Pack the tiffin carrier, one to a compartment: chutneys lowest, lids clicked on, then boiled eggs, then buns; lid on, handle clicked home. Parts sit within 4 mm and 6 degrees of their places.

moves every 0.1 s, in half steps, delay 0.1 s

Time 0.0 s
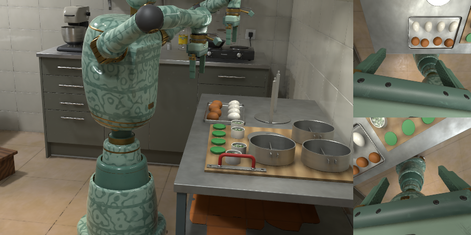C518 R525589658501600500464501407110e480531600 L571570757500600500464500407110e535536815

hold
R500506500 L500506500
R500520500e509530493 L500520500e498510501
R500534500e514550490 L502534499e498522501
R499538498e512552491 L502538499e500530500
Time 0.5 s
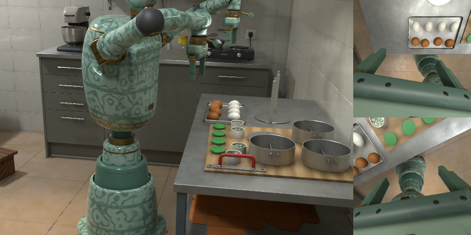C518 R525593658500600500464500407110e481534600 L571573757500600500464500407110e535537815

R500526500e509538493 L498526501e499522502
Re505518496 Le497508503
L494496502
L496498501
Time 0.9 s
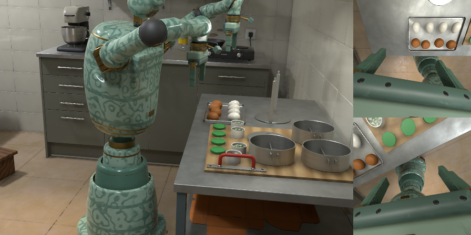C518 R526597658501600500464501407110e483542598 L571577757500600499464500407110e534542816

hold
hold
R498500501 L504512476500498500460
L510524447500496500460
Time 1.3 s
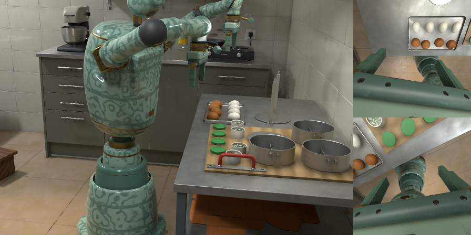C518 R525597658500600500464501407110e483542598 L571578756500600499464499407109e534542816

L518536421500492500460
L524546406500488500460
L528550399499486498471
L530552396499486498500
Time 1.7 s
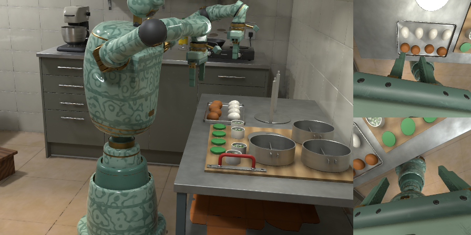C518 R525597658500600500464500407110e483542598 L576587738499600500471500404026e542540804

L530554396498484499500
L528554397498482499500
L528554397498482499500
L526556398498482499500
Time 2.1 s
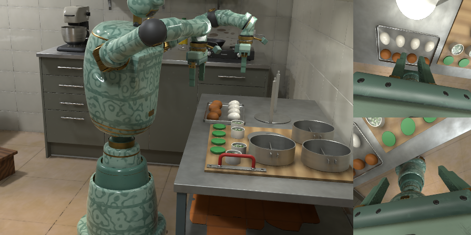C518 R525597658500600500464500407110e483542598 L582597719499600501482500402026e552542784

L523560396499482498500
L520562397499482498500
L516562398498484499500
L513560403498486499500
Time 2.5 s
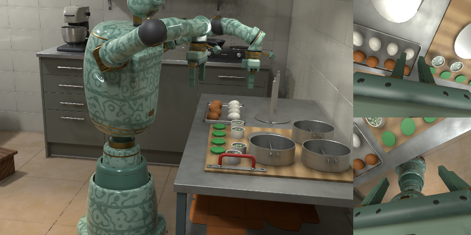C518 R525597658500600500464500407110e483542598 L588612694499600501496501400026e556549760

L508556415499488498500
L502548431499492498500
L499536451497496497500
L497524468497496497500
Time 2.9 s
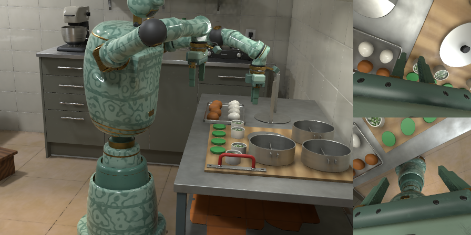C518 R525597658500600500464501407110e483542598 L590624677499600501504501400026e554559740

L498512486
L499502496500500500500
L500498500
hold
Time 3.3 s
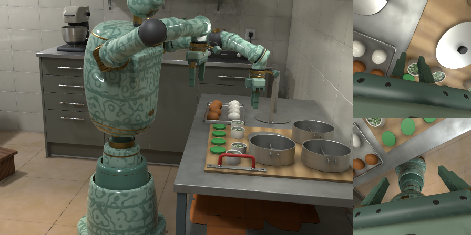C518 R525597658500600500464501407110e483542598 L589626674500600500505500400026e553562736

hold
B502498499
B504493496
B507489494
L499500496 B511484491
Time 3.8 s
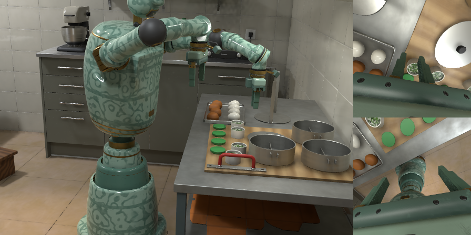C518 R525597657500600500464500407110e483542597 L590626673500600500504500400026e553562733

B514480489
B516477487
B518474486
B520471484
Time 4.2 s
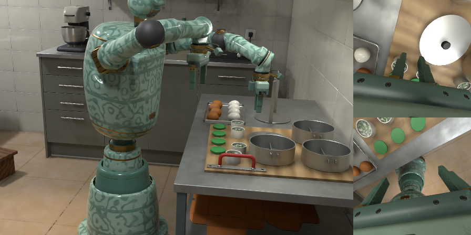C518 R526597644500600500461500408110e481542586 L590626658500600500501500400026e556562720

B520469483
B521468483
B522467483
B522467482
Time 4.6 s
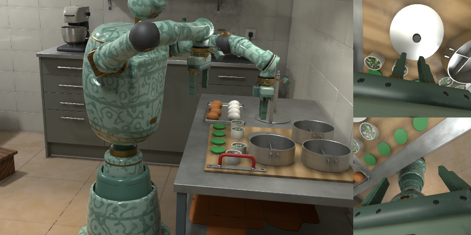C518 R525597624501600500456501410110e478542568 L590626634500600500496500400026e559562699

B521468482
B520470483
B518473485
B517475487
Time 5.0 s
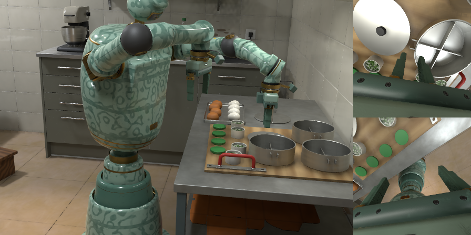C518 R523597603501600501452501412110e473542550 L589626610500600501491501400026e561562676

B515478489
B512482490
B509487493
B506492495
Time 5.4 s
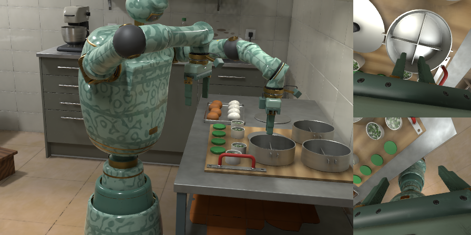C518 R522597589501600501449501414110e470542538 L588626593500600501487501401026e562562660

hold
hold
hold
hold
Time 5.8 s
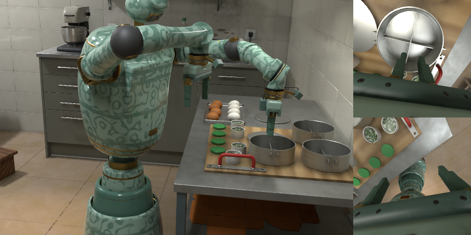C518 R521597586501600500448501415110e469542535 L587626590500600500486500401026e562562657

hold
hold
hold
L498528507
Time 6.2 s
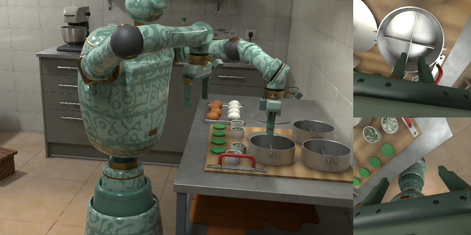C518 R521597586501600500448501415110e469542535 L587626590500600500486500401026e562562657

L499560513
L501574510
L499570504
L498556501
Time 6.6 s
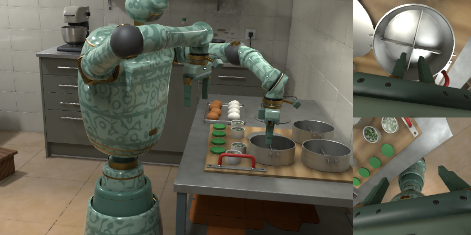C518 R521597586501600500448501415110e469542535 L587637592500600501486500401026e564568658

L498538501
L498520501
hold
hold
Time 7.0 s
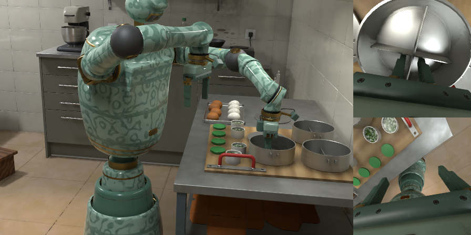C518 R521597586501600500448501415110e469542535 L587646592500600501486501401026e563573657

hold
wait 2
L499496502
hold
hold
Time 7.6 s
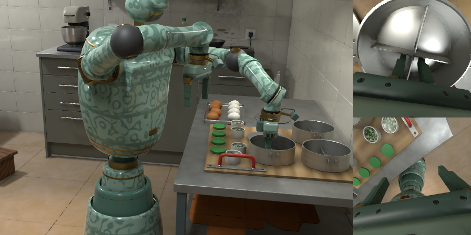C518 R521597586501600500448501415110e469542535 L587646592500600500486500401026e564573658

hold
L500500500500500500474
hold
hold
hold
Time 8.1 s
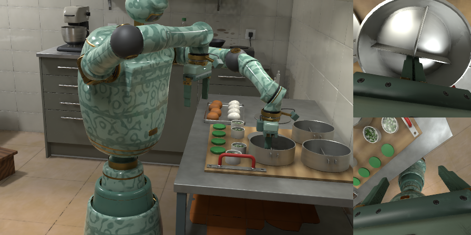C518 R521597586501600500448501415110e469542535 L587646592500600500486500401002e564573658

L499482502
L499454502
L505426511500502500500
L514410527500504500500e513438532
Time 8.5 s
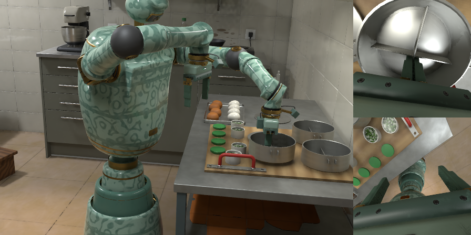C518 R521597586500600500448501415110e469542535 L587642592500600500487500401002e564571659

L528408548500506500500e520438549
L542416571500508500500
L555434589500508500500
L563450601500508500500
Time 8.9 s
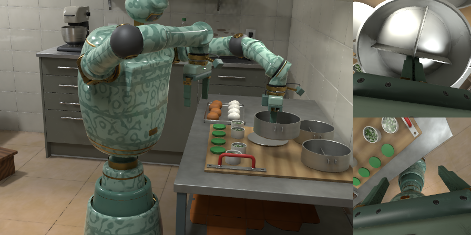C518 R521597586501600500448501415110e469542535 L593623602500600500482500402002e569559669

L569462608502510499500
L569470610502510499500
L569478610501510502500
L568482612500510500500
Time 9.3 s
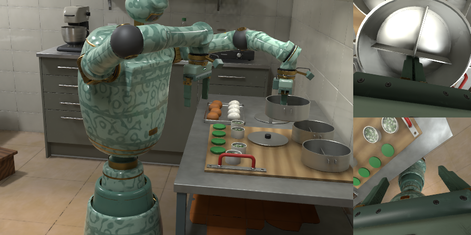C518 R521597586501600500448501415110e469542535 L607615625500600500475500403002e574555688

L566486613500510500500
L565484615502512499500e501504564
L560486614502512499500e499502556
L556486615499510498500e499506556
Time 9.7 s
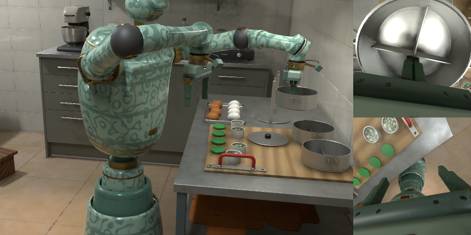C518 R521597586501600500448501415110e469542535 L621611650499600500467500406002e575557704

L551484619499510498500e495506557
L546482622502510499500e490504553
L536480625502510499500e488502553
L526476626500508500500
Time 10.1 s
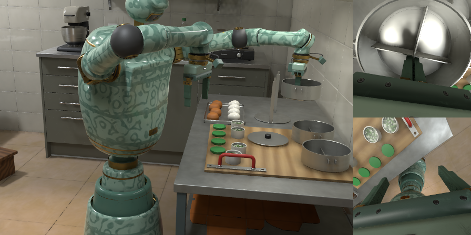C518 R521597586501600500448501415110e469542535 L633608676500600500459500409002e574558717

L511472623500506500500
L494470616502506499500
L483470596501506498500
L476474573
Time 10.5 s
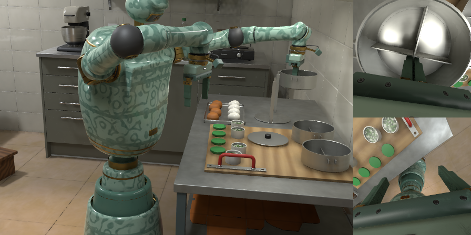C518 R521597586501600500448501415110e469542535 L635603702500600500454500411002e570558730

L479482543500502500500
L490490515
hold
hold
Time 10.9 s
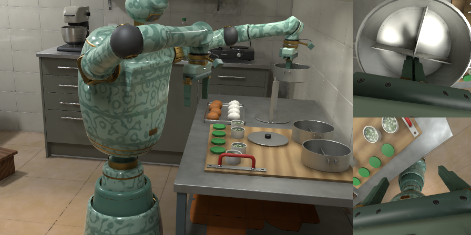C518 R521597586501600500448501415110e469542535 L632600713500600500452500412002e566559739

hold
hold
L472500510500488500500
L447504517500478500500
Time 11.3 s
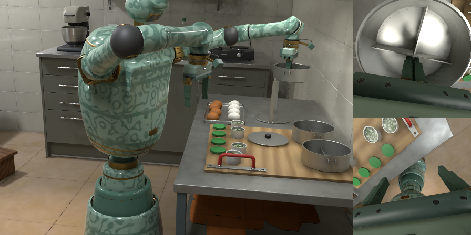C518 R521597586501600500448501415110e469542535 L632600713500600500452500412002e566558738

L437510521498476501500
L441516520498480501500
L456528514
L473538507
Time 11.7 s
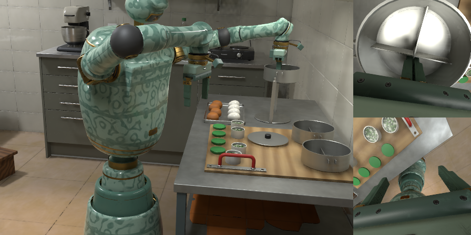C518 R521597586501600500448501415110e469542535 L620602717501600500467500406002e558562751

L486544504
L494540502
L498524501
hold
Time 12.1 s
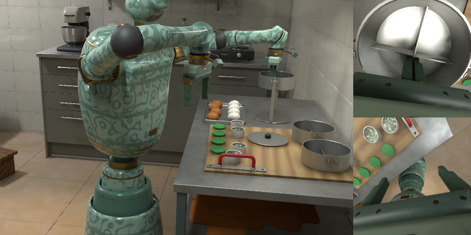C518 R521597586501600500448501415110e469542535 L616612718500600500468500405002e555566754

L498498501500498500500
hold
hold
L500532500
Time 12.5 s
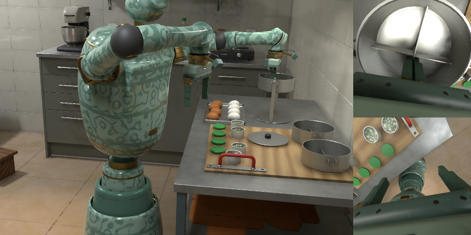C518 R521597586501600500448501415110e469542535 L616613718500600500469500405002e555566755

L499570498
L498596499
L498602501
L498598501
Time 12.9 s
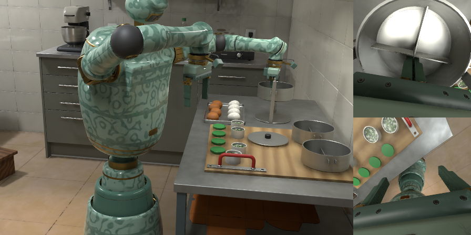C518 R521597586501600500448501415110e469542535 L616626718500600500469500405002e555569755

L498586501e507508494
L498564501
L500540500
L498520501
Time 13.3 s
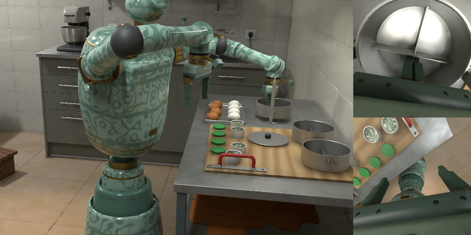C518 R521597586501600500448501415110e469542535 L616644718500600500469500405002e556572754

hold
hold
L498502501500500500540
L498502501500500500540
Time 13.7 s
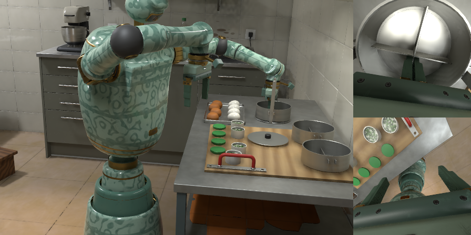C518 R521597586501600500448501415110e469542535 L616647718500600500468500405002e557572753

L498500501500500500540
L500496500500500500521
hold
hold
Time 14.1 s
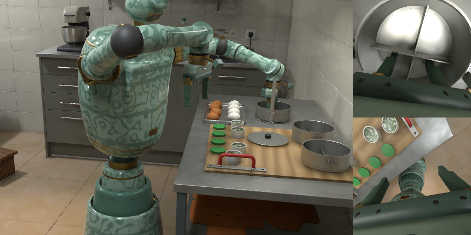C518 R521597586501600500448501415110e469542535 L616647718500600500468500405063e557572753

R496500499 L498496501
R481502493500506500500 L498474501
R462506483500516500500 L498444501
R439506467500532500500 L498412499500502500500
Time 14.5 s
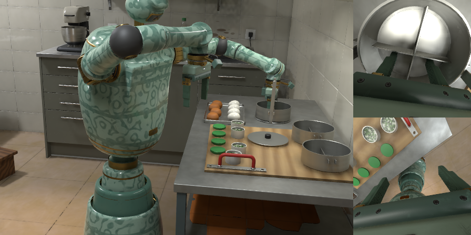C518 R520598585500600500446500416110e467542534 L616645718500600500468500405063e557572753

R420504451500546500500 L497392497501504502500
R420496441500554500500 L492384494501508504500
R427488437501560502500 L489384491504512505500
R437484436501562502500 L483406482504514505500
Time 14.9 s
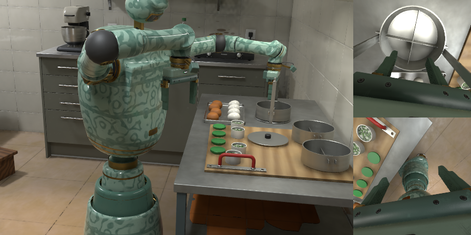C518 R505598575501600500423501437110e450546527 L616623717499600500465500406063e555568755

R445480434499564502500 L475432470504512505500
R448476431499564502500 L465460456504512505500
R449474427501564502500 L455484442504512505500
R448474425501562502500 L444510426504516507500e511486480
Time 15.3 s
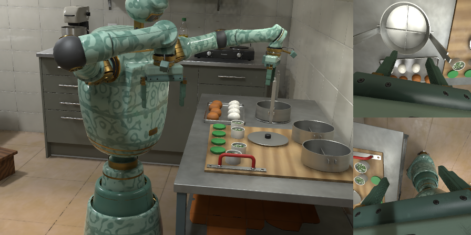C518 R493594561501600500402501479110e431550524 L610608710495600503457500410063e557564753

R448476423498560501500 L439528413502520508500e519484472
R450478424498554501500 L437540405505520509500
R454480430499544502500 L438544403505520509500
R464486445499528502500 L440546402505522509500
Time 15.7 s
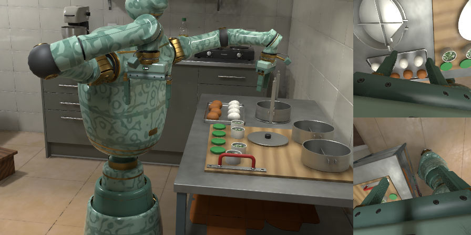C518 R482589545501600501403501523110e415556525 L598613692491599507445501417063e561561747

R476492465499516502500 L442544402504522507500
R487494483498508501500 L443542399504520507500
L447538396504520507500
R500500500500500500500 L448534394504518505500
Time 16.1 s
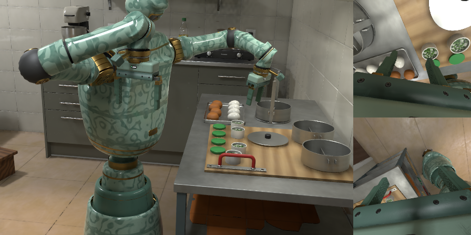C518 R476587536500600500407500538110e409559526 L586622670487598513432501427063e570560731

L450532391504516505500
L451528389501512504500
L452522387501510504500
R498498501 L456516384
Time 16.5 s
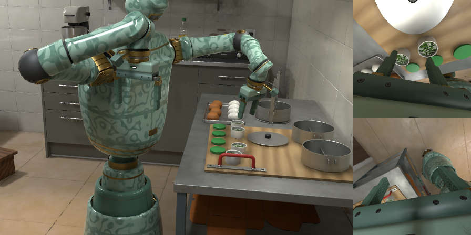C518 R476587536500600500407500538110e409559526 L575629647485597519424501435063e576561707

L459514381
L463508380
L468502382
L475498395
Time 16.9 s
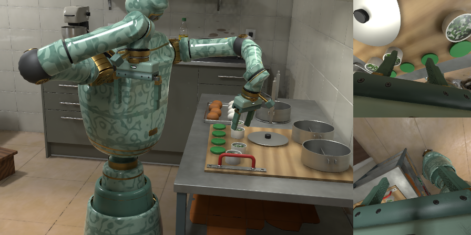C518 R476587536500600500407500538110e409559526 L566632621484597520422501437063e573562680

L481496410
L490494432
L494494456
L498498478
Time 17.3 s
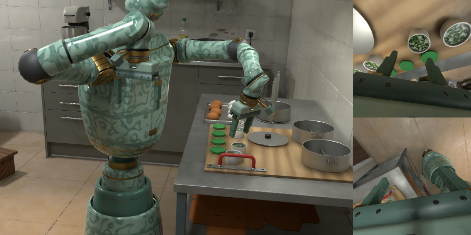C518 R476587536500600500407500538110e409559526 L563631602485597520422501437063e566564662

hold
hold
L501498502
hold
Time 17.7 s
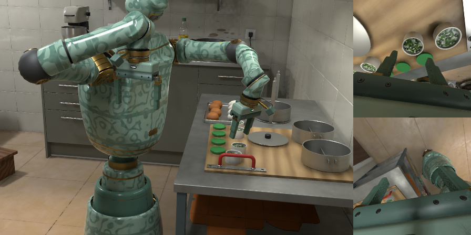C518 R476587536500600500407500538110e409559526 L562631599485597519422500437063e564565659

hold
hold
R499498502
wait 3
L499524502
L499548502
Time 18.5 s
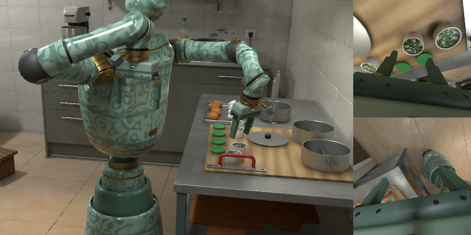C518 R476587536500600500407500538110e409559526 L562631600485597519422500437063e564565660

L499550502
L500538500
L500520500
hold
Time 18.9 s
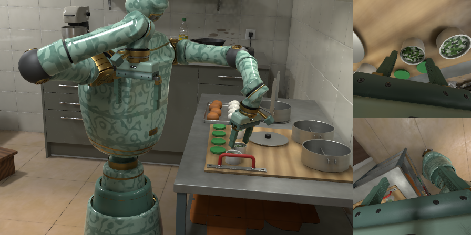C518 R476587536500600500407500538110e409559526 L562641600485597519422500437063e565571659

hold
hold
L500498500500500500497
L498498501500500500496
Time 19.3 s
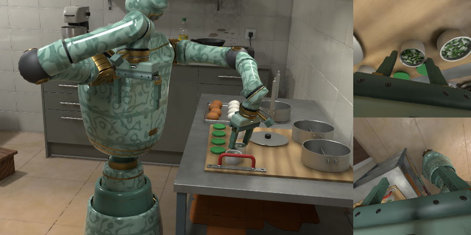C518 R476587536500600500407500538110e409559526 L562642600485597519422500437062e565572659

L498498501500500500497
hold
L500498500500500500497
hold
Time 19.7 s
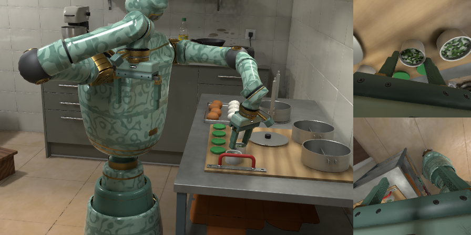C518 R476587536500600500407500538110e409559526 L562642600485597519422500437057e564571659

L501500502500500500497
hold
hold
L498500501
L498494501
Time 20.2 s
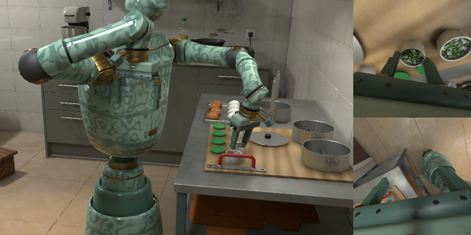C518 R476587536500600500407500538110e409559526 L562642600485597519422500437053e564571659

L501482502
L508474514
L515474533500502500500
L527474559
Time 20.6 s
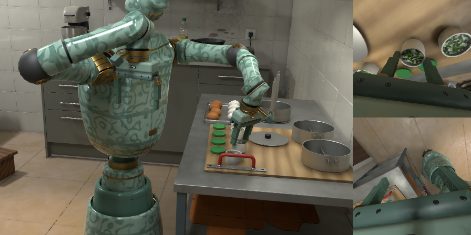C518 R476587536500600500407500538110e409559526 L563638602485597519422500437053e565569660

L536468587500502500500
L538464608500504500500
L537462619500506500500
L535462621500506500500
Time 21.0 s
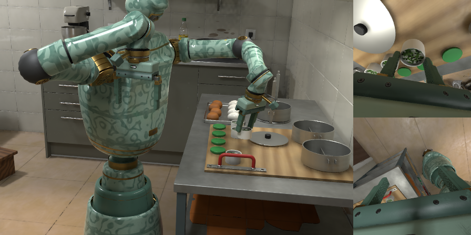C518 R476587536500600500407500538110e409559526 L571631621486597519420500439053e573564678

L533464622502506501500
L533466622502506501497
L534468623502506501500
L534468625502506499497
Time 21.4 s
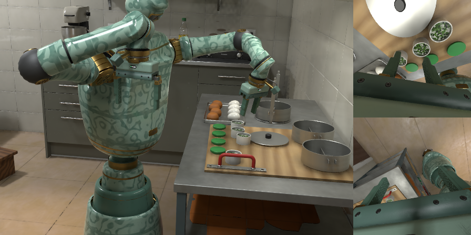C518 R476587536500600500407500538110e409559526 L578624648487597519418500443048e575559704

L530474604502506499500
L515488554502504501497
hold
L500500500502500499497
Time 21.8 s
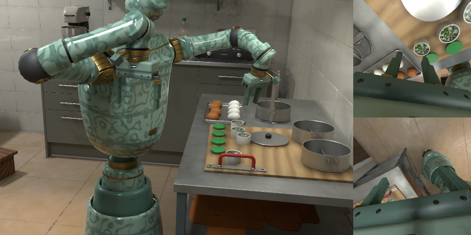C518 R476587536500600500407500538110e409559526 L582620665487597520416500446043e572558723

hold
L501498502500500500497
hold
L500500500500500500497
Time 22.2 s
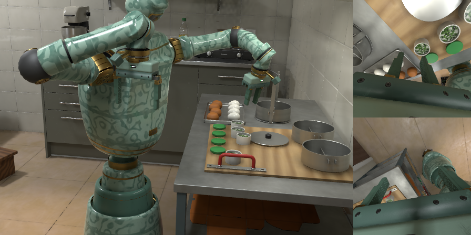C518 R476587536500600500407500538110e409559526 L583619665487597520416500446037e572558723

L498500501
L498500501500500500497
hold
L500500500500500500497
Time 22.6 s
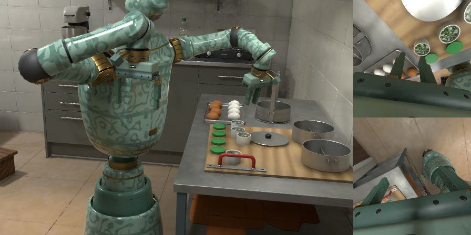C518 R476587536500600500407500538110e409559526 L583620665487597520416500446031e572558723

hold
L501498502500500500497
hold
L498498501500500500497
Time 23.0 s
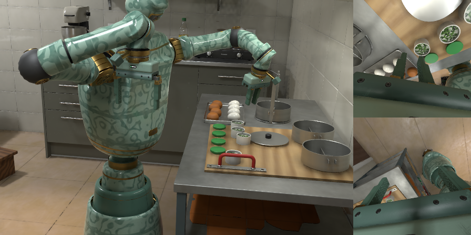C518 R476587536500600500407500538110e409559526 L583620665487597520416500446025e572558723

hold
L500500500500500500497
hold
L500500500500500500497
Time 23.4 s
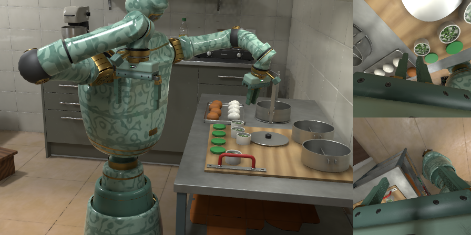C518 R476587536500600500407500538110e409559526 L583620665487597520416500446019e572558723

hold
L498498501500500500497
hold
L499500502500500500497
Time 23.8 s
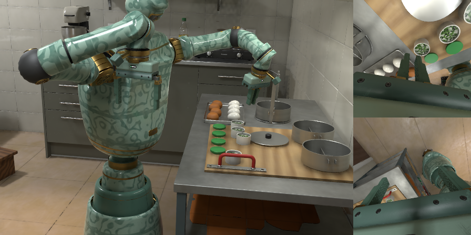C518 R476587536500600500407500538110e409559526 L583620664487597520416500446013e572558722

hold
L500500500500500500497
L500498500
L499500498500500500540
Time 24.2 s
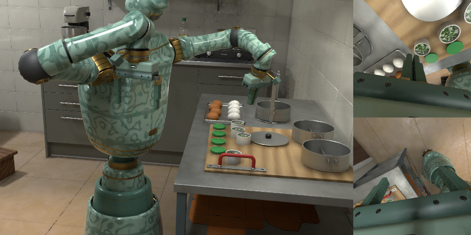C518 R476587536500600500407500538110e409559526 L583620665487597520416500446003e572558723

L495506489500502500540
L490514472500502500540
L483524445500506500523
L475532418500510500500
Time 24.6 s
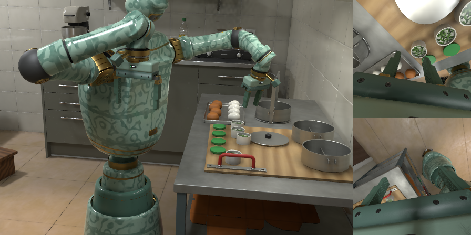C518 R476587536500600500407500538110e409559526 L581622660487597521415500447061e573558720

L471532400500514500500
L468530393498516499500
L469524401498514499500
L470518419498510501500
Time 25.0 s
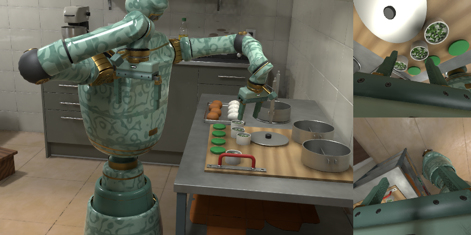C518 R476587536500600500407500538110e409559526 L575629639490597522410500456063e576561699

L476512442498506501500
L484506465
L491502484
hold
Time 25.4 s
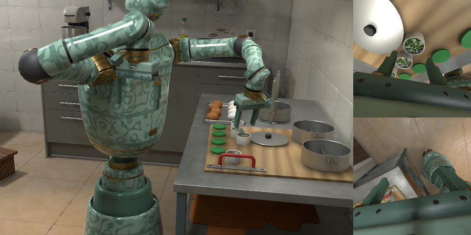C518 R476587536500600500407500538110e409559526 L571631627490597522409500459063e575563686

L500500500
hold
L501504502
L499524502
L499546502
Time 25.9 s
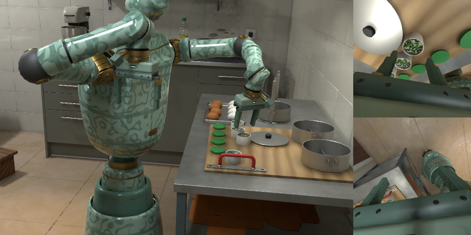C518 R476587536500600500407500538110e409559526 L571632627490597522409500459063e575564685

L499548502
L500538500
L500518500
L498504501
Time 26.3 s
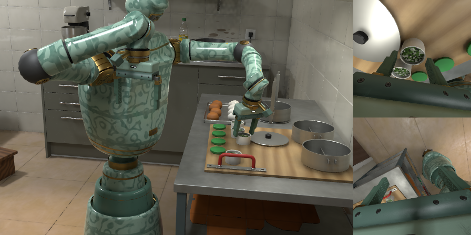C518 R476587536500600500407500538110e409559526 L571641627490597522409500459063e575570685

hold
hold
L501500502500502500497
L500500500500502500496
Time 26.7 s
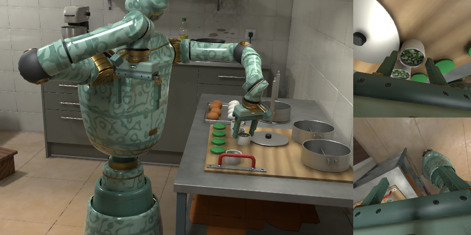C518 R476587536500600500407500538110e409559526 L571642627490597522409500459063e575570685

L500498500500500500497
hold
L501498502500500500497
hold
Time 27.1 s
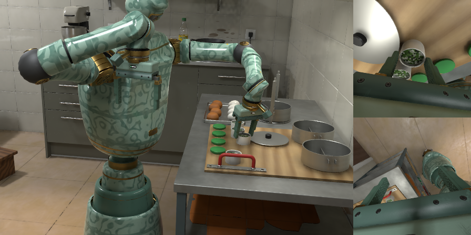C518 R476587536500600500407500538110e409559526 L571642627490597522408500460057e575570685

L498500501500500500497
hold
L498496501
L501472502
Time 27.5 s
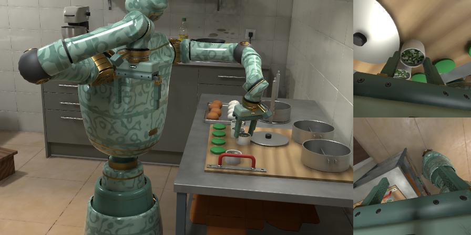C518 R476587536500600500407500538110e409559526 L571642627490597522408500460052e575570685

L502442506
L503422518
L506416538500498500500
L514422565
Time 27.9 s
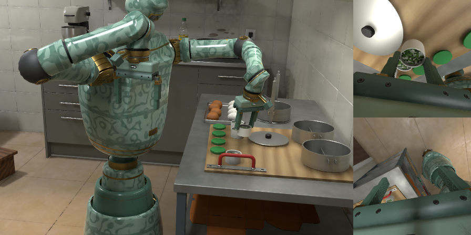C518 R476587536500600500407500538110e409559526 L571631629490597522408500460052e575563687

L519434590
L524450610
L529464621502498499500
L532476626
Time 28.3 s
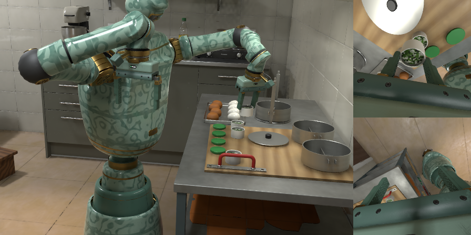C518 R476587536500600500407500538110e409559526 L575617647490597521409500459052e574554706

L534484625
L538490624502498501500
L541494626
L544498623
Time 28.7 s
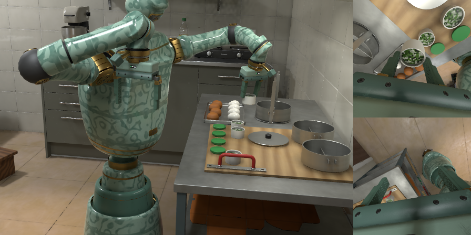C518 R476587536500600500407500538110e409559526 L582613674490597521409500458052e569556731

L550504621502498499500
L556510620
L561518616
L567526610500498500500
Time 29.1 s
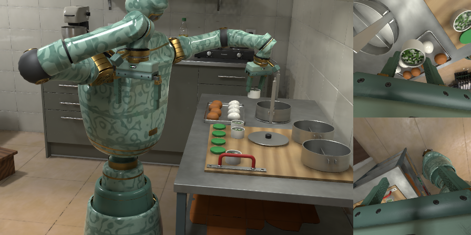C518 R476587536500600500407500538110e409559526 L593614700490597521410500457052e560562749

L571532601
L571536584
L565538563
L550532540
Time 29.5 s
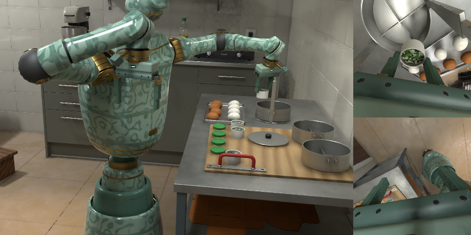C518 R476587536500600500407500538110e409559526 L607621721489597520410499456052e556568753

L534524524
L518514512
hold
hold
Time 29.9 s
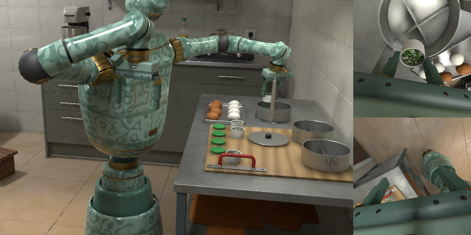C518 R476587536500600500407500538110e409559526 L615626727489597521410499456052e559569751

hold
L497524503500498500500
L493548506
L495558505
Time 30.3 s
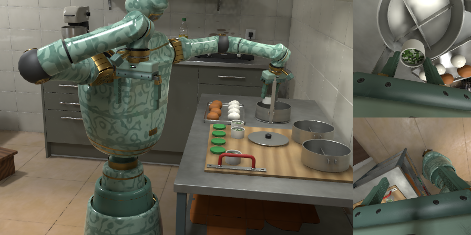C518 R476587536500600500407500538110e409559526 L615630727489597521411500455052e558569751

L496554501
L498542501
L500528500
L500514500
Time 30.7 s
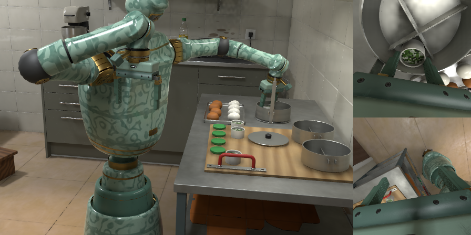C518 R476587536500600500407500538110e409559526 L614641728489597521411500455052e559572751

hold
hold
L498502501500500500511
hold
L498500501
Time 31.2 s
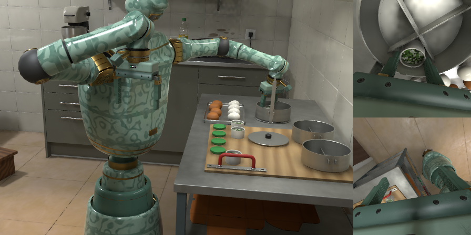C518 R476587536500600500407500538110e409559526 L614641728489597521411500455052e559573751

hold
L500494500
L500470500
L498442499
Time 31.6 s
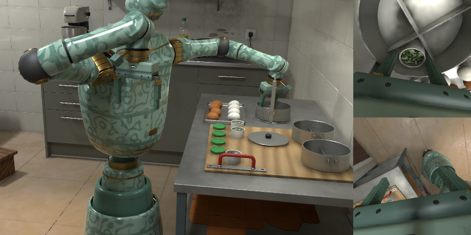C518 R476587536500600500407500538110e409559526 L614641728489597521411500455063e559573751

L495416495
L489402489
L476410471
L462426452
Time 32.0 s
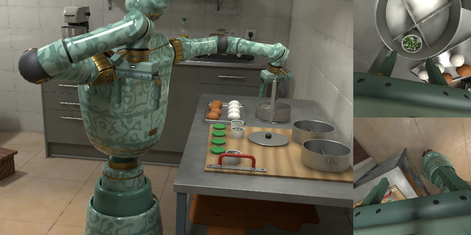C518 R476587536500600500407500538110e409559526 L613625726490597521411500455063e557569752

L450444431
Re500502500 L438458411e512470482
L435474398498500501500
L434486389496500499500
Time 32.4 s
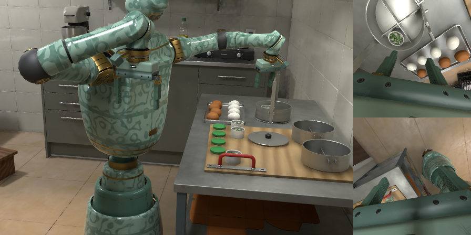C518 R476587536500600500407500538110e409559526 L603612712490597521411500455063e558565751

L438498386491500498500
L439504384489500497500
L441508381486500495500
L444512379484502494500
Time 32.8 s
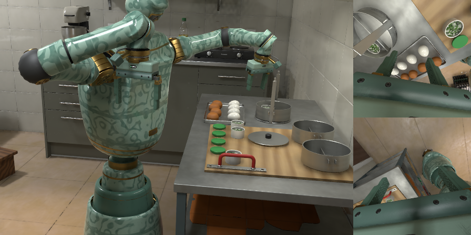C518 R476587536500600500407500538110e409559526 L590611688493598516410501456063e563560743

L446516378484502494500
L448516377484502494500
L450518377482502495500
L452520376482502495500
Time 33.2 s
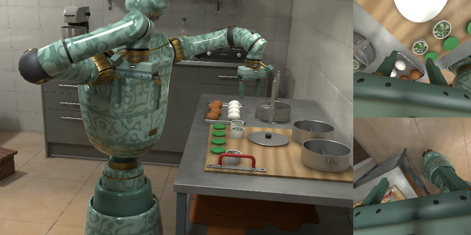C518 R476587536500600500407500538110e409559526 L579613661498600506410501457063e570558729

L454520376482502495500
L455520375481502493500
L455522375481502493500
L457524375482504495500
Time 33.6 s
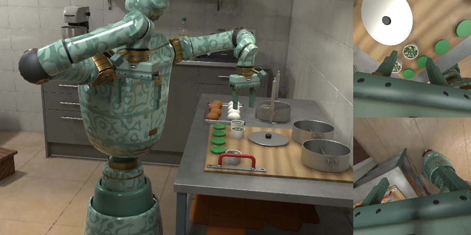C518 R476587536500600500407500538110e409559526 L570618635503600495409501458063e575558709

L461526374484502494500
L464528375484502494500
L464528377486502495500
L467530378487502497500
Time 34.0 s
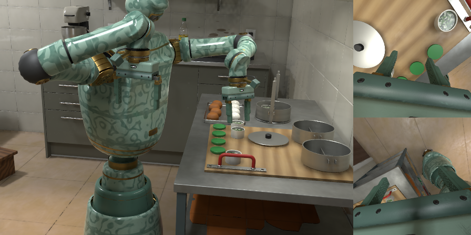C518 R476587536500600500407500538110e409559526 L562623608508598484409501459063e575562686

L472530390
L478528406493500498500
L486520433
L492514457
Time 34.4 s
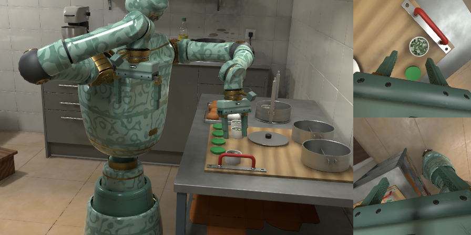C518 R476587536500600500407500538110e409559526 L557629585509597479409500459063e568568666

L496508478
hold
hold
hold
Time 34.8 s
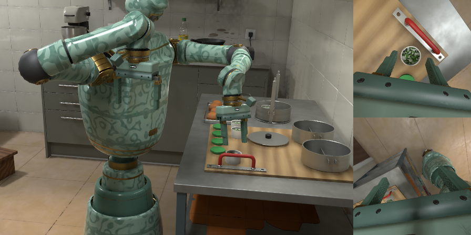C518 R476587536500600500407500538110e409559526 L556631579510597478409500459063e566570661

L500524500
L500548500
L500550500
L500536500
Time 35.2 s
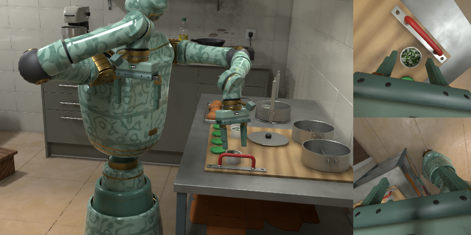C518 R476587536500600500407500538110e409559526 L556637579510597478409500459063e565573661

L498520501
hold
hold
hold
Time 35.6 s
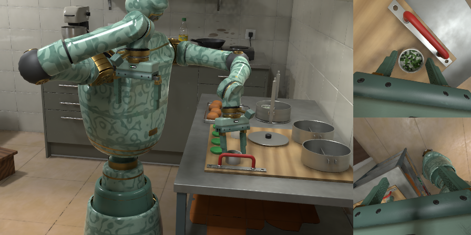C518 R476587536500600500407500538110e409559526 L556642579510597478409500460063e565576660

L501500502500500500497
L501500502500500500496
hold
L500498500500500500497
hold
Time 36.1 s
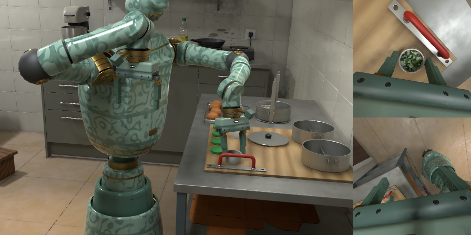C518 R476587536500600500407500538110e409559526 L556642579510597478409500460059e565576660

L498498501500500500497
hold
L498498501500500500497
hold
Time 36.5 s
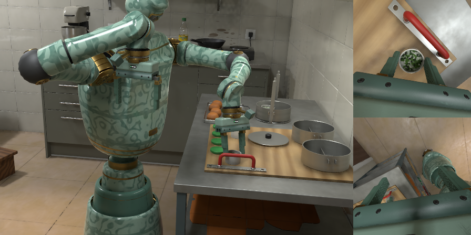C518 R476587536500600500407500538110e409559526 L556642579510597478409500460054e565576660

hold
L501492502
L501482502
L507476509500498500500
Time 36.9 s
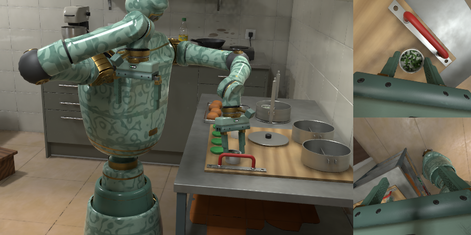C518 R476587536500600500407500538110e409559526 L556641579510597478409500460052e565576660

L518478522500494500500
L536478542500486500500
L554474562500476500500
L567472579500466500500
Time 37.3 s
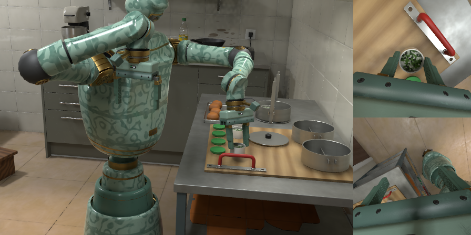C518 R476587536500600500407500538110e409559526 L562636585512597479412500453052e568572665

L573474592500456500500
L572478596502452499500
L573484598502448499500
L573488598500450500500
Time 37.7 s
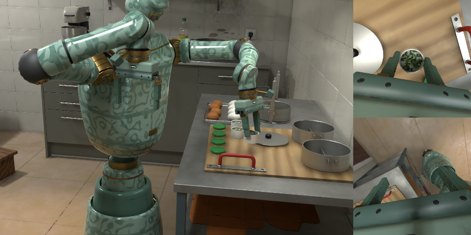C518 R476587536500600500407500538110e409559526 L577631605518597483432500427052e574566683

L570490597501454502500
L564492588502462501500e503482570
L553494573502472499500
L540496555502480499500
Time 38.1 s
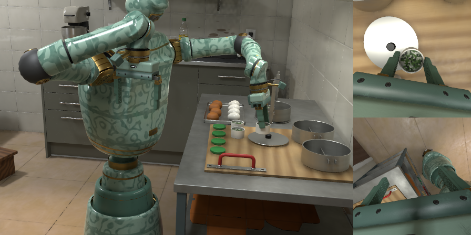C518 R476587536500600500407500538110e409559526 L592629625522597490458500409052e576563700

L527498536502488499500
L516498521
L507498509500498500500
hold
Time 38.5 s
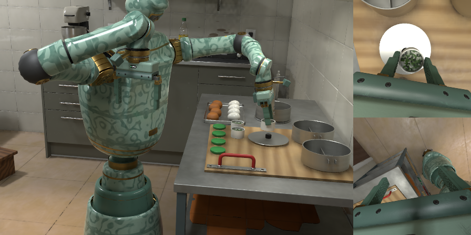C518 R476587536500600500407500538110e409559526 L597629632523597492465500406052e576562706

hold
hold
B496505500
B489513500
B481522501
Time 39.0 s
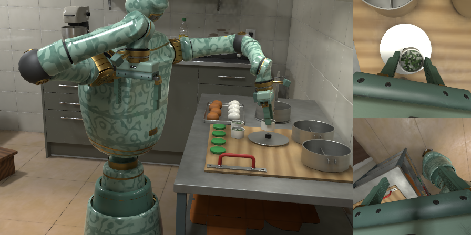C518 R476588536500600500407500538110e409559526 L597629632522597492466500406052e576562708

B475529501
B472534501
B470536501
L500500500 B471535501
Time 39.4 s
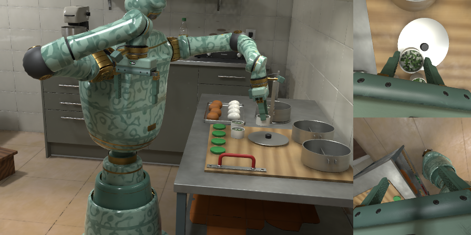C518 R474587552500600500407500537110e407559542 L595629649523597492466500406052e573562723

B474531501
B480524501
B486516501
B494507500
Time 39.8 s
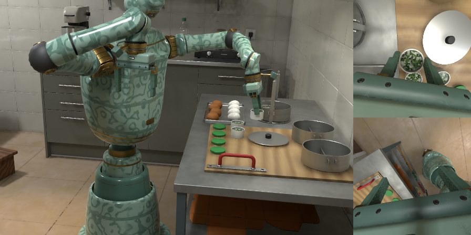C518 R472587570500600500407500537110e405559559 L592629667523597492466500406052e571562741

hold
hold
hold
hold
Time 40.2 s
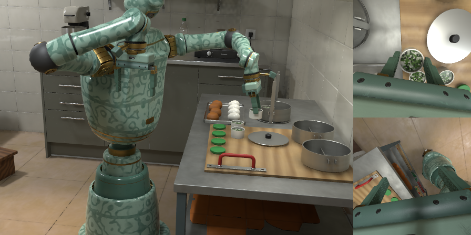C518 R472587572500600500407500537110e405559561 L592629668522597492466500406052e570562743

L499494521
L501488543
L504480574
L507474602500498500500
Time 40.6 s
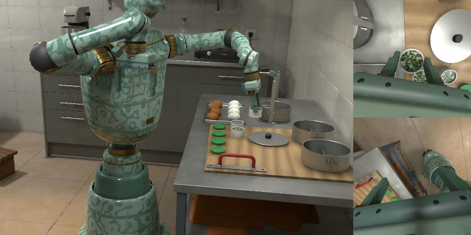C518 R472587572500600500407500537110e405559561 L592628673523597492466500406052e570562748

L517468616500488500500
L529464621500474500500
L542460617502458501500
L557460609502444501500
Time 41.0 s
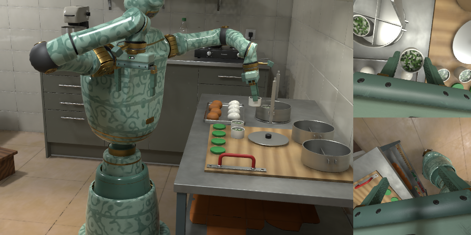C518 R471587572500600500407500537110e405559561 L596621696524597493475499403052e563562769

L577464593502438499500
L591472577500438500500
L598488554500446500500
L596504534502454499500
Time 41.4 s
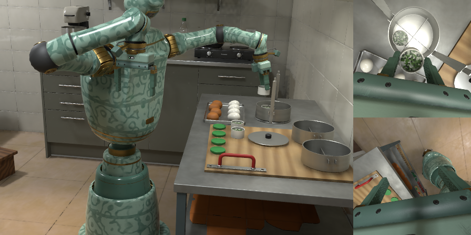C518 R471587572500600500407500537110e405559561 L611614717523597504518500402052e560561776

L579526518502466499500
L560542506501478498500
L535548501501488498500
L516546500e508510483
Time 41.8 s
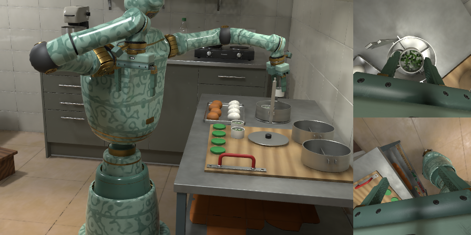C518 R472587572500600500407500537110e405559561 L628619722521597510543500410052e565562766

L506528498499500498500
L502508499
hold
hold
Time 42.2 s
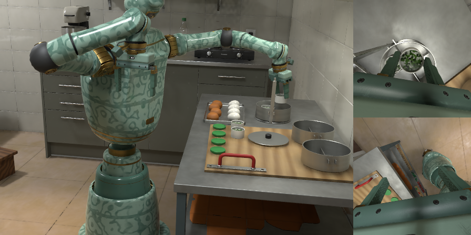C518 R471587572500600500407500537110e405559561 L630626722521597511545500410052e566563764

L504524501
L509550502
L507558502
L502552499
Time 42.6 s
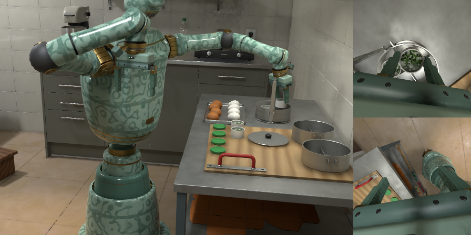C518 R472587572500600500407500537110e405559561 L632633722521597511545500410052e566566763

L498542501
L498528501
L500514500
hold
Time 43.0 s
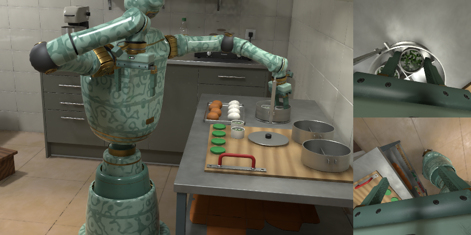C518 R471587572500600500407500537110e405559561 L632641722521597511544500410052e567570762

hold
L498498501500500500511
hold
hold
hold
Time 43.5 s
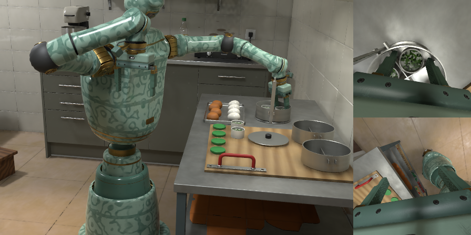C518 R471587572500600500407500537110e405559561 L632641722521597511544500410063e567570762

L501494502
L501472502
L500444500
L499416490500504500500
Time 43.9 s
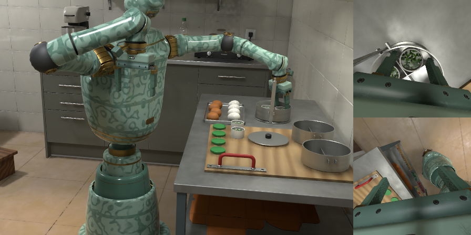C518 R472587572500600500407500537110e405559561 L632637722521597511545500410063e567569763

L498396478500508500500
L496392455500516500500
L490400434500524500500e505456464
L483414414502530499500e505454451
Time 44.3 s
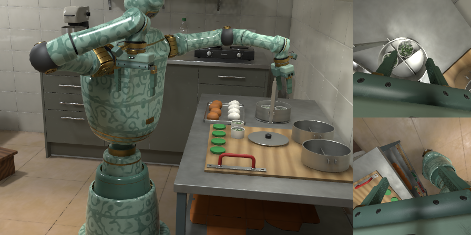C518 R471587572500600500407500537110e405559561 L631616715522597508536500407063e567562761

L473428402502534499500
L463444394501538502500
L453458390501542502500
L445472391500544500500
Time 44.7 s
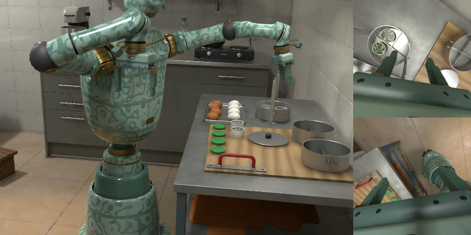C518 R471587572500600500407500537110e405559561 L625601693524597503510501400063e568553750

L435484391498544501500
L426498396498544501500
L419508402500546500500
L416520411500546500500
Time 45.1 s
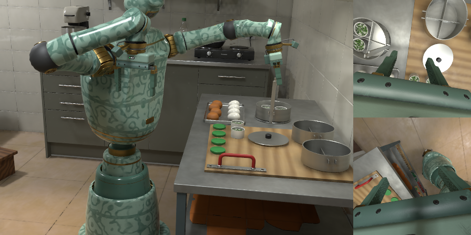C518 R471587572500600500407500537110e405559561 L611599669523597495476501403063e568551739

L411528417498544501500
L405538426498542501500
L403550435500542500500e502520468
L405562447500538500500e502526470
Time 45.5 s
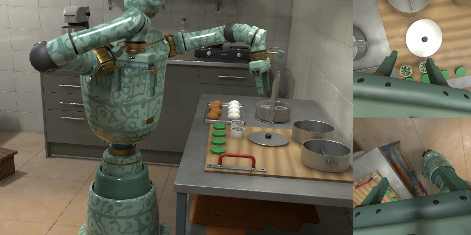C518 R471587572500600500407500537110e405559561 L591606651521597487445501416063e569554730

L408572461499534502500e504534476
L420578474499530502500
L441580487498524501500
L464568495498516501500
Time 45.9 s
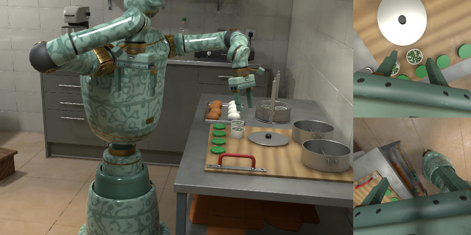C518 R471587572500600500407500537110e405559561 L573622643517597483426500432063e569561725

L481552499501510502500
L492528500
L496508501500502500500
hold
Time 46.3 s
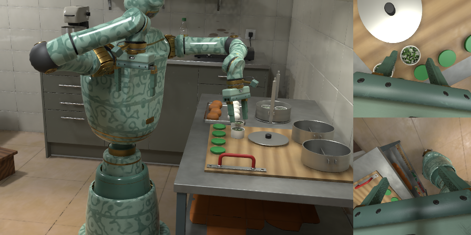C518 R472587572500600500407500537110e405559561 L569631643515597482422500437063e570568723

hold
L504524501
L506548498
L502548499
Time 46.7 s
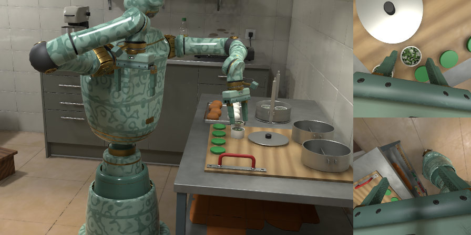C518 R471587572500600500407500537110e405559561 L569635643515597482422500438063e570569723

L500536500
L499520502
hold
hold
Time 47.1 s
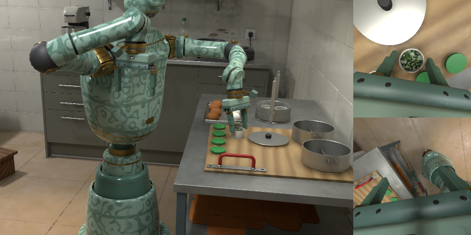C518 R471587572500600500407500537110e405559561 L570642643515597482422500438063e570574723

L500498500
L500498500500500500497
hold
L500500500500500500497
hold
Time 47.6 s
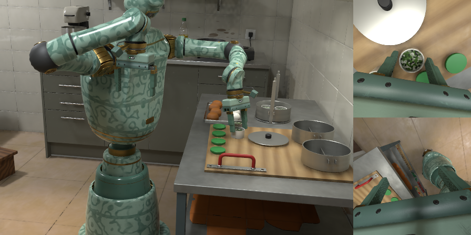C518 R471587572500600500407500537110e405559561 L570642643515597482422500438058e570574723

L498500501500500500497
hold
L499498502500500500497
L501498502
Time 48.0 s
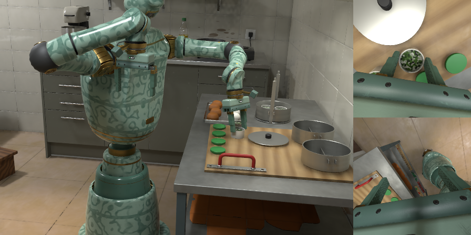C518 R471587572500600500407500537110e405559561 L570642643515597482422500438054e570574723

L500494500
L500468500
L501436502500500500497
L503404510500500500496
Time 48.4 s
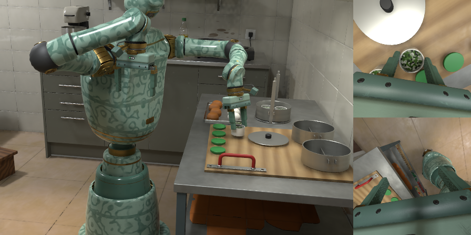C518 R472587572500600500407500537110e405559561 L570637643515597482422500438053e570573723

L509382516500500500508
L520376528
L535380538
L555394551
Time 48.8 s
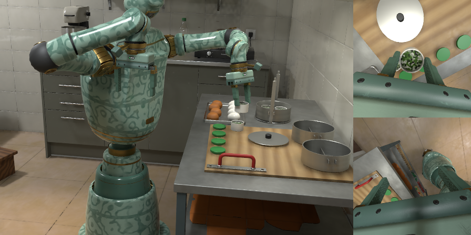C518 R471587572500600500407500537110e405559561 L573612647515597481422500438052e570559728

L575410560500502500500
L590432563500504500500
L603446565500506500500
L607462566499506498500
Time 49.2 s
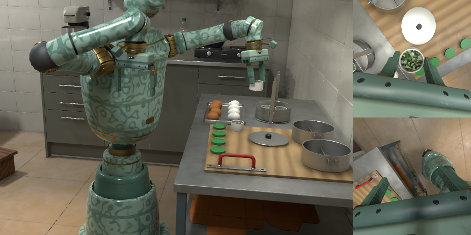C518 R471587572500600500407500537110e405559561 L590595660514597481420499439052e568552739

L610474567499508498500
L609484572501508498500
L606492577501508498500
L594504584499508498500
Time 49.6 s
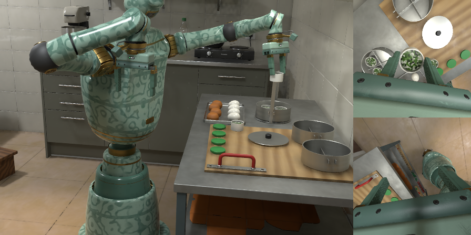C518 R471587572500600500407500537110e405559561 L613590676513597480417500444052e569554745

L577518591499508498500
L551536588501508498500
L529554581502508499500
L504578569500508500500
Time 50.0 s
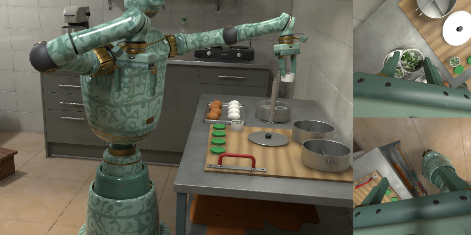C518 R472587572500600500407500537110e405559561 L628595695512597479413500450052e569559751

L491598558500506500500
L486602541500504500500e489542551
L487592522500504500500e491532534
L492572510500504500500
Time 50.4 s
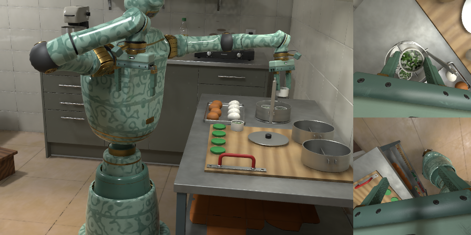C518 R471587572500600500407500537110e405559561 L626616706511597479411500454052e567569764

L497550503
L499526502
hold
hold
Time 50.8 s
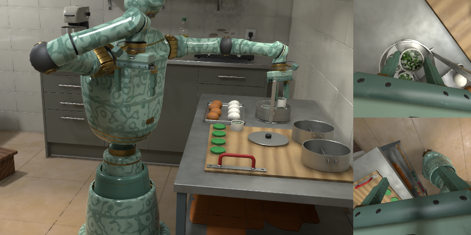C518 R472587572500600500407500537110e405559561 L626626707511597479411500455052e566574766

hold
L500522494500502500500
L501546489
L502556493
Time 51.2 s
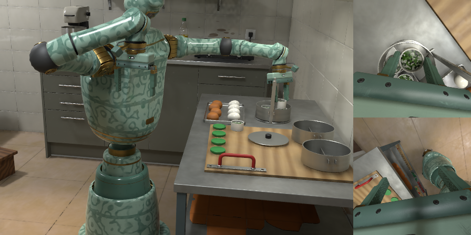C518 R471587572500600500407500537110e405559561 L626627706511597478410500456052e566575766

L501554496
L500540500
L498526501
L498512501
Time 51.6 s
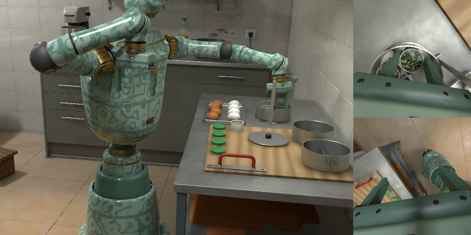C518 R472587572500600500407500537110e405559561 L626639705511597478410500456052e566579764

L498504501
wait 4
L500500500
hold
hold
L500500500500500500511
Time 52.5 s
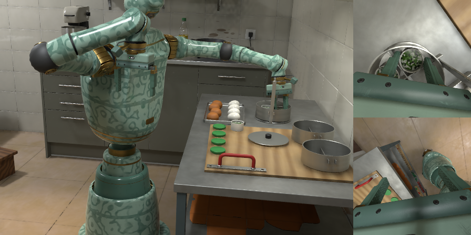C518 R471587572500600500407500537110e405559561 L626641705511597479410500456052e566580764

hold
hold
hold
L498486501
L498462501
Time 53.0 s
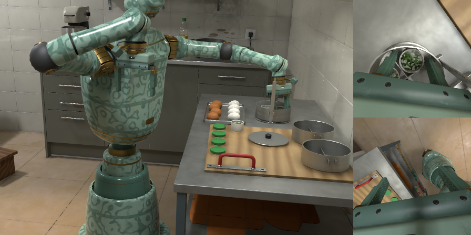C518 R471587572500600500407500537110e405559561 L626641705511597479410500456063e566580764

L499454502
L497462505500502500500
L483474515500506500500
L463482531500514500500
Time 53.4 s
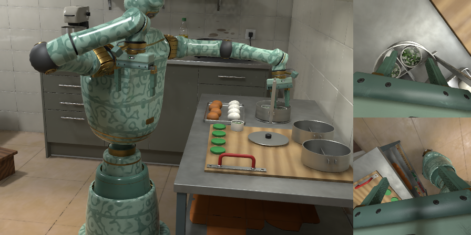C518 R471587572500600500407500537110e405559561 L626633705511597478410500456063e566577765

L439484542500526500500
L417480539500536500500
L407478517501544502500
L404478489501548502500
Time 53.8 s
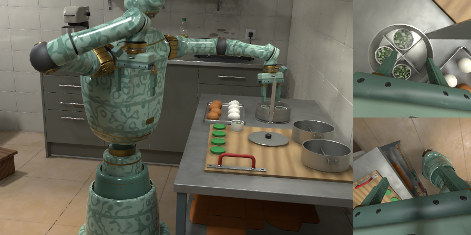C518 R471587572500600500407500537110e405559561 L614629713508597477404501473063e560576777

L408482459501554502500e499490502
L412488435501562502500e515492477
L419494416501564502500
L425502407501566502500
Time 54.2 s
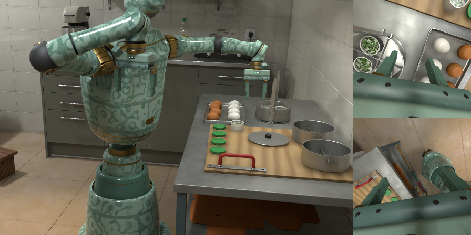C518 R471587572500600500407500537110e405559561 L594625705498597476401501513063e559574780

L431506401499566502500
L436510395498564501500
L443514399500556500500
L450518408500544500500
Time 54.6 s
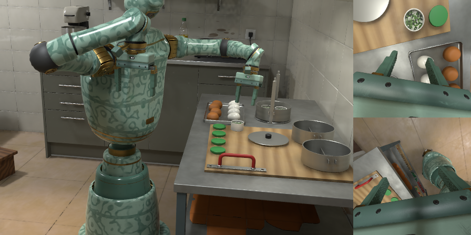C518 R472587572500600500407500537110e405559561 L579626683486597481419500558063e567576763

L462520428498530501500
L476518451498518501500
L486512473498510501500
hold
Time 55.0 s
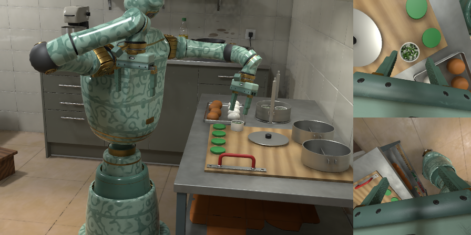C518 R471587572500600500407500537110e405559561 L571631667481597485436500577063e571580746

L499500498499500498500
hold
hold
L501524502
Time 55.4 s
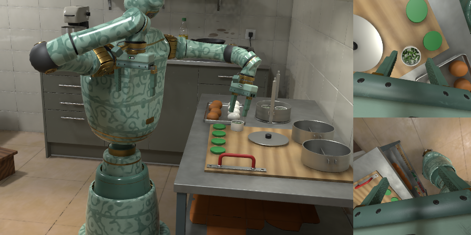C518 R471587572500600500407500537110e405559561 L570631665481597485438500578063e571580744

L501548502
L501548502
L501536502
L498520501
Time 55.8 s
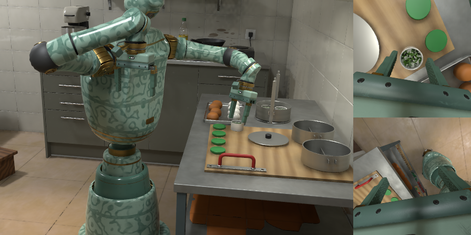C518 R472587572500600500407500537110e405559561 L571639665481597485438500578063e570585745

hold
hold
hold
L500498500500500500497
hold
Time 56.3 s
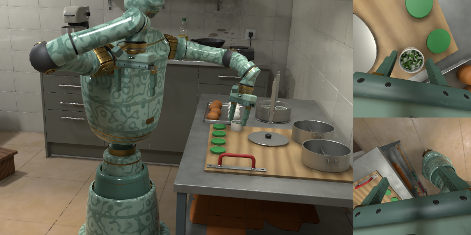C518 R471587572500600500407500537110e405559561 L570642665481597485438500578063e570586745

L500500500500500500497
hold
L499500502500500500497
hold
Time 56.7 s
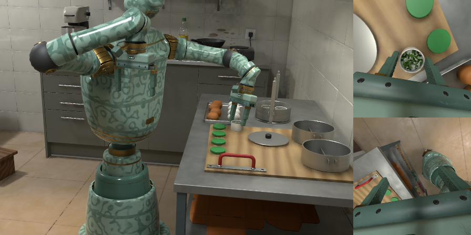C518 R471587572500600500407500537110e405559561 L571642665481597485438500578057e570586744

L500498500500500500497
L500498500
hold
hold
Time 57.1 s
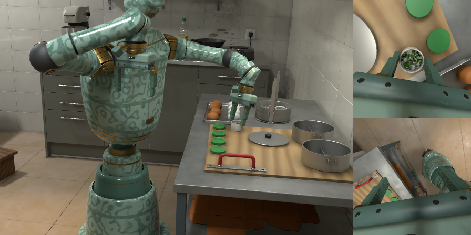C518 R471587572500600500407500537110e405559561 L571642665481597485438500578053e570586744

L501484502
L501458504
L511436516500502500500
L527426536500506500500
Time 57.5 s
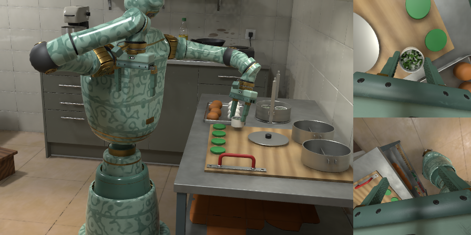C518 R472587572500600500407500537110e405559561 L571636666481597485438500578053e570584745

L544426561500508500500
L556434582500510500500
L564444597500512500500
L566454604501514502500
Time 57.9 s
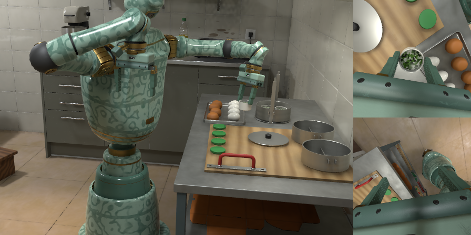C518 R471587572500600500407500537110e405559561 L581621681481597486443501582053e569576754

L570466605501514502500
L576474602500512500500
L577484591502510499500
L573494571502510499500e497490505
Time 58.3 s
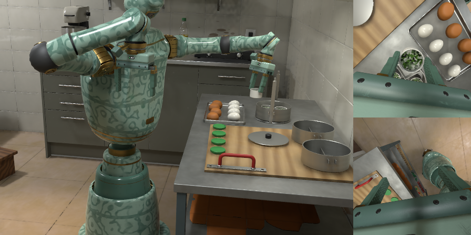C518 R471587572500600500407500537110e405559561 L596614703479597487451500587053e566573766

L562514543
L549536520501504498500
L534552509501504498500
L517554502
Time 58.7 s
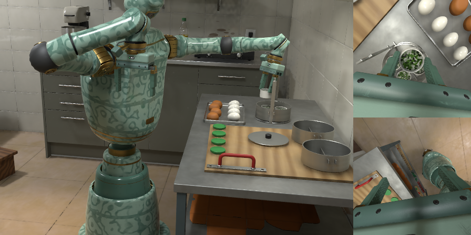C518 R471587572500600500407500537110e405559561 L609618711478597489455500589053e566573764

L506542500
L500520500500500500500
hold
hold
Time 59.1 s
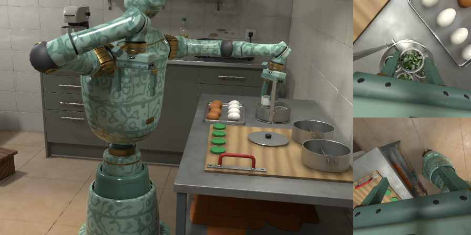C518 R472587572500600500407500537110e405559561 L610626711478597489456500590053e567577763

L500498500
hold
L498512499
L493536498
L492554500
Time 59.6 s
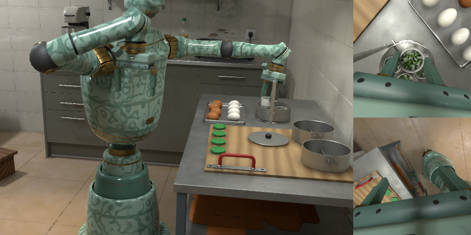C518 R471587572500600500407500537110e405559561 L610628711478597489456500590053e567578763

L496556501
L498548501
L498536501
L498522501
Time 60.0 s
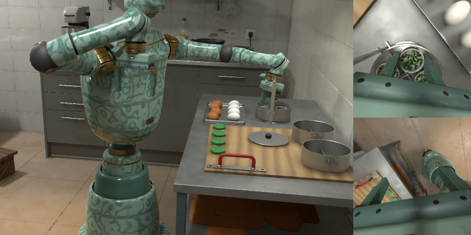C518 R472587572500600500407500537110e405559561 L609639711478597489456500590053e566583763

hold
hold
L500500500500500500510
hold
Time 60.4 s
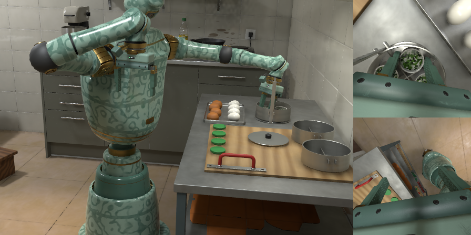C518 R471587572500600500407500537110e405559561 L609641711478597489456500590058e566584763

L500494500
L500472500
L499444502
L496418507500504500500
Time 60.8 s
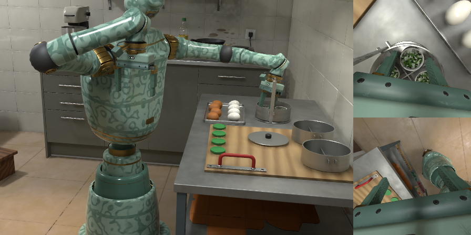C518 R472587572500600500407500537110e405559561 L609637711478597489456500590063e566583763

L492402515500508500500
L481406530500510500500
L471422539500512500500
L461448538501512502500
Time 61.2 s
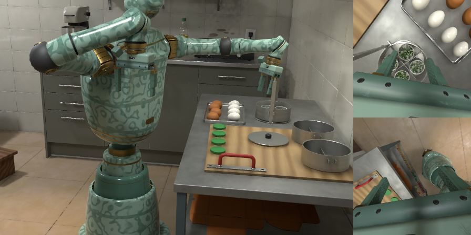C518 R471587572500600500407500537110e405559561 L606618715478597490461500592063e565575767

L451472526501512502500
L439494504501512502500
L431508484501514502500
L423522455501518502500
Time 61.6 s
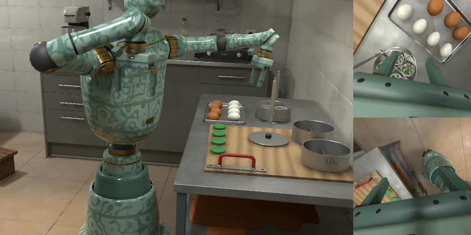C518 R471587572500600500407500537110e405559561 L595613719477597493470500595063e561572775

L417532432501522502500
L419536416500524500500e519510464
L424536411500524500500
L425538409501524502500
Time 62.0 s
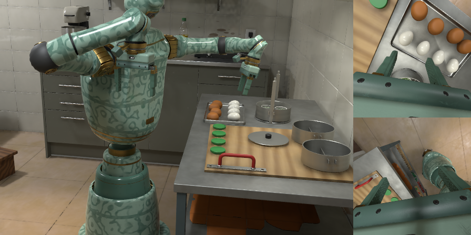C518 R471587572500600500407500537110e405559561 L578619703477597497486500599063e563574772

L427538408499522502500
L429538407498520501500
L430540411498518501500
L435540420498516501500
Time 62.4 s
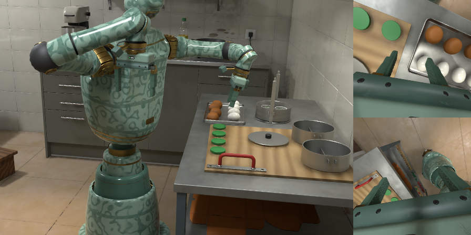C518 R472587572500600500407500537110e405559561 L563628683476597501502499600063e569579756

L444536432498512501500
L458532451498508501500
L473526470498504501500
L486516487
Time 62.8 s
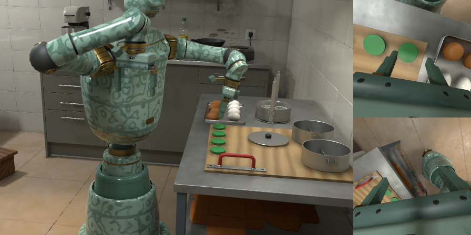C518 R471587572500600500407500537110e405559561 L553635670476597503510500599063e570584741

hold
L500500500500500500500
hold
hold
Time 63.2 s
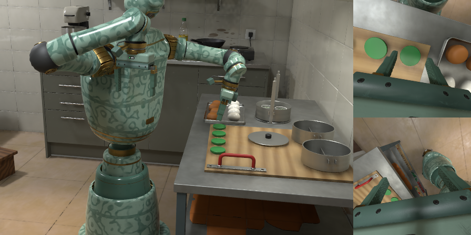C518 R471587572500600500407500537110e405559561 L552637669476597503511500599063e570586739

L498524501
L498550499
L498550499
L500538500
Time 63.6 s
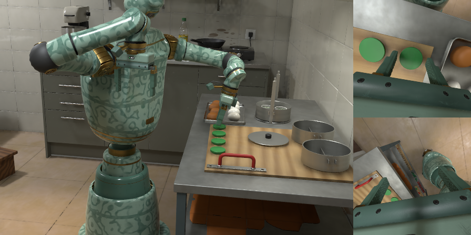C518 R471587572500600500407500537110e405559561 L551644668476597503511500599063e570589739

L500520500
hold
L499500502
hold
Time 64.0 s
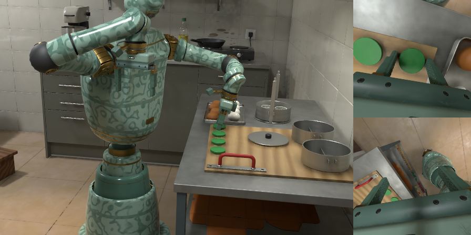C518 R471587572500600500407500537110e405559561 L551648668476597503511500599063e569593739

L500500500500500500460
L500498500500500500460
L498498501500500500460
L498500501500500500490
L500500500500500500490
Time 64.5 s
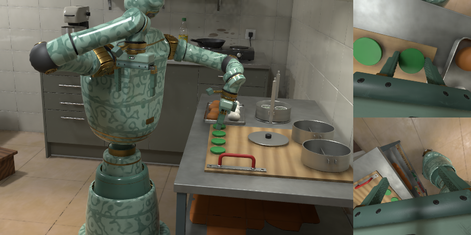C518 R471587572500600500407500537110e405559561 L551648668476597503511500599054e569593739

L501496502500500500490
L501490502
L502480501500502500500
L507470504500504500500
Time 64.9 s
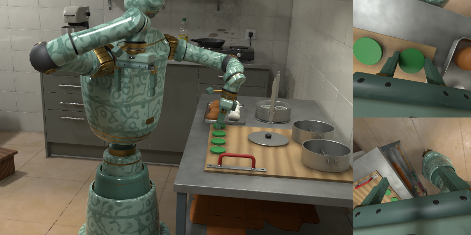C518 R471587572500600500407500537110e405559561 L551646669476597503511500599054e569592739

L521456515500508500500
L539444529500516500500
L560434546500526500500
L578430559500536500500
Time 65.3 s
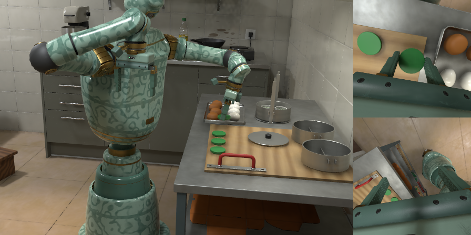C518 R471587572500600500407500537110e405559561 L558636673476597505520500598054e570586741

L589438569500544500500
L593448576502548499500
L595460582502550499500
L598470585499552498500
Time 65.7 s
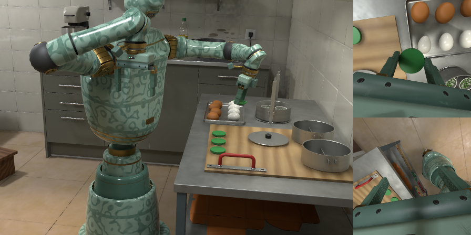C518 R471587572500600500407500537110e405559561 L577623689479597512551501586054e570578750

L599482587499550498500e493480535
L597492590502548499500e492480531
L596502592501544498500e493492527
L592512593501540498500e492508525
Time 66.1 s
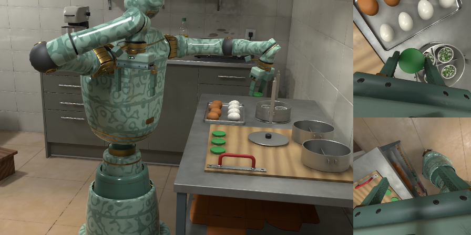C518 R471587572500600500407500537110e405559561 L598620708484597518578501562054e569574757

L580526586501532498500
L563538572501520498500
L540546547501510498500
L520544528
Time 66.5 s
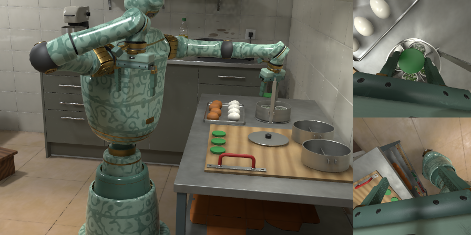C518 R472587572500600500407500537110e405559561 L613626725488597521589501545054e567578762

L508528512
hold
L500502500500500500500
hold
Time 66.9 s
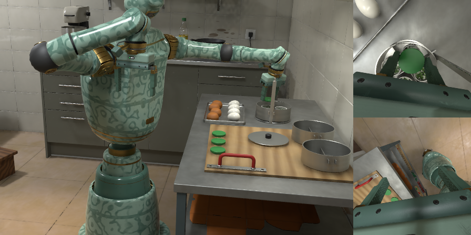C518 R471587572500600500407500537110e405559561 L615631727489597522589500545054e567582762

hold
L497512503
L495526505
L497528505
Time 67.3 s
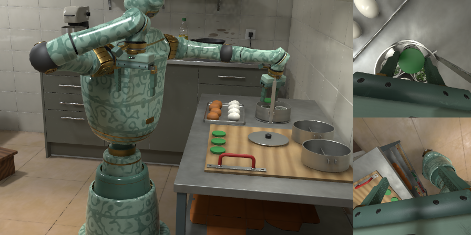C518 R471587572500600500407500537110e405559561 L615633728489597522590500545054e566583762

L499524502
L498520501
L498516501
L500514500
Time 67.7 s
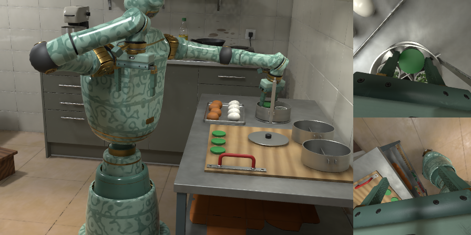C518 R471587572500600500407500537110e405559561 L614638728489597522590500545054e566585763

L500514500
L499518502
L499522502
L499524502
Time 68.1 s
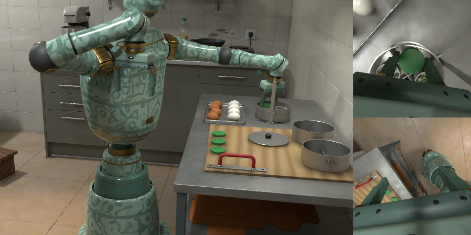C518 R471587572500600500407500537110e405559561 L614639728490597522590499545054e566586763

L499522502
L499512502
L501500502
L500486500
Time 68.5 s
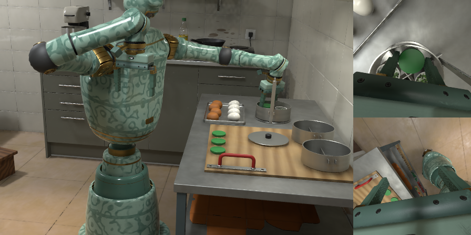C518 R471587572500600500407500537110e405559561 L614639728490597522590500545054e566586763

L500472500
L498474501
hold
hold
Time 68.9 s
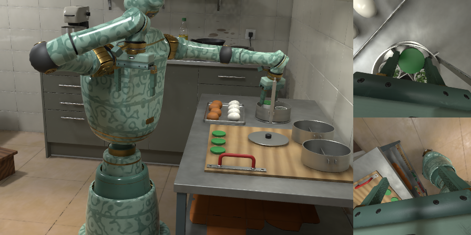C518 R471587572500600500407500537110e405559561 L614635728489597522590500545054e566584763

hold
hold
L498508501
L501520502
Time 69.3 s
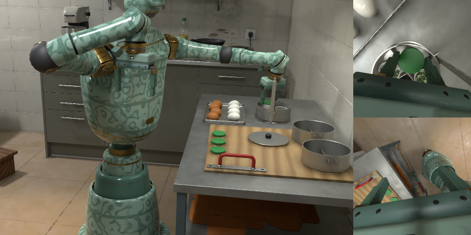C518 R471587572500600500407500537110e405559561 L615636728489597522590500545054e566584763

L501520502
L500510500
L498504501
hold
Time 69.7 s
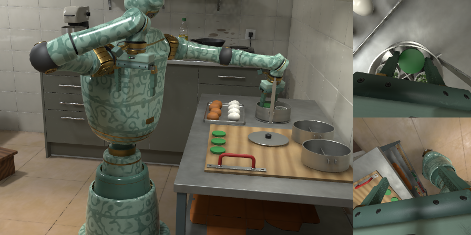C518 R472587572500600500407500537110e405559561 L615639728489597522590500545054e566586763

hold
hold
L500500500500500500510
hold
hold
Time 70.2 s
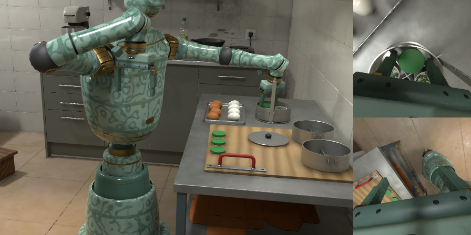C518 R471587572500600500407500537110e405559561 L615639728489597522590500545064e566586763

hold
L498486501
L499462502
L495446495500496500500
L487444483500492500500
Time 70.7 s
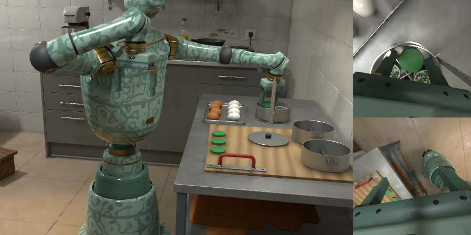C518 R472587572500600500407500537110e405559561 L615636728489597522590500545064e566585763

L471446462500486500500
L450450437500476500500
L432458417500468500500
L420470406501462502500
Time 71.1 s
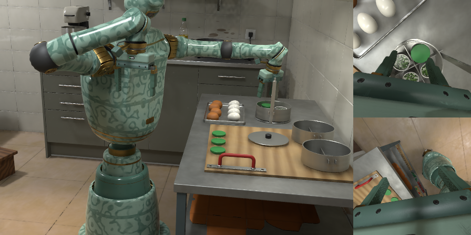C518 R472587572500600500407500537110e405559561 L609624720488597520584499554064e567577762

L417484402501458502500
L415494401501452502500
L415504401499450502500
L414510399498448501500
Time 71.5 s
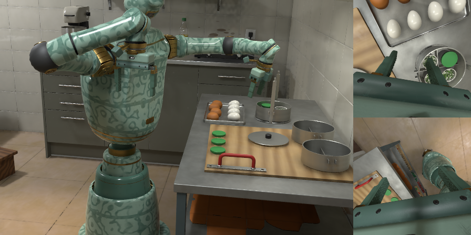C518 R472587572500600500407500537110e405559561 L591620699482597516563499578064e569571754

L418516398498448501500
L420522397498446501500
L420526397499446502500
L423528394498448501500
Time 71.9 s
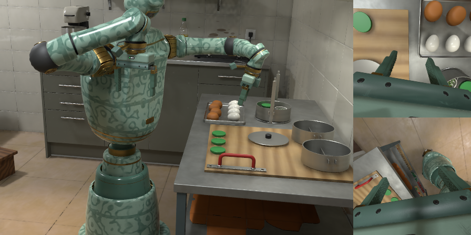C518 R471587572500600500407500537110e405559561 L574623677477597507529499596064e571571743

L427530393498450501500
L431532392498450501500e492508419
L435534391498454501500e486508412
L440532388498460501500
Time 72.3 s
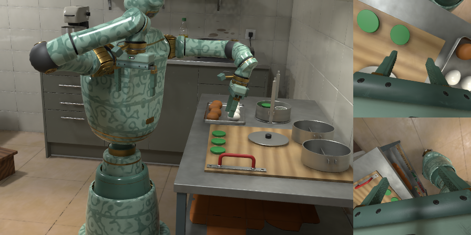C518 R471587572500600500407500537110e405559561 L559630654476597499491499600064e571573726

L450528393498466501500
L461520403498472499500
L473514422498480499500
L483508445498488499500
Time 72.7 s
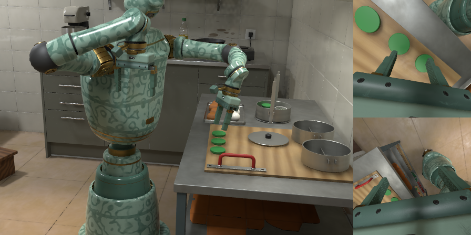C518 R471587572500600500407500537110e405559561 L548636631477597493465499594064e565575707

L491504467496494501500
hold
hold
hold
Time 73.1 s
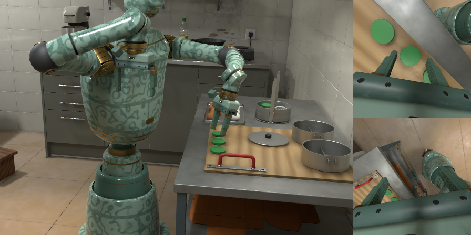C518 R471587572500600500407500537110e405559561 L546637623477597491460500592064e562577700

L499524498499498498500
L501548498
L499550498500500500500
L500538500
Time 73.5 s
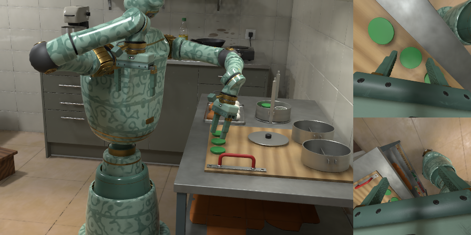C518 R471587572500600500407500537110e405559561 L546642623478597490459500591064e561580700

L499520502
L499506502
hold
hold
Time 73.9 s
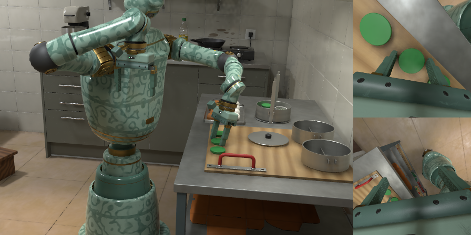C518 R471587572500600500407500537110e405559561 L546648623478597490460500592064e561583699

L500498500500500500460
L500498500500500500460
L498498501500500500490
L498500501500500500490
L500498500500500500490
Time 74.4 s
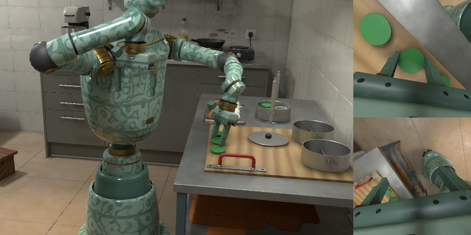C518 R471587572500600500407500537110e405559561 L546648623478597490460500591054e561583699

L500496500
L501488502
L499466504
L502442506
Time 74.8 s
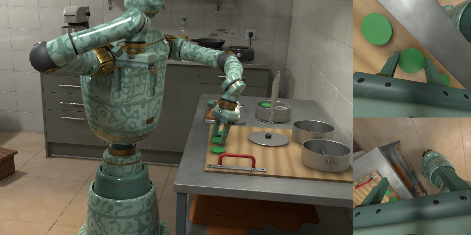C518 R471587572500600500407500537110e405559561 L546646623478597490460500591054e561583699

L507424519e514446519
L514416536
L525420562
L535428584
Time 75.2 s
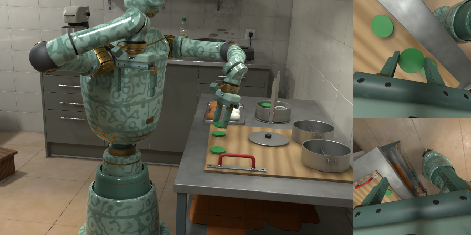C518 R471587572500600500407500537110e405559561 L548629628478597490460501591054e564573704

L543440598
L546450606
L546458608
L550464609
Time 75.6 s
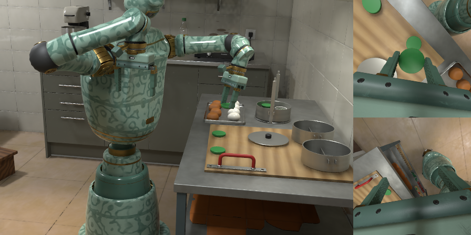C518 R471587572500600500407500537110e405559561 L558617650478597489459501591054e570565725

L555466609
L555470609502498499500
L559472608
L563474607
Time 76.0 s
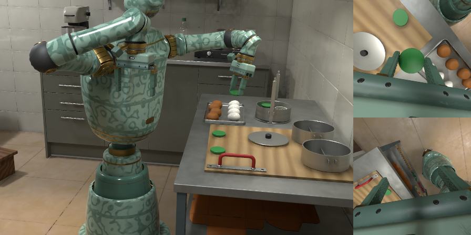C518 R471587572500600500407500537110e405559561 L569610673479597489458501591054e570563747

L568476604502498501500
L573482600e479496566
L580490596500498500500e481500553
L585498591e485502537
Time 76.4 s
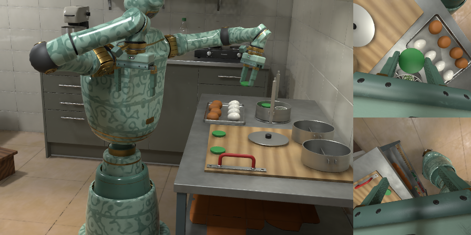C518 R471587572500600500407500537110e405559561 L584605695478597489458500591054e566562764

L585512576502498499500e494508516
L580528557
L572552534
L561568519501498498500
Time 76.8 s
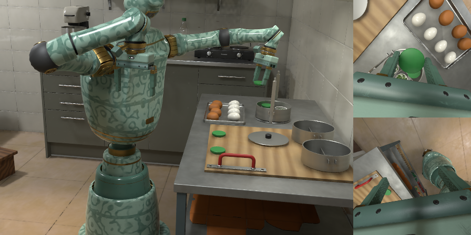C518 R471587572500600500407500537110e405559561 L601609710478597489457500590054e564564768

L541580507
L526584503499498498500
L513570501
L506552498
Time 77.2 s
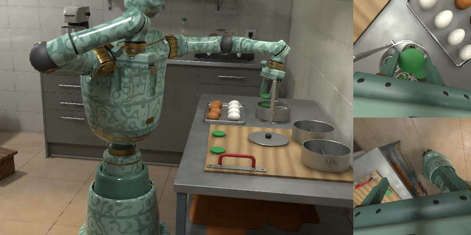C518 R471587572500600500407500537110e405559561 L609626712478597489455500590054e566571764

L500526500
L498508501
hold
hold
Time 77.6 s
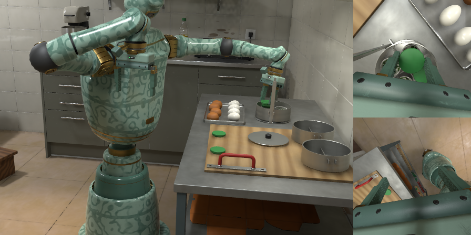C518 R471587572500600500407500537110e405559561 L610631712479597489455500590054e566575764

L497512497
L495526495
L495528497
L496526501
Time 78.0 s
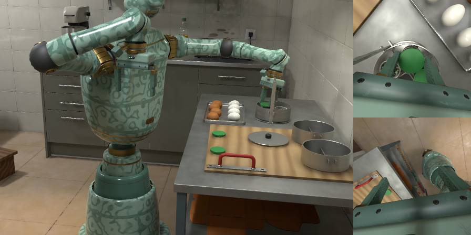C518 R471587572500600500407500537110e405559561 L609635711479597489455500590054e567576764

L498520501
L500514500
L500512500
L498514501
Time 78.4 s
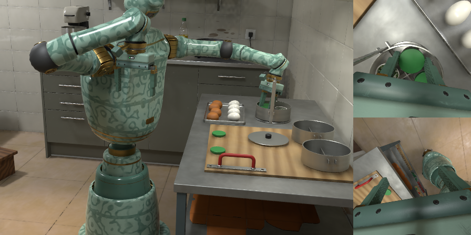C518 R471587572500600500407500537110e405559561 L609639711479597489455500590054e566578764

L498518499
L496524499
hold
hold
L498512501
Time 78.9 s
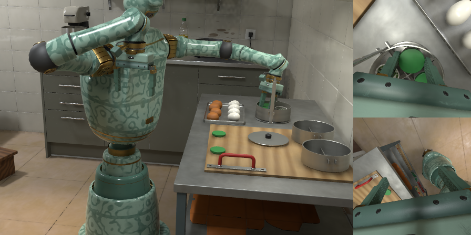C518 R471587572500600500407500537110e405559561 L609639711479597489455500589054e566579763

L498502501
L500486500
L500472500
L498474501
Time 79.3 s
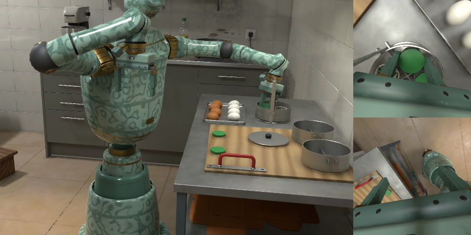C518 R472587572500600500407500537110e405559561 L609639711479597489456500590054e566578764

hold
L501498502
hold
hold
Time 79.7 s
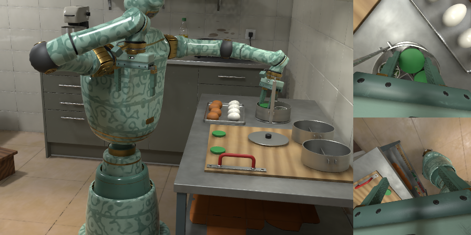C518 R471587572500600500407500537110e405559561 L609636711479597489455500590054e566577764

L498508501
L498518501
L500518500
L500512500
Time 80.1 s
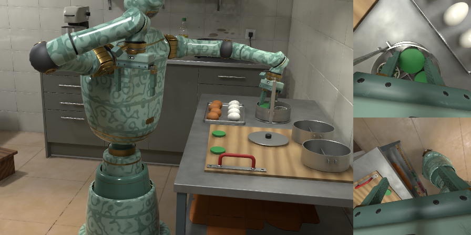C518 R471587572500600500407500537110e405559561 L609638711479597489456500590054e566578764

hold
hold
hold
L500500500500500500510
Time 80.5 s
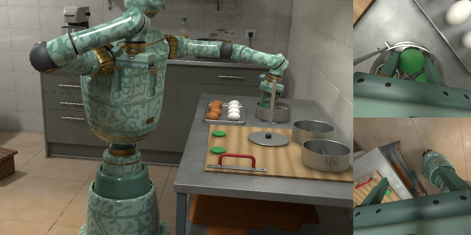C518 R471587572500600500407500537110e405559561 L609639711479597489455500590054e566579764

hold
hold
hold
L498484501
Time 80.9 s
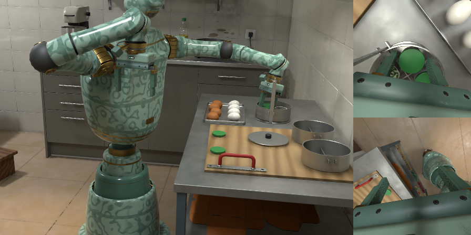C518 R471587572500600500407500537110e405559561 L609639711479597489455500590064e566579764

L498458501e499476504
L497430503500496500500e498464509
L490410509500490500500e496458516
L478410512500486500500
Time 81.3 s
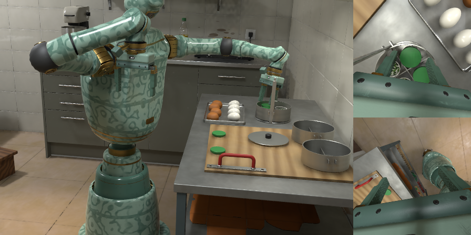C518 R472587572500600500407500537110e405559561 L609631711479597489454500589064e566574765

L464428512500484500500
L447452504501484502500
L435472489501484502500
L423490463501480502500
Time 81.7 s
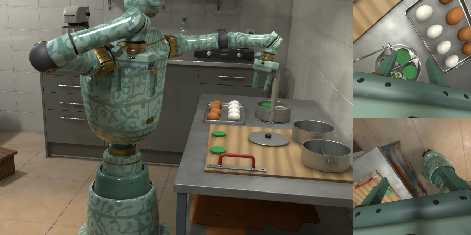C518 R471587572500600500407500537110e405559561 L600615712481597486443500582064e563568772

L414502436501474502500
L415508416501470502500
L420510404500466500500
L426514396498464501500
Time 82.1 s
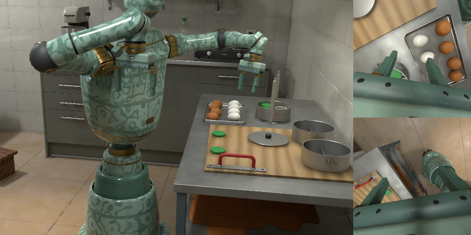C518 R471587572500600500407500537110e405559561 L582615697484597483428500569064e562567773

L433514392499464502500e527484431
L439514390499466502500
L444514385498466501500
L445516382498466501500
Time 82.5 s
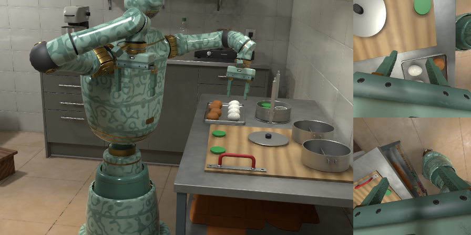C518 R471587572500600500407500537110e405559561 L570618677488597480414500550064e567564759

L449516383498466501500
L451516383498468501500
L455518382498472499500
L457520381498476499500
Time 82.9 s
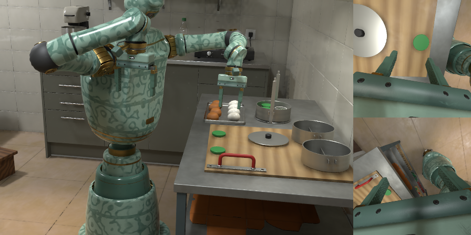C518 R472587572500600500407500537110e405559561 L559622649494597477403500525064e570562735

L457522381498478501500
L458524379498484501500
L460528378
L464532385498498499500
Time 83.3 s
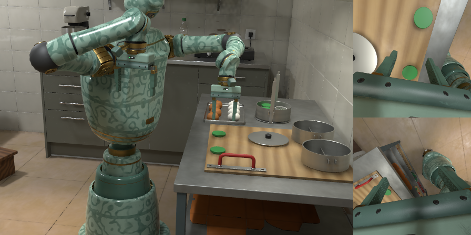C518 R471587572500600500407500537110e405559561 L551627623497597477401500511064e565563709

L469534394
L475536416
L482538443
L491528467
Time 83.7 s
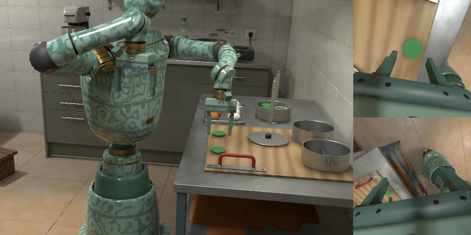C518 R471587572500600500407500537110e405559561 L545634603497597477401500511064e554570688

L496512486
hold
hold
hold
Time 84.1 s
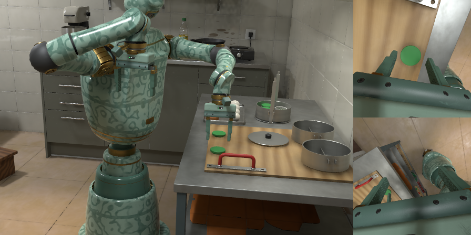C518 R471587572500600500407500537110e405559561 L545637600498597476401500511064e551573684

L499526498e497510497
L501550498e494526493
L499550498e493530496
L500536500e495522497
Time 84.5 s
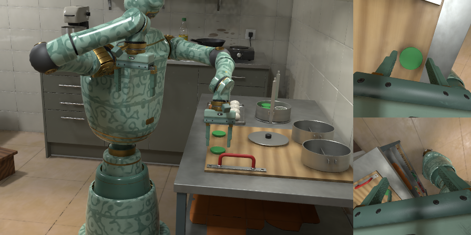C518 R471587572500600500407500537110e405559561 L545644600498597476401500511064e550576683

L498520501e498512499
Le500504500
L500500500
hold
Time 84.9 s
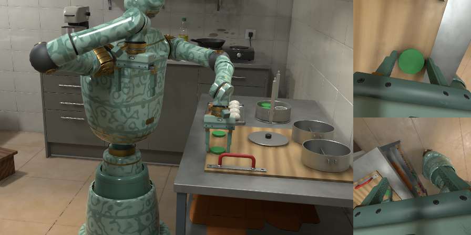C518 R471587572500600500407500537110e405559561 L545648599498597476401500511064e549579683

L499498502500500500460
L498498501500500500460
L500500500498500501460
L500500500498500501490
L501498502500500500490
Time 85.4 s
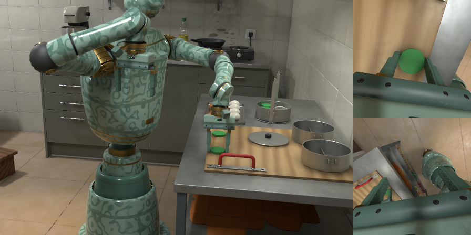C518 R471587572500600500407500537110e405559561 L545648599498597476401500511054e550579683

L501496502500500500490
L498488501
L499462502
L500434506
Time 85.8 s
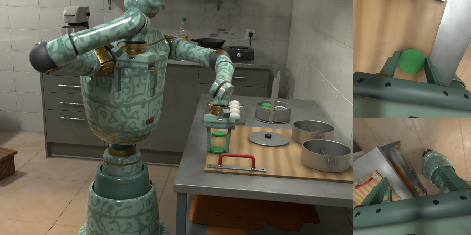C518 R471587572500600500407500537110e405559561 L545647600498597475401500511054e550579684

L501410520
L504398538502500501500
L518400559e534428555
L534412578
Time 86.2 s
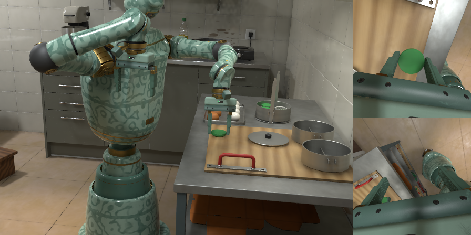C518 R471587572500600500407500537110e405559561 L545629604498597475401500511054e554568688

L550426590
L564438597502498499500
L574448598502492499500
L580454596502488501500
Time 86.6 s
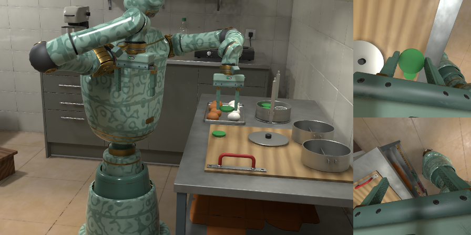C518 R471587572500600500407500537110e405559561 L555612622498597475401500510054e563556707

L584456593501486502500
L588458594500484500500
L590460594502482499500
L589460592502482499500
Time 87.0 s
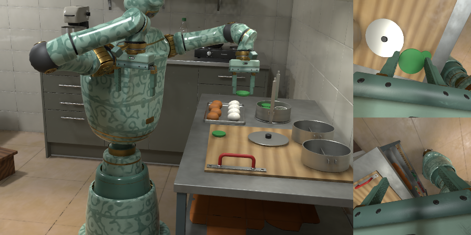C518 R471587572500600500407500537110e405559561 L570603640499597475400500501054e568553728

L589460590502480499500
L589462590502478499500
L589462592500478500500e493490556
L590462594500480500500e492492548
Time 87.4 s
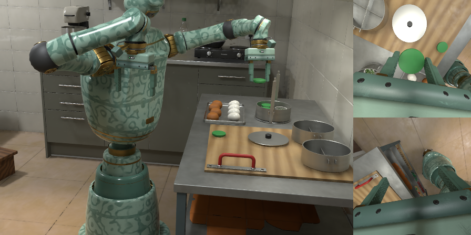C518 R471587572500600500407500537110e405559561 L592594662504597476401500485054e568551743

L590464595502480499500e491494542
L586470595502480499500e492498533
L579484592499482498500e494504533
L572502588501484498500
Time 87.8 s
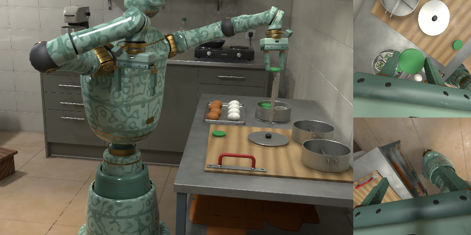C518 R471587572500600500407500537110e405559561 L611586683507597477405499470054e566550753

L556526576502486499500
L540552562500488500500
L525582547500488500500
L516606535500490500500
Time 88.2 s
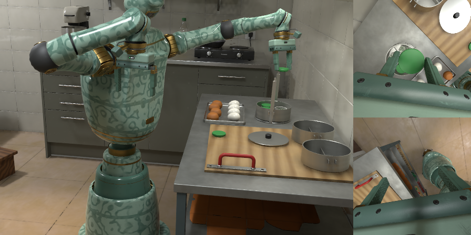C518 R471587572500600500407500537110e405559561 L623592700509597477408500460054e566554759

L508620523500494500500
L502618514e498542521
L500602506
L499580502
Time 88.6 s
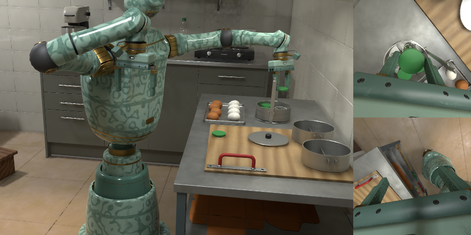C518 R472587572500600500407500537110e405559561 L625617705510597478410499456054e566565765

L498560501
L498538501
L498516501
hold
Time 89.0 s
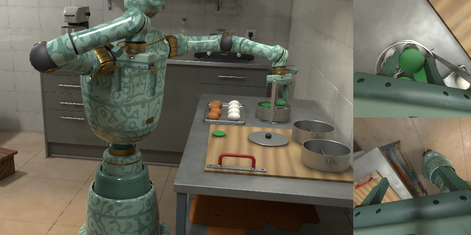C518 R472587572500600500407500537110e405559561 L625631706510597478410500456054e566570765

hold
L501500502
L500502500
L503512495500498500500
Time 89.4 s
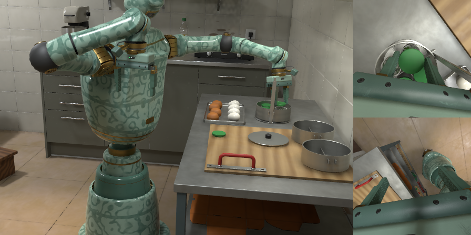C518 R471587572500600500407500537110e405559561 L625631706510597478410500456054e566571765

L504524493
L503528495
L502524499
L500520500
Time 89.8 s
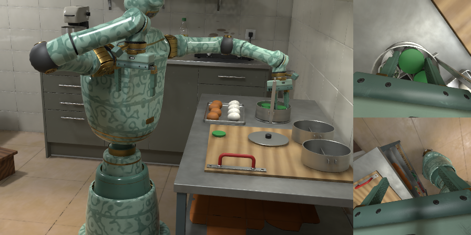C518 R472587572500600500407500537110e405559561 L626636705510597478411500455054e567572764

L498514501
L500512500
L500514500
L499518498
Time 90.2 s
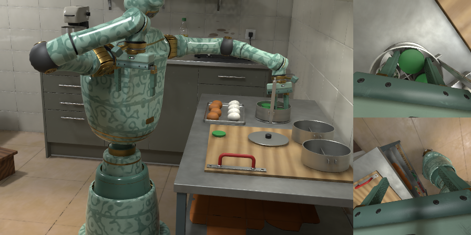C518 R471587572500600500407500537110e405559561 L626639705511597478411500455054e567574763

L499524498
L499524498
L500522500
L500514500
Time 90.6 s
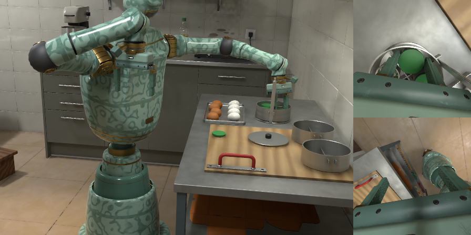C518 R471587572500600500407500537110e405559561 L626639705512597478411501455054e567574763

L499502502
L499486502
L498472501
L498474501
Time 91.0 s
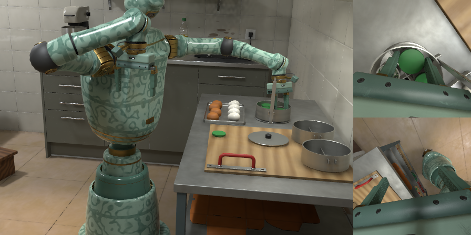C518 R472587572500600500407500537110e405559561 L626638705511597478411500455054e567574763

L498488501
hold
hold
hold
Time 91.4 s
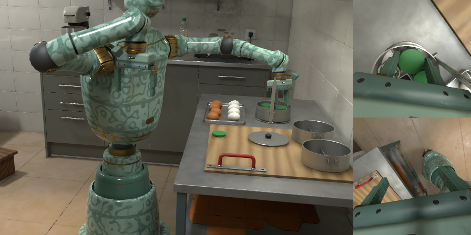C518 R472587572500600500407500537110e405559561 L626636705510597478411500455054e567573764

L501510502
L501520502
L500520500
L500512500
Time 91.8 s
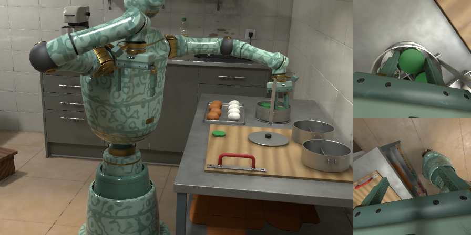C518 R472587572500600500407500537110e405559561 L626638705510597478411500455054e567574763

hold
hold
hold
L500500500500500500510
hold
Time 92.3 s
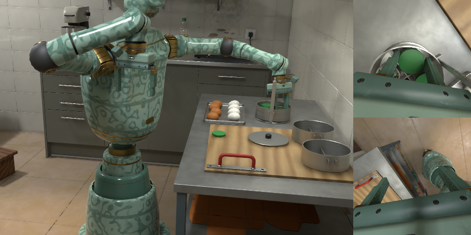C518 R471587572500600500407500537110e405559561 L626639705511597478411500455054e567574763

hold
hold
L498484501
L498456501
L495430505e495466512
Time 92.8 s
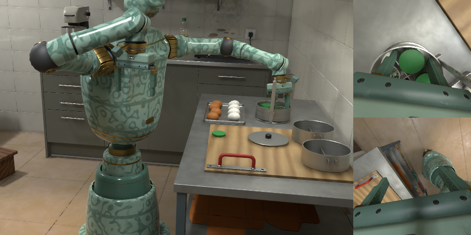C518 R472587572500600500407500537110e405559561 L626638705511597478411500455064e567574763

L490412515e489456522
L476414527e483466536
L461428538
L443452541
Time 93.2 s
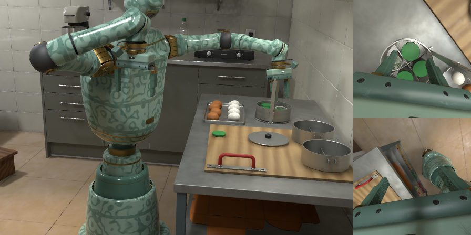C518 R472587572500600500407500537110e405559561 L624621708511597478411500455064e564567768

L426474533500502500500
L412492514
L398506491501502502500
L393518465
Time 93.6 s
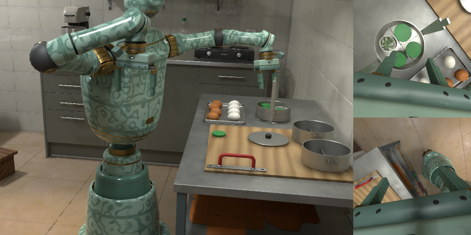C518 R471587572500600500407500537110e405559561 L609615714512597478410501456064e557566782

L395524442501502502500
L400528424501504502500
L406530414e532488450
L412530406e539484431
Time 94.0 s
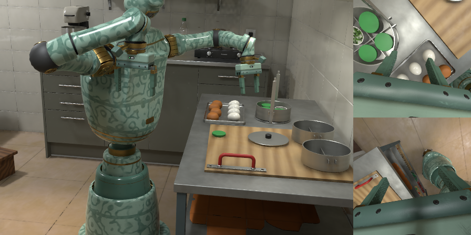C518 R471587572500600500407500537110e405559561 L587619702511597478410501457064e557567782

L419530402501502502500e543488416
L424530398e543492399
L427532393498504501500e538494388
L433532392
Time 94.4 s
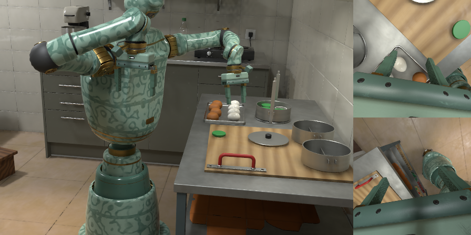C518 R471587572500600500407500537110e405559561 L570626681510597479409501458064e566564764

L434532389
L440530394
L449528406
L463524425
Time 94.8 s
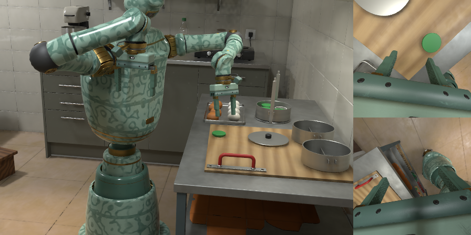C518 R471587572500600500407500537110e405559561 L556633657510597479409501459064e571564737

L475518447
L485512469
L492506488
hold
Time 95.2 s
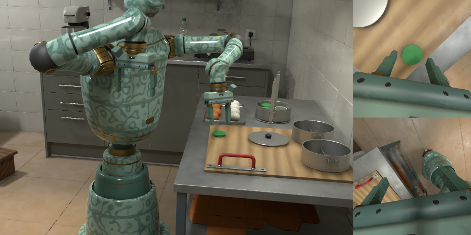C518 R471587572500600500407500537110e405559561 L551637645510597478409501459064e570566723

hold
L499522498
L501546496
L501550498
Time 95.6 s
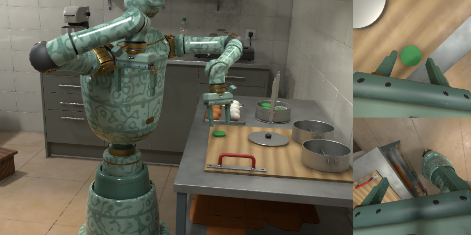C518 R471587572500600500407500537110e405559561 L550639645510597478409500459064e570568722

L500538500
L498518501
hold
L500500500
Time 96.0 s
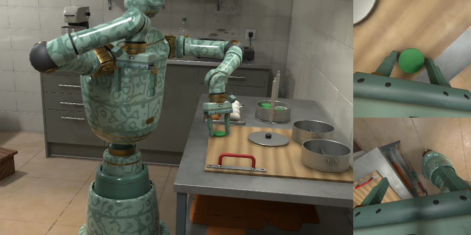C518 R471587572500600500407500537110e405559561 L551647644510597478409500460064e570573721

hold
L501498502500500500460
L499498502500500500460
L498498501500500500460
L500500500500500500490
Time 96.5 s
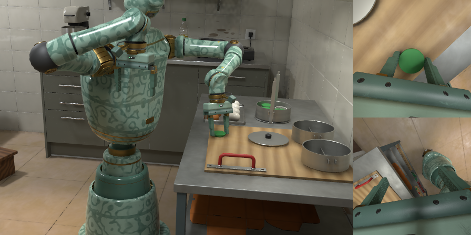C518 R471587572500600500407500537110e405559561 L551647644510597478409500459054e570573721

L500498500500500500490
L500496500500500500490
L501492502
L499486504
L501482510500498500500
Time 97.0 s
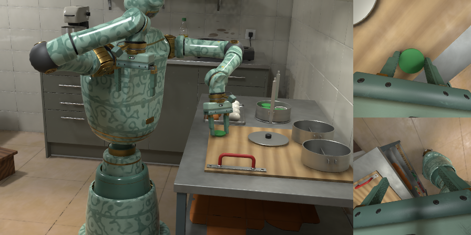C518 R471587572500600500407500537110e405559561 L551647644510597478409500460054e570573721

L511482532500492500500
L522486558500484500500
L534484586500474500500
L545478604500464500500
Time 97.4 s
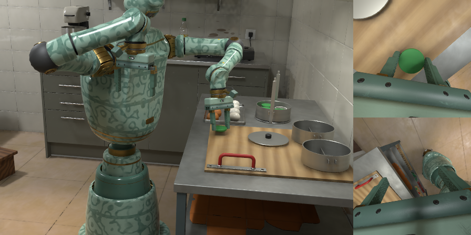C518 R471587572500600500407500537110e405559561 L553643651511597478411500454054e571570728

L555472609502454499500
L562470612502448501500
L567470608502444501500
L574468604502440499500
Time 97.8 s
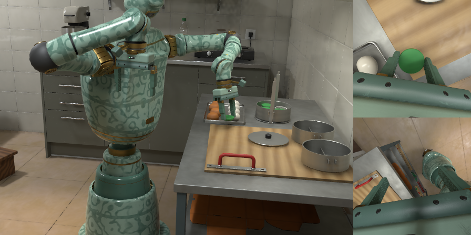C518 R471587572500600500407500537110e405559561 L564637674517597483431500428054e569565752

L581468598502438499500
L586468593502438499500
L595468588502436499500
L599468581502438499500
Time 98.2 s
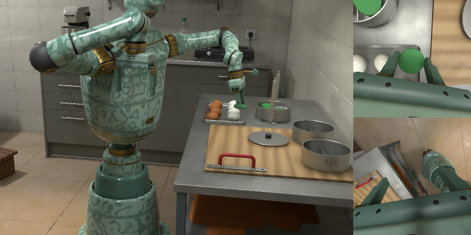C518 R471587572500600500407500537110e405559561 L581631696523597492470499405054e563563771

L605472573502440499500
L611476565502442499500
L615484558501448498500e509488481
L617492547499454498500
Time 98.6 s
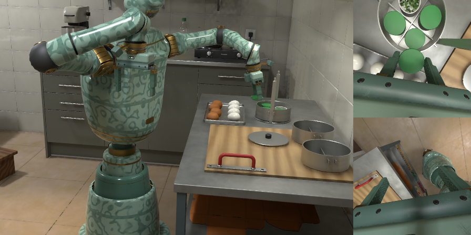C518 R471587572500600500407500537110e405559561 L603625712523597504514500401054e561562775

L609504534499462498500
L593518522501472498500
L566530513501484498500
L536534505
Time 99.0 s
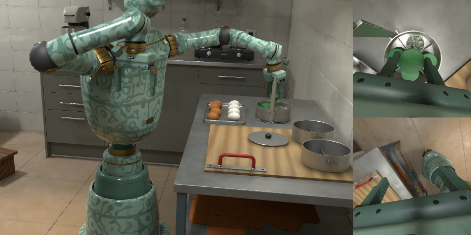C518 R471587572500600500407500537110e405559561 L626626721521597510542501409054e565562766

L515524502
L504508501499500498500
hold
hold
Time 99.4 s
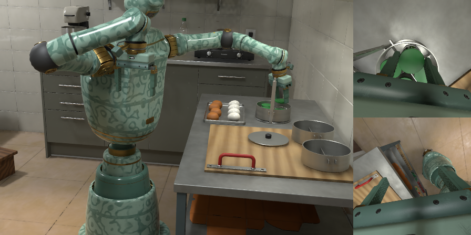C518 R472587572500600500407500537110e405559561 L631631722522597511544500410054e566565763

hold
L502512501
L505524503
L505528503
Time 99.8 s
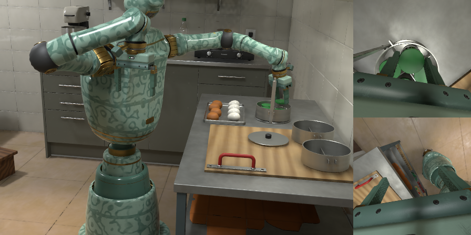C518 R471587572500600500407500537110e405559561 L631633722522597511544500410054e566565763

L502524501
L498520501
L498514501
L500512500
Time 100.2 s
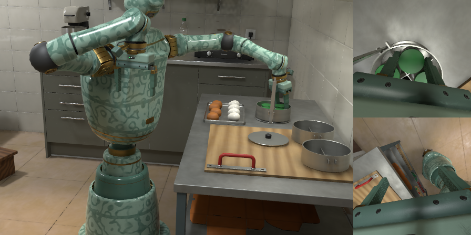C518 R471587572500600500407500537110e405559561 L632638722522597511544500410054e567568762

L501514502
L501518502
L502524501
hold
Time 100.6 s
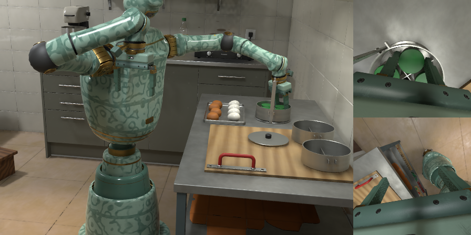C518 R471587572500600500407500537110e405559561 L632639722522597511544500410054e567568762

hold
L501512502
L501502502
L501486502
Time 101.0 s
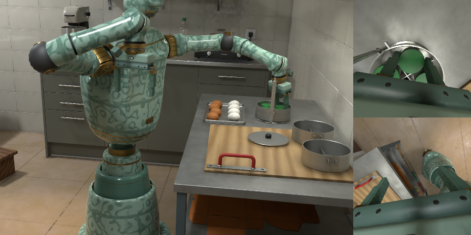C518 R471587572500600500407500537110e405559561 L632639722522597511544500410054e567569762

L499472502
L498474501
hold
hold
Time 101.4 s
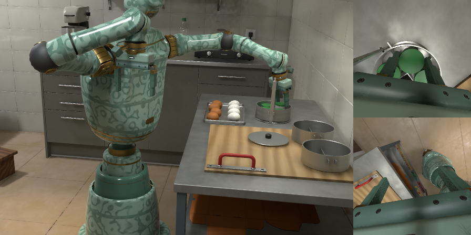C518 R471587572500600500407500537110e405559561 L632635722522597511544500410054e567567763

hold
L498498501
L498498501
L501510502
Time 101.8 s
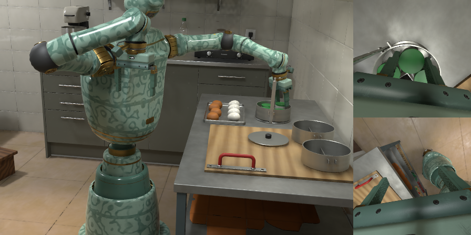C518 R471587572500600500407500537110e405559561 L632635722522597511544500410054e567567763

L501520502
L501518502
L500512500
hold
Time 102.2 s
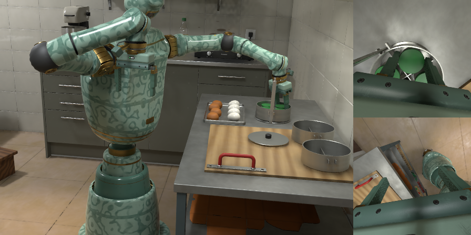C518 R472587572500600500407500537110e405559561 L632639722522597511544500410054e567568762

hold
hold
R500500500500500500460 L499500502500500500510
R500500500500500500460
R498500501500500500460 L500498500
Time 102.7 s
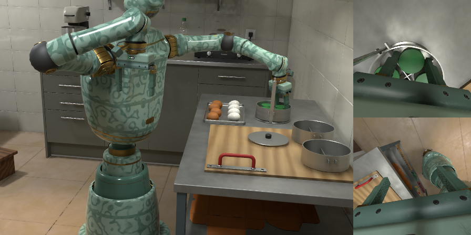C518 R472587572500600500407500537089e405559561 L632639722522597511544500410064e567569762

R498498501500500500460
R498498501500500500462
hold
hold
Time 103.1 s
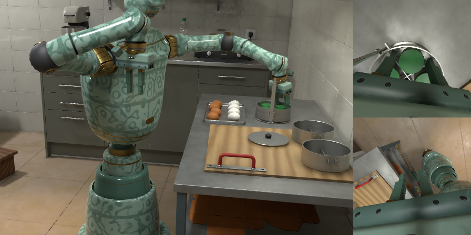C518 R471587572500600500407500537026e405559561 L632639722522597511544500410064e567569762

L498500501
R500494500500506500500 L498488501e501488498
R500484500500518500500 L499468502
R499470496500532500500 L498458499
R500460492500546500500 L491466496
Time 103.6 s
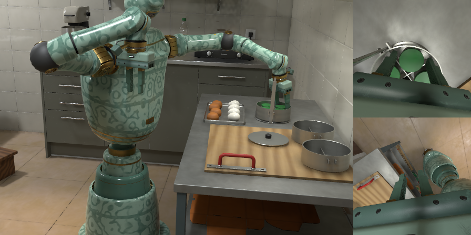C518 R472586572500600500410500543026e405558561 L632636722522597511544500410064e567566762

R501460487500556500500 L478464494499500502500
R502464479498560501500 L456454489499500504500
R501470473498562501500 L430440488498500507500
R498478469500564500500 L409430494496498509500
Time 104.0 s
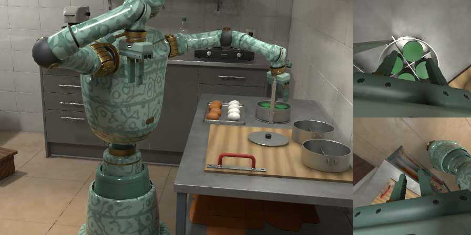C518 R472577569500600500433500574026e407555561 L627627721521597510544500410064e565563765

R497484468500564500500 L397426501495500512500
R499490467498564501500 L392428507495500512500
R499494467498562501500 L391430511495500514500
R497496468498562501500e499492502 L390430514494500516500
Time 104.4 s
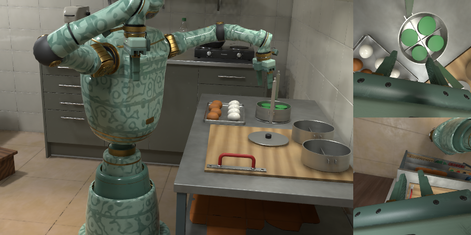C518 R472574562501600500476500597026e408554561 L606612720514599506544499410064e559557777

R496498470501562502500 L393430517496500516500
R494496471500562500500 L396432522495500514500
R496498470498564501500 L405438524497500511500
R496500470498564501500e499494502 L417444523498500509500
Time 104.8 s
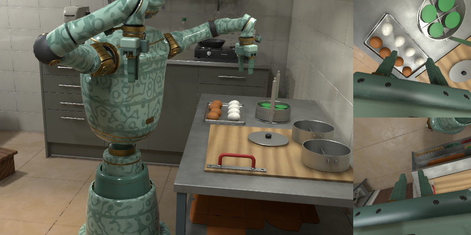C518 R471573555500600501523499597026e408553562 L583597723505600502544499410064e551555787

R495502472498562501500e495494504 L438456517498498509500
R495500472498562501500 L461472511
R495500472498564501500 L479484508e489486505
R495502472500564500500 L490494503e493490504
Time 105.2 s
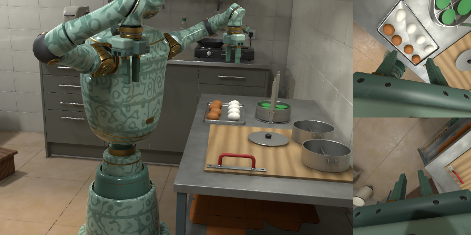C518 R470573548500600500566500575026e408552562 L569587727501600500545499411064e546554791

R493502473500564500500e500498500
R493500473501562502500e499494502
R493500475498562501500e501494502
R493502473498564501500
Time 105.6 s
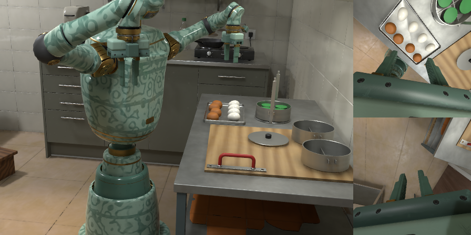C518 R469574542500600500593500536026e408552562 L568587727500600500545500411064e545553792

R491500475500564500500
R491500475500564500500
R491502474499564502500
R491502474499562502500e501494502
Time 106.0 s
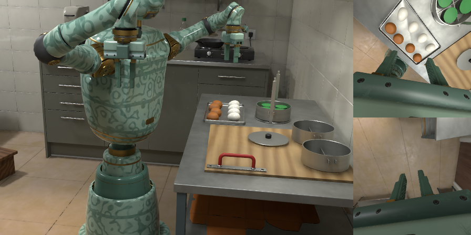C518 R468574536500600500599500487026e408553562 L568587727500600500545500411064e545553792

R491500475500562500500e499492502
R489498476500564500500
R487500477498564501500
R489502476498562501500
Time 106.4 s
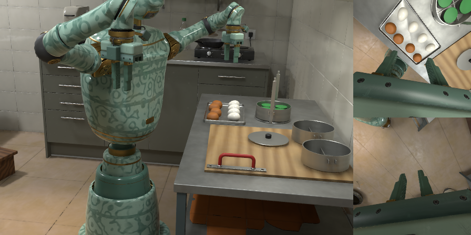C518 R466574531500600501582500443026e409551562 L568587727500600500545500411064e545553792

R489502474500564500500
R489500474501564502500e506494500
R489500474499564502500e503488503
R487498477498562501500e502492501
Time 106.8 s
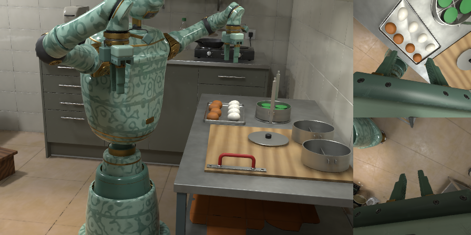C518 R463575525500600501546501411026e410552561 L568587727500600500545500411064e545553792

R487498475498562501500e504494501
R486500473500564500500e506496500
R487500475500564500500
R485500475498562501500
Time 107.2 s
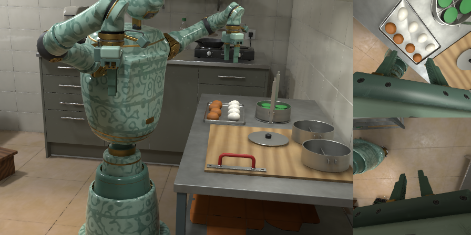C518 R461574519500600500499500400026e411550562 L568587727500600500545500411064e545553792

R484500473498562501500
R482502472500564500500
R482504472500564500500e506492500
R482504472499562502500e507490502
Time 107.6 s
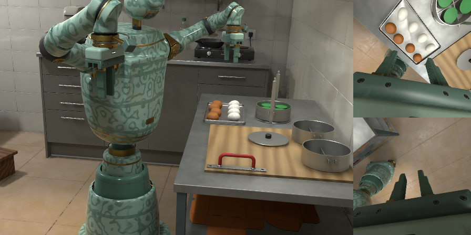C518 R457575513500600501452501412026e413551561 L568587727500600500545500411064e545553792

R482504472498564501500
R482510472500562500500
R480518472500562500500e506502498
R480524472499564502500e504508499
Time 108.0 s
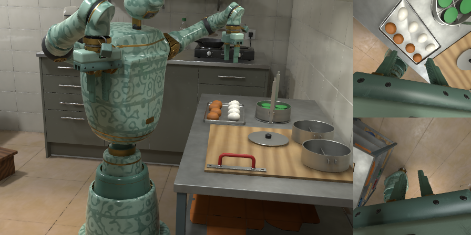C518 R454576508500600500421500439026e415550561 L568587727500600500545500411064e545553792

R484528479498560501500 L499498502
R488534487498554501500
R492534492500544500500
R497528497500532500500
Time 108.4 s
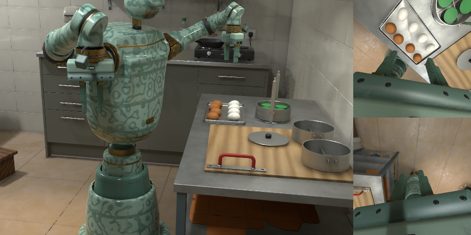C518 R450583502500600500401500486026e415553560 L568587727500600500545500411064e545553792

R500518500500518500500
hold
R498500501500502500500
hold
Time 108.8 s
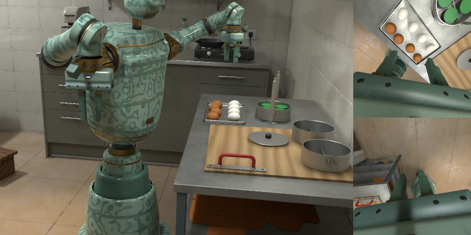C518 R450587501500600501400500501026e414556559 L568587727500600500545500411064e545553792

hold
B500499502
B499497506
B498493513
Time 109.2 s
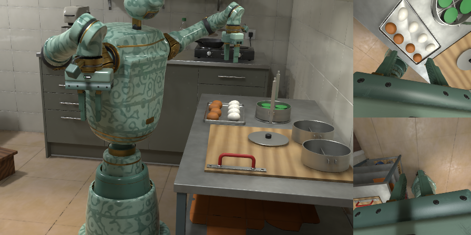C518 R450587501500600501400500502026e414556559 L568587727500600500545500411064e545553792

B497489521
B497485529
B496482536
B495479542
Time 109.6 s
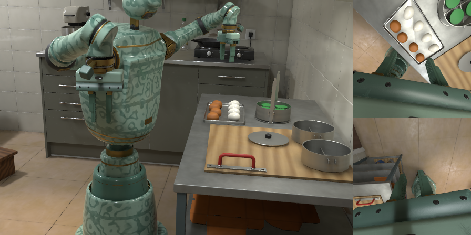C518 R459587499500600501400500496026e419556554 L563587731500600500550500414064e536553795

B495476548
B494473554
B493470559
B493467565
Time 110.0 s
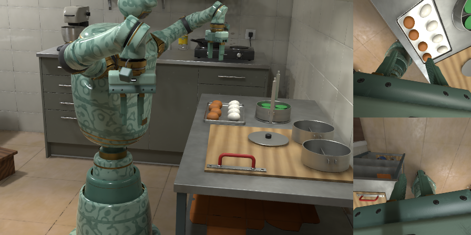C518 R480587495500600501402500481026e432556544 L549587740500600500562500422064e513553799

B493465568
B493464572
B493461577
B492460579
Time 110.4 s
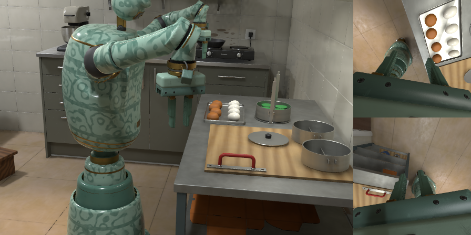C518 R510587495500600501408500462026e454556533 L528587749500600500577500436064e481553799

R500500500 B492459581
B492459582
B492458583
B492458582
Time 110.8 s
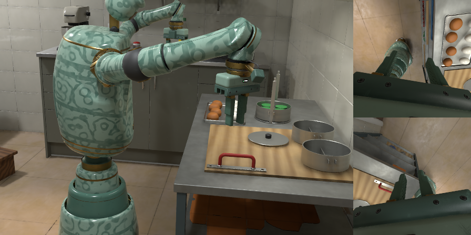C518 R546587503500600501420500440026e482556526 L500587754500600500590500457064e442553791

B492458582
B492459581
B492460580
B493461576
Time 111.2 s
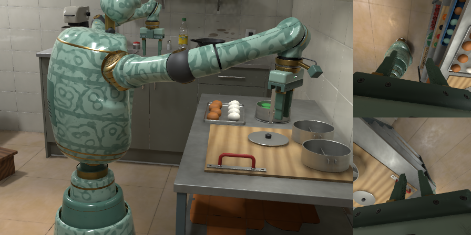C518 R579587520499600500438500422026e511556526 L472587751500600500598500481064e407553772

B493462573
B493464571
B493467566
B493469561
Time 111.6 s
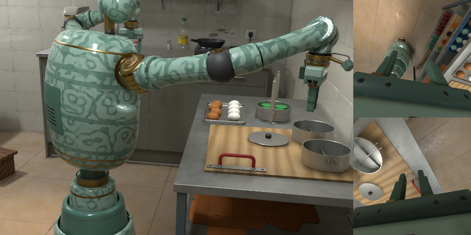C518 R605587542499600500457500410026e537556533 L448587743500600500600500504064e380553749

B494472556
B494475551
B495478544
B496481538
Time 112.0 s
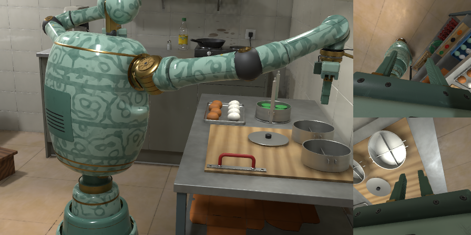C518 R620587562499600500473500404026e555556542 L431587733500600500598500521064e363553727

B496484531
B497488523
B498492516
B499495510
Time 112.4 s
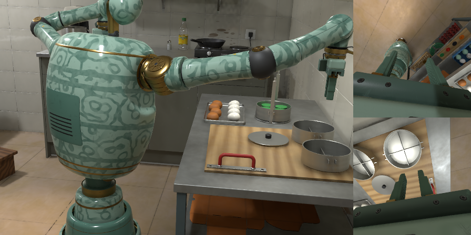C518 R628587575499600500483500401026e565556548 L423587726500600500595500531064e355553713

hold
hold
hold
hold
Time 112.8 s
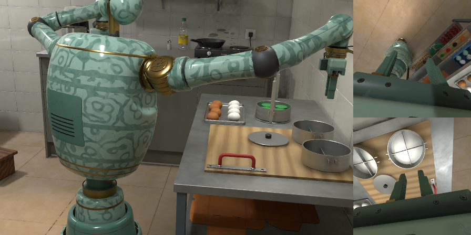C518 R629587577499600500485500401026e566556549 L421587725500600500595500532064e354553711

R500494500500490500500
R500486500500478500500
R500480500500464500500
R500476500500452500500
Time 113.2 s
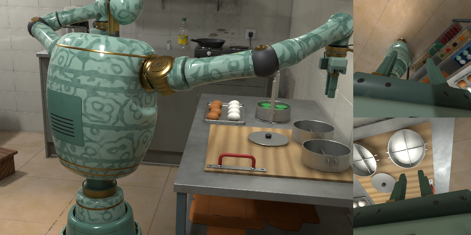C518 R629586577499600500493500400026e566555550 L421587725500600500595500532064e354553711

R501472502500442500500
R501472502500438500500
R504478505500438500500
R507486509500440500500
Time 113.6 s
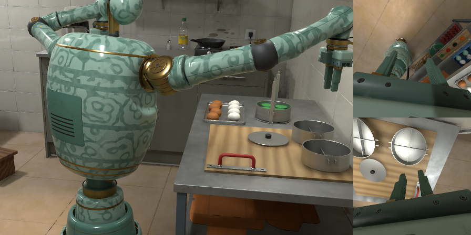C518 R629580578500600500533500406026e566551553 L421587725500600500595500532064e354553711

R507498509500438500500
R507510509500436500500
R504516507500436500500
R504518505500436500500
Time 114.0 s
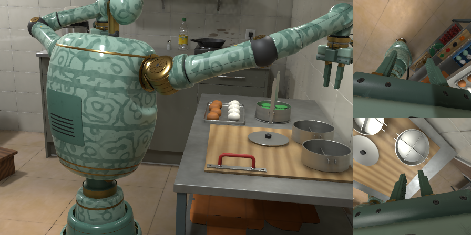C518 R630580580500600499573500431026e567549556 L421587725500600500595500532064e354553711

R504518505500436500500
R502518506501436502500
R501518504502434501500
R501516504502434499500
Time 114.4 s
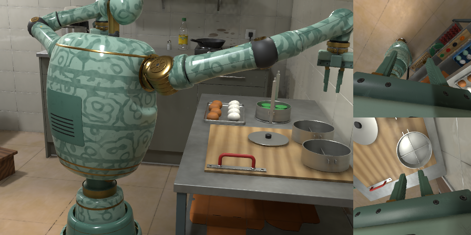C518 R631584581499600499596500474026e567550556 L421587725500600500595500532064e354553711

R501516502500436500500
R501516502500436500500
R501516502500436500500
R501516502502434499500
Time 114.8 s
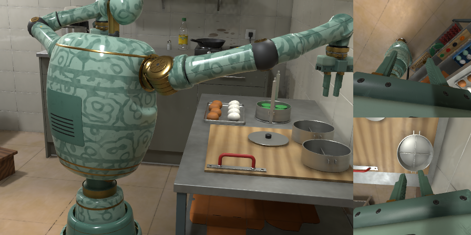C518 R632588582500600499597500523026e567552555 L421587725500600500595500532064e354553711

R501516502502434499500
R501516502500434500500
R501516502500436500500
R501514502500436500500
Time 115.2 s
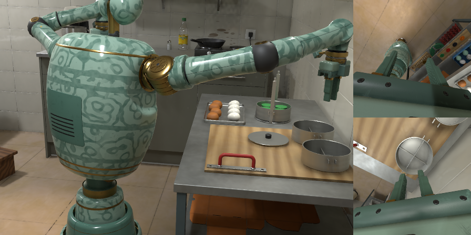C518 R632592583500600499574500567026e567553554 L421587725500600500595500532064e354553711

R501514502500434500500
R500516500500434500500
R500516500502434501500
R501514502502436501500e501516496
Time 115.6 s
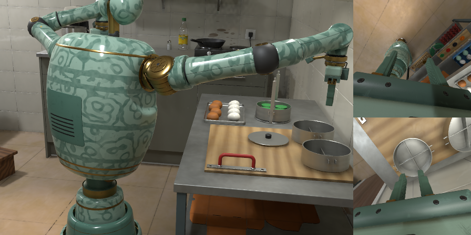C518 R632595583501600499539500592026e567554553 L421587725500600500595500532064e354553711

R499514502500436500500
R498516501500434500500
R500516500500434500500
R500516500500436500500
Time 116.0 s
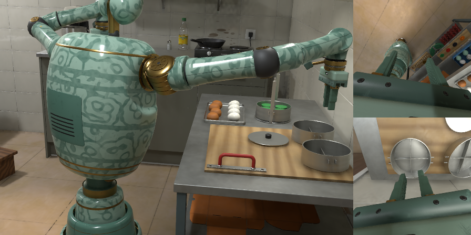C518 R632599584500600500484500599026e568557552 L421587725500600500595500532064e354553711

R499516502502436499500
R498514501502436499500
R500516500501434502500
R500516500501434502500
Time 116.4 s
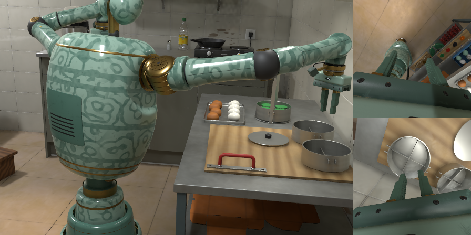C518 R632602584501600500439500580026e567558551 L421587725500600500595500532064e354553711

R500516500500436500500
R498516499500434500500
R498516499502436499500
R498516501502436499500
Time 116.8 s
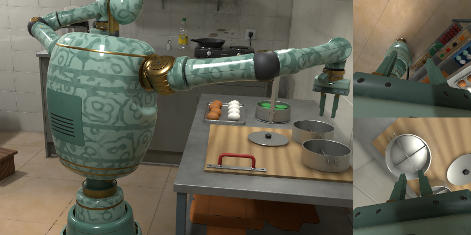C518 R632606584500600500409500541026e568559551 L421587725500600500595500532064e354553711

R500518500500434500500
R499518498501434502500
R499518498501436502500
R498518499500436500500
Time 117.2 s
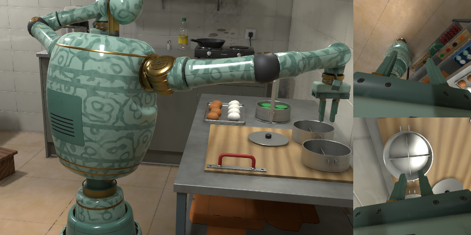C518 R632610584500600500400500492026e568560550 L421587725500600500595500532064e354553711

R498518499500434500500
R499518496502436499500e500514492
R499520496502436499500e502516493
R499522496500434500500
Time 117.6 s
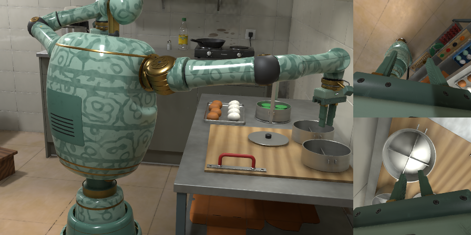C518 R632615584500600501416500446026e568562549 L421587725500600500595500532064e354553711

R499522496500434500500
R496524495501436502500
R499526496501440502500
R499526496500444500500
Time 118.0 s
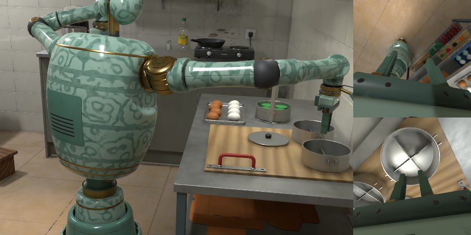C518 R631620583499600500452500412026e568564549 L421587725500600500595500532064e354553711

R499522498500454500500
R499518498500466500500
R499510498500482500500
hold
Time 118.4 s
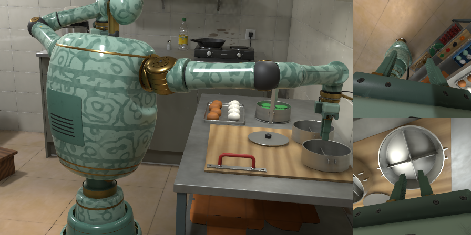C518 R632625583499600500486500401026e568566549 L421587725500600500595500532064e354553711

hold
R498530499
R495560497
R495572497500498500500
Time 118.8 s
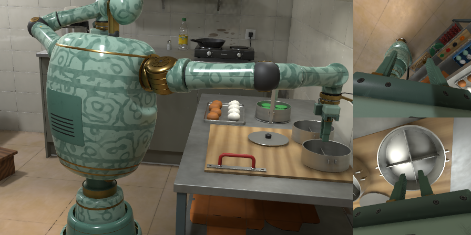C518 R631628582499600500488500401026e568567549 L421587725500600500595500532064e354553711

R498568499
R498554501
R500536500
R499518498
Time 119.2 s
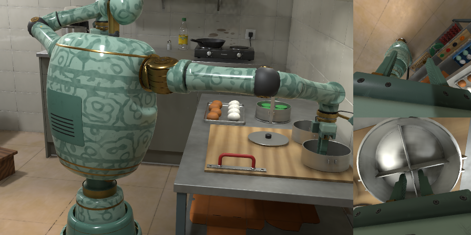C518 R631643582499600500489500401026e569571550 L421587725500600500595500532064e354553711

hold
hold
R500498500
R500500500500500500474
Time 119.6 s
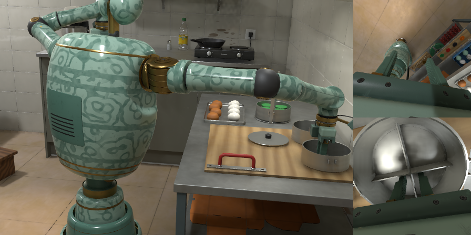C518 R631645582499600500489500401026e569572550 L421587725500600500595500532064e354553711

hold
hold
hold
R500496500
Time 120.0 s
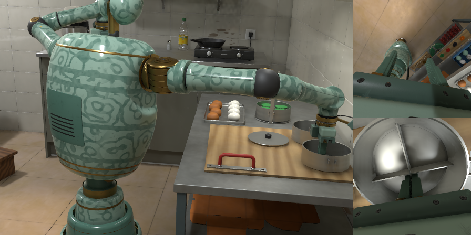C518 R631645582499600500488500401002e569572550 L421587725500600500595500532064e354553711

R498486501
R499474502
R494468508
R489464520
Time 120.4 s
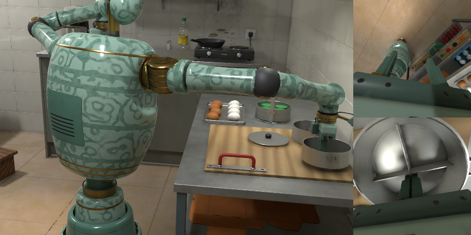C518 R631642583499600500489500401002e569571549 L421587725500600500595500532064e354553711

R483452536500502500500
R481440553
R487440566500504500500
R491446573
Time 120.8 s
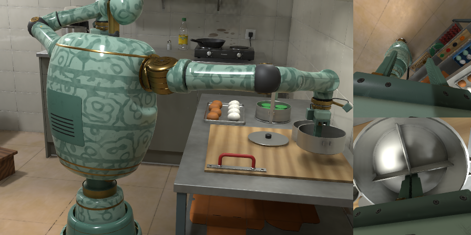C518 R627631592499600500487500401002e568568549 L421587725500600500595500532064e354553711

R495460572502502499500
R496470568502502499500
R495480549e508482537
R496486532
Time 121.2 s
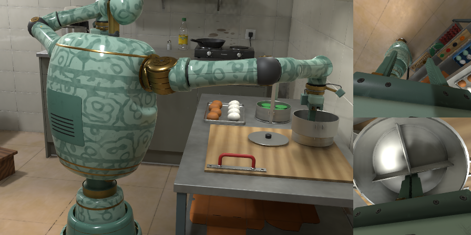C518 R626623607499600500485500401002e571564559 L421587725500600500595500532064e354553711

R498492515
hold
hold
hold
B502501500
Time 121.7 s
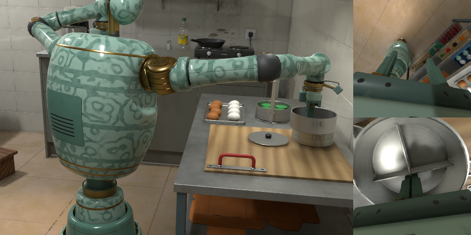C518 R625622610499600500485500401002e571562562 L421587725500600500595500532064e354553711

B504502500
B507504501
B510506501
B513507501
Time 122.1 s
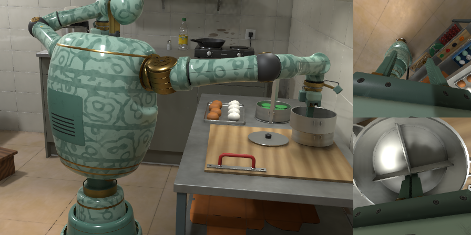C518 R626622611499600501485500401002e571562564 L422587727500600500595500532064e354553713

B515509501
B517510501
B520511501
B522513502
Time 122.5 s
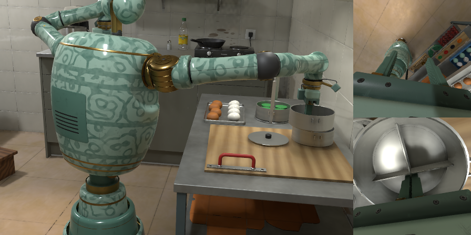C518 R627622619499600500486500401002e573562572 L422587734500600500595500533064e355553720

B524514502
B525514502
B527515502
B528516502
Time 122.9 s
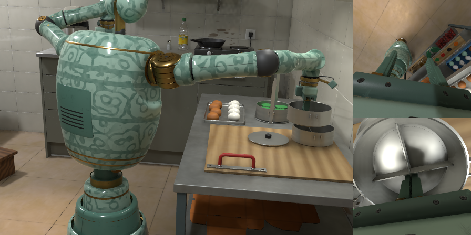C518 R629622632499600500486500401002e575562584 L423587746500600500594500533064e356553731

B529517502
B529517502
B528516502
B528516502
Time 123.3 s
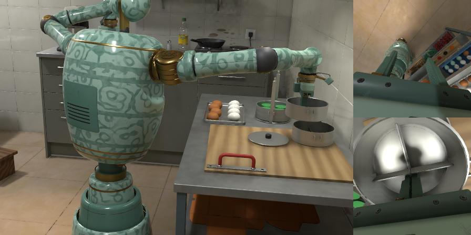C518 R631622648499600500487500401002e577562599 L425587760500600500594500534064e358553745

B528516502
B527516502
B526515502
B525514502
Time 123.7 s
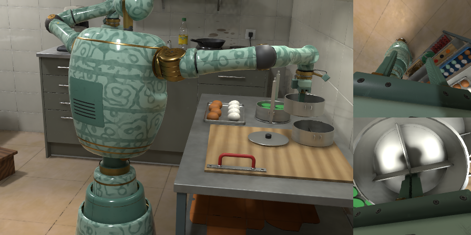C518 R633622663499600500487500401002e579562614 L426587774500600500594500534064e359553758

B523513502
B521512501
B519511501
B517510501
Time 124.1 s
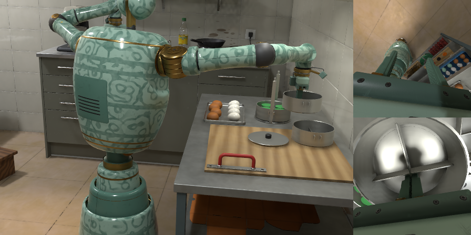C518 R635622675499600500488500401002e581562626 L427587785500600500594500535064e360553769

B514508501
B511506501
B508505501
B506503501
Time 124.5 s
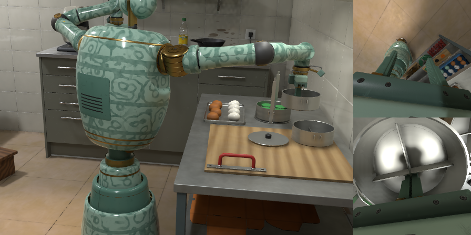C518 R636622683499600500488500401002e582562634 L428587793500600500594500535064e361553776

hold
hold
hold
hold
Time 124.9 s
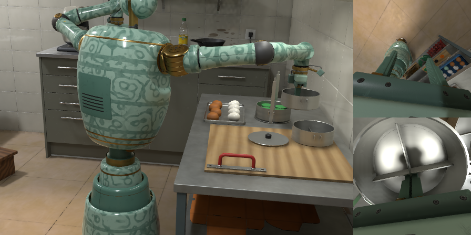C518 R636622685499600500488500401002e583562636 L428587794500600500594500535064e361553778

hold
hold
hold
R503486512
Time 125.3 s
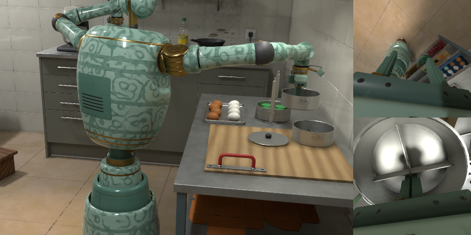C518 R636622685499600500488500401002e583562636 L428587794500600500594500535064e361553778

R507472527
R513456548500502500500
R514442565
R503436578499502498500
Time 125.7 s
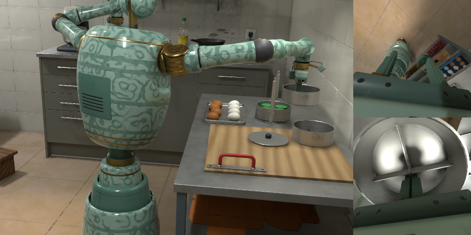C518 R637617691499600501488500401002e583560643 L428587794500600500594500535064e361553778

R489436580499504498500
R475442567
R467452553499502498500
R470466535
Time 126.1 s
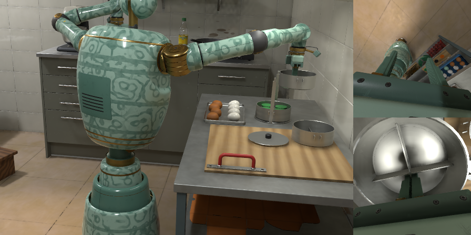C518 R635604707499600500486500401002e581554660 L428587794500600500594500535064e361553778

R479478522
R488490509
hold
hold
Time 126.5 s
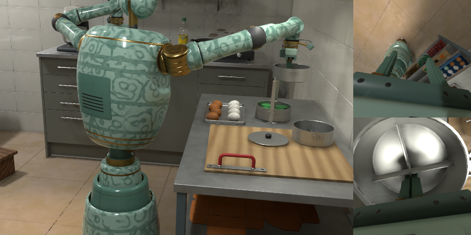C518 R631599713500600500485500401002e580551662 L428587794500600500594500535064e361553778

R475500507502512499500
R450504516502522499500
R443508518502522501500
R445516517502518501500
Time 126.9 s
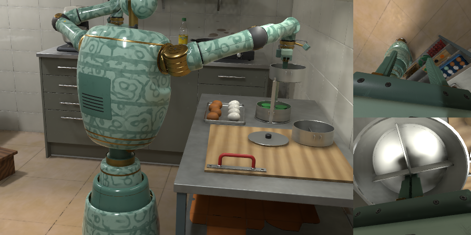C518 R625600715500600501477501403002e580551657 L428587794500600500594500535064e361553778

R460528513500510500500
R477538506
R488544501
R496542499
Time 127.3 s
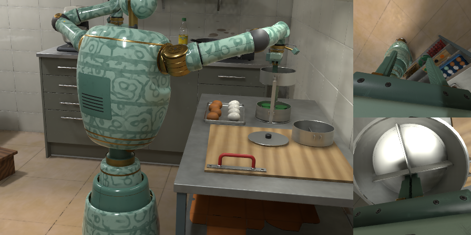C518 R617606717500600501469501405002e581553653 L428587794500600500594500535064e361553778

R499526498
hold
hold
hold
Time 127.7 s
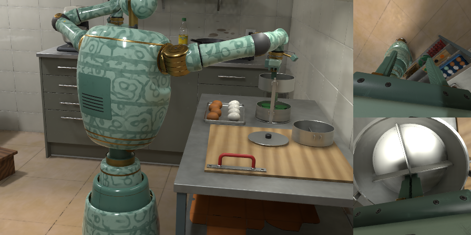C518 R616612717500600501469501405002e582556653 L428587794500600500594500535064e361553778

R499530498
R498564501
R500576500
R499570498
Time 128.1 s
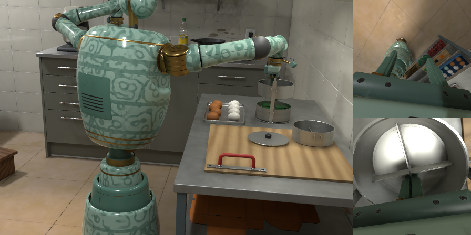C518 R616619717499600501469501405002e583560653 L428587794500600500594500535064e361553778

R498554499
R498536499
R500516500
hold
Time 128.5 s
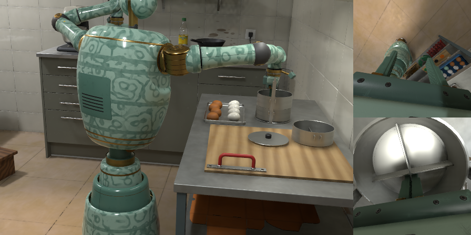C518 R616632717499600501469501405002e584565653 L428587794500600500594500535064e361553778

hold
hold
R499502498500500500540
R499500498500500500540
R500498500500500500536
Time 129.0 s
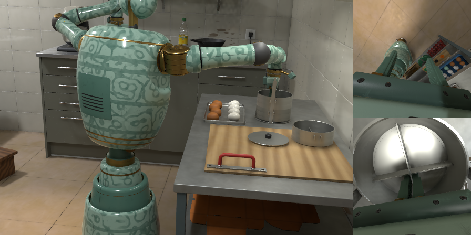C518 R616633717499600501469501405020e584566653 L428587794500600500594500535064e361553778

hold
hold
hold
R499486498
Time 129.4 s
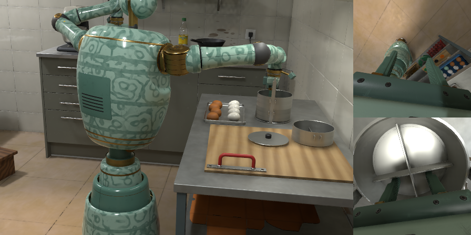C518 R616632718499600501469501405056e584566653 L428587794500600500594500535064e361553778

R498462499
R498446501
R500444500
R498454501
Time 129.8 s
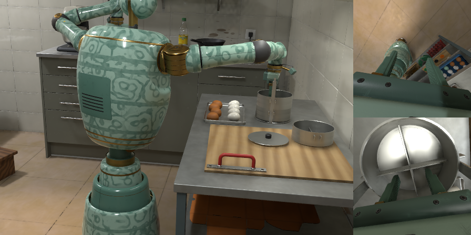C518 R616626717499600501469501405056e583563652 L428587794500600500594500535064e361553778

R492470500
R474476503
R450476505
R423482507498498501500
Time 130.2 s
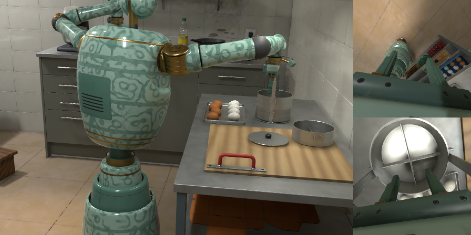C518 R614618718499600501469501405056e583559651 L428587794500600500594500535064e361553778

R404494506498496501500
R395514502498494501500
R391534497499494502500
R402550492497496503500
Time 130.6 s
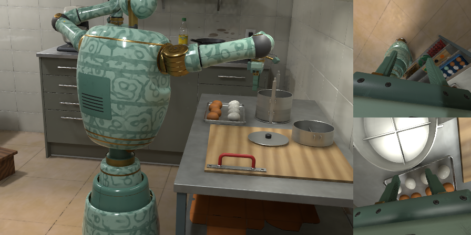C518 R594617719500600500471500404056e583558647 L428587794500600500594500535064e361553778

R418558487497496503500
R439556490
R464550491500498500500
R484536494500498500500
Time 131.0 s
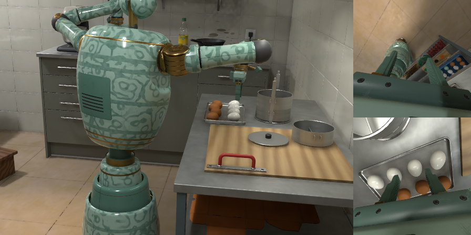C518 R576629717499600498474498403056e584563646 L428587794500600500594500535064e361553778

R493516496
R498502499
hold
hold
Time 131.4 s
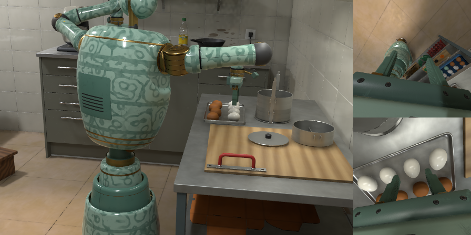C518 R574633716499600498475498403056e584565646 L428587794500600500594500535064e361553778

R500524500500496500500
R498548499500492500500e501510510
R498550499e501516512
R499536498500498500500e502518506
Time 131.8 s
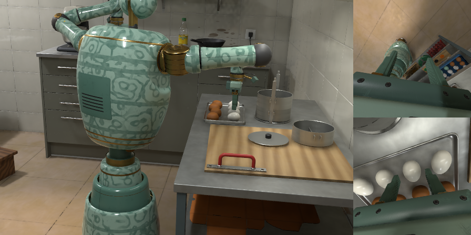C518 R574640716499600498478498402056e584566647 L428587794500600500594500535064e361553778

R499520498e501510502
hold
hold
hold
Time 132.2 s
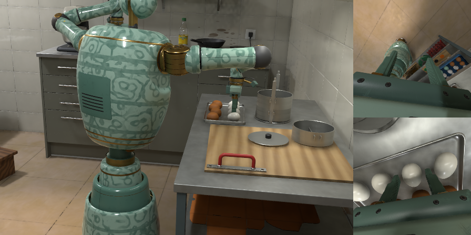C518 R574644716499600498479498402056e584568648 L428587794500600500594500535064e361553778

R500500500500498500483
hold
R499498498500500500500
hold
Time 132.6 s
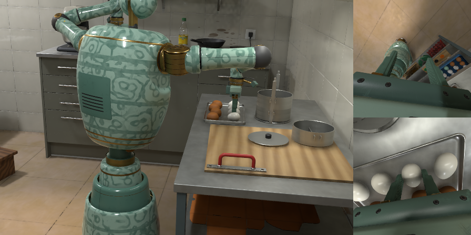C518 R574644716499600498479498402041e584568648 L428587794500600500594500535064e361553778

hold
R500494500
R500488500500502500500
R500466500500506500500
R502440499500514500500
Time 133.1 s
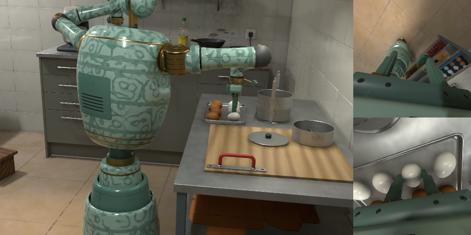C518 R574642716499600498478497402041e584568648 L428587794500600500594500535064e361553778

R515410500500530500500
R529396498500544500500
R548400493500554500500
R568414490500560500500
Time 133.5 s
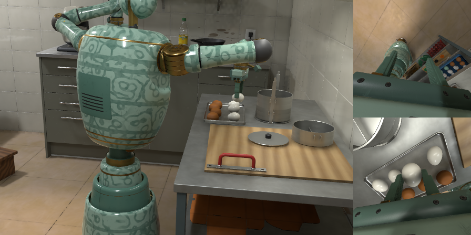C518 R577625716498600498459498409041e583561645 L428587794500600500594500535064e361553778

R589434484500562500500
R600456481499560498500
R599478483499550498500
R588498488499538498500
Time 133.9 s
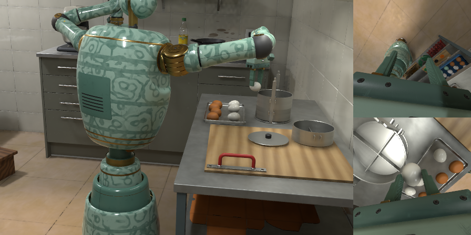C518 R598610712497600500420498440041e583557642 L428587794500600500594500535064e361553778

R567512494499526498500
R543518499499514498500
R521512501499506498500
hold
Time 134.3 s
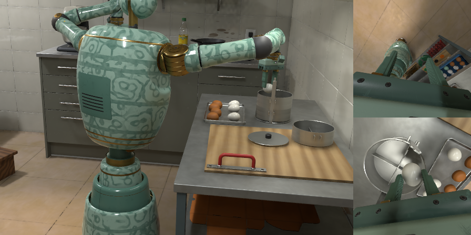C518 R611612712497600500411497455041e583558645 L428587794500600500594500535064e361553778

hold
hold
R497522497500494500500
R495546495500488500500
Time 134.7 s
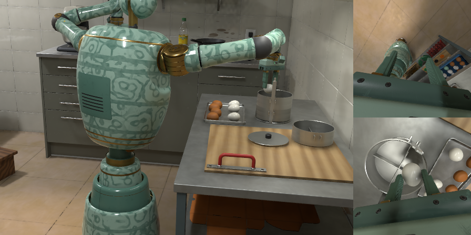C518 R611613712498600500411498455041e583558645 L428587794500600500594500535064e361553778

R495552495500490500500
R495548497
R495538497
R497528497
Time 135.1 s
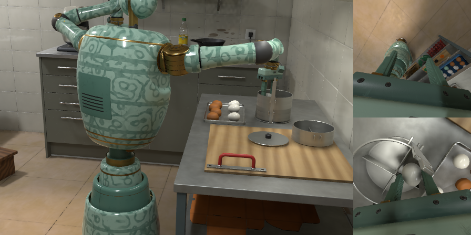C518 R610624711498600499414498450041e584563644 L428587794500600500594500535064e361553778

R498514499
hold
hold
R499498498500500500503
hold
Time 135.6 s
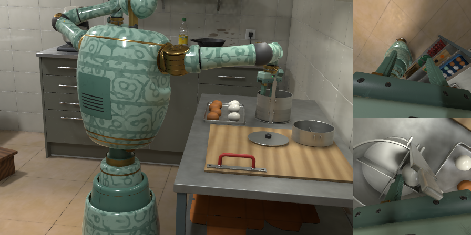C518 R610627711498600499413498450041e584564644 L428587794500600500594500535064e361553778

hold
R500498500
R500496500
R502490501
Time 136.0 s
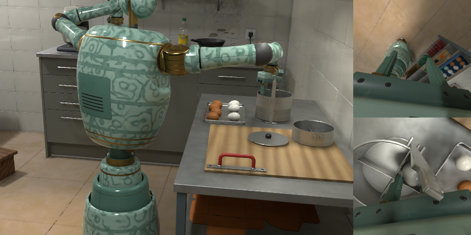C518 R610627711498600499413498450044e584564644 L428587794500600500594500535064e361553778

R504482501
R504466501
R505454503
R503456503
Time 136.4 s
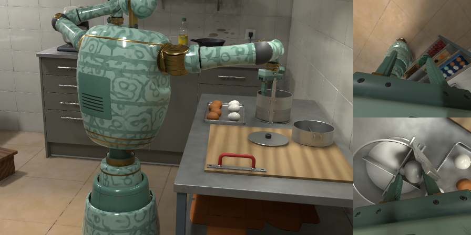C518 R611623711498600499414498450044e584563645 L428587794500600500594500535064e361553778

R494470502500498500500
R472478495500494500500
R444484491500486500500
R414492480500472500500
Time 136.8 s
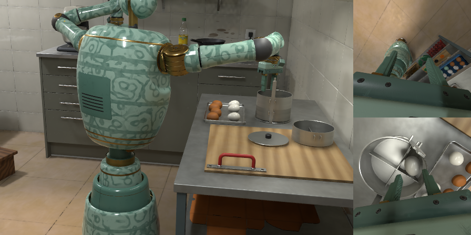C518 R608615711498600499415498448044e583560644 L428587794500600500594500535064e361553778

R392504469500456500500
R386522461501446502500
R389540458499440502500e494512456
R409554463499448502500
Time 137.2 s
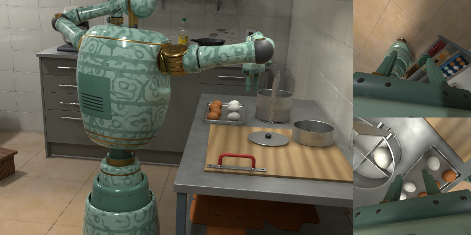C518 R587616705499600499434499425044e582561633 L428587794500600500594500535064e361553778

R432564471499458502500
R460566482499470502500
R481554493501482502500
R493530496501490502500
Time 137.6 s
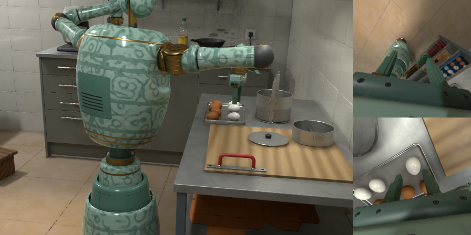C518 R572629699499600498461498408044e582565629 L428587794500600500594500535064e361552778

hold
hold
hold
R500524500500502500512
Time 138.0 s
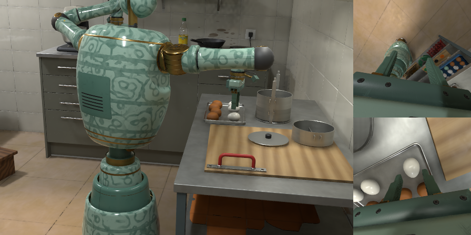C518 R572633698499600498465497406044e582566629 L428587794500600500594500535064e361552778

R500548500
R499550498
R501536498
R499520498
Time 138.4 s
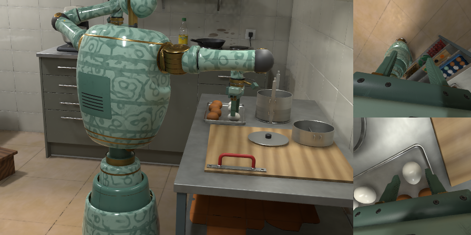C518 R572642699498600497464497407056e582569630 L428587794500600500594500535064e361552778

hold
hold
hold
R500498500500500500483
hold
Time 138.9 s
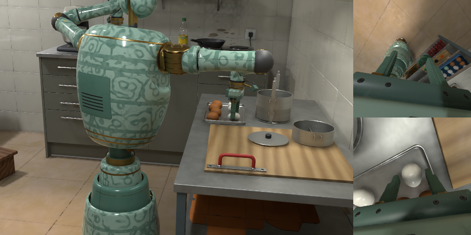C518 R572644698498600498464497407056e582570630 L428587794500600500594500535064e361552778

hold
hold
R499496498
R499494498
R500476500500506500500
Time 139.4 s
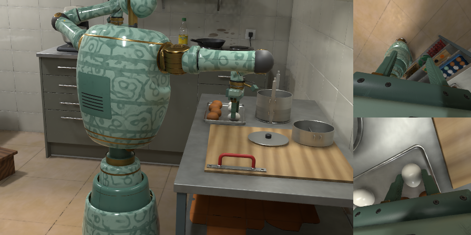C518 R572644698498600498464497407041e582570630 L428587794500600500594500535064e361552778

R500450500500516500500
R501430502499532498500
R504420505499550498500
R508418508500560500500
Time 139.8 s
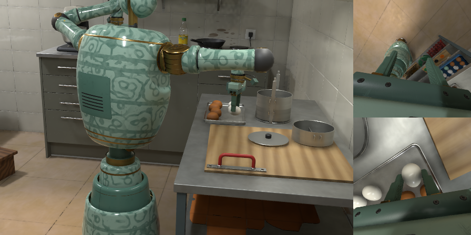C518 R572634699499600498452498412041e582567629 L428587794500600500594500535064e361552778

R511424509500562500500e498472501 Le499500498
R514432513500562500500
R519436516500564500500
R526444518500564500500
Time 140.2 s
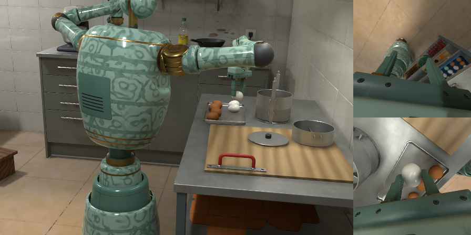C518 R574618701498600499418498443041e581562629 L428587794500600500594500535064e361552778

R531454523499562498500
R537462527499562498500
R541472530499564498500
R546480531500564500500
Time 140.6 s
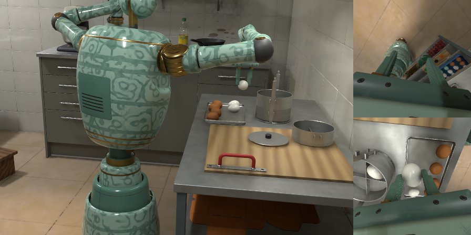C518 R581607706498600500401498487041e582558633 L428587794500600500594500535064e361552777

R550488532500562500500
R552494531499562498500
R554500531499562498500
R557506532499562498500
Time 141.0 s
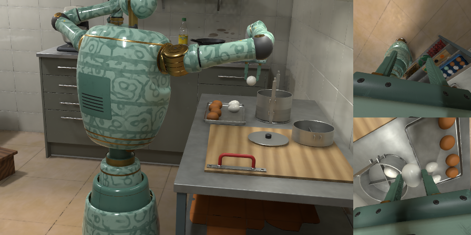C518 R592604713497600501406497535041e583557641 L428587794500600500594500535064e361552777

R560512531499564498500
R562518531501560498500
R564524528501554498500
R557526526499544498500
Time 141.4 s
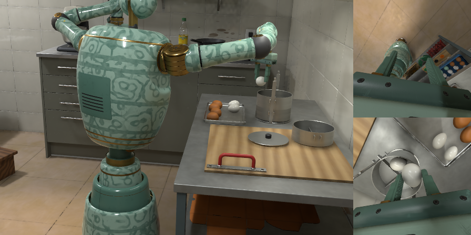C518 R605607720498600502433497574041e583559650 L428587794500600500594500535064e361552777

R545524521499532498500
R531516514501518498500
R514508505501508498500
hold
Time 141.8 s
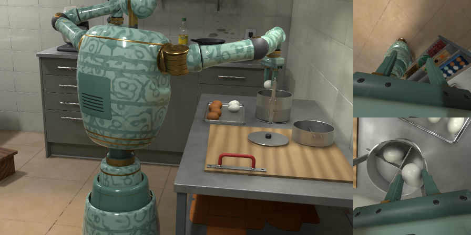C518 R615612725498600502454497589041e582561659 L428587794500600500594500535064e361552777

hold
hold
R499522502500498500500
R495546504500496500500
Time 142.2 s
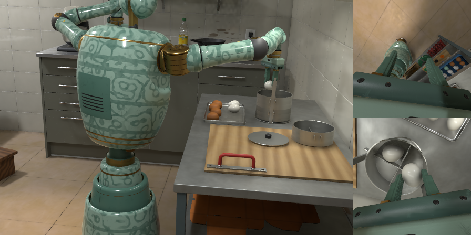C518 R615612725499600502455497589041e582562659 L428587794500600500594500535064e361552777

R495556504
R497550503
R497540503
R496528501
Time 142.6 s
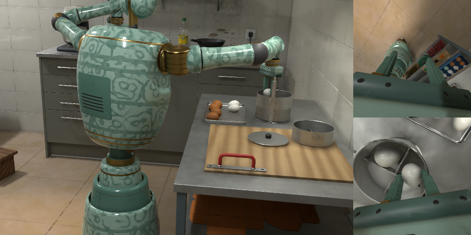C518 R614623726499600502454497589041e583567659 L428587794500600500594500535064e361552778

R498514501
hold
hold
hold
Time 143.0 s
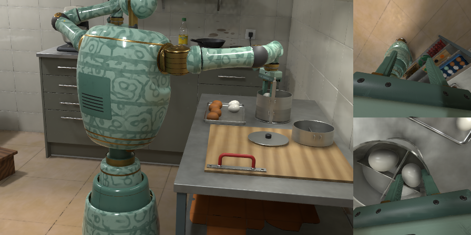C518 R614627726499600502454497589041e583569660 L428587794500600500594500535064e361552777

R498498501500500500503
hold
R499498498
hold
R499494498
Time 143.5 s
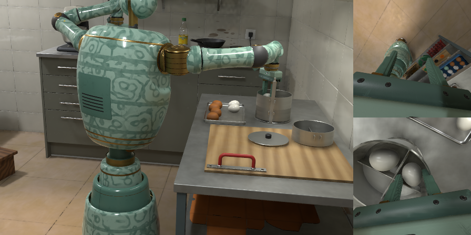C518 R614627726499600502454498589044e583569660 L428587794500600500594500535064e361552778

R501486496
R500474494
R502460493
R502454493
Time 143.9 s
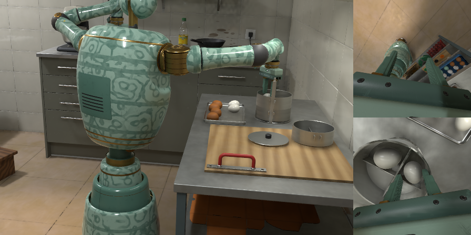C518 R614623726499600502454497589044e583568659 L428587794500600500594500535064e361552777

R501462496
R486474502500504500500
R465482510498510499500
R440488516498520499500e499486496
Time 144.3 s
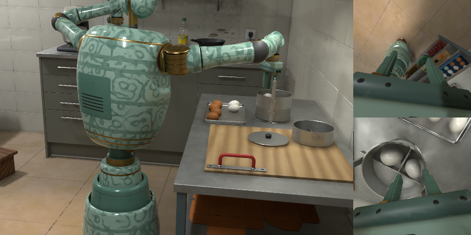C518 R612616725499600502456498590044e583564658 L428587794500600500594500535064e361552777

R413496524498534499500
R397512524496544499500
R390534522494550500500
R400550519496546499500
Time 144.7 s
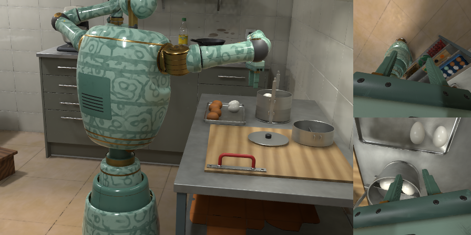C518 R593617730501600499481501598044e583563658 L428587794500600500594500535064e361552778

R415562515498536501500
R441562510498522501500
R469556507
R486540504
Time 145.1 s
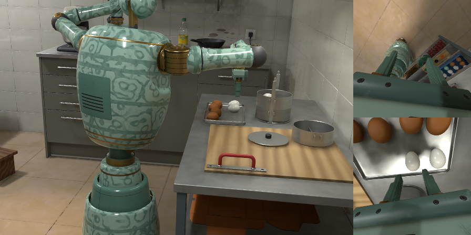C518 R577630733501600497504503600044e583570662 L428587794500600500594500535064e361552778

hold
R498502499
hold
hold
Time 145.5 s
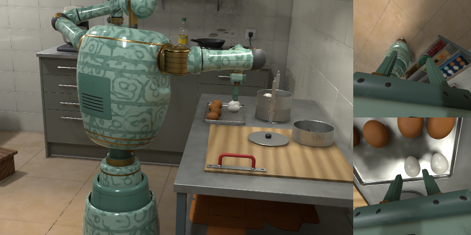C518 R576633733500600497504503600044e583572663 L428587794500600500594500535064e361552778

R499524498500500500512
R499548498
R500550500
R500536500
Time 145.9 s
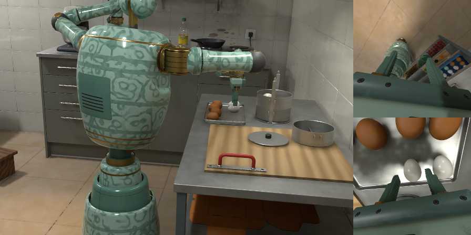C518 R576640733500600497504503600056e583575663 L428587794500600500594500535064e361552778

R498518499
R498506499
hold
hold
R500498500500502500483
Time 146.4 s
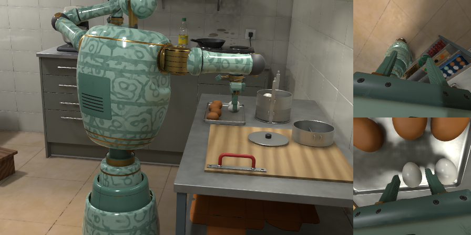C518 R576644733500600497504503600056e582578663 L428587794500600500594500535064e361552778

hold
hold
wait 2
R499496498
R499488498
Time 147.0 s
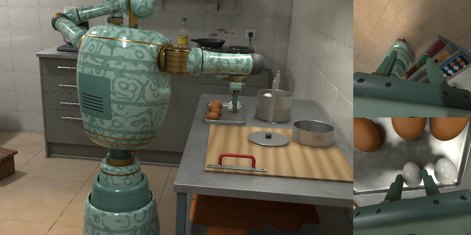C518 R576644733500600497505503600041e582578663 L428587794500600500594500535064e361552778

R502466499
R504442499501498502500
R512414491501490502500
R524398481500482500500
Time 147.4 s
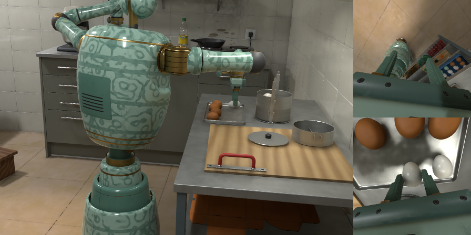C518 R576637733500600497505503600041e583575663 L428587794500600500594500535064e361552778

R539398469500476500500
R554410454500470500500
R572426445500466500500
R587448439498466501500
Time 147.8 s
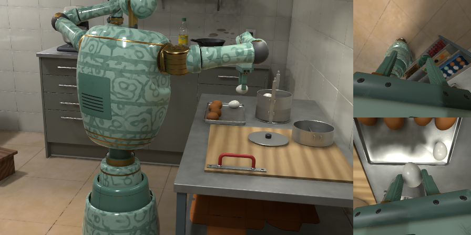C518 R585616727501600498487502599041e583563655 L428587794500600500594500535064e361552778

R598470440498468501500
R605488444500470500500
R605502451500474500500
R597514459500480500500
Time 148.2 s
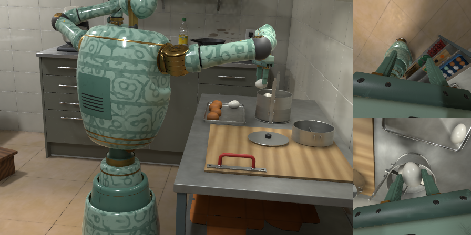C518 R606608714501600498463502593041e583559647 L428587794500600500594500535064e361552777

R579518470499490498500
R557516480
R528510490
R510504497
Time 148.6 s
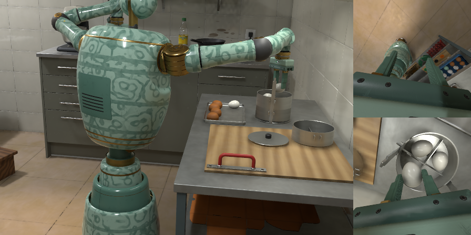C518 R623611708501600498455502589041e583560648 L428587794500600500594500535064e361552777

hold
hold
hold
hold
R498524499
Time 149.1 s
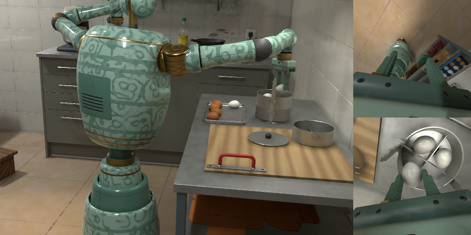C518 R624612707501600498455503589041e583561648 L428587794500600500594500535064e361552778

R497548497
R499556496500498500500
R501550496
R501540496
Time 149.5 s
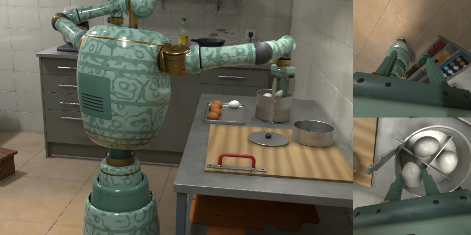C518 R624620707501600497455503589041e584564647 L428587794500600500594500535064e361552778

R499528496
R499514498
hold
hold
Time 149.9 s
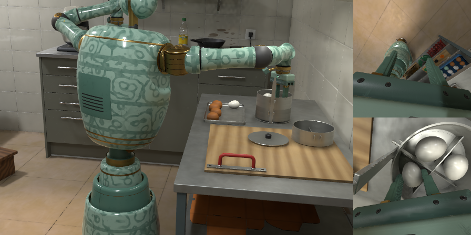C518 R624627706501600498455503589041e584568647 L428587794500600500594500535064e361552778

hold
R500498500500500500503
hold
hold
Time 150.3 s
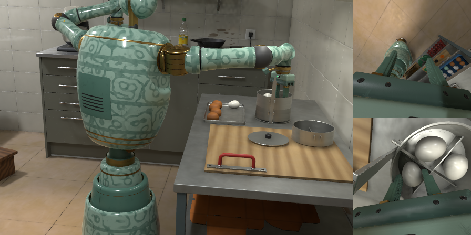C518 R624627707501600498455503589044e584568647 L428587794500600500594500535064e361552778

R498498501
R498494501
R499488502
R497476505
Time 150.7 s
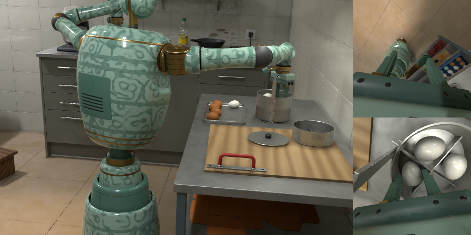C518 R624626707501600498455503589044e584567647 L428587794500600500594500535064e361552778

R495460505
R495454505
R495462505
R491472511500502500500
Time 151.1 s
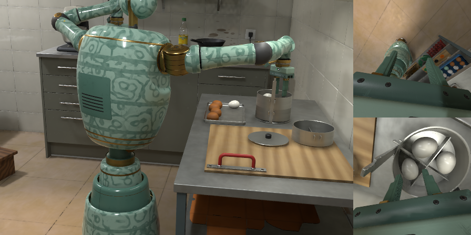C518 R623618708502600498454503589044e584564648 L428587794500600500594500535064e361552778

R479478522500504500500
R461480540500508500500
R438478554500512500500
R420480563500516500500
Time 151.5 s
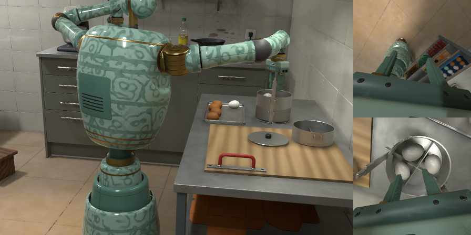C518 R617614715501600498459503591044e583562650 L428587794500600500594500535064e361552778

R410488566500520500500
R406504567500522500500
R406518567500524500500
R415534569500524500500
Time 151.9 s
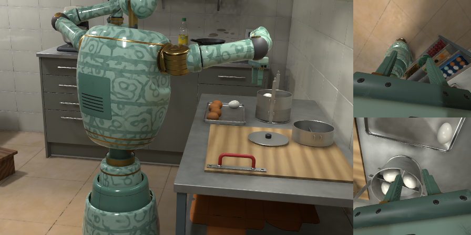C518 R597613729501600497473503596044e583561658 L428587794500600500594500535064e361552778

R424548571501522502500
R436558569501518502500
R453564563500514500500
R470560550502508499500
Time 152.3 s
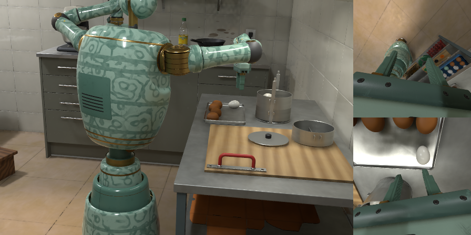C518 R581624744500600496488504599044e580566672 L428587794500600500594500535064e361552778

R486552533
R496534516
R497516505
R501502502
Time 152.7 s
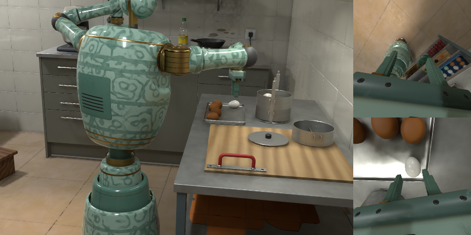C518 R578633751500600497491503600044e577573680 L428587794500600500594500535064e361552778

hold
hold
R499524498500498500512
R501548498
R501548498500498500500
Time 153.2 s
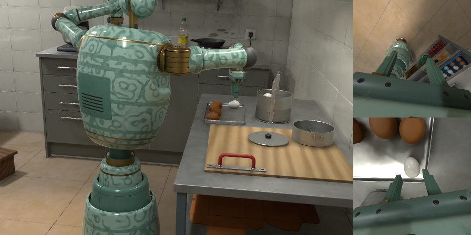C518 R578635751500600497490503599056e577574680 L428587794500600500594500535064e361552777

R499536498
R498518501
hold
hold
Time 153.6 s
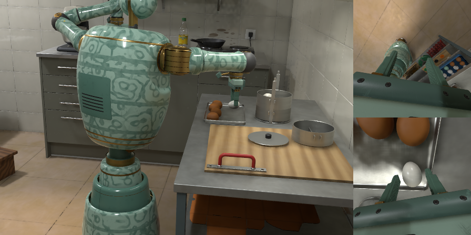C518 R578644751500600497489503599056e577579680 L428587794500600500594500535064e361552778

hold
R499498498500500500483
hold
hold
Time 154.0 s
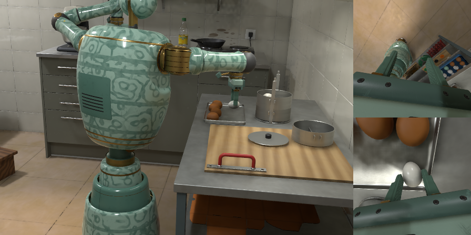C518 R578644751500600497489503599041e577579680 L428587794500600500594500535064e361552778

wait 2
R500494500
R500476500500496500500
R499450498500486500500
R500428494500472500500
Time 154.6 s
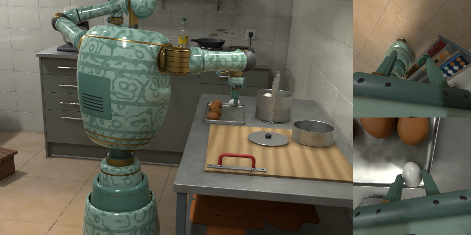C518 R578640751500600497486503599041e577578680 L428587794500600500594500535064e361552778

R503410489500456500500
R511408478500444500500
R516418469501440502500
R524434460499438502500
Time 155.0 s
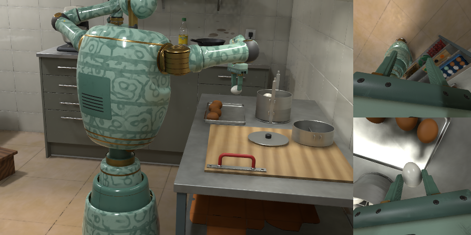C518 R580622747502600498453503588041e578567677 L428587794500600500594500535064e361552778

R533450456498440501500
R544464455500438500500
R552476455501438502500
R557484459500438500500
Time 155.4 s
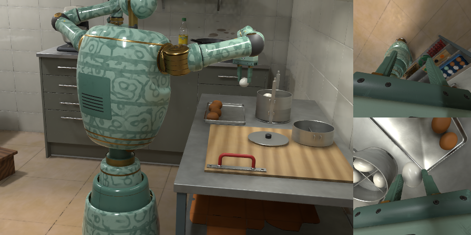C518 R588612738502600499418503558041e580559667 L428587794500600500594500535064e361552778

R563486464500438500500
R566488467498438501500
R568490469500438500500
R571494470500438500500
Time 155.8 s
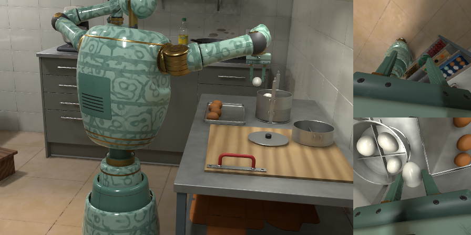C518 R602609731503600500401503515041e581556661 L428587794500600500594500535064e361552778

R577498471500438500500
R579502470500444500500
R575508471500450500500
R566510476499460498500
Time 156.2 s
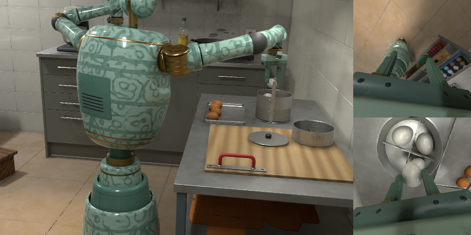C518 R619610724502600501404502472041e581556661 L428587794500600500594500535064e361552777

R549512480499472498500
R528510488500484500500
R511504495
hold
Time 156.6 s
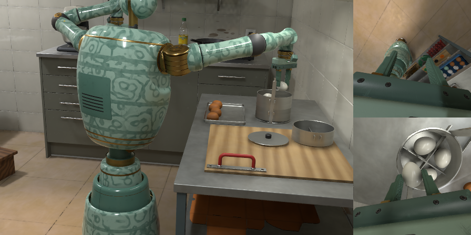C518 R629612721502600501411502454041e581559664 L428587794500600500594500535064e361552778

hold
R500522500499502498500
R501548502
R502556501
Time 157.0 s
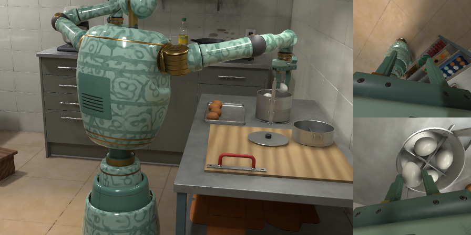C518 R629616721503600501411503455041e581560664 L428587794500600500594500535064e361552778

R502554501
R502542499
R500528500
R500512500
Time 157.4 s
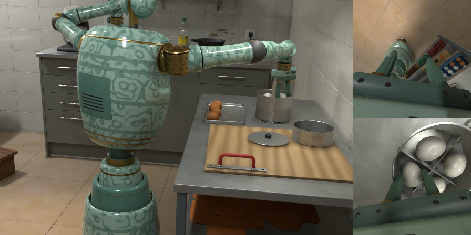C518 R629626721502600501411503455041e582565665 L428587794500600500594500535064e361552778

hold
hold
R500500500500500500503
hold
hold
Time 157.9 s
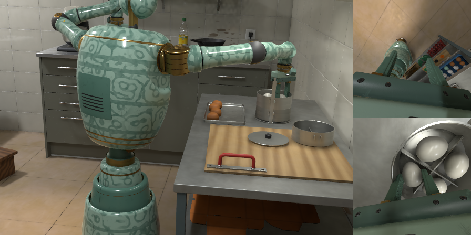C518 R629627722502600501411503455044e582566665 L428587794500600500594500535064e361552778

R499498498
R498494499
R495488497
R495476495
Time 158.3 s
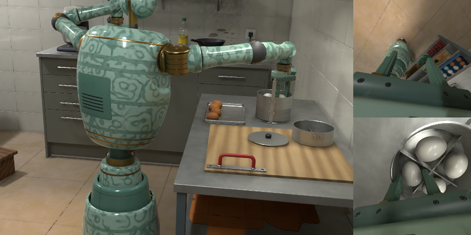C518 R629627722502600501411503455044e582566665 L428587794500600500594500535064e361552778

R495460495
R493454498
R493462496
R498470486501496502500
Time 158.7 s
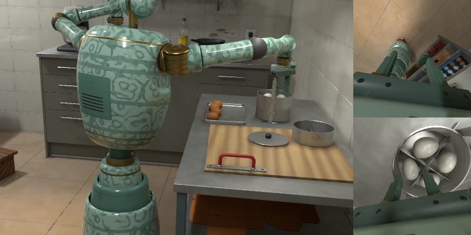C518 R628619721503600501411503455044e582562663 L428587794500600500594500535064e361552778

R504472470501492502500
R509476450500484500500
R514480430500474500500
R516492415499464502500
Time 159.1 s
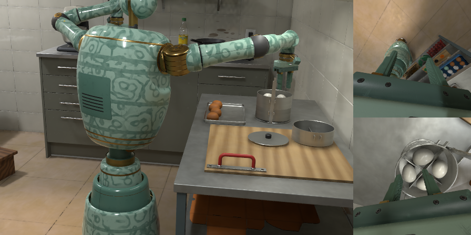C518 R629613713502600502415503447044e582559657 L428587794500600500594500535064e361552778

R516512406499458502500
R511528410499460502500
R504536418501466502500
R501534435500474500500
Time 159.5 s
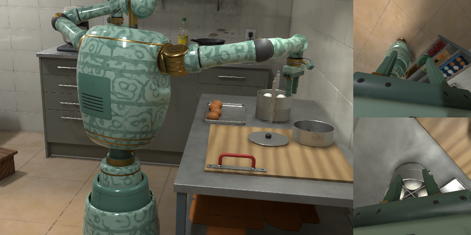C518 R632617694501600502434502425044e583560641 L428587794500600500594500535064e361552778

R500526454498484501500
R498516476498492501500
R499506490
hold
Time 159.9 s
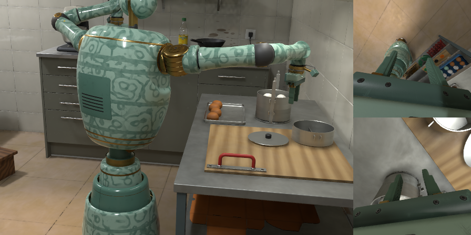C518 R633621685501600501443501418044e582563632 L428587794500600500594500535064e361552777

hold
hold
B498498500
B492491500
B487484499
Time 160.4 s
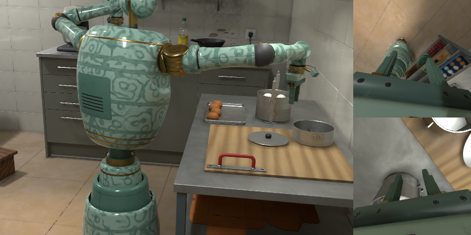C518 R633622685501600501443501418044e582563631 L428587794500600500594500535064e361552777

B485483499
B489488499
hold
hold
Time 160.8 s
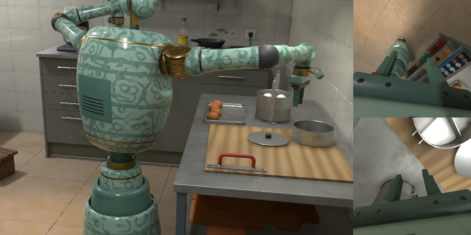C518 R635622675501600501442502418044e584563623 L430586784500600501594500535064e363552769

hold
hold
hold
hold
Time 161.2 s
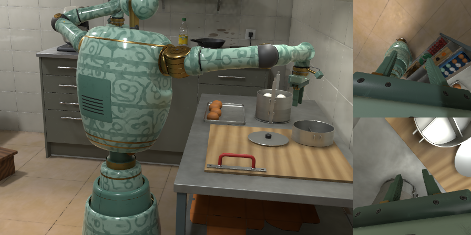C518 R634622676501600501443501418044e584563623 L430587786500600500594500535064e363552769

hold
R498500501
hold
hold
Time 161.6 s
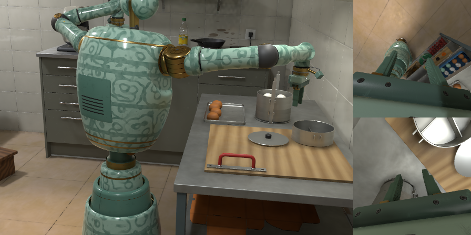C518 R634622676501600501443501418044e584563623 L430587786500600500594500535064e363552769

R500504485500496500482
R503510466500490500500
R506514438500478500500
R506514417500466500500
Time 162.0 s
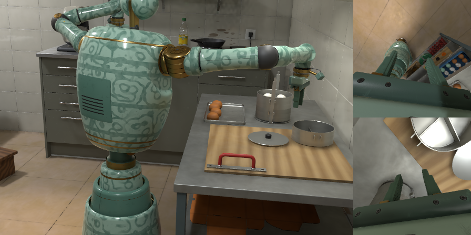C518 R635623673501600501446501416044e583564620 L430587786500600500594500535064e363552769

R503510406499458502500
R504504401499456502500
R504502408498460501500
R505504420498468501500
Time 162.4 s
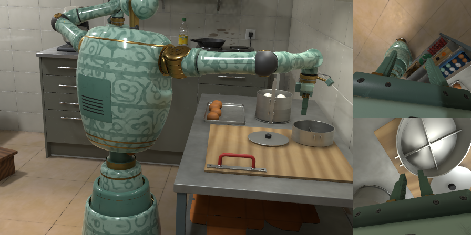C518 R636625653500600501472501404026e580568607 L430587786500600500594500535064e363552769

R505506443500482500500
R502508462500492500500
R501504481
hold
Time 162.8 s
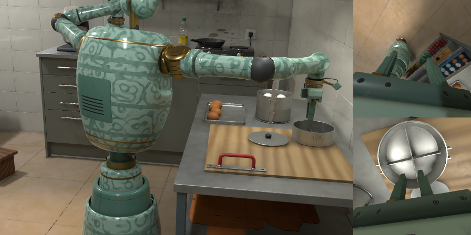C518 R637626640500600501488501401026e576571600 L430587785500600500594500535064e363552769

hold
hold
R500492500500514500500
R500484500500528500500
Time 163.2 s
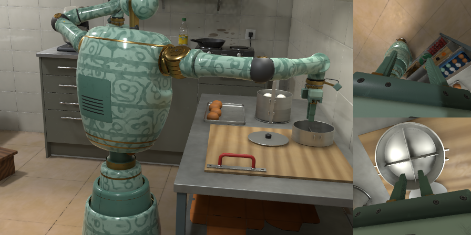C518 R638627639500600500488500401026e576571600 L430587786500600500594500535064e363552769

R501478502500542500500
R501476502498554501500
R500476500498560501500
R502478499500562500500
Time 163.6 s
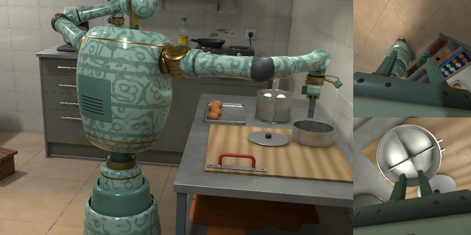C518 R638623639500600500464500407026e576570600 L430587785500600500594500535064e363552769

R502482499500562500500
R502482499499562498500
R502482501499562498500
R502484501500562500500
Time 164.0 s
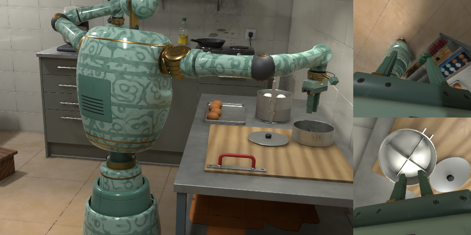C518 R638618639500600500422500438026e577569601 L430587786500600500594500535064e363552769

R507488502500560500500
R509494504500560500500
R507502504498562501500
R505510503498562499500
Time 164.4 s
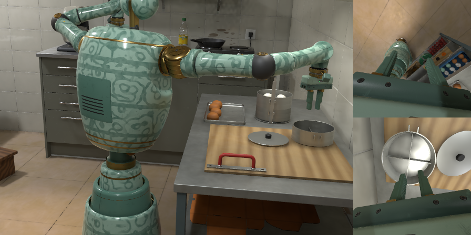C518 R640616640500600500402500480026e578569603 L430587785500600500594500535064e363552769

R505512503499562498500
R504514501499562498500e502498501
R502514499500560500500e502498501
R502514499500562500500e502500501
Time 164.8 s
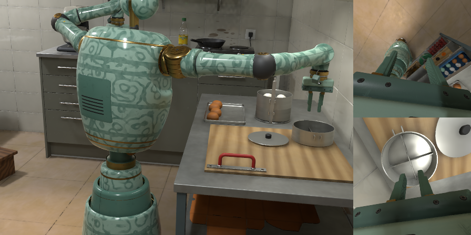C518 R641618641500600500404500527026e578569604 L430587786500600500594500535064e363552769

R502514499499562498500e502504501
R504514499499562498500e500504500
R505514495500562500500e501502502
R509512493500562500500e504500505
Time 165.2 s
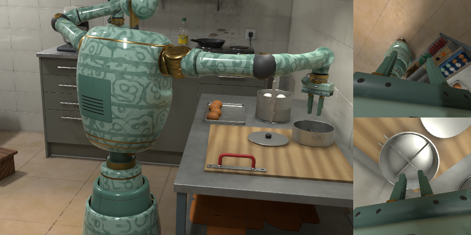C518 R641622641500600500426500567026e578569605 L430587786500600500594500535064e363552769

R511512493499562498500
R512510492499562498500
R512512492500560500500
R511516493500560500500
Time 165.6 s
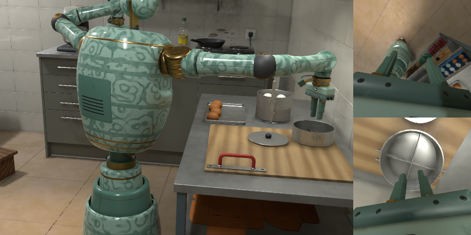C518 R644625639500600500465500594026e579569606 L430587786500600500594500535064e363552769

R509526495499558498500
R505538496499552498500
R501558498500530500500
R499572498500510500500
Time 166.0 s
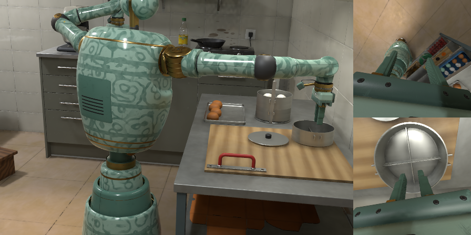C518 R646631638500600500508500600026e580571608 L430587786500600500594500535064e363552769

R499564498
R500546500
R500522500
hold
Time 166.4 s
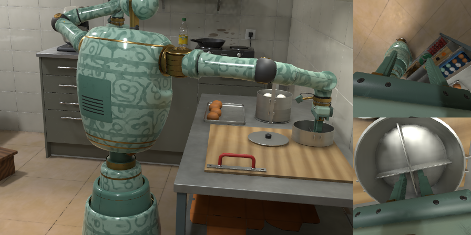C518 R646644638499600500512500599026e581574610 L430587786500600500594500535064e363552769

hold
R499498498500500500474
hold
hold
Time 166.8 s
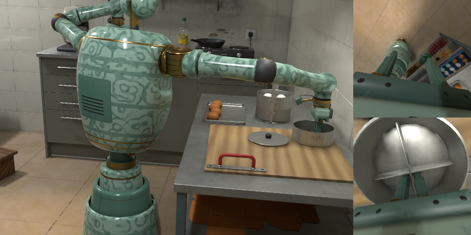C518 R646645638500600500512500599002e581574610 L430587786500600500594500535064e363552769

hold
R500494500
R500472500
R499442504
R497412513
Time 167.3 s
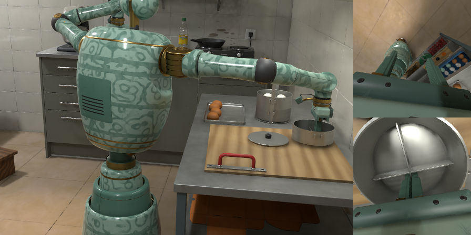C518 R646643638500600500512500599002e581574610 L430587786500600500594500535064e363552769

R499390525
R496386545
R492390560e509456533 Le500500500
R485398573
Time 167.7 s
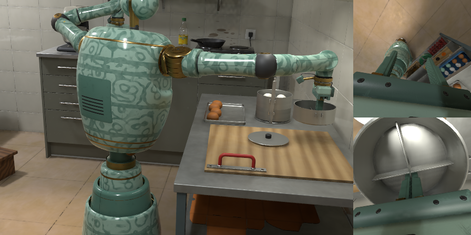C518 R645621644500600500512500599002e581568610 L430587785500600500594500535064e363552769

R477404583
R467418590500502500500
R458428597
R450438599
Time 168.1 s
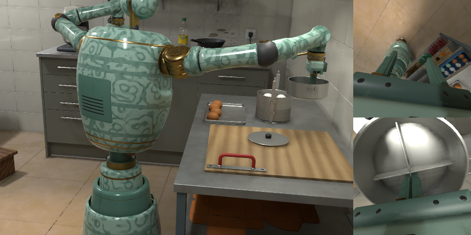C518 R640601661500600500513500599002e582559619 L430587786500600500594500535064e363552769

R444446598
R441456601
R439464604
R439474604500502500500
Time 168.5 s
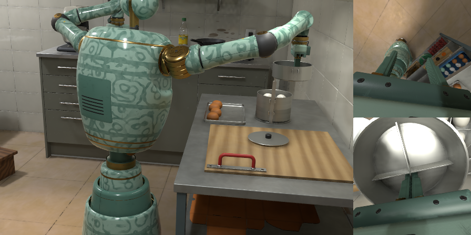C518 R628590683500600500513500599002e583552629 L430587785500600500594500535064e363552769

R440484608
R444500607
R451516602
R464534582
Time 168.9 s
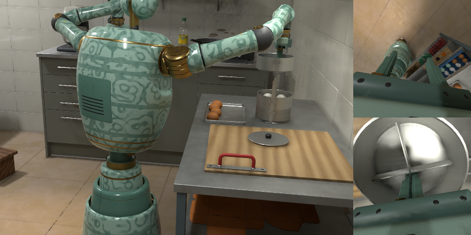C518 R615587706500600499514501599002e582549644 L430587786500600500594500535064e363552769

R475546561
R486550533
R495544514
R501526502
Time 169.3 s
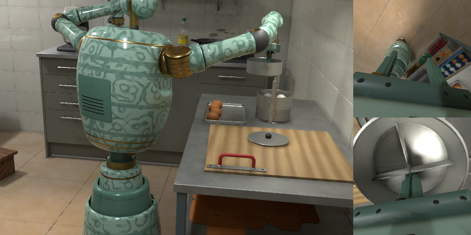C518 R609596720500600499514501599002e582554654 L430587786500600500594500535064e363552769

hold
R499498498
hold
R503498497500502500500
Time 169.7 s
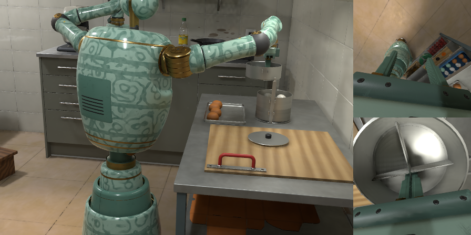C518 R609599721500600500514500599002e582556654 L430587786500600500594500535064e363552769

R524500489500512500500
R544502480501522502500
R553508475501524502500
R554514477500520500500
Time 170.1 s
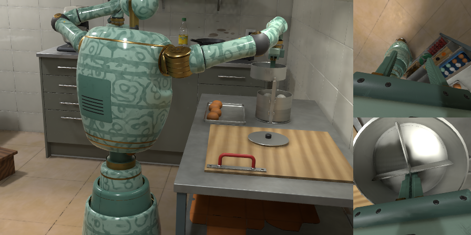C518 R616600718499600500525500597002e582556655 L430587786500600500594500535064e363552769

R539526483500512500500
R524536489
R511542495
R502542499
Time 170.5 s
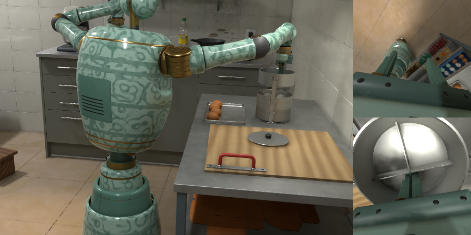C518 R624607715498600500532501595002e583560656 L430587786500600500594500535064e363552769

R498526499
hold
hold
R500496500
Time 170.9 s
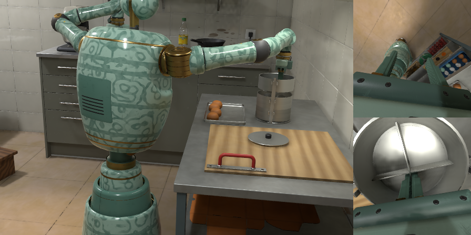C518 R623612715498600500532500595002e583563655 L430587786500600500594500535064e363552769

hold
hold
R499514498
R499530498
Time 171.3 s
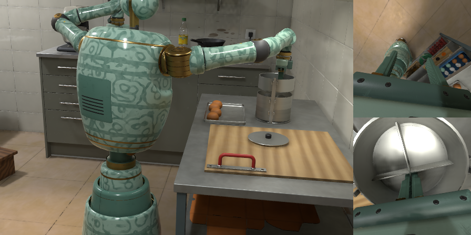C518 R624612715499600500532500595002e583563656 L430587786500600500594500535064e363552769

R499530498
R498520499
R498510499
hold
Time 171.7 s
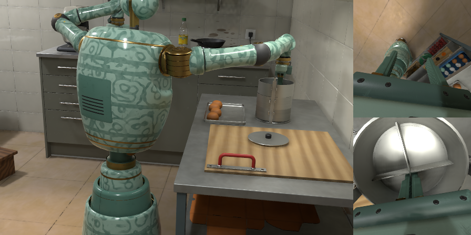C518 R624618715499600500532500595002e584566655 L430587786500600500594500535064e363552769

hold
R498500499500500500540
R498500499500500500540
R500500500498500501540
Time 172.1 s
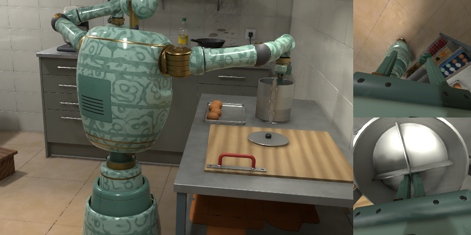C518 R623618715499600501532499595023e584566654 L430587786500600500594500535064e363552769

R500498500499500502523
hold
hold
R499494498
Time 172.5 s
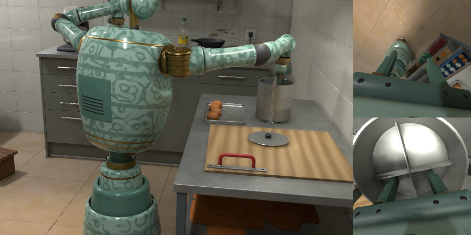C518 R624618715498600500532500595062e584566655 L430587786500600500594500535064e363552769

R499472498
R500448500
R498440501
R496446499
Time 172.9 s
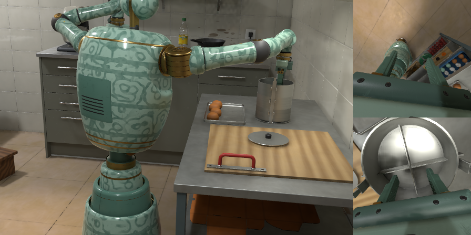C518 R624611715498600500532500595062e583563655 L430587786500600500594500535064e363552769

R488462501500498500500
R474474503500494500500
R444476507500488500500
R414474511501480502500
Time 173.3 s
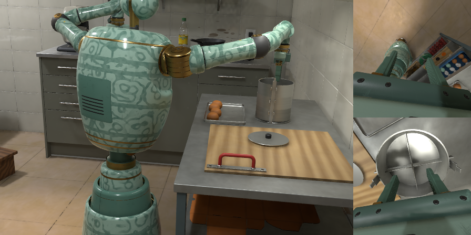C518 R619603716499600500529500596062e583559655 L430587786500600500594500535064e363552769

R392486513501470504500
R380506514501462504500
R379532512500456506500
R385554511500452506500
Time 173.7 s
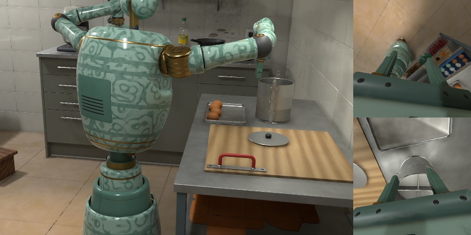C518 R595602719497600500505500600062e584558648 L430587786500600500594500535064e363552769

R392568507500452506500
R395576502500454506500
R398582499500456506500
R401584496499458504500
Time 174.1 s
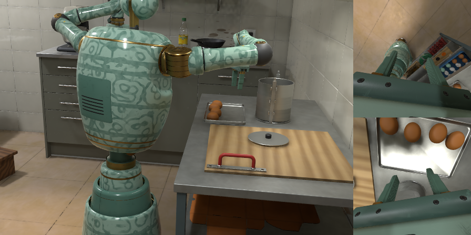C518 R572617719494600498470500596062e585565648 L430587786500600500594500535064e363552769

R412574495499468504500
R424562494499476504500
R445546494499486502500
R464528495501492502500
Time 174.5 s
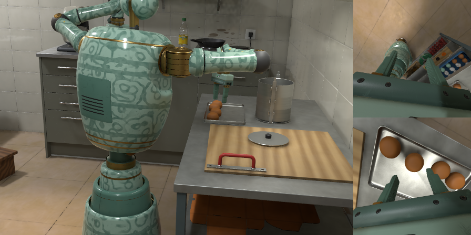C518 R555632718493600495450500587062e585573653 L430587786500600500594500535064e363552769

R481514497
hold
hold
hold
R498526499
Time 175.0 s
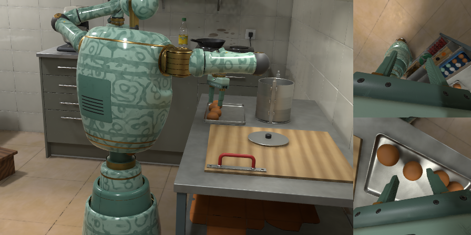C518 R551635718492600496448500585062e584575654 L430587786500600500594500535064e363552769

R497552497e497520505
R499552498
R499538498
R499520498
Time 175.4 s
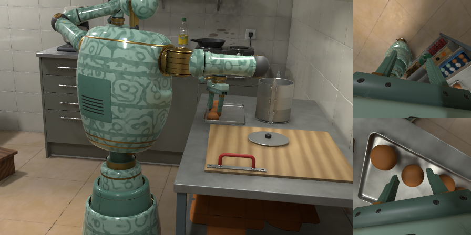C518 R551644718492600495448500586062e584579654 L430587786500600500594500535064e363552769

R500506500
hold
hold
R499498498499500498486
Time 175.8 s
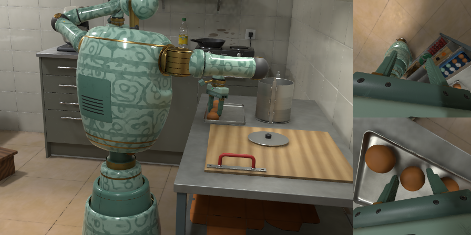C518 R551646718492600496448500586062e584580654 L430587786500600500594500535064e363552769

hold
R498500501500500500500
hold
R500498500
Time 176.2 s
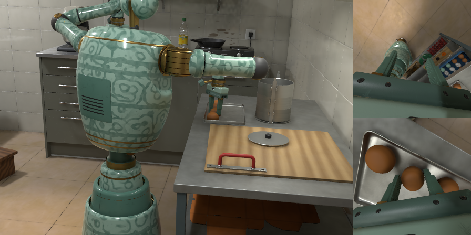C518 R551646718493600495448500586050e584580655 L430587786500600500594500535064e363552769

R499496498
R499488498
R500466500
R504440499500502500500
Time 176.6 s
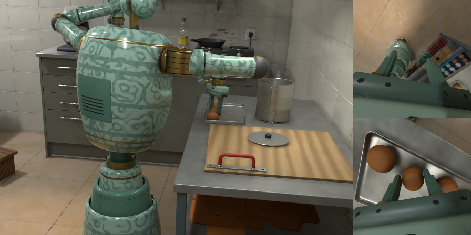C518 R551644718493600495448500586048e584580655 L430587786500600500594500535064e363552769

R512414492
R525396487500502500500
R543394484500504500500
R561398481
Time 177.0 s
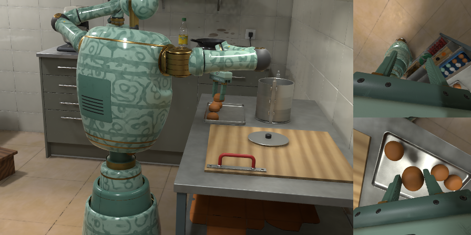C518 R555625716493600496450500586048e585571651 L430587786500600500594500535064e363552769

R578408483499504502500
R588420486498506501500
R597432490
R606442494500504500500
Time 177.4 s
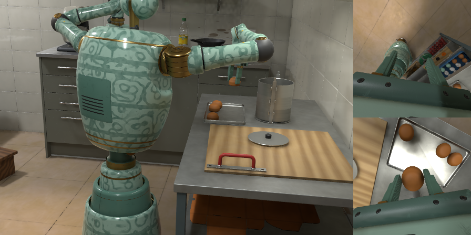C518 R573606713492600496453500588048e585560644 L430587786500600500594500535064e363552769

R612458494500504500500
R612474494499504498500
R602492493
R587508493
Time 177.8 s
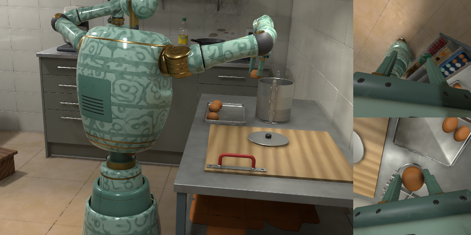C518 R594598712491600496455499589048e583554644 L430587785500600500594500535064e363552769

R562516493
R538516496
R518512497
hold
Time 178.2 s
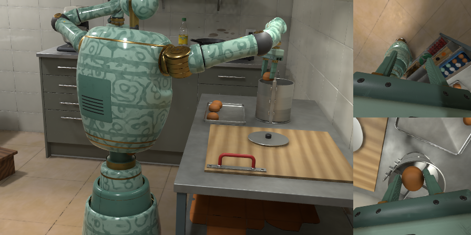C518 R608600711492600496455500589048e583554647 L430587786500600500594500535064e363552769

R500500500
hold
R500504500
R496524499
R493546496
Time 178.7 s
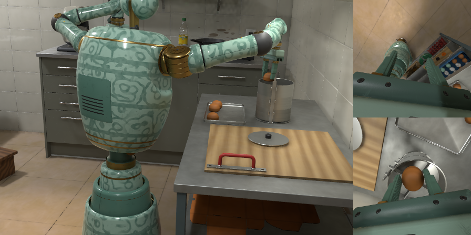C518 R608601711492600496455500589048e583555647 L430587786500600500594500535064e363552769

R495558495
R497556497
R500542500
R500528500
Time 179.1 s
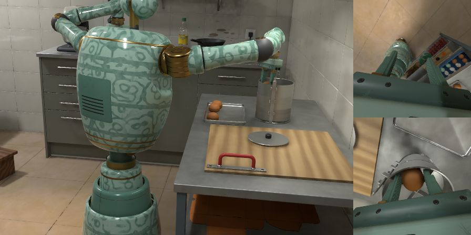C518 R607612711492600496455500589048e585561645 L430587786500600500594500535064e363552769

R499514498
R499504498
hold
hold
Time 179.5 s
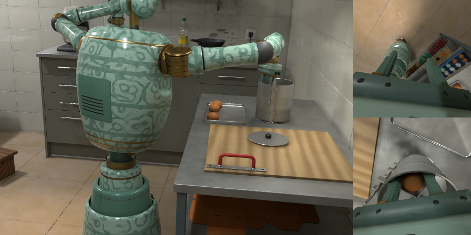C518 R607616711492600496455500589048e585563645 L430587786500600500594500535064e363552769

R499500498500500500507
hold
hold
R500498500
R500484500
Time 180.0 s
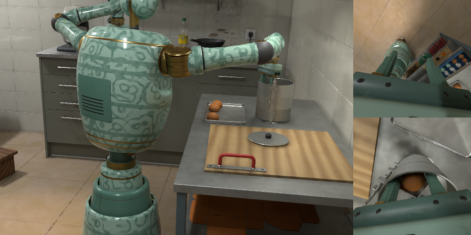C518 R608616710492600496455500589055e585563645 L430587786500600500594500535064e363552769

R498458501
R498444501
R500446500
R490456501
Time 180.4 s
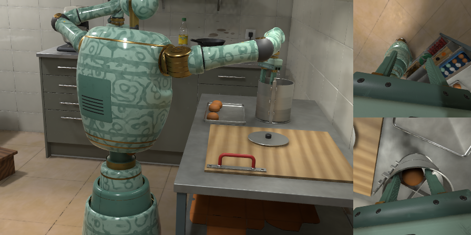C518 R607609711492600496455500589055e584559646 L430587786500600500594500535064e363552769

R474468505
R448480506501498496500
R415488507504494493500
R394506500506490490500
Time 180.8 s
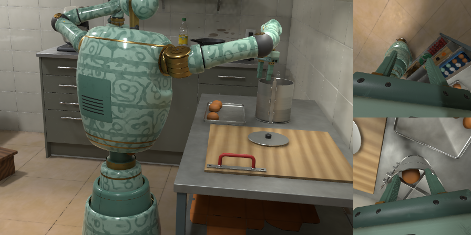C518 R602602712494600496455501589055e584556644 L430587786500600500594500535064e363552769

R386530492507490488500
R389550487508488485500
R391566482510486485500
R399576478511488487500
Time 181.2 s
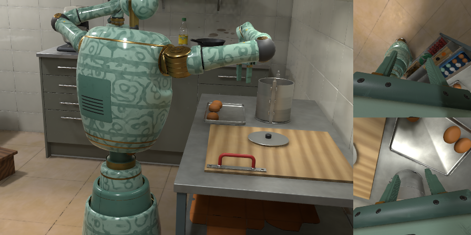C518 R578608710504600501448501585055e585560638 L430587786500600500594500535064e363552769

R404582474509488489500
R414582474508488490500
R429574476508490492500
R447558479505494496500e501524510
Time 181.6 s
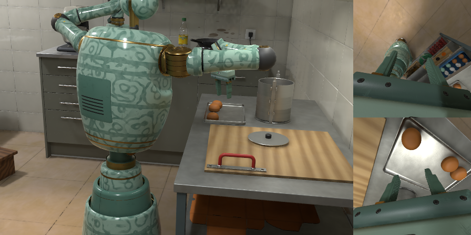C518 R558625705514599509440501580055e586568637 L430587786500600500594500535064e363552769

R463544485503496497500e501516512
R479524491
R491510496
hold
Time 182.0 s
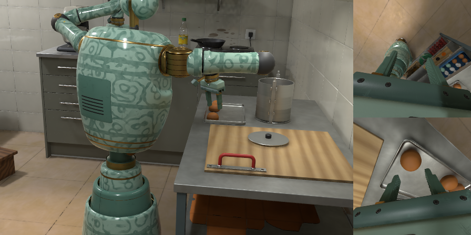C518 R549635702517598513438500578055e586572639 L430587786500600500594500535064e363552769

hold
hold
R500526500500500500506
R499552498
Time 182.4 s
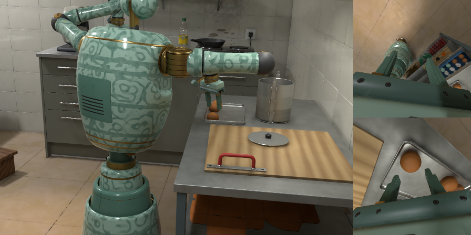C518 R549635702516598513438500578056e586572639 L430587786500600500594500535064e363552769

R499556498
R499540498
R498522499
hold
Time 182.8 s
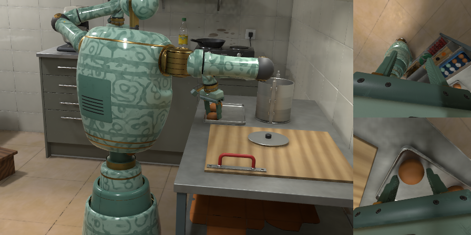C518 R549646702516598513438500578061e586578640 L430587786500600500594500535064e363552769

R500500500
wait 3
R499498498500500500487
hold
hold
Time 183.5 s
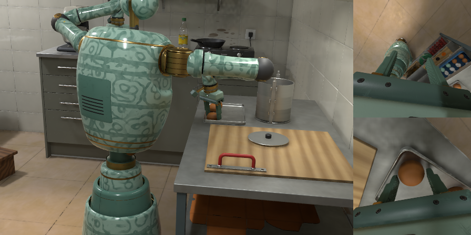C518 R549646702516598513438500578053e586579640 L430587786500600500594500535064e363552769

hold
R500498500500500500496
R500494500
R500478500
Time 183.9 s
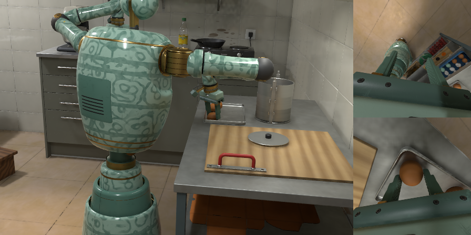C518 R549646702516598513438500578048e586578640 L430587786500600500594500535064e363552769

R500456500
R509430502500502500500
R521406502500504500500
R525418501500504500500
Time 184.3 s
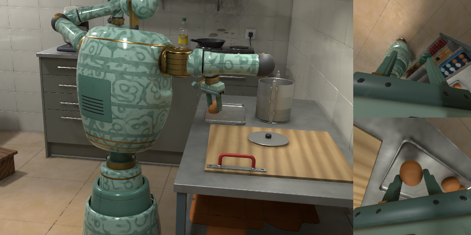C518 R550634702517598513438500579047e586574639 L430587786500600500594500535064e363552769

R515460500
hold
hold
hold
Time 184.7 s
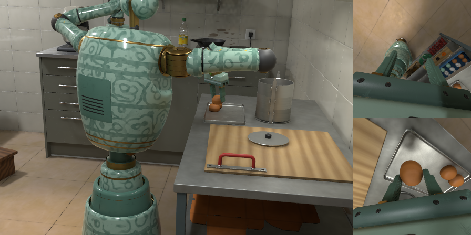C518 R553626702517598513439500579047e586569636 L430587786500600500594500535064e363552769

hold
R502474499
R506448500
R521430502
R539420506
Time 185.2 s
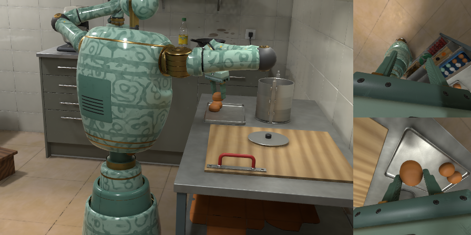C518 R554621702517598513439500580047e586566635 L430587786500600500594500535064e363552769

R561422510500504500500
R580430513500506500500
R596446517500506500500
R608460522500508500500
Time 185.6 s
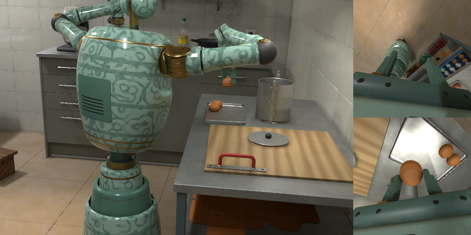C518 R566605705517598512441500581047e585560631 L430587786500600500594500535064e363552769

R611474526500510500500
R613486527499510498500
R616492528499510498500
R614498531499510498500
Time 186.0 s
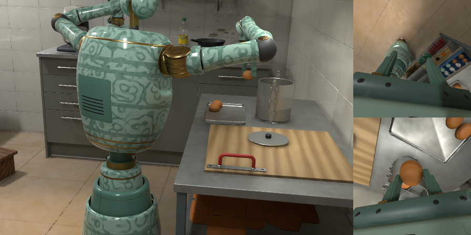C518 R590598710517598511446500584047e584558633 L430587786500600500594500535064e363552769

R612506531501510498500
R610510532501508496500
R601510528501506496500
R585510524499506498500
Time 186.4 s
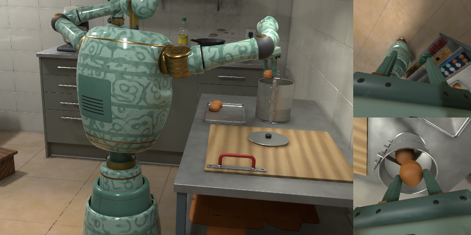C518 R615598717517598510452500588047e584557644 L430587786500600500594500535064e363552769

R565510517499504498500
R545508513
R522504506
R507502502
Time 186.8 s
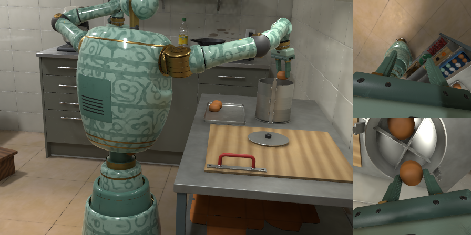C518 R629600722517598509455500589047e583558655 L430587786500600500594500535064e363552769

hold
hold
hold
hold
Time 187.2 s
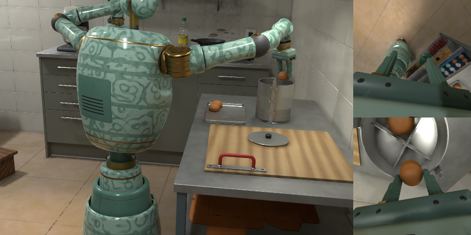C518 R630600722518598509455500589047e582558656 L430587786500600500594500535064e363552769

R503524503500502500500
R507550504
R507558502
R504554499
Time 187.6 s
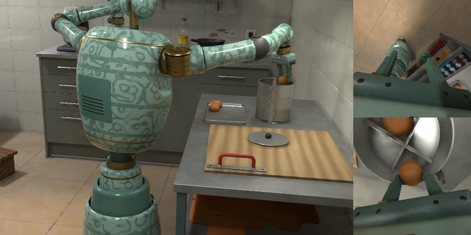C518 R631608723518598509456500590047e583561657 L430587786500600500594500535064e363552769

R499542498
R498528499
R500514500
hold
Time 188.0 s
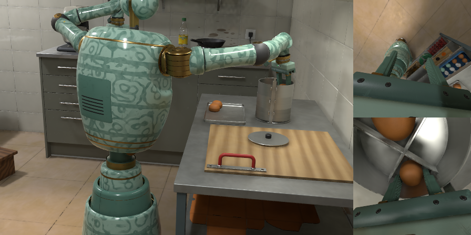C518 R632616723518598509455500590047e584566656 L430587786500600500594500535064e363552769

hold
hold
R499500496
hold
hold
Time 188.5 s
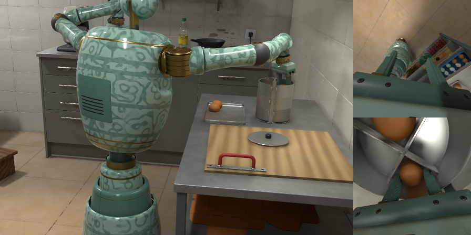C518 R632616723518598509456500590048e584566656 L430587786500600500594500535064e363552769

hold
R499500498500500500508
hold
hold
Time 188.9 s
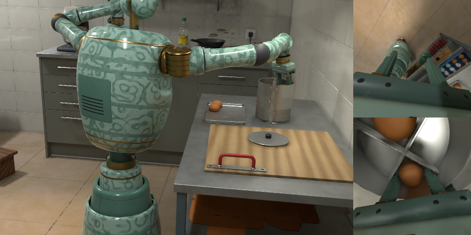C518 R632616722518598509456500590055e584566656 L430587786500600500594500535064e363552769

hold
R498494501
R498472501
R500450500
R499444498
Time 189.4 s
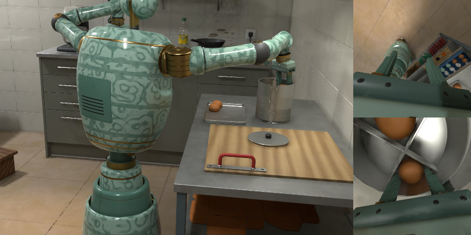C518 R632612722518598509456500590055e584565656 L430587786500600500594500535064e363552769

R498452499
R486468502
R470482504500496500500
R442486510498490501500
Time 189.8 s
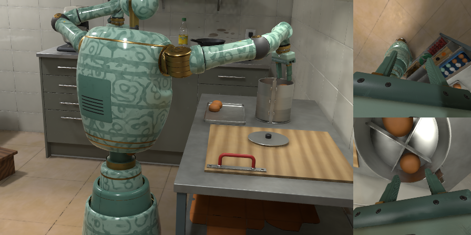C518 R630604723518598509455500589055e583560656 L430587786500600500594500535064e363552769

R417482514499486502500
R396484522499480504500
R386488529497476505500
R381498537497470505500
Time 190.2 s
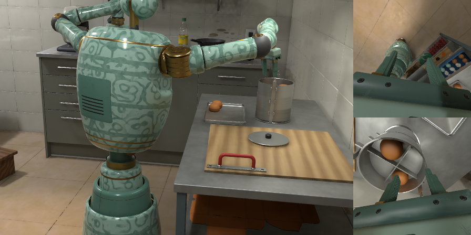C518 R611601726516598510444500583055e583558651 L430587786500600500594500535064e363552769

R381508541497468505500
R384524546495466505500
R391538550495466505500
R401552554495466505500
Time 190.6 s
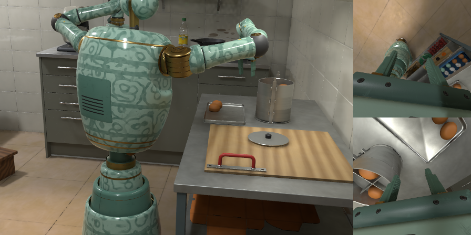C518 R586604735511599510426501567055e582558656 L430587785500600500594500535064e363552769

R411564555497468505500
R422576555497470505500
R431584552497472503500
R444582546497476503500
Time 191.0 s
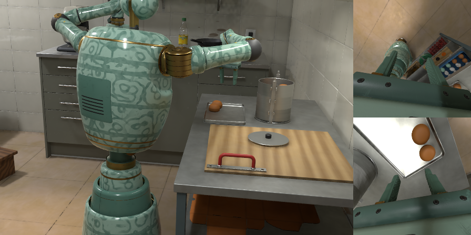C518 R567619747505599509412501548055e579564669 L430587786500600500594500535064e363552769

R457574539499482502500
R472558526500488500500
R484540517500494500500
R492522508
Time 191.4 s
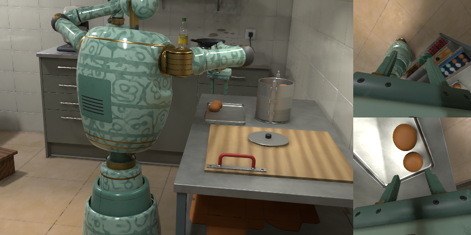C518 R558633755504600508407501537055e574572680 L430587786500600500594500535064e363552769

hold
hold
hold
hold
R499526496502500499506
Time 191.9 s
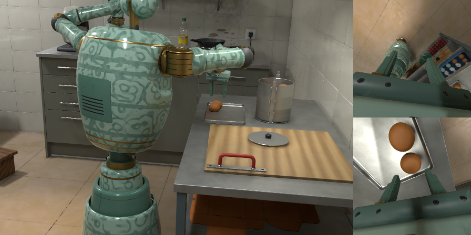C518 R558635756503600508407500537055e573574681 L430587786500600500594500535064e363552769

R498552494
R499552496
R499540498
R499522498
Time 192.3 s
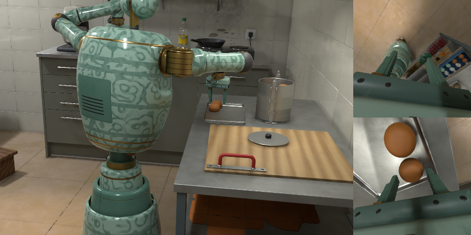C518 R557645755503600508407500537061e573579680 L430587786500600500594500535064e363552769

hold
hold
hold
R498498499500498500486
hold
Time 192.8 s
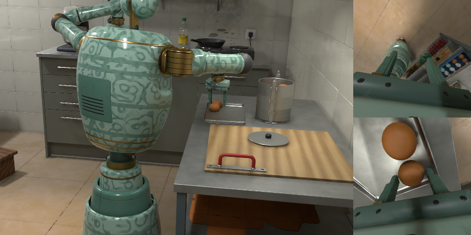C518 R558647755503600509407500537061e573581680 L430587786500600500594500535064e363552769

hold
hold
R500498500
R500494500
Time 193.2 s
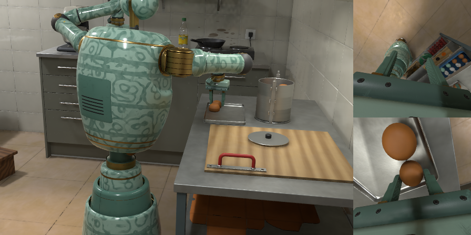C518 R557646755503600509407500536048e573581680 L430587786500600500594500535064e363552769

R502476499500500500497
R503450497
R512424492500496500490
R527404486500488500500
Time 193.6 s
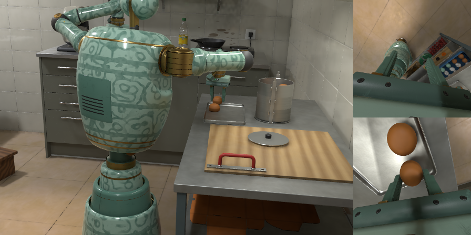C518 R558639755503600509407500536045e574577680 L430587786500600500594500535064e363552769

R527420486500486500504
R512464492
hold
R501502502498500501500
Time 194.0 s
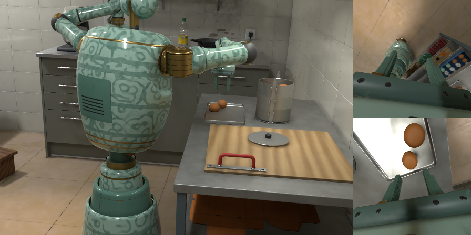C518 R562626752503600509404500529048e576569676 L430587785500600500594500535064e363552769

R500500500
hold
hold
R500496500500500500513
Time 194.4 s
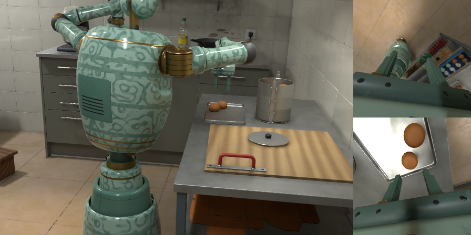C518 R562626753503600508404500529048e575569677 L430587786500600500594500535064e363552769

hold
R504514501500496500500
R506536500500494500500
R506548500500494500500
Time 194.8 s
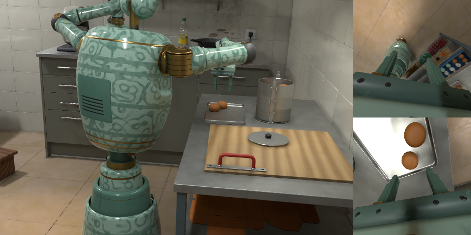C518 R563628753502600508404500527061e575569677 L430587786500600500594500535064e363552769

R502544501500494500500
R500526500
hold
R499500498
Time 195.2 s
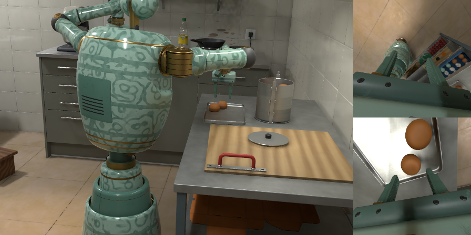C518 R564636753502600508403500524061e575574678 L430587786500600500594500535064e363552769

hold
R500504500
R500526500
R499548498
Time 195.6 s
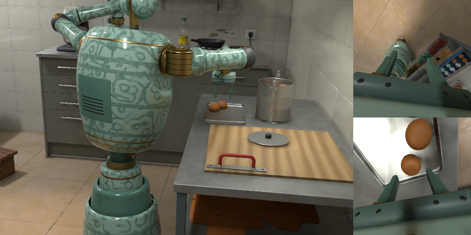C518 R564637753502600508403500524061e575574677 L430587786500600500594500535064e363552769

R499550498
R499538498
R499520498
hold
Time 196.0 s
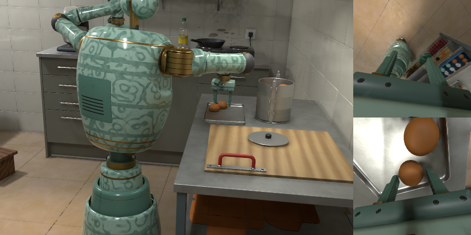C518 R564646753502600508403500524061e575580678 L430587786500600500594500535064e363552769

hold
R500498500500498500488
hold
hold
hold
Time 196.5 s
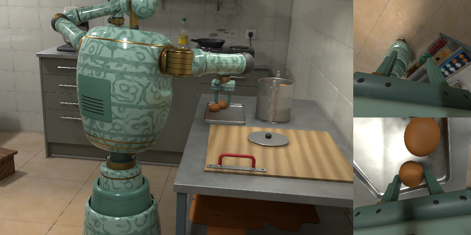C518 R564647753502600508403500523050e575580678 L430587786500600500594500535064e363552769

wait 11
R499496498
R499490498
R500484500
R500480500
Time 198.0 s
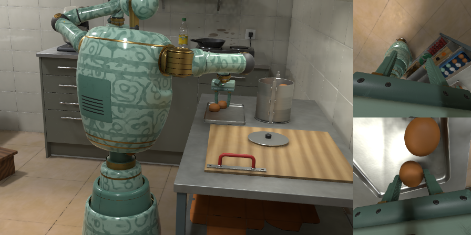C518 R564646753502600508403500523049e575580678 L430587786500600500594500535064e363552769

R500482500
R500484500
R498490499
R498494499
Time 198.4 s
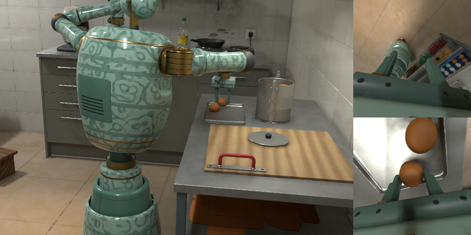C518 R564643753502600508403500523049e575577678 L430587786500600500594500535064e363552769

hold
hold
R502476499500498500500
R504450499500494500500
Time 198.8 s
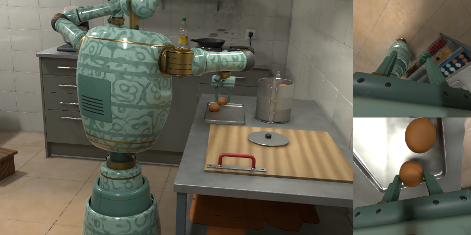C518 R564642753502600508403500523049e575577678 L430587786500600500594500535064e363552769

R514422496500484500500
R526404491500476500500
R543398482501470502500
R555400475501464502500
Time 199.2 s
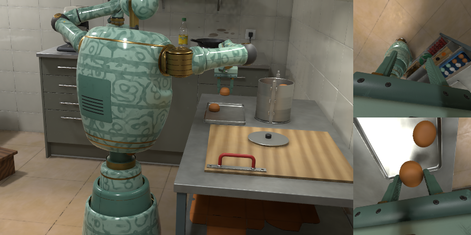C518 R567627752501600509401500512049e576568676 L430587786500600500594500535064e363552769

R567408465500460500500
R575420457500460500500
R581430449500460500500
R586444443498462501500
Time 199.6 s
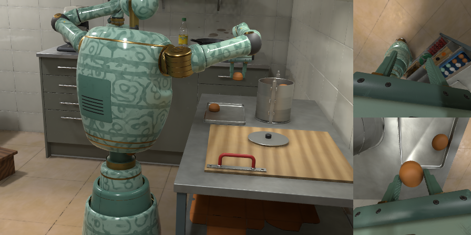C518 R581607745499600509401500484049e578557668 L430587786500600500594500535064e363552769

R592462442498466501500
R594480443500472500500
R586498451500482500500
R573510463499490498500
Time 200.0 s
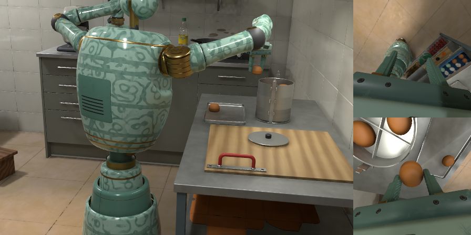C518 R601598733496600508409500460049e580552661 L430587786500600500594500535064e363552769

R552516477499494498500
R532516487
R515508494
hold
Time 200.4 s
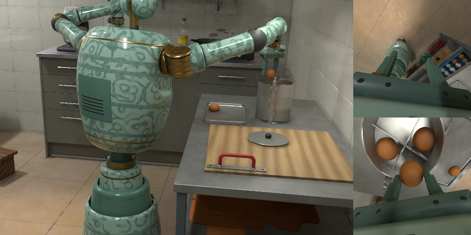C518 R613601728496600508411500455049e580554660 L430587786500600500594500535064e363552769

hold
hold
R497526503500502500500
R495552505
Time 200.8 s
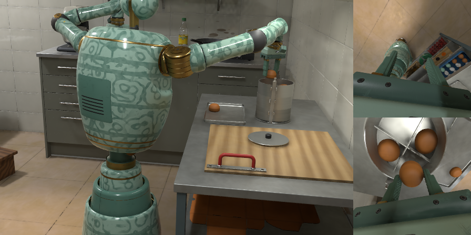C518 R614601727496600508411500455049e580554660 L430587786500600500594500535064e363552769

R497560505
R499556502
R499544498
R499528498
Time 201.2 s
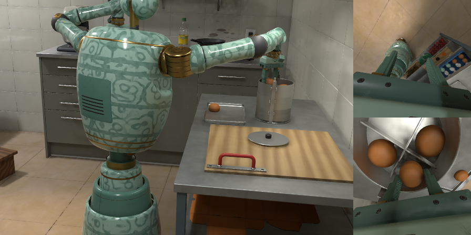C518 R614613729496600508410500456049e582560660 L430587786500600500594500535064e363552769

R499514498
hold
hold
R500500500500500500506
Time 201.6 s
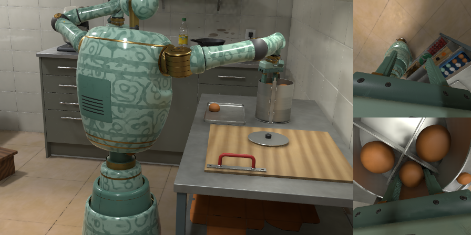C518 R614617728496600508410500456049e582562660 L430587786500600500594500535064e363552769

R500498500
hold
hold
R499484498
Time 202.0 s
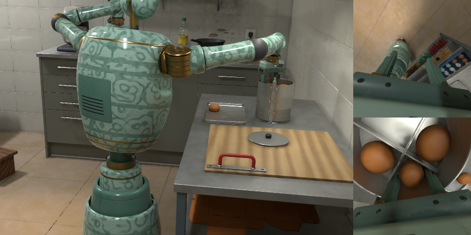C518 R614617729496600508410500456055e582562660 L430587786500600500594500535064e363552769

R499462498
R498448501
R498448501
R493458498
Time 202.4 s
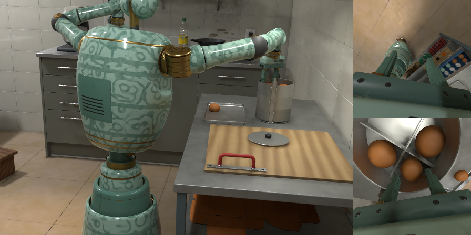C518 R614610729496600508410500456055e581559660 L430587786500600500594500535064e363552769

R486470495
R467476492498496501500
R440472492498490499500
R414476497495480497500
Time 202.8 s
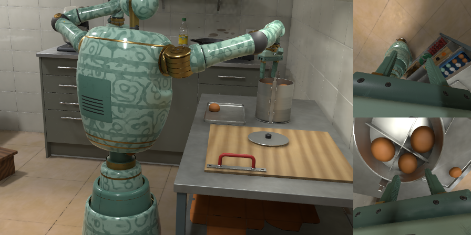C518 R610603728496600507411500455055e581555658 L430587786500600500594500535064e363552769

R395488502493470496500
R389508510491464496500
R388530516490460494500
R396548522492460494500
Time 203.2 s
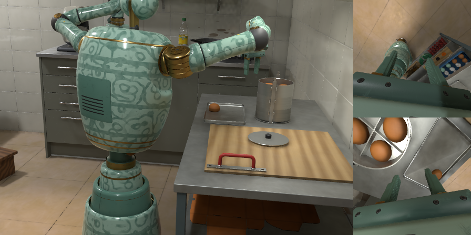C518 R589601728499600502422500438055e581551655 L430587785500600500594500535064e363552769

R403562524492460494500
R412576526494464493500
R422584527496468493500
R434584524497478497500
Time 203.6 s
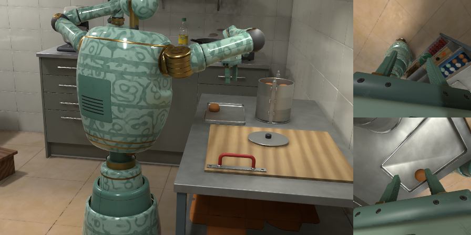C518 R568614733505600497443500418055e579555664 L430587786500600500594500535064e363552769

R447580519498490499500
R460568513
R475552509
R486532504
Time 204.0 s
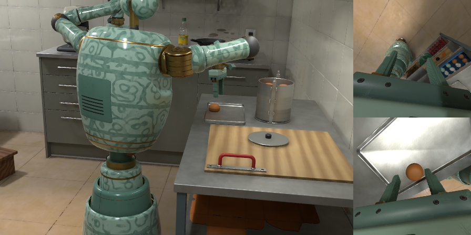C518 R556632737508600495452499412055e577563673 L430587786500600500594500535064e363552769

R494514500
hold
hold
hold
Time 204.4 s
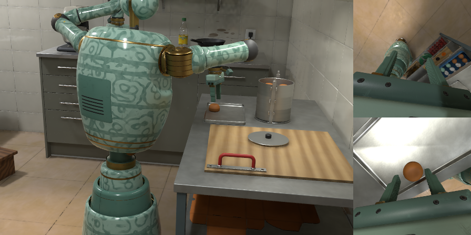C518 R554636738508600495452500412055e576566675 L430587786500600500594500535064e363552769

R501526498500500500506
R503550495
R501552498
R500538500
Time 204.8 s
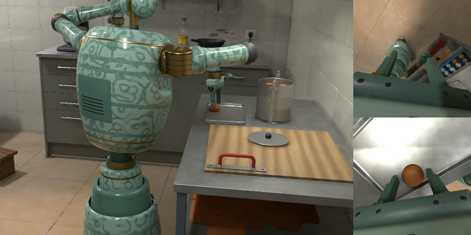C518 R554643738508600495452499412061e577569675 L430587786500600500594500535064e363552769

R499520498
R499506498
hold
hold
R500500500502500499487
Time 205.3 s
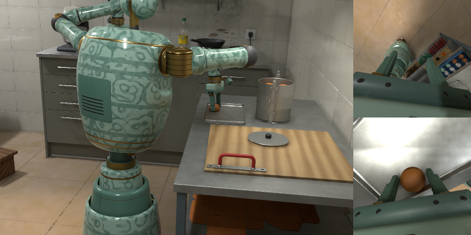C518 R554647738508600495452500412061e576572675 L430587786500600500594500535064e363552769

hold
hold
hold
hold
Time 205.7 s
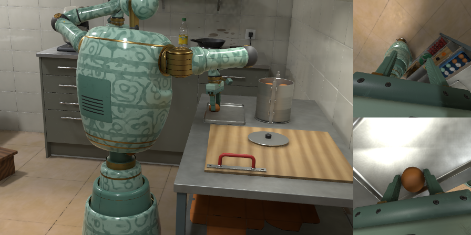C518 R554647738508600496452500412049e577572675 L430587786500600500594500535064e363552769

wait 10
R499496498
R500488500
R500462500500502500500
R504434499500504500500
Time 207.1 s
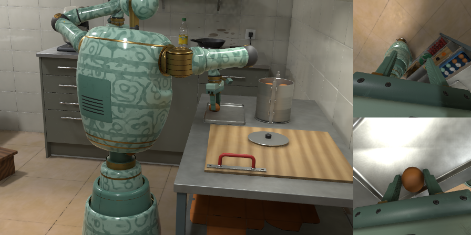C518 R554646738508600496452500412048e577571675 L430587786500600500594500535064e363552769

R513406494500510500500
R526388491500516500500
R545384482500520500500
R561390473498522501500
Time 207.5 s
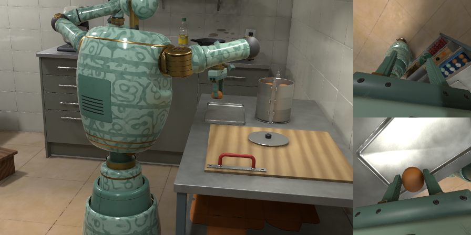C518 R557627737508600496446501416048e577561671 L430587786500600500594500535064e363552769

R577404464498524501500
R590418457500526500500
R598436450500526500500
R606450446500526500500
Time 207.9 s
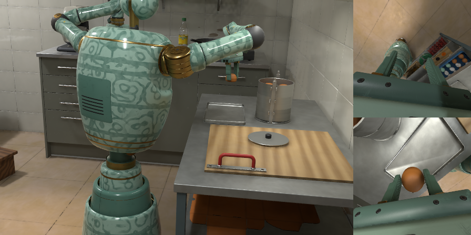C518 R574606729506600495431500427048e579550660 L430587786500600500594500535064e363552769

R611466443498526501500
R614480440498526499500
R617492441499524498500
R613502444499520498500
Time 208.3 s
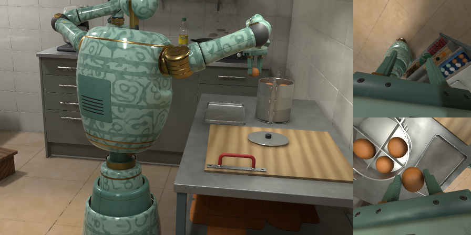C518 R598598718504600493418500442048e580547650 L430587786500600500594500535064e363552769

R602512449499516498500
R586516460499512498500
R565516472499508498500
R541514483497504497500
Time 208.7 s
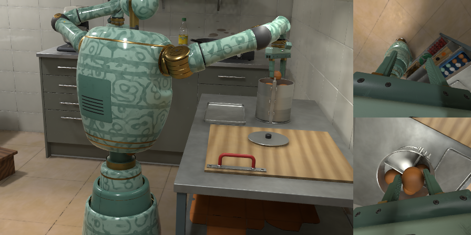C518 R620599707503600493412500453048e582550648 L430587786500600500594500535064e363552769

R519510493
R506504498499500498500
hold
hold
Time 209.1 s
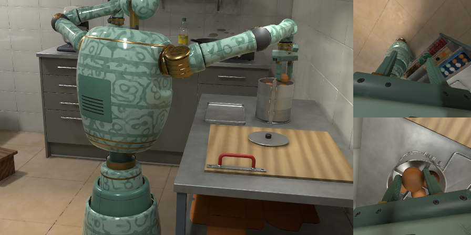C518 R625601705504600492411500455048e582551650 L430587786500600500594500535064e363552769

R500524494500502500500
R502550491
R502560493
R501556496
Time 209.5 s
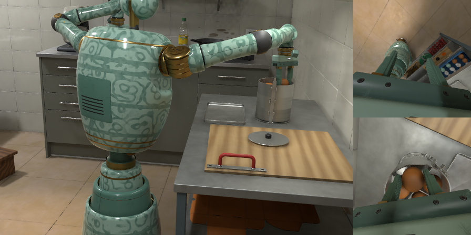C518 R625607704504600492410500456048e583554648 L430587786500600500594500535064e363552769

R499542498
R498528501
R500514500
R499504498
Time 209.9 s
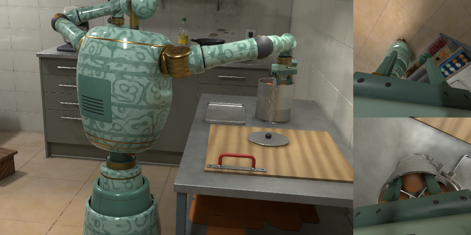C518 R626617704504600492410500456049e584558648 L430587786500600500594500535064e363552769

hold
hold
R499500498500500500507 L500500500500500500472
hold
R500498500 L499498498
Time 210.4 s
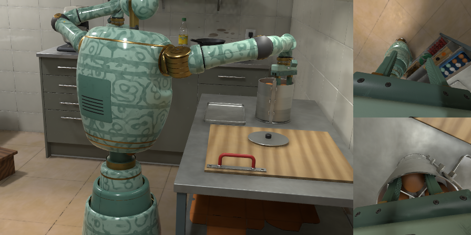C518 R625617704504600493410500456053e584559647 L430587786500600500594500535062e363552769

hold
R500494500 L500500500500502500500
R499472498 L507510502500510500500
R499444498 L518520503500522500500e512510513
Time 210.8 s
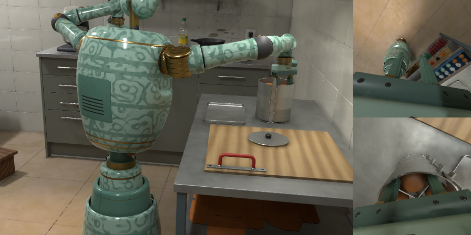C518 R626617704504600492410500456055e584558647 L430587786500600500594500534036e363552769

R496418499 L526528505500538500500
R491408496 L533532508500552500500
R478416487502500501500 L536532509499560498500
R460438476 L536528509499562498500
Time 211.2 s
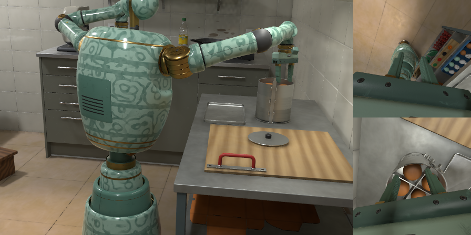C518 R625601704504600493410500455055e582551647 L436593787499600500600501508036e367554773

R435458458502500501500 L536524509500564500500
R414470443503500503500 L534522511500564500500
R399480434505500505500 L532520512499564498500
R393488434505500505500 L530518512501562498500
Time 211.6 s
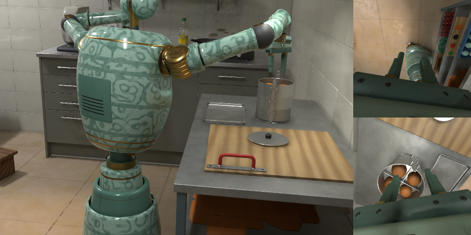C518 R614591697504600495411501455055e581546632 L442598789499600500594501467036e374554777

R389490435504500505500 L529516515502564499500
R390490439504500505500 L529516515500564500500
R402490446 L529514517500564500500
R417490454501500504500 L528512519499564498500
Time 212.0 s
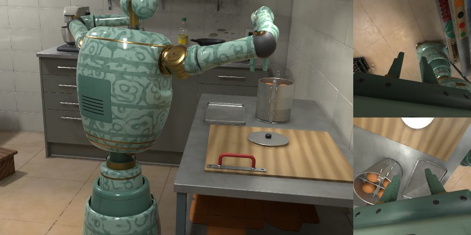C518 R589588681502600499411501455055e579552612 L450602793500600500563500423036e380556781

R437492467 L527512522499564498500
R455494479 L527512522502564499500
R476498490 L526512526502564499500
L522512529500564500500
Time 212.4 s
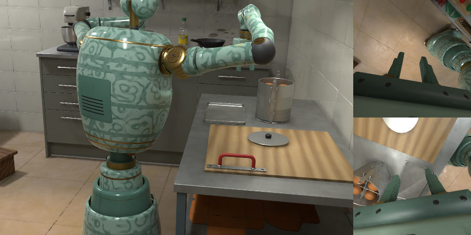C518 R575586673501600500410501455055e577556605 L456605798500600500520500402036e386559784

L519514530500564500500
L517520531501564498500
L510528530501564498500e514520506
L505534528500562500500e512522505
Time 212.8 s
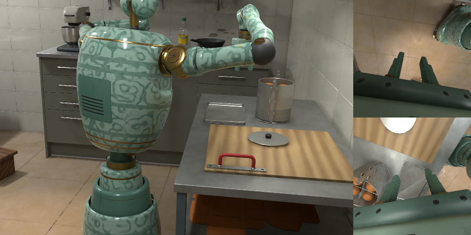C518 R574586673500600500410500455055e577556605 L461609804500600499471500404036e391563787

L503538520500558500500
L502542514502552499500
L500538506501540498500
L499530502499526498500
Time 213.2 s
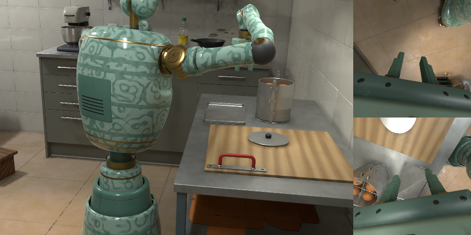C518 R574586673500600500411500455055e577556605 L461617809500600500433499425036e393569788

L500516500500514500500
L500504500
hold
hold
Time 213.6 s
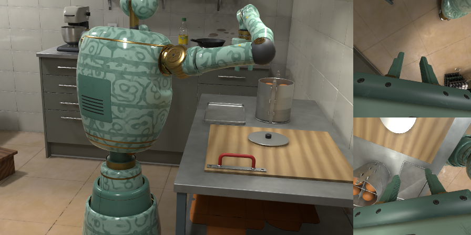C518 R574586673500600500410500455055e577556605 L461622810500600500424500435036e393572788

hold
hold
B500500498
B500500494
B499499487
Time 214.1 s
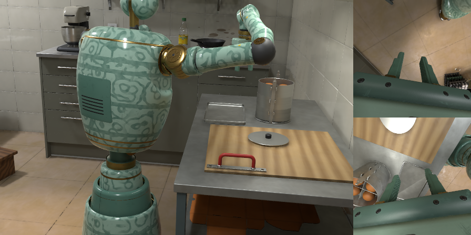C518 R574586672500600500410500456055e577556605 L462622810500600500424500435036e394572788

B498498479
B498498471
B497498465
B497497459
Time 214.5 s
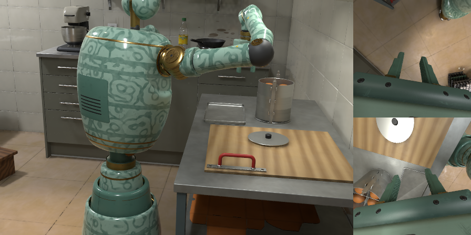C518 R575586662500600500407500462055e573556596 L473621807500600500420500440036e401572790

B497496452
B496496446
B495496441
B495496437
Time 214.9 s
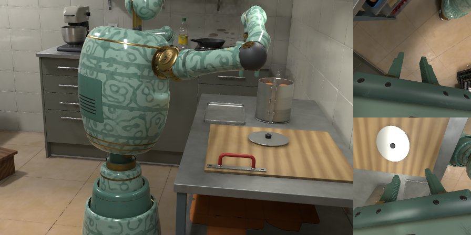C518 R574586641500600500403500477055e563556577 L495622799500600500412499453036e421572793

B495496432
B495495427
B494495424
B494495422
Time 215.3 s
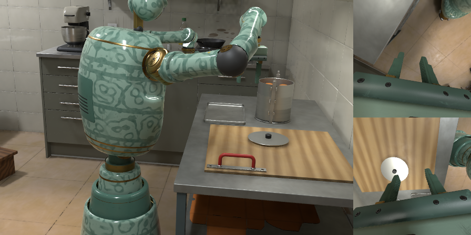C518 R567586612500600500400500498055e544556552 L524622783500600500404499473036e449572793

B494495420
B494494418
B494494418
B494494417
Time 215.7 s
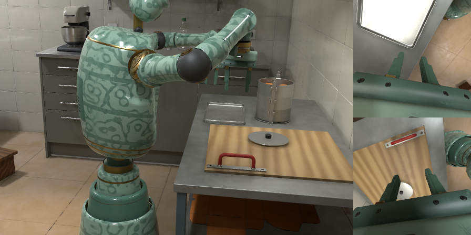C518 R552586580500600500403500523055e515556528 L552622757499600500400499497036e481572785

B493495417
B493495417
B494495421
B495494422
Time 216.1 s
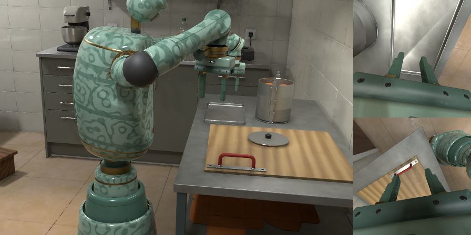C518 R528586553500600500411500546055e480556512 L573621725499600500403499523036e512572769

B495495425
B494495428
B494495432
B495496437
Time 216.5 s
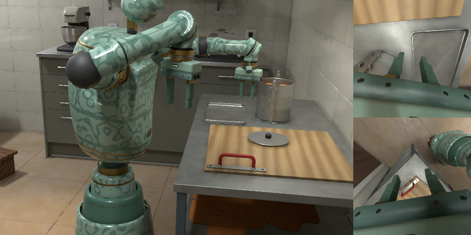C518 R506586536500600500422500563055e445556506 L584622695499600500409499541036e535572748

B496496442
B497496448
B497497453
B497498460
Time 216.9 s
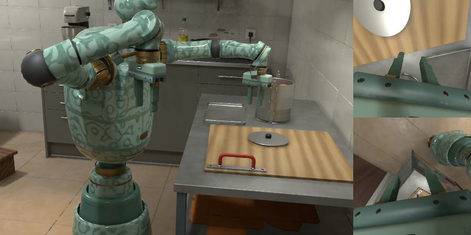C518 R481586524500600500436500577055e418556506 L588622665499600500419499559036e550572729

B497498467
B498498473
B499498480
B499499488
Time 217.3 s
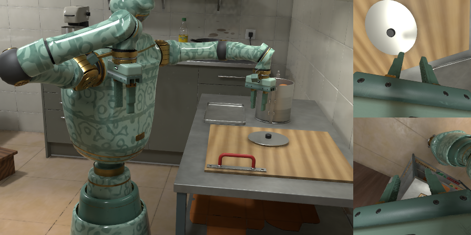C518 R468586521500600500444500583055e402556509 L588621650500600500425500566036e557572716

B499500495
hold
hold
hold
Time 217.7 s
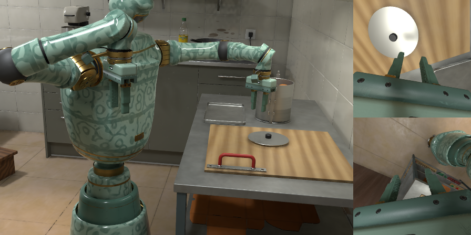C518 R465586521500600500445500584055e398556509 L588622648500600500426500567036e558572713

hold
hold
L505500488500512500500
L514502475500526500500
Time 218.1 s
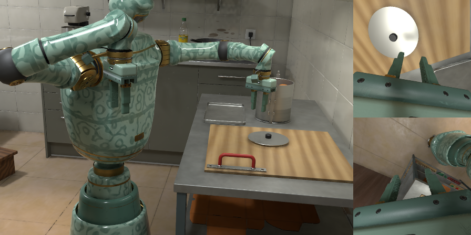C518 R466586520500600500445500584055e398556509 L588622648500600500427500568036e558572713

L522500467500542500500
L527498463500554500500
L529502463499562498500
L526510468499564498500
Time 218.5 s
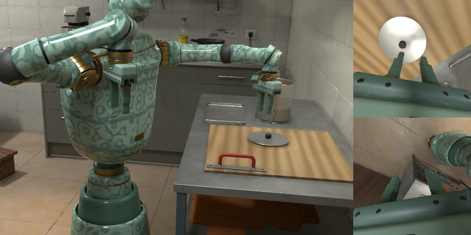C518 R466586520500600500445500584055e398556509 L593622641499600501454499589036e561574705

L520522476499562498500
L512534484498558501500
L506540490498550501500
L501536496499538498500
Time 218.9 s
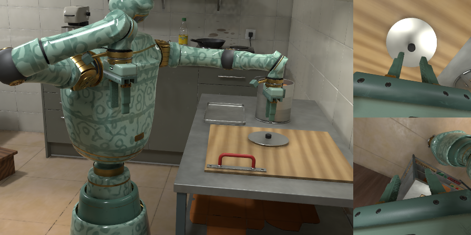C518 R466586520500600500445500584055e398556509 L597628636499600500498500600036e562579698

L500522500499520498500
hold
hold
L498498501
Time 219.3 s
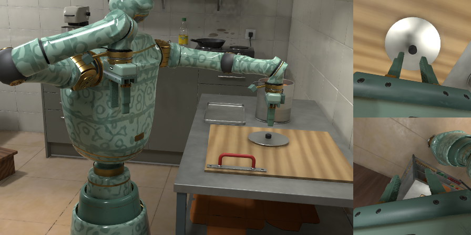C518 R466586520500600500445500584055e398556509 L598632636500600500511500599036e562583697

L498504501
L499532502
L499562504
L499566504
L499550502
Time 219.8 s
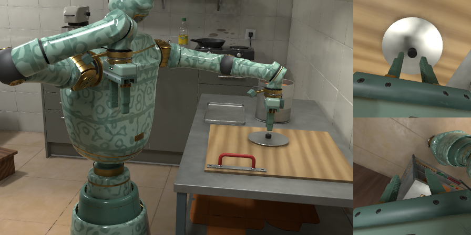C518 R465586520500600500445500584055e398556509 L597639636500600500510500599036e561587698

L498526501
hold
L500498500
hold
hold
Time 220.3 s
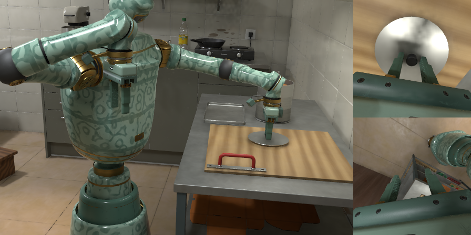C518 R466586520500600500445500584055e398556509 L597646636500600500511500599036e560590698

hold
L501498502500500500464
hold
L498500501
hold
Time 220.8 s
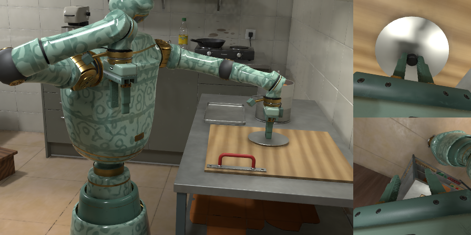C518 R466586520500600500445500584055e398556509 L597646636500600500511500599023e560590698

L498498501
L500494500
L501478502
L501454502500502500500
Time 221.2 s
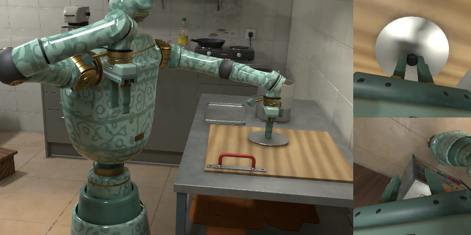C518 R466586520500600500445500584055e398556509 L597645636500600500510500599023e560590698

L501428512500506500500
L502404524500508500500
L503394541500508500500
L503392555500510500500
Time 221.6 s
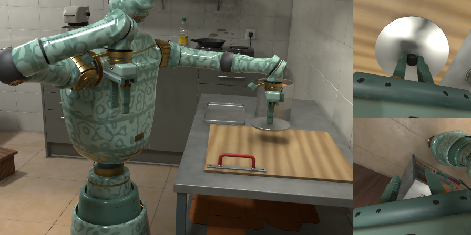C518 R466586520500600500445500584055e398556509 L598628640500600500515500599023e561583700

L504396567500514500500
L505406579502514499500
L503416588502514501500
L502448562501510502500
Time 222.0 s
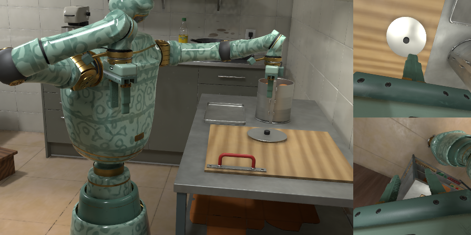C518 R466586520500600500445500584055e398556509 L599607655501600500524500597000e559572710

L501482525
hold
L499500498500500500536
L499506496
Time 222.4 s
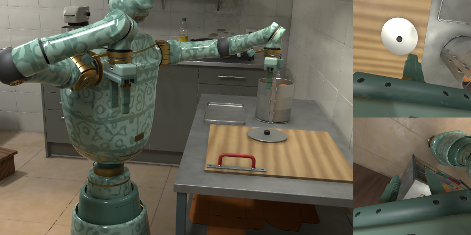C518 R466586520500600500445500584055e398556509 L599602661500600500527500596000e557569715

L500516492
L501536481500504500500
L502556470500506500500
L501572465500508500500
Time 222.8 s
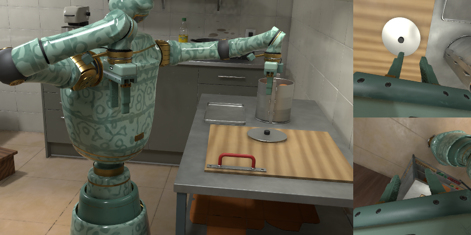C518 R466586520500600500445500584055e398556509 L599608657500600500529500596036e558571714

L500578463500508500500
L499574465500508500500
L495568468500508500500
L496552476
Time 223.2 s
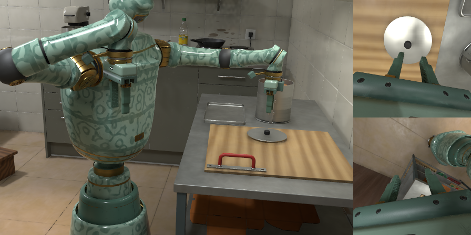C518 R466586520500600500445500584055e398556509 L599625650500600500534500594036e559580709

L496536485499502498500
L498520492
hold
hold
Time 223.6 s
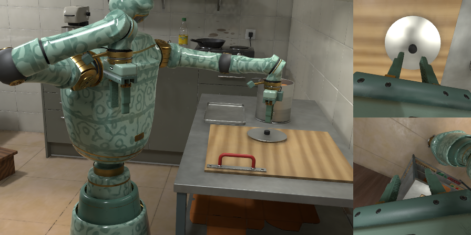C518 R466586520500600500445500584055e398556509 L599632646500600500536500593036e560585706

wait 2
L497534503
L495566505
L497566505
L499550502498502501500
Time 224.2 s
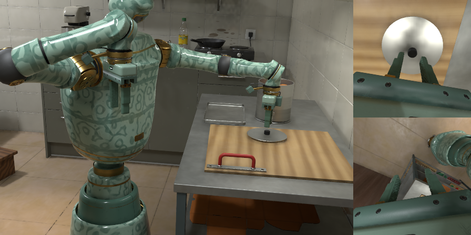C518 R465586520500600500445500584055e398556509 L598639647500600500536500593036e559589707

L500526500
L500508500500500500500
hold
hold
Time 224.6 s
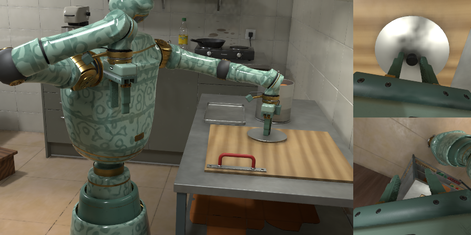C518 R466586520500600500445500584055e398556509 L598646647500600500537500593036e558592706

L499498502500500500464
hold
hold
hold
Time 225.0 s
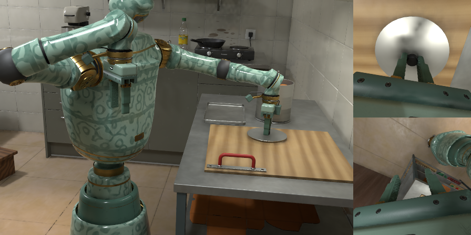C518 R466586520500600500445500584055e398556509 L598646647500600500537500593023e558592707

L500498500
L500494500
L500486500
L498462501
L499434502
L500404508
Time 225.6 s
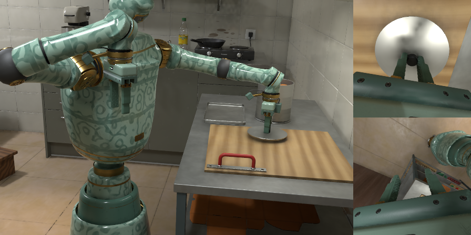C518 R466586520500600500445500584055e398556509 L598642647500600500537500593023e558591707

L498384517500504500500
L498376530500506500500
L497380542500506500500
L498390561500506500500
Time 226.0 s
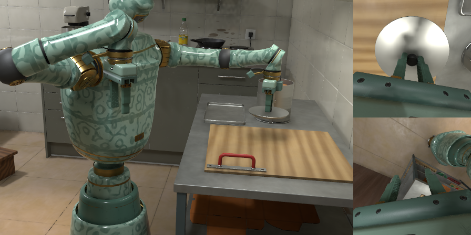C518 R466586520500600500445500584055e398556509 L598619651500600500539500592023e559579710

L498400577502506501500
L501416593502506501500
L504430607500508500500e464452566
L508448618500508500500e460458567
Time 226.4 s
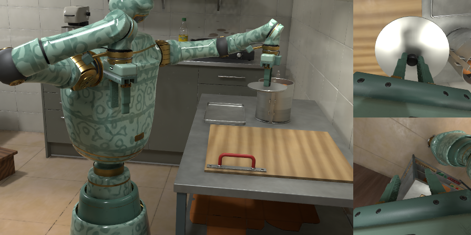C518 R466586520500600500445500584055e398556509 L598598667500600500543500590023e556568719

Re498498501 L511460623500508500500e459474561
L517472624500506500500e462484550
L526482624502506499500e469490538
L530492618e480498526
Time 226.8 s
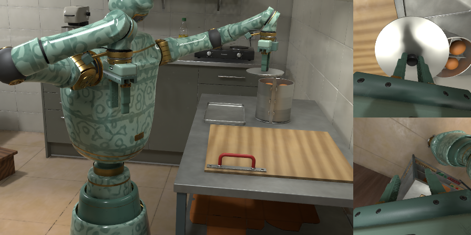C518 R465586520500600500445500584055e398556510 L600589692500600499548501588023e547561732

L533506607502504499500e490506515
L529522583
L523536560
L514544536
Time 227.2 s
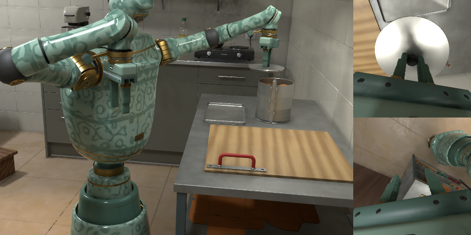C518 R466586520500600500445500584055e398556510 L606589713500600499551501586023e543562737

L507544517
L504526505500500500500
L501508502
hold
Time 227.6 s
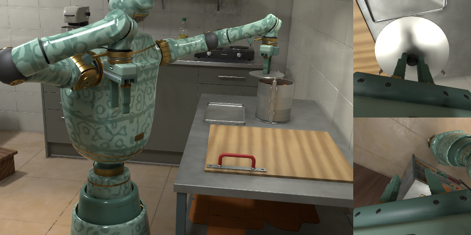C518 R466586520500600500445500584055e398556510 L608598720500600500551500586023e543566738

hold
hold
L515502494500488500500
L530504490498478501500
L536506488500474500500
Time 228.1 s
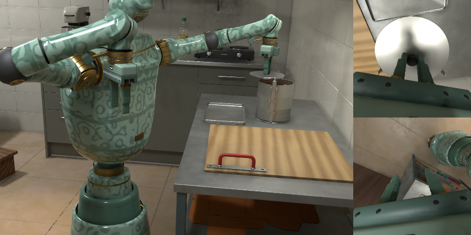C518 R465586521500600500445500584055e398556510 L610599720500600500548500588023e544566737

L534506489500474500500
L530512490499484498500
L525518491
L515524494
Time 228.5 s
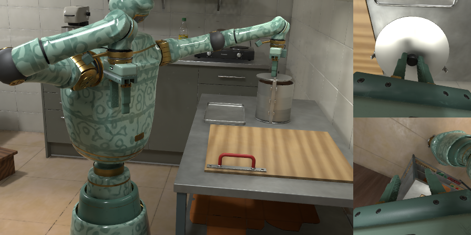C518 R466586520500600500445500584055e398556510 L617601717499600499532501595023e549564730

L506526498500500500500
L500516500
hold
L498504501
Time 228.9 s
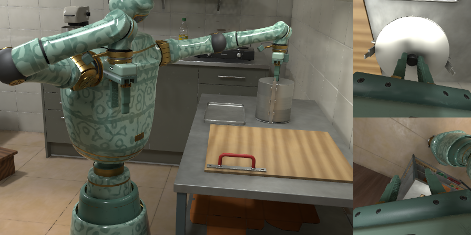C518 R465586520500600500445500584055e398556510 L620605717500600499532501595023e550566728

hold
L498504501500500500517
hold
hold
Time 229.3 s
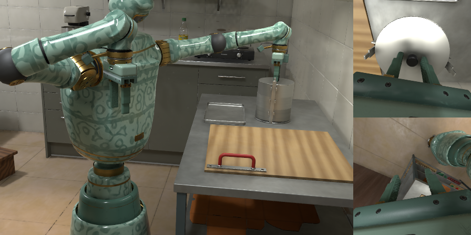C518 R465586520500600500445500584055e398556510 L619606716500600499532501595040e550566728

hold
L499496502
L499478502
L498460499
L488454485
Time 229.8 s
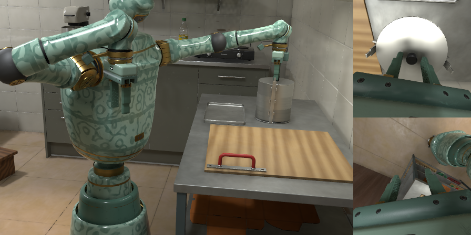C518 R466586520500600500445500584055e398556510 L619603717500600499532501595040e550565728

L476458467
L461466440500498500500
L448474417
L441484398501496502500
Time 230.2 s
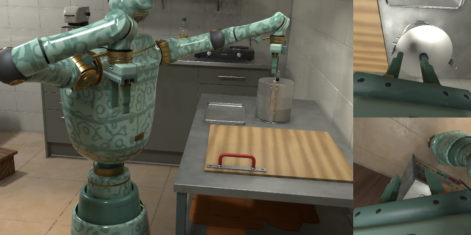C518 R466586520500600500445500584055e398556510 L613595707500600499531500595040e549563729

L439492390501496502500
L442500385499496502500e506484484
L446508386499494502500
L449512383
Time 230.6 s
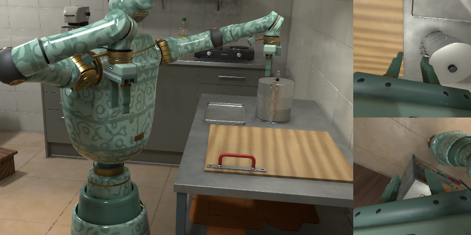C518 R466586520500600500445500584055e398556510 L601594683500600500528500596040e549560729

L449516381498496501500
L451520381498494501500
L453522382498494501500
L455524382498494501500
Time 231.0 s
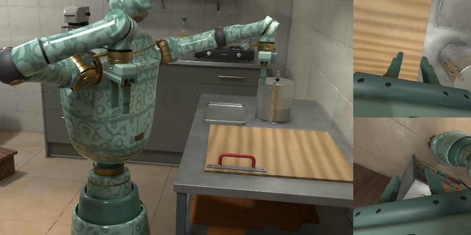C518 R466586520500600500445500584055e398556510 L591597657500600500524500597040e554558719

L458526383498494501500e524486423
L457530381500496500500e521490411
L457530381500496500500
L458532383498494501500
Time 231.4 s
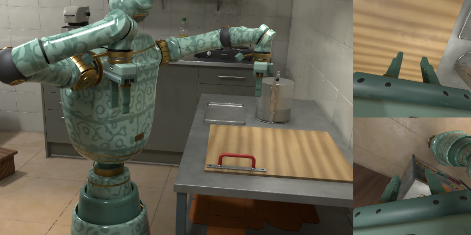C518 R466586520500600500445500584055e398556510 L582603632500600501521499598040e560556702

L459534387498494501500
L456538386498494501500
L458538385
L458540383498496499500
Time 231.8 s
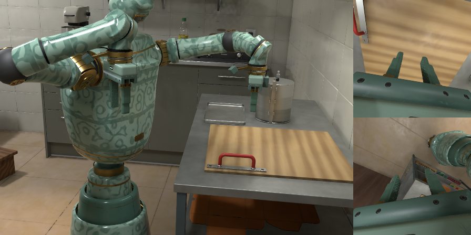C518 R466586520500600500445500584055e398556510 L574611607500600501517499599040e561557680

L456542386498496499500
L455542390498496501500
L454544392498496501500e458524393
L457542402498496499500
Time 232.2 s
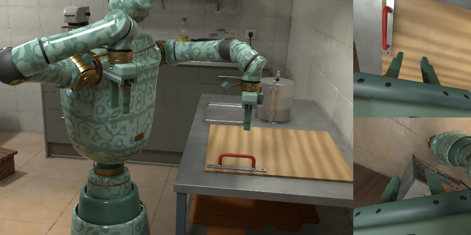C518 R466586520500600500445500584055e398556510 L565620583499600501514499599040e557563656

L460536415
L471528440
L481520462
L490510480
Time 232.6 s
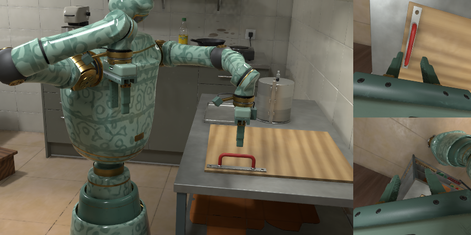C518 R465586520500600500445500584055e398556510 L557627567500600501512500599040e547568638

hold
hold
hold
L499530504500500500478
L498560507
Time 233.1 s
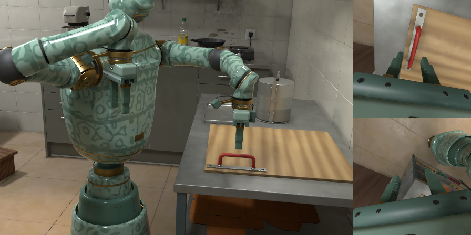C518 R466586520500600500445500584055e398556510 L557628565500600500512500599040e545569636

L500572506
L499570504
L498556501
L500538500e495516497
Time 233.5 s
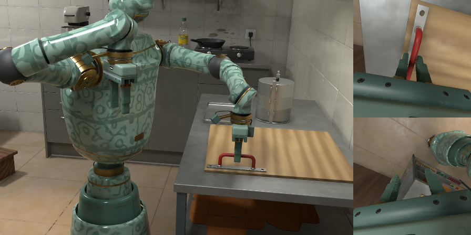C518 R466586520500600500445500584055e398556510 L557643566500600500512500599018e546578636

L500520500
hold
hold
L500504500500500500482
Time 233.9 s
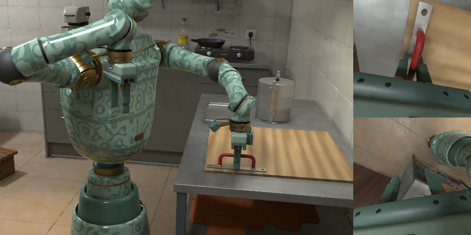C518 R465586520500600500445500584055e398556510 L557647566500600500512500599018e545580636

hold
hold
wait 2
L498500501
L498496501
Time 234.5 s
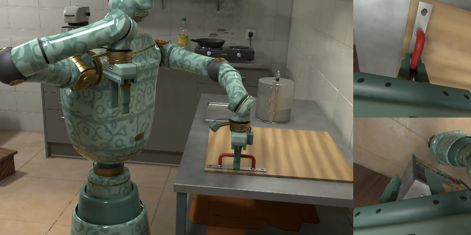C518 R465586520500600500445500584055e398556510 L557647566500600500512500599011e545580636

L501486502
L503476510500498500500
L512470530500494500500
L526464551501492502500
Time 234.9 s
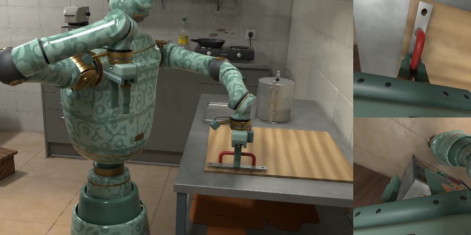C518 R465586520500600500445500584055e398556510 L557645567500600500512500599011e546578637

L539452574501486502500
L546442591501482502500
L550436598501478502500e543450596
L552436600501474502500e533448597
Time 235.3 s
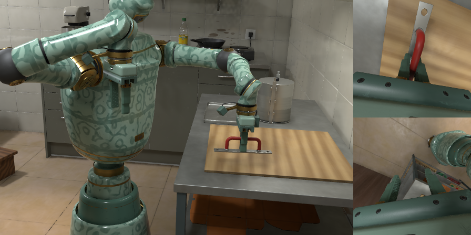C518 R466586520500600500445500584055e398556510 L564635581500600499502501600011e556571653

L553438602501472504500
L551438604503470503500
L551440602502468501500
L551440604501468502500
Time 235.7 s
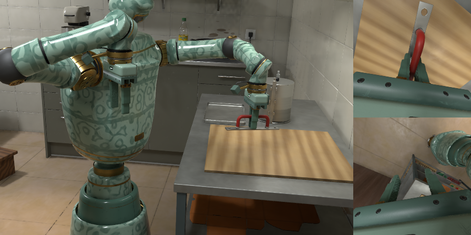C518 R466586520500600500445500584055e398556510 L575622603498600499482501598011e561562674

L551442604501466504500
L552444606501464504500
Re500500500 L550446607501466502500e486472578
L550448609501466502500e480474578
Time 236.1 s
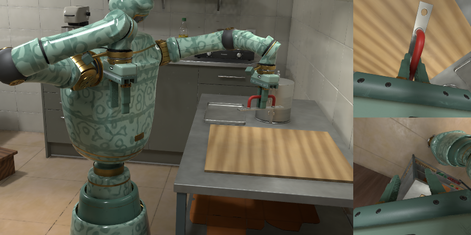C518 R466586520500600500445500584055e398556510 L586610625497600498457500590011e561556693

L550450609501464502500
L550452609501464502500
L550456613500464500500
L548460613500466500500
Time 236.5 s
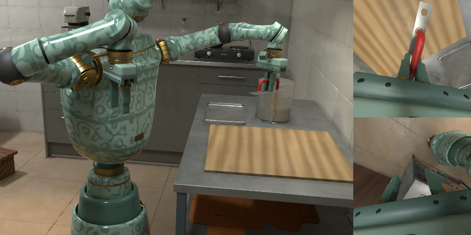C518 R466586520500600500445500584055e398556510 L597600649496600497435500576011e557552709

L548462615498466501500
L546468614499468502500
L545474618501470502500
L543478619500472500500
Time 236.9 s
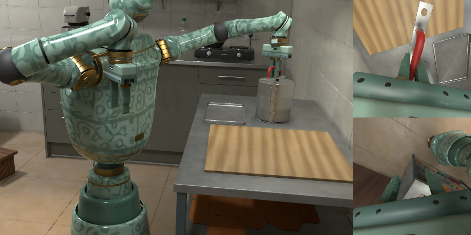C518 R466586520500600500445500584055e398556510 L607592673496600494418500558011e553552719

L540486622500474500500
L538492622500476500500e490502515
L533502611502480499500e494502508
L526508595502484499500e502504499
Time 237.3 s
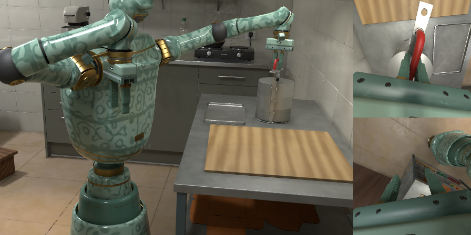C518 R466586520500600500445500584055e398556510 L615589699496600492409500541011e550553724

L519514569502488499500
L510516545499494498500
L504510524
L500502508500498500500
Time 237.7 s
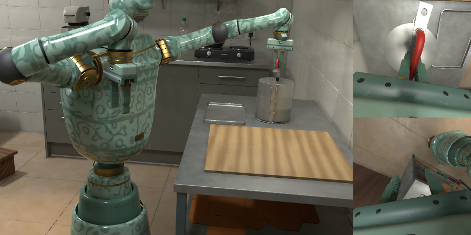C518 R466586520500600500445500584055e398556510 L619592715497600492405500532011e551554724

L500498500
L499498498502500499500
hold
hold
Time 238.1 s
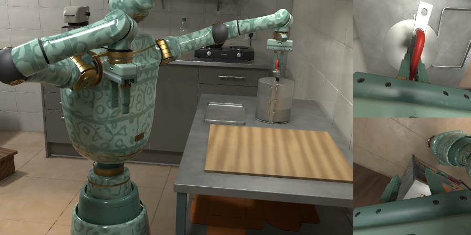C518 R466586520500600500445500584055e398556510 L619593716498600493405500532011e551555724

L501502502
L501508502
L500510500
L500512500
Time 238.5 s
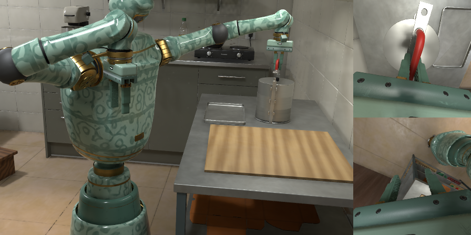C518 R466586520500600500445500584055e398556510 L620594716498600493405500532011e551555724

L500514500
L498514501
L500508506
L503502512
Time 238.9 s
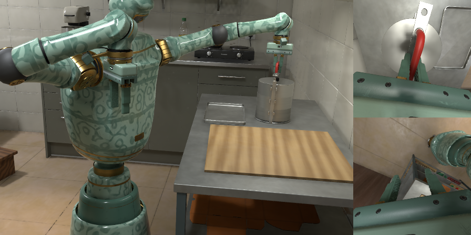C518 R466586520500600500445500584055e398556510 L620597716498600493405500532011e550556725

L502500508506500498500
L501504504513500494500
L501508502513500494500
L498508501
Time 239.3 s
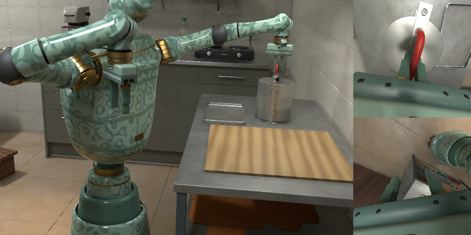C518 R465586520500600500445500584055e398556510 L620598717499600497405500532011e550557726

L498510501
L498512501502500499500
hold
hold
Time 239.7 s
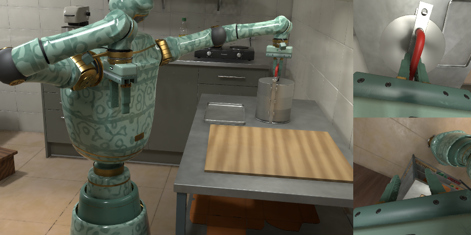C518 R466586520500600500445500584055e398556510 L620600717500600500405500532011e550558727

hold
L500506500
L500512500
L501518502
L501524502
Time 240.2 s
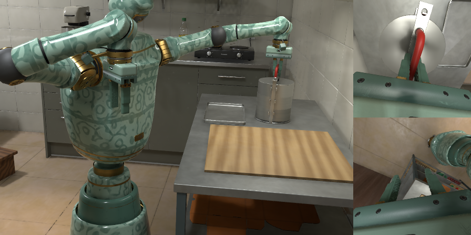C518 R465586520500600500445500584055e398556510 L620600717500600500405500532011e550558727

L501524502
hold
L499514502
L499504502
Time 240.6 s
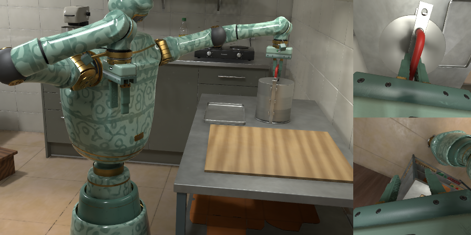C518 R465586520500600500445500584055e398556510 L620601717500600500405500532011e550558727

L499498502
L499492502
L499490502
hold
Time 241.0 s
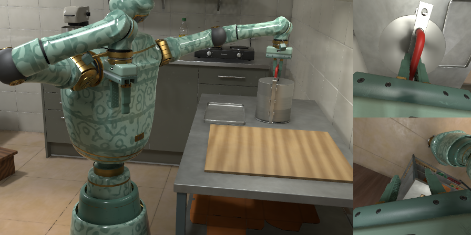C518 R466586520500600500445500584055e398556510 L620601717500600500405500532011e550558727

hold
L498490501500500500519
hold
hold
L500500500
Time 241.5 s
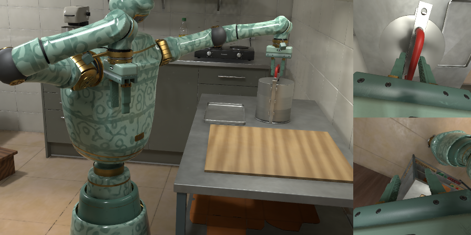C518 R466586520500600500445500584055e398556510 L620599717500600500405500532030e550558727

L502488499
L500462500
L498444501
L498446501
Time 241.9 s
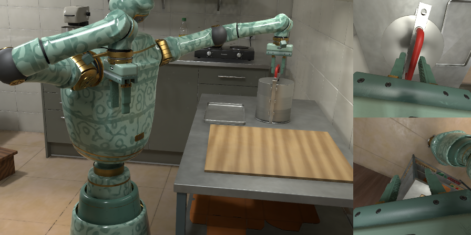C518 R466586520500600500445500584055e398556510 L620596717500600500405500532030e550556726

L495458497
L491470488
L471474477e481486522
L441474466502498499500e466490549
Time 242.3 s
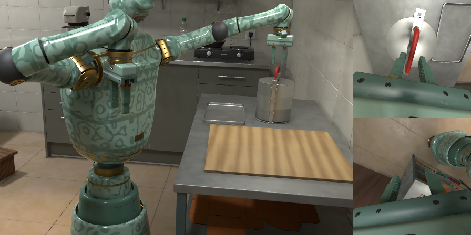C518 R466586520500600500445500584055e398556510 L619586716500600500405500532030e550552723

L413474462
L396478460
L398486460
L412490460
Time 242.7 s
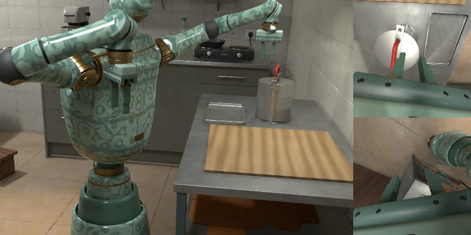C518 R465586520500600500445500584055e398556510 L603581707501600501405501531030e541552736

L435494466
L456496477
L475498486
L490500492
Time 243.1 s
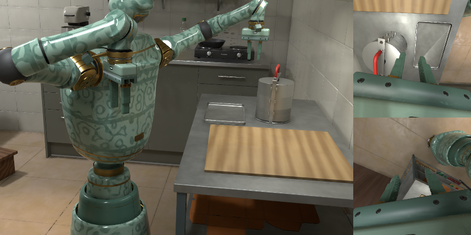C518 R465586520500600500445500584055e398556510 L588579700501600501405501531030e537554741

hold
hold
hold
hold
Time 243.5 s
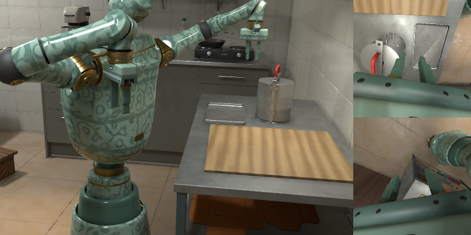C518 R466586520500600500445500584055e398556510 L587580699500600500405500531030e537554741

hold
hold
hold
hold
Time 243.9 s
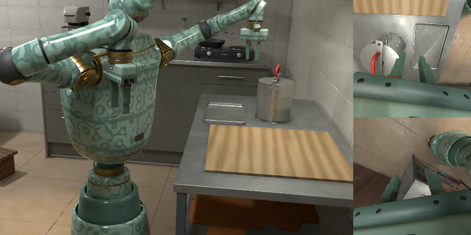C518 R466586520500600500445500584055e398556510 L587580699500600500405500531030e537554741

hold
hold
hold
hold
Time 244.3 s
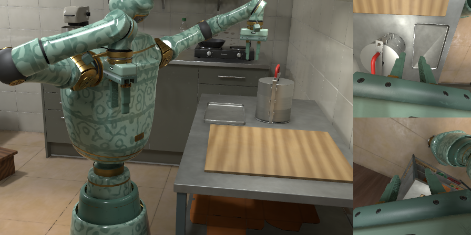C518 R466586520500600500445500584055e398556510 L587580699500600500405500531030e537554741

done
